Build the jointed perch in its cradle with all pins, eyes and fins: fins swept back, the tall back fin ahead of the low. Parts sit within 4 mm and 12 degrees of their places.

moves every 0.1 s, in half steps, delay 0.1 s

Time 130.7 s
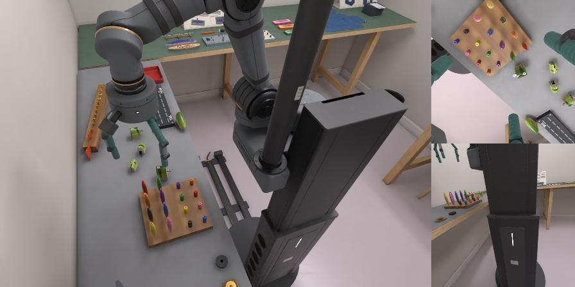C546 R462628365500600500406501466128e514539389

hold
B502500502
B508500508
B516500517
B524499526
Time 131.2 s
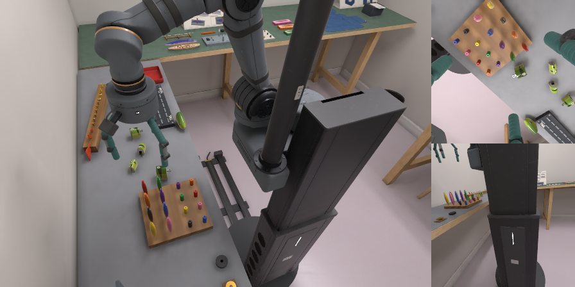C546 R462628365500600501407501464128e513539389

B532499534
B540498541
B546496548
B552494554
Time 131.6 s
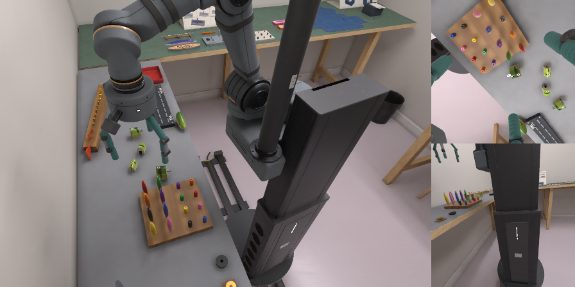C546 R461628367500600501411501454128e510539396

B557491559
B562487563
B564484566
B566480569
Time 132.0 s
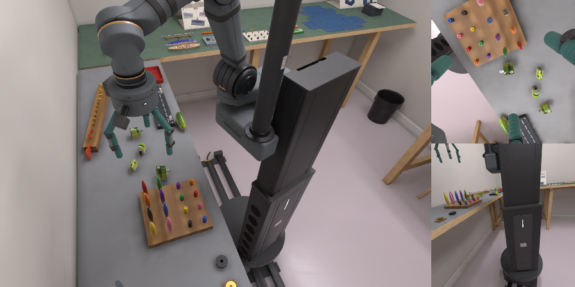C546 R462628371500600501421501439128e504539408

B566476570
B566472570
B563470569
B559468567
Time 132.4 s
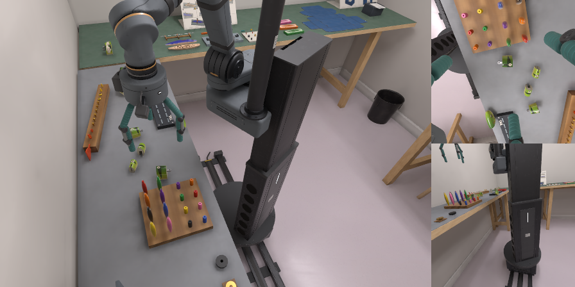C546 R466628380500600501435501424128e500539424

B553466564
B548466560
B542469554
B536470548
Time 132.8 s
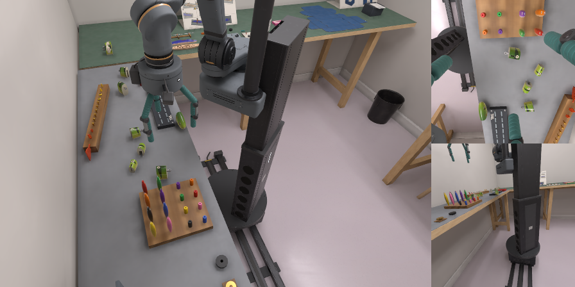C546 R474628391500600501451501413128e498539440

B529473542
B523478534
B517482527
B511487518
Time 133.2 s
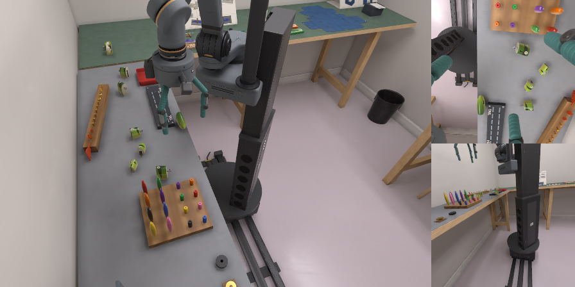C546 R480628399500600501461500408128e498539451

B506494510
hold
hold
hold
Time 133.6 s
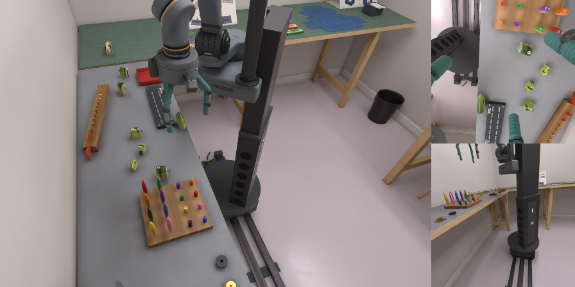C546 R482628400500600500464500407128e498539454

hold
hold
hold
hold
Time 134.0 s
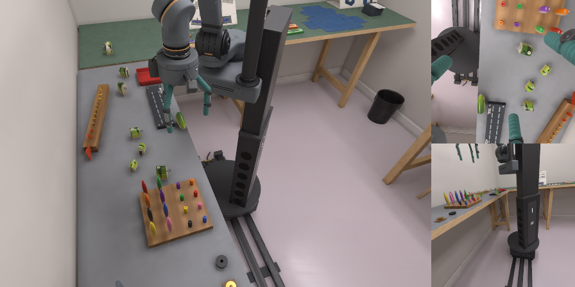C546 R482628400500600501464501407128e498539454

hold
hold
hold
R500510500e500510500
R500528500e500528500
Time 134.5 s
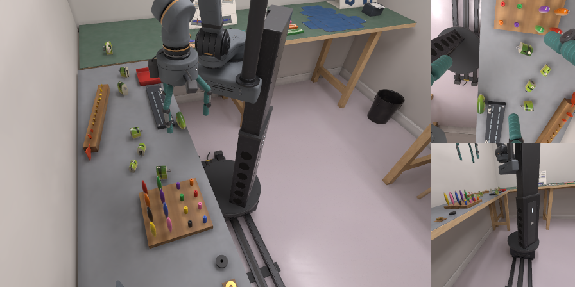C546 R482628400500600501464501407128e498539454

R500540500e500540500
R500542500e500542500
R500534500e500538500
R500520500e500522500
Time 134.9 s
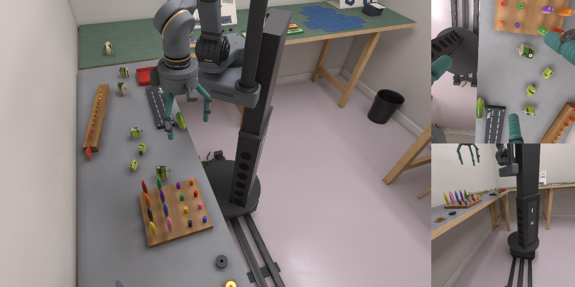C546 R482636400500600501464501407128e498546454

hold
hold
hold
hold
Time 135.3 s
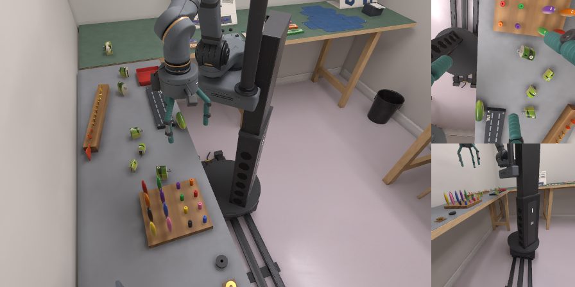C546 R482638400500600501464501407128e498549454

B499502500
B492509500
B483519500
B479525500
B482522500
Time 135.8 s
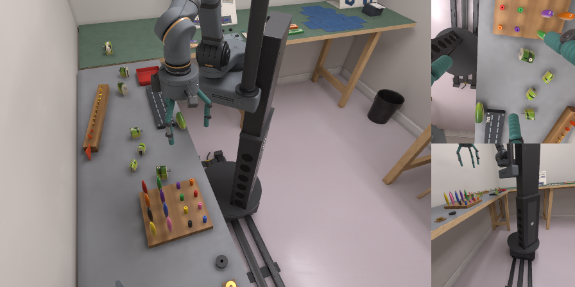C546 R483638396500600500464500407128e499549449

B490511500
hold
hold
hold
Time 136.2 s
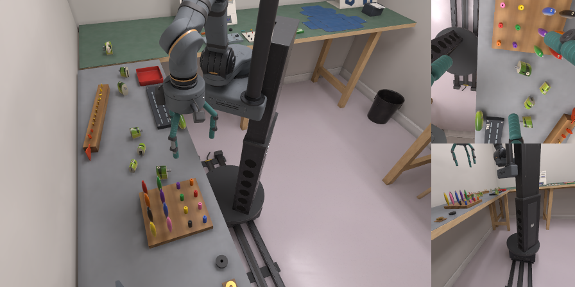C546 R486638387500600501464501407128e502549442

hold
hold
hold
hold
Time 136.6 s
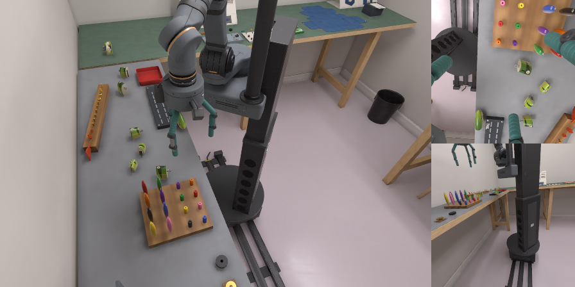C546 R486638388500600501464501407128e502549442

hold
hold
B501499500
B506494500
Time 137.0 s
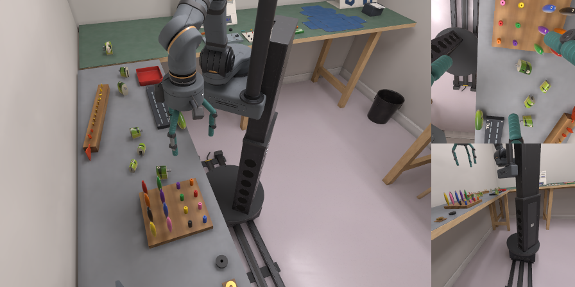C546 R486638388500600501464501407128e502549442

B515483500
B524471500
B532462500
B536458500
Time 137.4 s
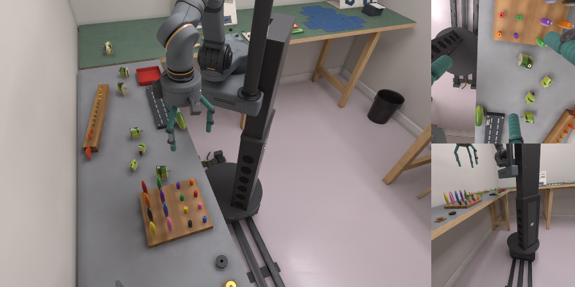C546 R483638395500600501464501407128e499549450

B536458501
B532463501
B525471500
B515482500
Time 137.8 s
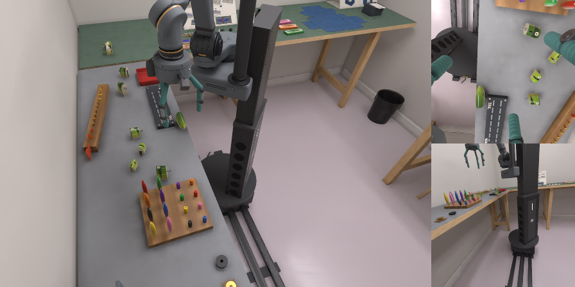C546 R475638418500600500464500407128e491549472

hold
hold
hold
hold
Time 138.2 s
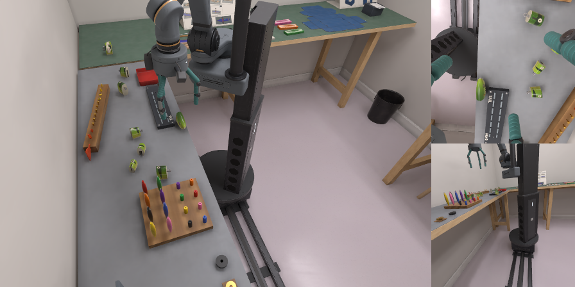C546 R473638424500600500464500407128e489549478

hold
hold
hold
hold
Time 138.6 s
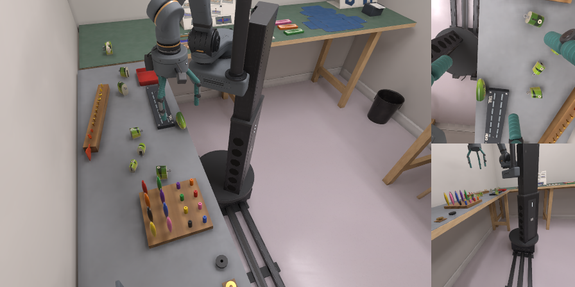C546 R473638424500600500464500407128e489549478

hold
hold
R499510520
R501524540502498501460
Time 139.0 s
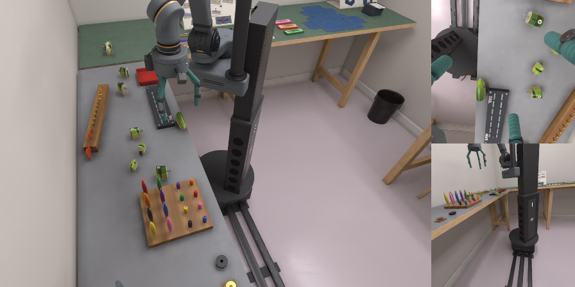C546 R474638424500600501464501407128e489549478

R501542563504490502460
R500560578507484503460
R499570581512480503460
R499572581513478504460
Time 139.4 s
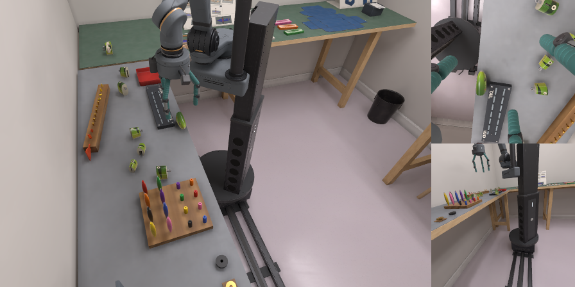C546 R473647436498600503470503405114e490548484

R500574580513476504460
R500576580514476502464
R499578577514476502500
R498576570514478502500
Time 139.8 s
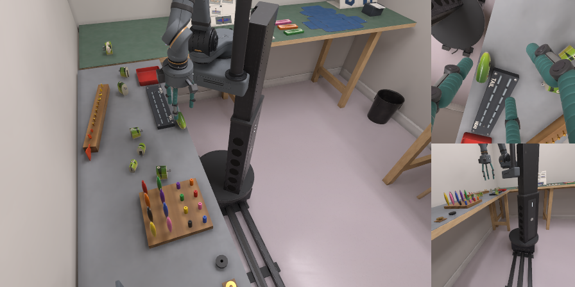C546 R473663453494599512487512402078e489548484

R498562555511482501500e474518466
R499546539506488501500e467520480
R497540534504492500500e474522485
R499538530503494499500e481524484
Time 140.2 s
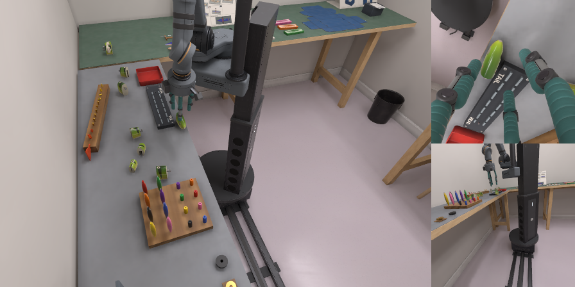C546 R473677465491598520500520402060e484552476

R501536521e486520487
R500528513e490518489
R498518508e492514494
R498510504e495508497
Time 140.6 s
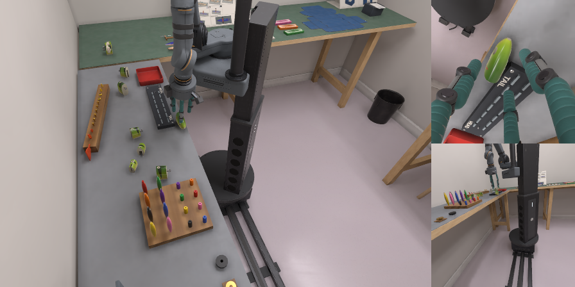C546 R472684470490597521503521402060e481556473

hold
hold
hold
hold
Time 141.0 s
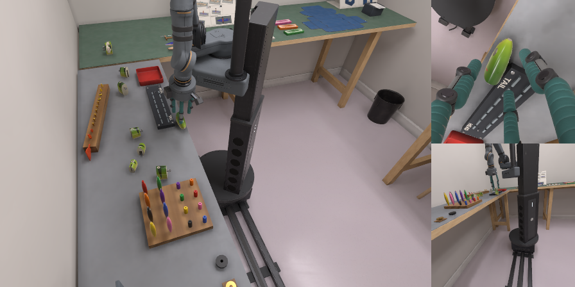C546 R472686471490597520503521402060e480557472

hold
R497512501
R494526504503500499500e489524486
R494542508e488536483
R495552511e490544484
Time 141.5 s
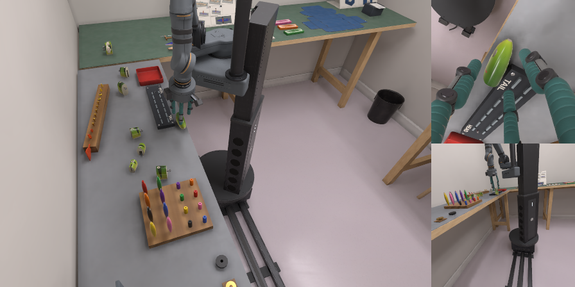C546 R472688471491597521503522402060e479560471

R497550512e492544489
R496542509
R497528505
R499514502
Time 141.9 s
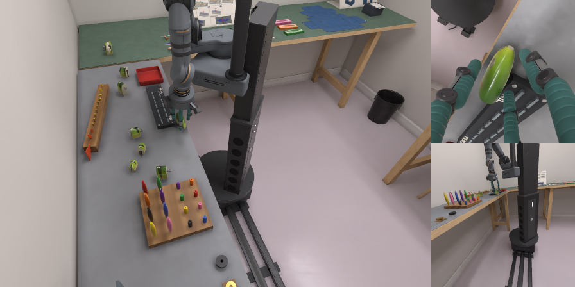C546 R470699474491597522503522403060e478569467

R500504500
hold
hold
R500500500500500500478
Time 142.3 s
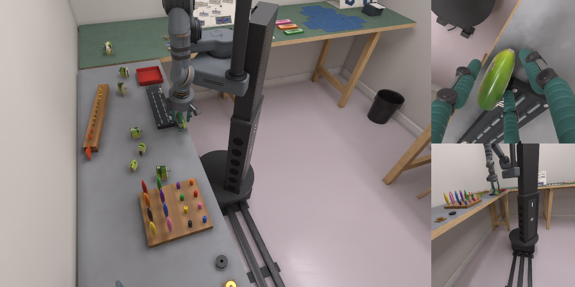C546 R470701474491597522503522402060e477571467

hold
hold
hold
hold
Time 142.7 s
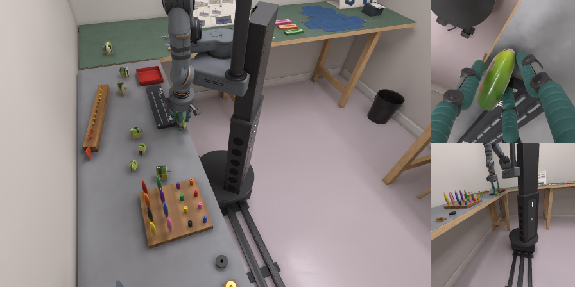C546 R470701474491597522503522402046e477571467

hold
hold
R500500500500500500494
hold
hold
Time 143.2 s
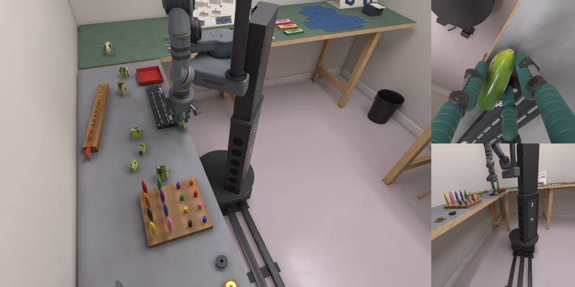C546 R470701474491597522503522402042e477571467

hold
hold
R500480500500502500500
R499460502497504501500e500466538
R497460505496516503500e496466556
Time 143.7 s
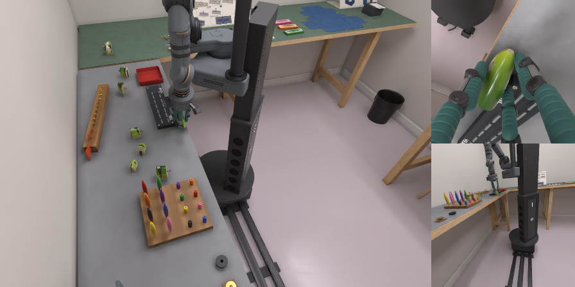C546 R470698474491597521502522402042e477569468

R494468513494530504500e490478553
R490476517493536505500e488480557
R485482522493538505500e485490564
R486484524491538505500e486492557
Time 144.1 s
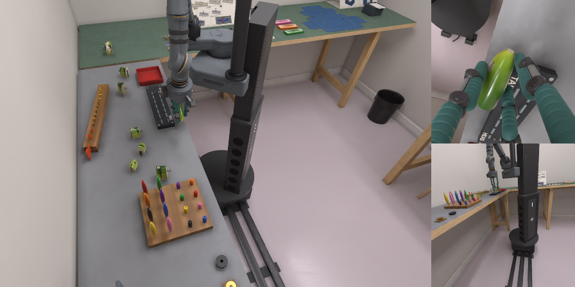C546 R468691477491598518480516403042e476563480

R487486527492538503500e484490552
R484488528494538504500e485490550
R483490525494538504500e487492545
R484492528494538504500
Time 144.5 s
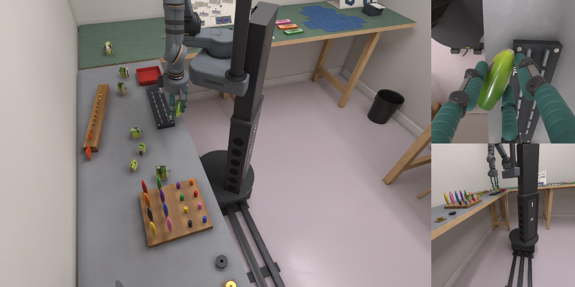C546 R465689482493599515453510412042e473561492

R484492528494538504500
R484492528492538503500
R483492527492538503500e495498553
R484494530495538502500e496500556
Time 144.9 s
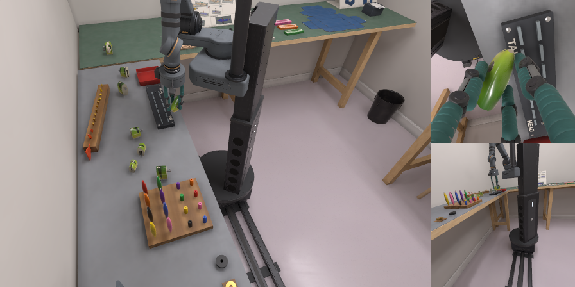C546 R462687488495599511430504429042e470559501

R485494531493538501500e495500548
R484494528493538501500
R483494527494538499500
R483496527494538499500e494502544
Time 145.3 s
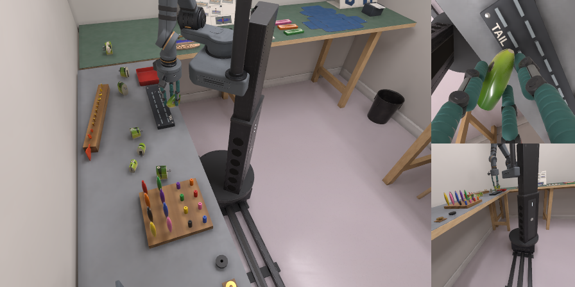C546 R458686495496600507412500452042e469559512

R482496529495538502500
R485496531495540502500
R484496528494538499500
R483498527495538497500e498504541
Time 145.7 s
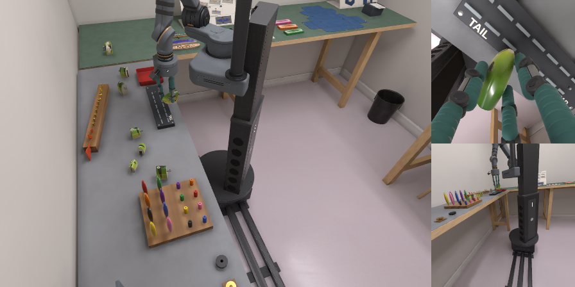C546 R455685501497600503402498479042e468558520

R482498529495538497500e498502541
R485498531494538499500
R484498530494538499500
R482498529496540498500
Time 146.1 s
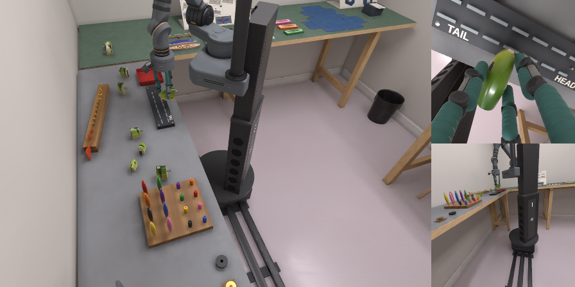C546 R451685507499600499400499508042e467558528

R483498527497536496500
R490498517498522499500
hold
hold
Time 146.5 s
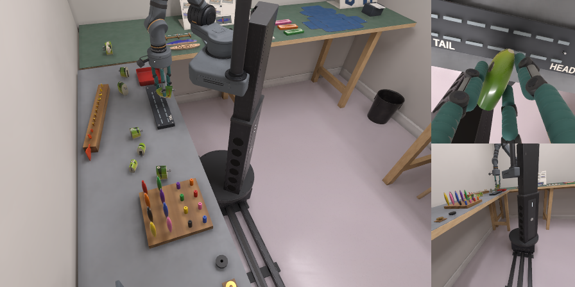C546 R448684511500600497404501529042e465558534

hold
R494500513497516496500
R486500524495532496500
R483500532495540496500
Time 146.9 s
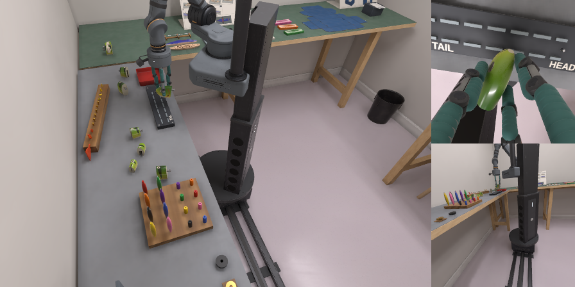C546 R447684513501600496407503536042e465558534

R483502532495540497500
R484502530495538496500
R484502530495538496500
R482502529496538494500
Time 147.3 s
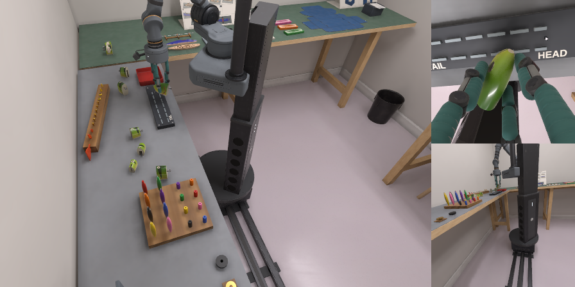C546 R444685519503600492421507561042e463558541

R484502530496538494500
R484502528498538495500
R484504528498538495500
R484506528496538494500
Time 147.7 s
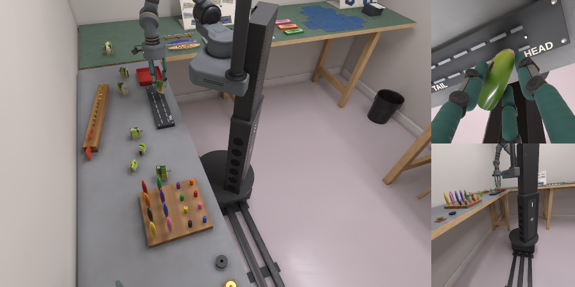C546 R440685525504599488443512581042e461559546

R484506530496538494500
R484506530496538494500
R483508527497538492500
R484512528497538492500
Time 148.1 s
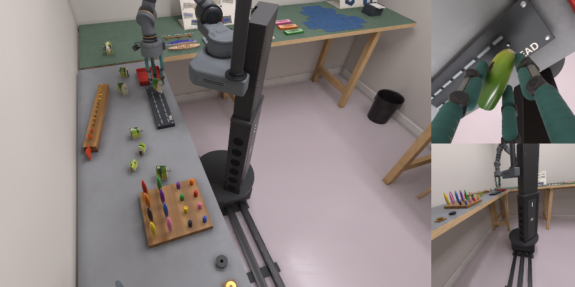C546 R437687531505599484469517594042e458561552

R485514526497538492500
R487514523499538493500
R491516518499534493500
R496512509498524495500
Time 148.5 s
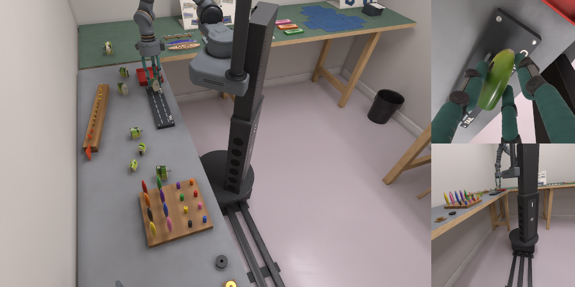C546 R434690537507598481498519598042e454564557

R498508504499512497500
R499506502501506498500
R500506500
R498504499
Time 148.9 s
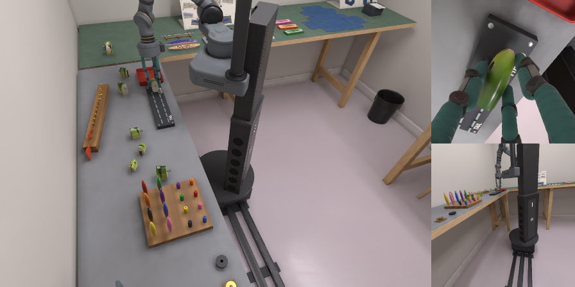C546 R433692538507598480507520598042e452566558

hold
hold
hold
hold
R503502495497498501500
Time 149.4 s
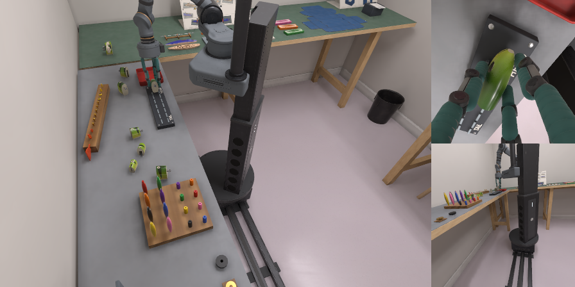C546 R433692537507598480507520598042e451566558

R503506490
R502508492
R499512497499500502500
R500516500
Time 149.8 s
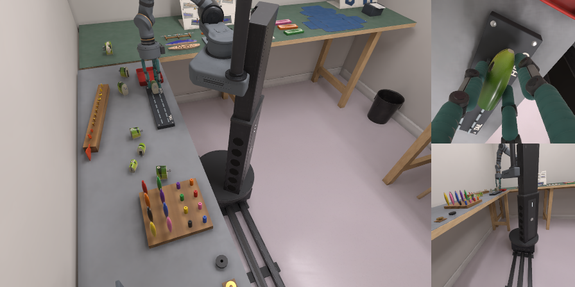C546 R433694536507598479506521598042e451567557

R502516501
hold
hold
R501504498501500498514
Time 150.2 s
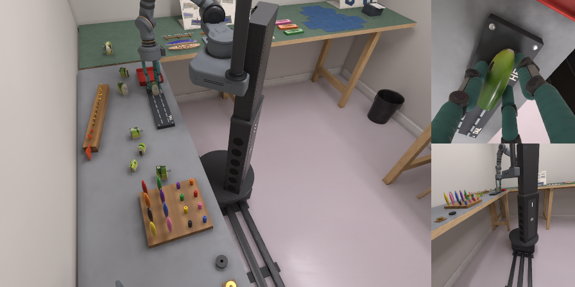C546 R433696536506597478506521598042e451569557

hold
hold
hold
hold
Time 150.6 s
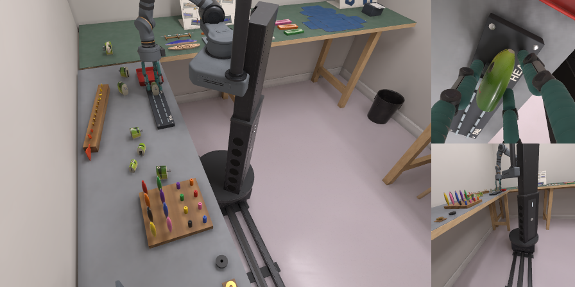C546 R433697536507597479506521598056e450570557

hold
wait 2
R498480504
R497458510e523472513
R496442513
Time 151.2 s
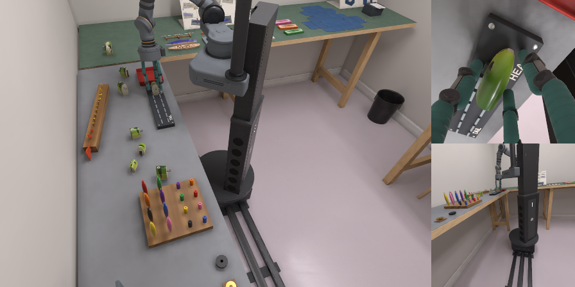C546 R433695536507597479506521598056e450569557

R498438514499498502500
R495448511501490503500
R490460506501478503495
R486470502502470505500
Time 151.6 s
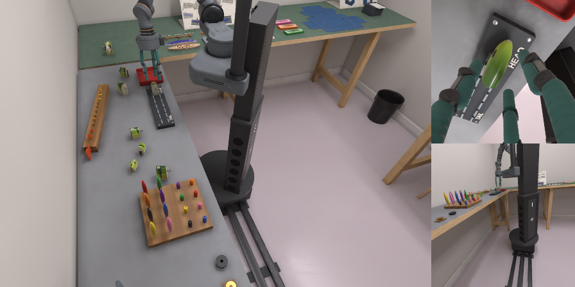C546 R432683539506598479503521598056e458560561

R479476501503466508500
R475480501503464508500
R471486500503462508500
R470490497503462508500
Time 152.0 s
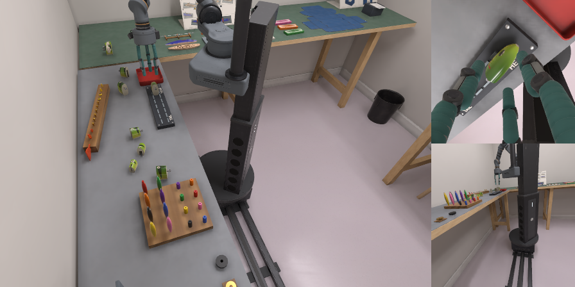C546 R428677540506598482478519596051e459557560

R469492496501464507500
R468494498501464507500
R468496498503464508500
R468498498503464508500
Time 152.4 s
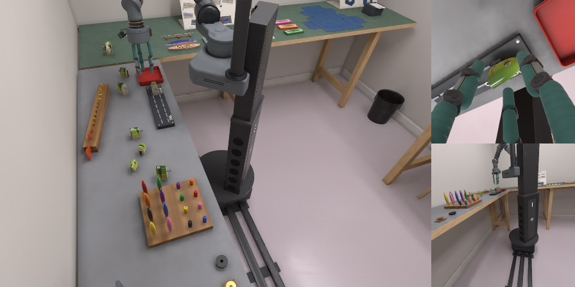C546 R422675539505599484451516586051e456558559

R469500496504464506500
R466500497504464506500
R466502497504464506500
R468504498504464506500
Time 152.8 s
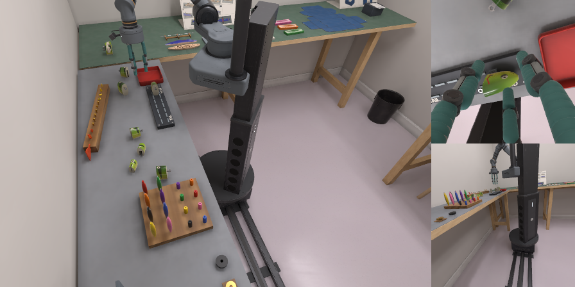C546 R415675538504599488429512570051e452560557

R470504497504464506500
R469504496502464505500
R466506497502464505500
R468508498504464506500
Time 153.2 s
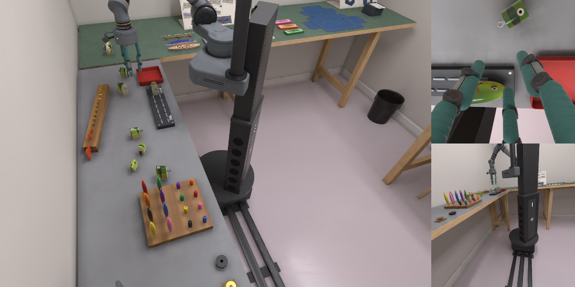C546 R408675538503600491413507548051e447562554

R469508496504464506500
R470510497505462504500
R470512497505462504500
R470516497503464504500
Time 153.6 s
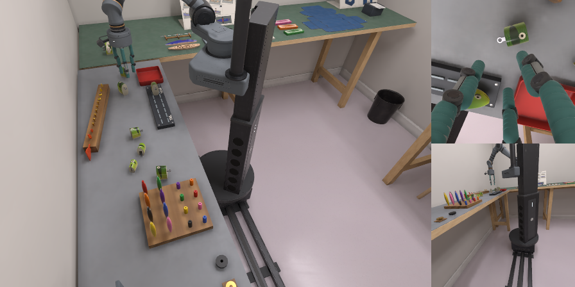C546 R401677537502600494402503522051e443565552

R472516498503464504500
R475518497505464504500
R477520498505464504500e485524490
R481520498504464502500
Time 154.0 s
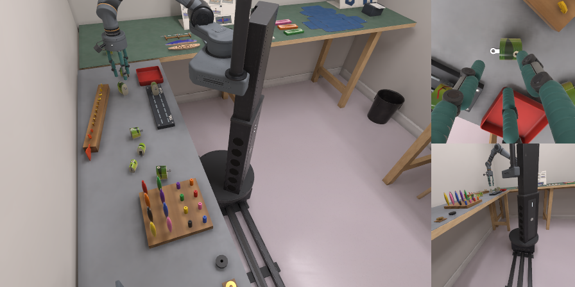C546 R395681536501600497400501494051e438569549

R489518499504468502500
R494512499503478504500
R498510499501488503500
R499508502
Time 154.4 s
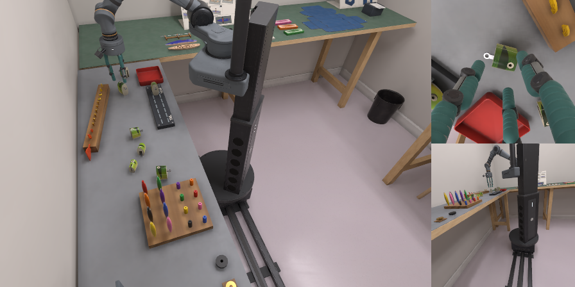C546 R392685536500600500404500472051e435572548

R499508502500500500500
R500504500
hold
hold
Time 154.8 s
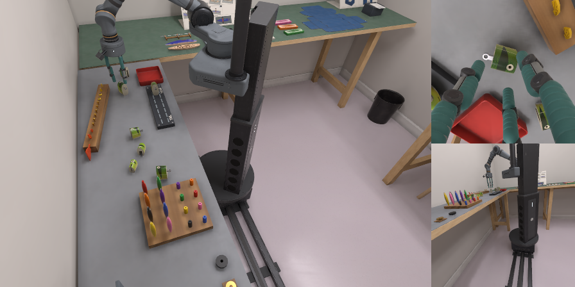C546 R392686536500600500405500470051e435573548

hold
hold
R496510498501498498500
R495520497
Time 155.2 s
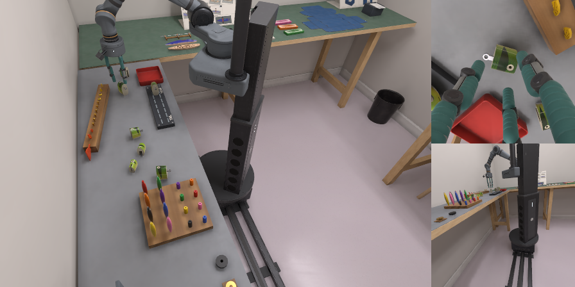C546 R392686536500600500405500470051e435573548

R496528498500498500500
R498528499
R502520501
R500510500500500500500
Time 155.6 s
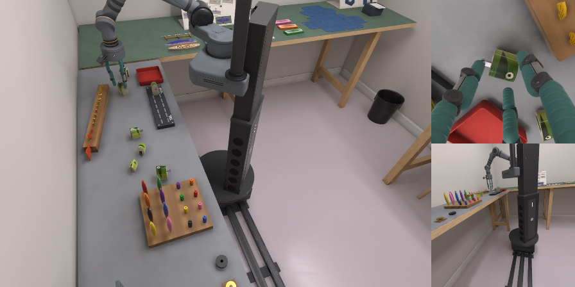C546 R391692536501600500405501469051e432577547

R501504498
hold
R500500500500500500478
hold
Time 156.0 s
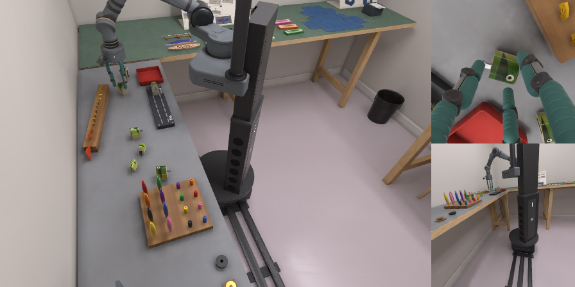C546 R391693535501600500405501469051e431578546

hold
hold
hold
hold
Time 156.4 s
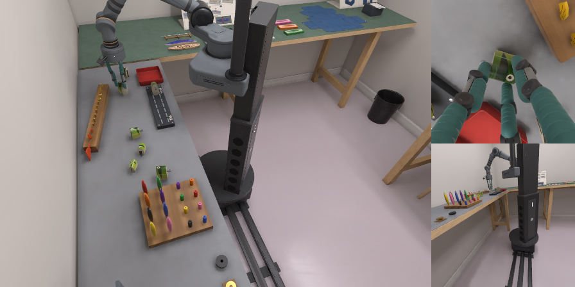C546 R391693536501600500405501469034e431578547

hold
R500500500500500500494
hold
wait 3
R500480500
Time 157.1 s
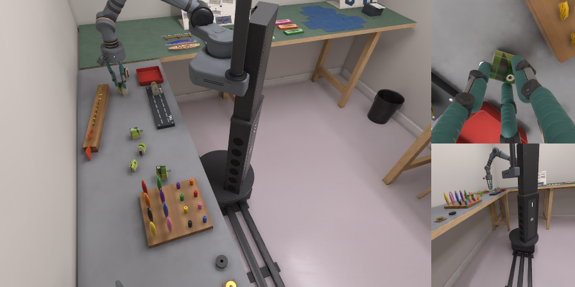C546 R391693536501600500405501469033e431578547

R505460498500502500500
R528444487500510500500
R555442473500520500500
R576452461501526498500
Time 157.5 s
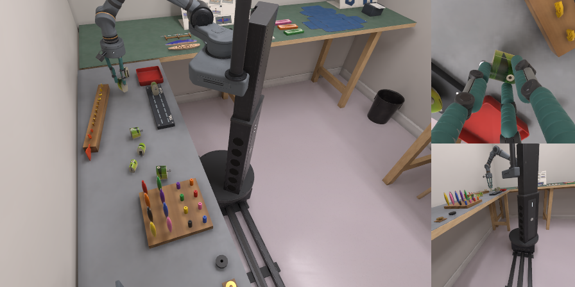C546 R394686535500600500404500472033e436572547

R590468456499526497500
R595484455499526497500
R597492455499526497500
R599500456501528498500
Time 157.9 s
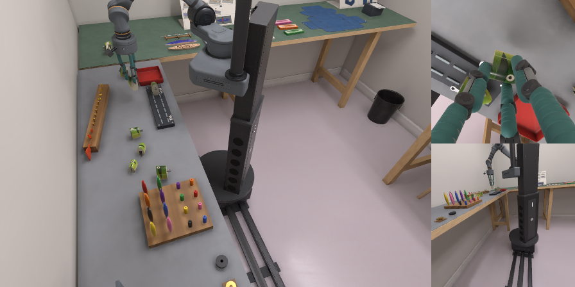C546 R412678526500600500400500491033e449562544

R597508460501528498500
R590524465499526497500
R575534474499522497500e526510477
R545532488499516497500
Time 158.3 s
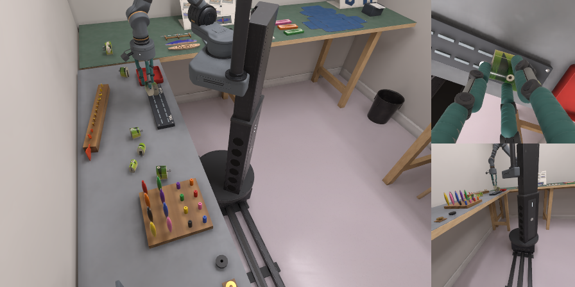C546 R432680518499600501401499511033e460558539

R520520501
R504510506498504499500
R499504506
R500500504
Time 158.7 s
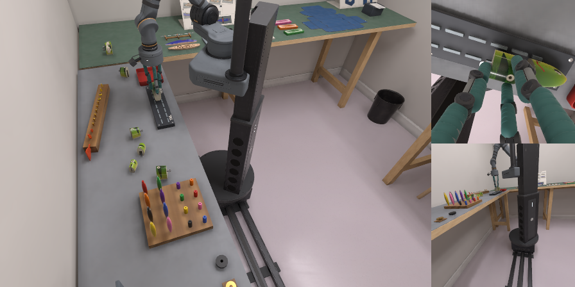C546 R438685517500600500402500518033e461561537

hold
hold
hold
hold
hold
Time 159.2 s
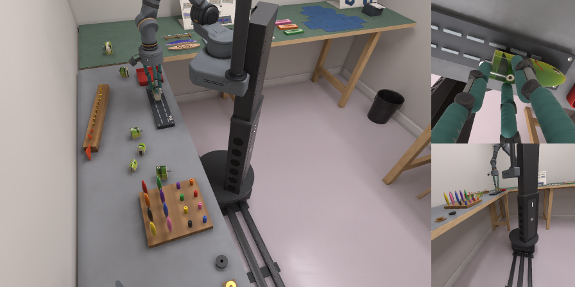C546 R438685517500600500402500519033e461561537

R497502507502498501500
R495502515
R494502517
R495502515
R497500510
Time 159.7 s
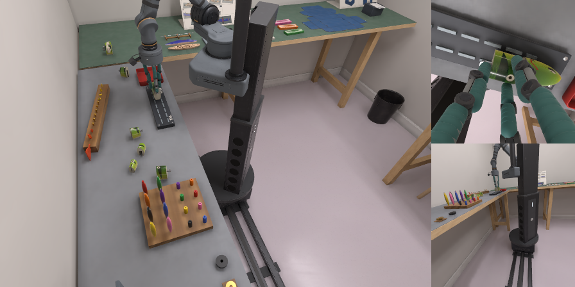C546 R437685520500600501402500518033e461561538

hold
hold
hold
hold
R497504505
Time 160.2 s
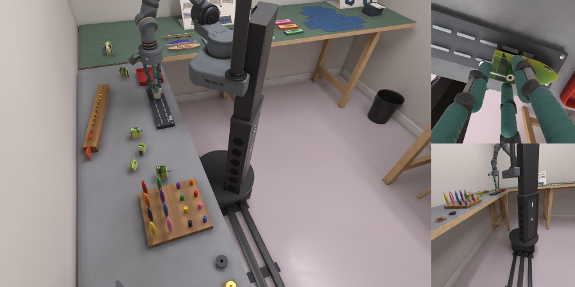C546 R437685521500600501402500518033e461561539

R495508511
R496512509
R498514504
hold
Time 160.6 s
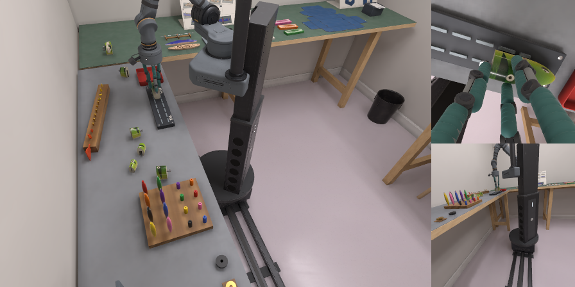C546 R436687522500600501402500518033e460562539

R500502500
hold
hold
R502502501503500499514
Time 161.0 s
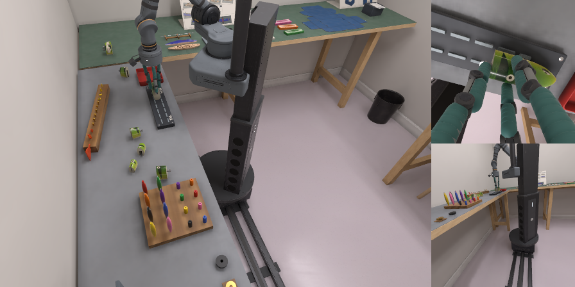C546 R436688522500600501402500518033e459562539

hold
hold
hold
hold
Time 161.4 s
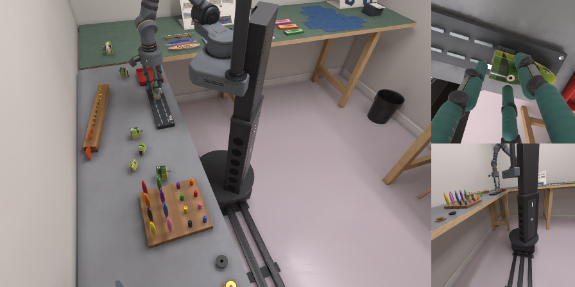C546 R436688523500600502402500518047e459562539

hold
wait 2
R500480500
R500460500
R500454500
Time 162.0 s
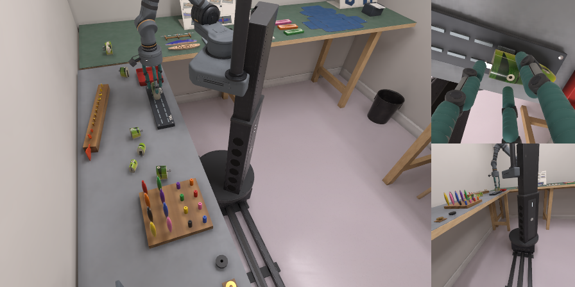C546 R436686523500600502402500518048e460561539

R500458500
R498474499
hold
hold
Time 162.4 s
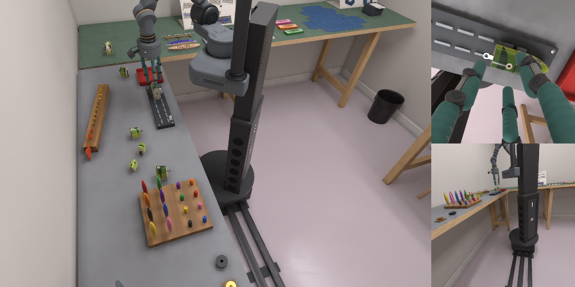C546 R436678523500600502402500518048e464557543

hold
B499501500
B494507500
B486517500
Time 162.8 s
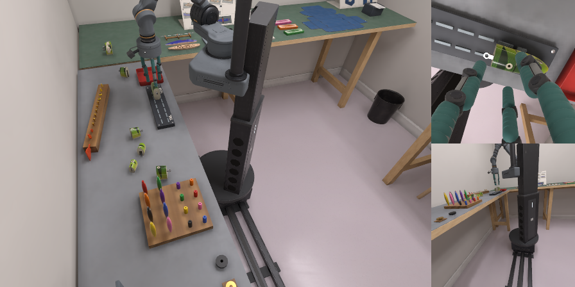C546 R436678522500600502402500518048e464557542

B476529500
B468538500
B463542500
B464541500
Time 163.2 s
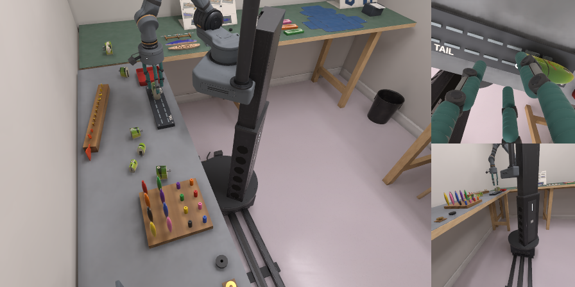C546 R442678506500600502402500518047e469557529

B469538500
B476530500
B484518500
hold
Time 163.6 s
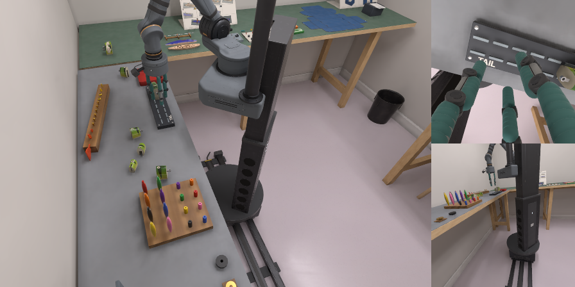C546 R448678487500600502402500518048e476557509

hold
hold
hold
hold
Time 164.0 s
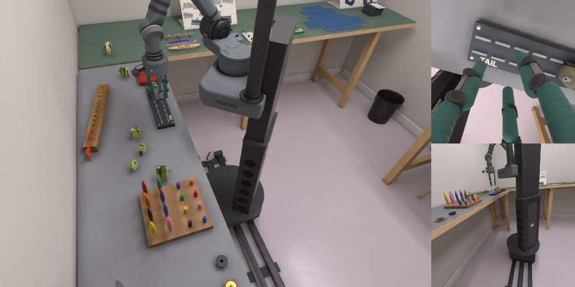C546 R449678487500600502402500518047e477557507

hold
hold
hold
hold
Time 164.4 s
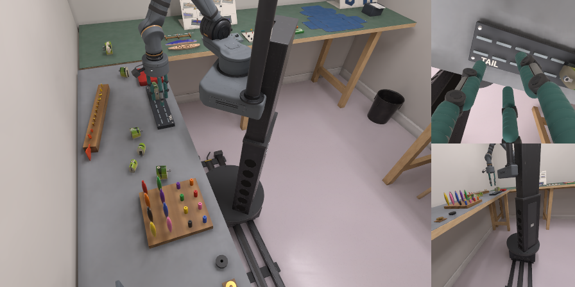C546 R449678487500600502402500518048e477557507

hold
R503494484500492500500
R503490466500484500507
R505490443500474500500
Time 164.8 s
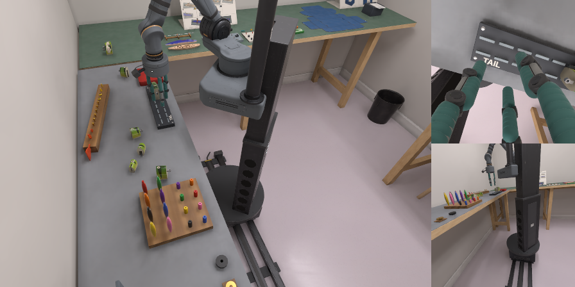C546 R449677485500600502401500514048e477557506

R509494425500466500500
R512496415500464500500
R512498415499462497500
R511498417499462497500
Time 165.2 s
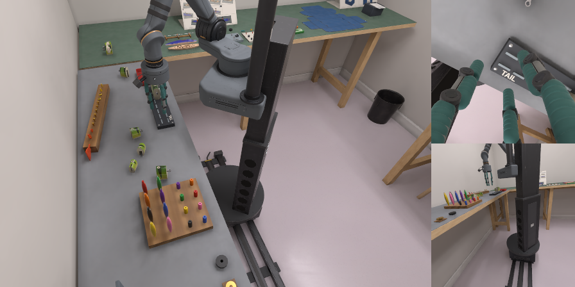C546 R451676469500600502401500489055e477557498

R509500416498462499500
R510500414498462499500
R512502415498462499500
R509504416498462499500
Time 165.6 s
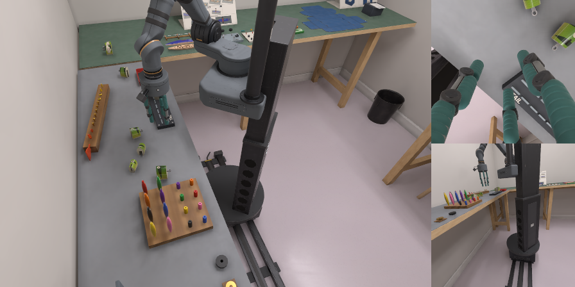C546 R454676450501600502408501461055e475559486

R508506418498464499500
R509506416497464501500
R509506416497462501500
R511508417498462499500
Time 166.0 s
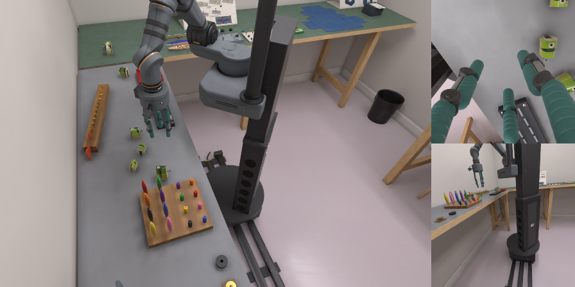C546 R456677432500600501422501437055e474563473

R511512417498462499500
R511516417497462501500
R510518418497464501500
R509522427499466502500
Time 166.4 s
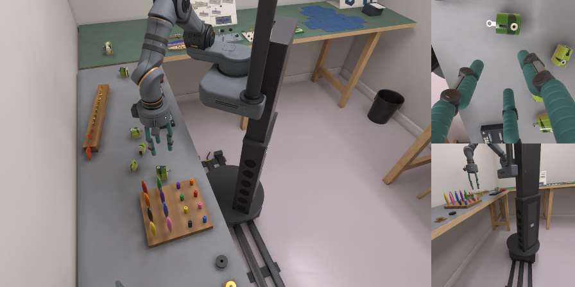C546 R458680414501600501443501418055e473569459

R505526438497468501500
R503524461497476501500
R502518483497488501500
R500510496
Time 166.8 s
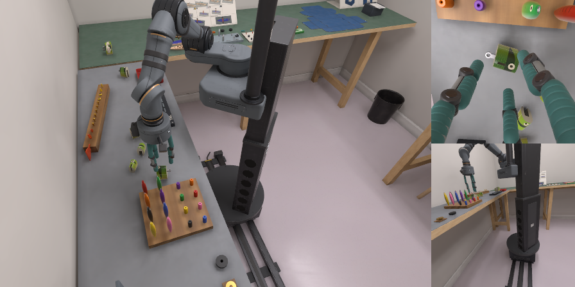C546 R460685403500600501461501408054e473575448

R500508500
R500504500500500500500
hold
hold
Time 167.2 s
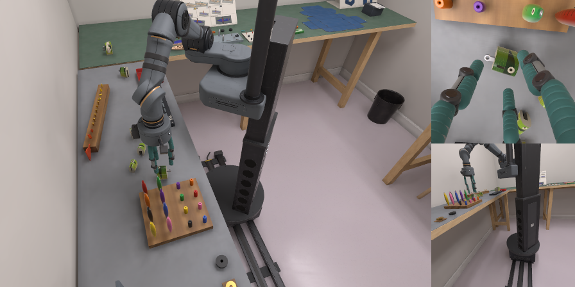C546 R460686403500600501462501408055e473576447

hold
hold
R496510500
R493522501
R494532499
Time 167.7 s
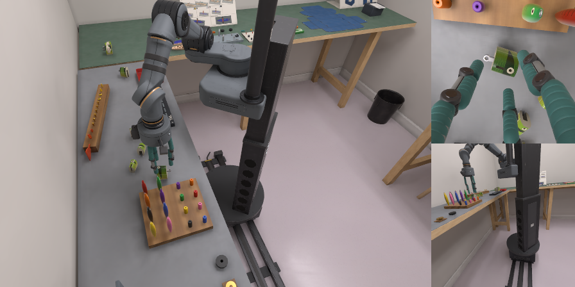C546 R459688403500600501462501408054e473577447

R498534499
R500526500
R500512500
hold
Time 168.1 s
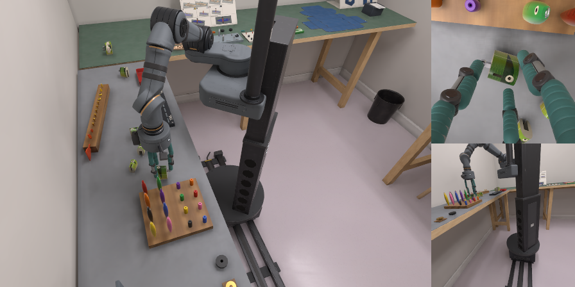C546 R459694403500600501462501408055e472581444

R500500500
R500500500500500500478
hold
hold
hold
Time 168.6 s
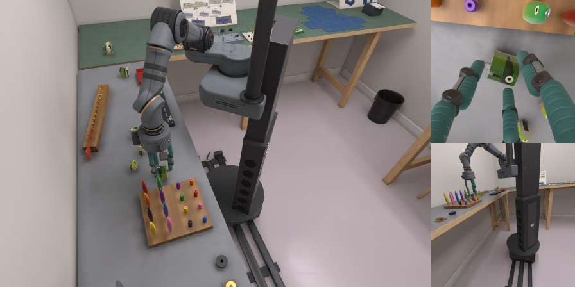C546 R459694403500600501462501408050e472581444

hold
hold
hold
R500500500500500500493
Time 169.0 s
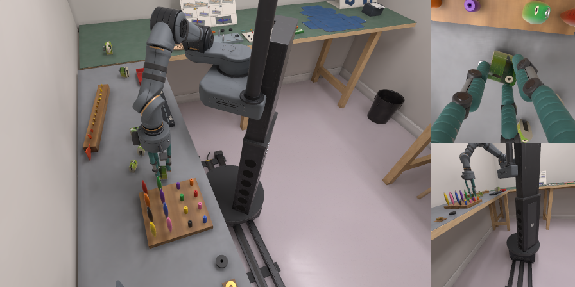C546 R459694403500600501462501408037e471581444

R500500500500500500504
hold
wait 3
R499480502500502500500
R498458508500504500500
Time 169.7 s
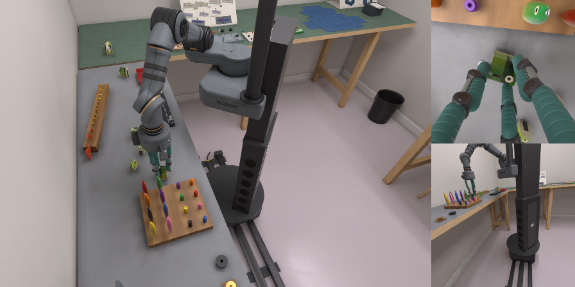C546 R459694403500600501462501408037e472581444

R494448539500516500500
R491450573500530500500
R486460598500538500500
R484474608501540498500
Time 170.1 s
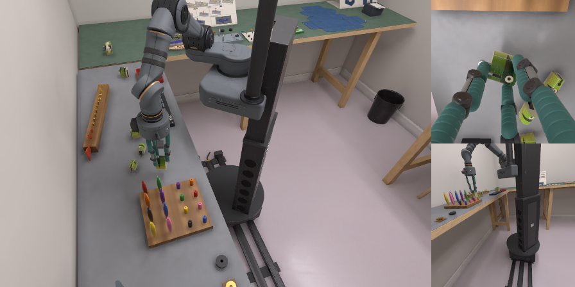C546 R457684410500600500451500413037e472573454

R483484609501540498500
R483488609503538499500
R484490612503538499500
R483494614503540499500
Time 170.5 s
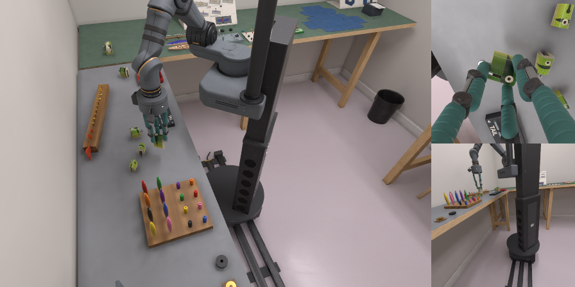C546 R454680434500600499428499431037e472564472

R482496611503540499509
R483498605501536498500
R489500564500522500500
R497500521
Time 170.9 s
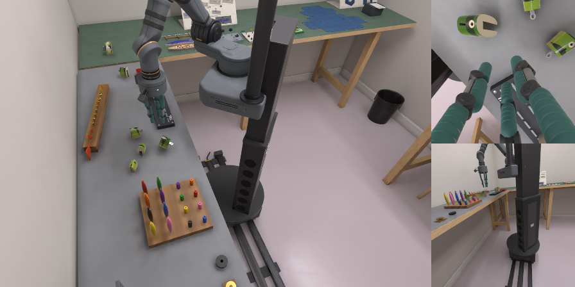C546 R450679458500600499411500455032e473560489

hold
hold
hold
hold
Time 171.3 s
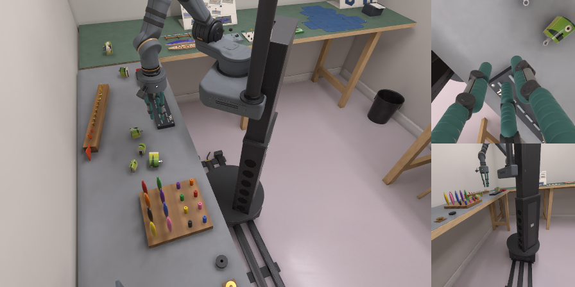C546 R450679460500600500409500457032e473559490

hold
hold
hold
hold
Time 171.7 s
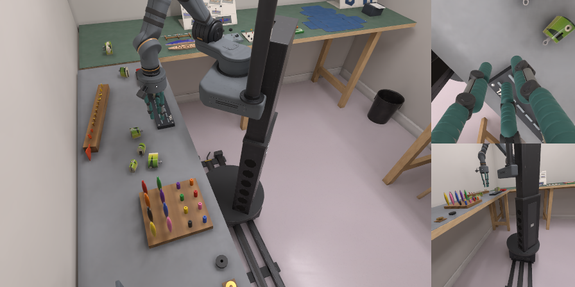C546 R449679460500600500410500457032e473559490

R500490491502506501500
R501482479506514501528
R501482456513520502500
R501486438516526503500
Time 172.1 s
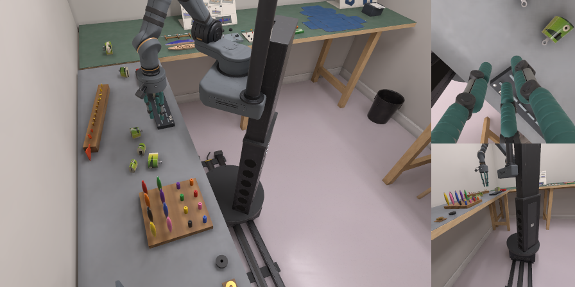C546 R450677458500600502408500462033e473559489

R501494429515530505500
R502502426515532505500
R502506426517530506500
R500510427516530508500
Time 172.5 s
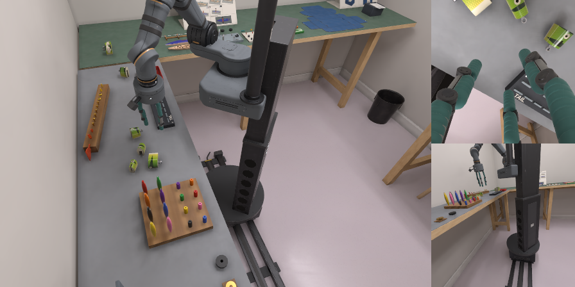C546 R450675444498599514401501483060e472563473

R500514427515530510500
R501518429515530510500
R501522429515530511500
R501526429516528512500
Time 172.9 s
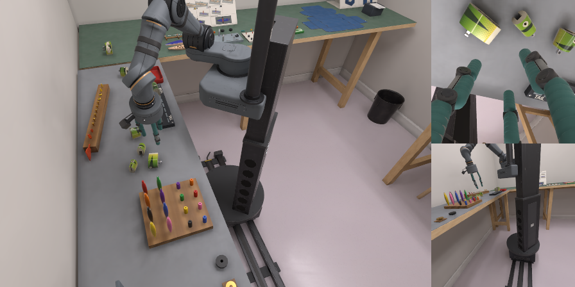C546 R450678428497596527400496505060e470572453

R501532434515528514500
R500540440514528513500
R498544457514526513500
R499542475512522512500
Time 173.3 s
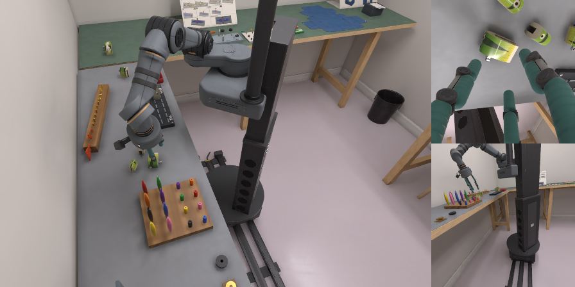C546 R450684414496592539405484526060e469585433

R499532488506514510500
R498520499502506505500
R498512504
R498508504
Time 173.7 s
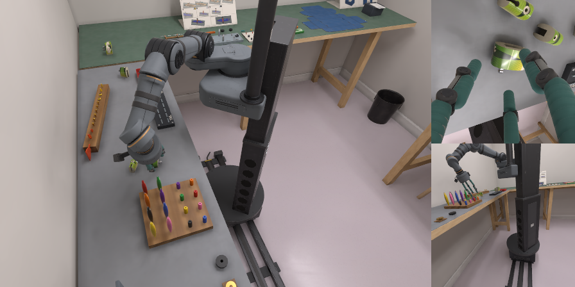C546 R450691410495589546410476536060e469594424

hold
hold
hold
hold
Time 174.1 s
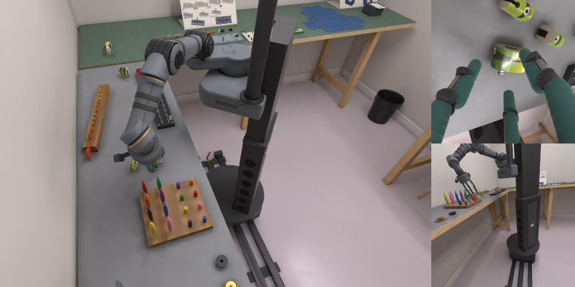C546 R450693411494589545410476536060e469595424

hold
R496506500504500500500
R491514500506500501500
R492524507504500500500
R495532515
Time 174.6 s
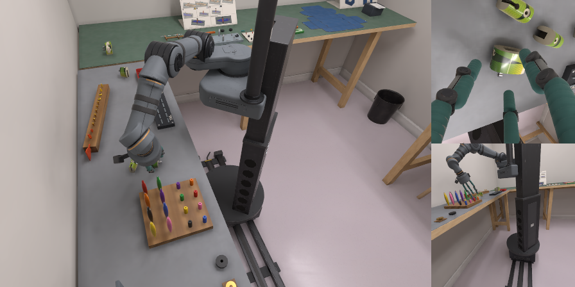C546 R449694411494588547410475535060e469597423

R496532518
R499528515
R500518509
hold
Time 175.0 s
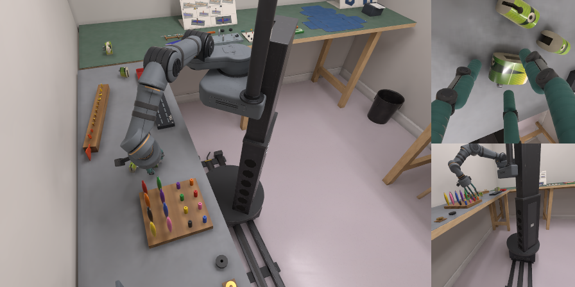C546 R448700414494587548410475535060e468600423

hold
hold
R498504504
R498504504502500501478
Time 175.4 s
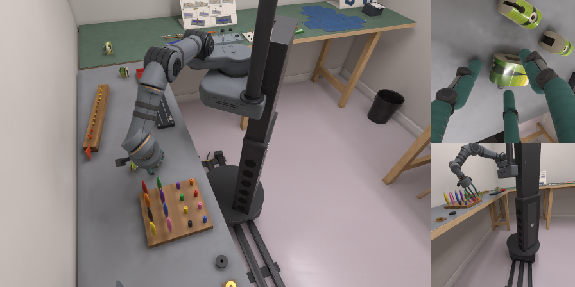C546 R448701414494588547410475535060e468600424

hold
hold
hold
hold
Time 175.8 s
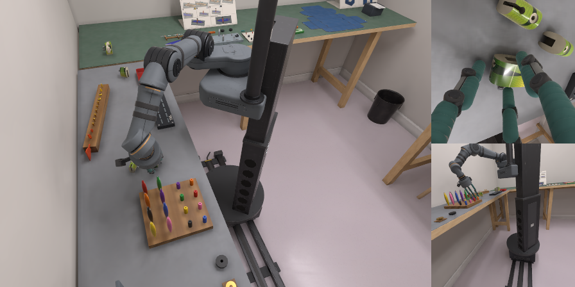C546 R448701415494588548410475535045e468600424

hold
hold
R500500500500500500494
hold
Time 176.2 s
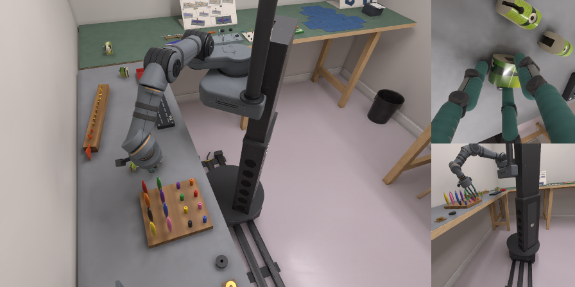C546 R448701415494588548410475535043e468601424

hold
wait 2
R500480500
R500462500498500499500
R503456499489500495500
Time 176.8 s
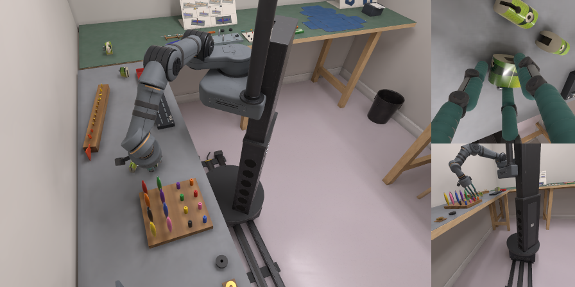C546 R448699415494588547410475535042e468600424

R503460499479498492500
R501464503471498491500
R501466503468498489500
R502468505466496488500
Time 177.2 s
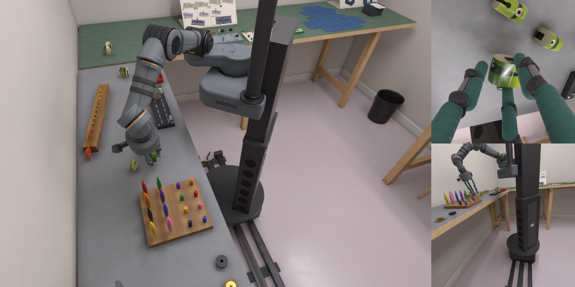C546 R448690415498595532408486537042e467589434

R503468508463496489500
R503470512463496489500
R503470517465496490500
R502474519465496490500
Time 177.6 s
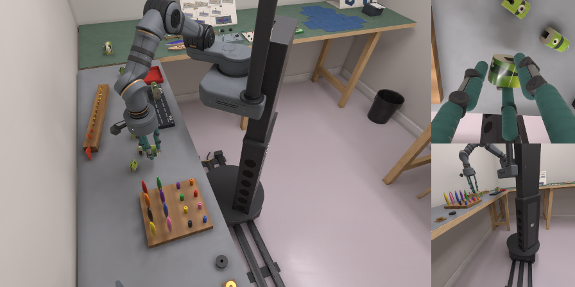C546 R449684417505600506406503535042e466578454

R503478521465496490500
R503482526465496490500
R504486529463496489500
R503492530462496491500
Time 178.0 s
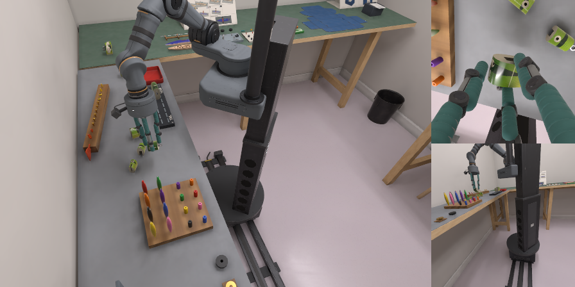C546 R450680422512597480406518529042e466571472

R502500532464496492500
R503506530464496492500
R504510529464496492500
R503516526464496492500
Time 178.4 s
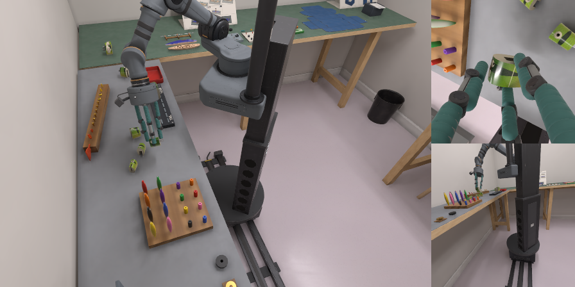C546 R450680428518588455407530521042e466572489

R503520521462496491500
R503524517461496493500
R502526514461498493500
R502530510461498493500
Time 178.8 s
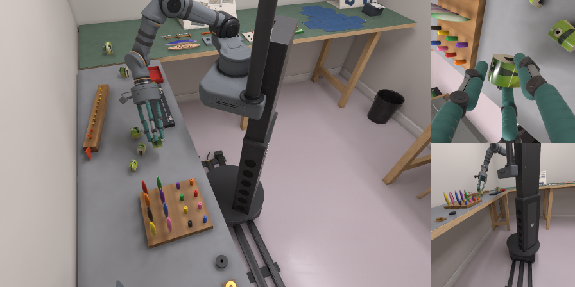C546 R451684433524571434408539509042e464583499

R499530506462498495500
R500524504464498496500e484582530
R501516503469500496500
R502512501479500497500
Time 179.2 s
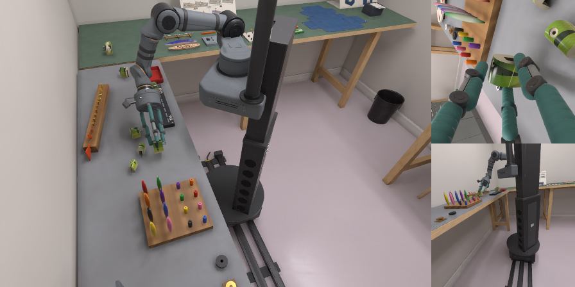C546 R451690434528550418410544496042e459600506

R500512500487500498500
R501510498
R501508498
hold
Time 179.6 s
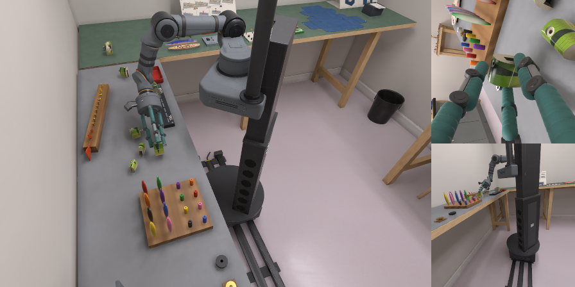C546 R451692434528543414411544493042e457609508

hold
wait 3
R502502501498500499500
R503506499
R503510499498500499500
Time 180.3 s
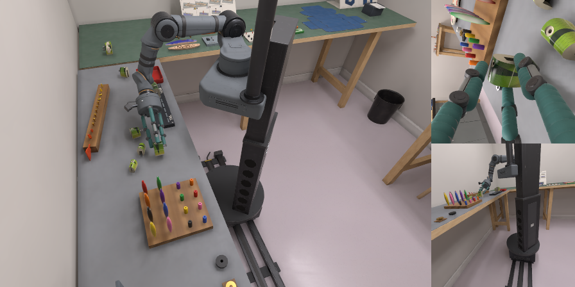C546 R451692434528543414411544492042e457609508

R502512501
R500514500
R500514500
hold
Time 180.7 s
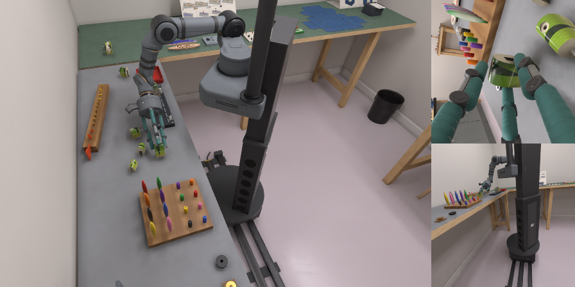C546 R452695434529542414411545492042e456612508

hold
R500502500500500500514
hold
hold
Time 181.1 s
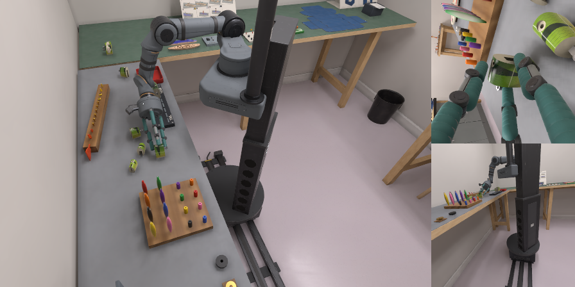C546 R452696434529541414411545492043e456613508

hold
R500500500
hold
hold
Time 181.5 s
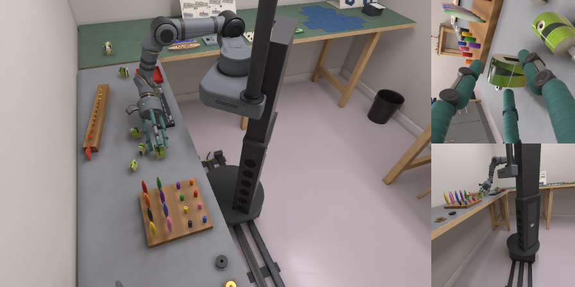C546 R452696434529542414411545492057e456613508

hold
R494492517
R488484534501498503500
R487480536503496508500
R492484527506492516497
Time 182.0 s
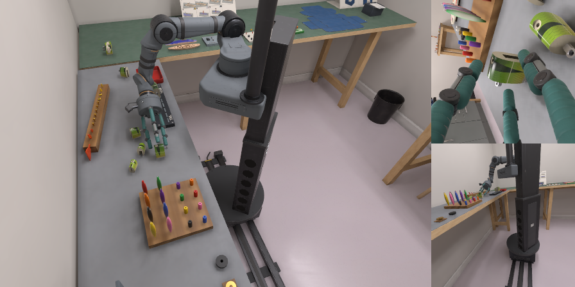C546 R450694437529542414411544492057e455611511

R496486513510488525500
R499488506512486530500
R500486500514484531500
R501486498514482531500
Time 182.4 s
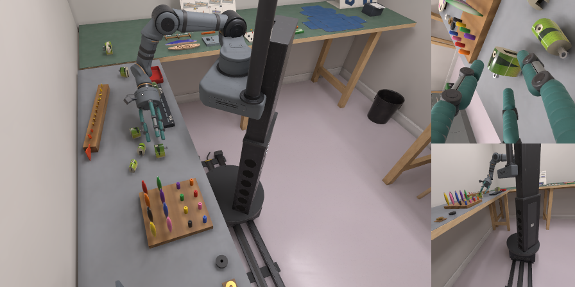C546 R449691441527552419405529487054e458603512

R501488494515482529500
R502490492513480528500
R503490493513480528500
R503490493516478527500
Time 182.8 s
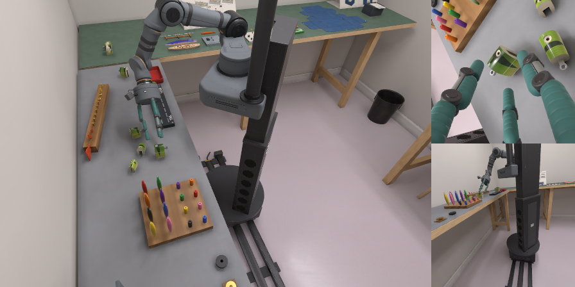C546 R449688440524565428403509476054e464593508

R503490490516478527500
R503492490515478525500e522472477
R505494489515476525500e525478476
R503492490516476523500
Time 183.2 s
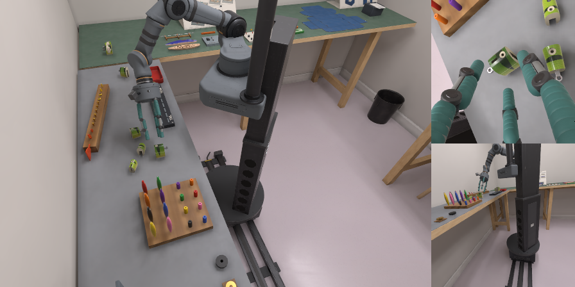C546 R450687438521577440408493460054e469585503

R503492488516476523500
R503494488516474521500
R503494488516474521500
R503494488516474521500
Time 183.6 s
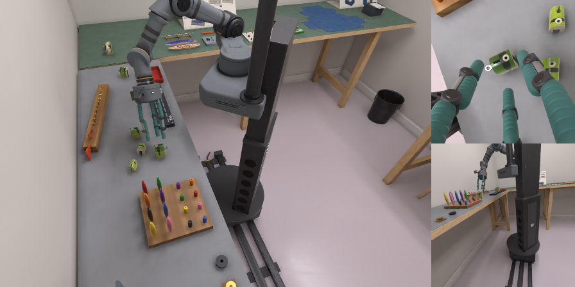C546 R451685436517586453420484443054e472580497

R505496489517472519500
R503496488518472518500
R503498488519472516500
R504498487519472516500
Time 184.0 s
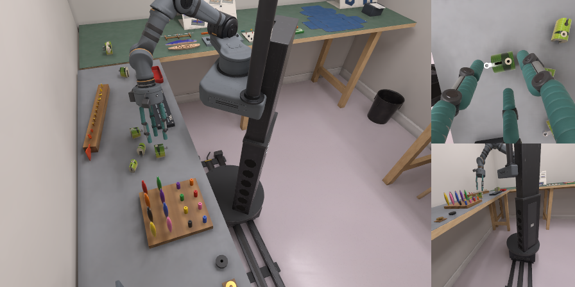C546 R452684434511594467436481425054e474576491

R506500487520470514500
R503500488520470514500
R503504488519470511500
R503508490519472511500
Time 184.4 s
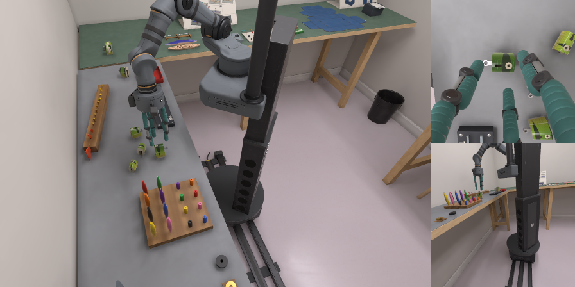C546 R452684431507598483456487411054e474575482

R503506495520472510500
R502504496518474509500
R501504498513482506500
R502506501507490503500
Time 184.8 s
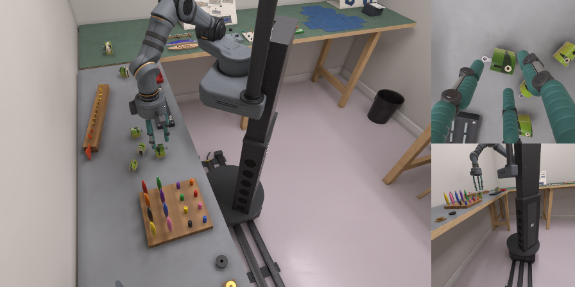C546 R453685430502600497476498403054e474576474

R502508501
R500508500
hold
hold
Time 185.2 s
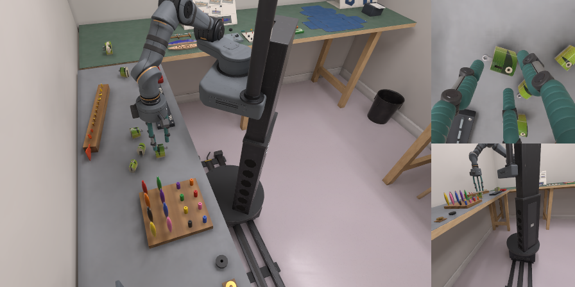C546 R453686430500600500481500402054e474577472

hold
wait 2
R499510502
R496522503
R498532504
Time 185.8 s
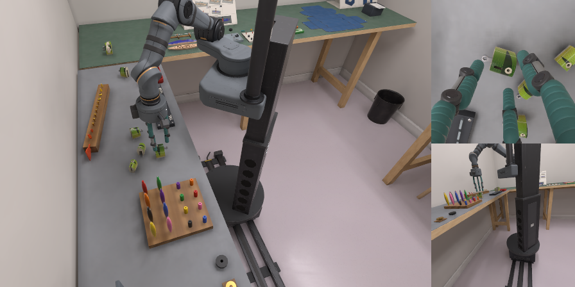C546 R453687430500600500481500402054e474578472

R497534501
R500524500
R500510500500500500500
R500504500
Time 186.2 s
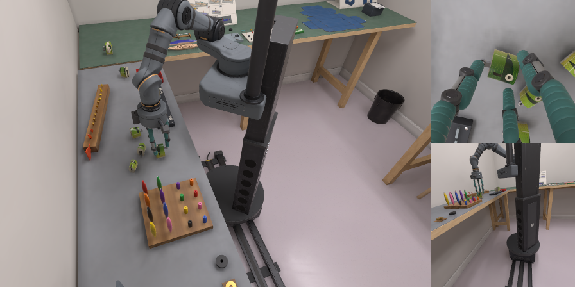C546 R453693430500600501481501402054e473581470

hold
hold
R500498500500500500479
hold
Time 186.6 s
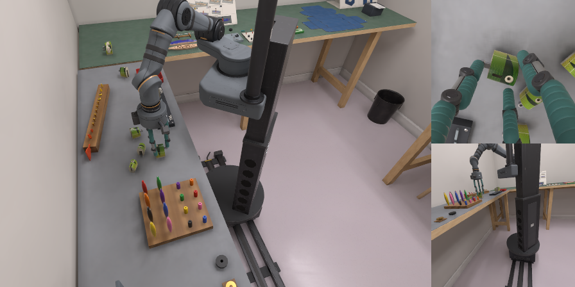C546 R452694430500600501481501402054e473582470

hold
hold
hold
hold
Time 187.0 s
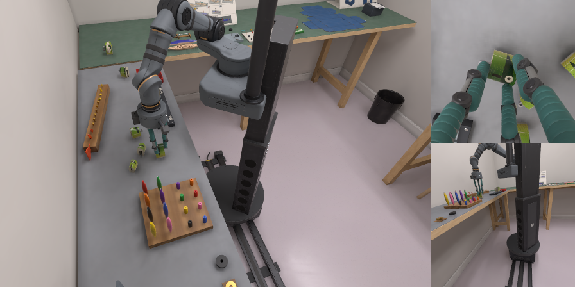C546 R453694430500600501481501402037e473582470

hold
R500502500500500500494
hold
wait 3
R500482500
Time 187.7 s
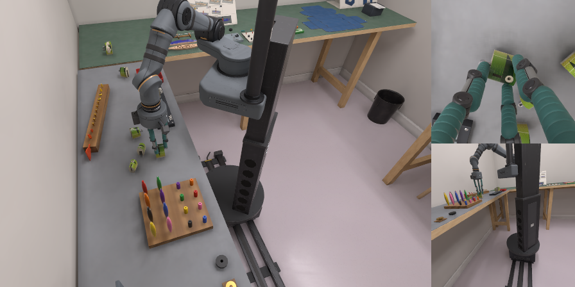C546 R453694430500600501481501402037e473582470

R500462504500502500500
R498452519500514500500
R495456538501528498500
R493464552501536498500
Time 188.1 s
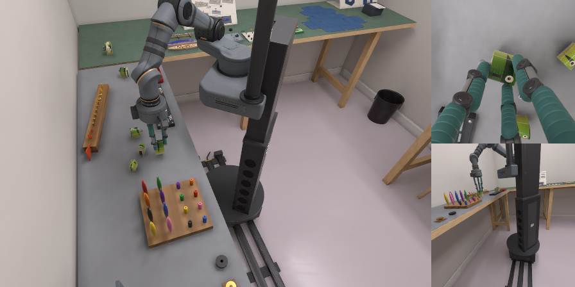C546 R452687432500600500476500403037e474577473

R492474563501538498500
R492480567500538500500e514482553
R491484569502536501500
R493488570502536501500
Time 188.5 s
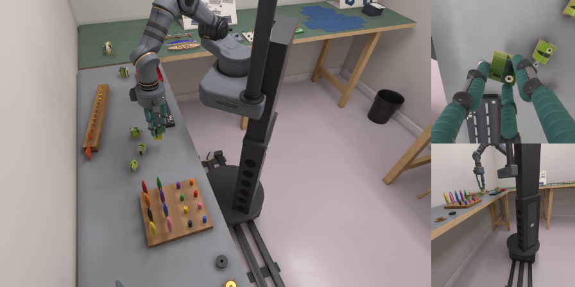C546 R450681444501600500451500413037e476571484

R491492569501538498500
R490494568501538498500
R490494571503538499500
R490496571502538501500
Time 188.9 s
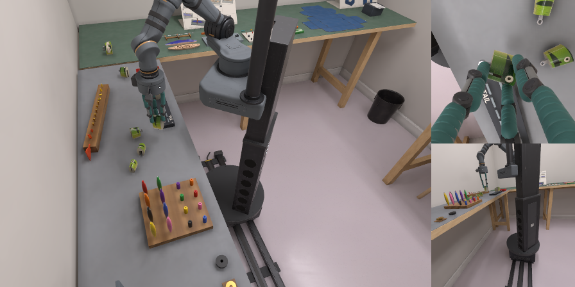C546 R449679459501600500428501430037e478568494

R491498569502536501500
R491500569502536501500
R489500570500538500500
R490502571500538500500
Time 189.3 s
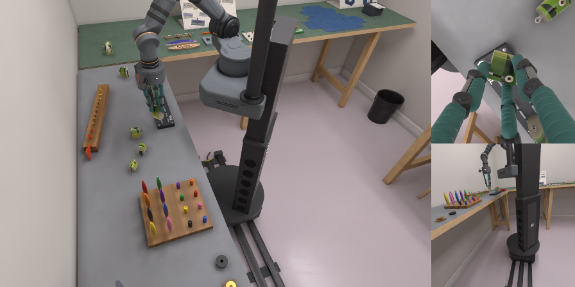C546 R447678474500600501412501453037e480565503

R490504571502536501500
R489506570502536501500
R490508568501536498500
R489512570500538500500
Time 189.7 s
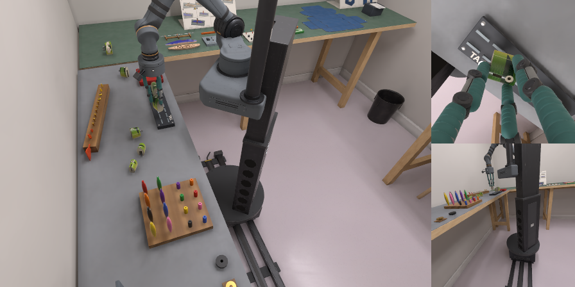C546 R444679490500600501402501479037e480565511

R490514568502538501500
R491518560502536501500
R494524546502532501500
R494520531502522501500
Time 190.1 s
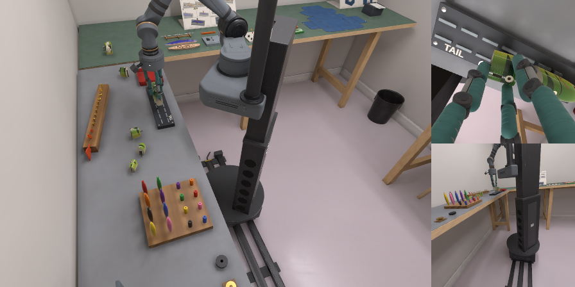C546 R442682504501600501400501507036e479566518

R494512517502512501500
R497504510
R499502506
R498500504
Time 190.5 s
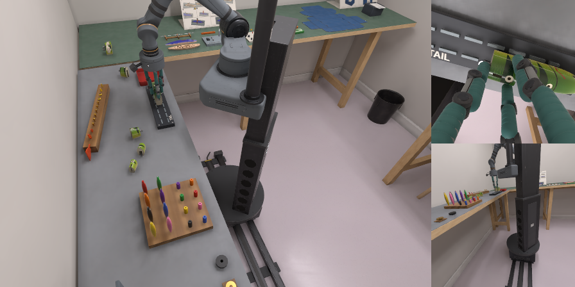C546 R441686509501600501402500518036e478568520

hold
hold
hold
hold
R499500506498500499500
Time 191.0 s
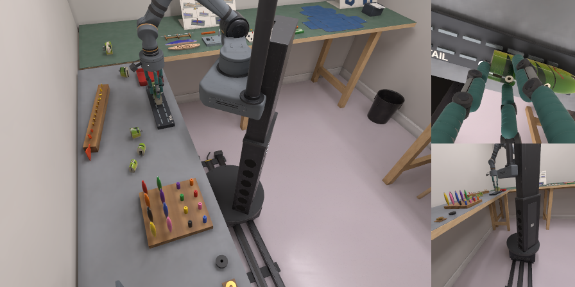C546 R441686509501600501402500518036e478568520

R498502513
R497502516
R498500514
R498500508
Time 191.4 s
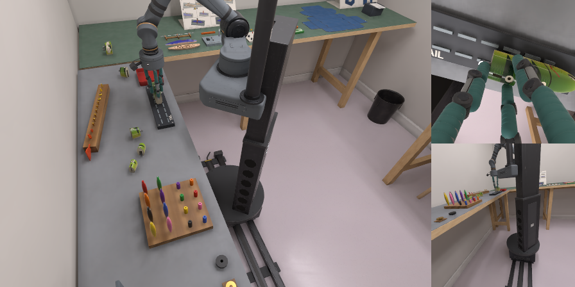C546 R440686512501600500402501518036e477568522

hold
hold
hold
R497502505
R495506511
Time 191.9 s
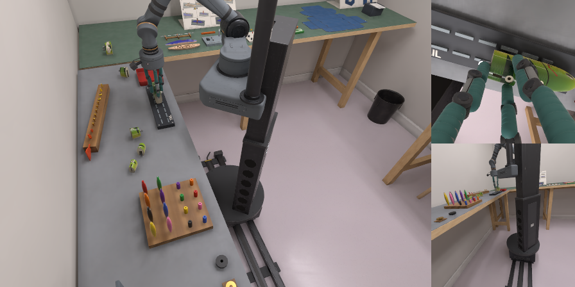C546 R440686512501600501402501518036e477568522

R496512509e500512504
R499514502
R503510499
hold
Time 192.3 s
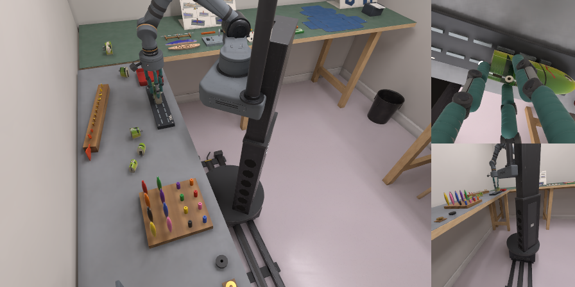C546 R440689514501600501402501518036e476570523

hold
R500500500500500500513
hold
hold
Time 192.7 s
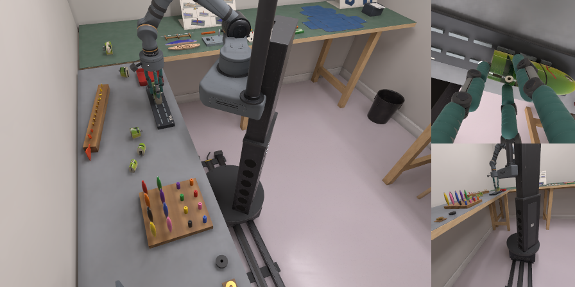C546 R440689514501600501402501518041e477570523

hold
hold
hold
R500478500
R496456505
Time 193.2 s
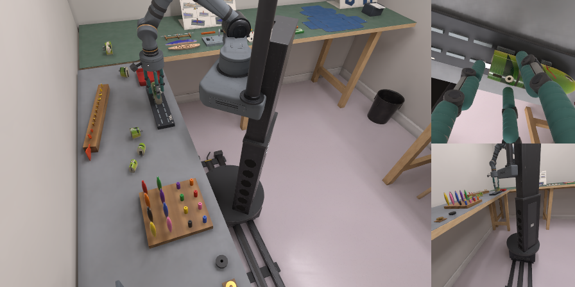C546 R440689514501600501402501518050e477570523

R479446525
R456450550500502500506
R438464570
R430480582500504500500
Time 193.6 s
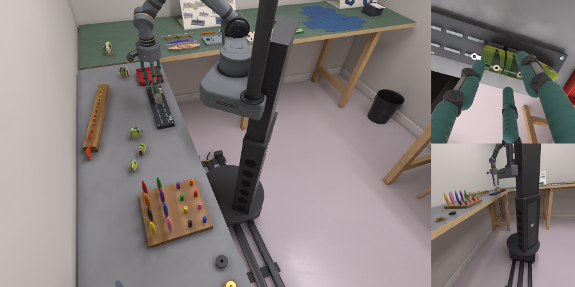C546 R435678519500600501402500519051e478566527

R428492585
R425496586502504501500
R425500586
R425504586502504501500
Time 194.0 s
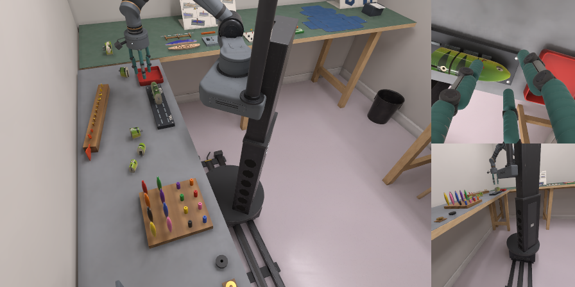C546 R420675536501600500402501521056e468570536

R425510586
R425512586501502503500
R425516586501504503500
R426522584e442566539
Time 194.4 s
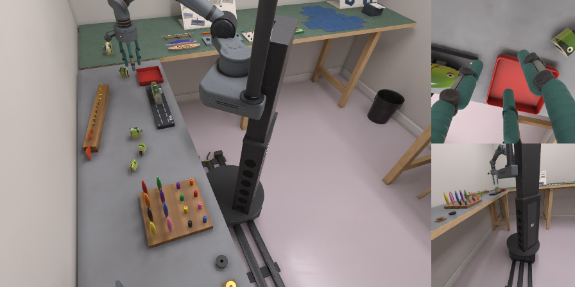C546 R404677555501600500403501523056e455579545

R429530579504502502500e442576532
R437534572504502502500
R454534549501502503500
R474530527501502503500
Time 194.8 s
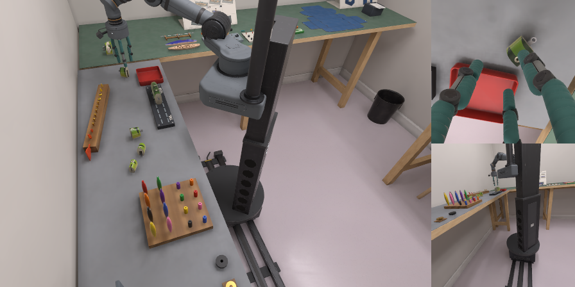C546 R389682571502600500403502525056e442594553

R490518511
R497510505
R497504501
hold
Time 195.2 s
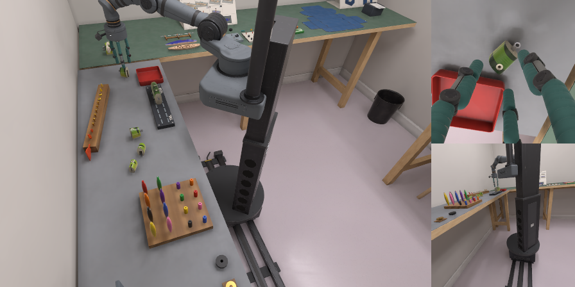C546 R386687575501600500404501526056e438600554

hold
hold
hold
R499512497500498500500
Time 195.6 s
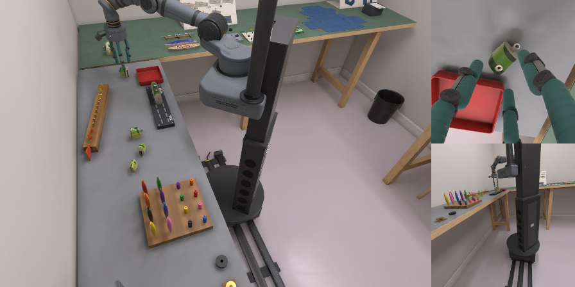C546 R385687575500600500403500526056e438600554

R496524494500496500500
R497536496
R498540499
R500532500
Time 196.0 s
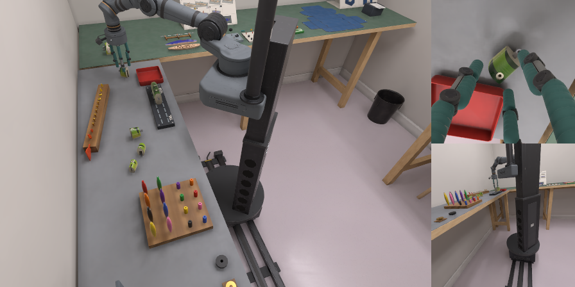C546 R385693574501600500403500524056e438603554

R500514500
R500504500
hold
hold
R500500500500500500478
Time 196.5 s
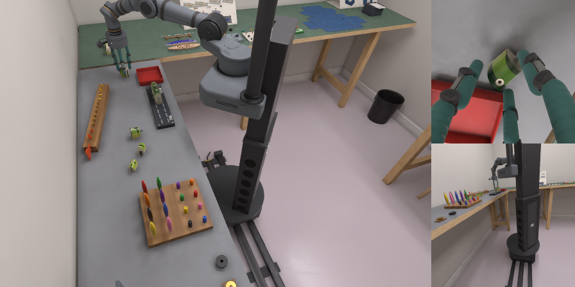C546 R385696574500600500403500524056e437605554

R500500500
hold
hold
hold
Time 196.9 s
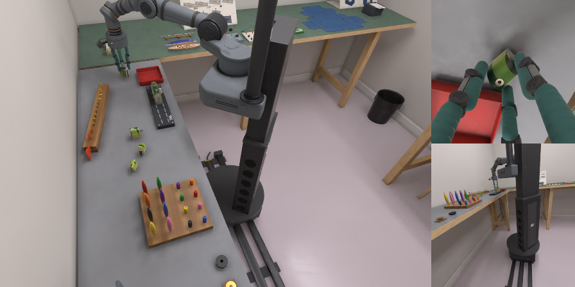C546 R385696574500600500403500524039e437605554

hold
hold
R500500500500500500495
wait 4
R500480500
R500458500500496500500
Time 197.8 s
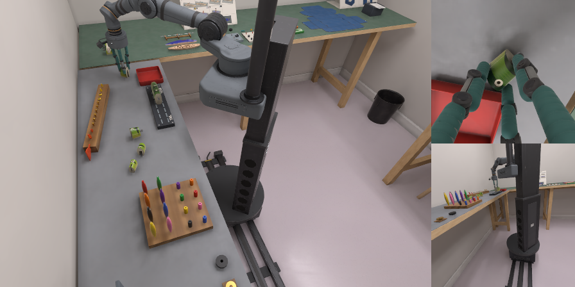C546 R385696574500600500403500524037e437605554

R504440495500484500500
R510432489500472500500
R517430479500464500500
R523434471499462497500
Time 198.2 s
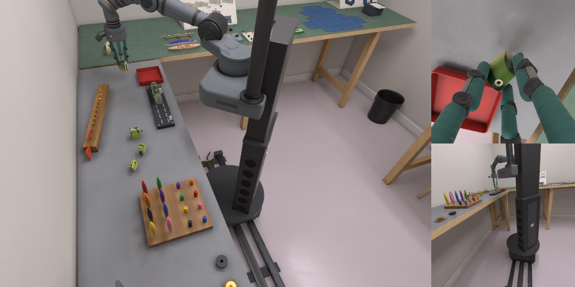C546 R385685573500600500401500513037e439597553

R530442461499462497500
R533448454499462497500
R538454449498462499500e543450479
R540460448498462499500e543456479
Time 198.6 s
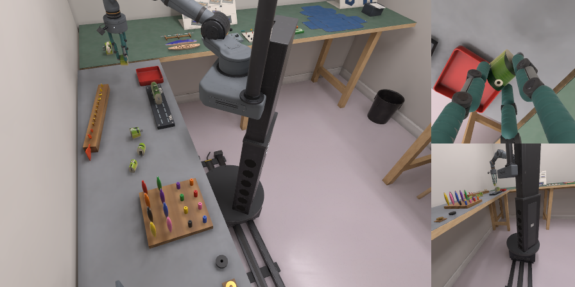C546 R391672566500600501401500485037e446584549

R544468446499462497500
R544474441499462497500
R543478438499462497500
R545480439498464499500
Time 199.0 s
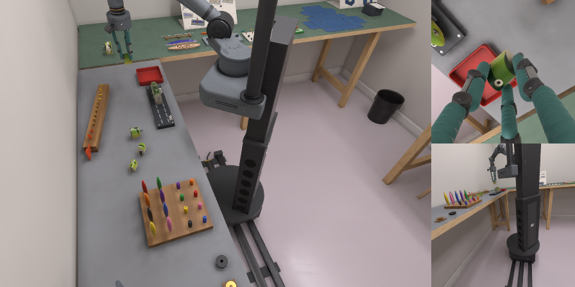C546 R400664554500600501410500457037e456574544

R546484440498464499500
R548488441499462497500
R547492438499462497500
R545496438498462499500
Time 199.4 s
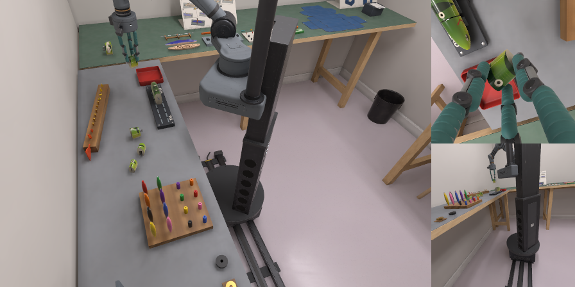C546 R411661541500600500425500434037e466566538

R547500438500462500500
R547502438501462498500
R547506438499464497500
R546510440498464499500
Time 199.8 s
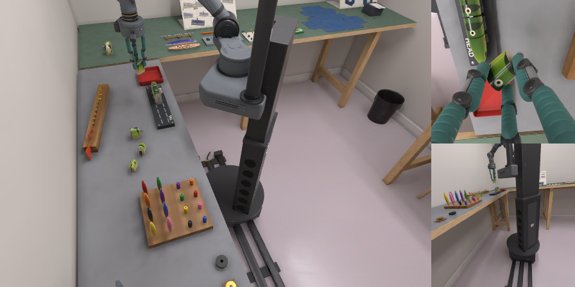C546 R421660528500600501447501415037e474561532

R546514440498462499500
R546516440498462499500
R546522442498462499500
R544530446501462498500e519504474
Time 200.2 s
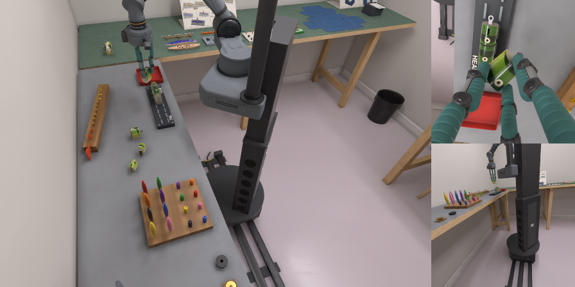C546 R431663515500600500473500404037e480558526

R542538449501462498500
R540544453498462499500
R533552458498462499500
R527560466498464499500
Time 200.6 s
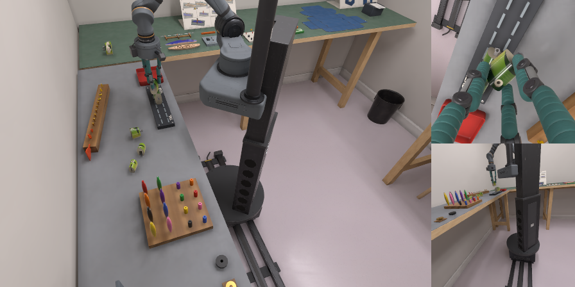C546 R440671504500600501501501400037e482560520

R520564476498464499500
R514562485500468500500
R507544495499478502500
R502524501499488502500
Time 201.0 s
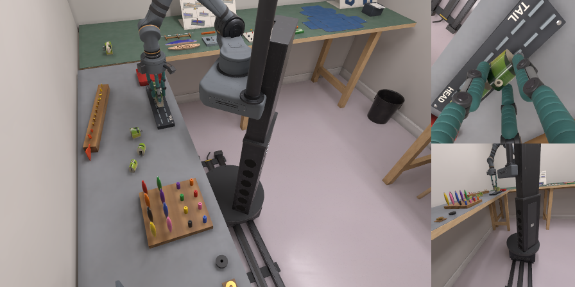C546 R445685499501600501528501404037e478565514

R499508506498494499500
R497502505
R498500504500500500500
R499500502
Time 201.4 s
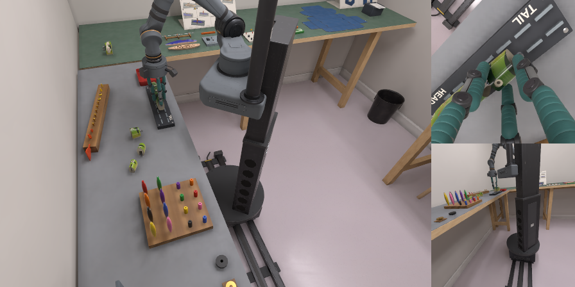C546 R445688499501600500534500406037e476567514

hold
hold
hold
R497500507
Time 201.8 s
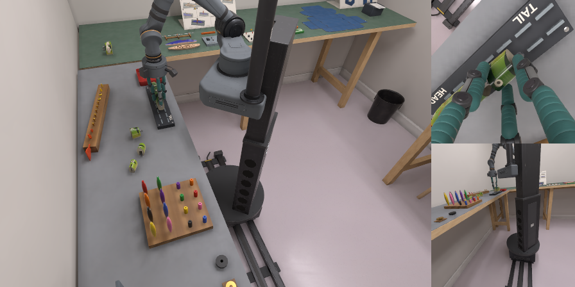C546 R445688500500600500533500406037e476567514

R495502515
R495502520
R494500517502500501500
R497500510
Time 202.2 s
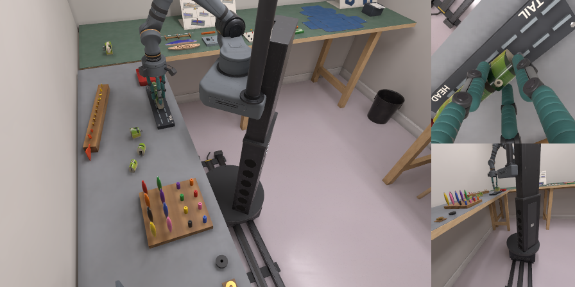C546 R444688503500600500533500406037e476567516

R499500502
hold
hold
hold
R497504505
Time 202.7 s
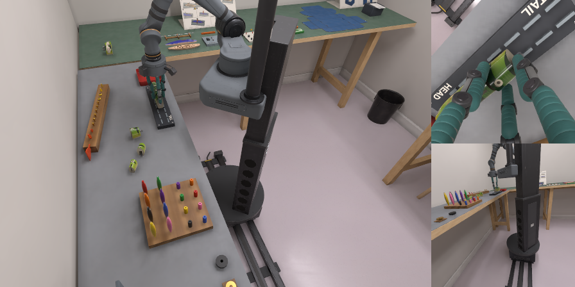C546 R443688503500600501533501406037e475567516

R497508512
R497512510
R498514504
hold
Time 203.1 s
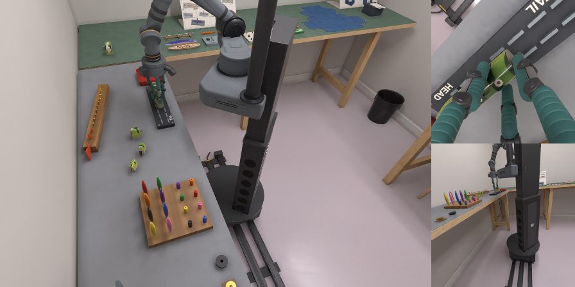C546 R443690505500600501533501406037e474568517

hold
hold
hold
R500500500500500500514
hold
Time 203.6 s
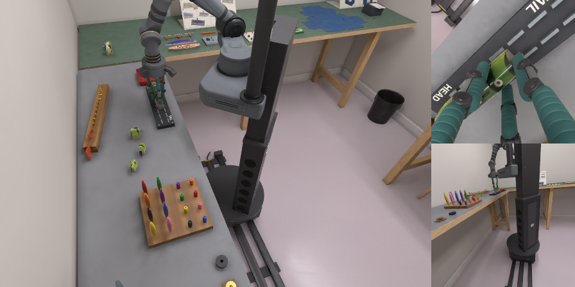C546 R443691505500600501533501406037e474568517

hold
hold
hold
hold
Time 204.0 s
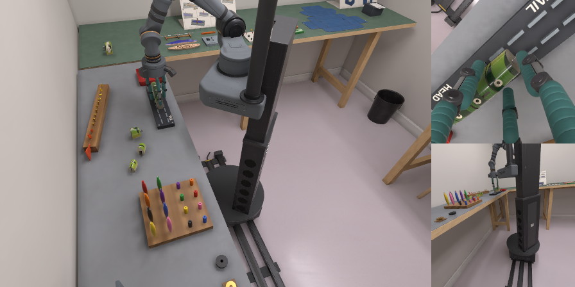C546 R443691505500600501533501406051e474568517

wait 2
R500480500
R500458496
R494442480500504500500
R484440459500510500503
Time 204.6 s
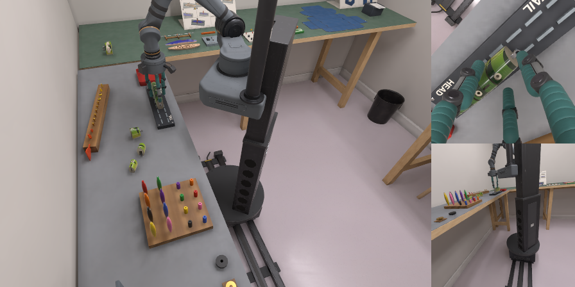C546 R443685504500600501533501406051e476566517

R470454433501514498500
R461476410499514497500
R455496399500514500500
R456506397500516500500e459536438
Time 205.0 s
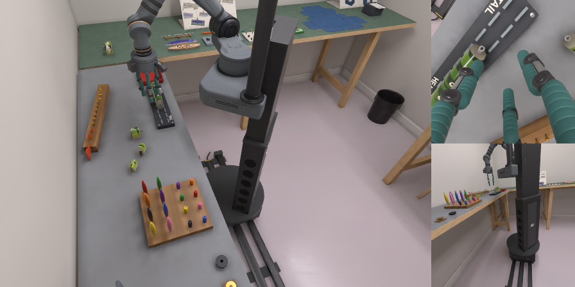C546 R436677489501600501524500403054e475563512

R460514399500516500500
R460522403499516502500
R462534409497516501500
R466542422497514501500
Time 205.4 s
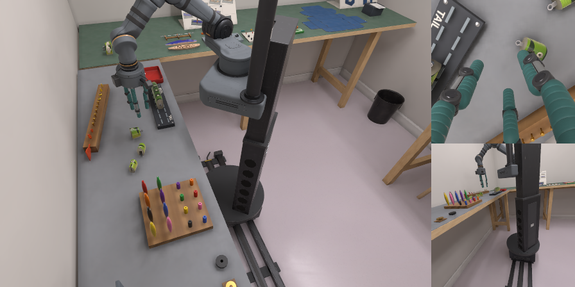C546 R428680467501600501511501401054e465571498

R478540449499510502500
R488532474499506502500
R495520491
R498510499
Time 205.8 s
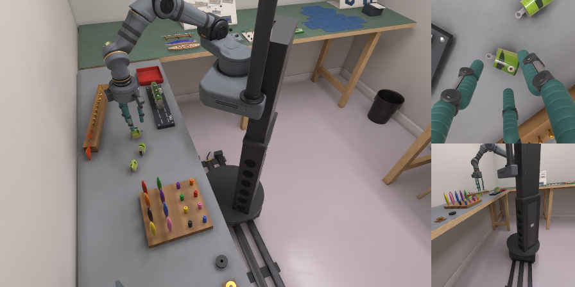C546 R424688457501600501505501400054e459579488

hold
hold
hold
hold
hold
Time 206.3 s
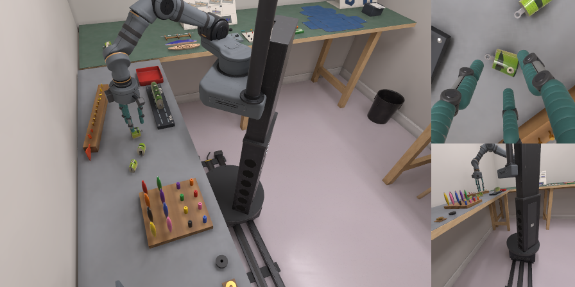C546 R423689457501600501505501400054e458580488

R496512500
R494526499500502500500
R494540499
R497544501
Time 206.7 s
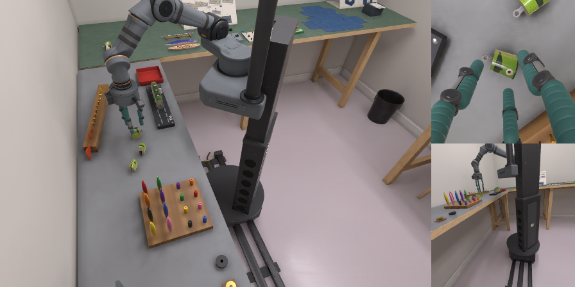C546 R423693457501600501504501400054e457582487

R500530500
R500514500
hold
hold
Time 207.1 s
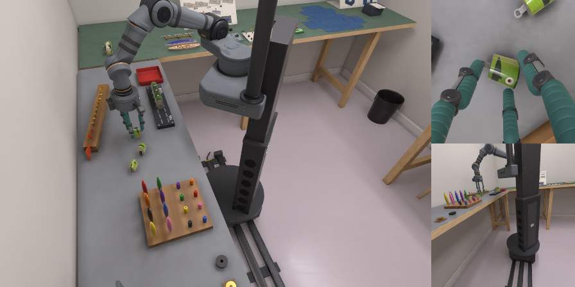C546 R423698457501600501504501400054e456586486

hold
R500500500500500500478
hold
hold
hold
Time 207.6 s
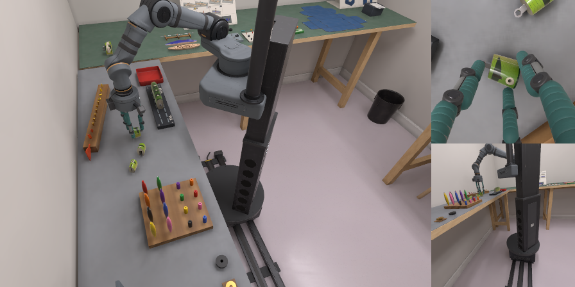C546 R422698457501600501504501400048e456586486

hold
hold
hold
R500500500500500500495
hold
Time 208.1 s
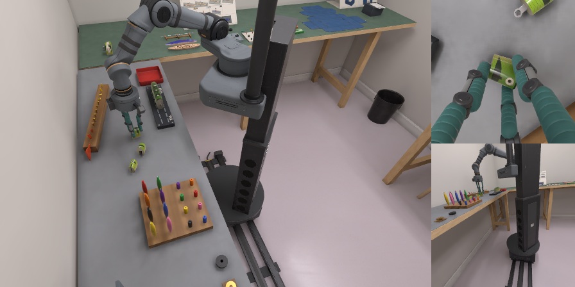C546 R422698457501600501504501400036e456586486

hold
hold
hold
R500480500
R500460500500504500500
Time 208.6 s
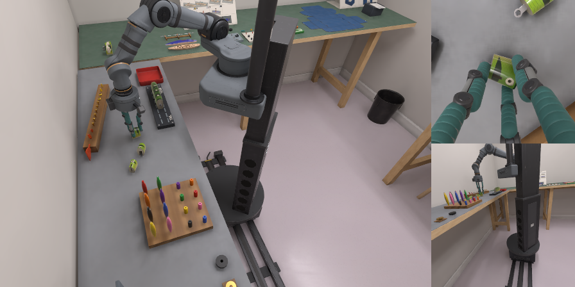C546 R423698457501600501504501400036e456586486

R505456504500516500500
R509464509500530500500
R514472513500536500500
R518476518500538500500
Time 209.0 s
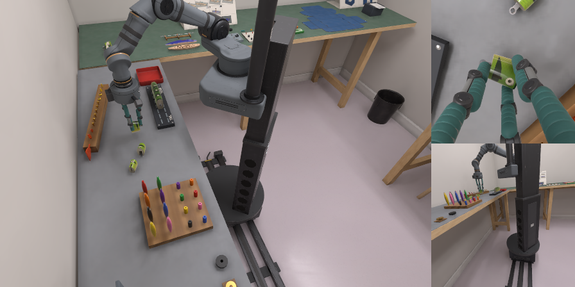C546 R424689459500600500489500401036e458580489

R521480521500540500500
R522482524501538498500
R525486526501538498500
R525490526500538500500e529490523
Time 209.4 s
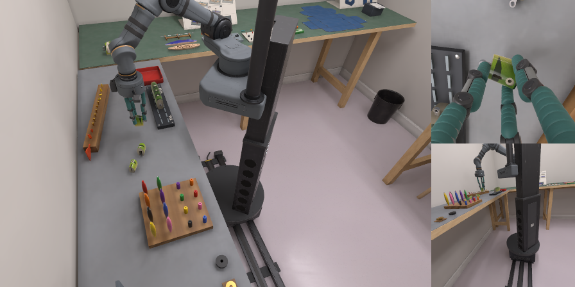C546 R428685463500600500461500408036e463576493

R525492527500538500500
R525492527501538498500
R525494527501538498500
R523498526500538500500
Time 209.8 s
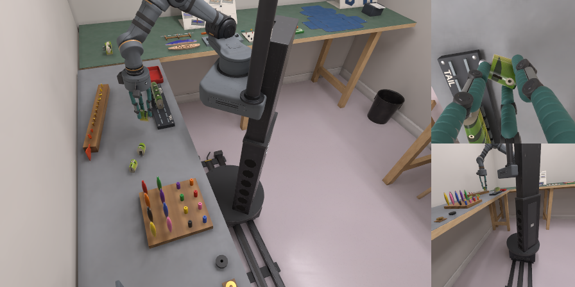C546 R433683469500600500436501423036e469573497

R524498529500538500500
R526498530501540498500
R524500529499540497500
R522504528500538500500
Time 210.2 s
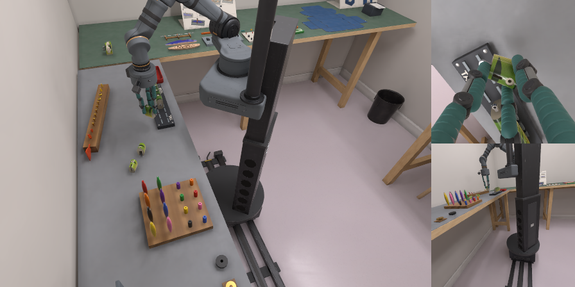C546 R439683475501600500416501445036e473571502

R524504529500538500500
R524504529501538498500
R521508530501538498500
R519512529500538500500
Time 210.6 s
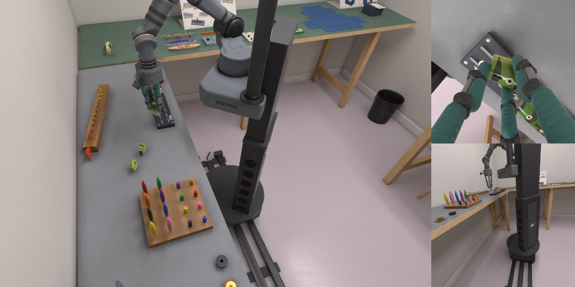C546 R444684482501600500404501472036e477569505

R517512528500538500500
R517514530500538500500
R513520524500536500500
R507522517500534500500
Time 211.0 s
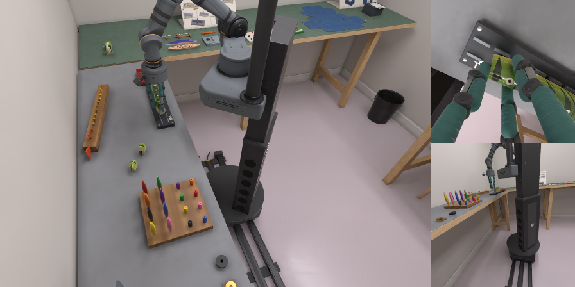C546 R447687488501600500400501500036e480569508

R502516510500524500500
R501510507500514500500
R498504508
R498500508
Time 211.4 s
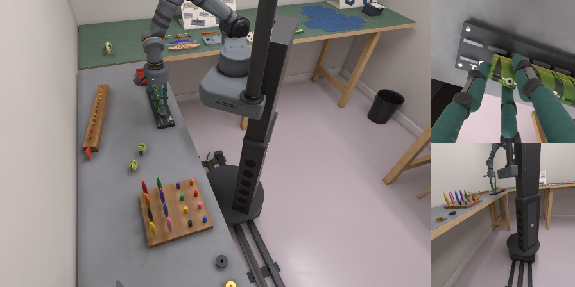C546 R448690490501600500401501516036e480571509

hold
hold
hold
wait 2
R497502505501502498500
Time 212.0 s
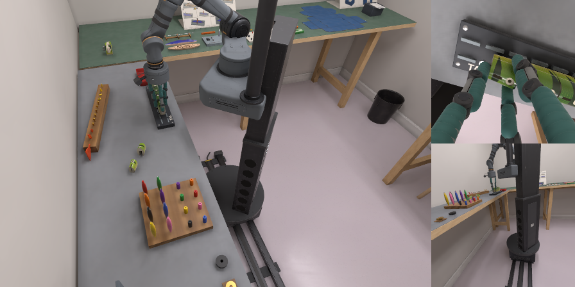C546 R448690491500600500401500516036e480571510

R496504513
R495502515
R496500513
R498500508
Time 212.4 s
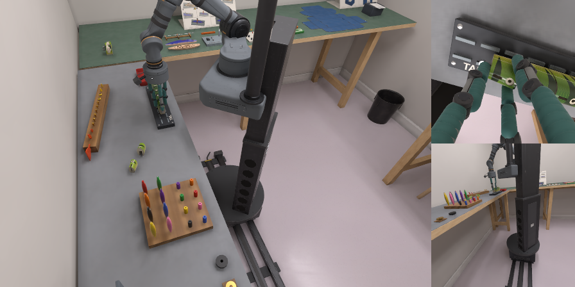C546 R447691493501600500401501517036e479571511

hold
hold
hold
R497502505
R495506511
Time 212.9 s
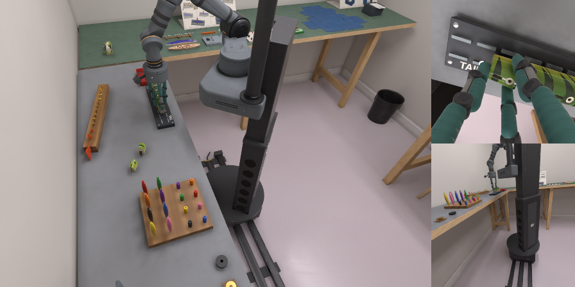C546 R447691494501600500401501517036e479571511

R496512509
R498514504
R500510500
R500504500500502500500
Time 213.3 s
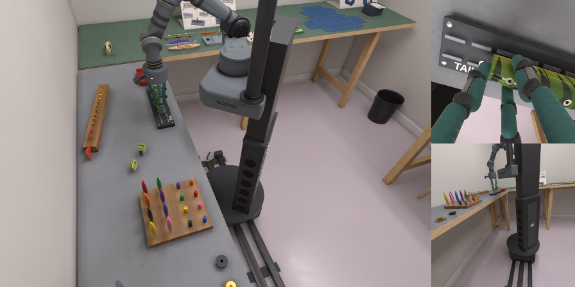C546 R446693496501600500401501517036e478573512

hold
hold
R500502500500500500514
hold
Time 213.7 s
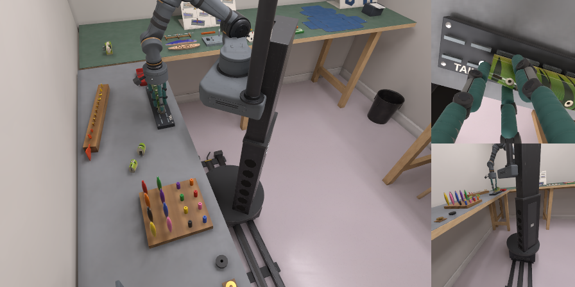C546 R446693496501600500402501518036e478573512

hold
hold
hold
hold
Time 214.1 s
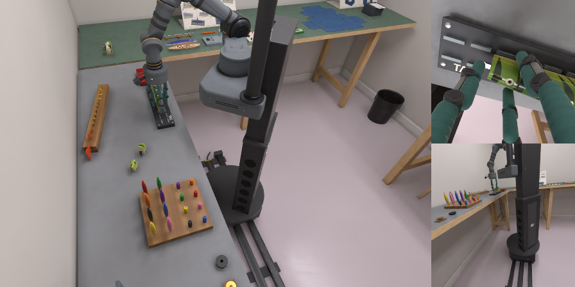C546 R446694496501600500402501518050e478573512

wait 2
R500478500
R500456500500498500500
R499452497501488498500
R499460493501478498500
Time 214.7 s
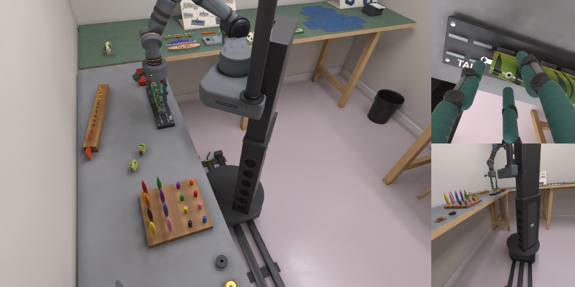C546 R446688496501600500401501516050e479570513

R496470485500470500500
R495476478498464499500
R495484473498462499500
R495488469500462500500
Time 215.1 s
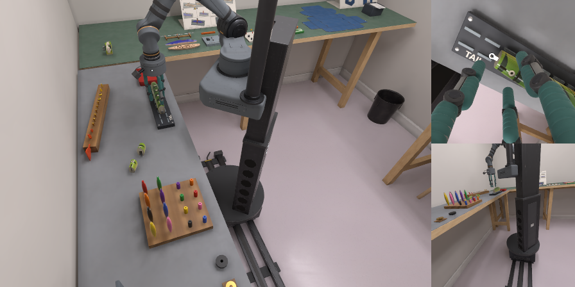C546 R445681492502600500400502492050e481566513

R493492468500460500500
R493492468500460500500
R493494468500462500500
R494496466500462500500
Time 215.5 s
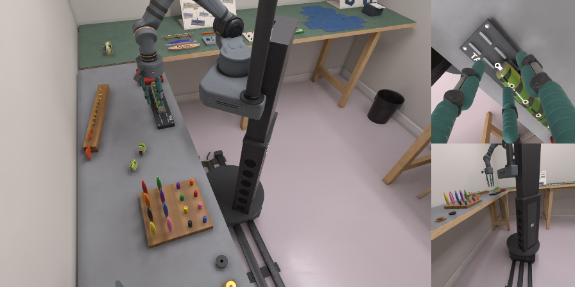C546 R444679485502600500407502463050e479565509

R494498466500462500500
R493498468500462500500
R493498468498462499500
R494500466498460499500
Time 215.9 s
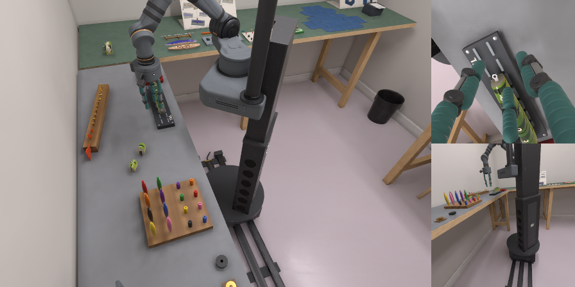C546 R443679478502600501421502438050e477566505

R494500466499462502500
R491500467499462502500
R493500468500462500500
R493502468500462500500
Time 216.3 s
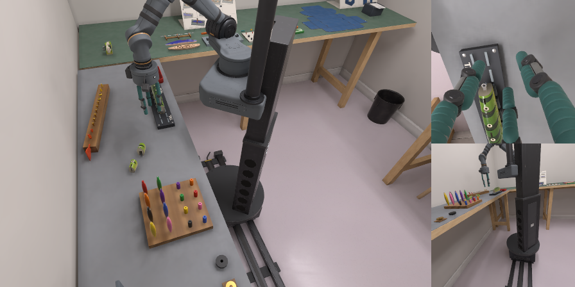C546 R441679471501600501443501418050e474567501

R492504465500460500500
R494504466498460499500
R496504467497462501500
R493502468499462502500
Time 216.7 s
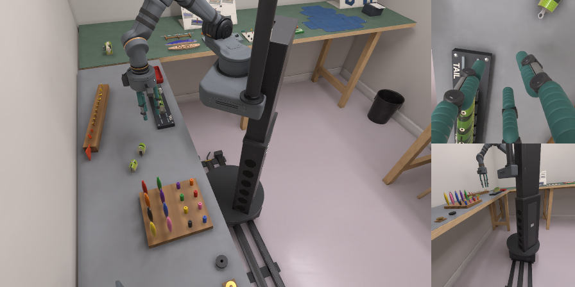C546 R440680464502600501469501405050e471568495

R493504468500462500500
R493506468500462500500
R493506468500462500500
R494506466499462502500
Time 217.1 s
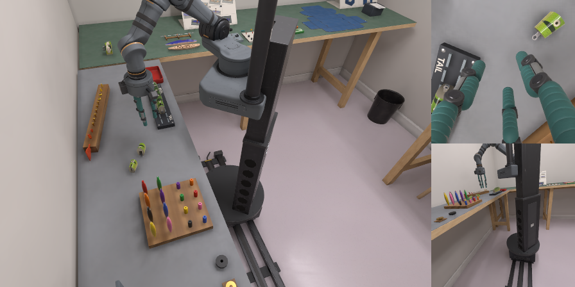C546 R438681457501600501498501400050e469570491

R493506468499462502500
R493508468500460500500
R493508468498460499500
R493508468498462499500
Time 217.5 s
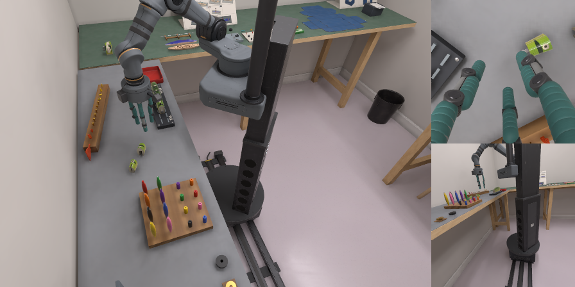C546 R437682450501600501527501404050e467572485

R494510471500462500500
R494512471499462502500
R493512468499462502500
R494514471500462500500
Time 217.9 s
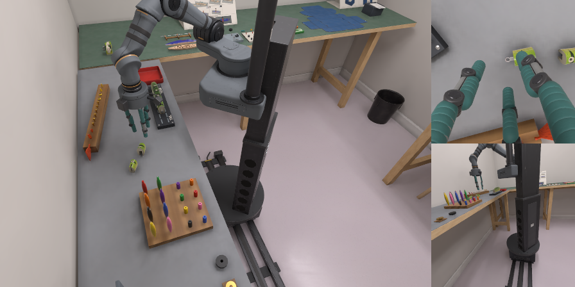C546 R436684443501600501554500416050e464574480

R494516471500462500500e494520480
R495518473499462502500
R497518479499462502500
R497518483500466500500
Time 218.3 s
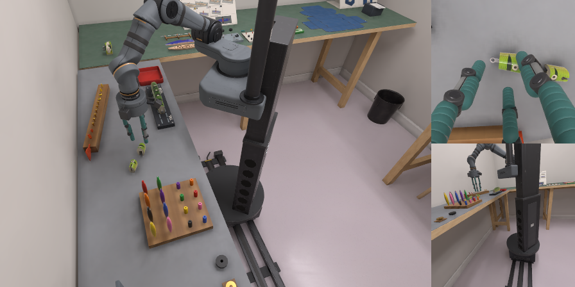C546 R435688437501600501576500434050e463578475

R496514489498476499500
R497510496498486499500
R499508502
R502506501
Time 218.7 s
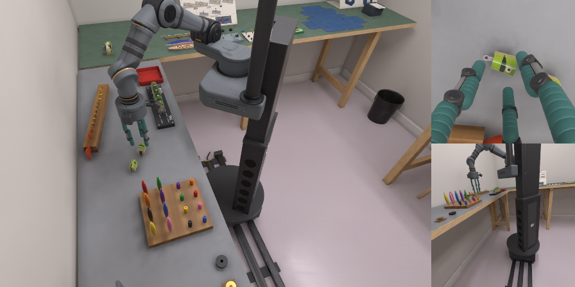C546 R434691435501600501585499448050e461580472

R501504498
hold
R500500500
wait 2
R496512500499498502500
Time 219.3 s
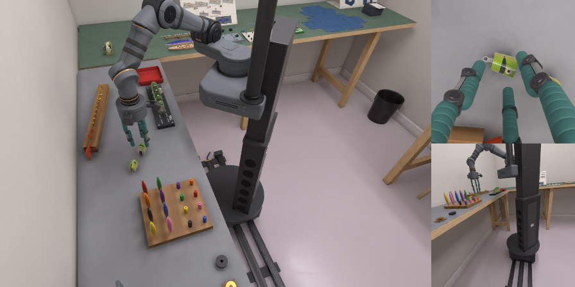C546 R434691435501600501585499447050e461581472

R493524501
R495536502502498501500
R497538501
R499528497
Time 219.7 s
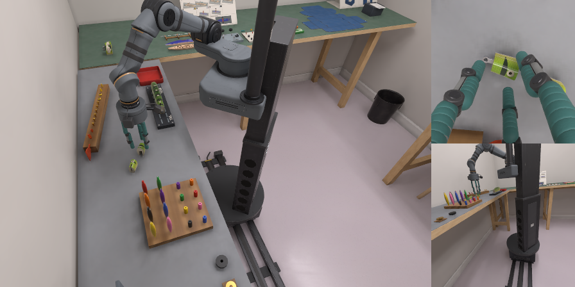C546 R433696435500600501586500448050e460584471

R499514497
hold
hold
hold
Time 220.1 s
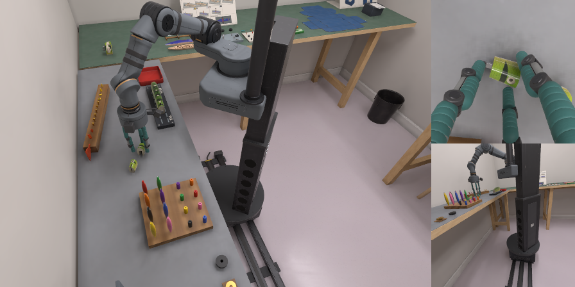C546 R433700435500600501586501449050e459586469

R500500500498500499479
hold
R500500500500500500500
R500500500
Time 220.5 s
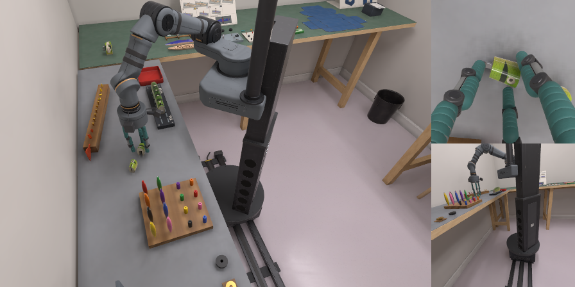C546 R433700435500600500586500448050e459586470

hold
hold
hold
hold
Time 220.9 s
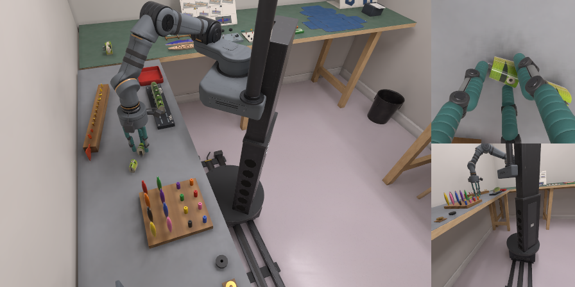C546 R433700435500600501586500449038e459586469

hold
hold
R500500500500500500494
hold
hold
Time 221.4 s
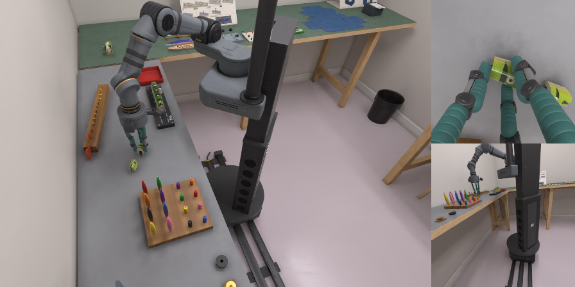C546 R433700435500600501586500449032e459586469

hold
hold
R500480500
R500462500500504500500
R503462504500516500500
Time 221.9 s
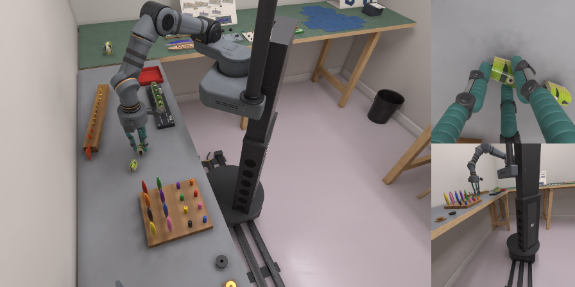C546 R433699435500600501586500449032e459585470

R504472506500530500500
R506478512500536500500
R507480517500538500500
R509482518500538500500
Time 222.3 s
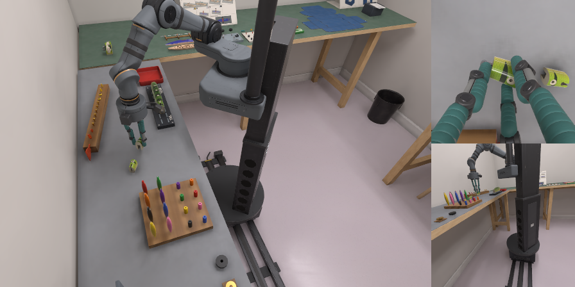C546 R434692436500600500575500433032e461581473

R510484520501538498500
R510486520501538498500
R509490522501538498500
R511492523500538500500
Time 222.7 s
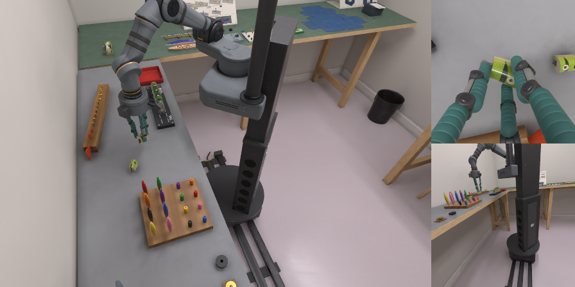C546 R436688441500600500552500415032e464577477

R511492523500538500500
R513492524500538500500e516498521
R511492523500538500500e515494520
R511494523500538500500e515492520
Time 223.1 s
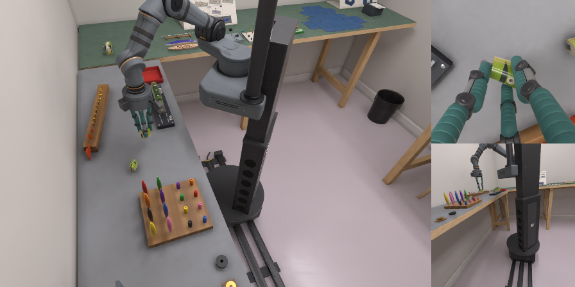C546 R438686446500600501526500403032e467575481

R510496525501538498500
R510496525501538498500
R511496523500538500500
R510498525500538500500
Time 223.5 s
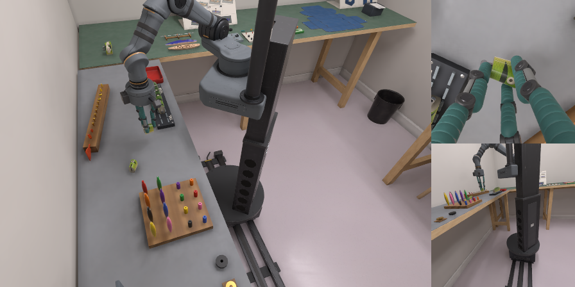C546 R441685451501600500497500400032e469574485

R512498526500538500500
R512498526500538500500
R511498523500538500500
R510500525501538498500
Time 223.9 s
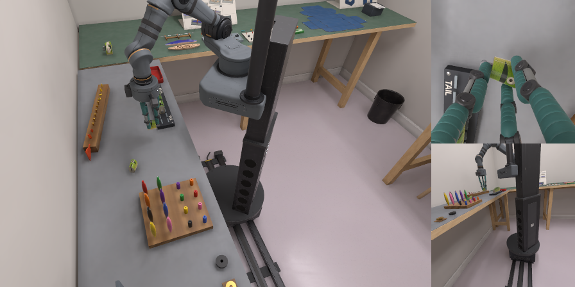C546 R443685456500600500469500405032e472572489

R510500525501538498500
R510500525500538500500
R510500525500538500500
R510502525500538500500
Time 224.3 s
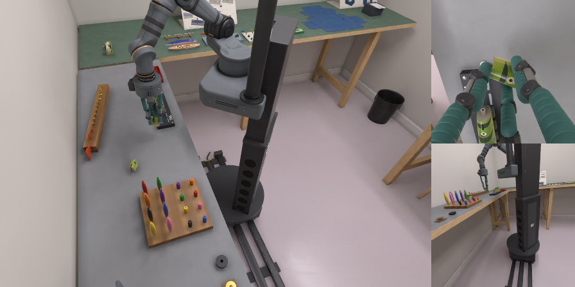C546 R445685462501600500443500418032e474571493

R510504525500538500500
R508504524500538500500
R509502527500538500500
R510504525500538500500
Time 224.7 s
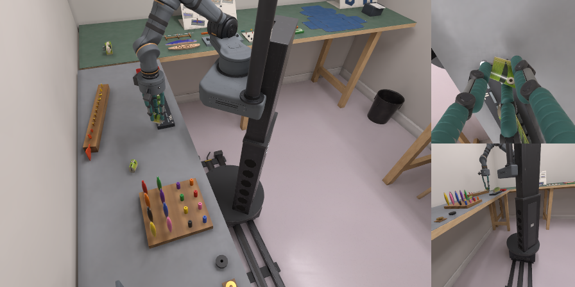C546 R447685467500600500422500438032e477570496

R508504524500538500500
R508506524501540498500
R508506526500538500500
R508508526500538500500
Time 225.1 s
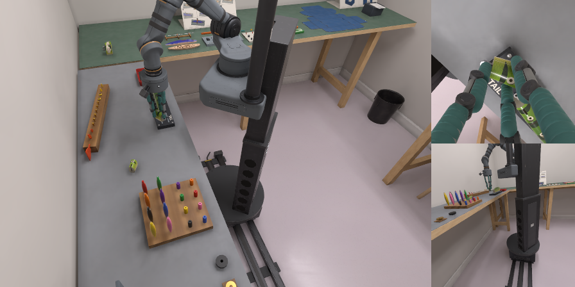C546 R449686472500600500407500463032e479569499

R508510526500538500500
R505512522500538500500
R503514521500538500500
R503516517500536500500e492500503
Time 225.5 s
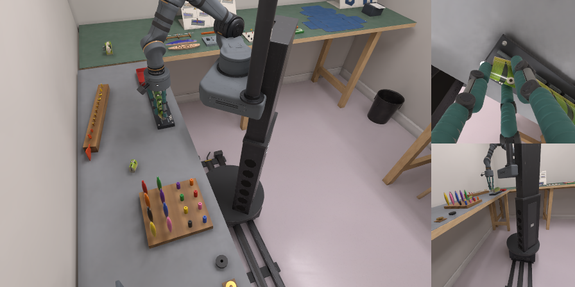C546 R451689478500600500400500491032e480570502

R503516512500534500500e486500498
R501512507502524501500
R500506504503512499500
R499502506500506500500
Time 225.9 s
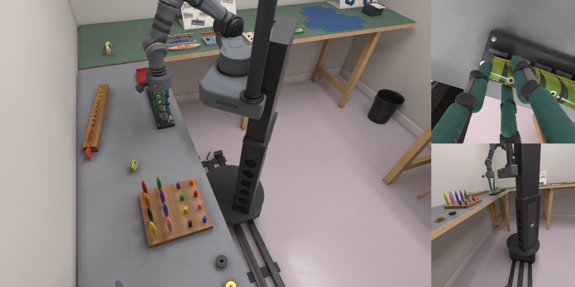C546 R451692481500600500401500515032e479570502

R499500506
R499500506
R499500502
hold
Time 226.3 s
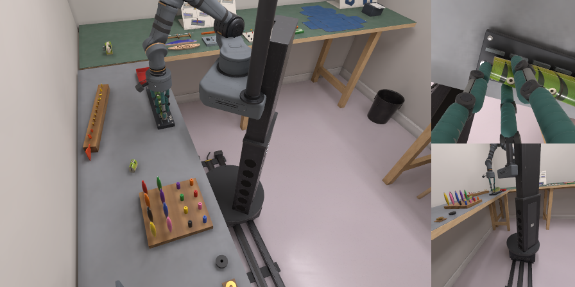C546 R451692482500600500402500518032e478570503

hold
hold
R497502505501498498500
R497502512502498496500
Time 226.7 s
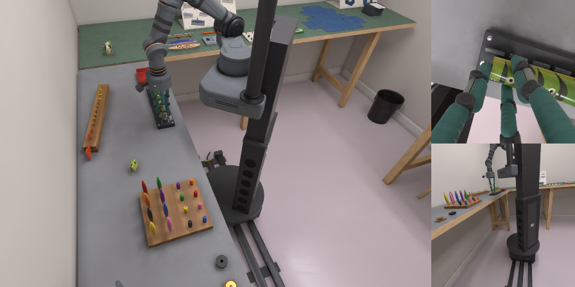C546 R451692482500600500402500517032e478570503

R496502513
R496502513
hold
R498500504
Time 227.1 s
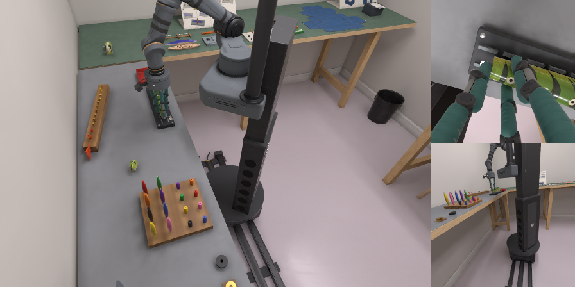C546 R450693485502600501401501517032e477571504

hold
hold
hold
R499502506
R499508511
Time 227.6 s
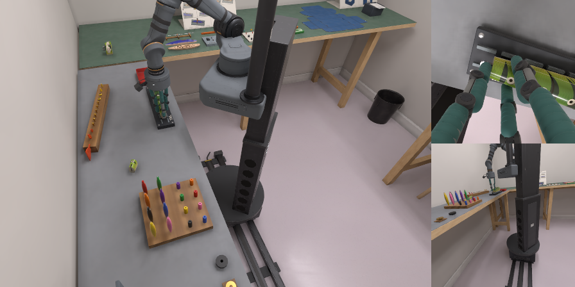C546 R450693485501600501401501517032e477571504

R500512509
R500514504
R500510500
hold
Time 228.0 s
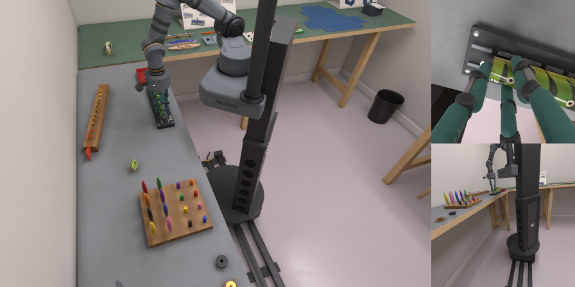C546 R450695486502600501401501517032e476572504

hold
R500502500500500500514
hold
hold
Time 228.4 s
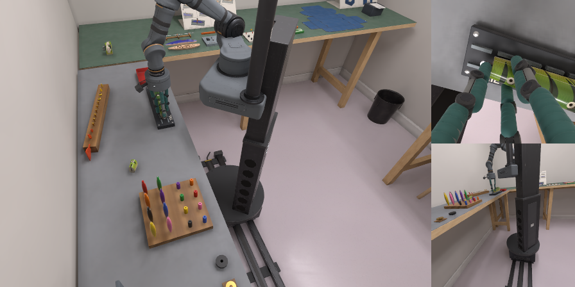C546 R449695486501600501401501517034e476572504

hold
hold
hold
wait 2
R500478500
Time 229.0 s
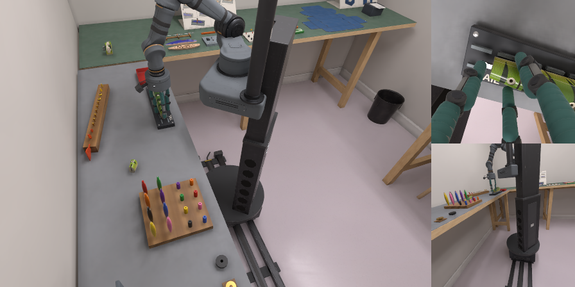C546 R450695486501600501401501517046e476572504

R498456495500502500500
R492444474500506500500
R487446449500510500500
R480460422501514498500
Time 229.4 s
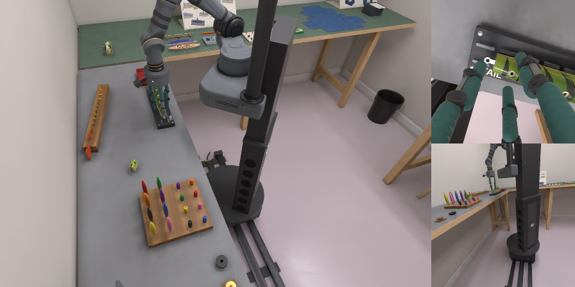C546 R449687484501600500402501519046e478568505

R473476403501516498500
R470490395500516500500
R471496393499516502500
R473502394499516502500
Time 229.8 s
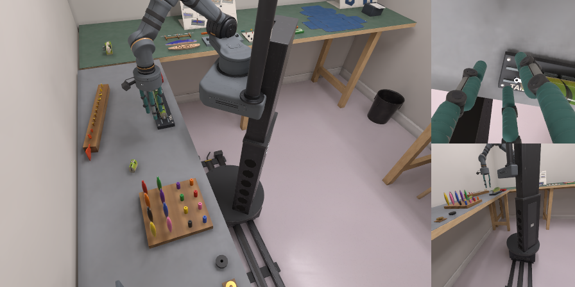C546 R444681465502600501405501530046e475569496

R472506391499516502500
R470510392500516500500
R471512393497516501500
R470518395497516501500
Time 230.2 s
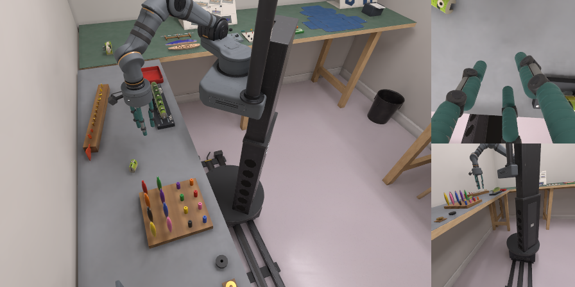C546 R438682442502600501409501541046e467577480

R472522396499516502500
R474530401499516502500
R475536413498514504500
R484534441498510504500
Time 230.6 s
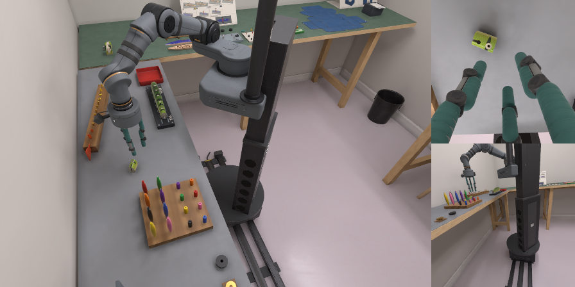C546 R432687419502600501415501552046e460587463

R491526469497506501500
R495518491497504501500
R498510499e502514505
R500504500
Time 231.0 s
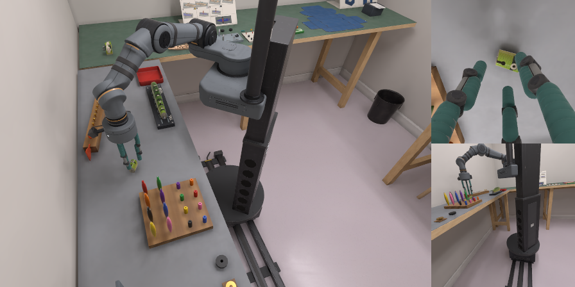C546 R430693411501600501418501557046e457594456

hold
hold
hold
hold
R496512500
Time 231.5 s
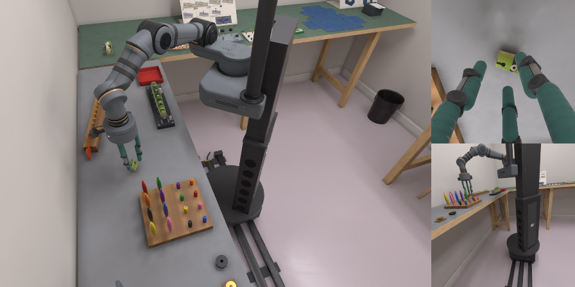C546 R430693411501600500418501557046e457595456

R491526500501498503500
R494538499
R498542499
R500532500
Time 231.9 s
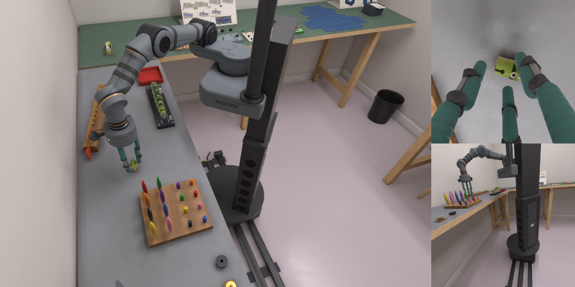C546 R429698411500600501417499556046e457599455

R500516500
R500504500
hold
hold
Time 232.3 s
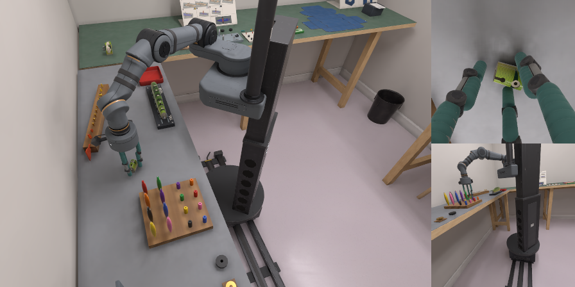C546 R429703411500600501417499556046e456602455

R500500500500500500478
hold
hold
hold
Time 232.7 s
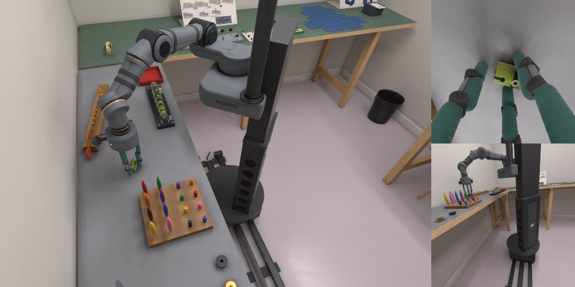C546 R429703411500600501417499556039e456601455

hold
hold
hold
R500500500500500500494
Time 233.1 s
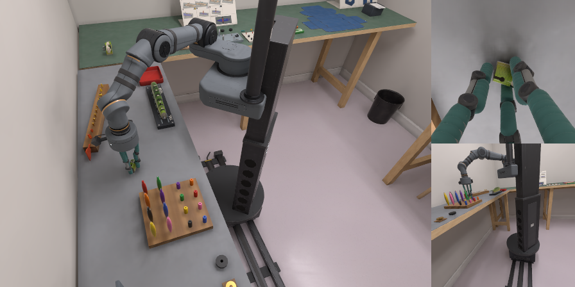C546 R429703411500600501417499556028e456601455

hold
hold
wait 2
R500480500
R502458505500498500500
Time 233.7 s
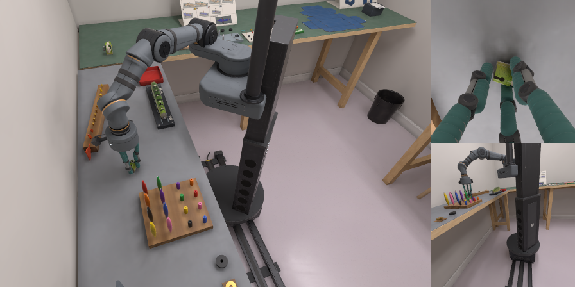C546 R429703411500600501417499556028e456601455

R515446529500488500500
R529446556500478500500
R541454577499474497500
R546468589499476497500
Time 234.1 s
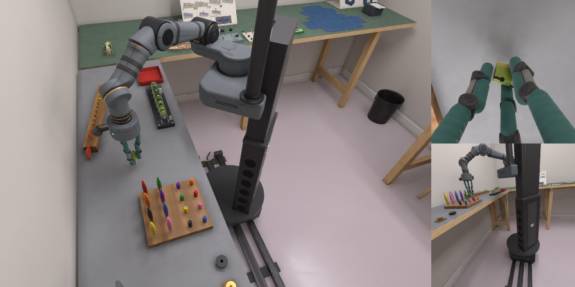C546 R432693417499600500413499549028e460592461

R545482595501476498500
R546490598503478499500
R546496598503480499500
R546502598501482498500
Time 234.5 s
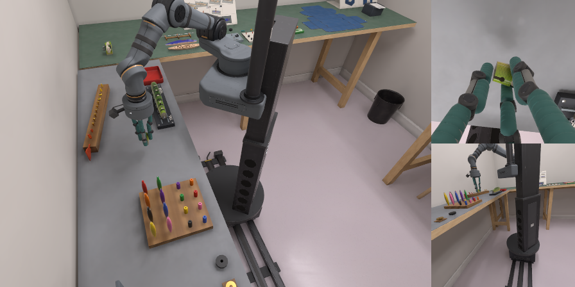C546 R441688436499600499406499533028e469580477

R545506597502484496500
R540512597502486496500
R535522590501490498500
R529530578501494498500
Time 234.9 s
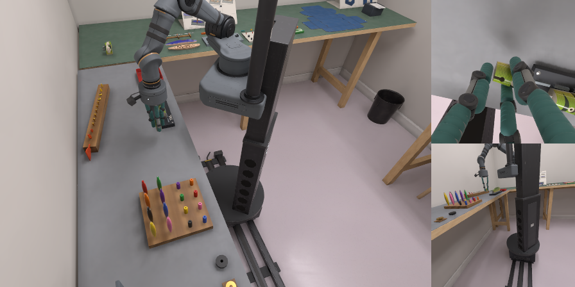C546 R450689458500600499402500521028e477573490

R518528555503496499500
R507520532
R499510515
R497504507500500500500
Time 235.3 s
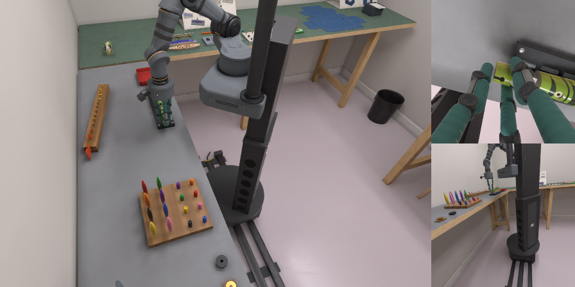C546 R455694470501600500402501517028e478573495

R498500504
hold
hold
hold
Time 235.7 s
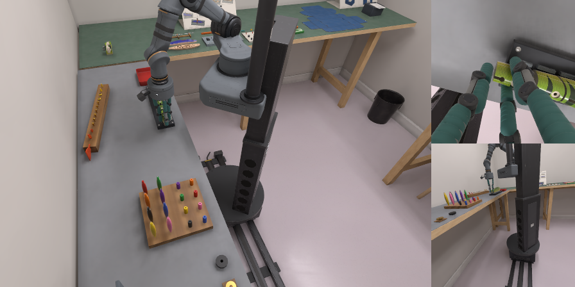C546 R454695471501600500402501517028e478573495

hold
R499502506
R498502513
R497502516
R496500513
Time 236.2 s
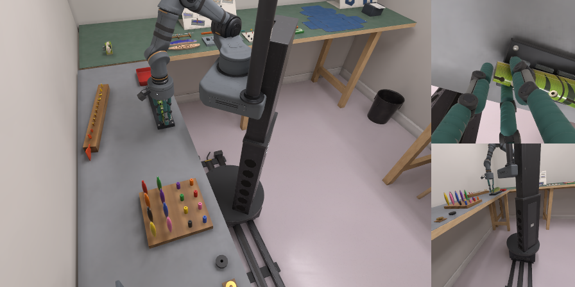C546 R454695473501600500401501517028e478573496

R497500507
hold
hold
R500500500
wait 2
R497504507496502498500
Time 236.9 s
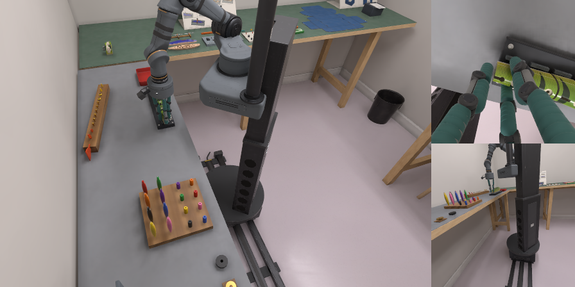C546 R454695474501600500401501517028e478573497

R495506511
R496512509496500498500
R498514504
R500510500
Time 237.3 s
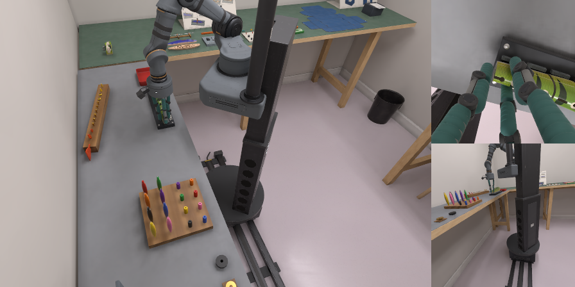C546 R453697476502600498402502518028e476573498

hold
hold
R500502500501500498513
hold
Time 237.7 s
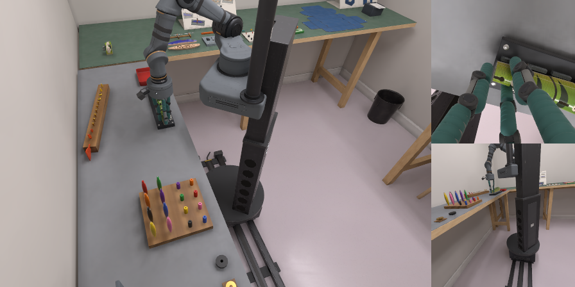C546 R453698476502600498402502518028e476574498

hold
hold
hold
hold
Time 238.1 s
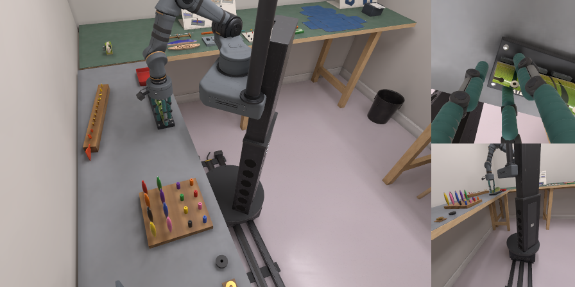C546 R453698476502600498402503518041e475574498

hold
hold
R500480500
R497460501
R483446507500498500500
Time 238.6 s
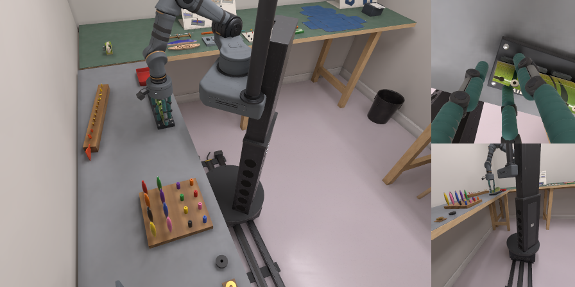C546 R453696476502600498402503518041e476573498

R464442514500494500479
R434450522500490500500
R412464527502490501500
R401478530502490501500
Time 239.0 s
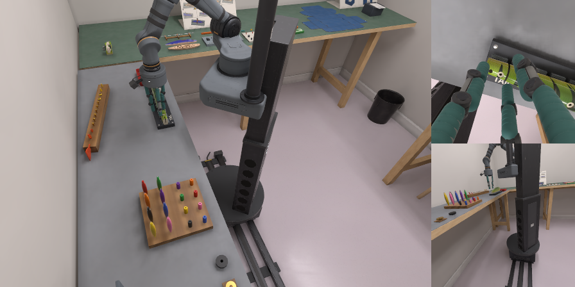C546 R445685479502600498401502514035e475567504

R398486533502488501500
R398490533502488501500
R398492533501488503500
R399496531501488503500
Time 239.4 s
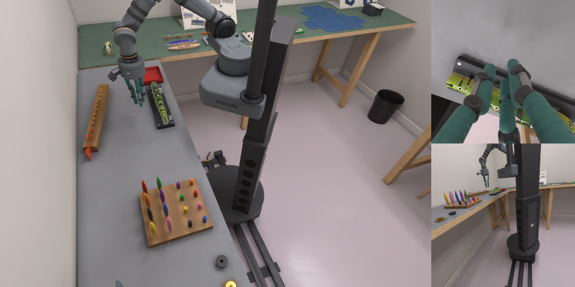C546 R423681485503600499400503506020e463570507

R398500533501488503500
R398504533501488503500
R398506533501490503500
R398510533503490504500
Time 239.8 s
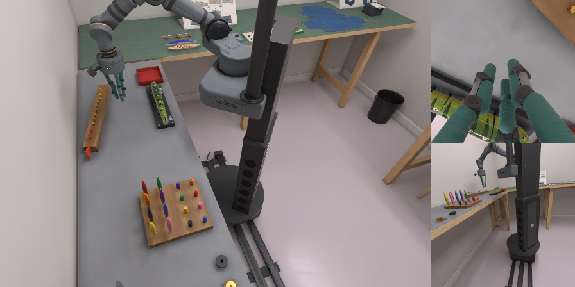C546 R401680492502600499400502496020e448577509

R400514532503488504500
R406522530501488503500
R416528526501490503500
R445528518501494503500
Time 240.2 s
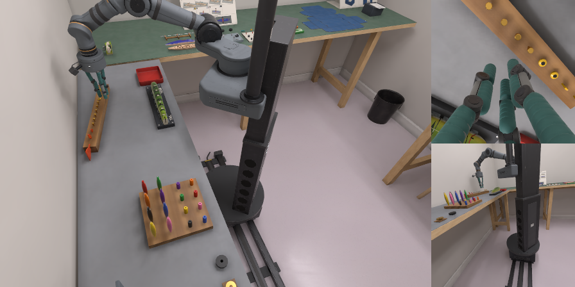C546 R380683498502600500401502488020e433588509

R472522509500496504500
R489514504
R496508503501500503500
hold
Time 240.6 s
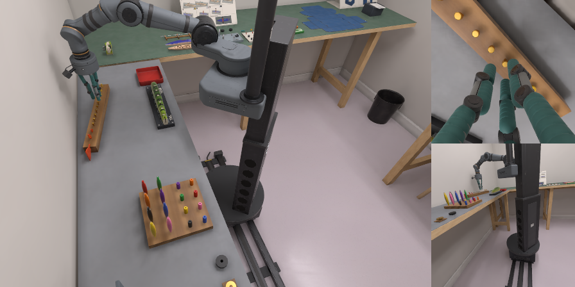C546 R373688501501600500401501484020e427595509

hold
hold
hold
hold
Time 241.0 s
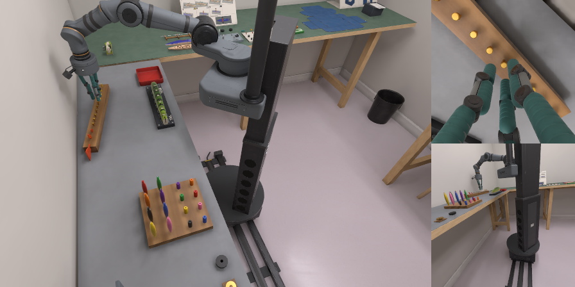C546 R372689501501600500401501485020e427596509

hold
R497508496
R495516496501500498500
R495522496
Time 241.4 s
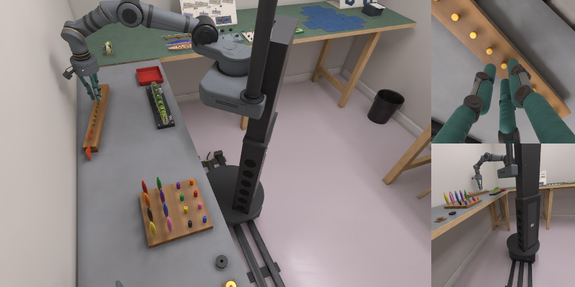C546 R372690500501600500401501485020e427596509

R496522498
R500516500
R499506502
R500502500
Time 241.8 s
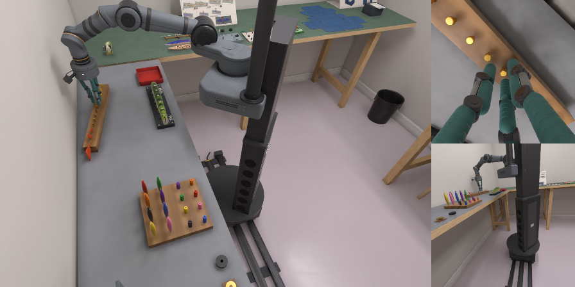C546 R372694500502600500401502485020e425599508

hold
hold
R500500500500500500480
hold
hold
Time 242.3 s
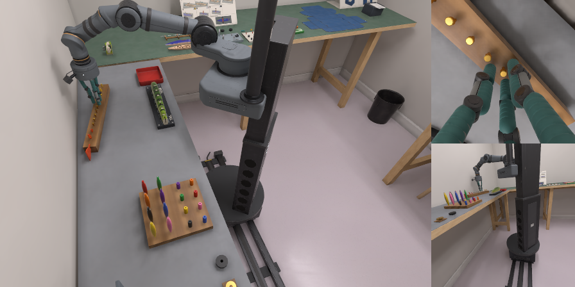C546 R372694500502600500401502485020e425600508

hold
hold
hold
hold
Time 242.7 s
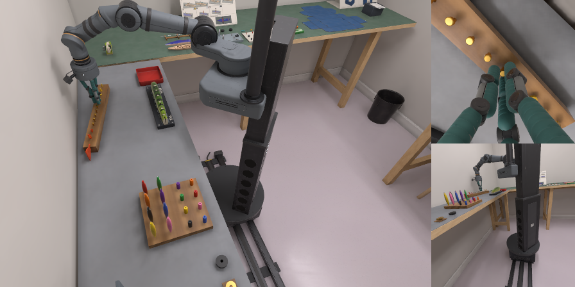C546 R372694500502600500401502485009e425600508

hold
hold
hold
R500480500
R504458502
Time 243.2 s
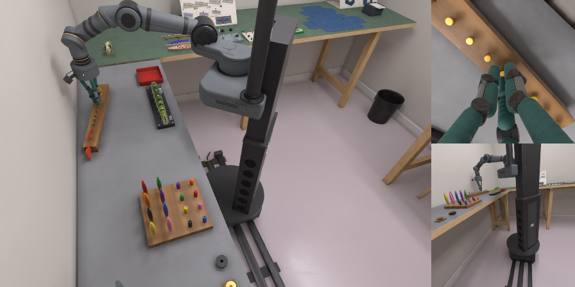C546 R372694500502600500401502485008e425600508

R517442506500502500500e523462511
R536438513500504500500
R559442524500508500500
R578452531499510497500
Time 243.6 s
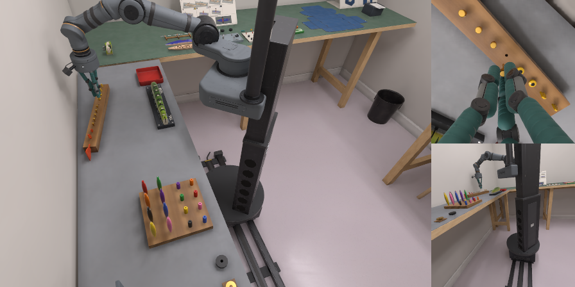C546 R375683501501600501401501486008e430591510

R591462532499510497500
R595470534499510497500
R596476535499510497500
R596480535499510497500
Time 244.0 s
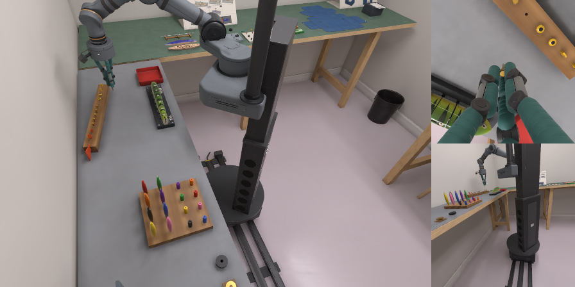C546 R393674508500600500400500493008e446576518

R596486535501510498500
R597490538501510498500
R598494536499510497500
R596500535499510497500
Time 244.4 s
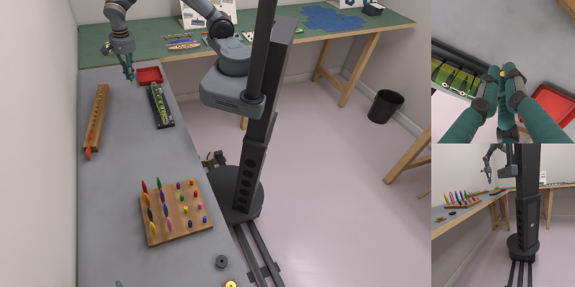C546 R414671517500600501400500501008e463566525

R588510533499510497500
R577518528499508497500
R550520520501506498500
R524518509
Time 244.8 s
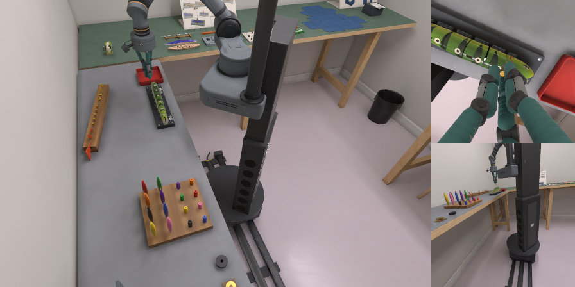C546 R433672524500600500400500508008e477560530

R507516503501502498500
R500510500
R500504500
hold
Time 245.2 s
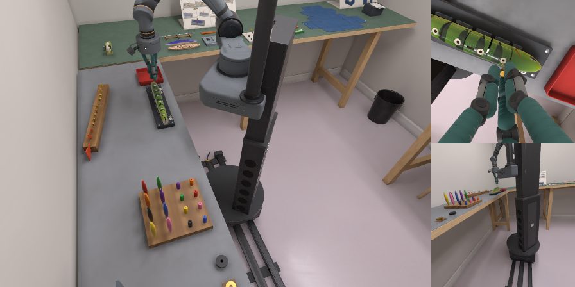C546 R436676525501600500400501510008e477561530

R500500500
hold
hold
hold
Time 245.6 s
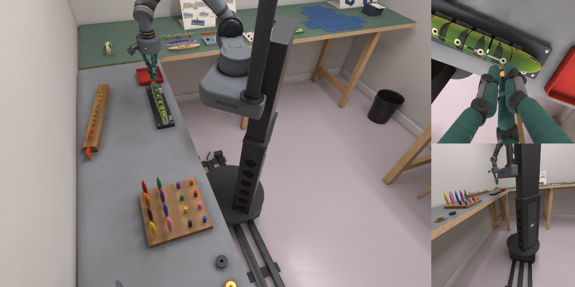C546 R436676525501600500400501510008e477561530

R500508500499498502500
R499514497
R499516497498498499500
R498514499
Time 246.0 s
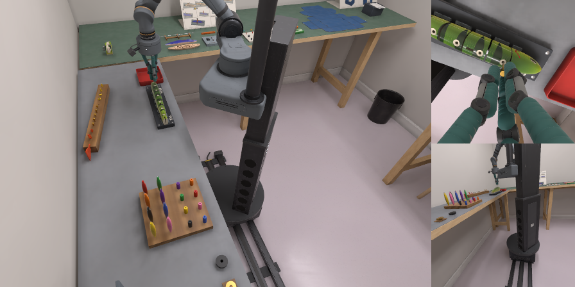C546 R436677525500600500400500509008e477561530

R500508500
hold
hold
R500500500
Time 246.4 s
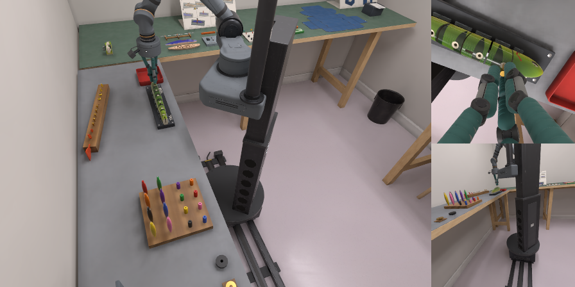C546 R436679525501600499400501508008e476562530

R500502500
R498510499
R498520499
R498524499
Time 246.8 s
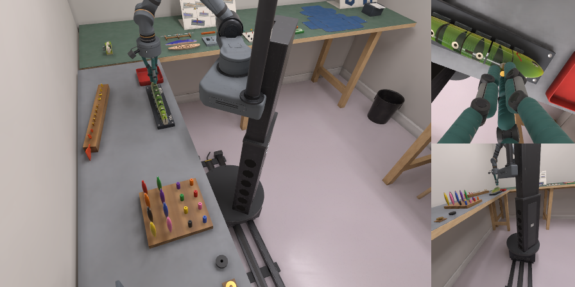C546 R436680525501600500400501508008e475563530

R500522500
R500514500
hold
hold
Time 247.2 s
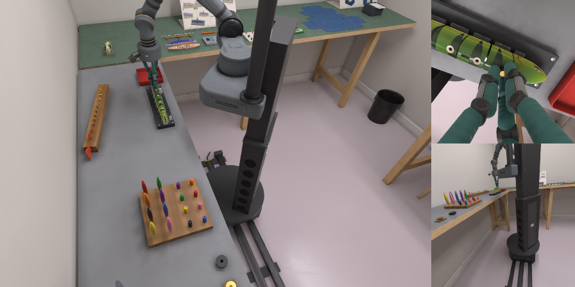C546 R436684525501600500400501508008e473565530

R500500500500500500510
R500500500500500500505
hold
hold
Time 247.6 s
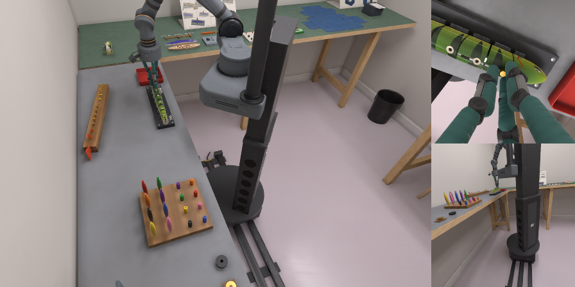C546 R436684525501600500400501508013e473565530

hold
hold
R495480497
R484462492500498500507
R456456477500494500500
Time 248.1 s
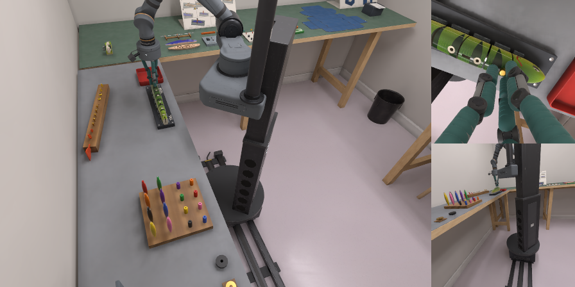C546 R435682524501600499400501508013e473564530

R427464463500490500500
R407480453500490500500e444526473
R401494452502490501500
R401502452502490501500
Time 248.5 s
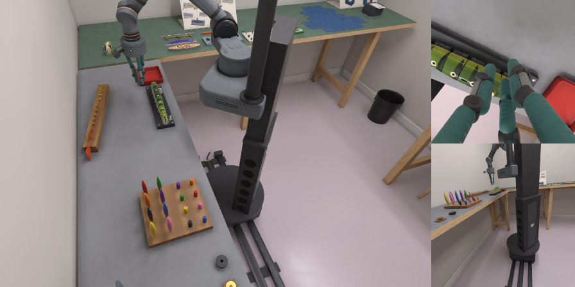C546 R419675516501600499400501501020e467565526

R402506451500490500500
R402512451499490502500
R402516451501490503500
R403520452501490503500
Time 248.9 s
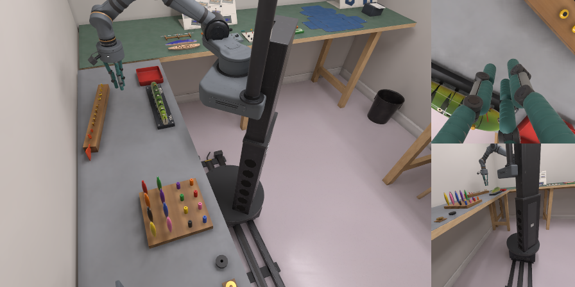C546 R398677505501600500400501494020e450574518

R405526452501490503500
R410534457501490503500
R422540463499492502500
R448536475499494502500
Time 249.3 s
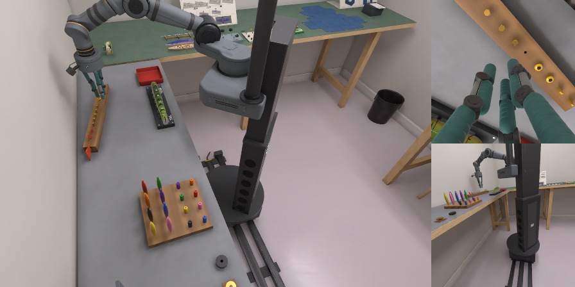C546 R379683495502600500401502487020e433587508

R472528489500496504500
R487518498500498504500
R496510503
hold
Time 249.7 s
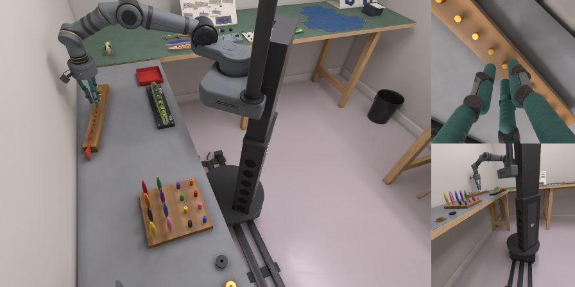C546 R373688493501600500401501484020e427595504

R500502500
hold
hold
hold
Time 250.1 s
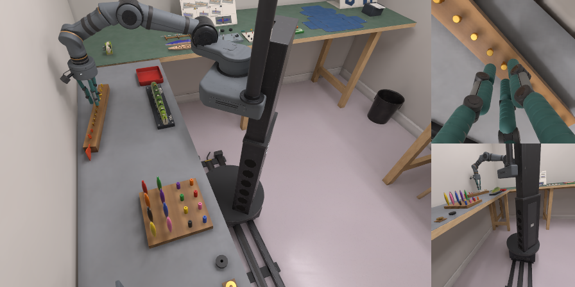C546 R373689493500600500401500484020e427596504

hold
R498508499501500498500
R497516501
R497522501
R498522499
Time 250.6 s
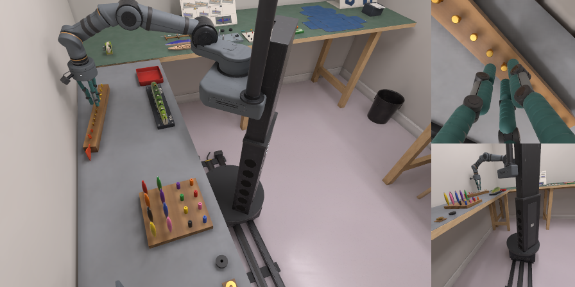C546 R373690493501600500401501484020e426597503

R501514498
R500508500
hold
hold
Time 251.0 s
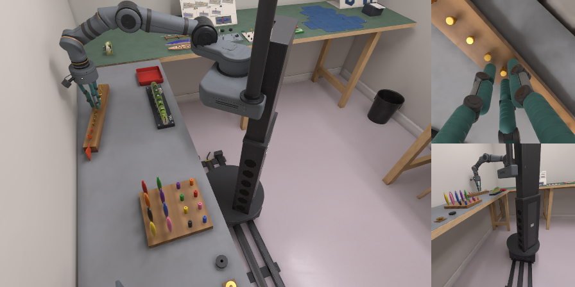C546 R373694493501600500401501484020e426599503

R500498500500500500480
hold
hold
hold
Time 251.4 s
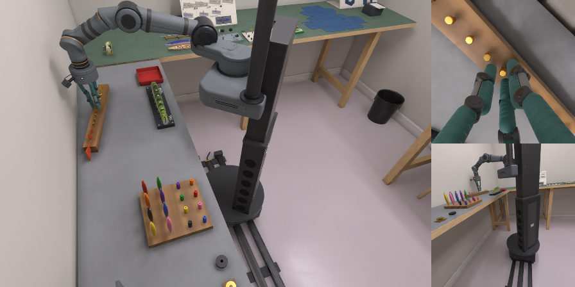C546 R373694493501600500401501484016e426599503

hold
hold
hold
hold
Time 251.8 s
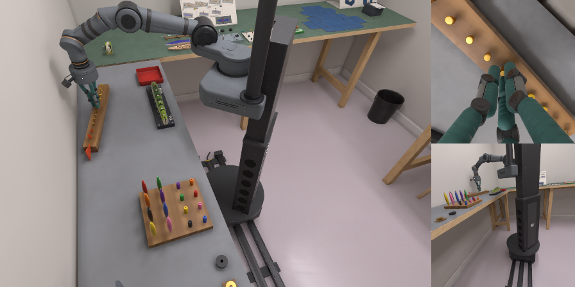C546 R373694493501600500401501484008e426599503

hold
hold
R500482500
R503460499
R517442506500502500500
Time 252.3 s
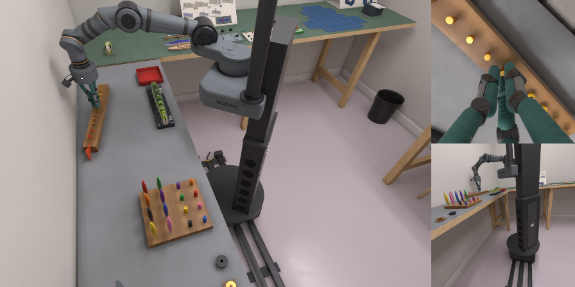C546 R373692493501600500401501484008e426598503

R536436513500506500500
R562442523500508500500e556438531
R584452529499510497500
R594462532499510497500
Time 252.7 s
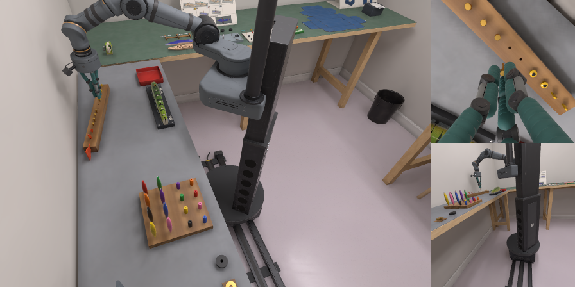C546 R380680495500600500401500487008e434586507

R596470531499510497500
R598478531499508497500
R600480532499508497500
R602484533502510496500
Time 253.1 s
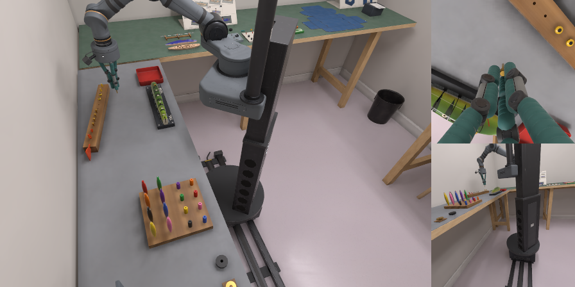C546 R400673502500600500400500494008e451573515

R602488533502510496500
R600494532499510497500
R599500534499510497500
R594510532499508497500
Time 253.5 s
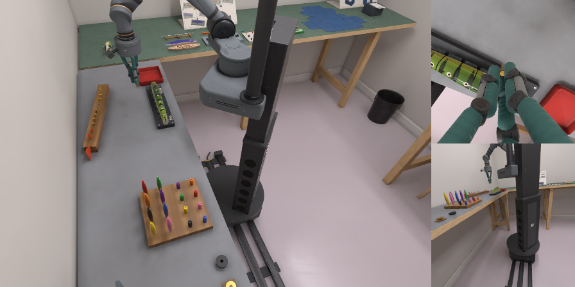C546 R421670509500600500400500501008e468563522

R580518527501508498500
R554522517501506498500
R527520508
R507514503
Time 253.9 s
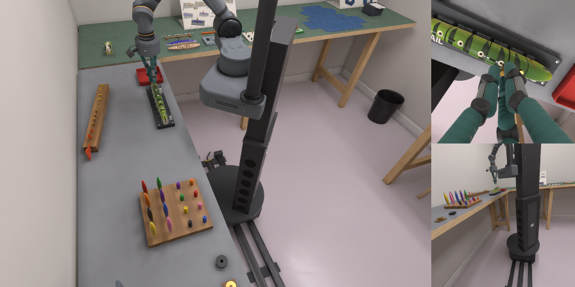C546 R438673515500600500400500507008e479559526

R499510502
hold
hold
hold
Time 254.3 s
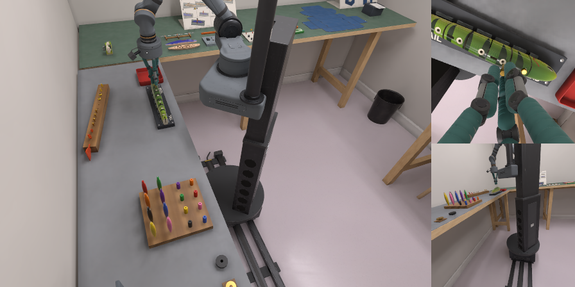C546 R439676516501600500400501507008e479560526

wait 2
R503506499501500503500
R503510499
R503510499501500503500
R500510500
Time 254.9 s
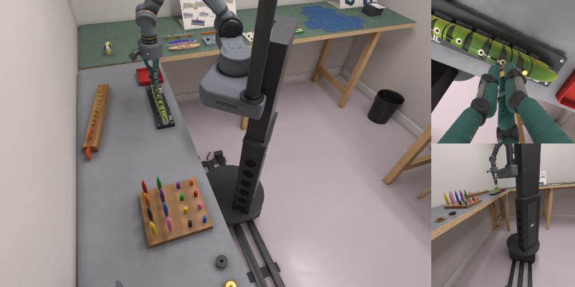C546 R439677516500600501400500507008e479560525

R500510500
R500510500
R500506500
hold
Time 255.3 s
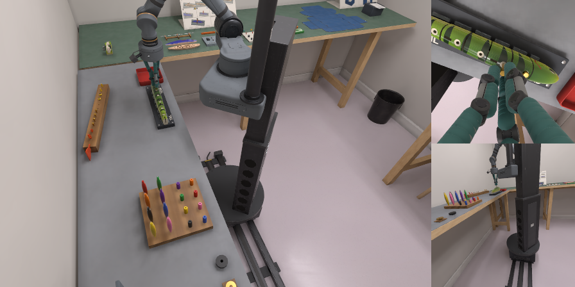C546 R439679516499600501400499507008e478561525

hold
R500510500
R500520500
R500524500
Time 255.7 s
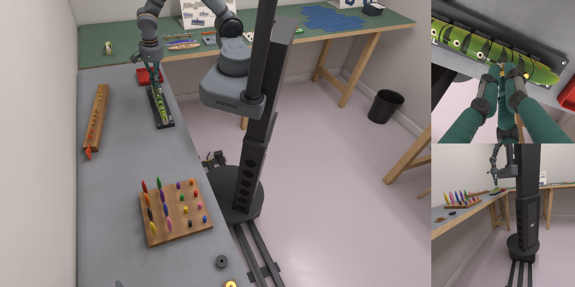C546 R439680516499600501400499507008e477561525

R500522500
R500514500
hold
hold
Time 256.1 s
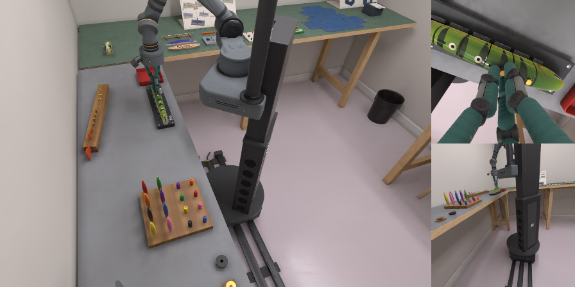C546 R439684516499600501400499507008e475564524

R500500500500500500510
R500500500500500500505
hold
hold
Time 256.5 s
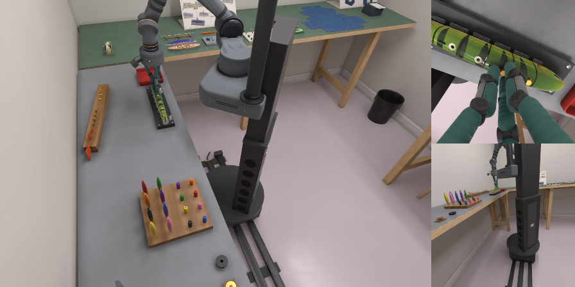C546 R439684516499600501400499507012e475564524

hold
hold
R495480497
R482460491500498500507
R452456479500494500500
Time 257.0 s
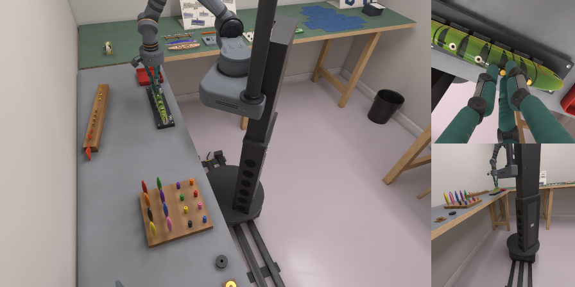C546 R439683515499600501400499507013e476563524

R423466466501492498500
R404482456501490498500
R398494453500490500500
R400502454500490500500e431540469
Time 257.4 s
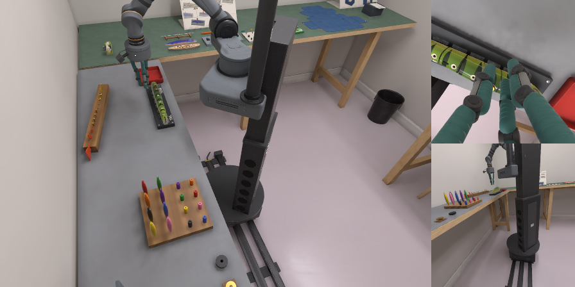C546 R424675509500600501400500502020e468564521

R400506454500492500500e425550466
R400512454500492500500
R398516453499490502500
R399522456499490502500
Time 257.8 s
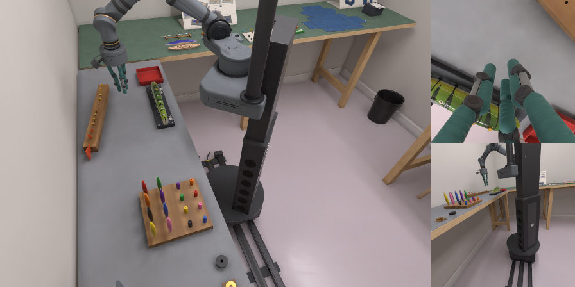C546 R403676499501600501400501495020e451574513

R403526458499490502500
R409534459501490503500
R418540463501492503500
R441536474498494504500
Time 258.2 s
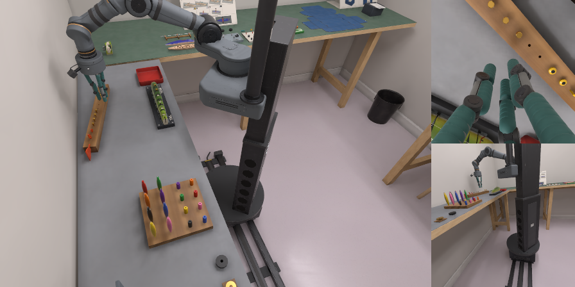C546 R382682489502600500401502488020e434587503

R468528489498496504500
R489518499
R497510501
hold
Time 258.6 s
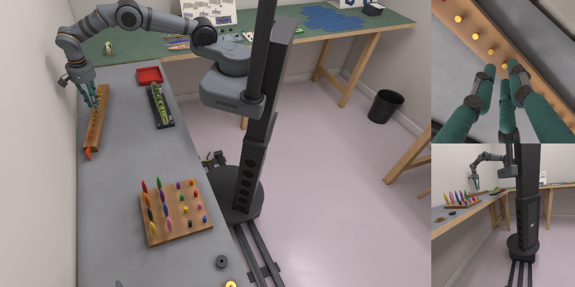C546 R374688485502600500401501485020e427595499

hold
hold
hold
R500502500
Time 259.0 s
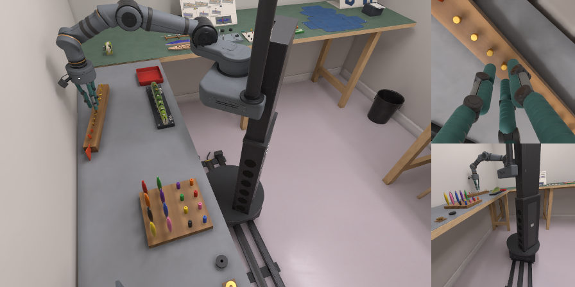C546 R374689485501600500401501485020e427595499

R500502500
hold
hold
R500508500
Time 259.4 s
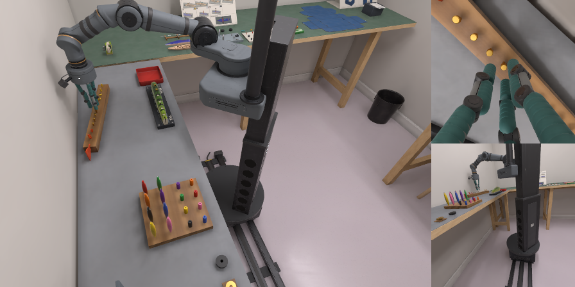C546 R374689485501600500401501485020e427596499

R497518501501500498500
R497522501
R498520499
R501514498
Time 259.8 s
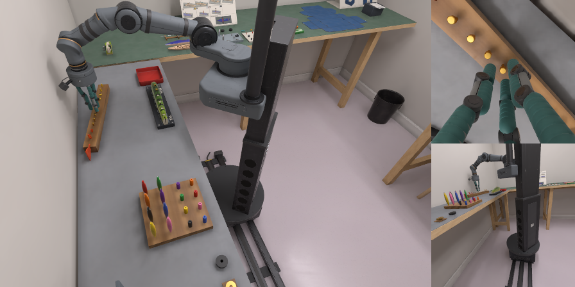C546 R374692485502600500401502485020e426598499

hold
R500502500
hold
R500500500500500500480
hold
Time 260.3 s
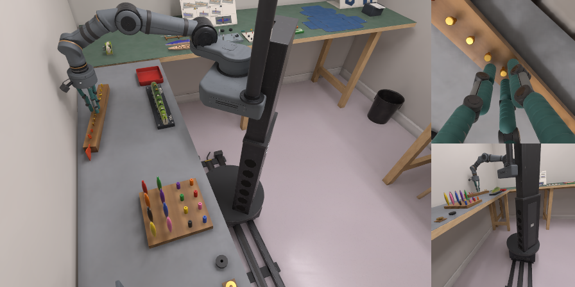C546 R374694485501600500401501485020e426599499

R500500500
hold
hold
hold
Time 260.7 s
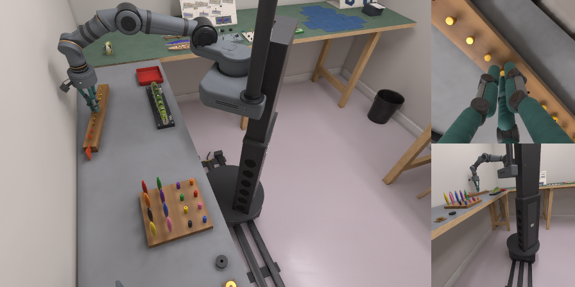C546 R374694485501600500401501485009e426599499

hold
hold
R500480500
R502460501
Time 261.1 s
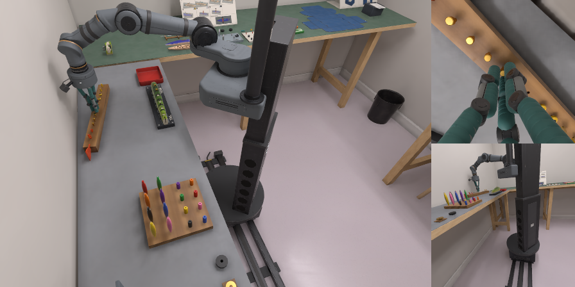C546 R374694485501600500401501485008e426599499

R517442506500504500500
R539436512500508500500
R566442520500510500500
R587454526501512498500
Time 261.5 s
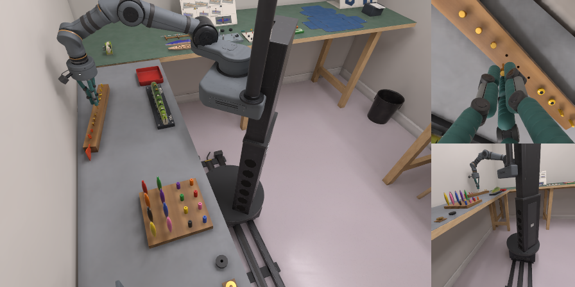C546 R377683486500600500401500487008e431589501

R596464531499514497500
R599472530499514497500e579444538
R601478530499514497500e578454537
R603482530502514496500
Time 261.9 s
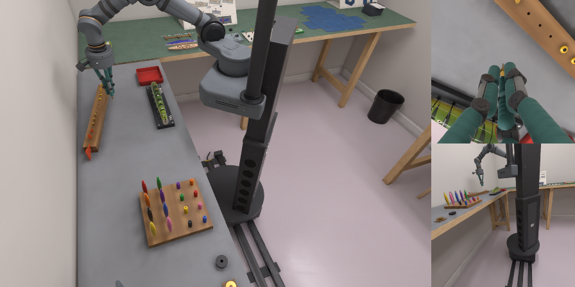C546 R397674493500600500400500497008e447575509

R601486530501514498500
R601492530499514497500
R603496531499514497500
R601502530501512498500
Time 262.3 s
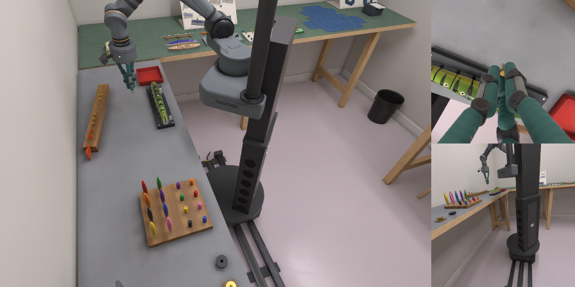C546 R418671499500600500400500507008e465565516

R595510528501512498500
R582518524499512497500
R554522517499508497500
R529520509501506498500
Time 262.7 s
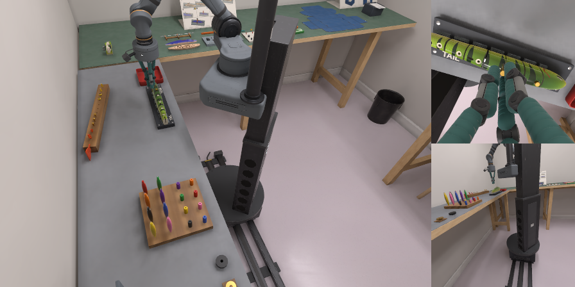C546 R438673505500600500401499516008e479559521

R510516503
R500510500
R500504500
hold
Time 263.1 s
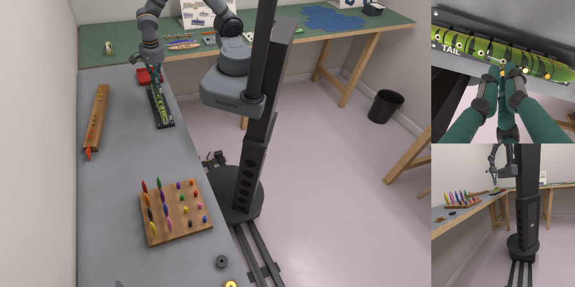C546 R442677507500600501402500519008e480560521

hold
hold
hold
R500506500
R500514500500498500500
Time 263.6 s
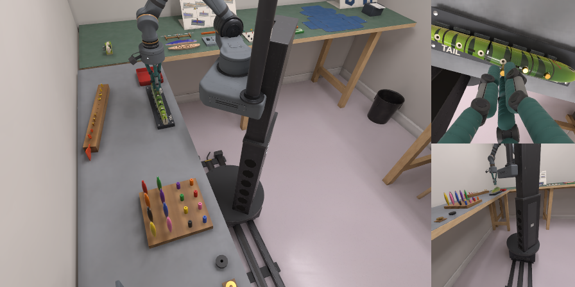C546 R442677507500600501402500519008e480560521

R500518500
R500516500
hold
hold
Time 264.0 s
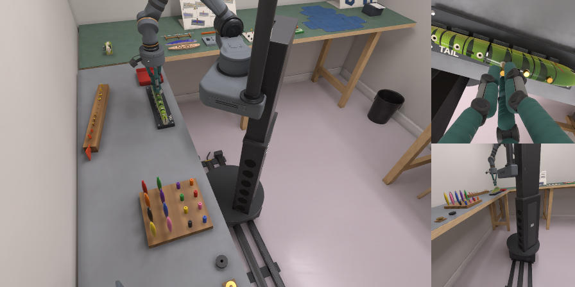C546 R442680507500600501402500518008e478561520

hold
R501510498
R501520498
R501524498
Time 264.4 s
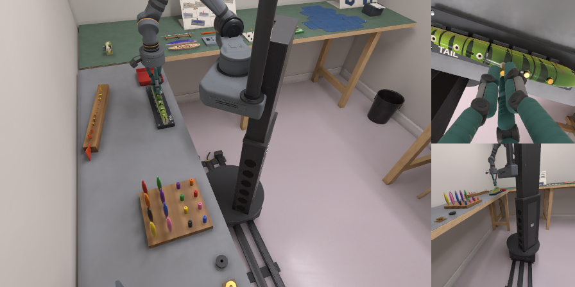C546 R442681507500600501402500518008e478562520

R500522500
R500512500
hold
hold
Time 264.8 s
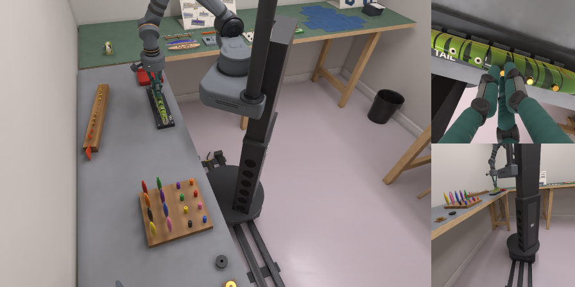C546 R442685506500600501402500518008e475564519

R500500500500500500510
R500500500500500500505
hold
hold
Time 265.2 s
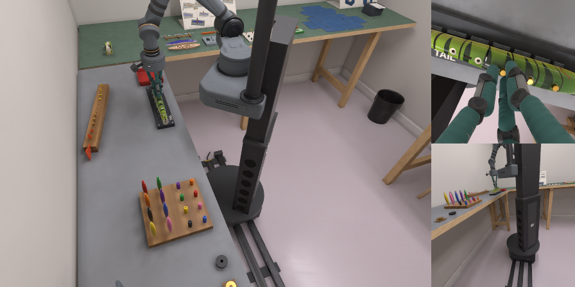C546 R442685506500600501402500518013e476564519

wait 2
R493480497500496500500
R482460491500490500507
R450456478500480500500
R418466467500470500500
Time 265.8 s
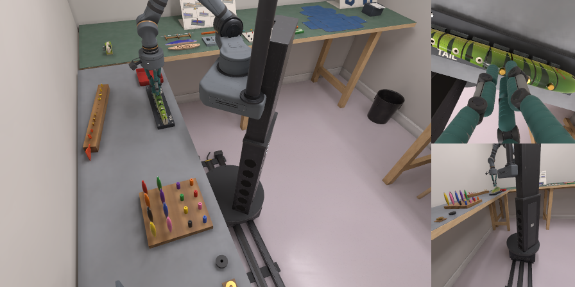C546 R441681506500600500401500515014e477562519

R400482459501466498500
R395492456500464500500
R395500456500464500500
R396504459499464502500
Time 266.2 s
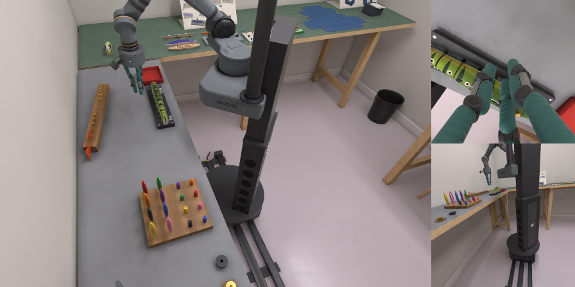C546 R421676497501600500400501491020e464566514

R396510459499464502500
R396516457501464503500
R396522457501466503500
R398526458499466502500
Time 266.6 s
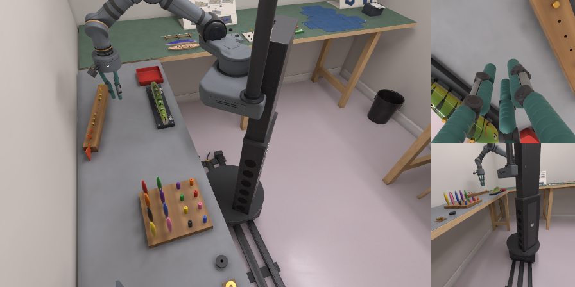C546 R399677488502600500407502464020e446576506

R405534463498466504500
R418540467500468504500
R443536479501476503500
R470526488501486503500
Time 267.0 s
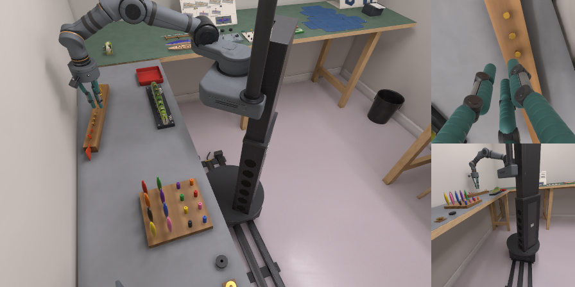C546 R379684480502600500418502442020e430590496

R487516498500494504500
R497508501
R499504502499500502500
hold
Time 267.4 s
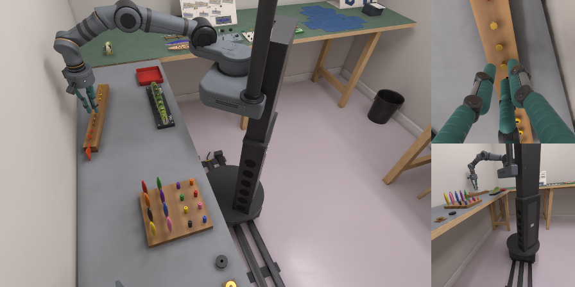C546 R375688478501600501422501437020e427595494

hold
hold
hold
R500516500e501516503
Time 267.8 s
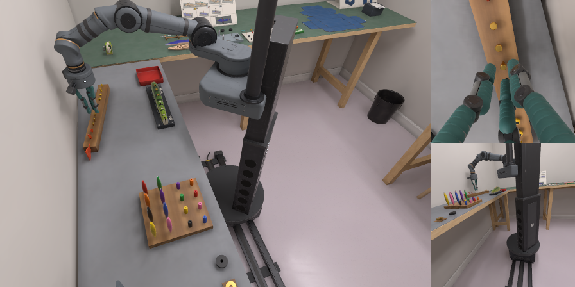C546 R375689478501600500422501437020e427595494

R500530500503500499500
R500526500
R499514497
hold
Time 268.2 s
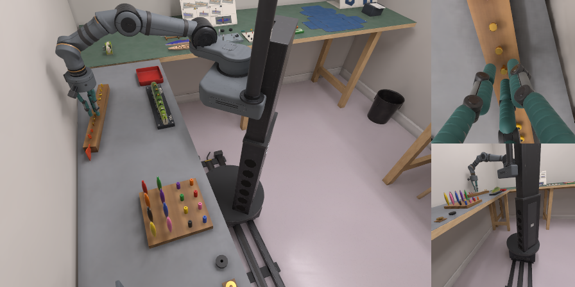C546 R375693478501600501422502437020e427598494

hold
hold
R500500500500500500480
R500500500
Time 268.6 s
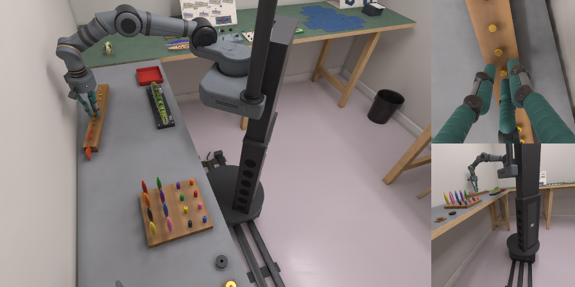C546 R375694478501600501422502437020e427599494

hold
hold
hold
hold
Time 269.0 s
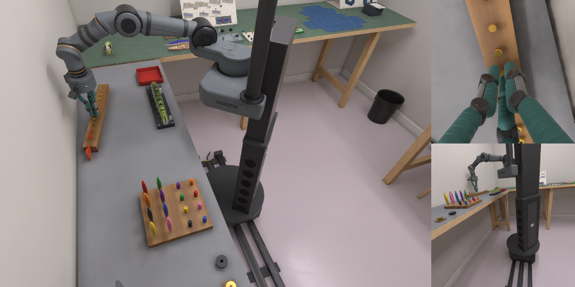C546 R375694478501600501422502437009e427599494

hold
hold
hold
hold
R500480500
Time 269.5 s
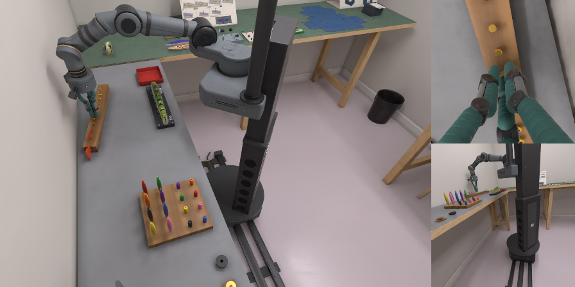C546 R375694478501600501422502437008e427599494

R504458502500502500500
R520442505500508500500
R541438511500516500500
R568444519498524499500
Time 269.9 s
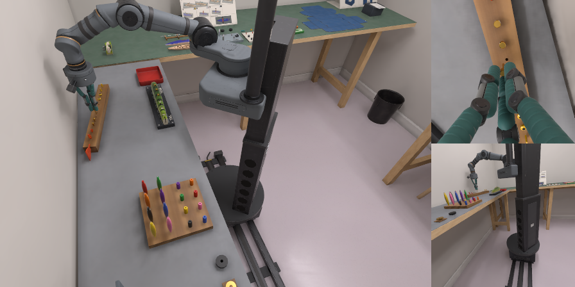C546 R378684478500600501420501440008e429593495

R590456525499528497500
R600468528499530497500
R602476527499530497500
R604482528499530497500
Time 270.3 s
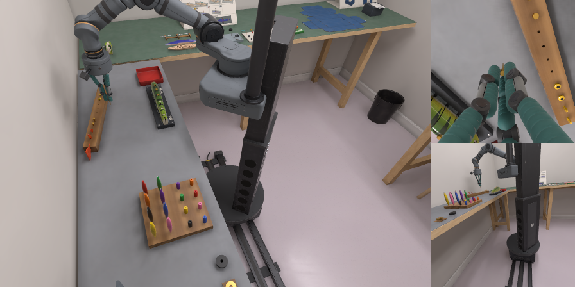C546 R396676484500600501409500458008e444578502

R604484528501530498500
R604488528501530498500
R604494528499532497500
R604500528499530497500
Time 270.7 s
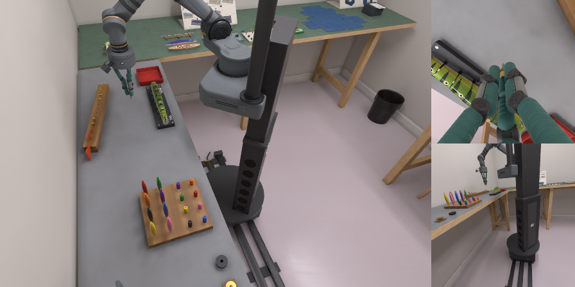C546 R419672490499600501402499479008e461566509

R602506527499530497500
R594514525499528497500e563482521
R583520522499526497500e550490515
R555522515501518498500e529500505
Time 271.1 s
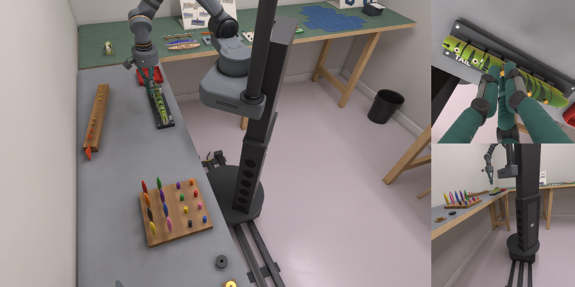C546 R440674496499600500400499501008e476560515

R528520507501510498500
R510516503499504497500
R502510501
R500504500500500500500
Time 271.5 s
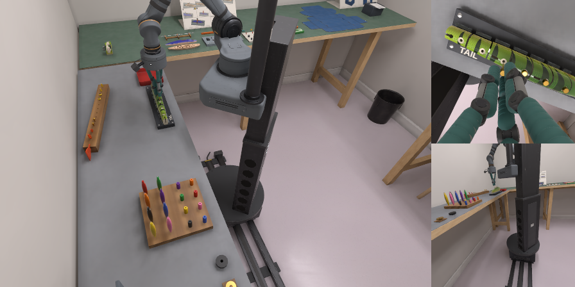C546 R445678498501600500400501508008e480560516

hold
hold
hold
hold
R499508502
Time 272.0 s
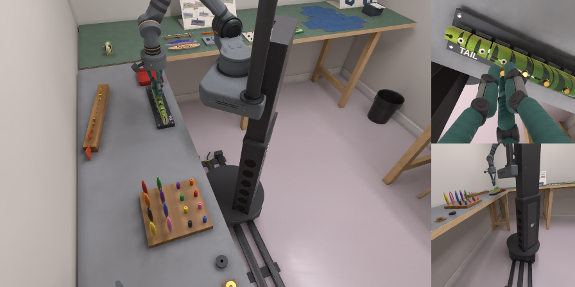C546 R445678497500600500400500508008e480561515

R499514502
R500518500
R500516500
hold
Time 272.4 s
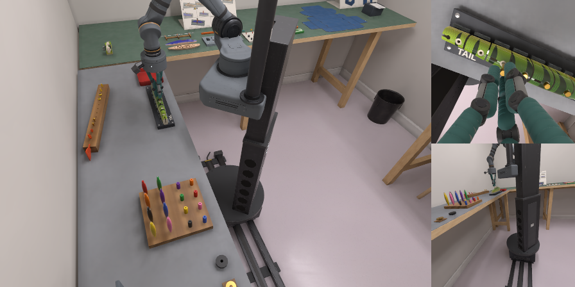C546 R445681498501600500400501508008e479562515

hold
hold
R501508498
R501518498
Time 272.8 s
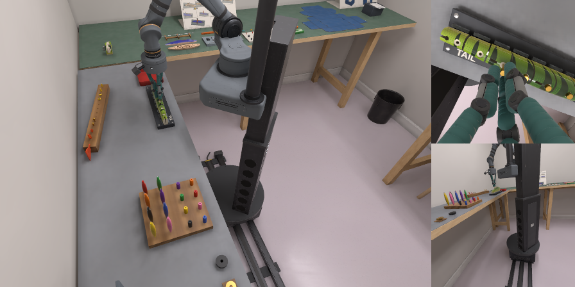C546 R445682498500600500400500508008e478563515

R500522500
R499520502
R502512501
R500504500
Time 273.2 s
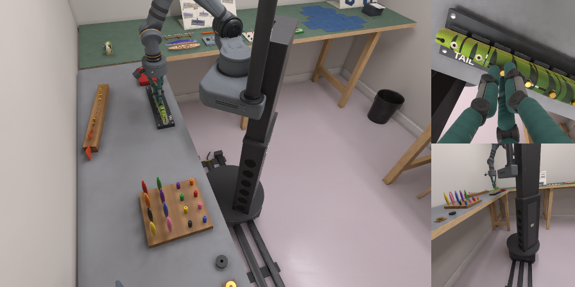C546 R445687498501600500400501508008e476565513

hold
hold
R500500500500500500510
R500500500500500500505
hold
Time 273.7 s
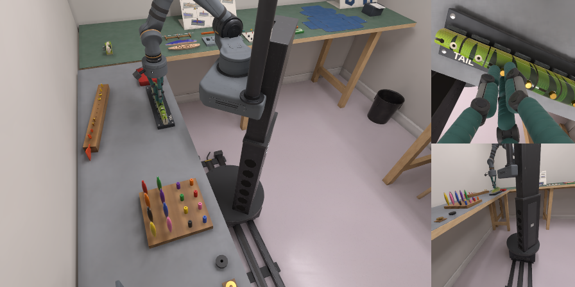C546 R445687498500600500400500508010e476565513

hold
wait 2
R498486499500496500500
R496470498500490500507
R487466496500478500500
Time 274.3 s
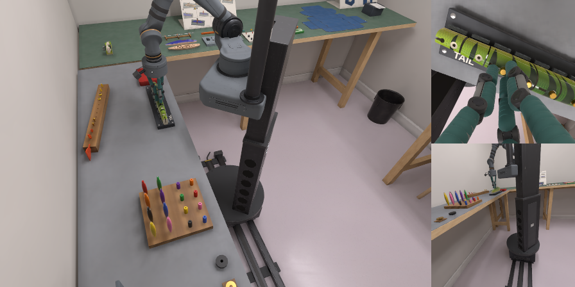C546 R445686498500600500400500507013e476565514

R476472491501468498500
R464478487501464498500
R459484485500462500500
R459490485500462500500
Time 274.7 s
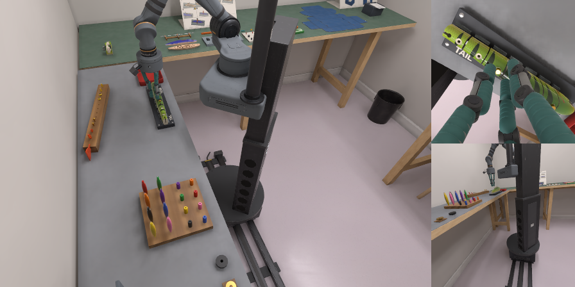C546 R440679496501600500401501486020e475562514

R461492484500462500500
R459494483500462500500
R457496484499462502500
R457496484499462502500
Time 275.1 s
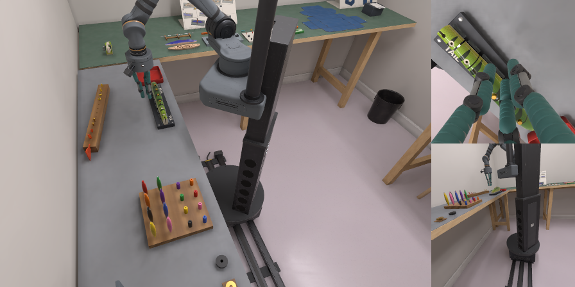C546 R432677492501600500409501458020e469564512

R459498485500462500500
R457498484500462500500
R457500484499464502500
R459500485499464502500
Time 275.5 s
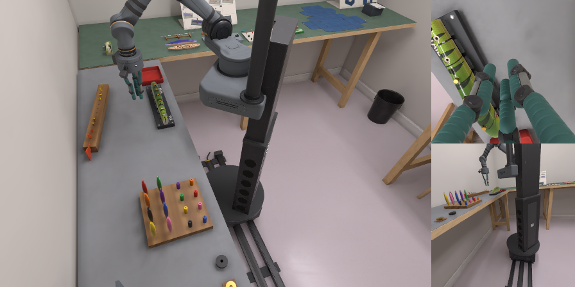C546 R422677489502600500425501434020e463566509

R459500485500462500500
R457502484500462500500
R455504483499462502500
R457504484501462503500
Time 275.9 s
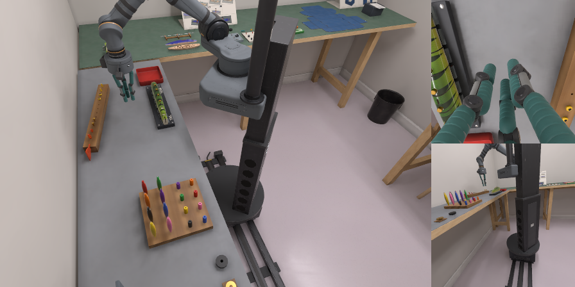C546 R413677485502600500446501416020e456569506

R459502485501462503500
R459504483500462500500
R457506484500462500500
R457506484499462502500
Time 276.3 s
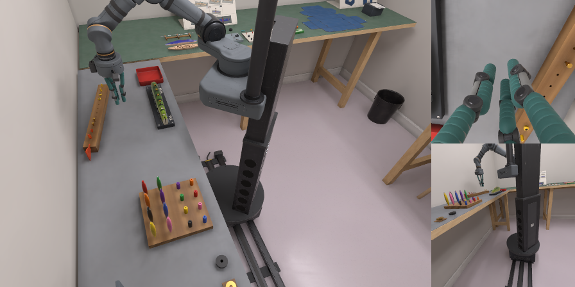C546 R404677482501600500472501404020e449573502

R459506485499462502500
R459506485499462502500
R459508485500464500500
R457510484502464501500
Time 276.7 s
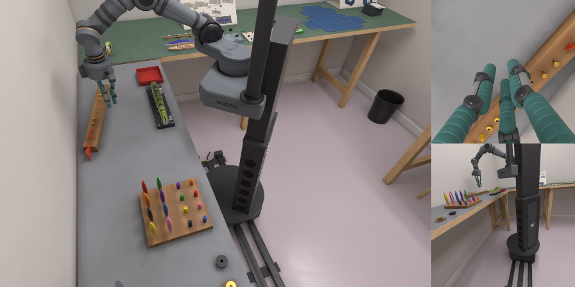C546 R395679478501600500500500400020e442578498

R459512485501462503500
R460512485499462502500
R460514487500462500500
R460518485500462500500
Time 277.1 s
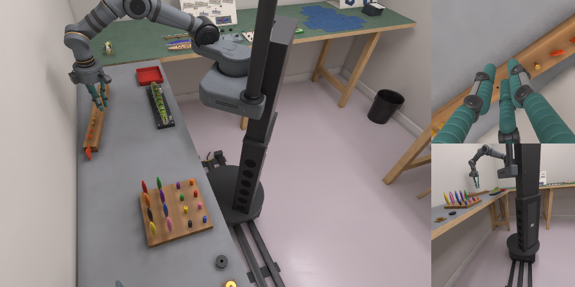C546 R386681475501600500528500404020e436584494

R461520484499462502500
R467520486499464502500
R476518491499468502500
R485516495499478502500
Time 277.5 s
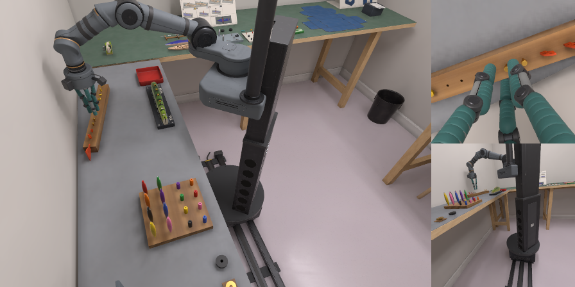C546 R378685471502600500553500415020e429591490

R492512498501488503500
R497508501
R500506500500498500500e501510503
hold
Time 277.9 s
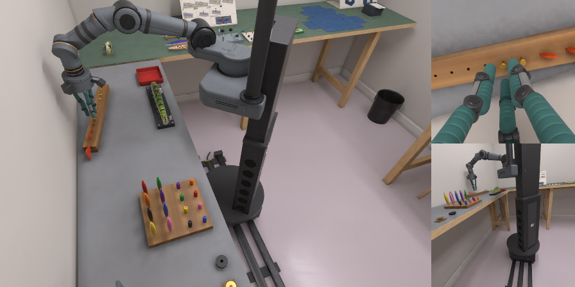C546 R376688471500600501563500422020e428593489

R500502500
hold
hold
R500500500
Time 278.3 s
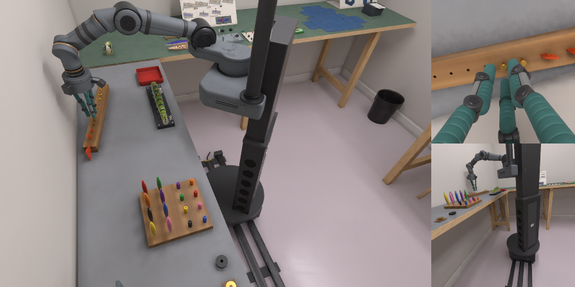C546 R376689471501600501563500422020e428595489

hold
hold
R500516500
R500530500501500503500
R500528500
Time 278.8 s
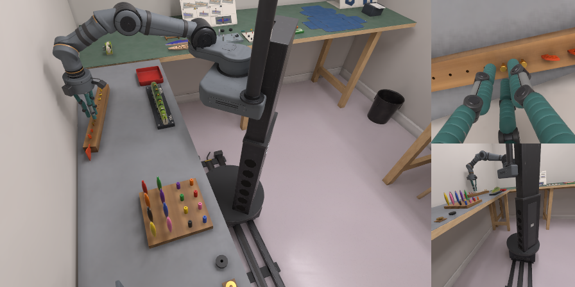C546 R376691471501600501563500422020e428595489

R500514500
hold
hold
R500500500500500500480
hold
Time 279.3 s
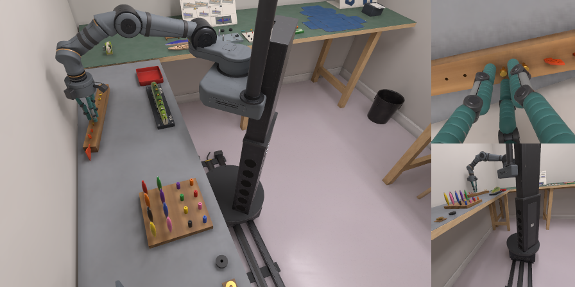C546 R376694471500600501563501422020e427597489

hold
hold
hold
hold
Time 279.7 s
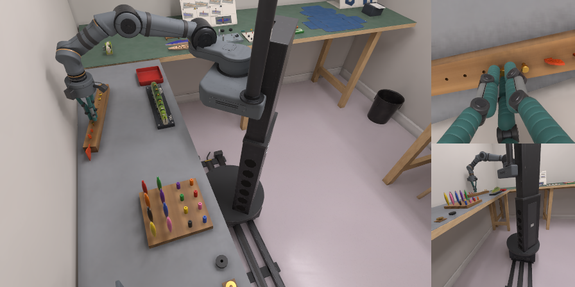C546 R376694471500600501563501422009e427597489

hold
hold
hold
hold
R500480500
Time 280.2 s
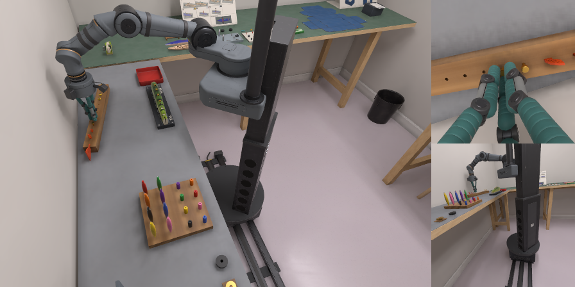C546 R376694471500600501563501422008e427597489

R504458502
R522442506500504500500
R544438510500506500500
R570446516500508500500
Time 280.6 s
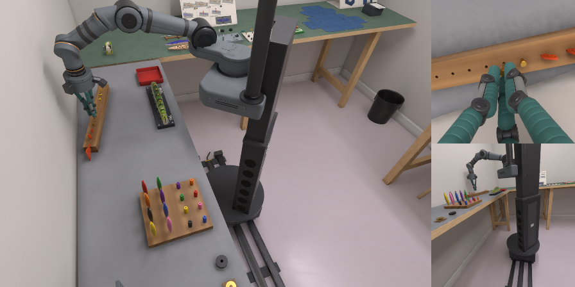C546 R378686471499600501562501422008e430591490

R592460522499510497500
R601472524499510497500
R605478526500510496500
R606486524500510496500
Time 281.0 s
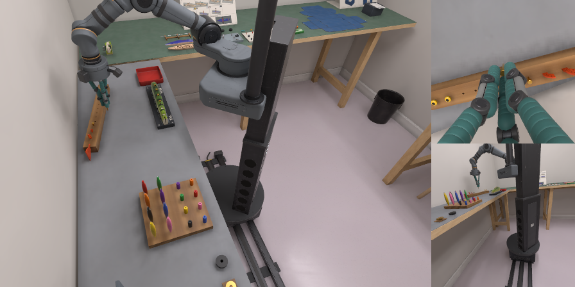C546 R395677476498600501557501418008e444576497

R606490524500510496500
R606494524499510497500
R605496526501510498500e573468528
R606502524502512496500
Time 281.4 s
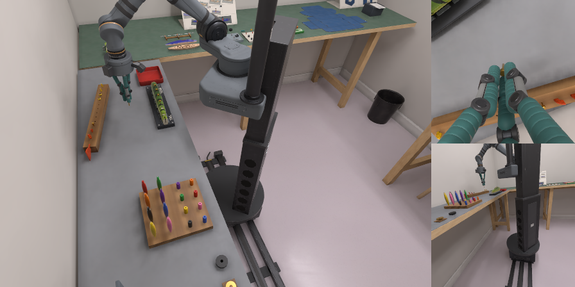C546 R418674481499600500551501414008e460566504

R604508523500512496500
R598518522499510497500
R585524521499508497500
R559524515499506497500
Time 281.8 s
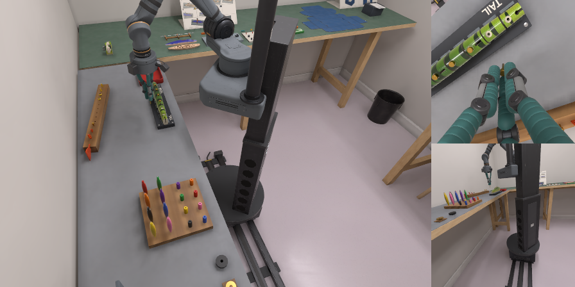C546 R440676486499600501543501410008e475560509

R530522508499504497500
R510516503501502498500
R501510498
R500504500
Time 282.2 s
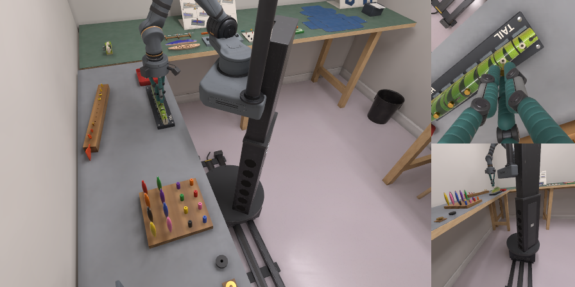C546 R448680489500600500540500409008e478560509

hold
R500500500
hold
hold
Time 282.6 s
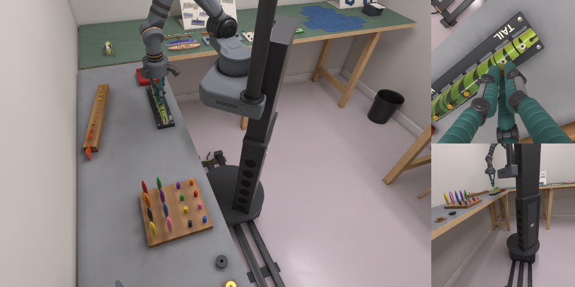C546 R449681489500600501540500409008e478560509

hold
R500504500501498498500
R501510503
R499512502
R500510500
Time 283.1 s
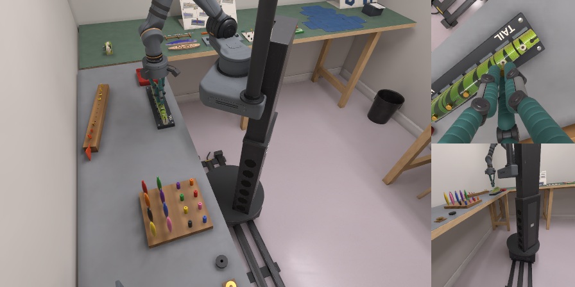C546 R449682489501600501541500409008e477561508

R500508500
R500508500
R500506500
hold
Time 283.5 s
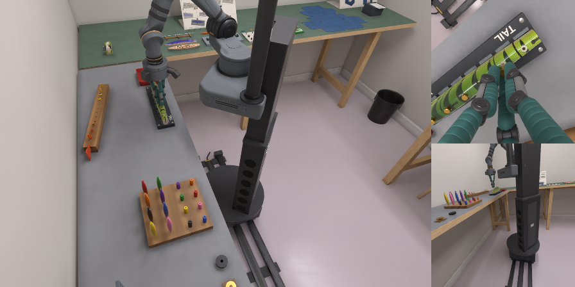C546 R449684489501600501541500409008e476562508

hold
R500510500
R498518499
R498522499
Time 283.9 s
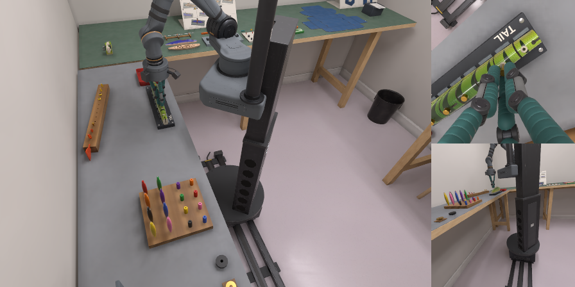C546 R449685489501600501541500409008e475563507

R498520499
R500512500
R500504500
hold
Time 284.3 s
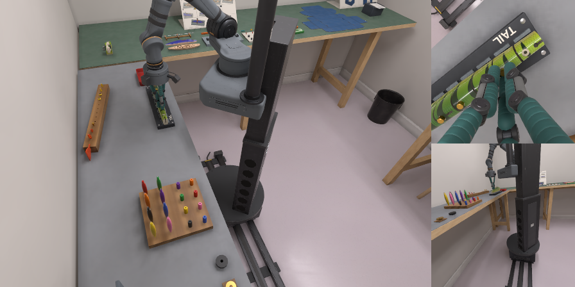C546 R448689489501600501541500409008e473565506

hold
R500500500500500500510
R500500500500500500505
hold
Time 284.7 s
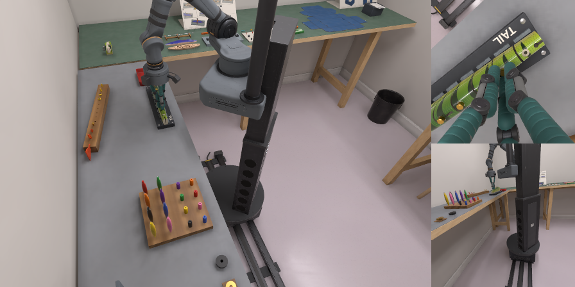C546 R448689489501600501541500409008e473565506

hold
hold
hold
R496482498500496500500
R488466497500490500507
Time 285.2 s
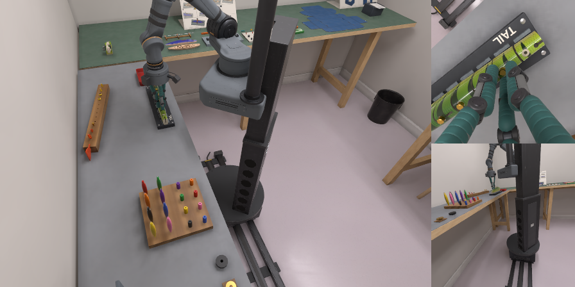C546 R448689489501600501541500409013e473565506

R468460489500480500500
R447462481500468500500
R433472477501464498500
R426482474500462500500
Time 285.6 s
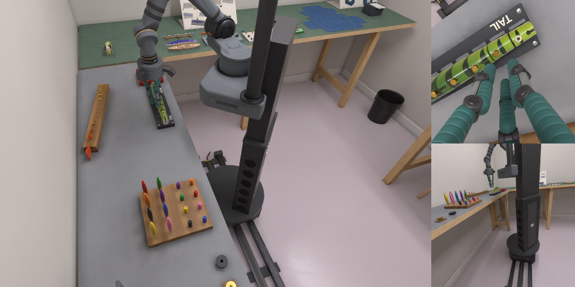C546 R442681486501600501554500416020e472562507

R424490474500462500500
R424494474502464501500
R424496474501464503500
R424498473499462502500
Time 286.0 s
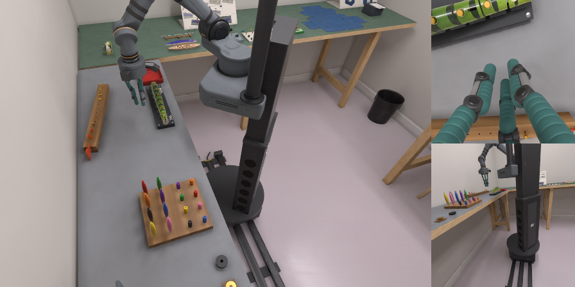C546 R426678481502600501575499434020e462566503

R424500474499462502500
R424504474499462502500
R424506474499464502500
R424506474499464502500
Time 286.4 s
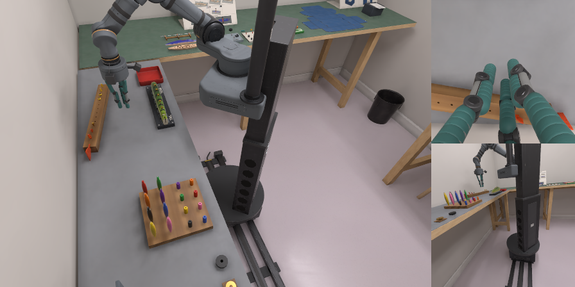C546 R410678475502600501591499458020e451571498

R424508474499462502500
R424512474499462502500
R425518475501462503500
R428522474500464504500
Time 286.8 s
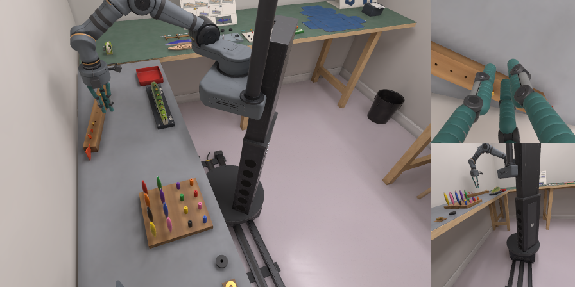C546 R393680469502600501599498484020e439580491

R436526476498464504500
R446526483499468502500
R465524490501478503500
R485518495501488503500
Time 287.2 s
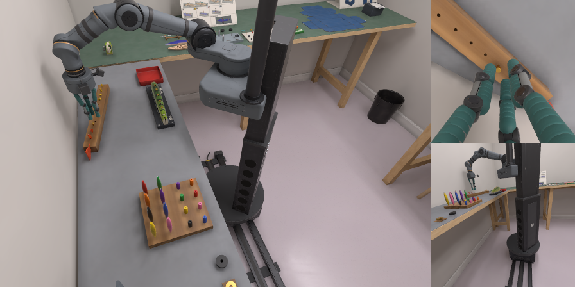C546 R379685464501600501599499510020e429591485

R496512498
R497506501
hold
R500502500
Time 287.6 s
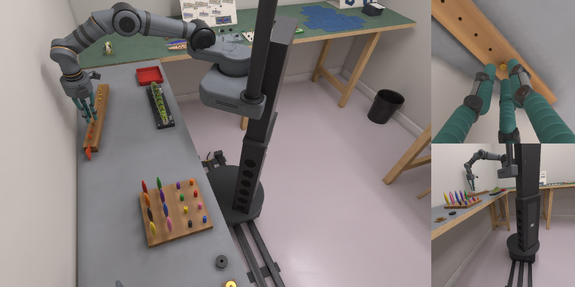C546 R377688463500600501599499516020e428594484

hold
hold
hold
hold
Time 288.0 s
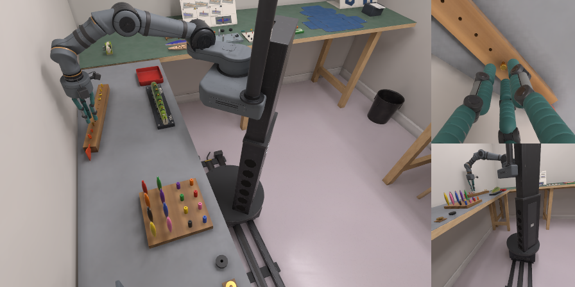C546 R377688463500600501599500516020e428594484

R500516500498500499500
R500530500497500501500e497526507
R499528502e499520506
R500514500
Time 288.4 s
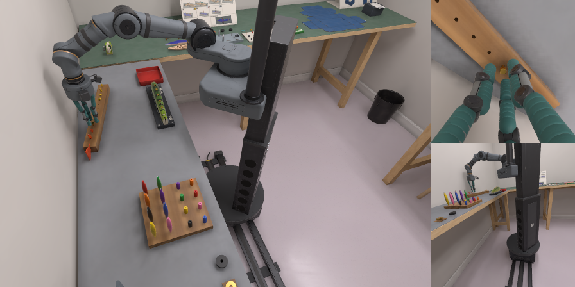C546 R377693463500600500599500516020e428596484

hold
hold
hold
R499500502500500500480
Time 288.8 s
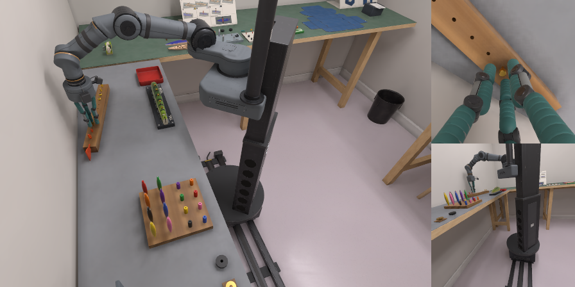C546 R378694463500600500599500516020e428597484

hold
hold
hold
hold
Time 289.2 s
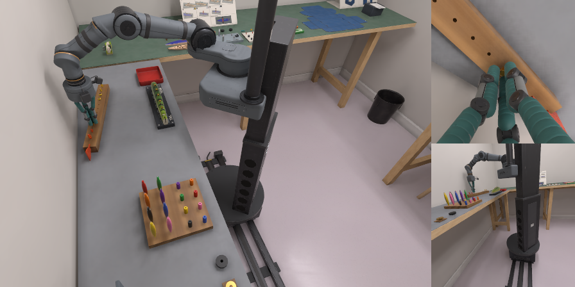C546 R377694464500600500599500516009e428597485

hold
hold
hold
hold
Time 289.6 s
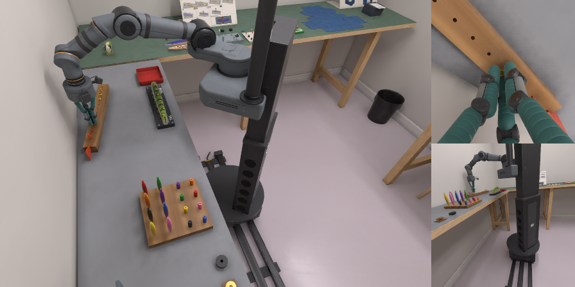C546 R377694464500600500599500516008e428597485

hold
R500480500
R502458501
R522442504500492500500
R548438510501484498500
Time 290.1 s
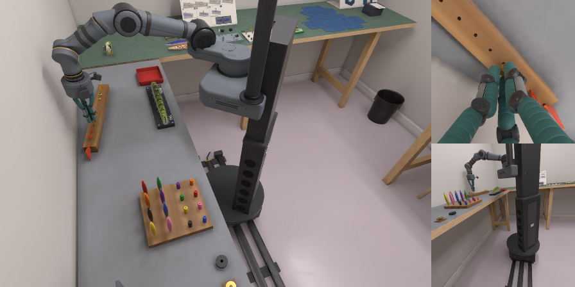C546 R378688464499600500599501516008e429594485

R575448516501478498500
R595462519501474498500
R605474521501472498500
R609482521499472497500
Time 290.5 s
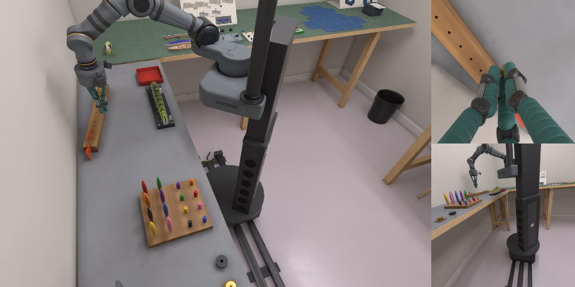C546 R394678467499600500594501533008e440579490

R609488521500472496500
R609492521502472496500
R607496522501472498500
R608500521501474498500
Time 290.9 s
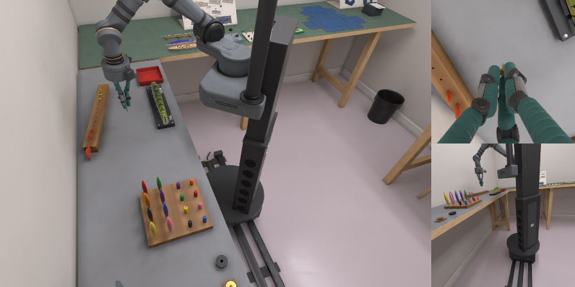C546 R418675472499600500585501552008e456568497

R609506523502474496500
R607510522502474496500
R600518519501474498500e559486515
R587526517501476498500
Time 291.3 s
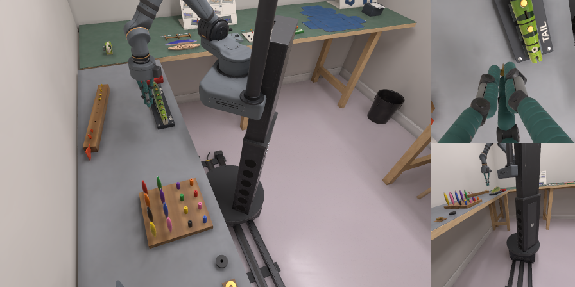C546 R440677477499600500574500568008e471560502

R563528512499482497500
R531524506499488497500
R510516503
R502510501
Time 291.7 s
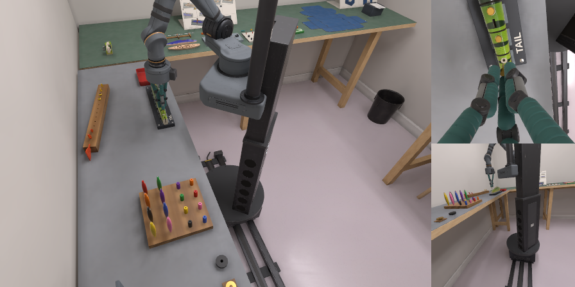C546 R452682480500600500565500576008e477560503

R500504500
hold
hold
hold
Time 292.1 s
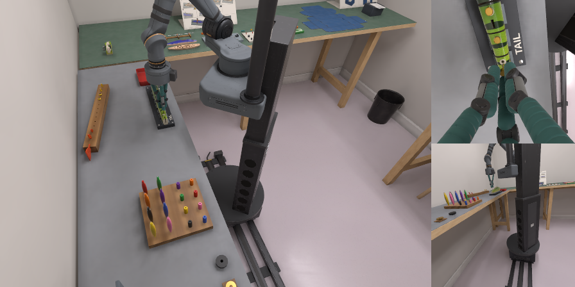C546 R452683480500600500565500576008e477561502

hold
hold
R500508500
R500514500502500501500
R500516500
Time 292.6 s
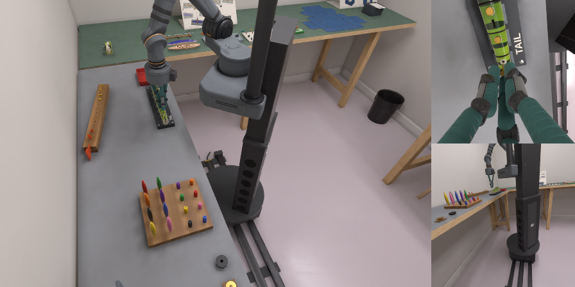C546 R452683480500600500565500576008e476561502

R500514500
R500508500
hold
hold
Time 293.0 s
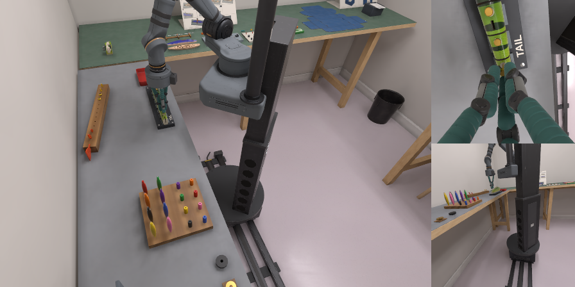C546 R452686479500600501565499576008e475563500

R499510502
R499520502
R499524502
R500522500
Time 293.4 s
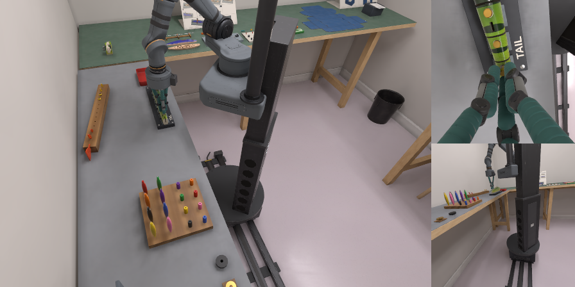C546 R452688480500600501565499576008e474564500

R500514500
hold
hold
R500500500500500500510
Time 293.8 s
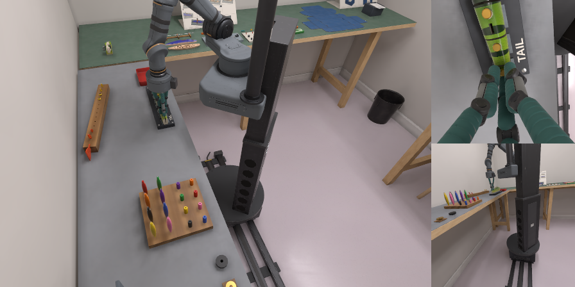C546 R451691480500600501565499576008e473566498

R500500500500500500505
hold
hold
hold
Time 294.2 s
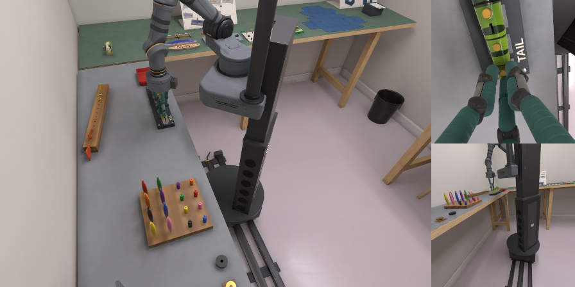C546 R451691480500600501565499576013e473566498

hold
R495478496500498500500
R485458486500496500508
R458454467500494500500
R433462446503490499500
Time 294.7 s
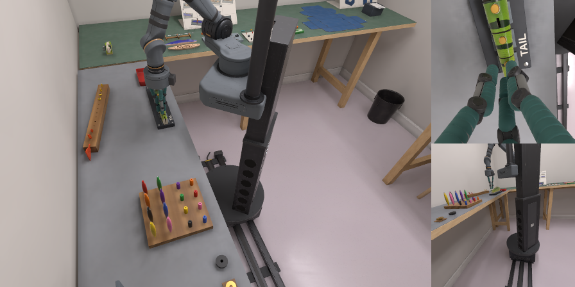C546 R449686478499600501563500577016e474563499

R417474433503488499500
R412484429502488501500
R413490432502488501500
R411492431502488501500
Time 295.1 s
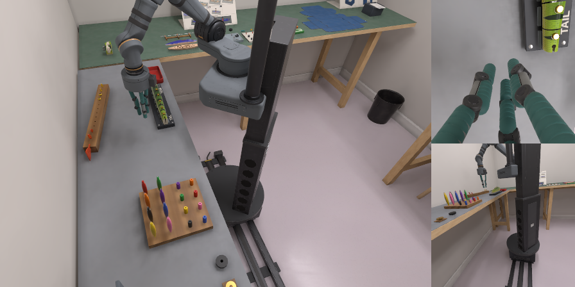C546 R432680464500600502557498582021e465565493

R409498430499488502500
R410502428499488502500
R412504429501488503500
R414506430501488503500
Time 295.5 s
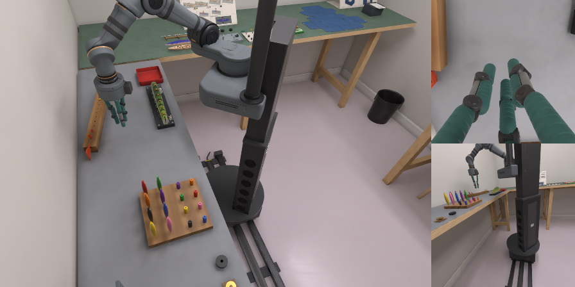C546 R413680448501600503549497587021e452573480

R411512431501488503500
R410518433501488503500
R416524435499488502500
R424530441499490502500
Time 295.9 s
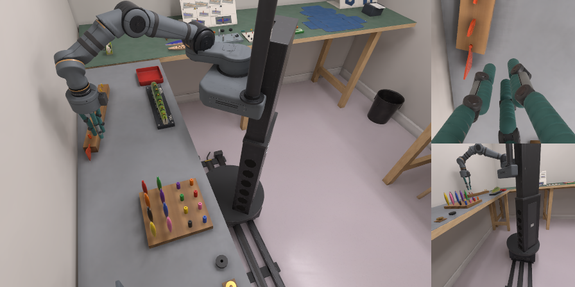C546 R394682433501600504541496591021e439586466

R445530458500492504500
R469526476500494504500
R486516493
R493510501
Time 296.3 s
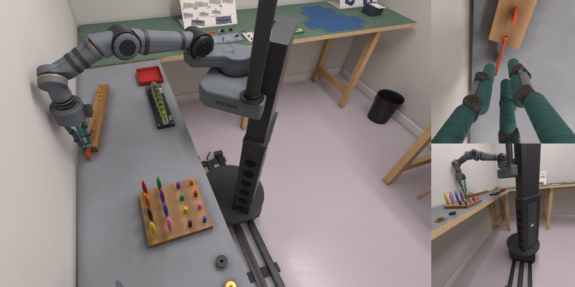C546 R385688425500600505536496593021e432599455

hold
hold
R501500498
hold
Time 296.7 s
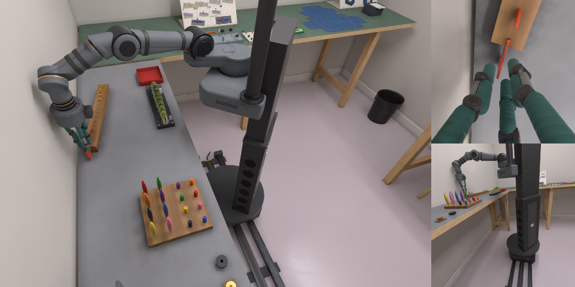C546 R384689425499600504536496593021e431600455

hold
hold
R500512500
R499526502
R499536502501500498500
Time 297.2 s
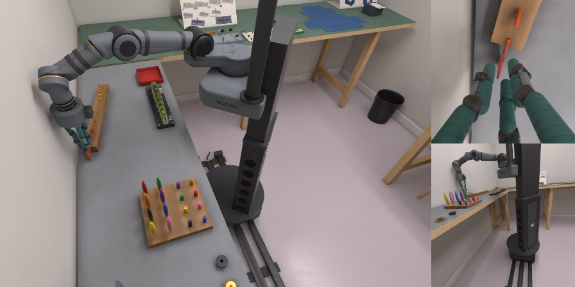C546 R384690425499600504536496593021e431601455

R497538501
R500528500e497524501
R500512500
R499502502
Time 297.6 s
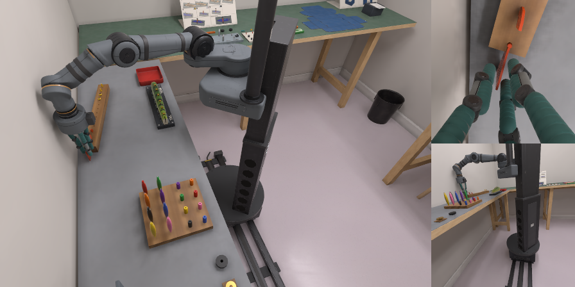C546 R384697426500600505536495593021e430606454

hold
R498502499500500500479
hold
hold
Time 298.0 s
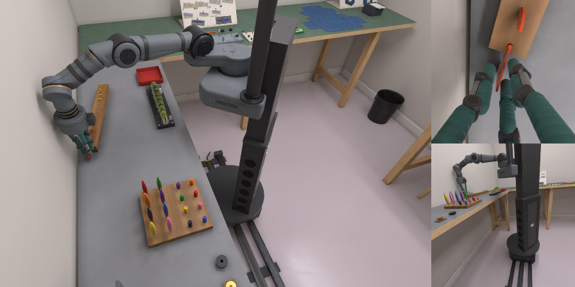C546 R384698426500600505536496593021e430607454

hold
hold
hold
hold
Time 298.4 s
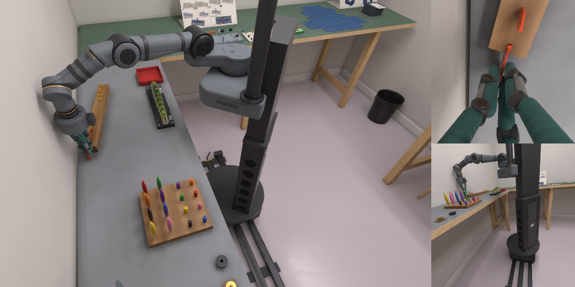C546 R384698426500600505536496593008e430607454

hold
hold
hold
R500496500496500500500
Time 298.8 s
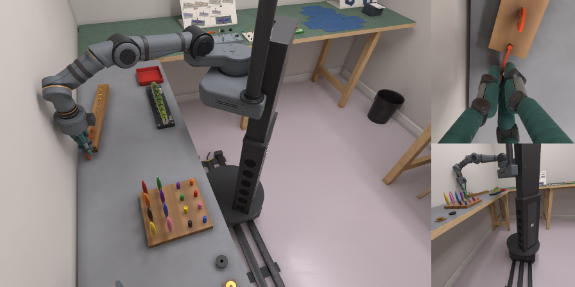C546 R384698426500600505536496593007e430607454

R500492500494500499500
R499484502494500499500
R502482501
R502486501
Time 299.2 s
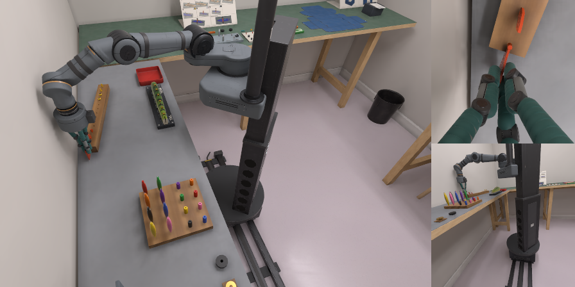C546 R384696426500600501536499593007e430605457

hold
hold
hold
R502478501
R509458504498500499500
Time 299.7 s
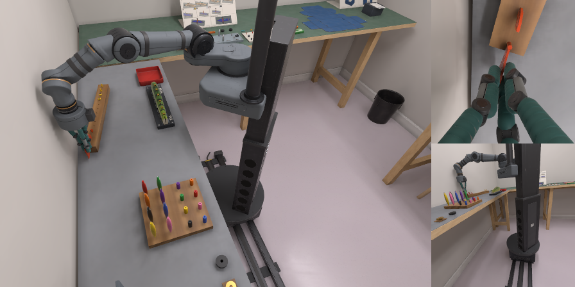C546 R384694426500600501536499593007e430604457

R536446522496498498500
R564446537495494497500
R584456551495492497500
R595468557495494496500
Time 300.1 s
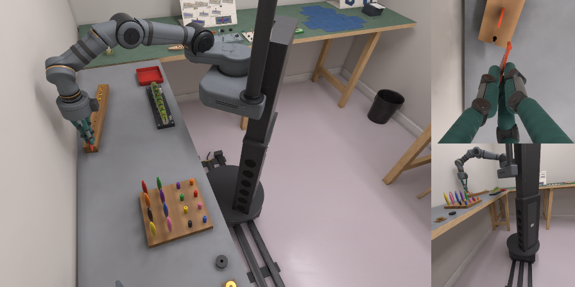C546 R391684430500600498534501594007e436591464

R599480556495494496500
R598484554494492495500
R598488556494492495500
R597492557495494496500
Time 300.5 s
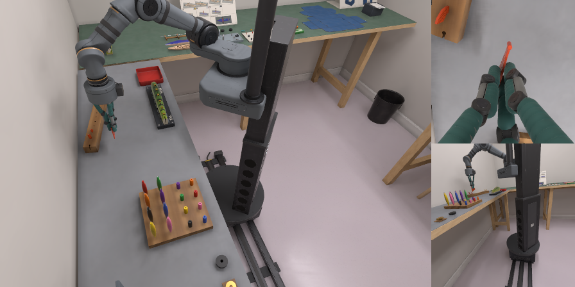C546 R411679442501600494529505596007e449576479

R598496558495494496500
R599498556495492497500
R598504556495492497500
R598508556495492497500e564474551
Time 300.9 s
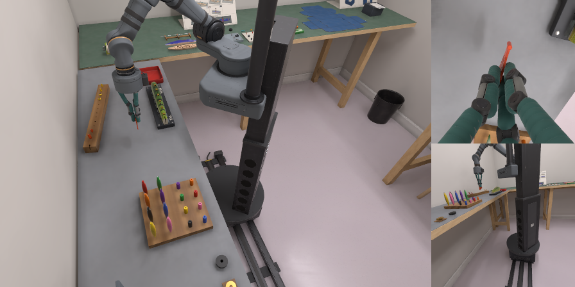C546 R432678454503599490524509597007e463566492

R592516553495494496500
R583524549495494496500
R557526534
R533524520496496498500
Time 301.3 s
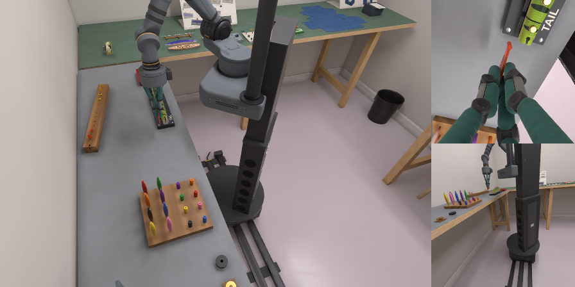C546 R452681466504599486520513597007e475562501

R512518508
R502510501
hold
hold
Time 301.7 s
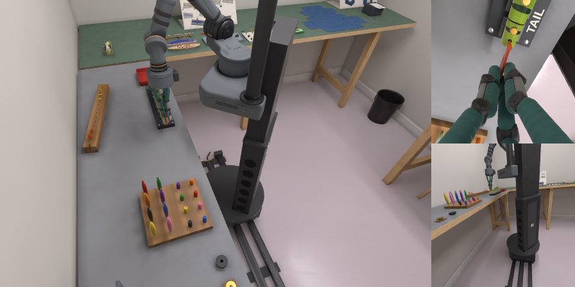C546 R456685469506599484518515597007e476563502

R500500500
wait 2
R500504500500502500500
R500508500
R500508500
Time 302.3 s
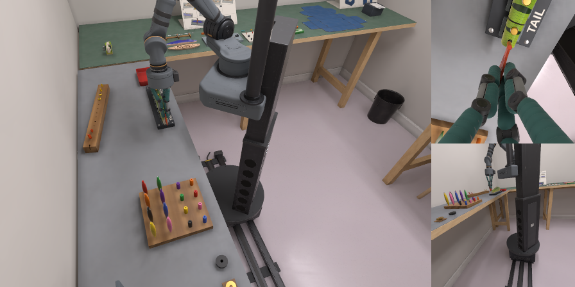C546 R456685468505599484519515597007e476563502

R500508500500502500500
R501508498
R501508498
R500506500
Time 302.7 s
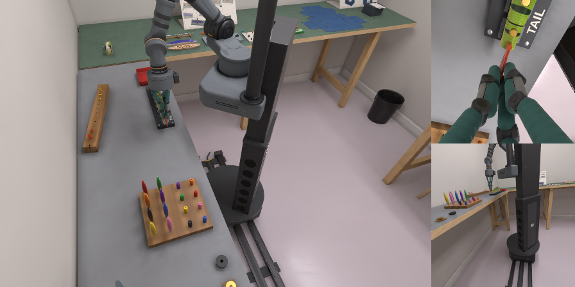C546 R456687468505599484520514597007e476564501

hold
hold
hold
R501504498506500501500
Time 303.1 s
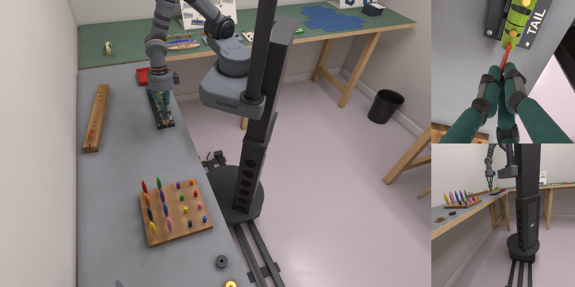C546 R456688468505599484520515597007e475565501

R502506496512500503500
R502510496515500505500
R502510496515500505500
R502510496515500505500
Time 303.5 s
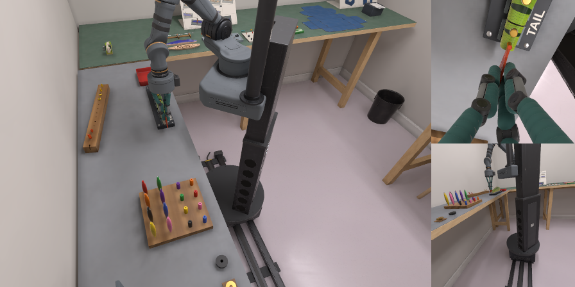C546 R456689468503600491519508598007e475565496

R502510496513500504500
R502512496509500504500
R501514498
R500516500
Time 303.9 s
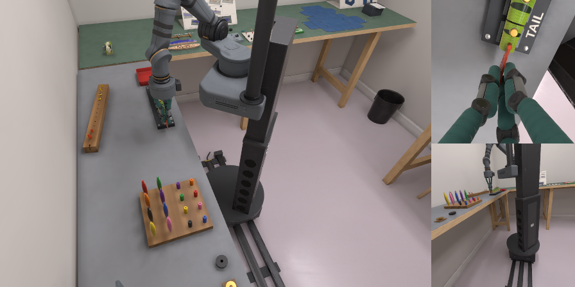C546 R457691467500600500519500598007e474566490

R500516500500500500500
R500510500
hold
hold
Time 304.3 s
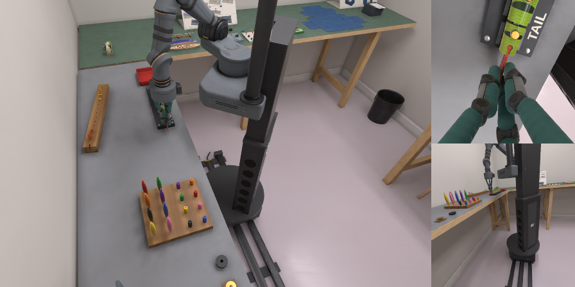C546 R457694467499600501519499598007e473568488

R502500501500500500514
hold
R500500500
hold
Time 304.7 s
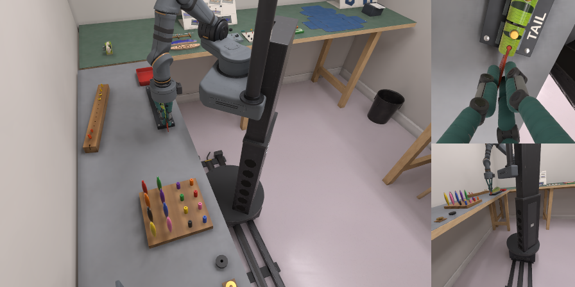C546 R457694467499600501519499598013e474568488

hold
hold
R500478500
R496456498500502500500
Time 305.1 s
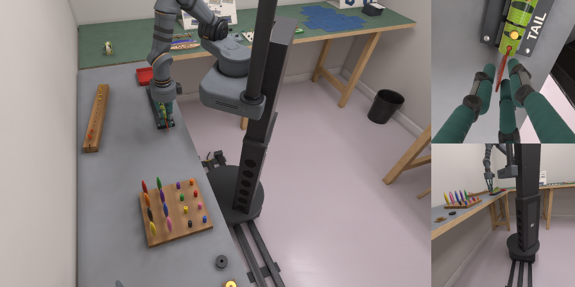C546 R457694467499600501519499598021e474568488

R476442491500508500500
R449442482500516500494
R420454473503522499500
R401468466503526499500
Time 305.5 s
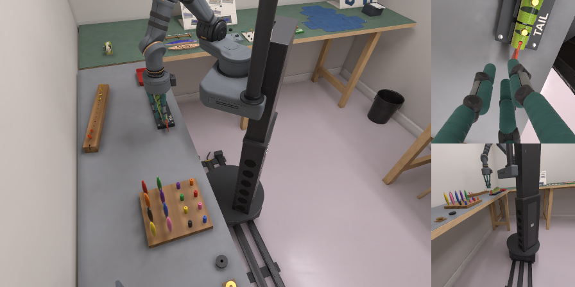C546 R450682465499600501527500596019e474562492

R394480462502526501500
R391486463501526503500
R393490464501526503500
R391494463501526503500
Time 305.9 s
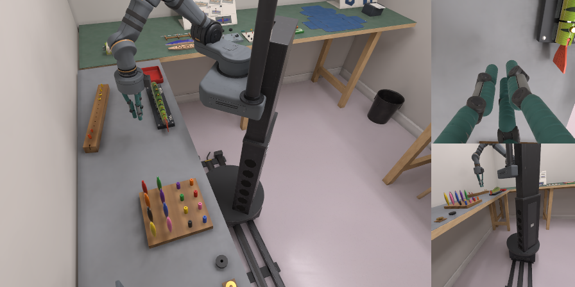C546 R427677457500600502545498589015e462566488

R391500463501526503500
R391504463501526503500
R391508463501528503500
R393514464501526503500
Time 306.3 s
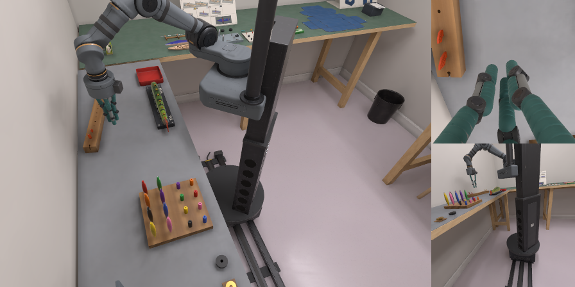C546 R404677449501600503562497579015e447575479

R397522466502526505500
R408528469502524505500
R435528478500518504500
R463526489498512504500
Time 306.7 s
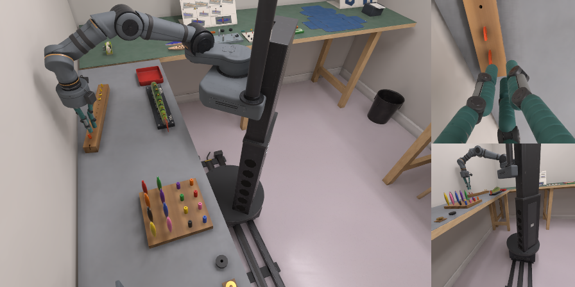C546 R384682442501600505575496566015e433590468

R484518497
R494510499
hold
R500502500
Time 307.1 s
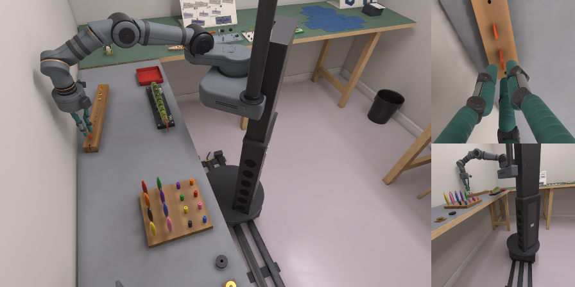C546 R381686441500600504578498563015e430595466

hold
hold
hold
R500516500
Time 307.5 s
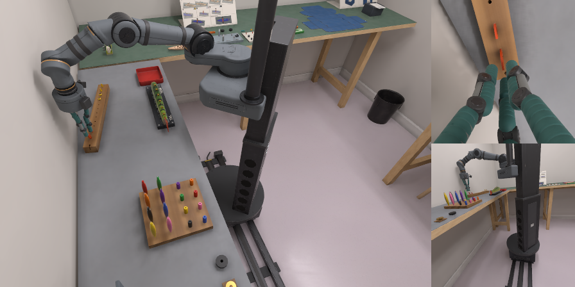C546 R381686441499600504578498563015e430595466

R500532500
R500540500e495530502
R499536502
R499524502
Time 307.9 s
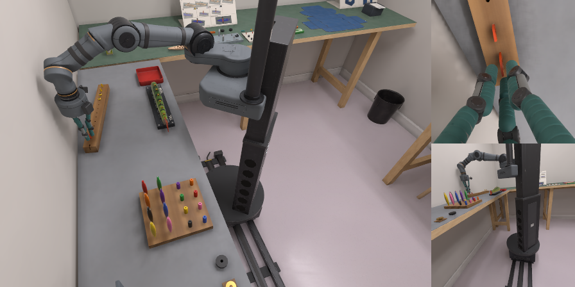C546 R381692441500600504578498563015e429599466

R500510500
hold
hold
R499500502
R499500502502500501485
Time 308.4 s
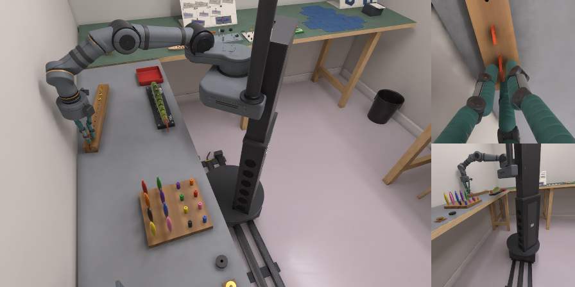C546 R381694441499600504578498563015e429601467

R500500500
hold
hold
hold
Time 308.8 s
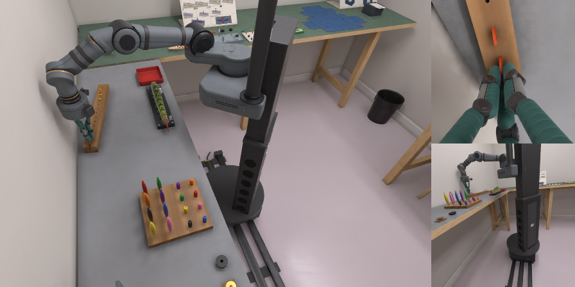C546 R381694441499600505578498563005e429601466

hold
hold
hold
hold
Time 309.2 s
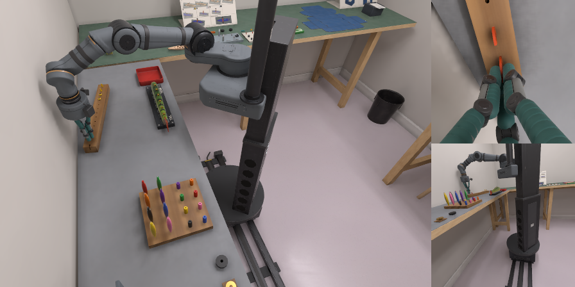C546 R381694441499600505578498563004e429601466

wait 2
R500498500496500500500
R500496500494500499500
R500492500494500499500
R500490500
R500492500498500499500
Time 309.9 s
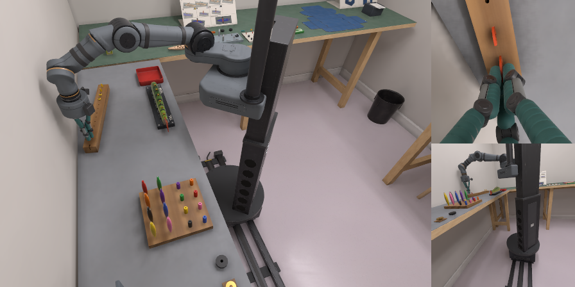C546 R381693441499600501578500563004e429600468

hold
hold
hold
R503480504
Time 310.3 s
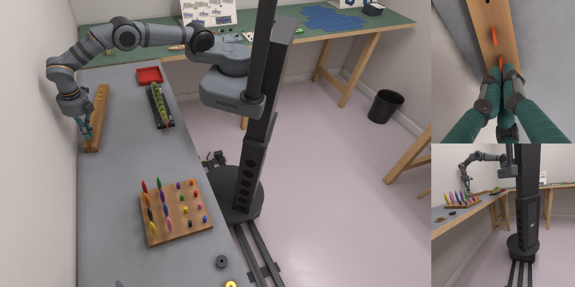C546 R381692441500600500578500563004e429599469

R510460511
R530450534500498500500
R551450555500494500500
R564456570501494498500
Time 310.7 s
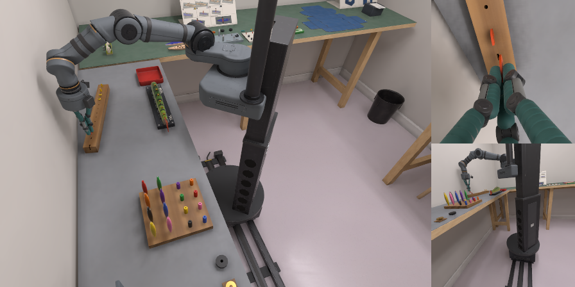C546 R383686444499600500577500563004e432592472

R568464575502494496500
R570474576502494496500
R572478577501494498500
R574482577501494498500
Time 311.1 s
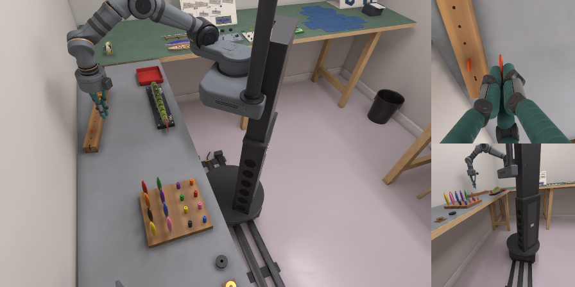C546 R397678460499600501574501567004e443577487

R573484579502494496500
R571488578502494496500
R569490578501494498500
R571492578501494498500
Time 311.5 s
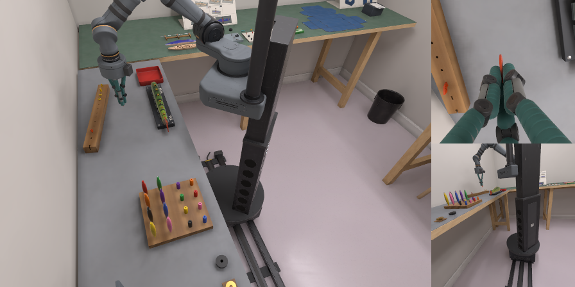C546 R413674477499600501571500570004e456567500

R573494579501494498500
R573498579501494498500
R571502578502494496500
R567510574502494496500
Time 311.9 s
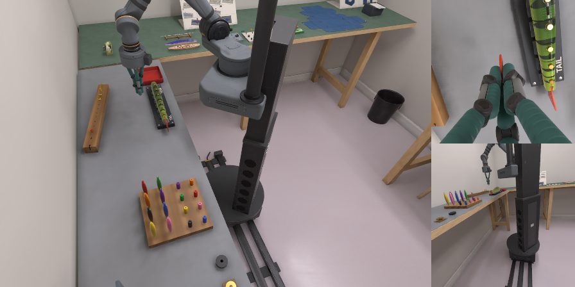C546 R428673494498600501568500574004e468559512

R560518564501494498500e539494539
R539520543
R522518524
R507514508
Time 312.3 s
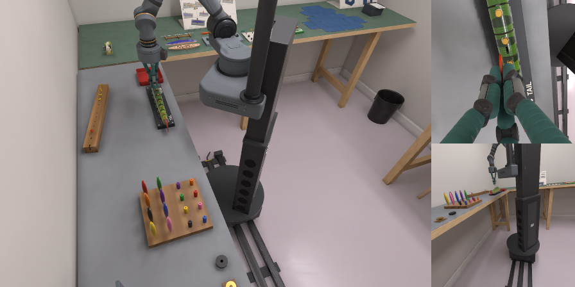C546 R440676508499600501565500576004e477557520

R500510500
hold
hold
hold
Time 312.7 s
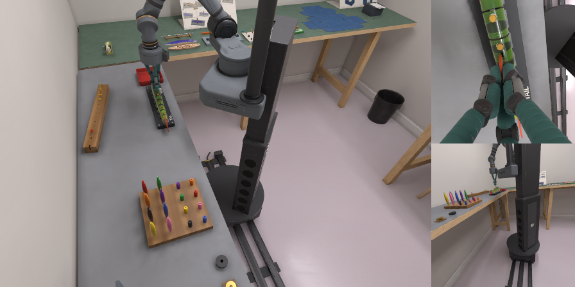C546 R441678508500600501565499576004e476558520

hold
hold
R502504501
R502510501
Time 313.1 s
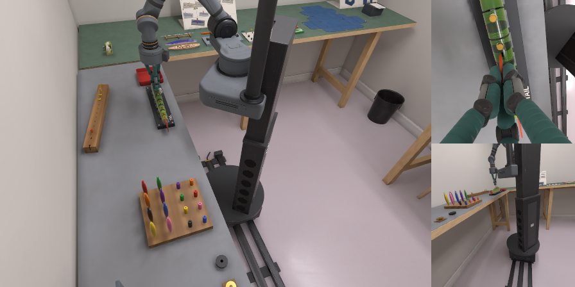C546 R441678508500600501565499576004e476558520

R502514501
R503512499
R500508500
R500508500
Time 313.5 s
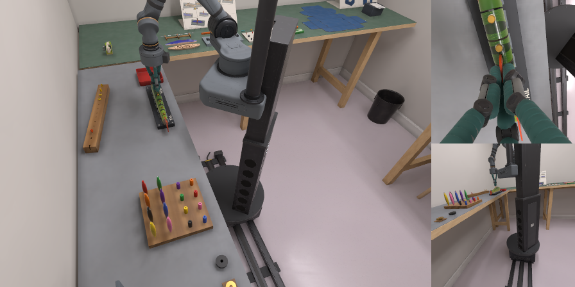C546 R441680509499600502565499576004e475559520

hold
hold
R500500500
R500494500
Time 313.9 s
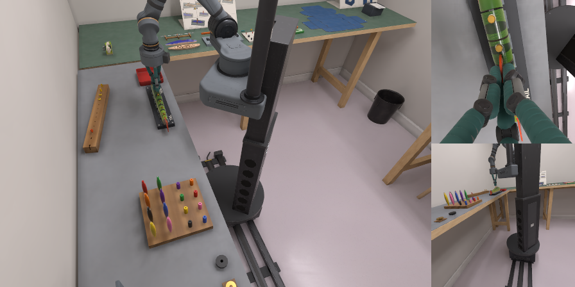C546 R442680509499600502565499576004e475559520

R500490500
R500490500
hold
hold
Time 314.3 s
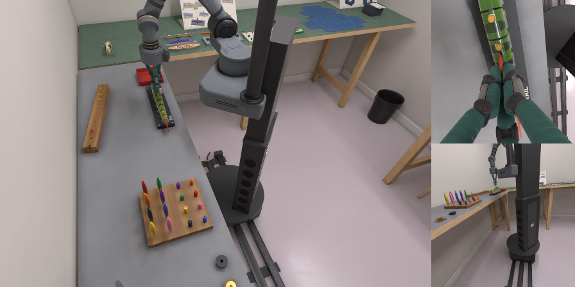C546 R442678509500600501565499576004e476558520

hold
hold
hold
R500504500500502500500
R500510500
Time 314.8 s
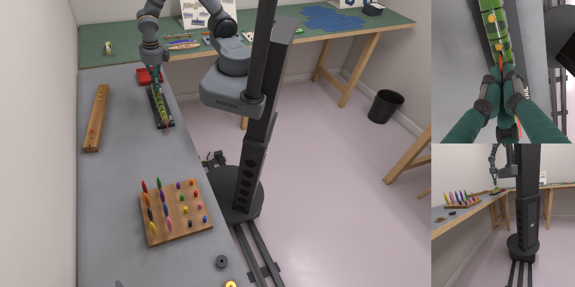C546 R442678509500600501565499576004e476558520

R500512500
R500512500
hold
R500502500
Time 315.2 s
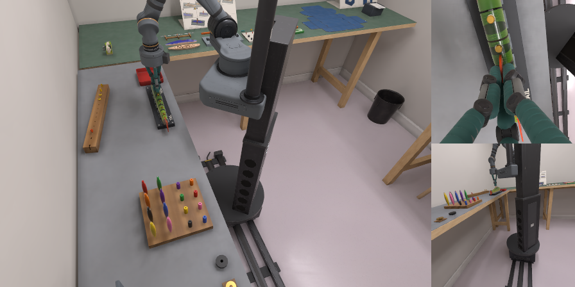C546 R442681509500600501566499576004e474559520

hold
hold
R500508500
R500516500
hold
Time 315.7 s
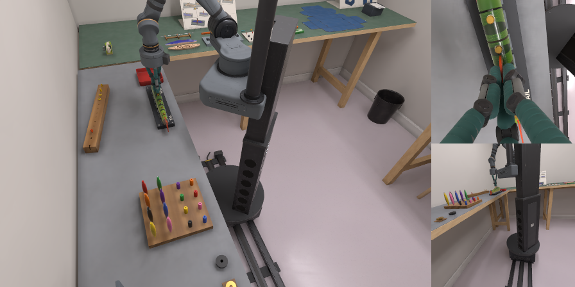C546 R442682509500600501566499576004e474560519

R500504500
hold
hold
hold
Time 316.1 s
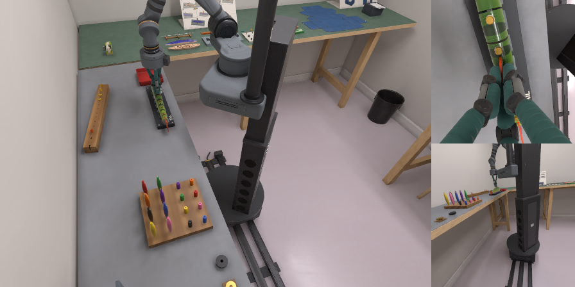C546 R442683509500600501566499576004e473560519

R500502500500500500510
R500502500500500500509
hold
hold
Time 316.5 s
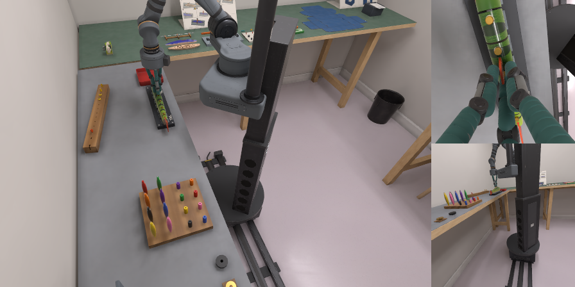C546 R442683509500600501565499576015e473560519

hold
hold
R500478500
R497458496
R485446484500502500500
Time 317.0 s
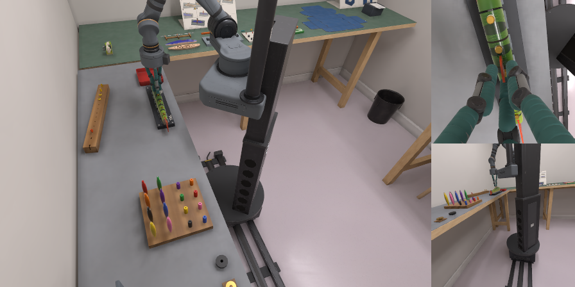C546 R441680509499600501566499575015e474559519

R467448471
R444464451500504500500
R427482434500506500500
R420496426501506498500
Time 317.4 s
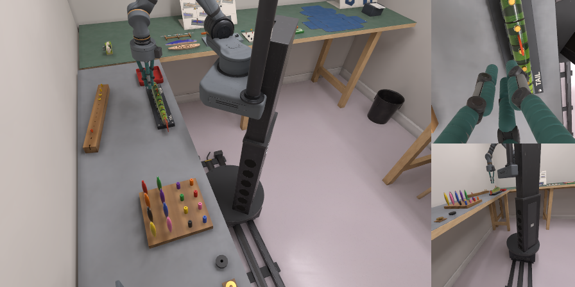C546 R433671501499600501567500574015e475556518

R420504426500506500500
R421510429500506500500
R421512429499506502500
R421516429499506502500
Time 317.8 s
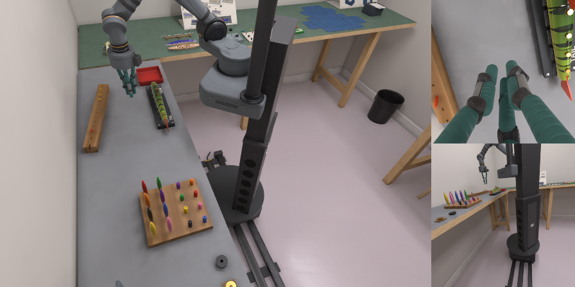C546 R416671485501600501571498571015e461563507

R421518429499506502500
R421520429499506502500e441556447
R422524432499506502500
R423528434499506502500
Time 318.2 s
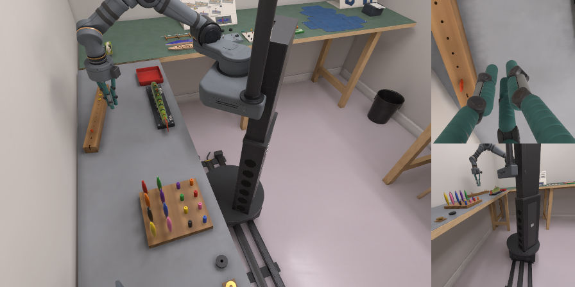C546 R399675469501600501574498567015e446573494

R424532432498506504500
R428538437498504504500
R437540446499504502500
R457536464499504502500
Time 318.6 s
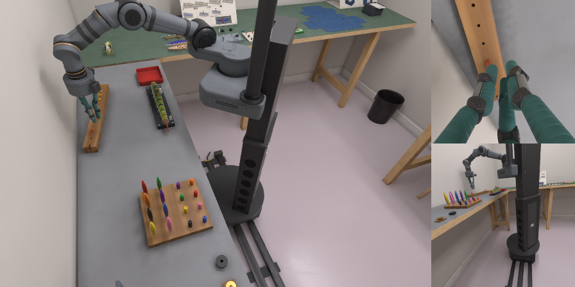C546 R384683455501600501577499564015e434587482

R476528482
R491516496
R498508499
hold
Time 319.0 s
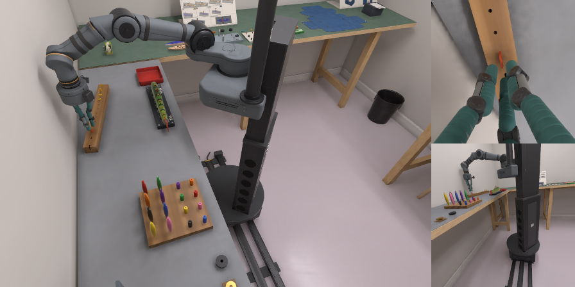C546 R380688451501600500577499563015e429595476

hold
hold
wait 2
R500510500
R498522499500502500500
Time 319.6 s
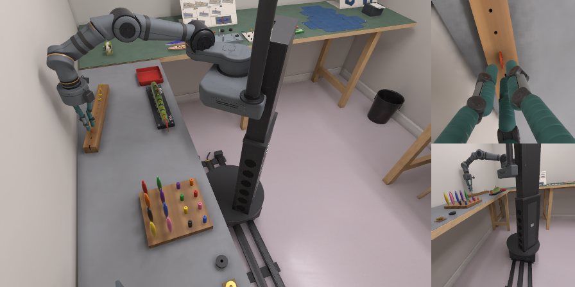C546 R379688451500600500577500563015e429595476

R498530499
R499532497
R501522498
R500510500
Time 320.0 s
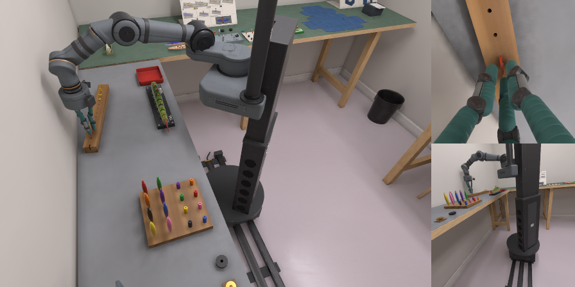C546 R379694451501600500578499563015e428599475

hold
hold
R500500500500500500485
hold
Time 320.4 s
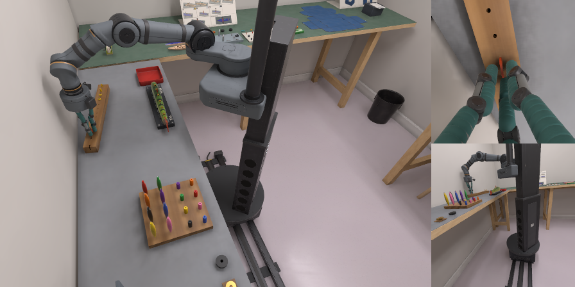C546 R379695451500600500578499563015e428599475

hold
hold
hold
hold
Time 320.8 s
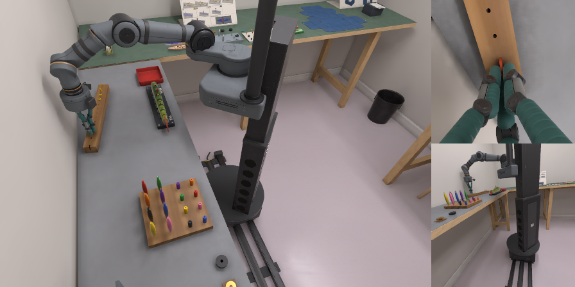C546 R379695451500600500578499563005e428599475

hold
hold
R500498500
R500496500
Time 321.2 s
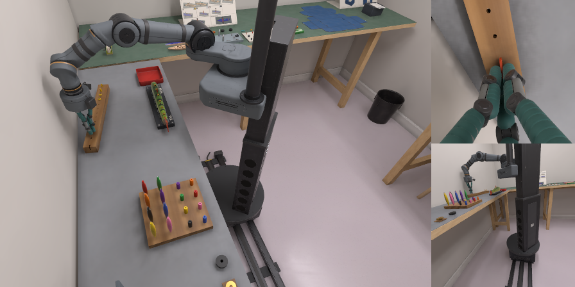C546 R379695451500600500578499563004e428599475

R500492500
R501490498
hold
hold
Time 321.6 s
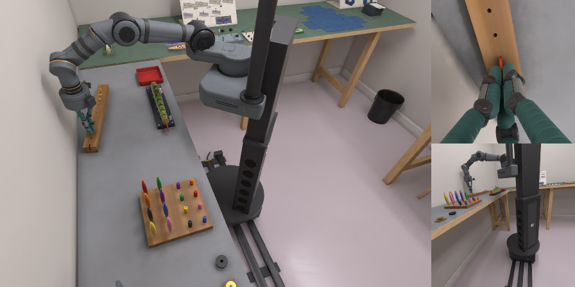C546 R379693451500600500578499563004e428598476

R500500500
hold
R500496500
R504480502
R513462506500498500500
R538452523500496500500
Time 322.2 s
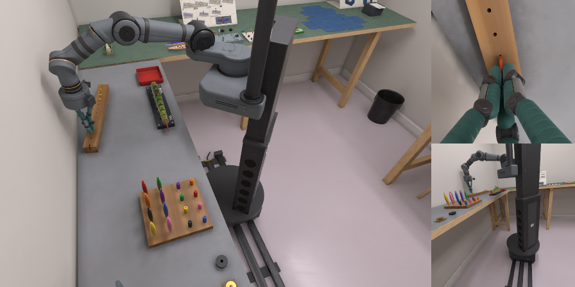C546 R379692451500600500578500563004e428597476

R564450537500494500500
R581456548500494500500
R590466552501494498500
R592476553502494496500
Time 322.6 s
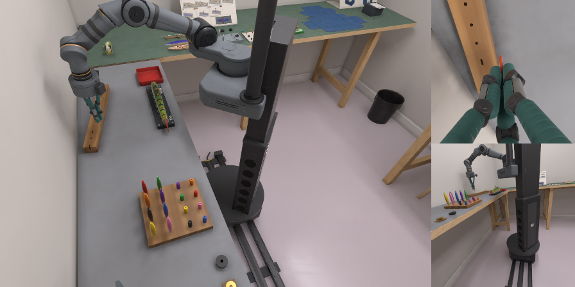C546 R391682458499600500575501566004e438583484

R592482553502492496500
R592486553501492498500e564458546
R593490551501494498500e567460545
R594492554499494497500e564464546
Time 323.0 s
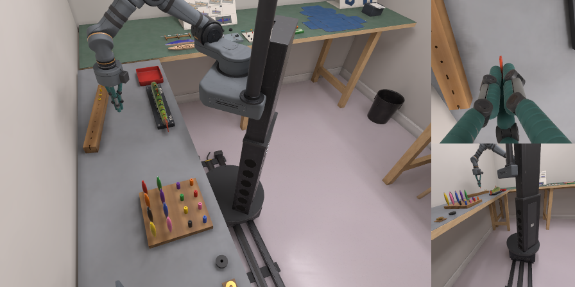C546 R411677469499600501572501570004e453570495

R594496554500494496500
R592502553502494496500
R590506552501492498500
R586514548501492498500
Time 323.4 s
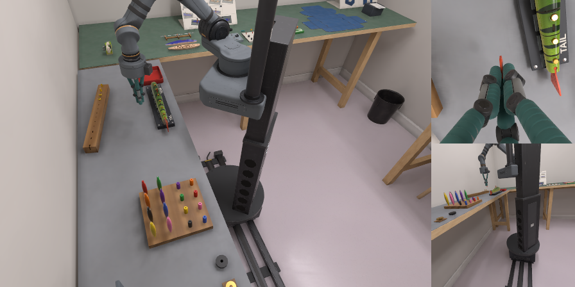C546 R431677481499600500569500573004e467563504

R577520543501494498500
R552522530
R526520515501498498500
R507516503
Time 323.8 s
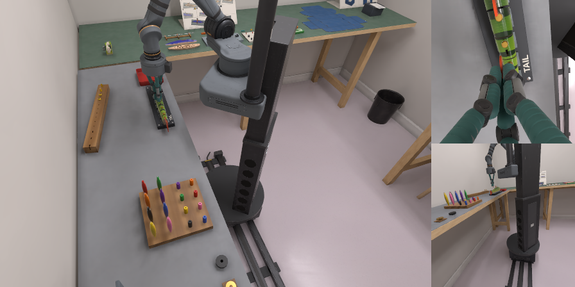C546 R446680490499600501565500576004e476559510

R500512500
hold
hold
hold
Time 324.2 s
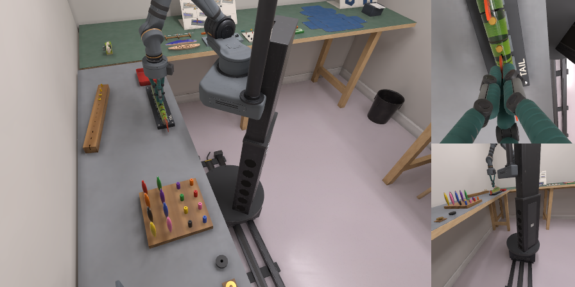C546 R447683491500600501565499576004e475560509

hold
hold
R500504500
R502508501
R502512501500502500500
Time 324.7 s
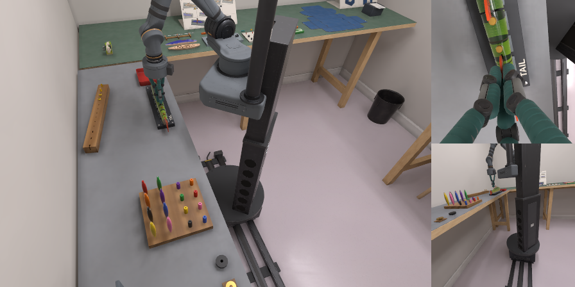C546 R447683491500600501565499576004e475560509

R500512500
R500508500
hold
hold
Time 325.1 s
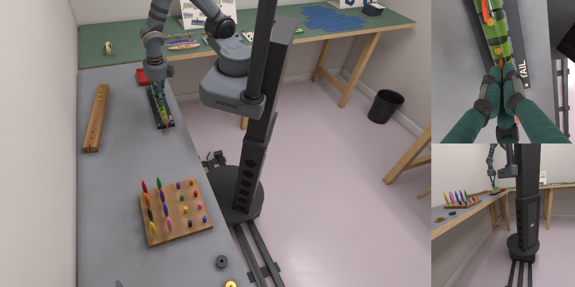C546 R448685491500600501566499575004e474562508

R500508500
R500516500
hold
hold
hold
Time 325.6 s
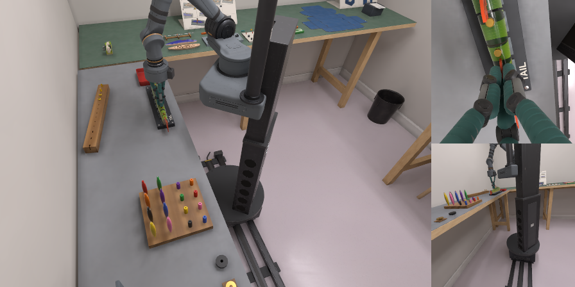C546 R448687491500600501566499575004e473563507

hold
R500502500500500500510
R500500500500500500509
R500500500
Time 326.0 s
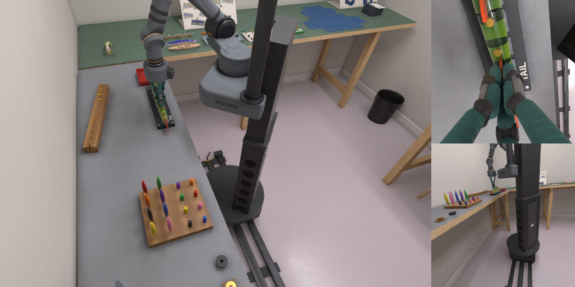C546 R448687491500600501566499575004e473563507

hold
hold
hold
R500480500
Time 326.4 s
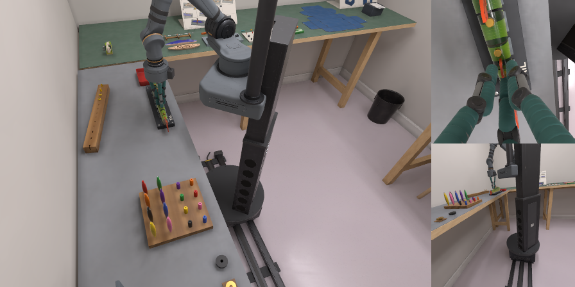C546 R448687491500600501566499575015e473563507

R497462501499504502500
R494460504498516504500
R489472508498530504513
R481480513499536506500
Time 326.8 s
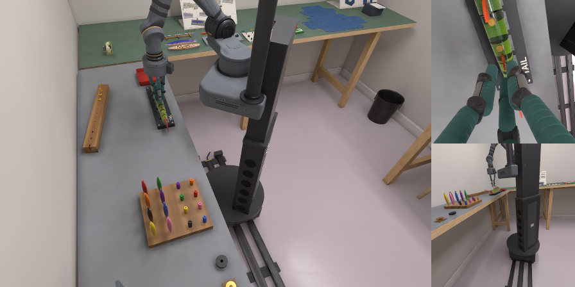C546 R447680491498600500572501570015e477559510

R473486514499538506500
R473490516499538506500
R472492517497538507500
R472492517497540507500
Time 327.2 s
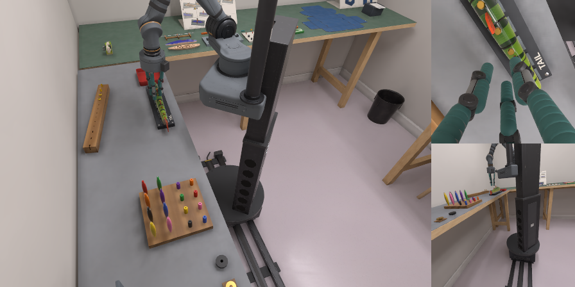C546 R441678494493600501588506547028e478558513

R472494517497540507500
R470496517497538507500
R470496517497536507500e506508512
R472498517496538509500
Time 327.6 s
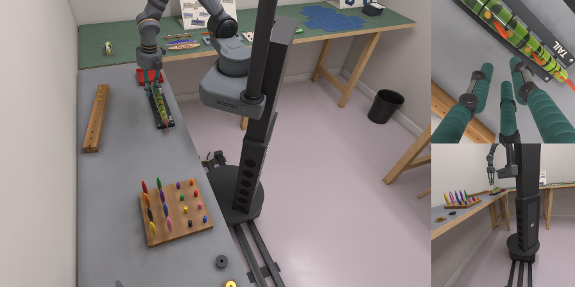C546 R435676498488599500597511519028e478558515

R473498518494538508500
R472498517494538508500
R470500517494538508500
R470500517492536507500
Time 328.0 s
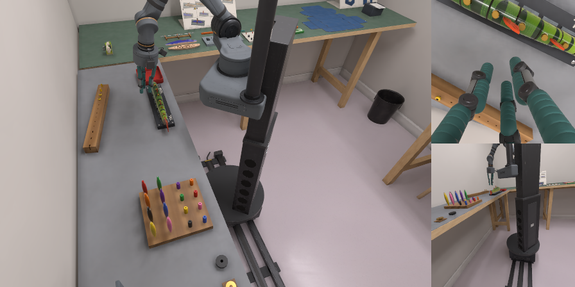C546 R429676502483598501598517490028e479560518

R472498517492536507500
R472498517492538507500
R472500517492538507500
R470500517491538509500
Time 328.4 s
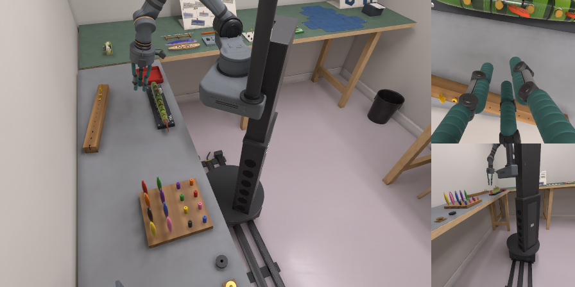C546 R423676505478598500590521462028e478562520

R470502517489536508500
R473502516489536508500
R472502517489536508500
R470500517489536508500
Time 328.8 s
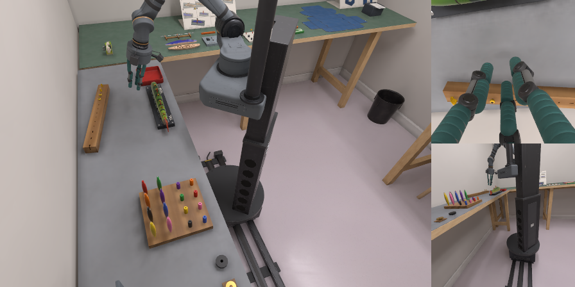C546 R416676509472596500575522437028e477564522

R472502517488538507500
R472502517488536507500
R472502517488536507500
R470502517488536507500
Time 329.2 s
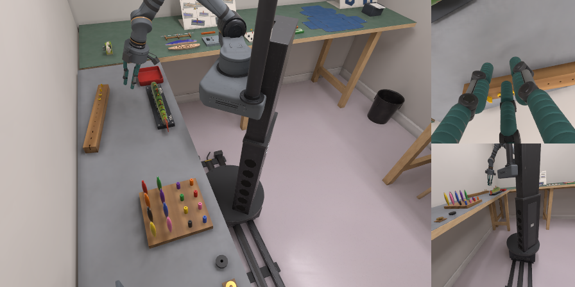C546 R410677513467595500554518418028e476566523

R470502517486536507500
R472502517485534508500
R473502516487532509500
R484502510491520505500
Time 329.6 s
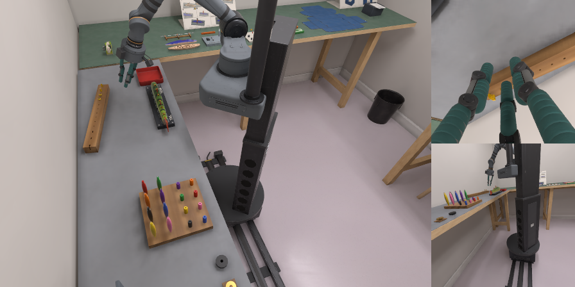C546 R404677516462593499529511405028e474569525

hold
hold
hold
R489502508494516504500
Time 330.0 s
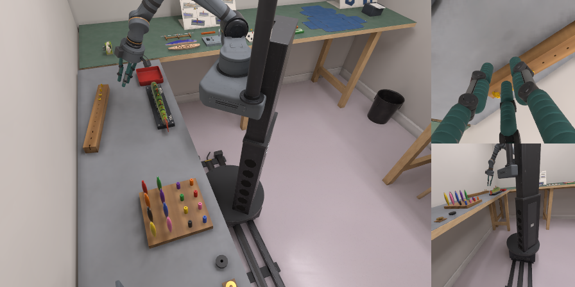C546 R402678517461592499523509403028e474570526

R478504514488530506500e500520504
R472504517484534506500e496524509
R470504517483534507500
R470504517482536509500
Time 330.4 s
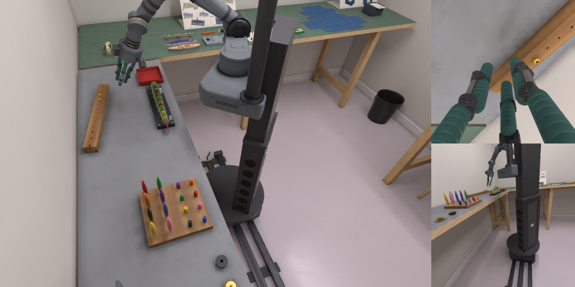C546 R397678520458591499503500400028e473573527

R473504516483534507500
R471504515483534507500
R472506517480534508500
R472506517480532508500
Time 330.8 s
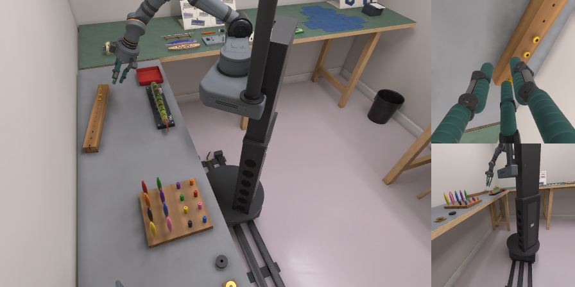C546 R391679523453588499477487404028e472577529

R472504517480532508500
R470504517480534508500
R473508516481534507500
R471508515480532508500
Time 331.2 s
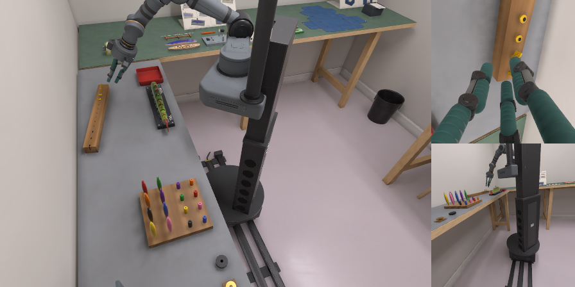C546 R385681527448585499455471415028e471582531

R471506515479532508500
R473508516479530508500
R473508516479530508500
R472510517479532508500
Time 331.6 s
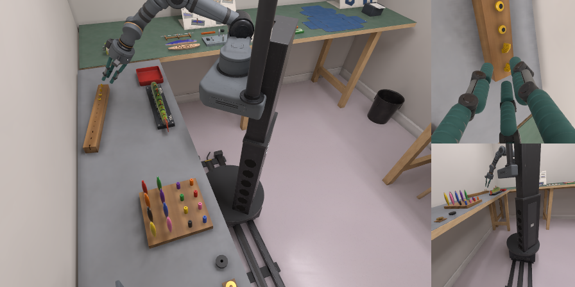C546 R379683530444583499439457434028e468587533

R473510516476532508500
R473512514476530508500
R474512512479530508500
R478512509479528508500
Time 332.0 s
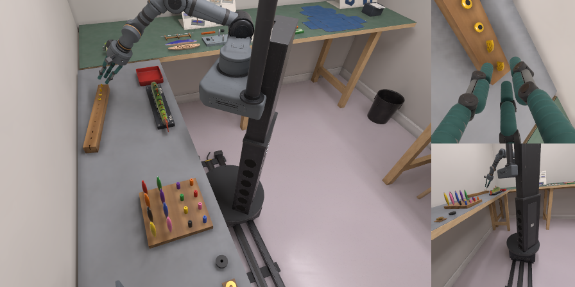C546 R373685533439579499428444458028e466592535

R481508507479526508500
R488508507484518506500
R492508503492510503500e500518500
R496510500497504501500
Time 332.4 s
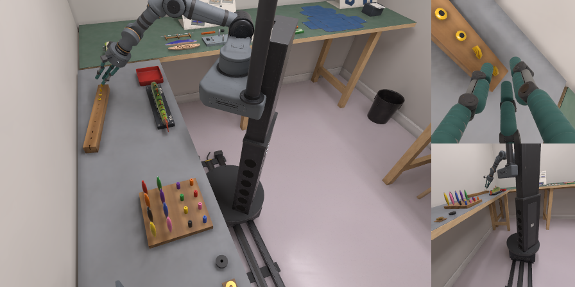C546 R369687535436576499425437479028e465596536

R496506498
R497502501499500502500
hold
hold
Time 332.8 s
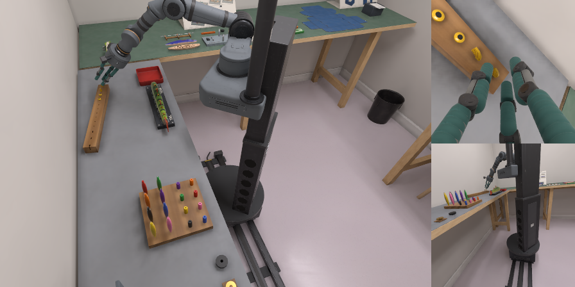C546 R368688534435576498426436480028e465598536

hold
hold
R496510498501500498500
R494518499
R489524499
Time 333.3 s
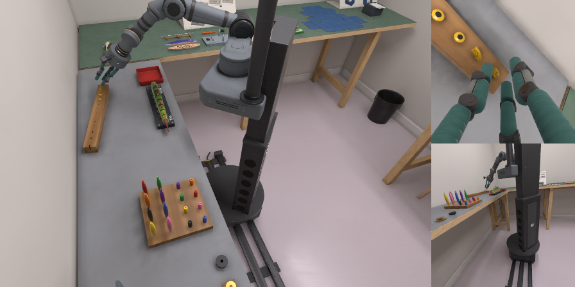C546 R368689534435576499425436480028e464599536

R489522499
R494516499
R496506500500502500500
hold
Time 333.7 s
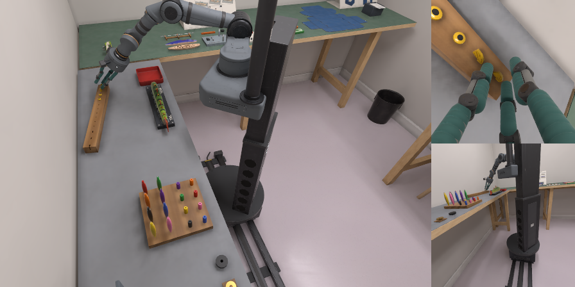C546 R366693534436577499425437480028e462602535

hold
hold
R500502500500500500489
hold
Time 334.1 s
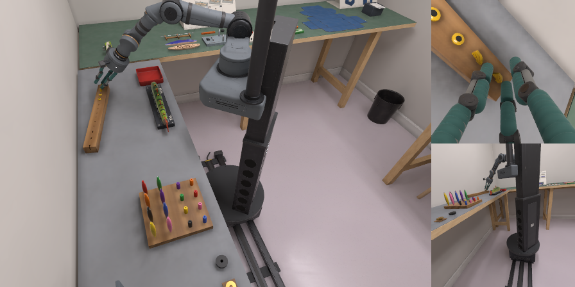C546 R366693534436577499425437481028e462603535

R500500500
hold
hold
hold
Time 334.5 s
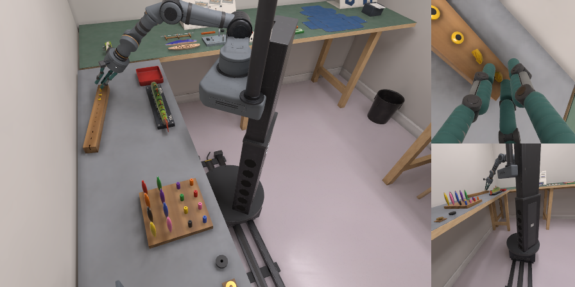C546 R366694534436577499425437481022e461603535

hold
R501498498500498500506
hold
R500498500500500500500
hold
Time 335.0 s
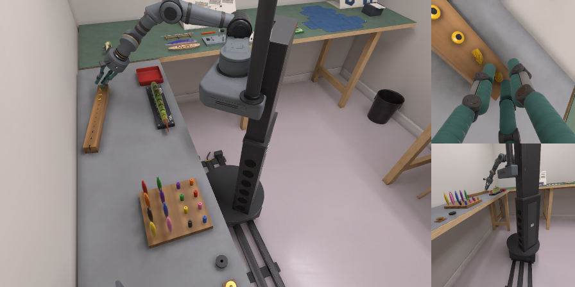C546 R366694534436577499425437480022e461603535

hold
hold
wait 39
R500498500
R500496500
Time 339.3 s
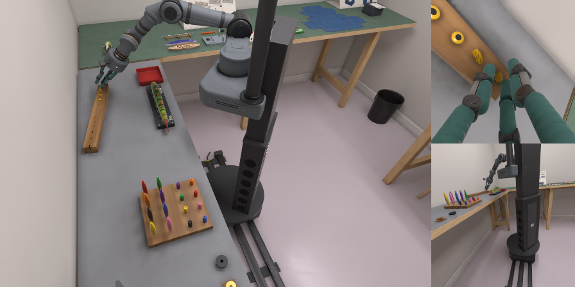C546 R366693534436577499425437480022e461602535

R500492500
R500490500
hold
hold
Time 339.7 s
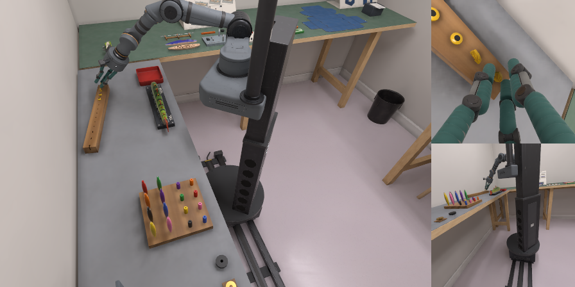C546 R366692534436577499425437480022e462601535

hold
R501484498501500498500
R505468498502500492500
R516466494505498480500
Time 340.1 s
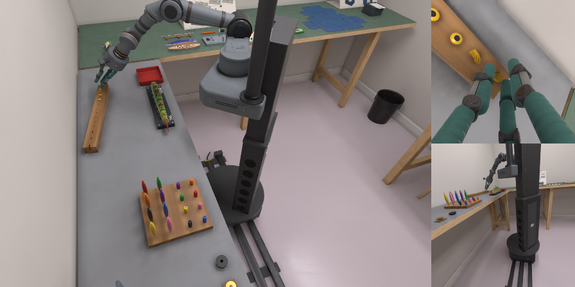C546 R366691534436577499425437480022e462600535

R526472492509498471500
R536482490512498466500
R545490488511500463500
R551498487511498463500
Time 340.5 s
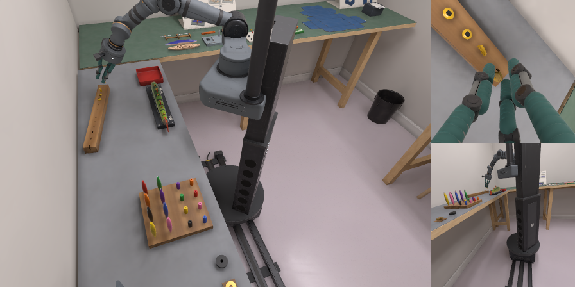C546 R371684533451587503415453476022e459592533

R551504487512498461500
R551508487512498461500
R551508487511498463500
R553510486509498462500
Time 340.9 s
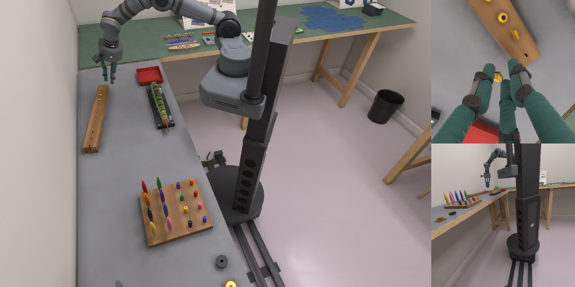C546 R382684530476596510406479472022e453588528

R553512487509498462500
R550514488509498462500
R550516488509496462500
R551516487509496462500
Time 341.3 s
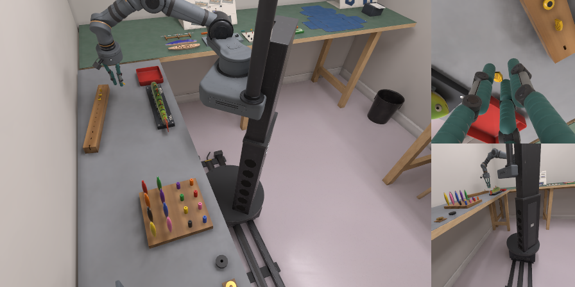C546 R393686528502599516405506470022e445589523

R548514488509498462500
R547516489509498462500
R547518489507498461500
R549518490507498463500
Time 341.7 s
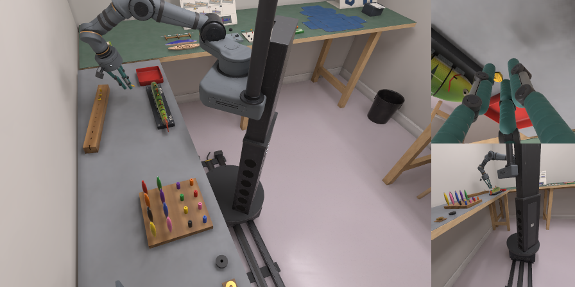C546 R403689525528593523411534469022e435594516

R548520492508498464500
R546520493508498464500
R543524494507498463500
R533526496506498465500
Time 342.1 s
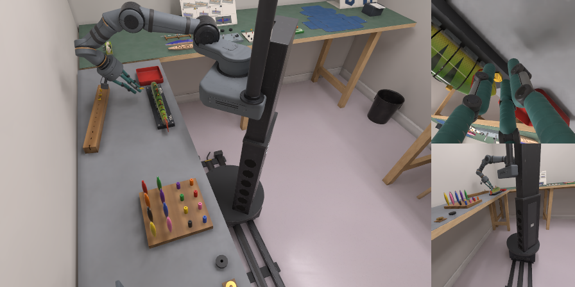C546 R414693524552581528424558471022e426604510

R525524499506498469500
R516518499503498479500
R513510502503500488500
R510504503502500496500
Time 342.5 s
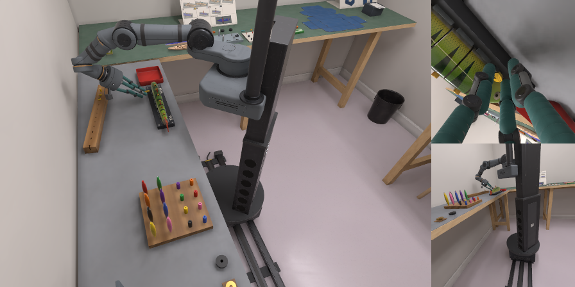C546 R419698523568567531439575473022e419618504

R507500503
R504500502
hold
hold
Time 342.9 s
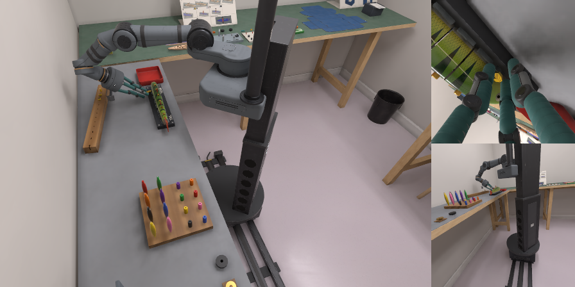C546 R421699523569565532441576473022e419618504

hold
hold
R504498502500502500500
R505496503500504500500
R510498503500504500500
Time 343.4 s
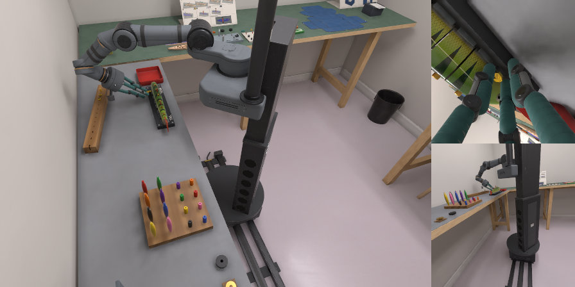C546 R421698523569565531440576474022e419618504

R510500503
R507500503
hold
R500500500
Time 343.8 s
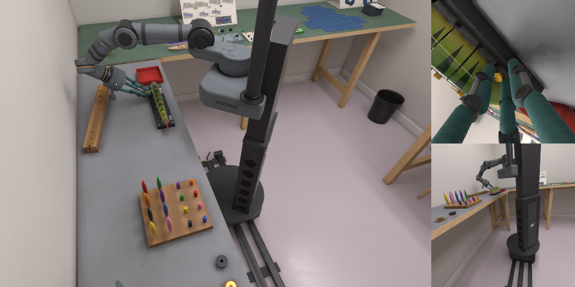C546 R423698524570565530440576475022e420617506

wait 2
R508500502
R513500504
R510500503
hold
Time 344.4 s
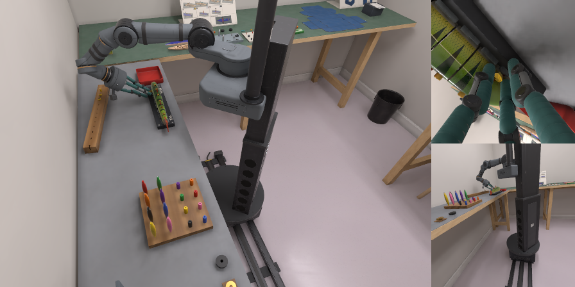C546 R424698524570565530440576475022e420615506

hold
R500500500
hold
R502500501498500499510
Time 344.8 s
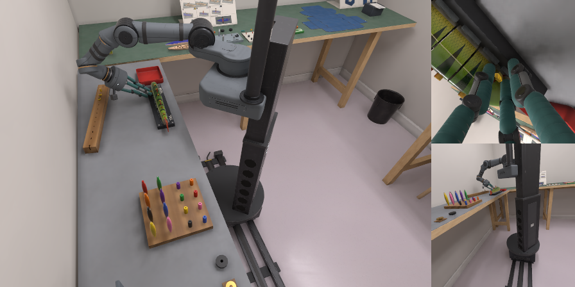C546 R425698524570565530440576474022e420615506

R500500500500500500506
hold
hold
hold
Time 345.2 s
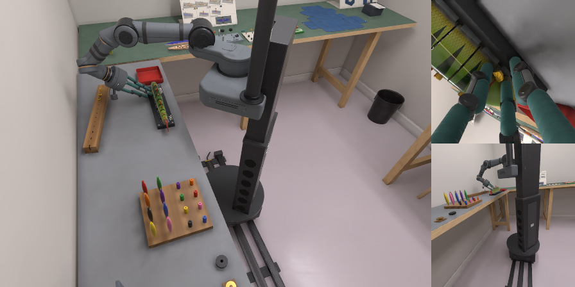C546 R425698524570565530440576474028e420615507

hold
R487488494499502502500
R474474490502504505500
R460466490504508515500
R452464493505514527485
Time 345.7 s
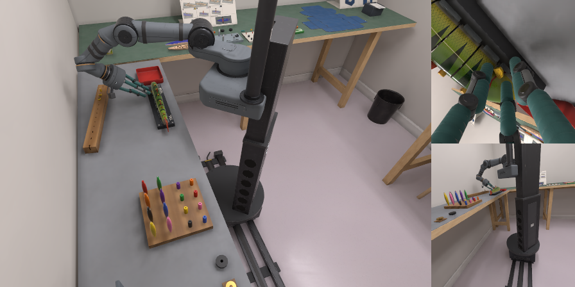C546 R422696523569566529438575476028e420614506

R445466498505518531500
R443470499505518531500e516470519
R437474497505518531500
R437476497502520532500
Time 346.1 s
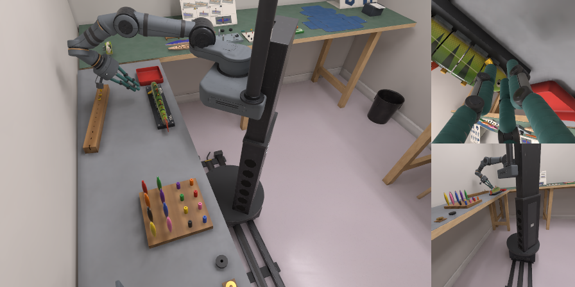C546 R411689522556579525422560486014e422606509

R436480500502522532500
R435482502501522531500
R435484502500522529500
R433486501499522530500
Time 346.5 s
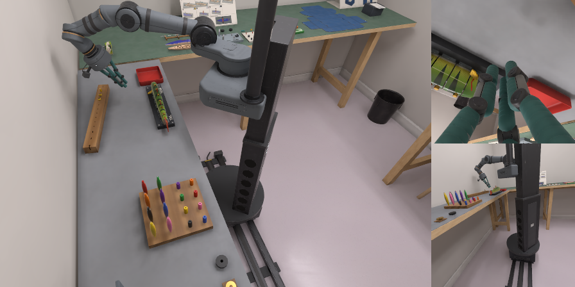C546 R397684522540590519409540501013e424602512

R431488500499522530500
R432492503497522530500
R432498503495524529500
R432504503494524531500
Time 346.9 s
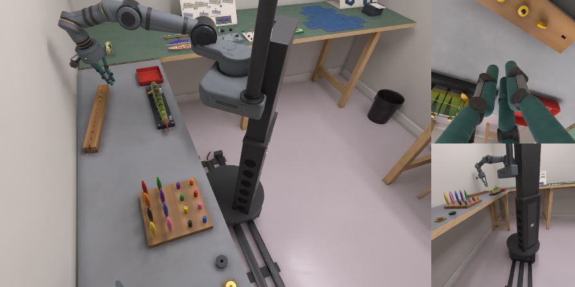C546 R382681522522597512403520517013e424601515

R438510504493522528500
R452516504492520525500e510526525
R471520501494514517500
R487518500497508510500
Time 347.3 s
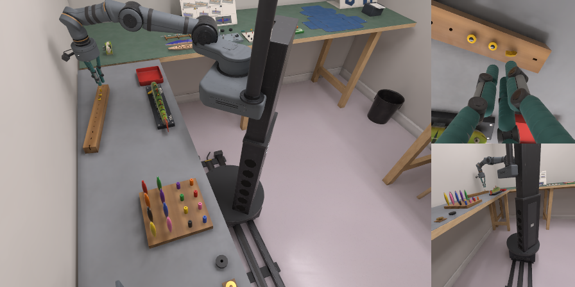C546 R370683523505600505405503532013e425605519

R496512500
R500510500
R500506500499500502500
hold
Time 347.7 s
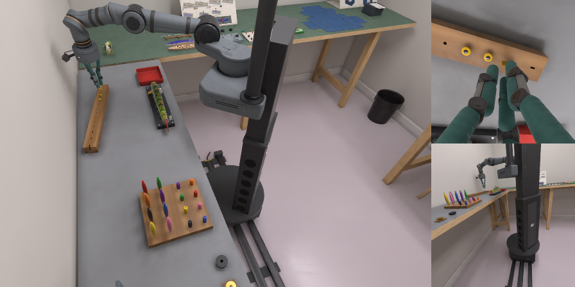C546 R368686523500600504407499536013e426608521

hold
hold
hold
hold
R500510500
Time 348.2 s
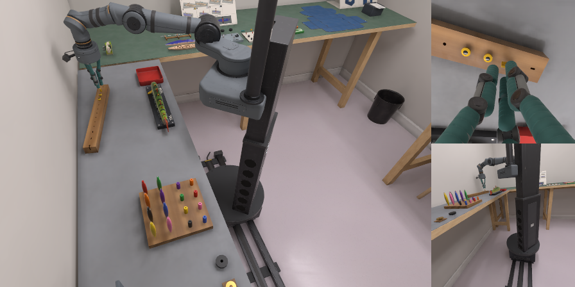C546 R368686523500600504407498536013e427608521

R500522500
R498530499
R498532499
R500524500
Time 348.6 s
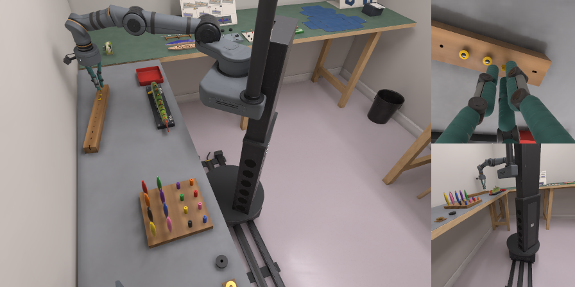C546 R368690523500600504407498536013e427610521

R499512502
hold
hold
R500500500500500500487
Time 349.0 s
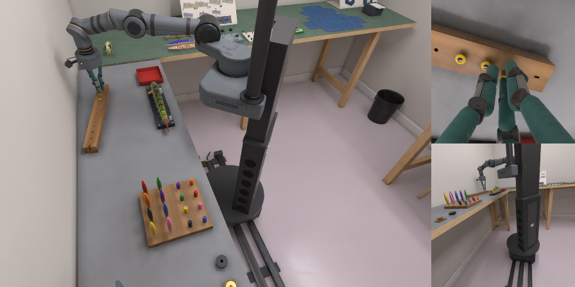C546 R368694523500600504407498536013e426612521

hold
hold
hold
hold
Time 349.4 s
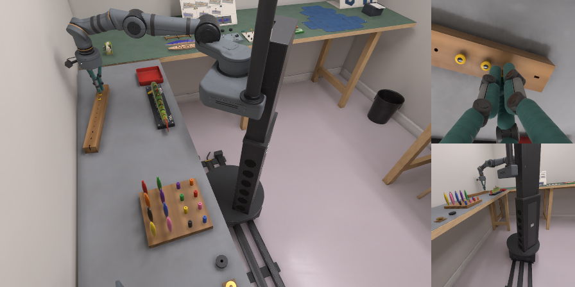C546 R368694523500600504407498536005e426612521

hold
hold
hold
R501498498
R501494498
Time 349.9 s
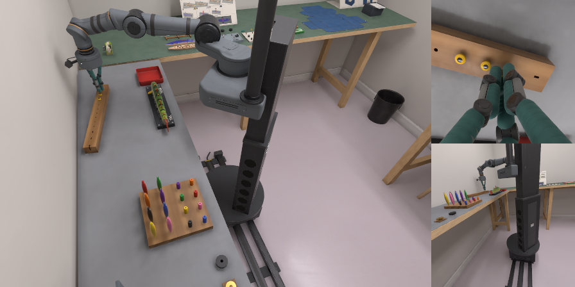C546 R368694523500600504407498536004e426612521

R501492498
R501490498
hold
R500498500
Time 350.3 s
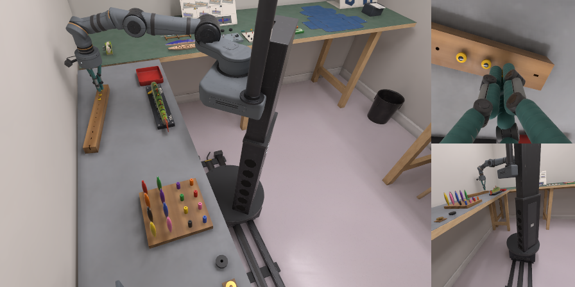C546 R368692523500600504407498536004e427611521

R500500500
hold
R500498500
R500486500
R502472501
R505454503
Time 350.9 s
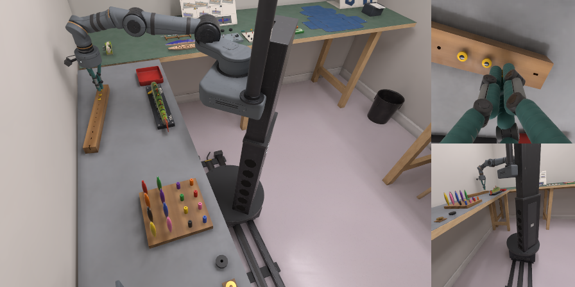C546 R368691523500600504407498536004e427610521

R510446503
R509452504
R507468503
R504484502
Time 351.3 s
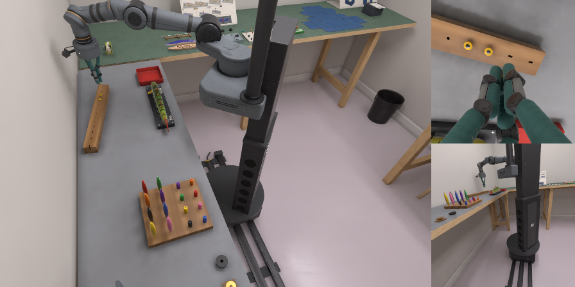C546 R369681523499600504407498536004e428603522

hold
hold
hold
B497503500
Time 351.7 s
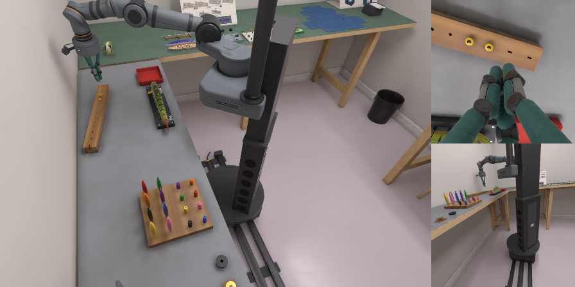C546 R370679524500600504407499536004e429602522

B490511500
B481523500
B472534499
B465541499
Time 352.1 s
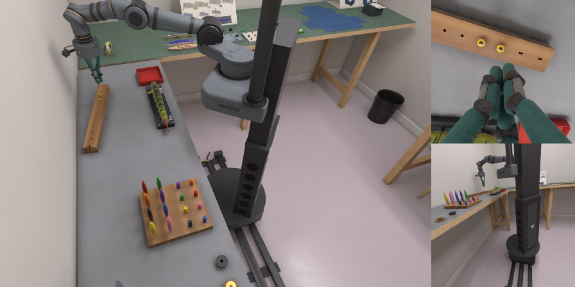C546 R372679516500600503407499536004e431602517

B463543499
B466540499
B472533499
B480522500
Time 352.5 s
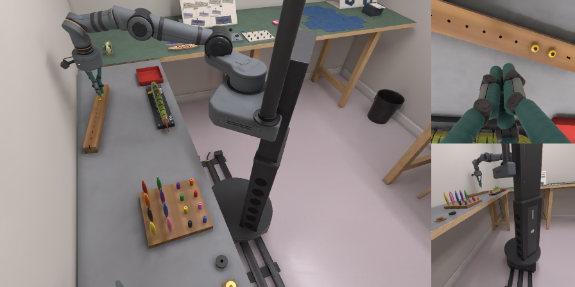C546 R381678494500600504407498536004e439602495

B491510500
hold
hold
hold
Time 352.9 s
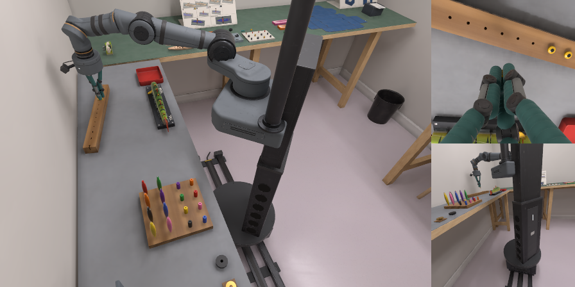C546 R382679489500600504407498536004e441602487

hold
hold
hold
hold
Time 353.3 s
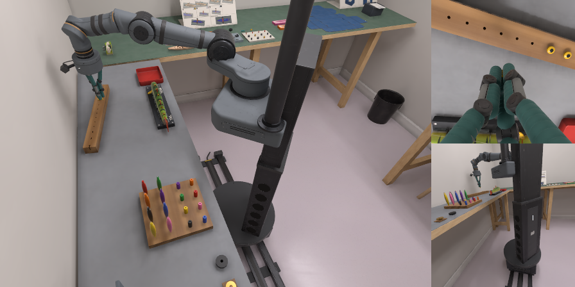C546 R382679489500600504407498536004e441602488

hold
hold
hold
Re499486497
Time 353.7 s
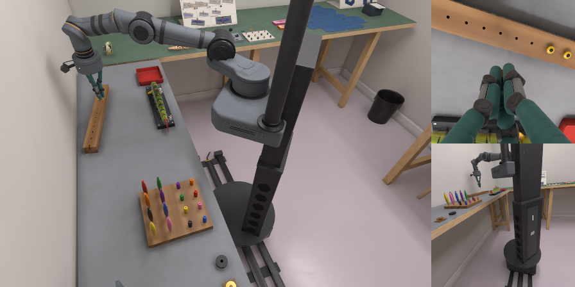C546 R382679489500600504407498536004e441602488

R499500502e495472496
Re496466494
Re495464491
Re494464488
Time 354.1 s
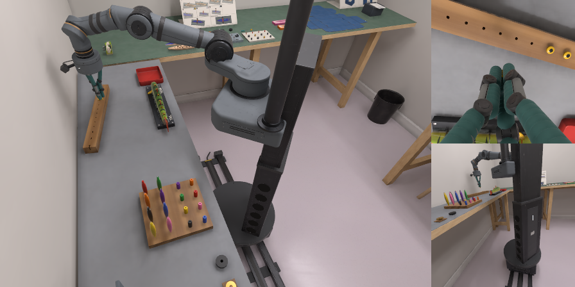C546 R382679489500600504407499536004e441597487

Re494470488
Re493472486
Re493476486
Re493480483
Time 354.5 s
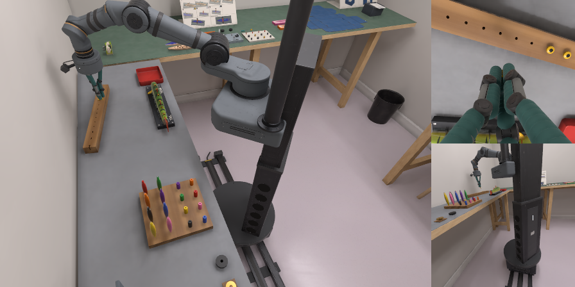C546 R382679489500600504407499536004e440590484

Re493484483
Re493486481
R500500500e494490480
Re494494480
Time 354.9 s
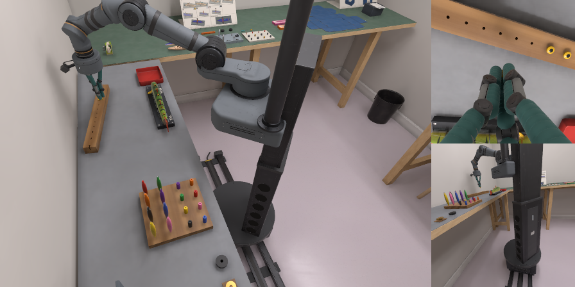C546 R382679489500600503407499536004e438587481

hold
Re496502480
Re496508476
R500494500
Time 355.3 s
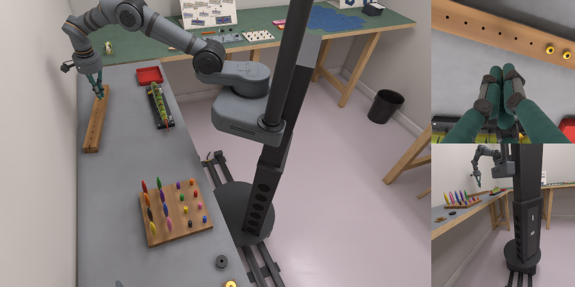C546 R382679490500600503407499536004e437586477

R504476502
R511456510500500504500e522464495
R528444520495498515500e550428502
R542442524491496524500
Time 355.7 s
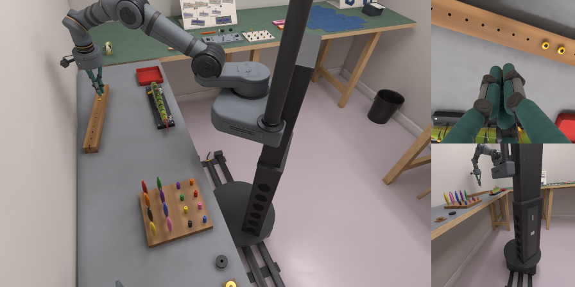C546 R384672491497600503407496536004e440583475

R554452530488496530500
R559466535489496532500
R562480537488496534500
R564490537489496532500
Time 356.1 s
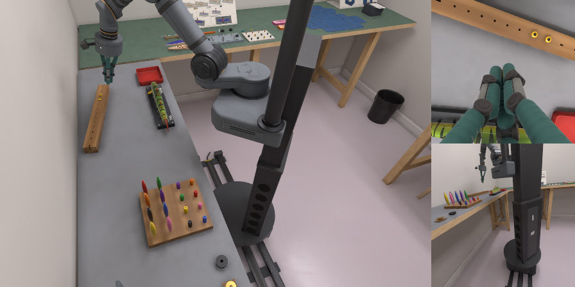C546 R395663497473596495409476534004e458564478

R564496537490496531500
R562502537490496531500
R561506536490494531500
R560510537489494532500
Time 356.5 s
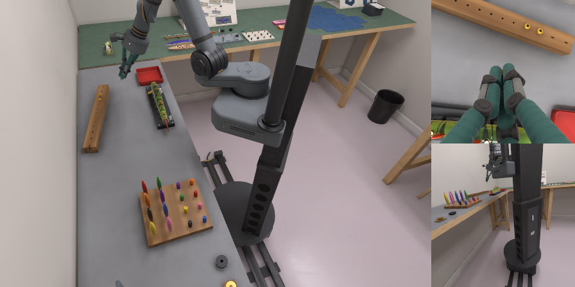C546 R409662505451586487416458535004e473556486

R560512537490494535500
R560516537492496536500
R561520538492496536500
R560522537492494536500
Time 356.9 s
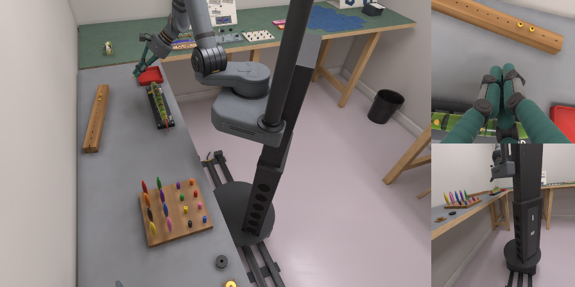C546 R422665513431569479429440537004e482560502

R558526537492494536500
R559530535492496536500e572590614
R558536532492496536500
R554540530494496535500
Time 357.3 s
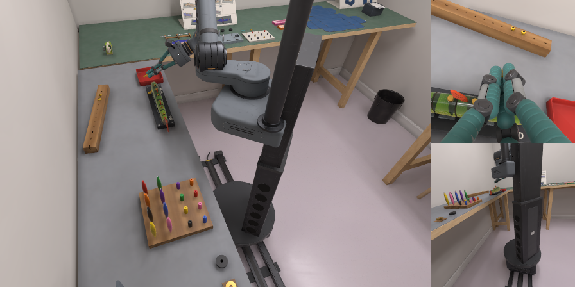C546 R434671521415546473447425540004e495576528

R550546530493498534500
R545552531492498536500
R539558525492498536500
R533564520493500534500
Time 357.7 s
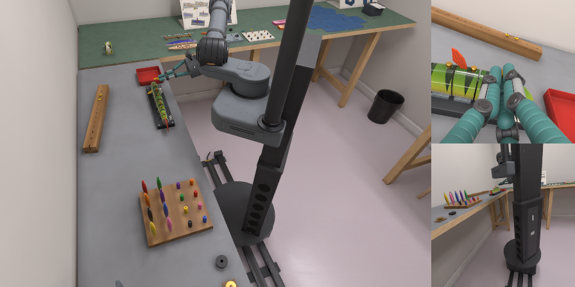C546 R445681528407520469468416544004e511603548

R525572512494500526500
R518576509496500518500
R507558503
R499534502500502500500
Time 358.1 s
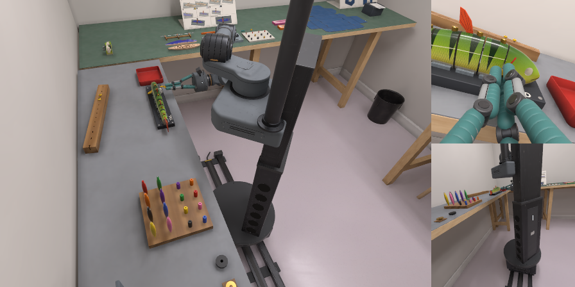C546 R450696531405500468484413548004e519634554

R494514499
R493504497
hold
hold
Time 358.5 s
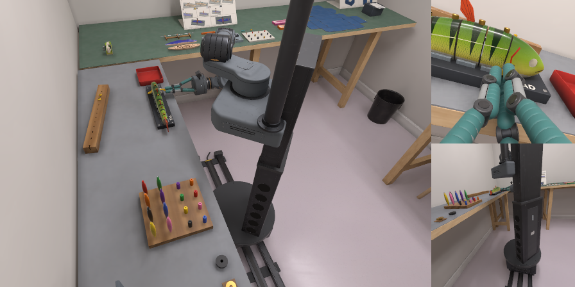C546 R449698531405501469484413547004e519639553

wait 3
R496500500499498502500
R494500499
R491500500499498502500
R492498498500498500500
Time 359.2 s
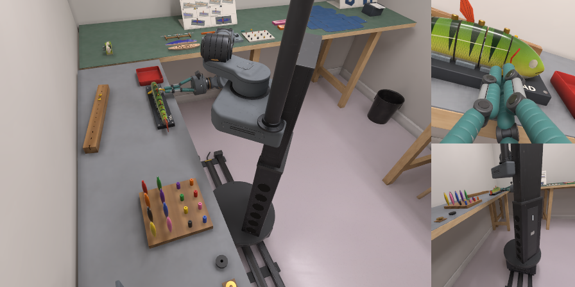C546 R448698531405500468484414548004e518640553

R490498497
R490500497
hold
hold
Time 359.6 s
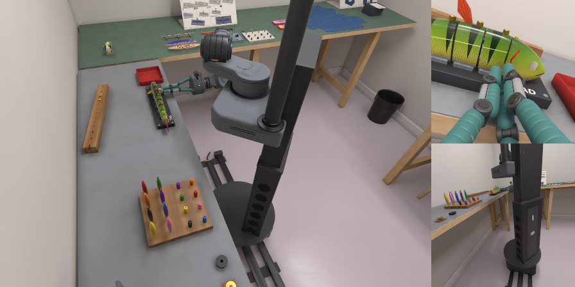C546 R446698530406500467483414548004e515639553

hold
hold
hold
R496500498
R493500497
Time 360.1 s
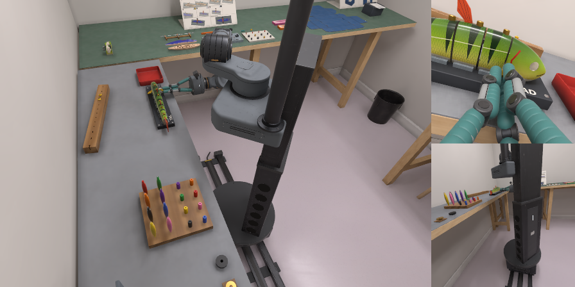C546 R446698530406500467484414548004e515639553

R491500496
R492500498
hold
R498500499
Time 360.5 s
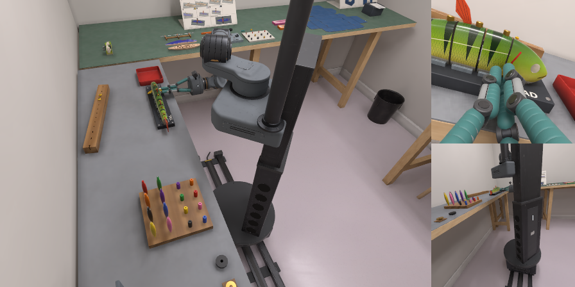C546 R444698530406500467483414547004e514639553

hold
hold
R500500500500500500510
R500500500500500500506
hold
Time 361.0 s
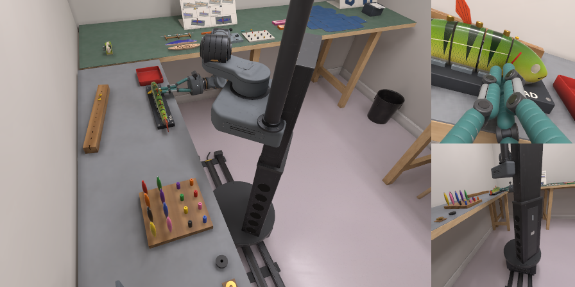C546 R444698530406500467484414548005e513639553

hold
hold
hold
R519500507
R534496512504500500500
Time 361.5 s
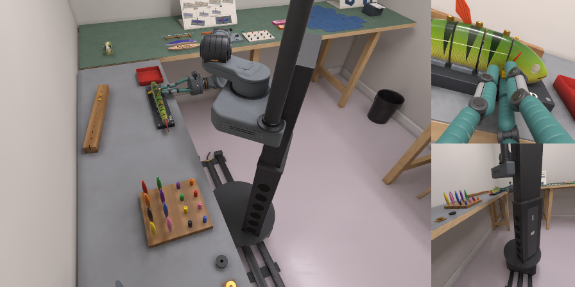C546 R444698530406500467484414548012e513639553

R532476513516500499500
R515456505527500495515
R497446496535500492500
R486444493537500491500
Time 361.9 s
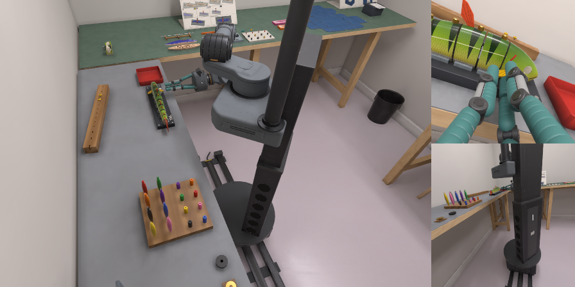C546 R450693532405505468482409538012e519631554

R477446493537498493500
R470450492537496493500
R463456489537496493500
R457460484537496493500
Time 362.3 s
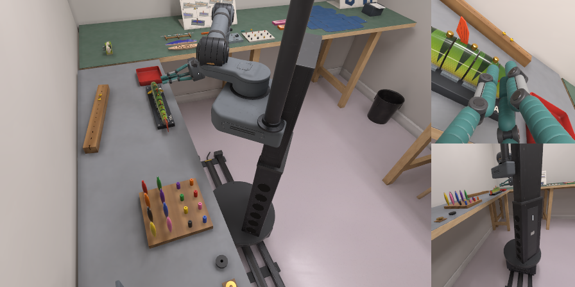C546 R445682530406520471476404511014e513608548

R453464482537494493500
R452468484535494492500
R450472485536494490500
R446476483536492490500
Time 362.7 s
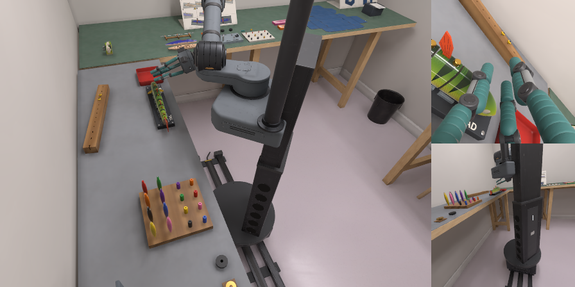C546 R436674527409533475470406484027e502591537

R446480483536490490500
R446482483536490490500
R444484482536490490500
R442486481534490490500
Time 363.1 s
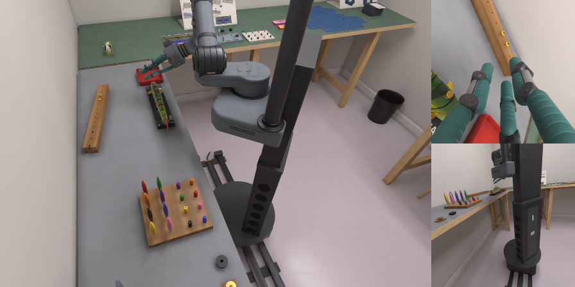C546 R424670523414546479466416457027e491579522

R442490481535488488500
R444492482535488488500
R444494482533486487500
R442496481533486487500
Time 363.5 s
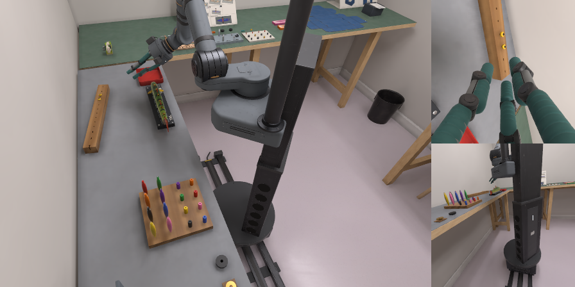C546 R412667519420558485464434434027e481571506

R442500481533486487500
R442502481531484486500
R444506482531484486500
R443510484531484486500
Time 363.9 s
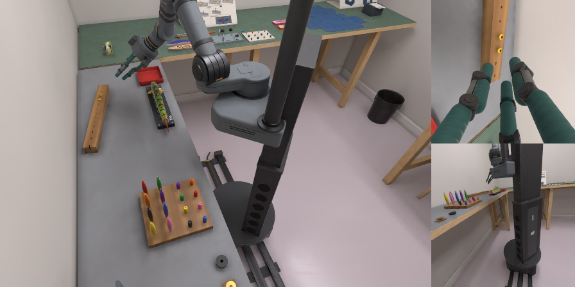C546 R400667514427568491468455417027e472568494

R445514485529484485500
R445516485530482483500
R447522486530480483500
R447526486527480484500
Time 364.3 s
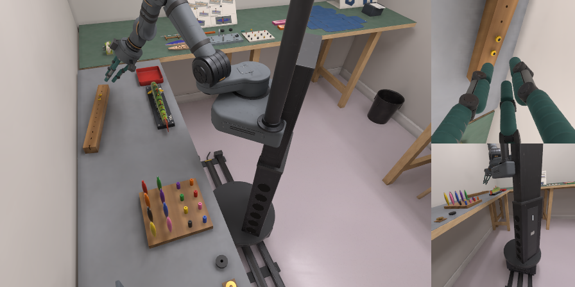C546 R388670511436577498476478405027e463569486

R451532487527480484500
R456536490526480483500
R468532493522484486500
R478528496517488488500
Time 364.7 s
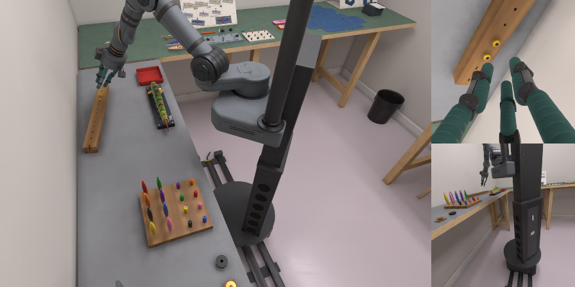C546 R377677508446584506490501400027e453573484

R483524494513488491500
R483526494511488490500
R483530494514486489500
R487534496518484486500
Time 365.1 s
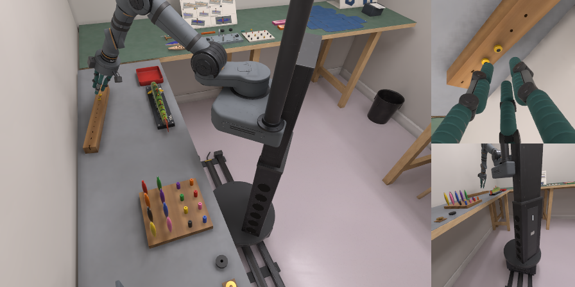C546 R373683507452587510500512401027e446576484

R494530499514488489500
R498522504508494493500
R500514504504496495500
R499508502
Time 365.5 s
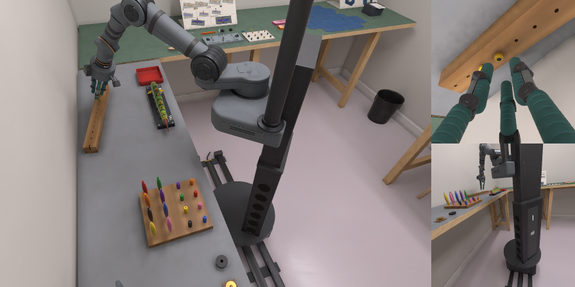C546 R371690507458590515510521403027e442583480

hold
hold
hold
R500500500
hold
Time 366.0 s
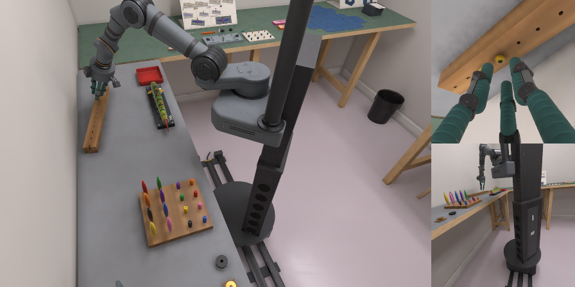C546 R371691507459590515511522403027e442584480

hold
hold
R499506502
R500514504501502498500
R497518505
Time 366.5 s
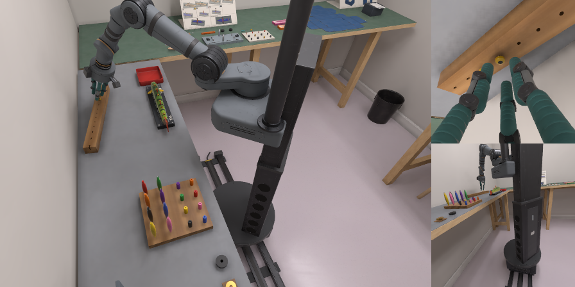C546 R371691508459590515511522403027e442585480

R494516504
R495510502
R497506501
hold
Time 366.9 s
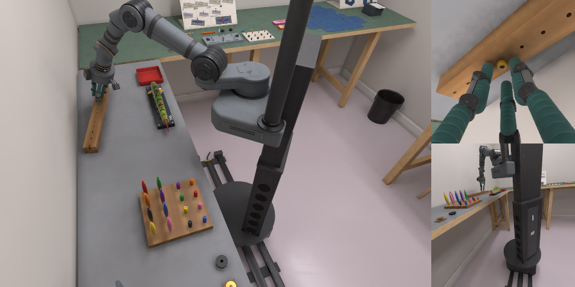C546 R370694508460590516511522403027e440588480

hold
R500500500500500500487
hold
hold
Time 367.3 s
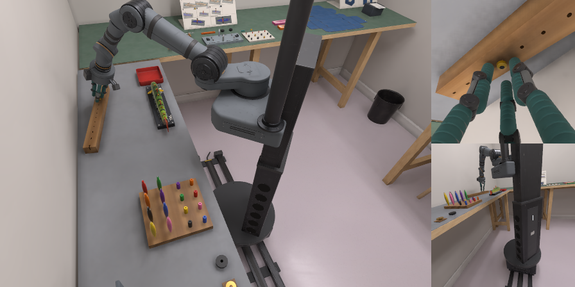C546 R370695508460590516511522403024e440588480

hold
hold
hold
R500500500500500500495
hold
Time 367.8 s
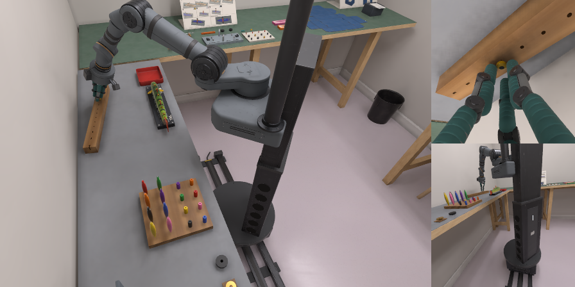C546 R370695508460590516511522403017e440588480

hold
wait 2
R500484500497502501500
R503466499494506504500
R504458500488514507500
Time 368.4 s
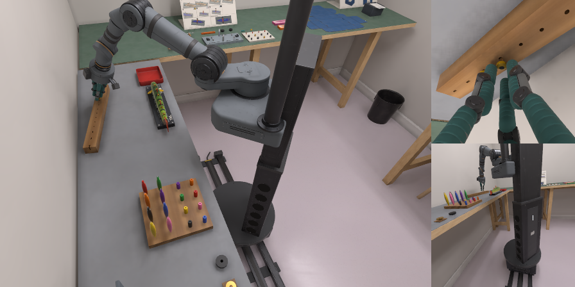C546 R370692508459590516509521403017e441587481

R507460503480522508500
R511462505476526508500
R514464507473526509500
R520466510473526509500
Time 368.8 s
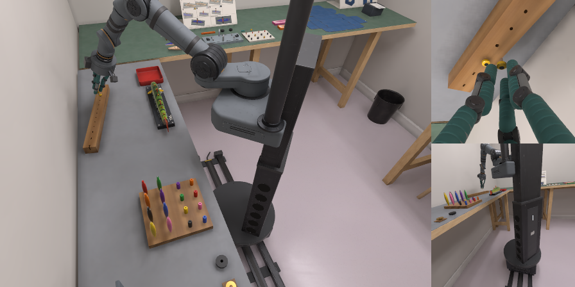C546 R372684509456589510492507401017e445580483

R523470511472526509500
R527474513472528509500
R531478515472528507500
R533480514472526507500
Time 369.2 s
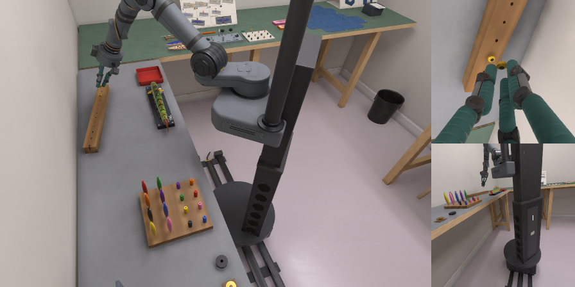C546 R377677511451587501472486405017e451574489

R533482514472526507500
R533486514471526504500
R535490515471526504500
R537492515471524504500
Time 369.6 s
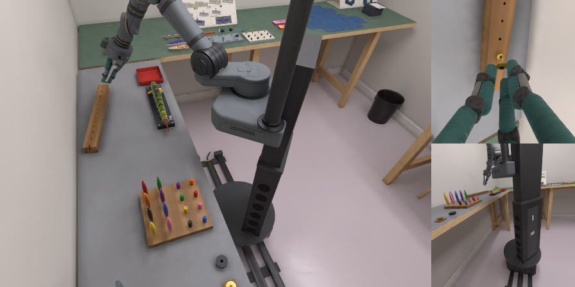C546 R384674514447585493455466417017e457570494

R537490515470524503500
R537492515471524501500
R538496518471524501500
R536496517469524501500
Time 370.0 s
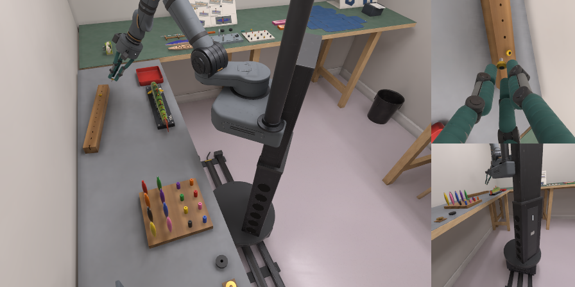C546 R392672518443581486442449436017e462568500

R537498515469524501500
R539498516469524501500
R539500516469522501500
R537500515470522499500
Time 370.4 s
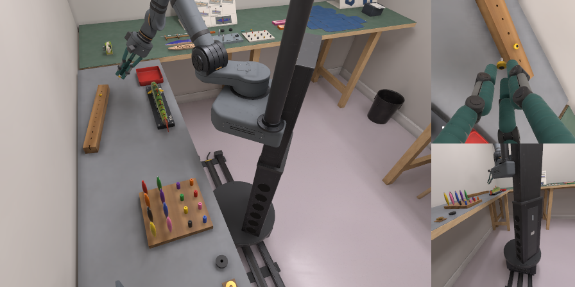C546 R400671521439577478433436462017e468568508

R537502515468522498500
R537504515468522498500
R539504516468520498500
R536504517469520496500
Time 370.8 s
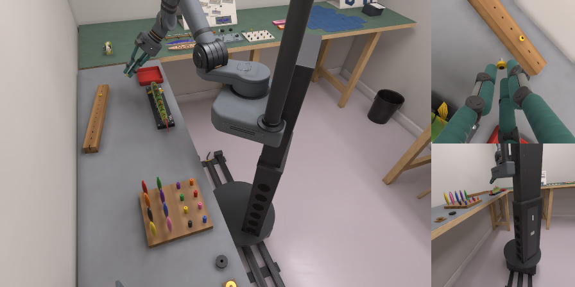C546 R408671525436571471428431489017e473570517

R534504516469518496500
R521504508481512498500
R507502503494504499500
hold
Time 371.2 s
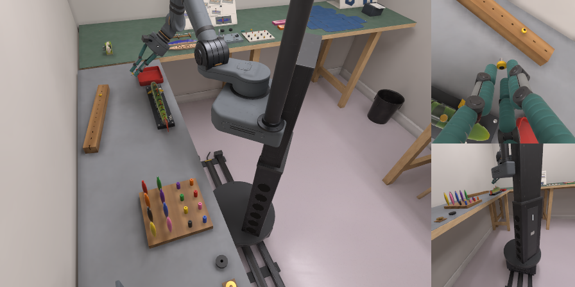C546 R414672528434567466427433509017e477572525

hold
R514502507486508498500
R532506513473516496500
R540508519467520495500
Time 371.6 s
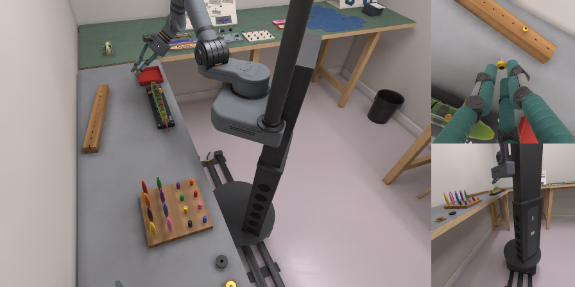C546 R416672528434566464426435517017e478573526

R538510518465520494500
R535510515465518494500
R535512515468516493500
R535514515468516493500
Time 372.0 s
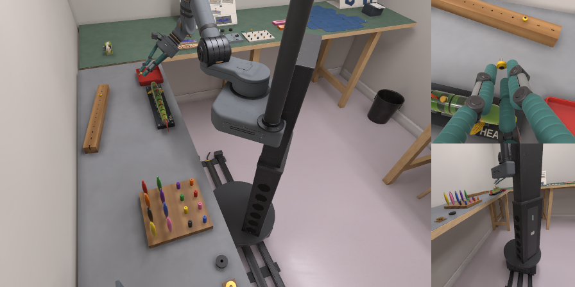C546 R424674532431559458428446543017e483578537

R535514515466516493500
R534516516464516492500
R532516516467516491500
R533520514467514491500
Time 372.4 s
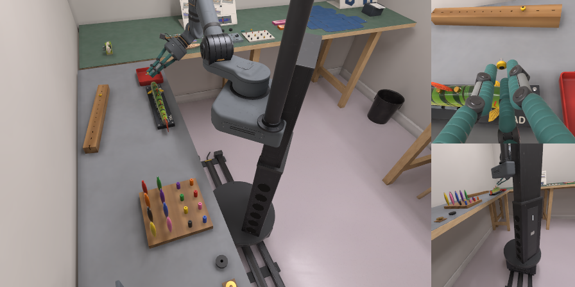C546 R431678536429552452431464563017e489585546

R532522513467514491500
R529524514465514490500
R527526513466514488500
R526530510466512488500
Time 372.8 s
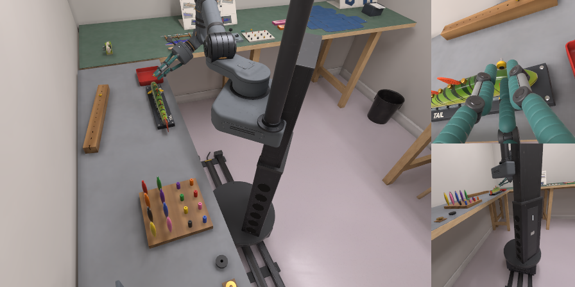C546 R438682539428544447436487576017e495594555

R523532509465510490500
R518534509465510490500
R514536509466512488500
R511538505467510486500
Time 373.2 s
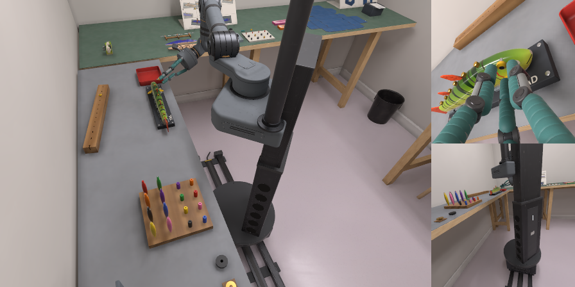C546 R442689541427535442442514581017e500607562

R506536501470508488500
R503526499479506492500
R497514501489504495500
R496504500
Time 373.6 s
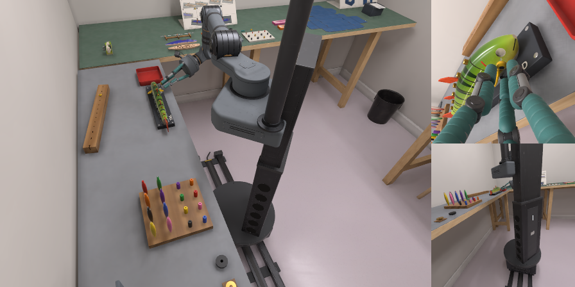C546 R444696541426529439448533579017e502619565

R495500497
R496500498500500500500
hold
hold
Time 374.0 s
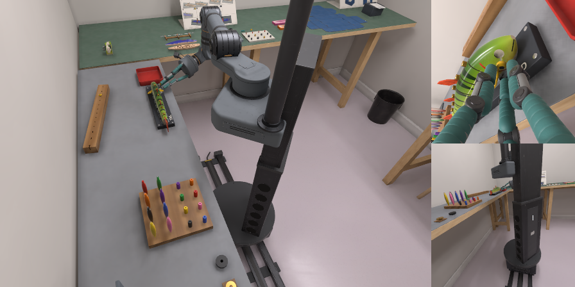C546 R443696541426529439449535579017e501620564

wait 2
R496498500499500502500
R492498498
R490498497499500502500
R488498497499498502500
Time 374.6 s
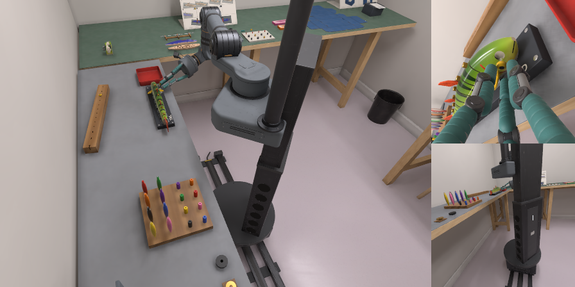C546 R442696541426529439448535578017e501620564

R488498497
R491500496
R495500497
hold
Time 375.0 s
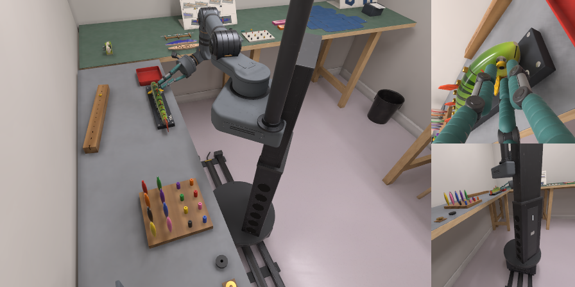C546 R440696540427528438447535578017e499621564

hold
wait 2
R498500499
hold
hold
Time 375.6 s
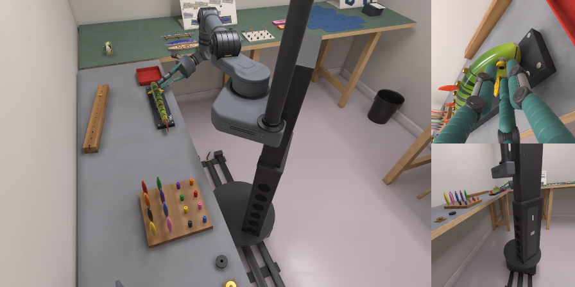C546 R439696540427528438447534578017e499621564

hold
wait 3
R496500498
R495500497
R492500498
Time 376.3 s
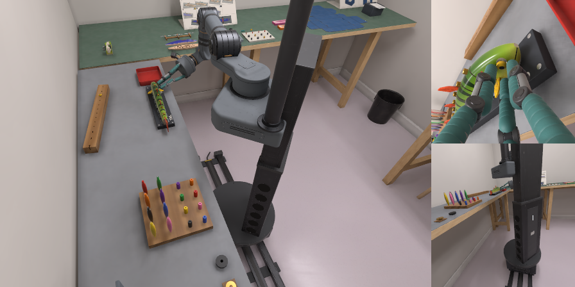C546 R439696539427528438447535578017e498621564

R492500498
hold
hold
hold
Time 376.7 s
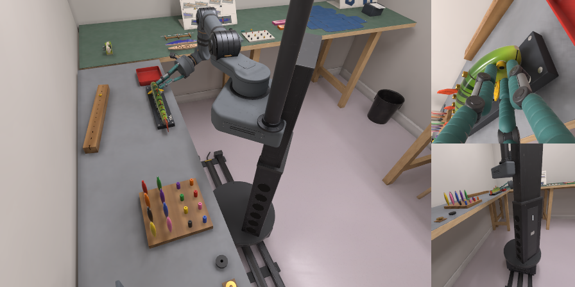C546 R438696539427528438447535578017e497621563

R500500500500502500510
hold
hold
hold
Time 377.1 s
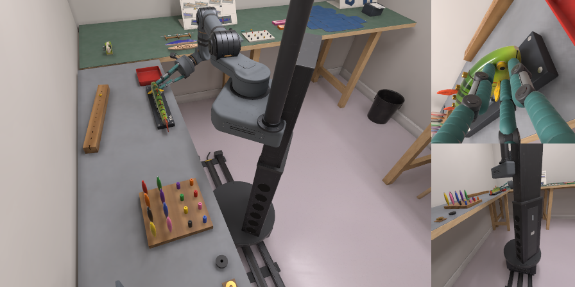C546 R438696539426528439448535578026e497621563

hold
hold
R510486507
R516468512
R514440513
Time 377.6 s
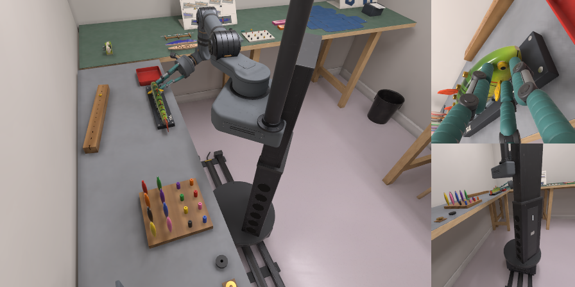C546 R438695539426528439448535578027e498620563

R505422504
R499430497499498502500
R497448496
R500474500
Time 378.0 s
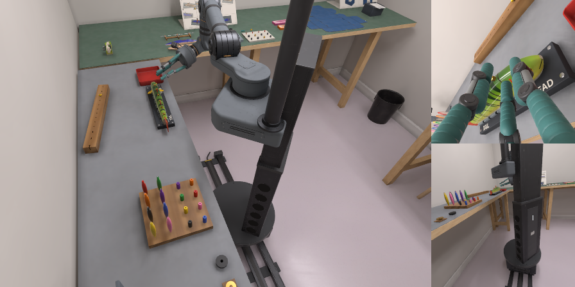C546 R440681541426528439448534579027e500606563

hold
R500500500
hold
hold
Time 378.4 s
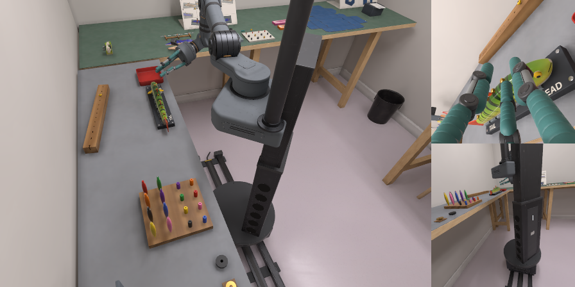C546 R440677541426527438448534578027e500604562

B503496500
B508490500
B515483500
B521476500
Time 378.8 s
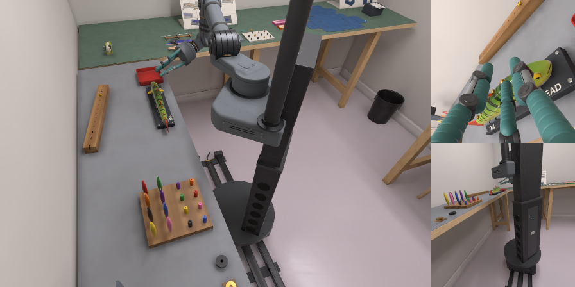C546 R439677543426527438448534578027e499604564

B526469500
B531464500
B536459500
B539454500
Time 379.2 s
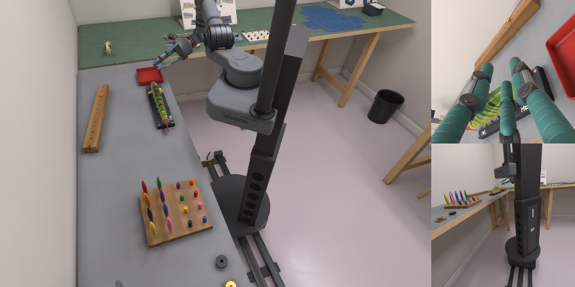C546 R434677558426527438448534578027e493604580

B542451500
B544450500
B545448500
B545447500
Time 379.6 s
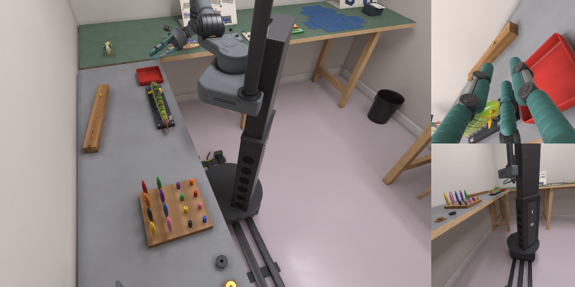C546 R424677584426527438448534578027e484604605

B545447499
B544449499
B542452500
B539455500
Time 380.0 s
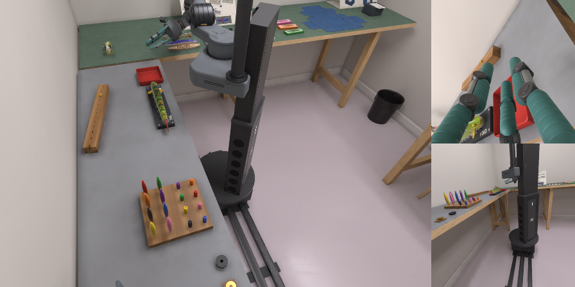C546 R415677613426527438448534578027e474604634

B535459500
B531464500
B526470500
B520476500
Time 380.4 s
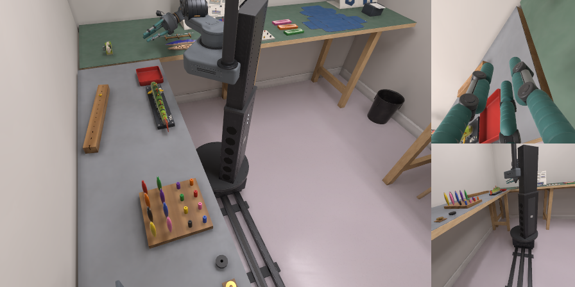C546 R406678635426527438448534578027e466604656

B514483500
B509490500
hold
hold
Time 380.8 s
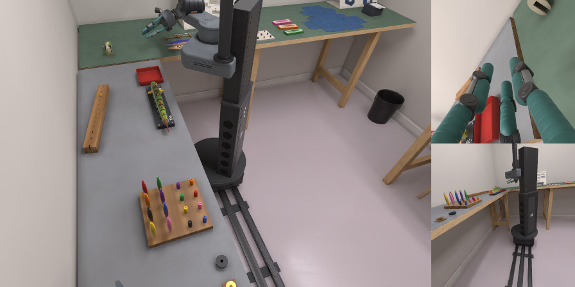C546 R403678645426527438448534578027e463604666

hold
hold
hold
hold
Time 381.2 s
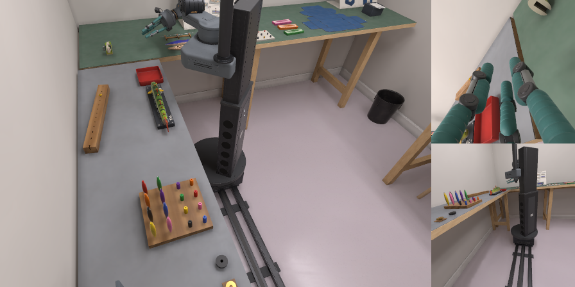C546 R403677645426527438448534578027e463604666

hold
R498496490507498503500
R495494482514496507500
R492496470523492511500
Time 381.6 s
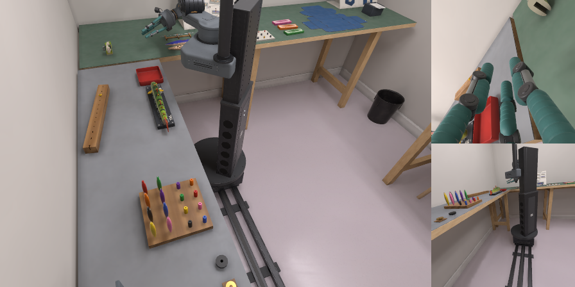C546 R403677644426528439447532578027e463603666

R490498462531488515500
R490498455534488516500
R490498455533488518500
R489500457532486517500
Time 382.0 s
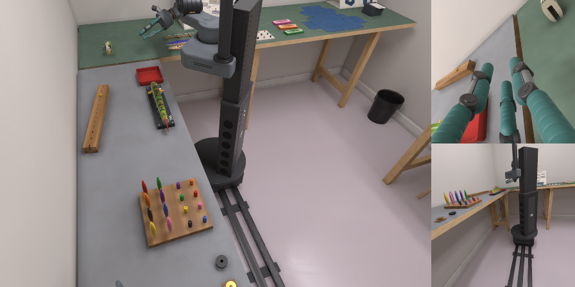C546 R401676637427533440439510579027e459597662

R488500456532484516500
R488500456532484516500
R490500455532484516500
R490500455532484516500
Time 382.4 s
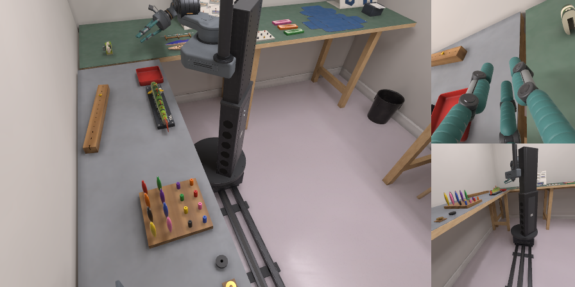C546 R399676627429538441432483571027e455591656

R489500457532484516500
R488502456531484515500
R488502456531482515500
R488502456531482515500
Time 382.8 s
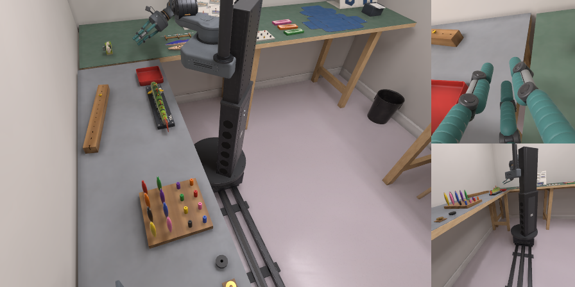C546 R396677618431544443428459556027e451586649

R490502455531482515500
R490502455531482515500
R489502457531480515500
R488502456531480515500
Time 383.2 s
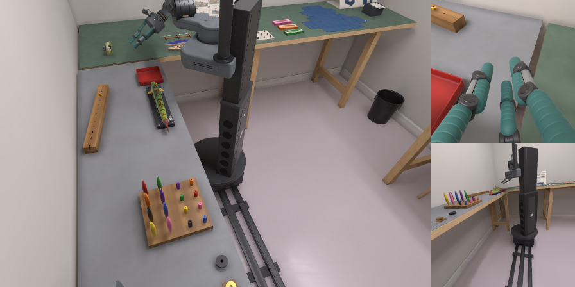C546 R394677608433549445428440534027e446582642

R488502456531480515500
R489502457531478515500
R490502455531478515500
R488502455529478514500
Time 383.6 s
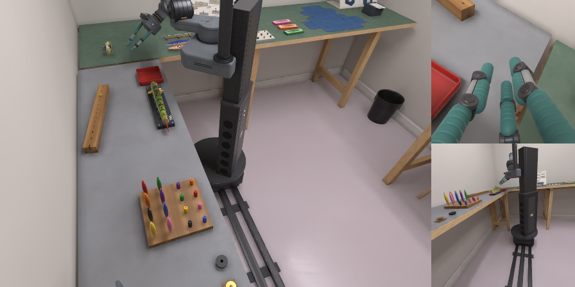C546 R392678599435554446433427508027e442579633

R488502456530478512500
R489502457530478512500
R489502457529478514500
R488502456527476513500
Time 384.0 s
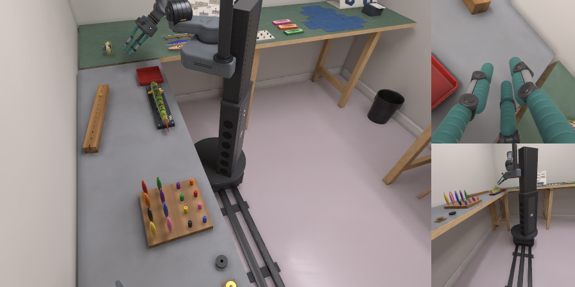C546 R389678589438559449441421480027e438575622

R488502456528476511500
R488504455528476511500
R488504455527476513500e492492434
R489504457527474513500e492490434
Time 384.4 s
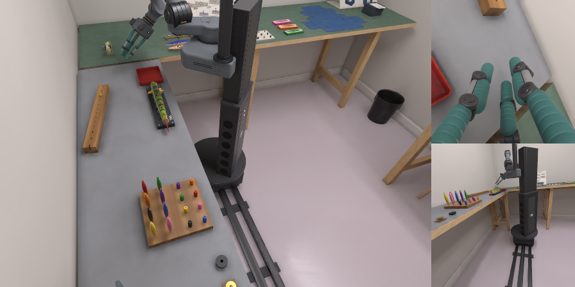C546 R387679580441564451455423454027e434573610

R490502460526476510500e489488444
R494502475517486506500e491492467
hold
R499498502
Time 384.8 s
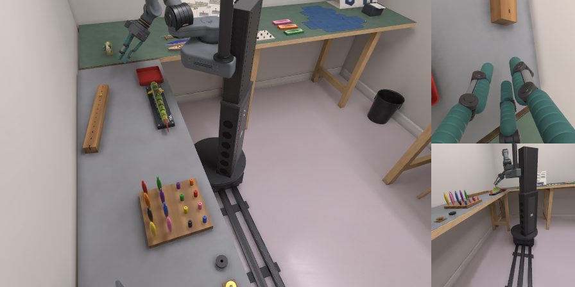C546 R385680572443568453469430435027e432571599

R500498500500498500500
hold
hold
R494502484511490505500
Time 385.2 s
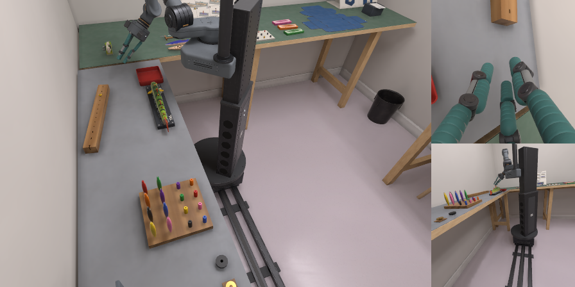C546 R385679572444568453470430435027e432571599

R490504464522480510500
R488504452528474511500
R487504454526472510500
R489504457526472510500
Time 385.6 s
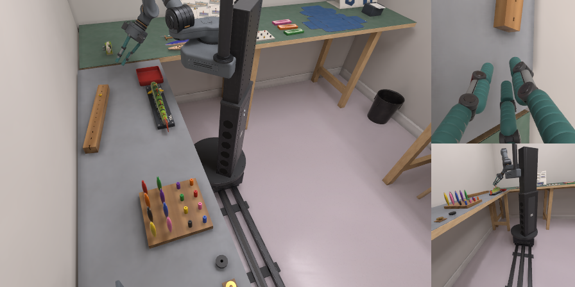C546 R384680565445571455483438423027e431570591

R489504459526472510500
R488504456526472510500
R488504455524472509500
R488504455524470509500
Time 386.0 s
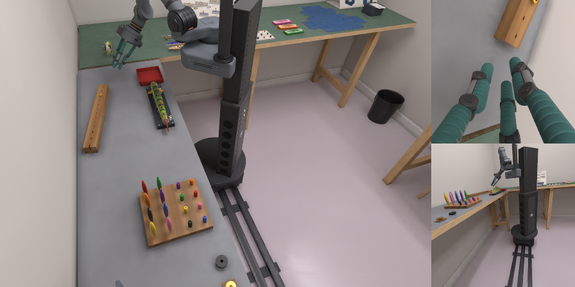C546 R381681556449575458505453412027e430569578

R489504457524470509500
R489504459524470509500
R488504456524470509500
R488506456523470509500
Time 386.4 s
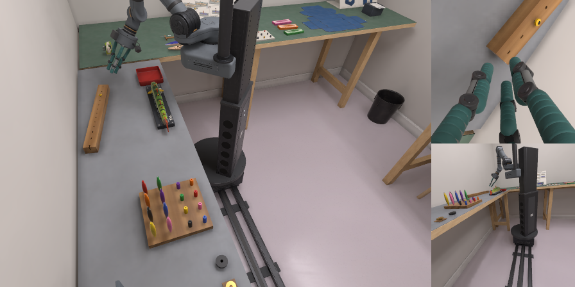C546 R379682547453579460528471409027e430568567

R488506456523470509500
R488506456523470509500
R488506456523470507500
R488508456523468507500
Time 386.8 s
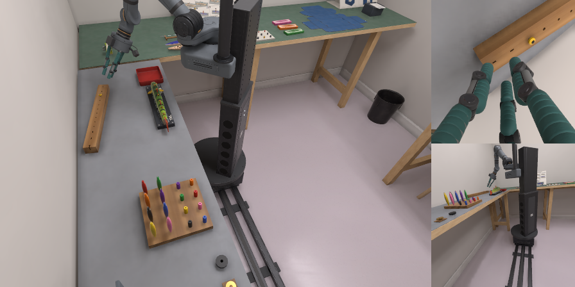C546 R376683538456582464550489414027e430568556

R488508456521468508500
R489508459521468508500
R489510459520468505500
R487512458520468505500
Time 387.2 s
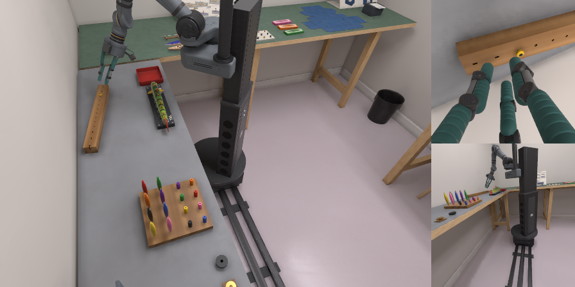C546 R374685528460586467570505429027e429569547

R486512460520468505500
R487510463519468507500
R490510471517470506500e499512471
R492510480512478503500e496516480
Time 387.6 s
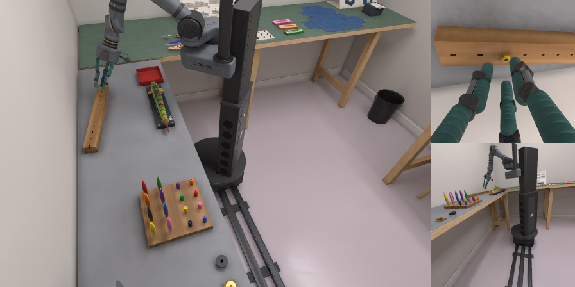C546 R371688520464589471584517449027e427571539

R494510488506488501500
R495510496502494501500
R496508498
hold
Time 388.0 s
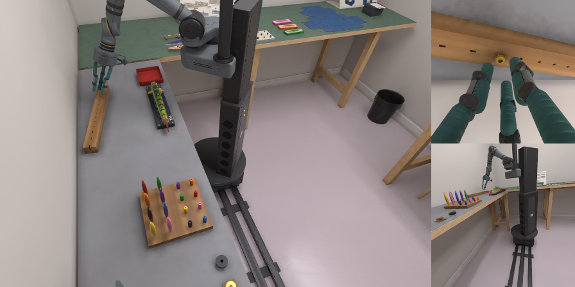C546 R370690517466590472589521461027e426574536

hold
hold
hold
hold
R497508501
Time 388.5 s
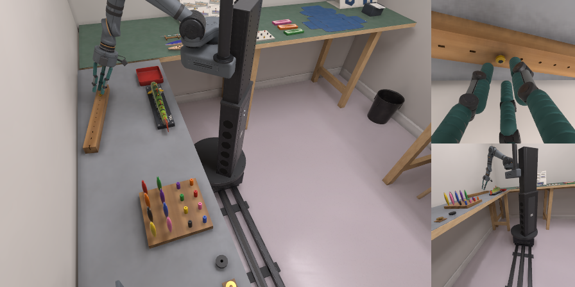C546 R370690517466590472589521461027e426574536

R497514501
R496516500
R495514497
R495512496
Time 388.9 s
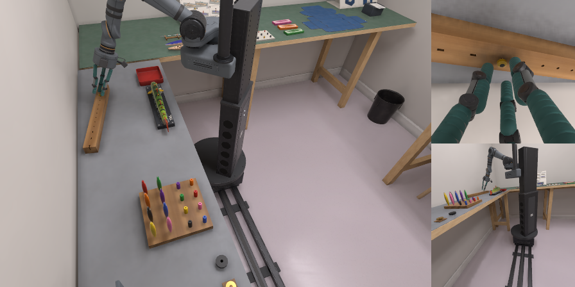C546 R369693517466590471589521461027e424576536

hold
R500502500
R500500500500500500487
R500500500
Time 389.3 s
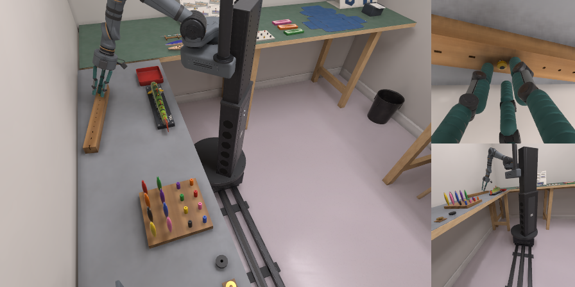C546 R368694516466590472589521461027e424578536

hold
hold
hold
hold
R500500500500500500495
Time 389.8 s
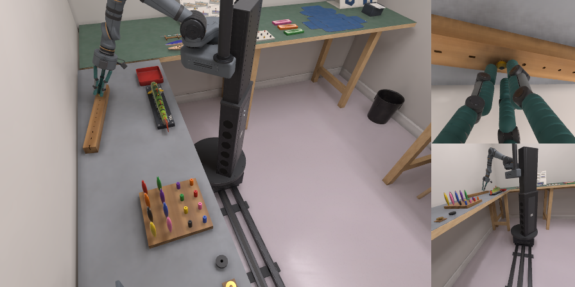C546 R368694516466590471589521461017e424578536

hold
hold
hold
hold
R504480502
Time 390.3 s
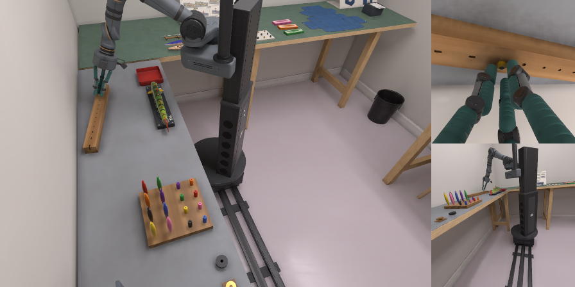C546 R368694516466590471589521461017e424578536

R512458503502500496500
R540454510504498487500
R567466519506498474500
R574482522507498466500e491456524
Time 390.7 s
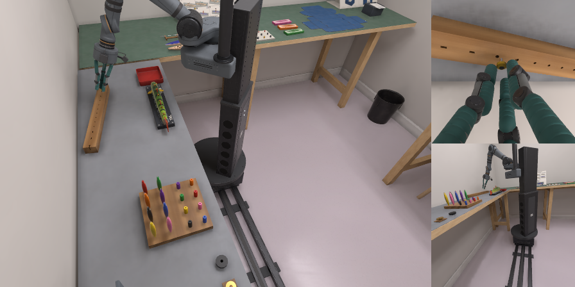C546 R374687517471592474591517461017e425570536

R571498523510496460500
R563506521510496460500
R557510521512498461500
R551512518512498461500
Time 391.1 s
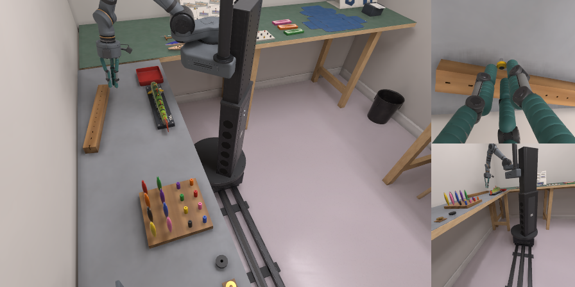C546 R388686522498598480593495464017e423564540

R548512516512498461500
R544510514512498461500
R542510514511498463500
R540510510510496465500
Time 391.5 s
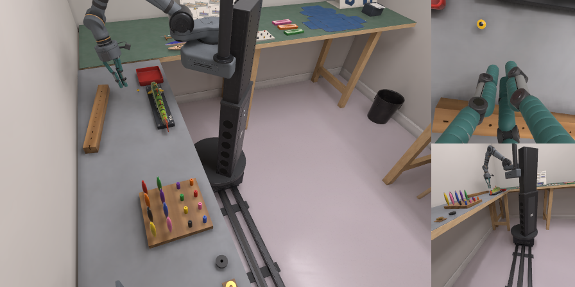C546 R398688526526596490589472464012e416569540

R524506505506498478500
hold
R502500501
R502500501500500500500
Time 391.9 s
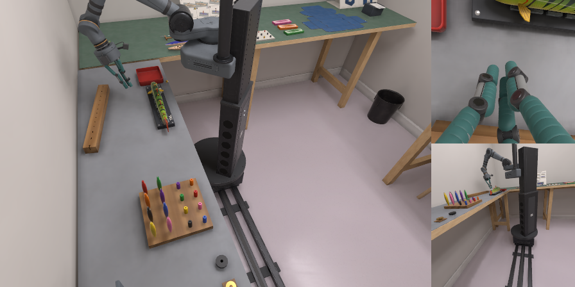C546 R402689527538592494585463463012e411575538

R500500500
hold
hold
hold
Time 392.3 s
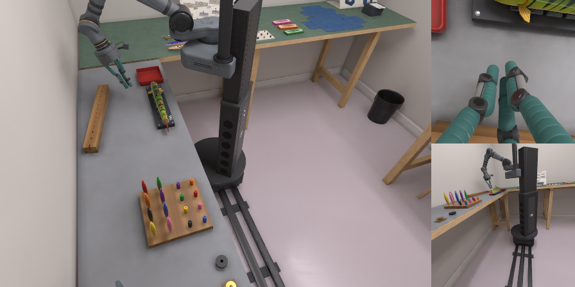C546 R402689527538592494585462463012e411575538

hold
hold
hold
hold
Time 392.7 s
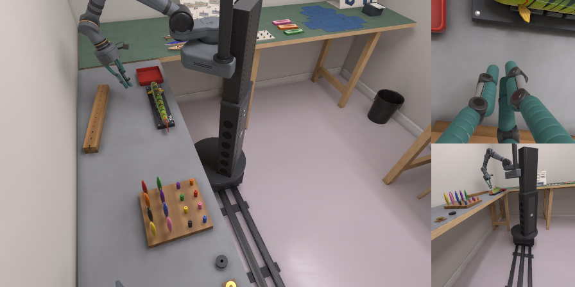C546 R402689527538592494585462463012e411575538

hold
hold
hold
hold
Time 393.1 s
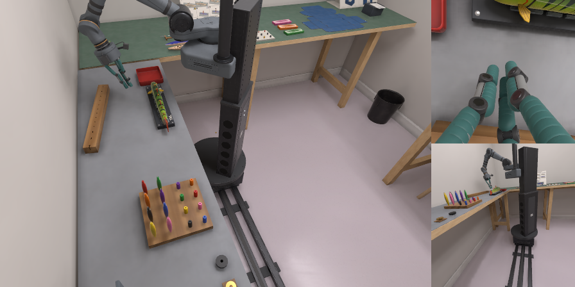C546 R402689527538592494585462463012e411575538

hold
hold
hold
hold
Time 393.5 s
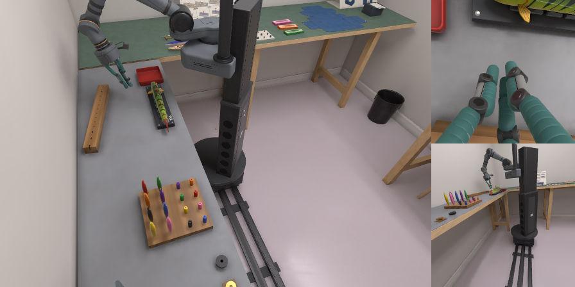C546 R402689527538592494585462463012e411575538

R499478506500502500518
R497454516502504501500
R492430536504510500500
R491420556507514499500
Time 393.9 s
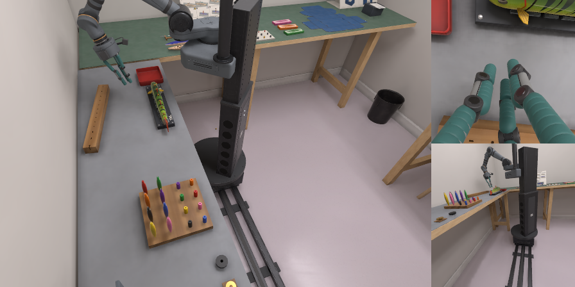C546 R402682529537593494584463461024e413572540

R491424575509520500500
R493436590509524500500
R498450601512528499500
R504464608513530500500
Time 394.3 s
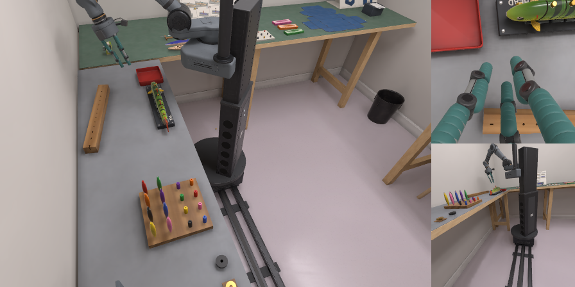C546 R400667546535593493577467446030e420563551

R512476610513530500500
R519484609513530502500
R528490609513532502500
R533494607513532500500
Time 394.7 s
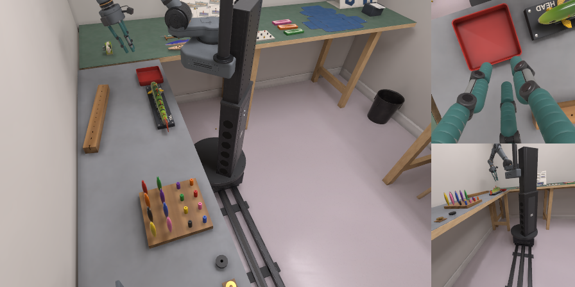C546 R402662569532594494563474427030e425558564

R540498606512532499500
R546500604511532501500
R553500598513532502500
R558500597513532502500e534492536
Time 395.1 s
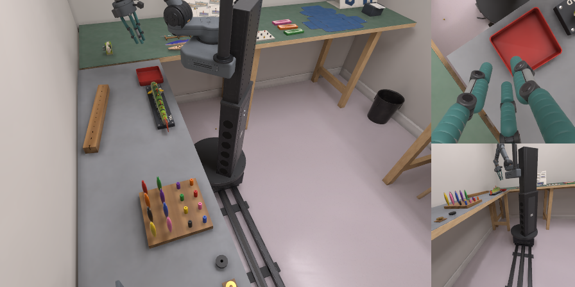C546 R411662592530595494543480412030e431556576

R564500593513534500500e534492536
R566500589513534500500
R570500589513534502500
R575500585513536502500
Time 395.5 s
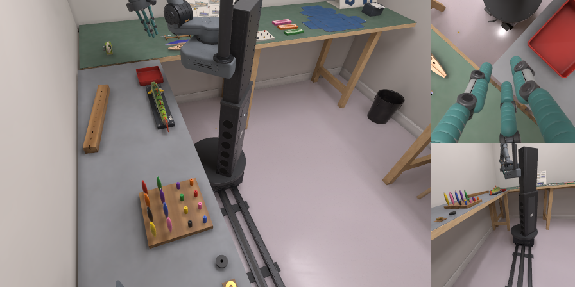C546 R425662612528596495519489403030e439553585

R578500582513536502500
R580500578511536501500
R579500576511536501500
R581500576511536501500
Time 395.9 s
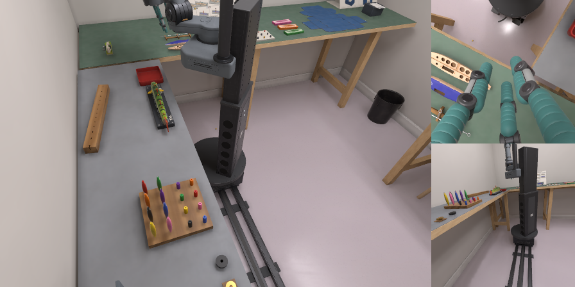C546 R442662629524597495492497400030e447552595

R584498574511536501500
R587498568511538501500
R591500566510538503500
R586500557510536503500
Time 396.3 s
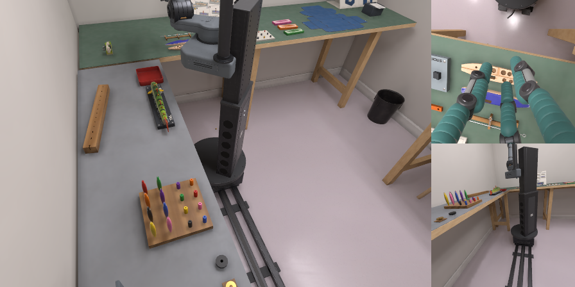C546 R460662645521598496465504407030e456552604

R556500536506522501500
hold
hold
hold
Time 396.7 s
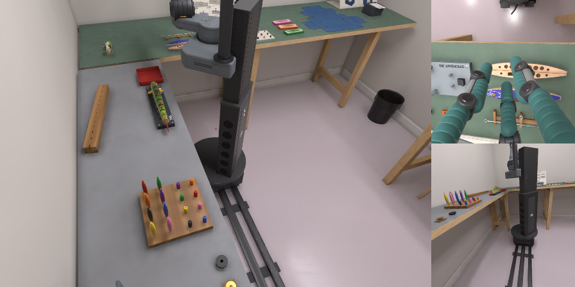C546 R469662651520598496452506412030e462552609

hold
hold
R541500520504516500500
R584500538508532502500
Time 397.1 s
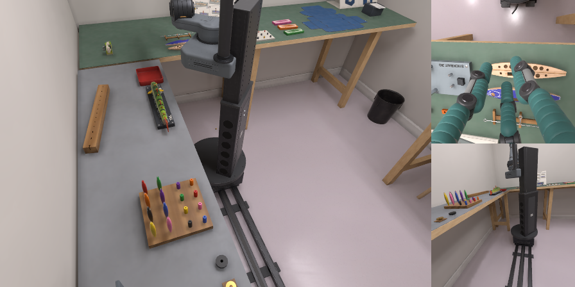C546 R470662651520598496452507413030e462552609

R607500545507538503500
R612500540507538503500
R608500529507538503500
R605500521508538502500
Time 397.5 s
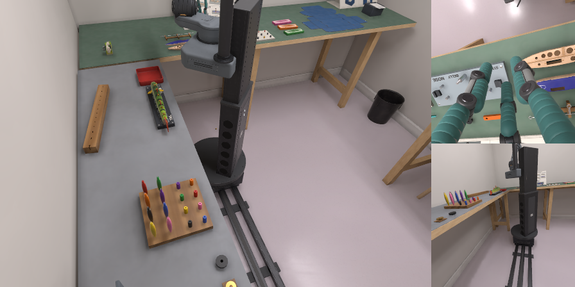C546 R492662660517599497429510430030e472552616

R609500517508540502500
R613500514508538502500
R612498507507538503500
R609500499505538503500
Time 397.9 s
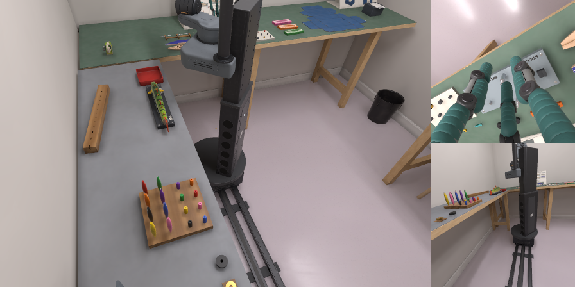C546 R516662664513599498412511454030e485553622

R610500493506538501500
R611500486506538501500e564514511
R611500480505538503500e564512504
R610500475505538503500e567514503
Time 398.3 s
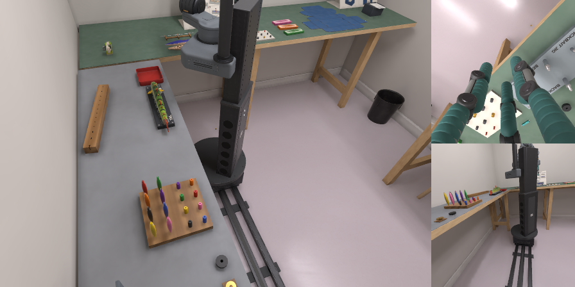C546 R539662662510599498402510482030e499555625

R608498470505538503500
R604500463504538502500
R603500456504538502500
R599500450503538504500
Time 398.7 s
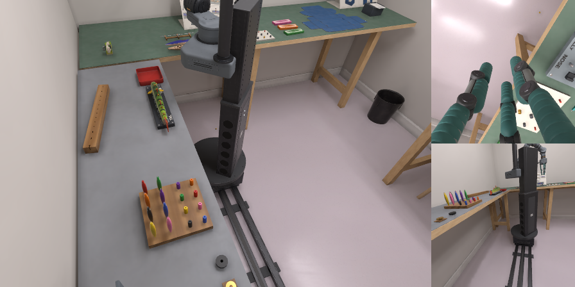C546 R562662655507600499401507511030e515558626

R597500445503538504500
R596500439504538502500
R590500432504538502500
R586500428503538504500
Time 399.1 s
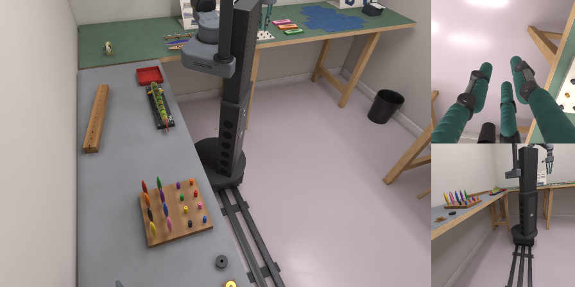C546 R583662643504600499408504539030e530560623

R579500423501538503500
R572500424501536503500
R554500437501528503500
R537500456500520500500
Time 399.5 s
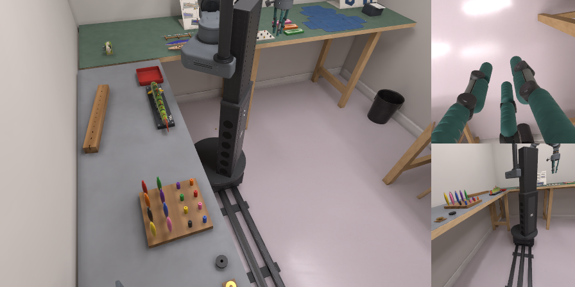C546 R600662627501600500422501562030e545563617

R518500477500510500500
hold
hold
hold
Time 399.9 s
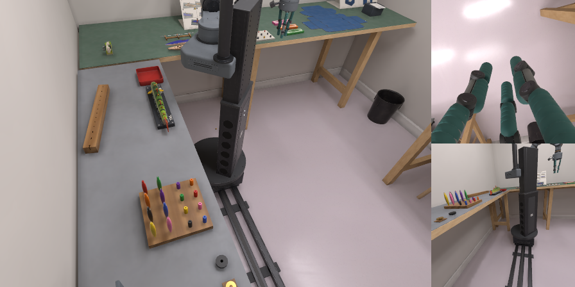C546 R603662623500600500426500567030e550564614

hold
R500504500
R500510500e500508500
R500516500e498516499
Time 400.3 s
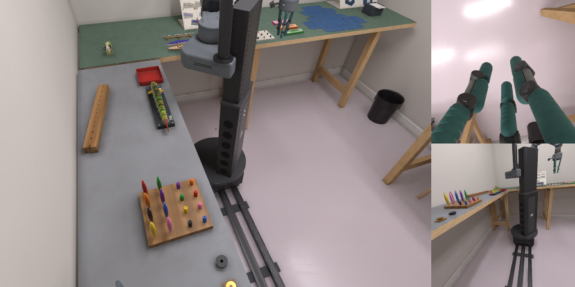C546 R603662623500600500426500567030e550564614

R500522500e496526500
R500528500e500528500
R500534500e500536500
R501540498e496542498
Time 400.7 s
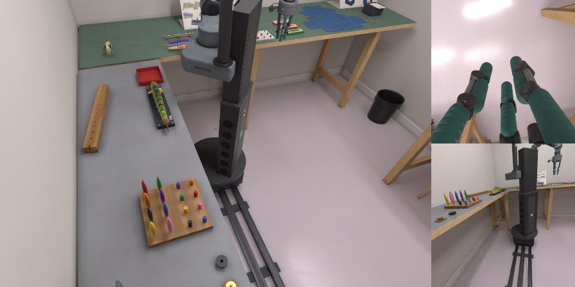C546 R603668623500600500426500567030e550569614

R500546500e500544500
R500552500e502546501
R500546500e500540500
R500542500e500540500
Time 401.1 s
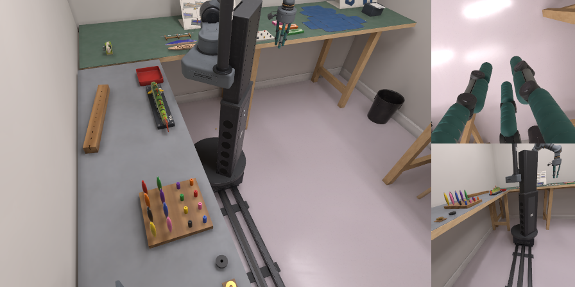C546 R603678623500600500426500567030e550579614

R500542500e500542500
R500542500e500542500
R500540500e500542500
R500542500e500542500
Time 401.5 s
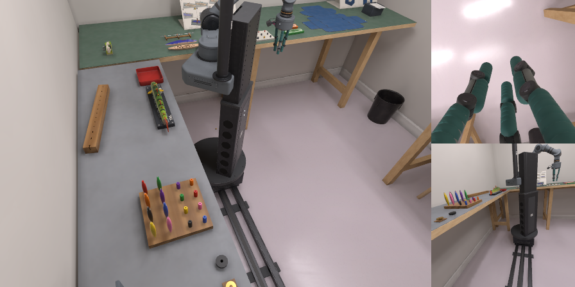C546 R603687623500600500426500567030e550588614

R500540500e500540500
R500538500e500538500
R500536500e500538500
R500538500e498536499
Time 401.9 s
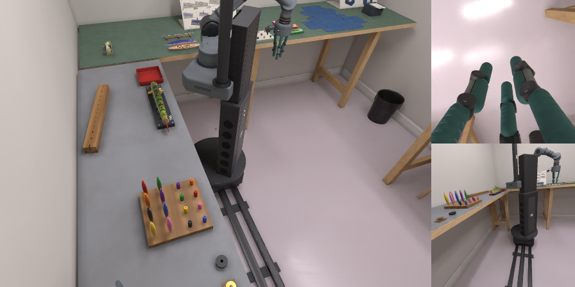C546 R603696623500600500426500567030e550597614

R500542500e500540500
R500542500e500542500
R500540500e500542500
R500540500e500542500
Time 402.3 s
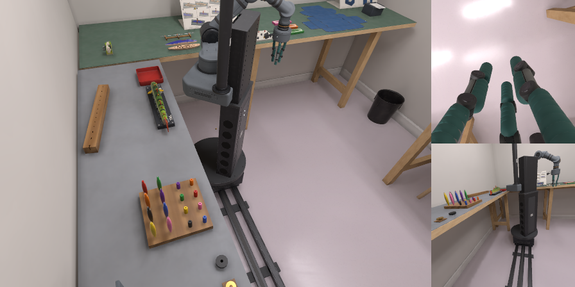C546 R603705623500600500426500567030e550605614

R500542500e500542500
R500542500e500542500
R500540500e500542500
R500540500e498538499
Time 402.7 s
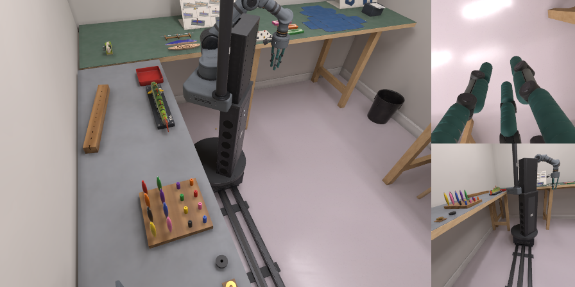C546 R603714623500600500426500567030e550614614

R500542500e500540500
R500544500e500542500
R500540500e500542500
R500542500e500542500
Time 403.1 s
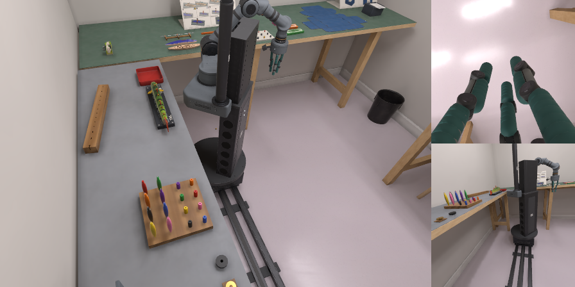C546 R603723623500600500426500567030e550623614

R500540500e500540500
R500542500e500540500
R500540500e500540500
R500536500e498538499
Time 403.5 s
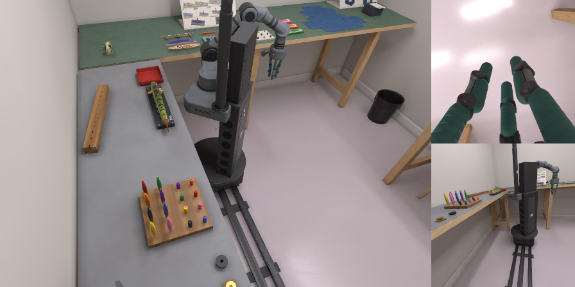C546 R603732623500600500426500567030e550632614

R500540500e498540499
R500546500e500544500
R500544500e497546501
R500530500e493540501
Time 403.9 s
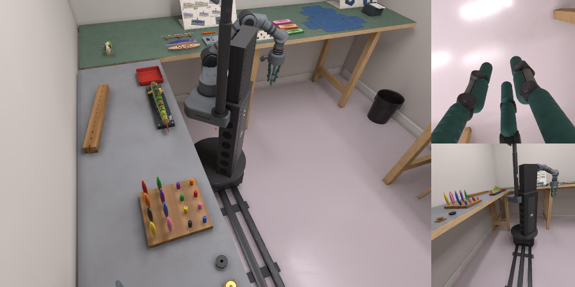C546 R603741623500600500426500567030e550641614

R500516500e498516499
R500514500e498514499
R500528500e500524500
R497530501e500526500
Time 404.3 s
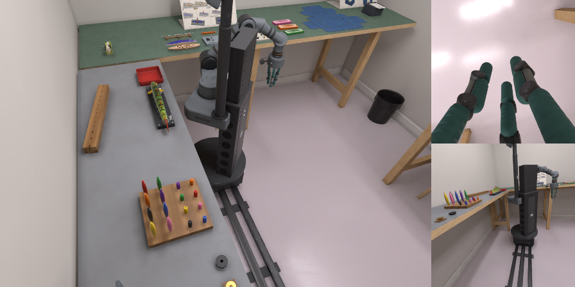C546 R603745623500600500426500567030e550647614

R500532500e500528500
R503532499e500532500
R500524500e500524500
R500518500e498516499
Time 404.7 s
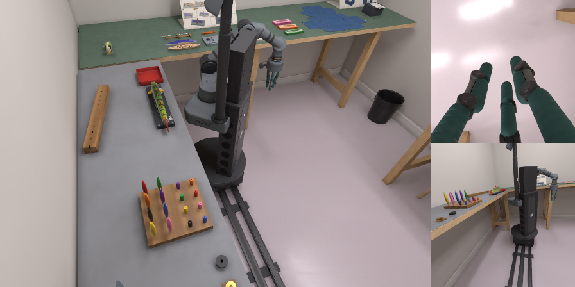C546 R603752623500600500426500567030e550653614

R500524500e498522499
R500532500e498534499
R499532502e496540500
R500528500e498532499
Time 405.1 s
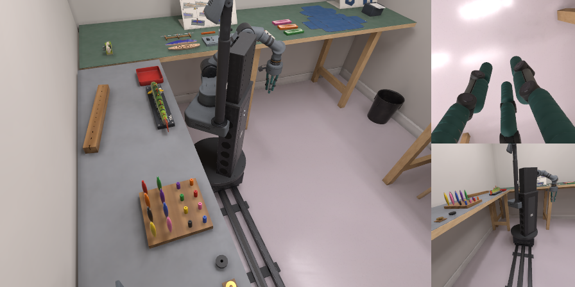C546 R603758623500600500426500567030e550659614

R500520500e498522499
R500514500e500514500
R500508500e500506500
Re500504500
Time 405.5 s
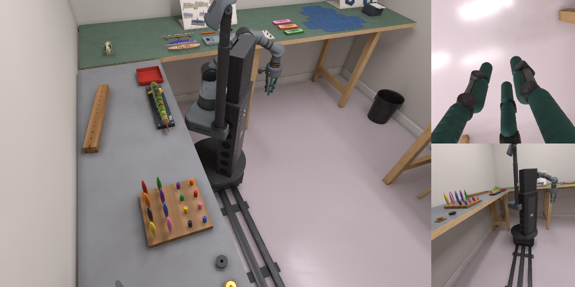C546 R603761623500600500426500567030e549664614

hold
hold
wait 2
R500504500
R500510500e500508500
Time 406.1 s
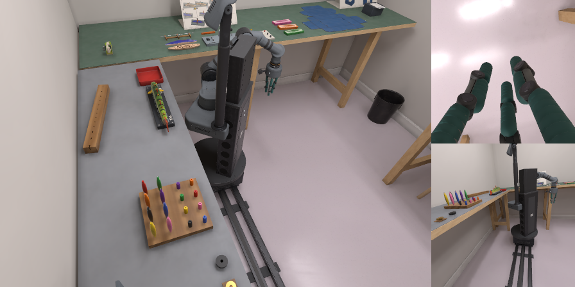C546 R603762623500600500426500567030e549665614

R500518500e500516500
R500524500e500526500
R500530500e500532500
R500536500e498534499
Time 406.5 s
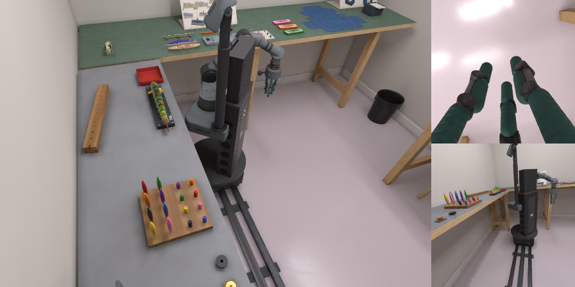C546 R603765623500600500426500567030e549668614

R500540500e500540500
R500546500e500544500
R500552500e502546501
R500546500e500540500
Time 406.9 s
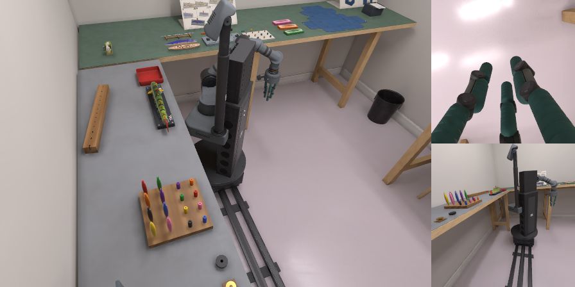C546 R603774623500600500426500567030e550676614

R500540500e500536500
R500536500e498534499
R500540500e498538499
R500542500e500544500
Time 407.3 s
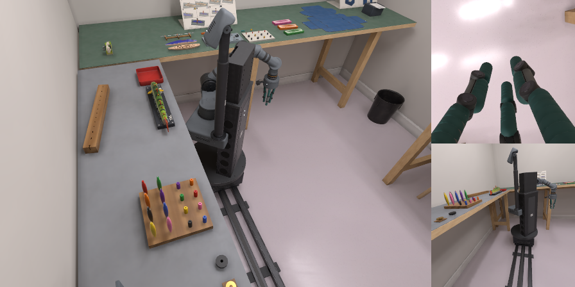C546 R603783623500600500426500567030e550685614

R500544500e500544500
R500542500e500542500
R500540500e500542500
R500542500e500544500
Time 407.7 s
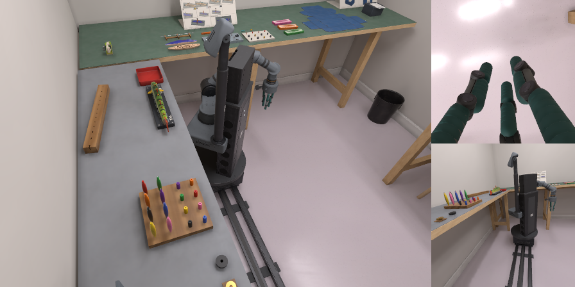C546 R603793623500600500426500567030e550694614

R500544500e500542500
R500544500e500542500
R500540500e500542500
R500538500e500542500
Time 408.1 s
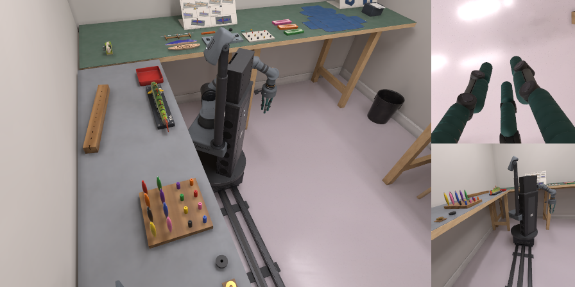C546 R603802623500600500426500567030e550703614

R500542500e500542500
R500544500e500542500
R500540500e500542500
R500542500e500542500
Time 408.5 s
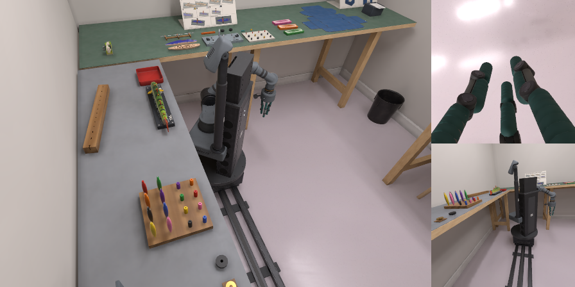C546 R603811623500600500426500567030e550713614

R500544500e500542500
R500542500e500542500
R500542500e500542500
R500540500e500542500
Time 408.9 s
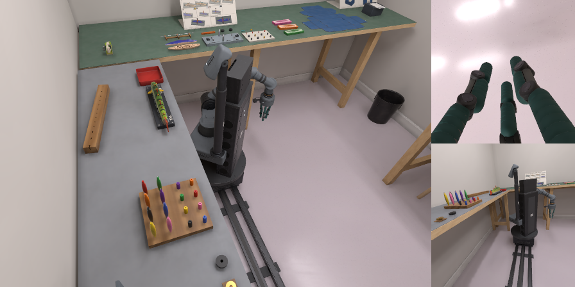C546 R603820623500600500426500567030e550722614

R500544500e500544500
R500540500e500542500
R500542500e500542500
R500542500e500542500
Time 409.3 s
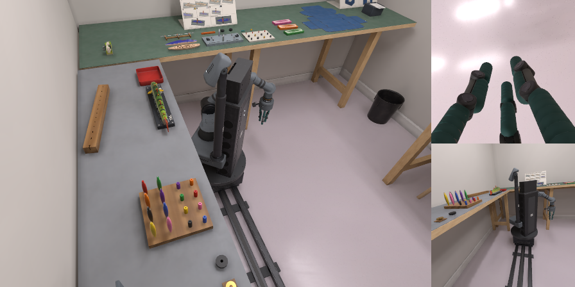C546 R603829623500600500426500567030e550731614

R500544500e500542500
R500542500e500540500
R500540500e500540500
R500538500e500540500
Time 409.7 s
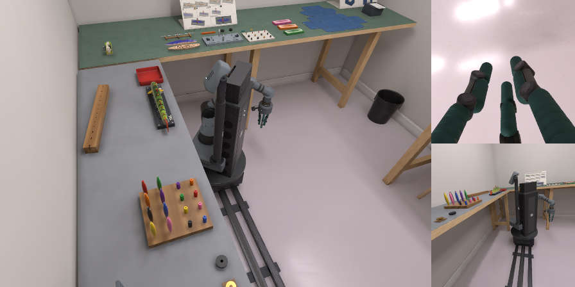C546 R603838623500600500426500567030e550740614

R500538500e500540500
R500542500e500542500
R500542500e500542500
R500542500e500542500
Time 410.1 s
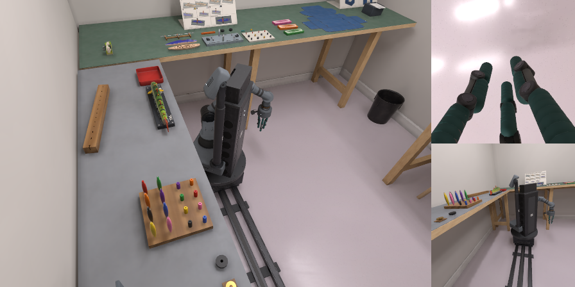C546 R603847623500600500426500567030e550749614

R500540500e500540500
R500540500e500540500
R500536500e498536499
R500530500e494538499
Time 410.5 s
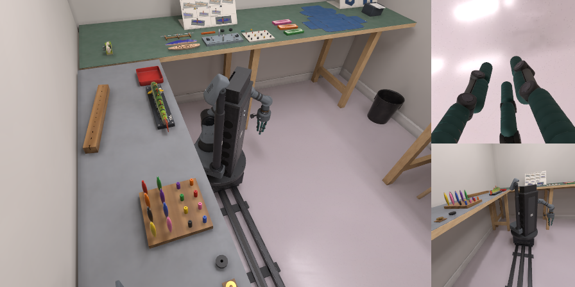C546 R603856623500600500426500567030e550758614

R500524500e496532500
R500518500e498518499
R500512500e500510500
hold
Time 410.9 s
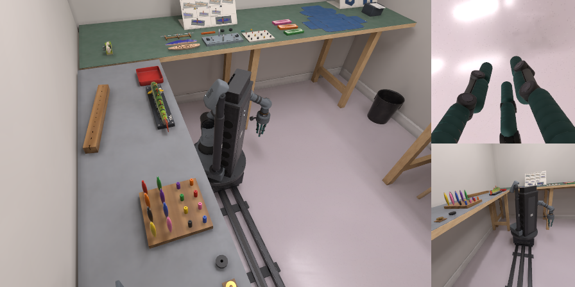C546 R603861623500600500426500567030e549764614

hold
hold
hold
R484498515
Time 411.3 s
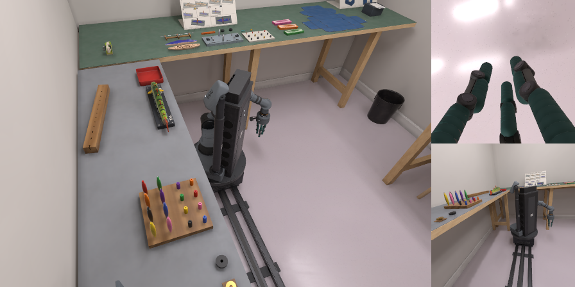C546 R603862623500600500426500567030e549764614

R465494532
R442498552
R430506564
R423514574
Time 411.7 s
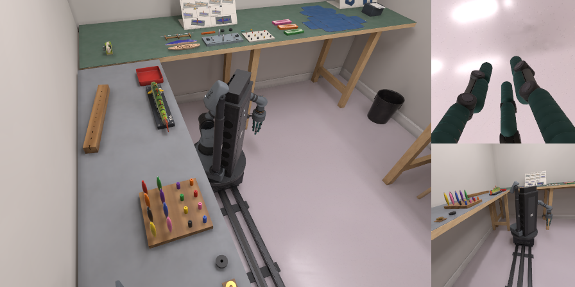C546 R594861631500600500426500567030e543763617

R423520576
R423526578
R423528576
R424530575
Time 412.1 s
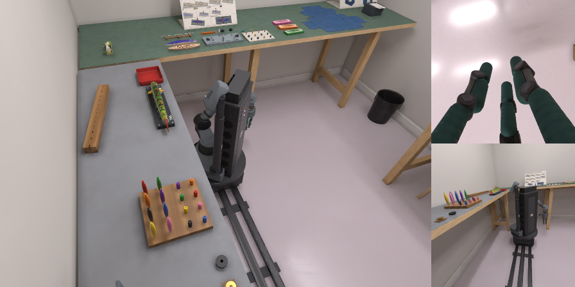C546 R577866647501600500426501567030e532762624

R424532575
R424534575
R426534575
R427536574
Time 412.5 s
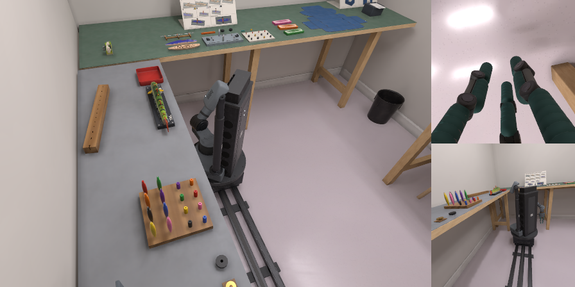C546 R561873663500600499426501567030e524765632

R427540574
R427542574
R430542573502500501500
R431546571
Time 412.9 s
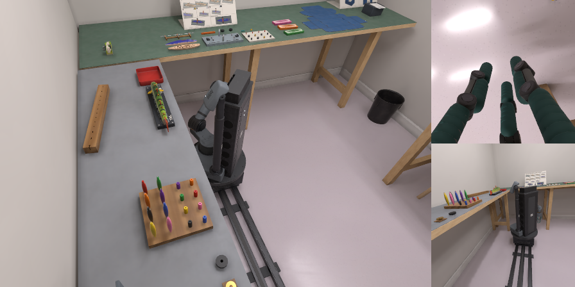C546 R545881679501600499426501567030e516771641

R432550572
R433554570502500501500
R435556566
R443562559502500501500
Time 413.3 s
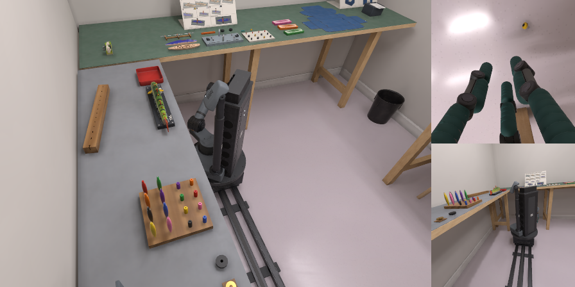C546 R530893694500600499426501567030e509780653

R452564550
R471554533
R487536518
R497522507
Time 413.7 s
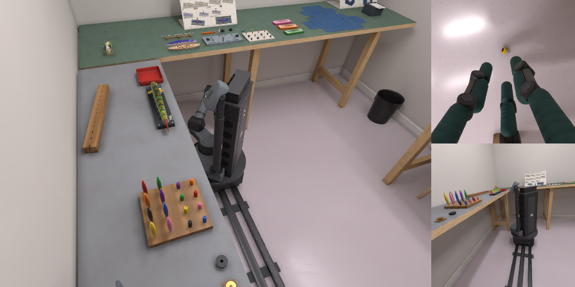C546 R521905703500600499426501567030e505792661

R499512502
hold
hold
hold
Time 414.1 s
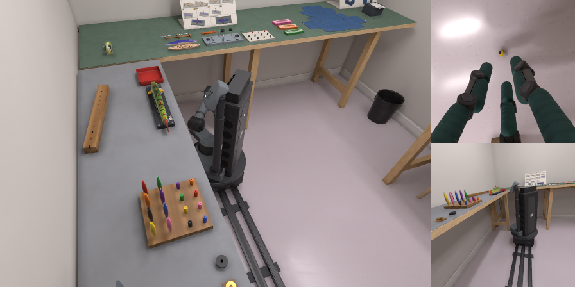C546 R521907703500600499426500567030e505794662

hold
hold
R500502500500508500500
R499502497500516500500
R499504497500526500500
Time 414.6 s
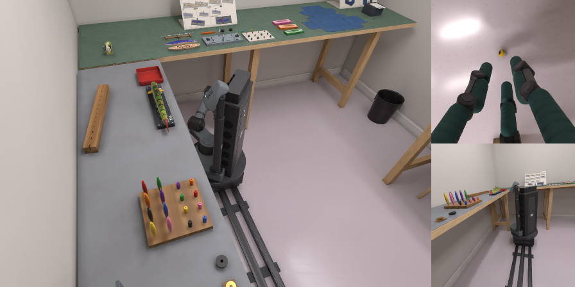C546 R521907703500600500429500570030e505794662

R499506497502532501500
R499506497502536501500
R499506497500538500500
R499506497501538498500
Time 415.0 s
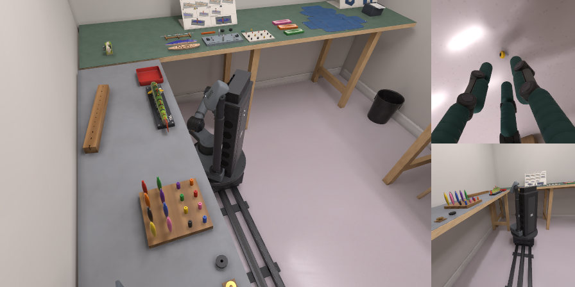C546 R521908703499600500448499585030e504795661

R500506496503538499500
R499506497502538501500
R499508497500538500500
R499508497500538500500
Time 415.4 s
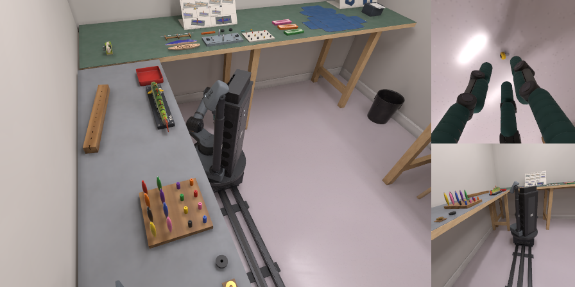C546 R521910702500600501475499597030e504796660

R499508497502536501500
R499506497502536501500
R499506497502538501500
R499506497502538501500
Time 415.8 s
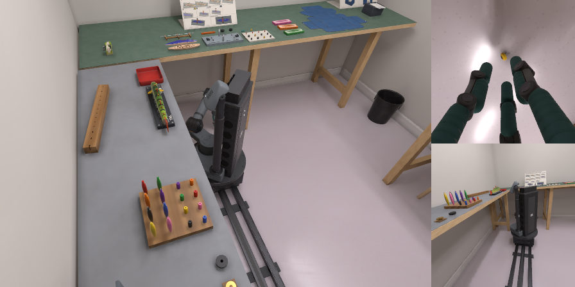C546 R520911701500600502502498600030e503798660

R499508497502538501500
R498508499500536500500
R499508497500536500500
R499508497502538501500
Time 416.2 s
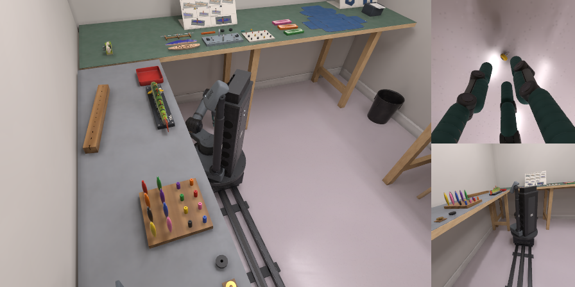C546 R520913701500600503530497595030e503799659

R498508499502538501500
R499508497502538501500
R499508497502536501500
R499508497502536501500
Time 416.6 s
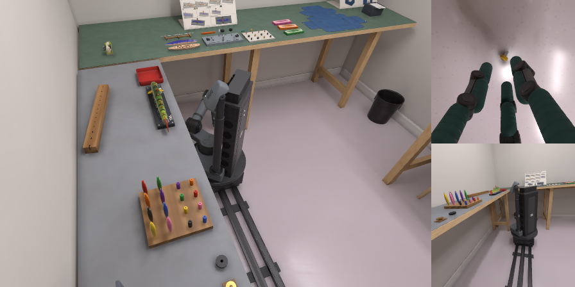C546 R520915700501600504556496583030e502800658

R501510498502538501500
R501510498502538501500
R498508499502536501500
R498508499502536501500
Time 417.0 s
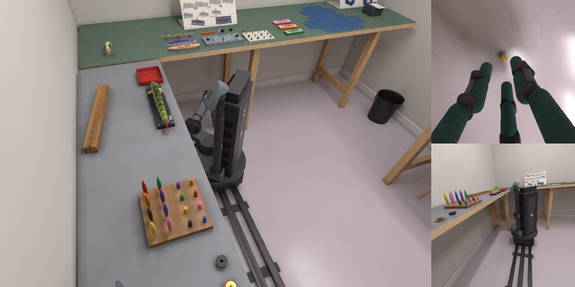C546 R520917700501600505577496564030e502802657

R501510498501538503500
R500512500501538503500
R498510499502536501500
R498506499504534502500
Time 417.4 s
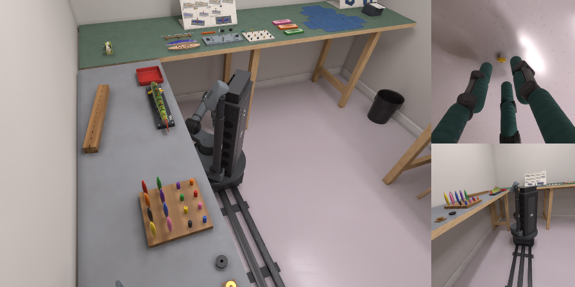C546 R520919700501600505592497540030e502804657

R500504500504532502500
R500506500502524501500
R500506500500512500500
R502506501
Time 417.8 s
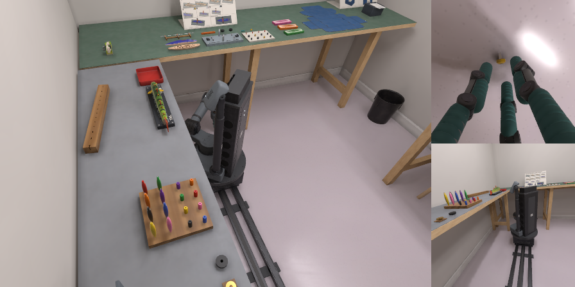C546 R519920700502600507598497520030e501805656

R500506500
hold
hold
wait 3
R498508504500502500500
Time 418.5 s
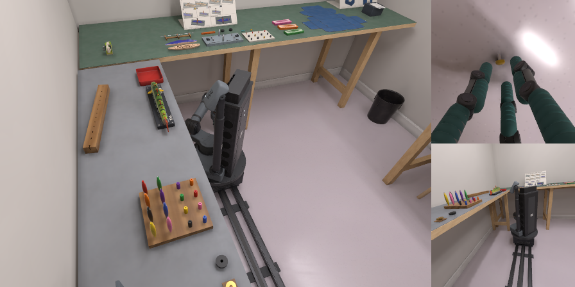C546 R520921700502600507598497520030e501806656

R496516505
R496520503498502499500
R499516502
R502512501
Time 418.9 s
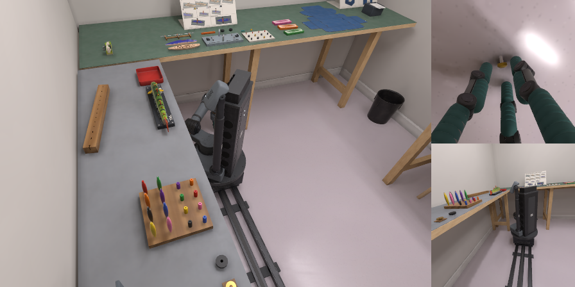C546 R519924700502600506598497519030e501809657

hold
hold
R500500500
hold
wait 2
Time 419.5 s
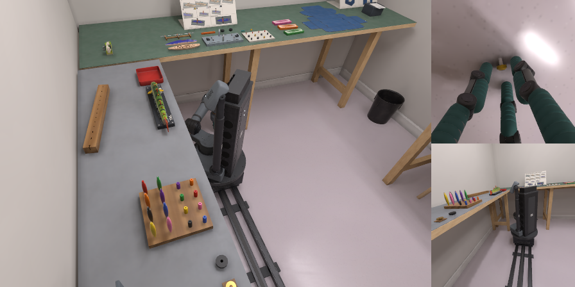C546 R519925700502600506598497519030e501810658

R500500500500500500484
hold
hold
hold
hold
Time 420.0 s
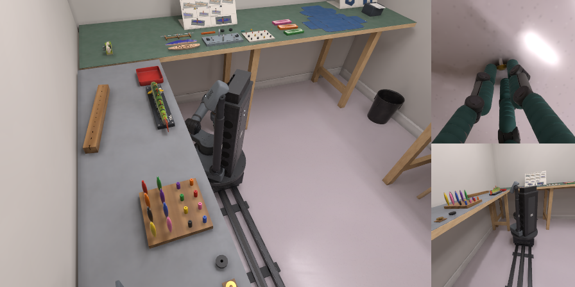C546 R519925700502600506598497519018e501810658

hold
R500500500500500500495
hold
hold
hold
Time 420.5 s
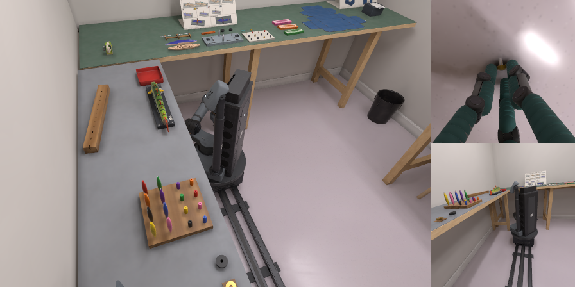C546 R519925700502600506598497519017e501810658

hold
R500490500
R500480500
R500472500
R500470500
R500480500499500502500
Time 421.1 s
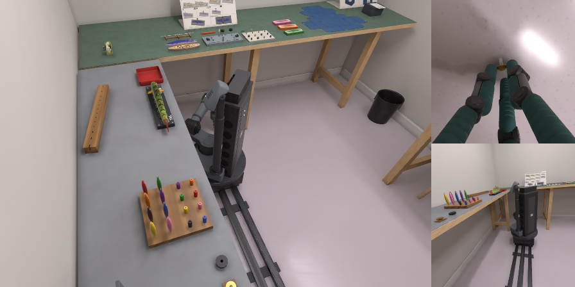C546 R519922700502600506598497519017e500807657

hold
R500500500
hold
hold
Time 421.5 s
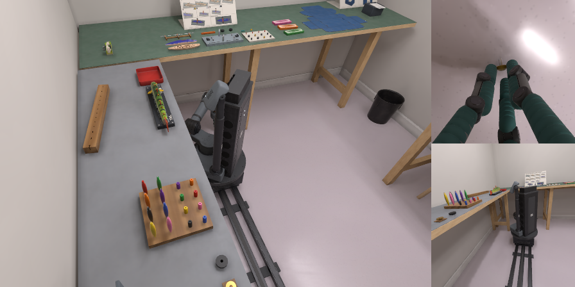C546 R519919700502600506598497519017e501805657

hold
R505480494500504500500
R516456485500508500500
R532436471500514500500
R547428454497518501500
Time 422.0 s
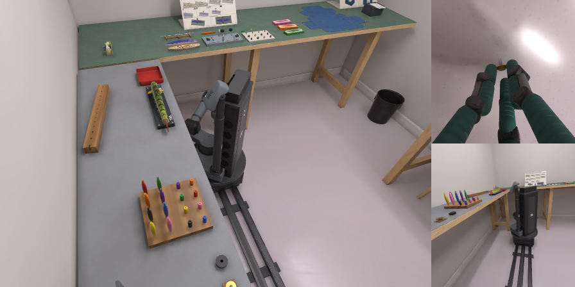C546 R521914699502600506599497516017e501801655

R558426444496518503500
R563432437496518503500
R568438433497520501500
R570440432497520501500
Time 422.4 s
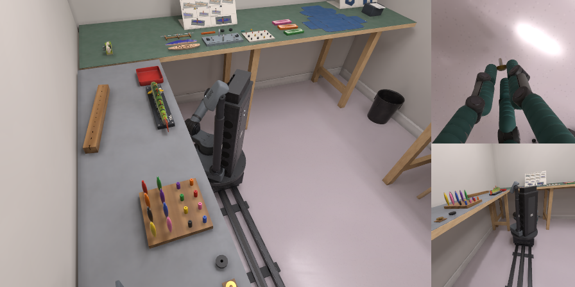C546 R532899688501600505600498502017e507788646

R570444432496518503500e533464454
R571446430496518503500
R571448430497520501500
R573450431497520501500
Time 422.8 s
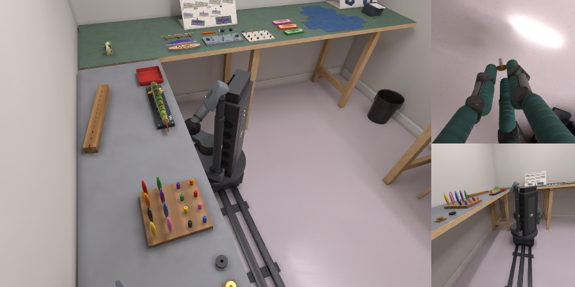C546 R547887673501600505599500488017e514779635

R574452429497518501500
R575456427497518501500
R575456427497520501500
R574458429497520501500
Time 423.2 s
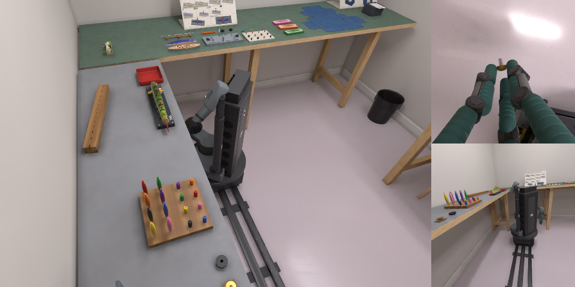C546 R563876658501600503597500474017e521772626

R577460428497520501500
R577462428497518501500
R577464426497518501500
R579468427497518501500
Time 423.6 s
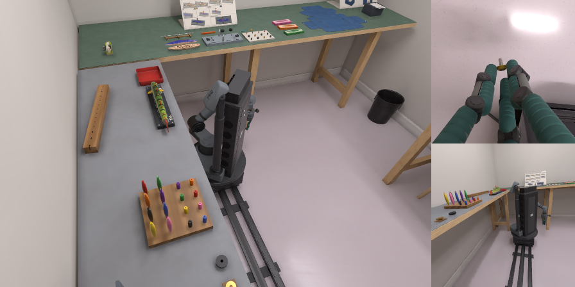C546 R579867643500600502592500460017e530769620

R579476427497520501500
R578482431498518499500
R562492445498514499500
R545502462498510499500
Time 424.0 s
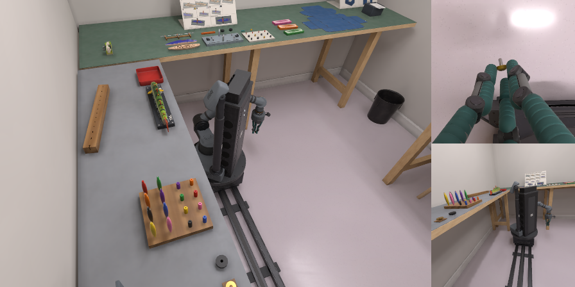C546 R596862627500600500585500448017e542770615

R524506483
R507502495
hold
hold
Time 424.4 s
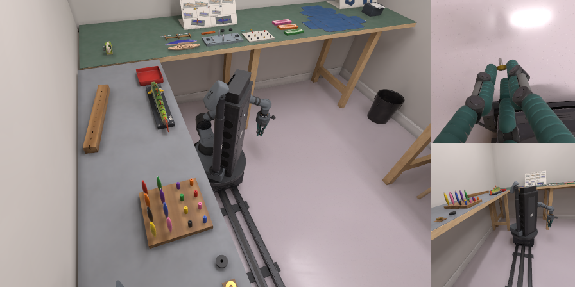C546 R603862622500600500583500444017e547772614

hold
R500498500
R500492500e498494499
R500484500e498486499
R500476500e500478500
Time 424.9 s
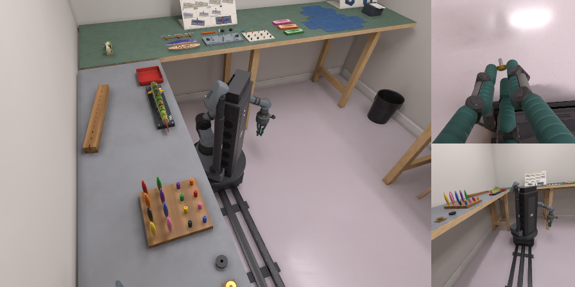C546 R602861622500600500583500444017e546771614

R500472500e500472500
R500466500e500464500
R500460500e500458500
R500454500e500454500
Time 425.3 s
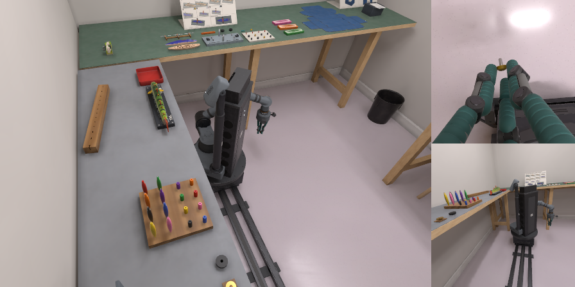C546 R602855622500600500583500444017e546765614

R500448500e498452499
R500444500e498450499
R500448500e498450499
R500452500e500452500
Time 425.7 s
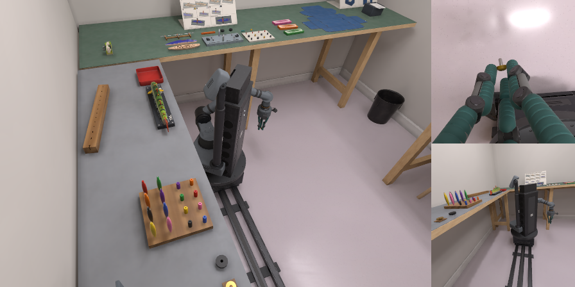C546 R602844622500600500583500444017e546755613

R500454500e500454500
R500454500e500454500
R500456500e500456500
R500458500e500456500
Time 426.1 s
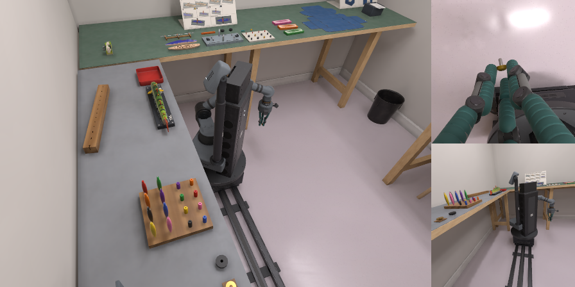C546 R602833622500600500583500444017e546744614

R500456500e500454500
R500454500e500454500
R500454500e500454500
R500456500e500456500
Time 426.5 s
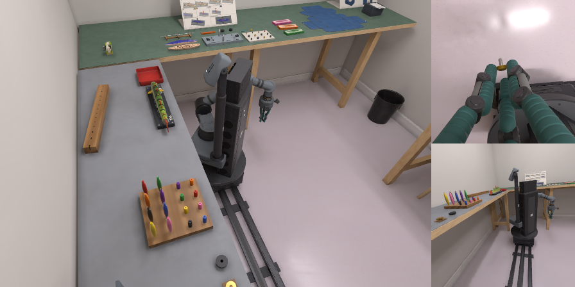C546 R602824622500600500583500444017e546735614

R500456500e500456500
R500458500e501458498
R500456500e501456498
R500454500e500454500
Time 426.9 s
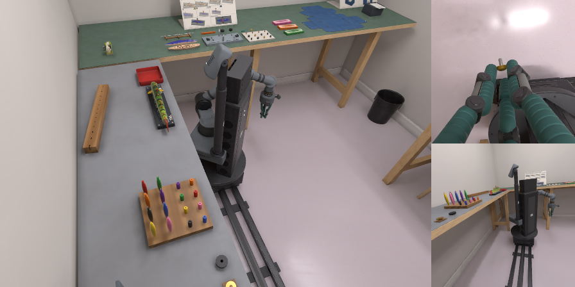C546 R602814622500600500583500444017e546725614

R500452500e500452500
R500454500e500454500
R500458500e501456498
R500456500e501456498
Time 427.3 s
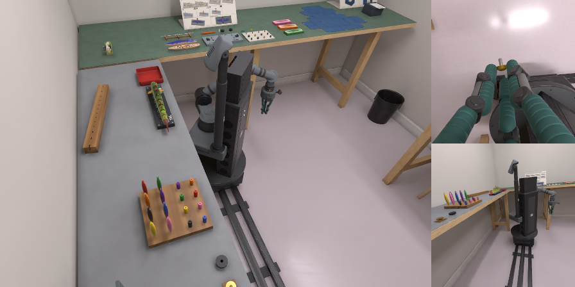C546 R602804622500600500583500444017e546715614

R500454500e500454500
R500454500e500454500
R500454500e500454500
R500454500e500454500
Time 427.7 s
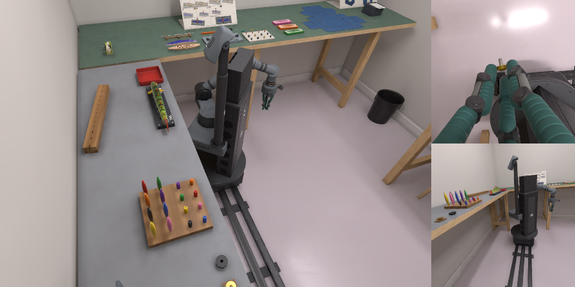C546 R602794622500600500583500444017e546705614

R500454500e500454500
R500452500e500452500
R500454500e500454500
R500456500e501456498
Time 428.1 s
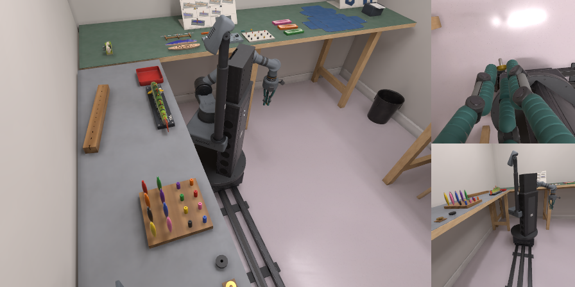C546 R602784622500600500583500444017e546695614

R500456500e501456498
R500456500e500454500
R500454500e500454500
R500456500e500456500
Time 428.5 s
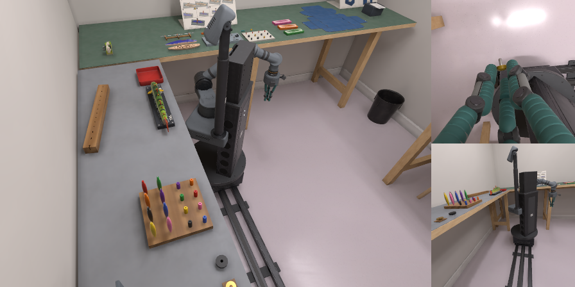C546 R602774622500600500583500444017e546685614

R501458498e501458498
R500464500e503458499
R500472500e500462500
R500480500e500474500
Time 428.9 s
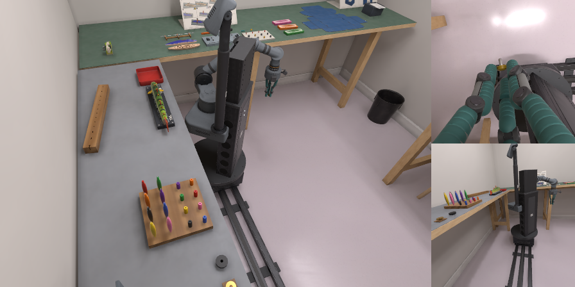C546 R602765622500600500583500444017e546676613

R500484500e500484500
hold
hold
hold
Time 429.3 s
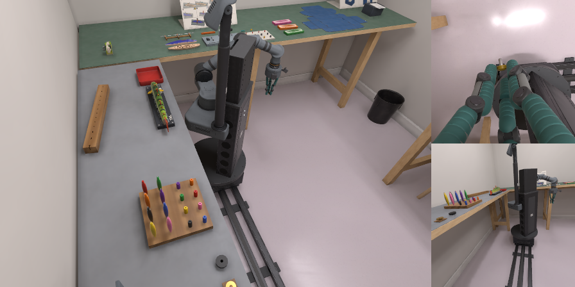C546 R602762622500600500583500444017e546672614

R500496500
hold
hold
hold
R500494500e500494500
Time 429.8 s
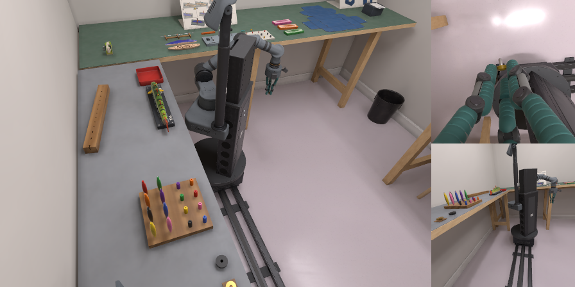C546 R602762622500600500583500444017e546672614

R500488500e500488500
R500480500e500480500
R500474500e500474500
R500468500e500468500
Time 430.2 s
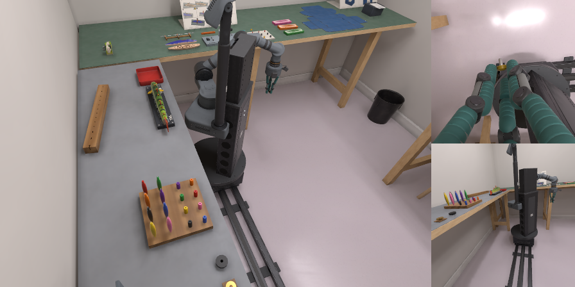C546 R602759622500600500583500444017e546670614

R500464500e500464500
R500458500e498462499
R500450500e498456499
R500448500e498452499
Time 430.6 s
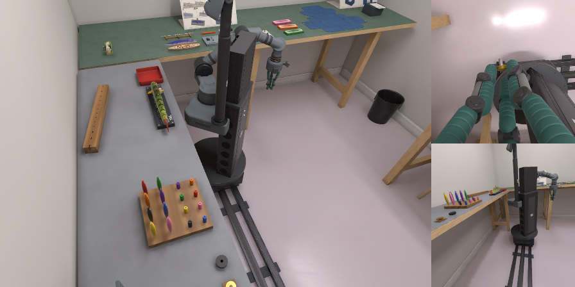C546 R602750622500600500583500444017e546662614

R500454500e500454500
R500454500e500454500
R500454500e500454500
R500454500e500454500
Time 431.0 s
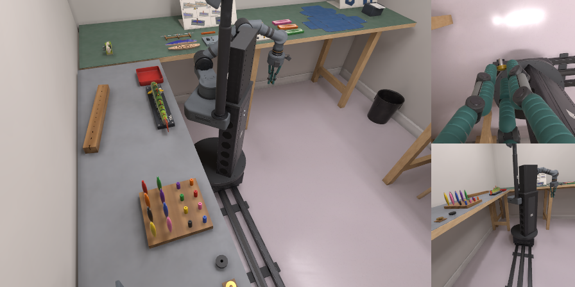C546 R602739622500600500583500444017e546652613

R500452500e500452500
R500452500e500452500
R500456500e500454500
R500456500e500456500
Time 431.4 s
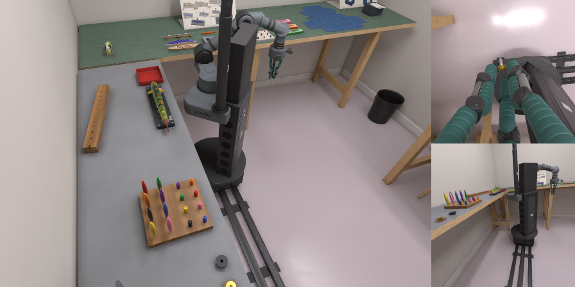C546 R602729622500600500583500444017e546642614

R500458500e500458500
R500460500e500460500
R500462500e500460500
R500458500e500458500
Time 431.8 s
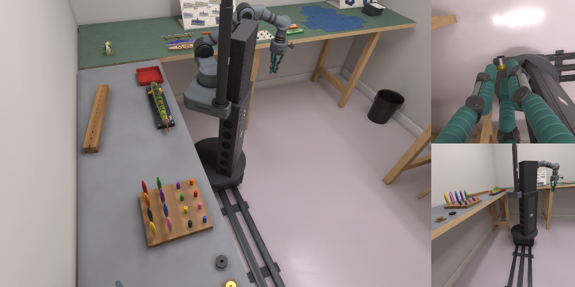C546 R602720622500600500583500444017e546632614

R500458500e500458500
R500458500e500458500
R500460500e500460500
R500460500e500460500
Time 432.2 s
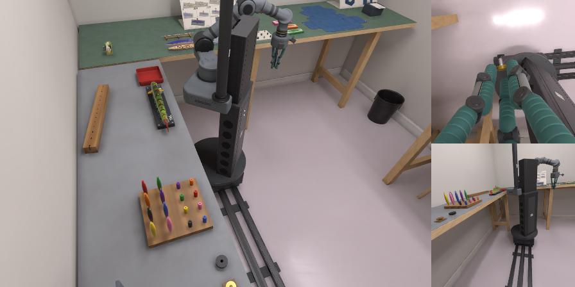C546 R602711622500600500583500444017e546623614

R500460500e500460500
R500460500e500460500
R500460500e500460500
R500462500e501460498
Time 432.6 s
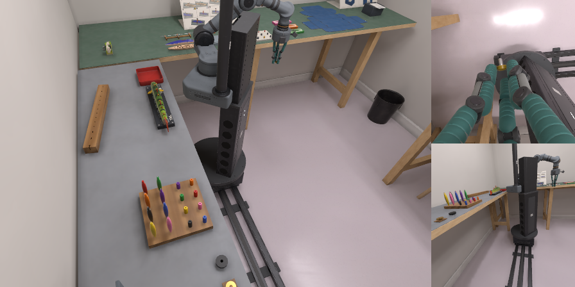C546 R602703622500600500583500444017e546615614

R500458500e501458498
R500452500e500454500
R500452500e500452500
R500456500e500454500
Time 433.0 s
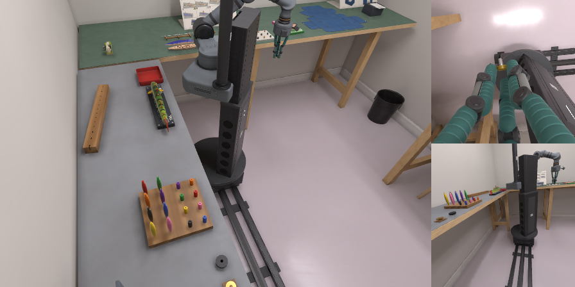C546 R602693622500600500583500444017e546606614

R500454500e500454500
R500452500e500454500
R500454500e500454500
R500456500e501456498
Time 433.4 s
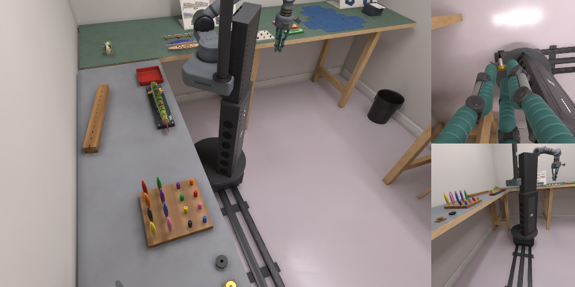C546 R602683622500600500583500444017e546595614

R500456500e501456498
R500456500e500454500
R500454500e500452500
R500454500e500454500
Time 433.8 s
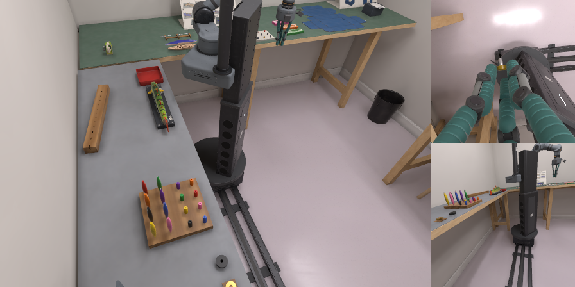C546 R602674622500600500583500444017e546586614

R502456501e500456500
R500464500e503460499
R500472500e500464500
R500478500e500474500
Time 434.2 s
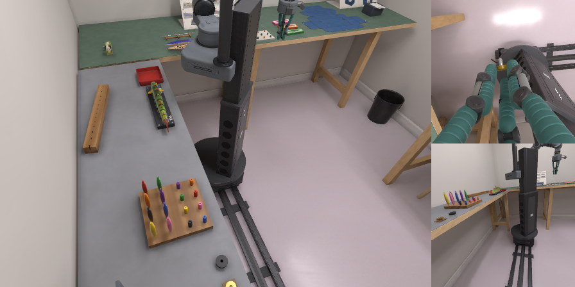C546 R602665622500600500583500444017e546576614

R500484500e500484500
R500490500e500490500
hold
hold
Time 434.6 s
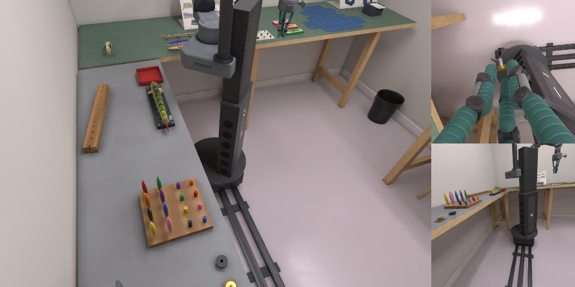C546 R602662622500600500583500444017e547572614

R500498500
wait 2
R487498518499500502500
R470498539496498503500
R448498562492494503500
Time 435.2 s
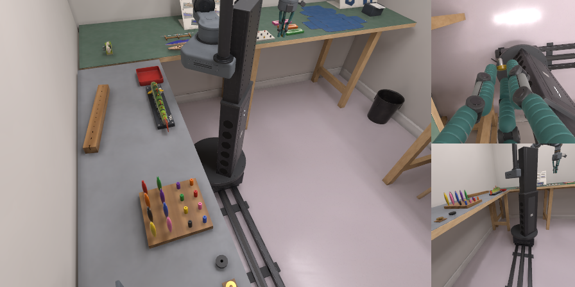C546 R602662624499600500583500444017e546572614

R431500575490490506500
R420500579489490508500
R415500575491488509500
R412498569491486509500
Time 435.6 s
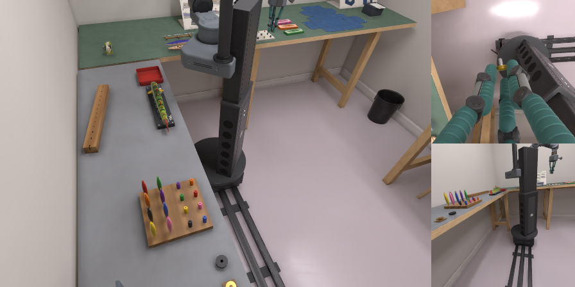C546 R588662638496600493586500449017e538571623

R407498564493486510500
R402500562493484510500
R401500554493482510500
R397498548493482510500
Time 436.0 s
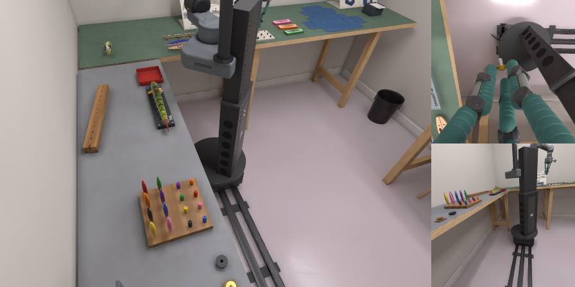C546 R568662652491599486591502459017e528570631

R395498543492482512500
R392500535492482512500
R390500530494480513500
R389498522494480513500
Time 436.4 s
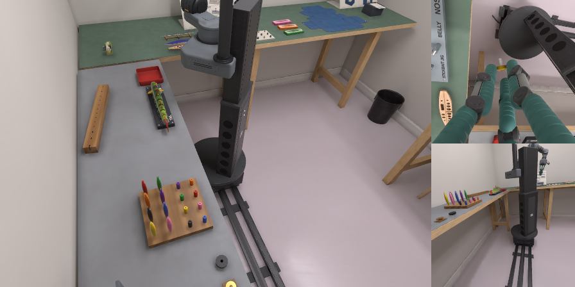C546 R545662661486597479596507471017e517570637

R388498517494480513500
R387500510493482514500
R388500506495482515500
R388500497495482515500
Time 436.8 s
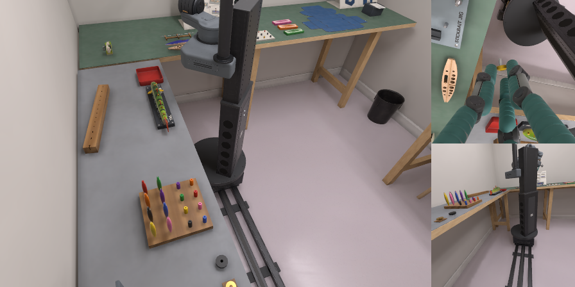C546 R521661665482594472598515485017e505569640

R387500490496482513500
R386498483494484513500
R388498480494486513500
R391498472494486513500
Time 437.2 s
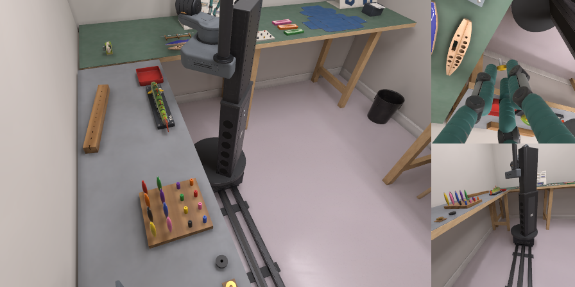C546 R497661663477591465597524498017e494568640

R392500466494488513500
R393500460493490514500
R397498455494490513500
R403498449494492513500
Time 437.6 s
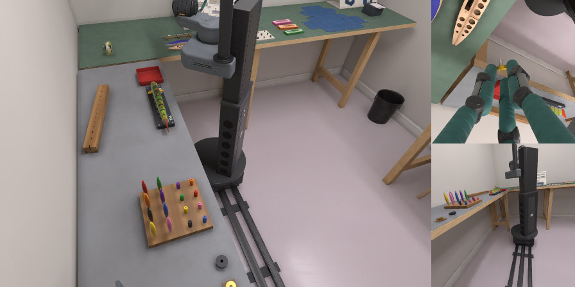C546 R473661655472587459594533505017e482567637

R403498443492494512500
R406498437490496511500
R410498433491496509500
R411500431491498509500
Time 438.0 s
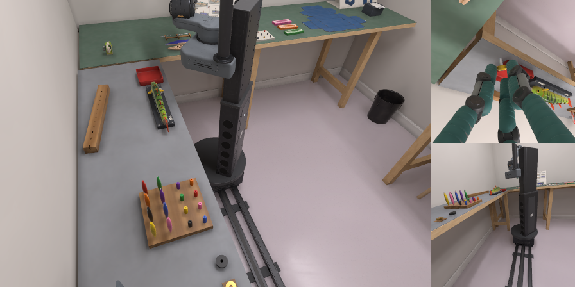C546 R452661643468582452591540508017e472565631

R418498436492498507500
R448498460496500505500
hold
hold
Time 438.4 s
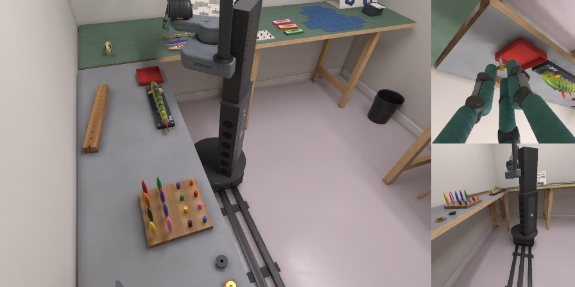C546 R436661630465578448589545508017e464564625

hold
hold
hold
R460500472496500503500
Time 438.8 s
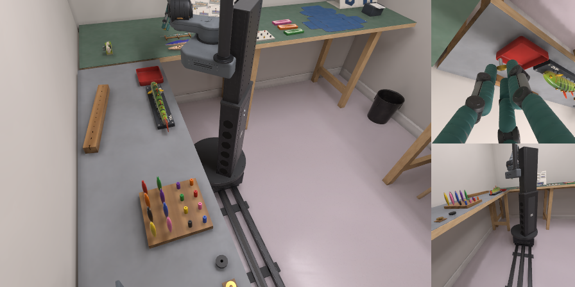C546 R436661630464577448589546507017e464564625

R421500447491500505500e458510471
R403500434489500504500e450506465
R402498431491504505500e454504467
R408498434491504505500e454506467
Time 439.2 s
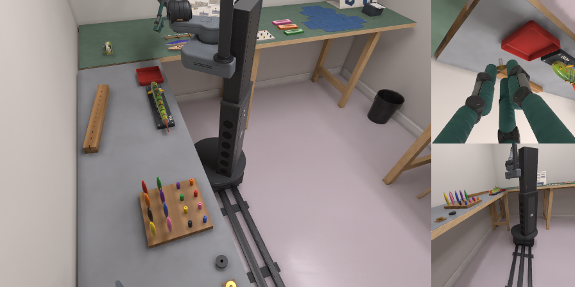C546 R423661621463574444588547505017e457566620

R412498434489504504500
R410498428489506504500
R412498425490506502500
R417498423490506502500
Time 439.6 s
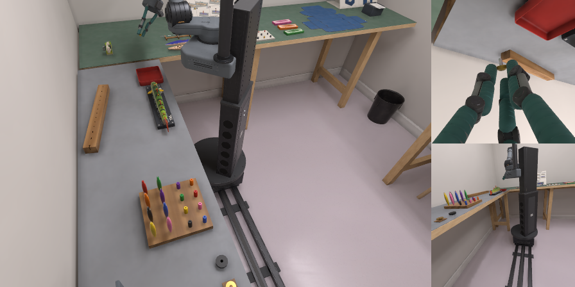C546 R404660606460569439587549498017e447567613

R423500421490504502500
R427502416490504502500
R429504413492506503500
R435504409490506502500
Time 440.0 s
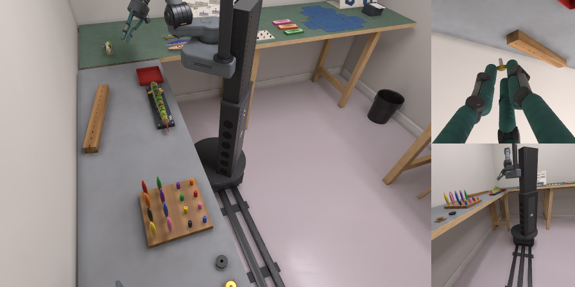C546 R387661588458564435587549492017e438568604

R442506403490506502500
R448510400491506500500
R454514398491506500500e471514440
R461518397489506499500e473522441
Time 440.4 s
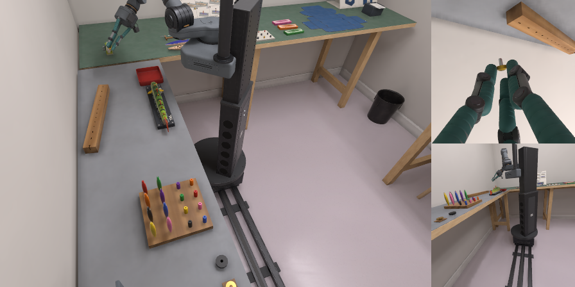C546 R374662568455559433586549485017e430570593

R468522396489506499500
R477528396489506499500
R486534396489504499500
R496544398491504500500
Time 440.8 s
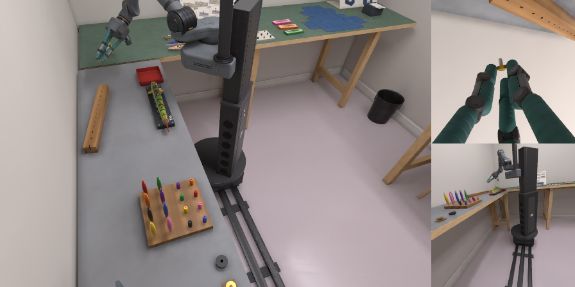C546 R367667545453554430586547478017e424575580

R502552403492504498500
R508562415494504499500
R511568430494504499500
R510556456e488556474
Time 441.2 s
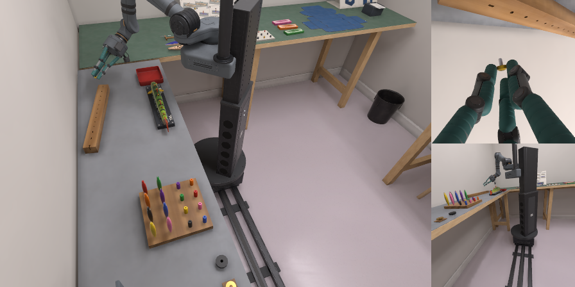C546 R367678524452549428586544473017e417585570

R505538476
R503520490500500500500
R502512496
hold
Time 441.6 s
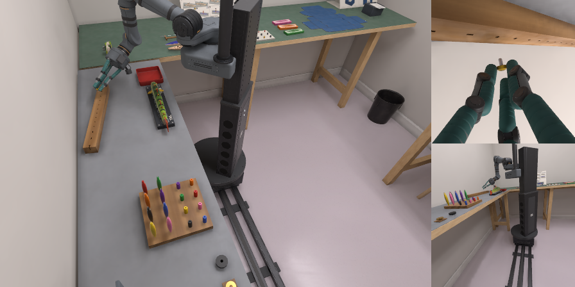C546 R369687517451548427585544471017e415594566

hold
hold
hold
hold
R502512501
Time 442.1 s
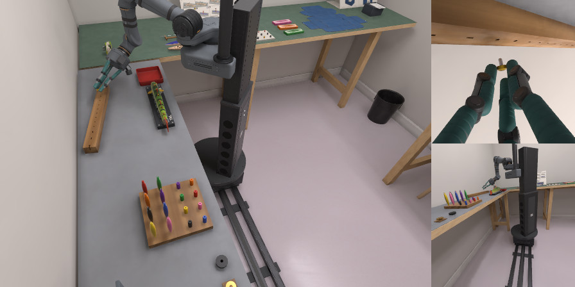C546 R369688517451548427585544471017e415594566

R504522502501500498500
R502522501502500496500
R502518501
R502512501
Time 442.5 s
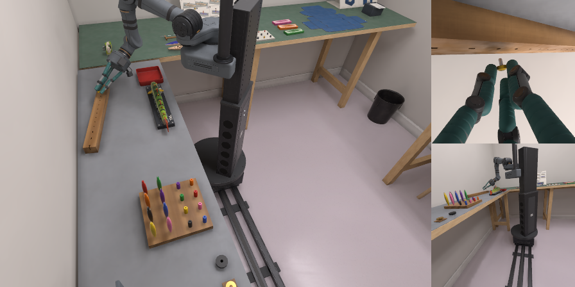C546 R369691517452549427586543471017e414597567

R499508502
hold
hold
hold
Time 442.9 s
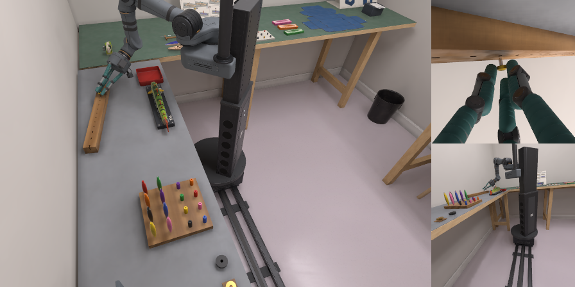C546 R369693518452549428586543472017e413599567

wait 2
R501502498
R501506498
R500506500
R500506500
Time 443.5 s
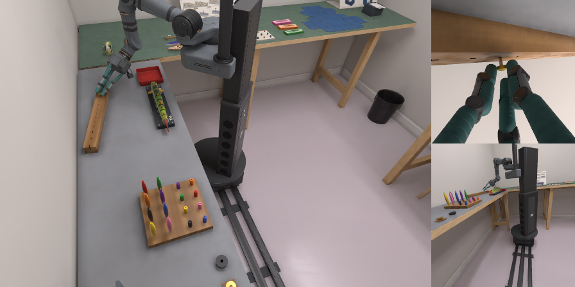C546 R369694517452549428586543472017e413599567

hold
R500502500501502498500
hold
R500500500500500500500
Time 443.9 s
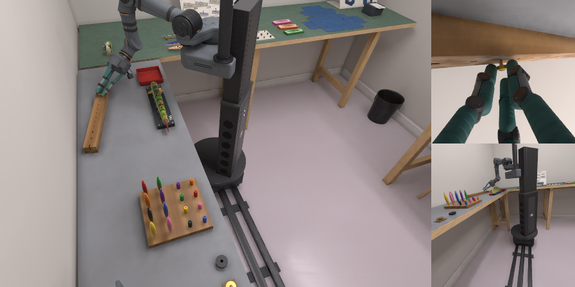C546 R369694517451550428586542471017e413600567

hold
hold
hold
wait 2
R500502500500500500510
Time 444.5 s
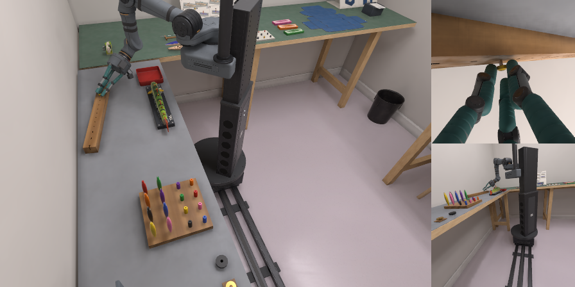C546 R369694517452550428586542471017e413600567

R500502500500500500506
R500500500
hold
hold
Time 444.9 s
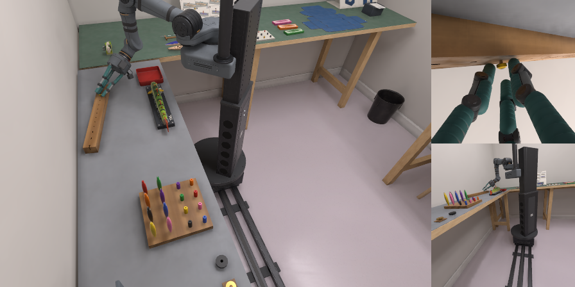C546 R369695517451549428586542471023e413600567

hold
hold
R508492511502498501500
R515486520503496504500
R511488519509492513500
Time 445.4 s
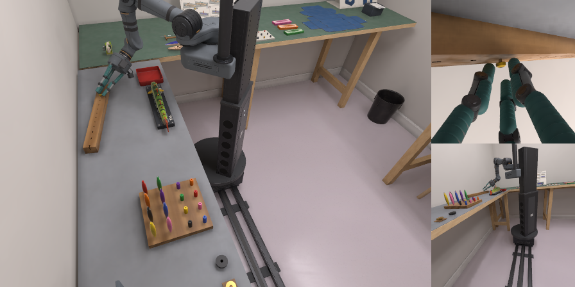C546 R370693519452550428586543472023e413599568

R504494506516484521504
R500498500522480524500
R500498500522480524500
R502496501521480526500
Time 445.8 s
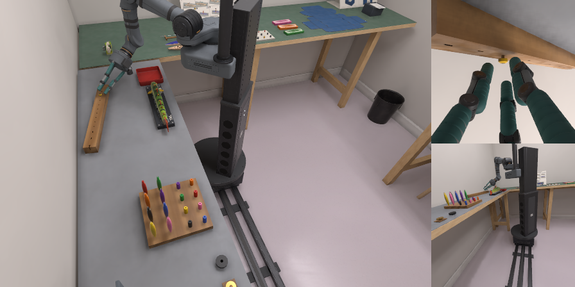C546 R371692520453551429580558488027e416596569

R501496503521480526500
R500496500521478526500
R500498500521478526500e515494487
R500498500520480523500
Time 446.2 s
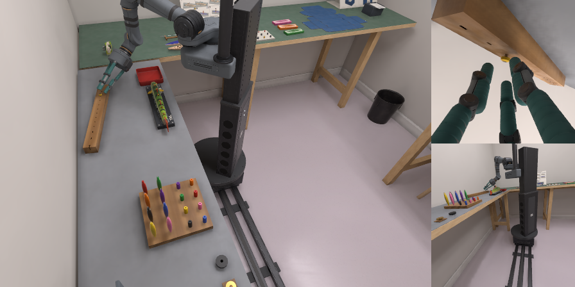C546 R372691521454553429568573511027e418595567

R502498501520480523500
R499498502521478526500
R498498499521478526500
R500496500519478525500
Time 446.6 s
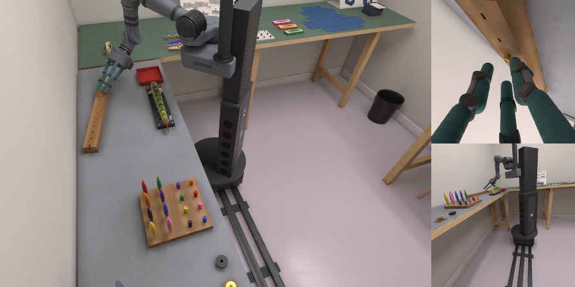C546 R372691521455555430550581532027e420594565

R502496501519478525500
R501496503520478523500
R500498500520478523500
R501498498519478525500
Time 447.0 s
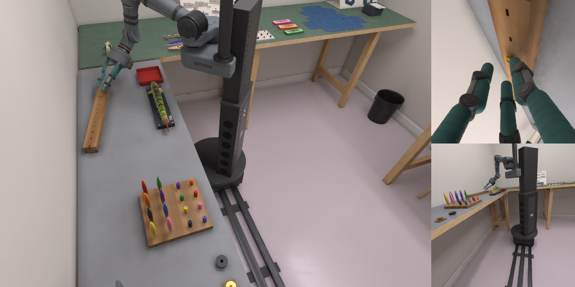C546 R372690521456557431528582550027e422593563

R500498500519478525500
R499496502519478525500
R500496500520478523500
R500496500520476523500
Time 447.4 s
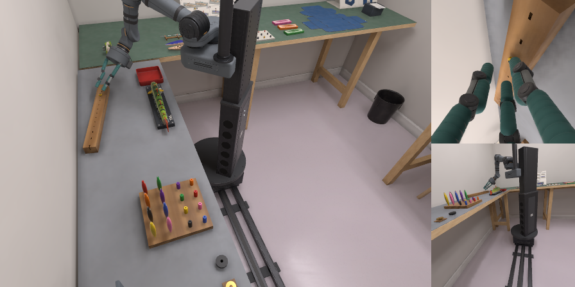C546 R372690521457559432503576564027e424592562

R500498500519476525500
R499498502519476525500
R500498500518476522500
R500496500518476522500
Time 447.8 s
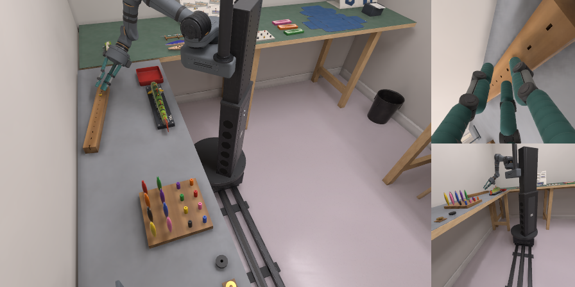C546 R372689521458561433477564573027e425591560

R500496500517476524500
R500496500519476525500e519500489
R500496500520476523500
R501496498518476522500
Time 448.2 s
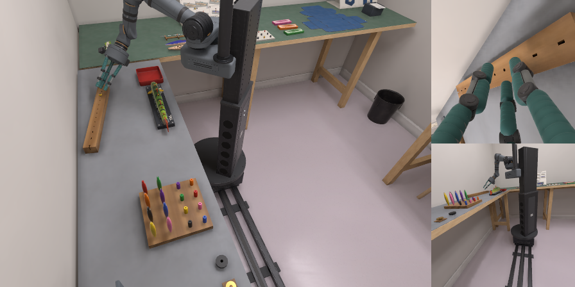C546 R372688521459563434453548574027e428590558

R500498500518476522500
R499498502517474524500
R500496500516476521500
R501498498509486513500
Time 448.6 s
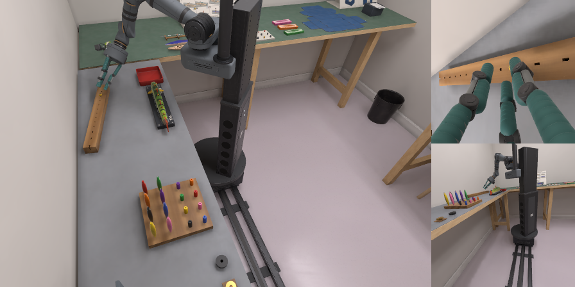C546 R372688521461565435433528569027e430590557

hold
R497500501500500500500
hold
R500500500
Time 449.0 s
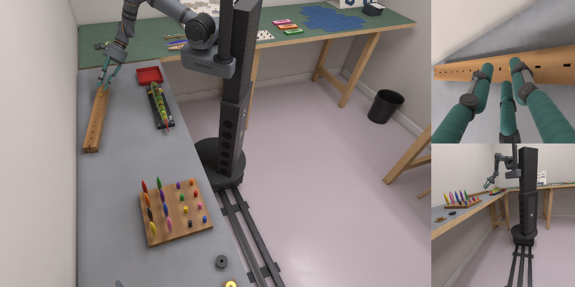C546 R372687521461565435429524567027e430590556

R503500499502498501500
R500500500508488511500
R500498500514478518500
R500498500516474521500
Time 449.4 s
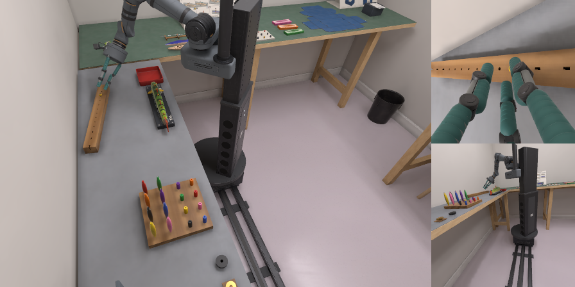C546 R372687521461566435424518563027e430590556

R498496499518474522500
R498496499518474522500
R501498498517474524500
R500498500516474523500
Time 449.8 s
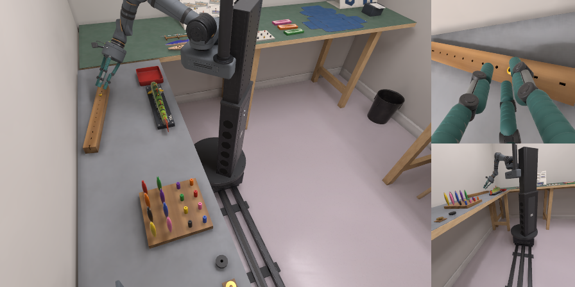C546 R372687521463568437412497548027e431589554

R500498500516474521500
R498498499516472521500
R498498499516472521500
R498498499516474521500
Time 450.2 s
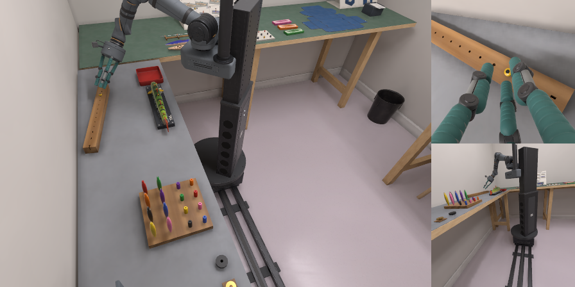C546 R372686521464569437407477527027e432589553

R498496499516474521500e498490495
R499496497516472521500
R498498499516472521500
R499500497516472521500
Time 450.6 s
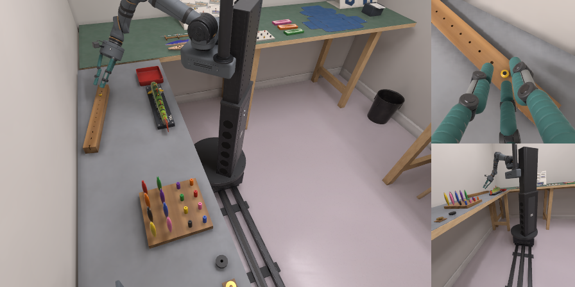C546 R371686521466571439409460504027e432588552

R499498497516472521500
R499500497515472520500
R498500499515472520500e492494498
R498500499515470520500
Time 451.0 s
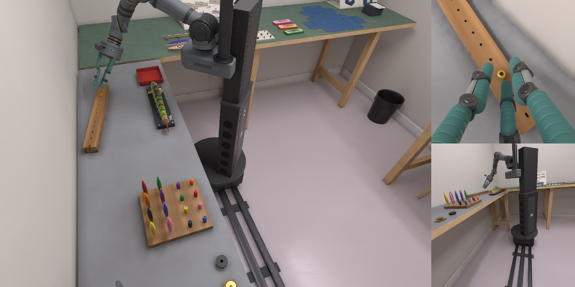C546 R371685520467573440418446480027e433588551

R498498499515472520500
R499500497515472520500
R499500497516470521500
R499502497515470520500
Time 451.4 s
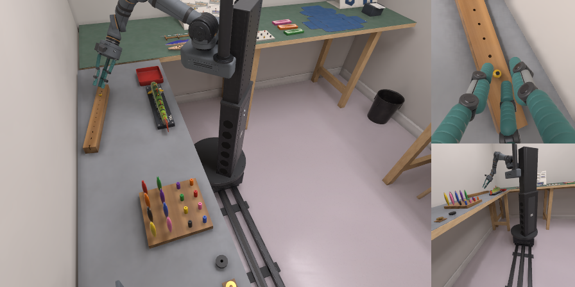C546 R371685520468574441434438457027e432588550

R496500498515470520500
R496500498516472519500
R499502497516470519500e489492495
R499502497513470519500
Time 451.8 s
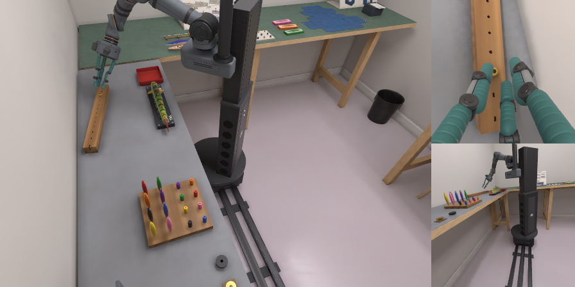C546 R370685519470576443456436437027e433588549

R496502498513470519500
R499504497513470519500
R500502496515470520500
R501502498513470519500
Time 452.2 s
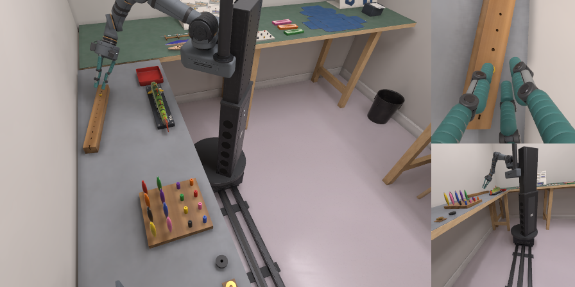C546 R370686519472578444481438424027e431588548

R498502499514470518500e494496495
R497502501514470518500
R498502499514472518500
R501502498508482511500
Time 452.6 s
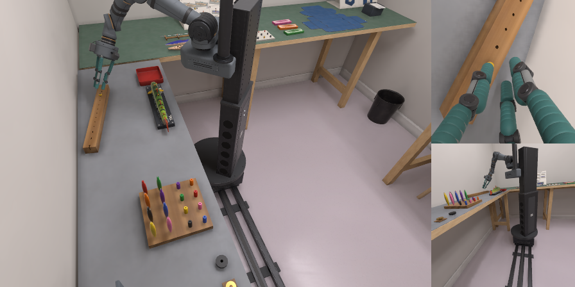C546 R369687519473579445508445417027e431588547

hold
hold
hold
hold
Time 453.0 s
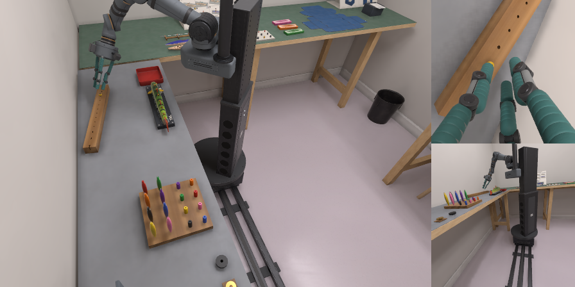C546 R370687519474580446514448416027e431588546

R500500500505486509500
R498502499510474516500
R498504499513468519500
R501504498514468518500
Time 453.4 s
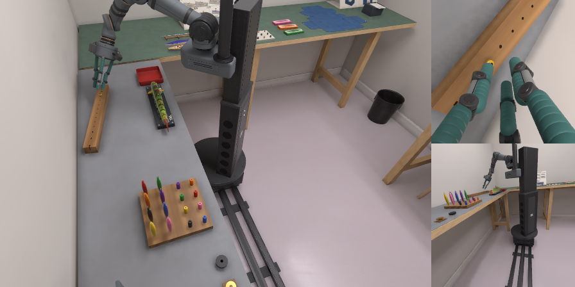C546 R369687518474580446528453416027e431589546

R501502498514468518500
R499502497511468519500
R498504499511468519500
R500504500512468517500
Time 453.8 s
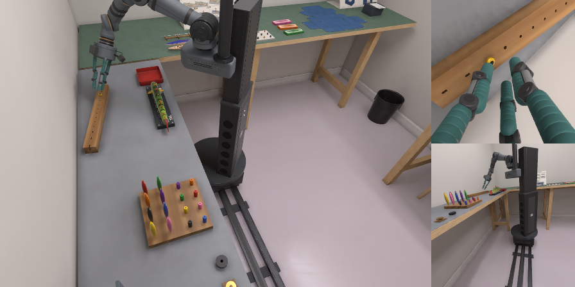C546 R369688518476582448554466423027e431590545

R501504498512468517500
R498502499512468517500
R500502500512468517500
R500504500512468517500
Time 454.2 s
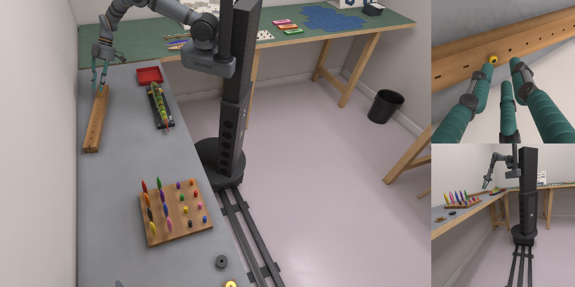C546 R369688518478583449575481436027e431591544

R500504500511468519500
R500504500511468519500
R501504498512468517500
R499504497510466516500
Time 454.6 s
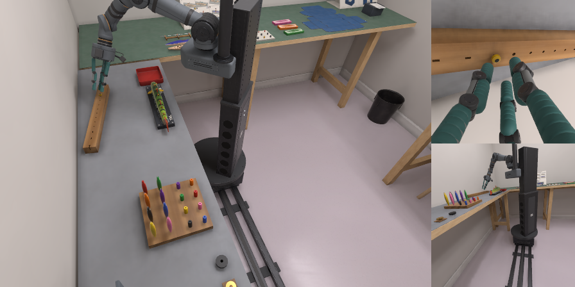C546 R369689518479584451590497456027e431592544

R498504499510466516500
R499504502510468516500
R501502498510468516500
R501502498510466516500
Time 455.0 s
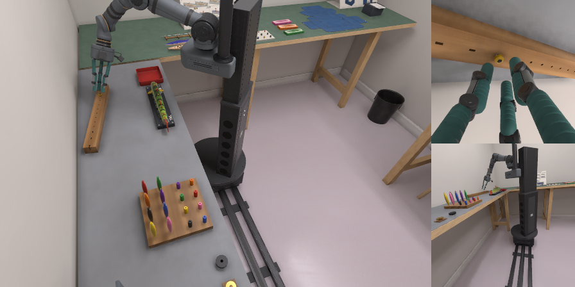C546 R369690518481586452597511480027e431593543

R500502500510466516500
R499502502510470516500
R500500500508478511500
R502498501504484506500
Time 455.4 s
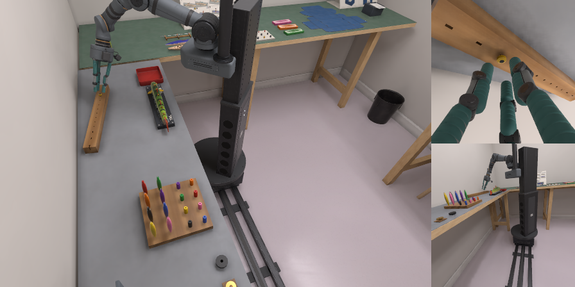C546 R369691518482587454597523504027e431593542

R500500500501492503500
R498504499
hold
Re496488500
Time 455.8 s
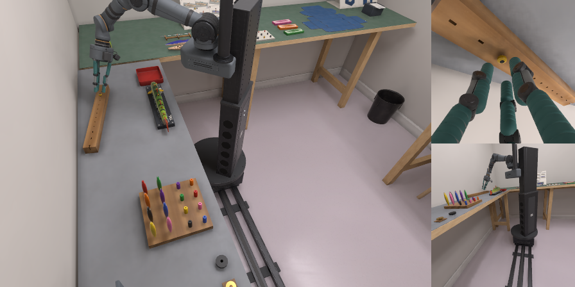C546 R369691518483587454597524510027e430594542

hold
hold
R500500500
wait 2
R499512497
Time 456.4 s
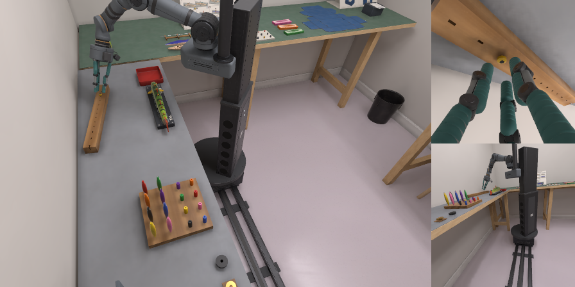C546 R369691518483587454597524509027e430593542

R499522493498500499500
R497520492
R496510494
R499504497
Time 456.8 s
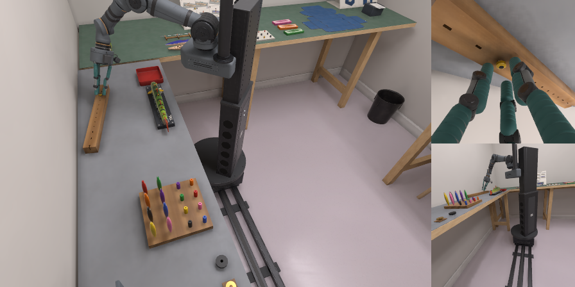C546 R369694517483587453597524509027e428596542

hold
hold
R500500500500500500487
hold
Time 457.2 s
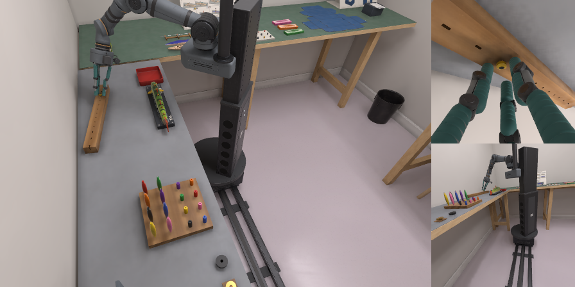C546 R369694516483587453597524509027e428596541

hold
hold
hold
hold
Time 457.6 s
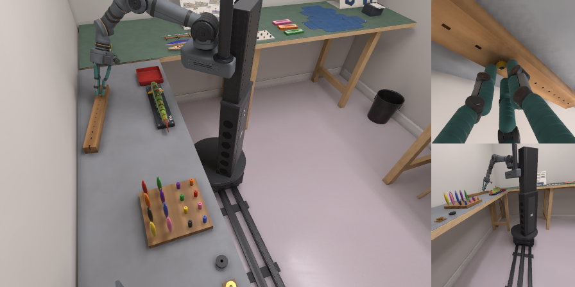C546 R369694516483587453597524509017e428596541

R500500500500500500495
hold
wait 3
R500494500
R500486500
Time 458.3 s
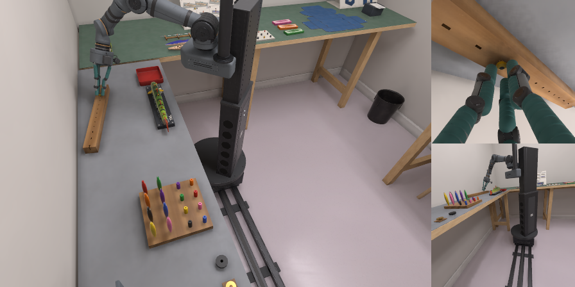C546 R369694516483587453597524509017e428596541

R502484501
R500484500
R500490500
hold
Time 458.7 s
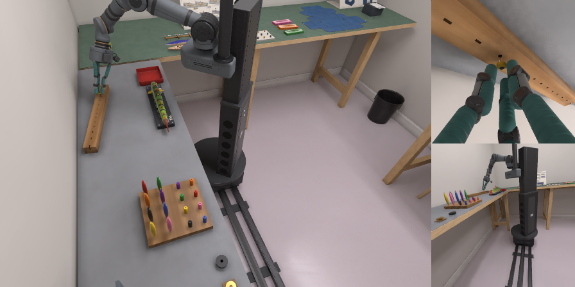C546 R369691516483587453597524509017e429594541

hold
R507496503501500494500
R517492506503500484500
R529492509507498472500
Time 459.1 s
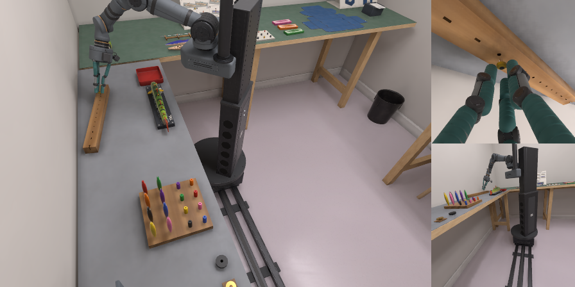C546 R370691516484587453597522509017e429593541

R540494510509498467500
R544496514511500463500
R549496514512500461500
R549498514510500460500
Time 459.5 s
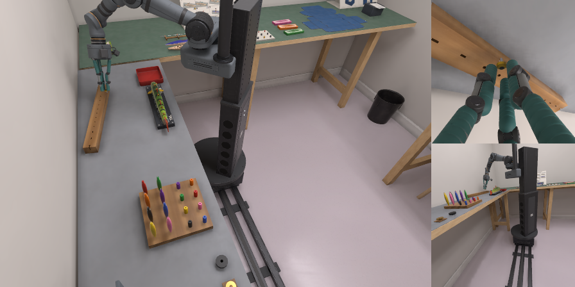C546 R377689519504591459599500510017e423590541

R549502514510500460500
R548502516512500461500
R547502514514500462500
R547502514514498462500
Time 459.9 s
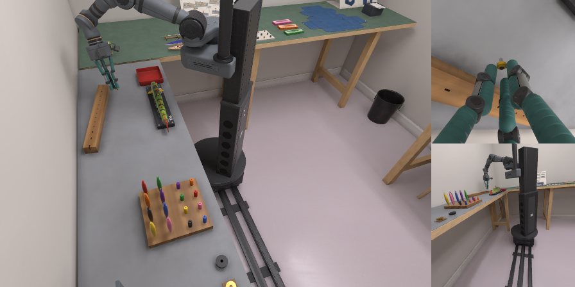C546 R388689522530590467595471509017e415592541

R547502514512498461500
R549504514512500461500
R548506516513500464500
R547506514513498464500
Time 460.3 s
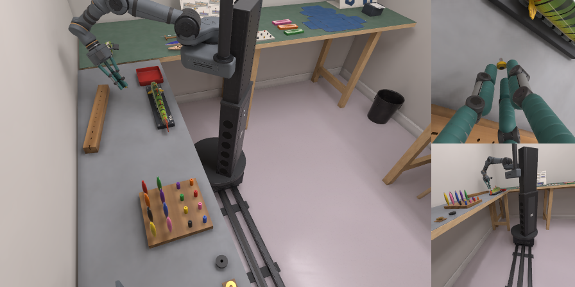C546 R398689525555580476583445505017e407598541

R545506513514498462500
R544508514515498463500
R544510514515498465500
R545512513515498465500
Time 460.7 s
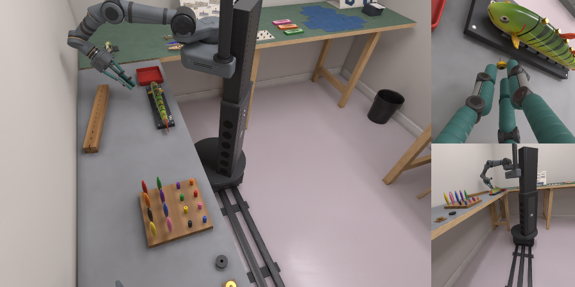C546 R407691529575565485565424498017e400608541

R542514514515498465500
R534516512515498465500
R526518510513498468500
R519516507509498477500
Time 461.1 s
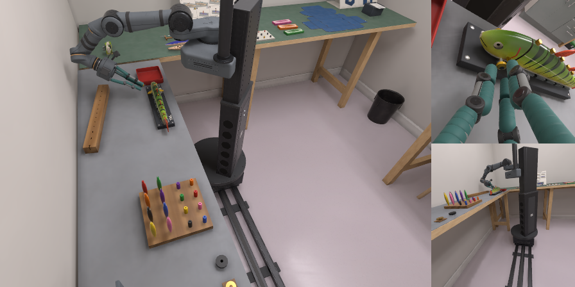C546 R416693531589545493544411489017e396624542

R513510502504500487500
R509504500
R507502499
R504500500
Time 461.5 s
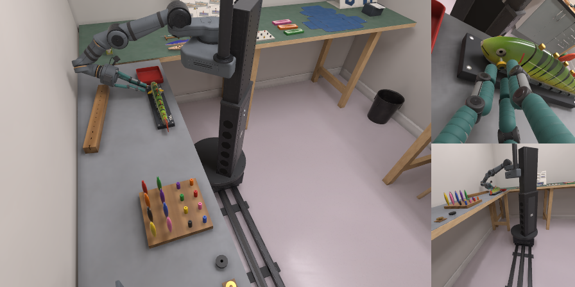C546 R419696533594534496533407486017e397637545

hold
hold
hold
hold
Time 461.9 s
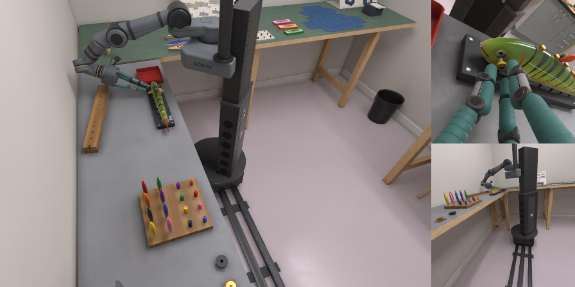C546 R419696533594534496533407486017e396635545

R502498501
R505498503503500499500
R507498503
R510498503
R510498503
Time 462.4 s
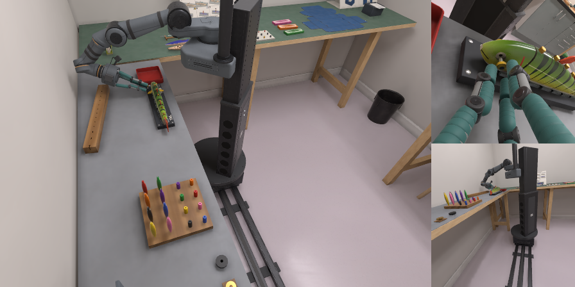C546 R420696533594534496533407485017e396634544

R507500503
R505500503
R502500501
hold
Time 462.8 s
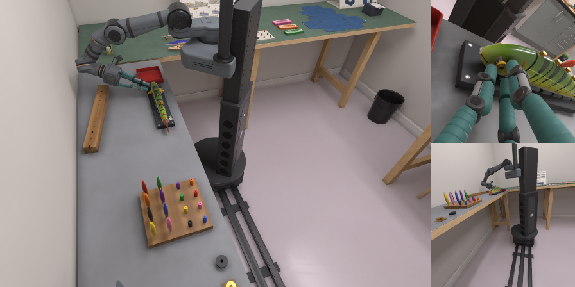C546 R422695534594534496533407485017e396631544

hold
hold
R504500502
R505500503
R507500503
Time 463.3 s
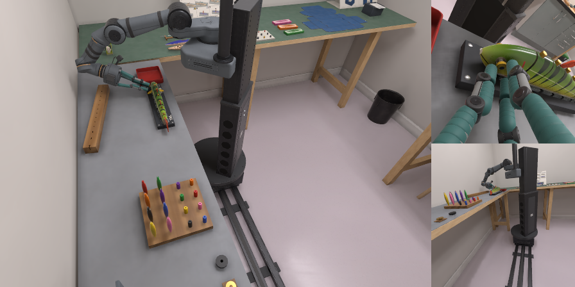C546 R422695534594534496533407485017e396631543

R506500501
R504500500
hold
hold
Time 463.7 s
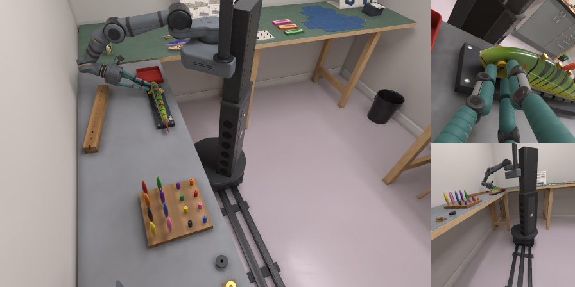C546 R424695534594534496533407485017e396629543

R500500500500500500510
hold
hold
hold
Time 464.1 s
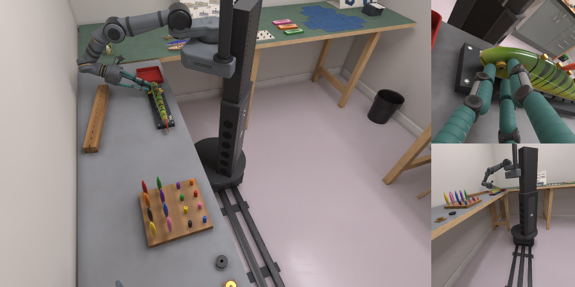C546 R424695534594534496533407484024e396629543

hold
hold
R486492502499502502500
R473482500497502507500
R470466497494506517500
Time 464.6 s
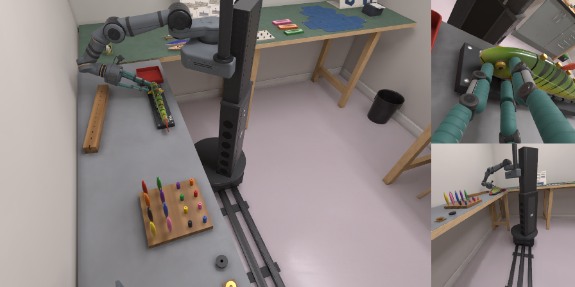C546 R423695534594534496533407485027e396629544

R480452490492508527540
R494444484489510532540e528364493
R505442480488510534540e546368491
R512444479489510532535
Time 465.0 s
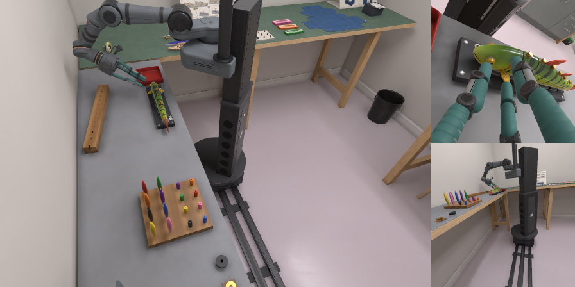C546 R418686533586550488549413488035e397608544

R516444481489510532500
R518446480489510532500
R521444479487510532500
R521444479487508532500
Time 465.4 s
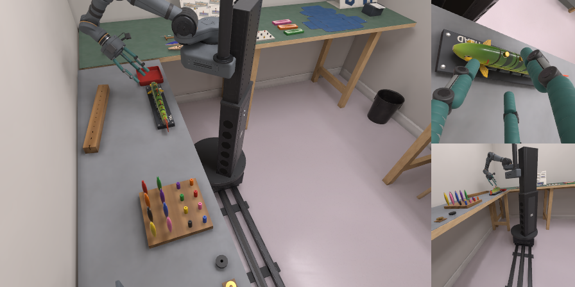C546 R422674528569568476568428490069e412582544

R520446481488508530500
R516454485489508523500
R511464492491506518500
R504478495495504511500
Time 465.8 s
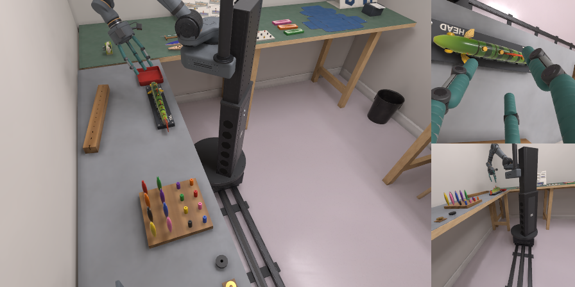C546 R426663524550579465582444491070e431564544

R501488498497502505500
hold
hold
hold
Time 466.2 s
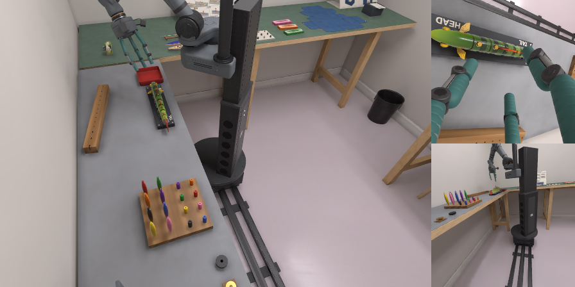C546 R427659524544581462586449491070e437560544

hold
hold
hold
hold
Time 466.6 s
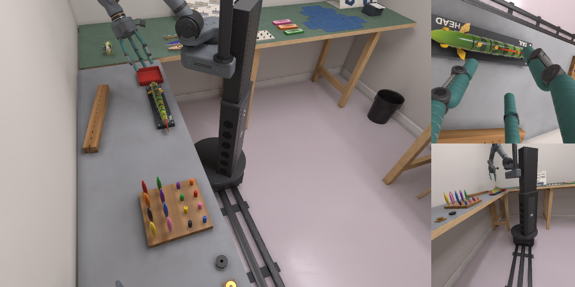C546 R427659524544581462585449491070e437560544

hold
hold
hold
hold
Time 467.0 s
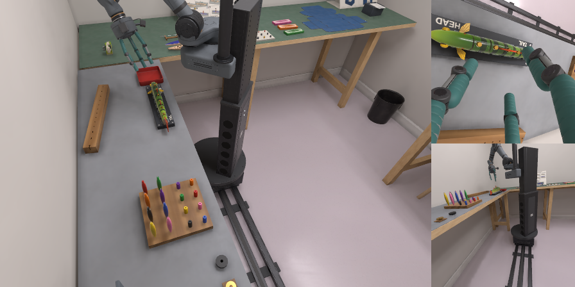C546 R427659524545581462585449491070e437560544

hold
hold
hold
hold
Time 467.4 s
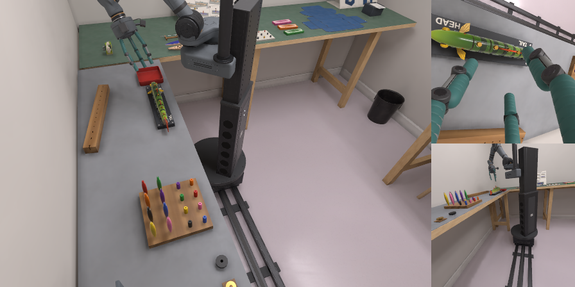C546 R427659524545581462585449491070e437560544

done
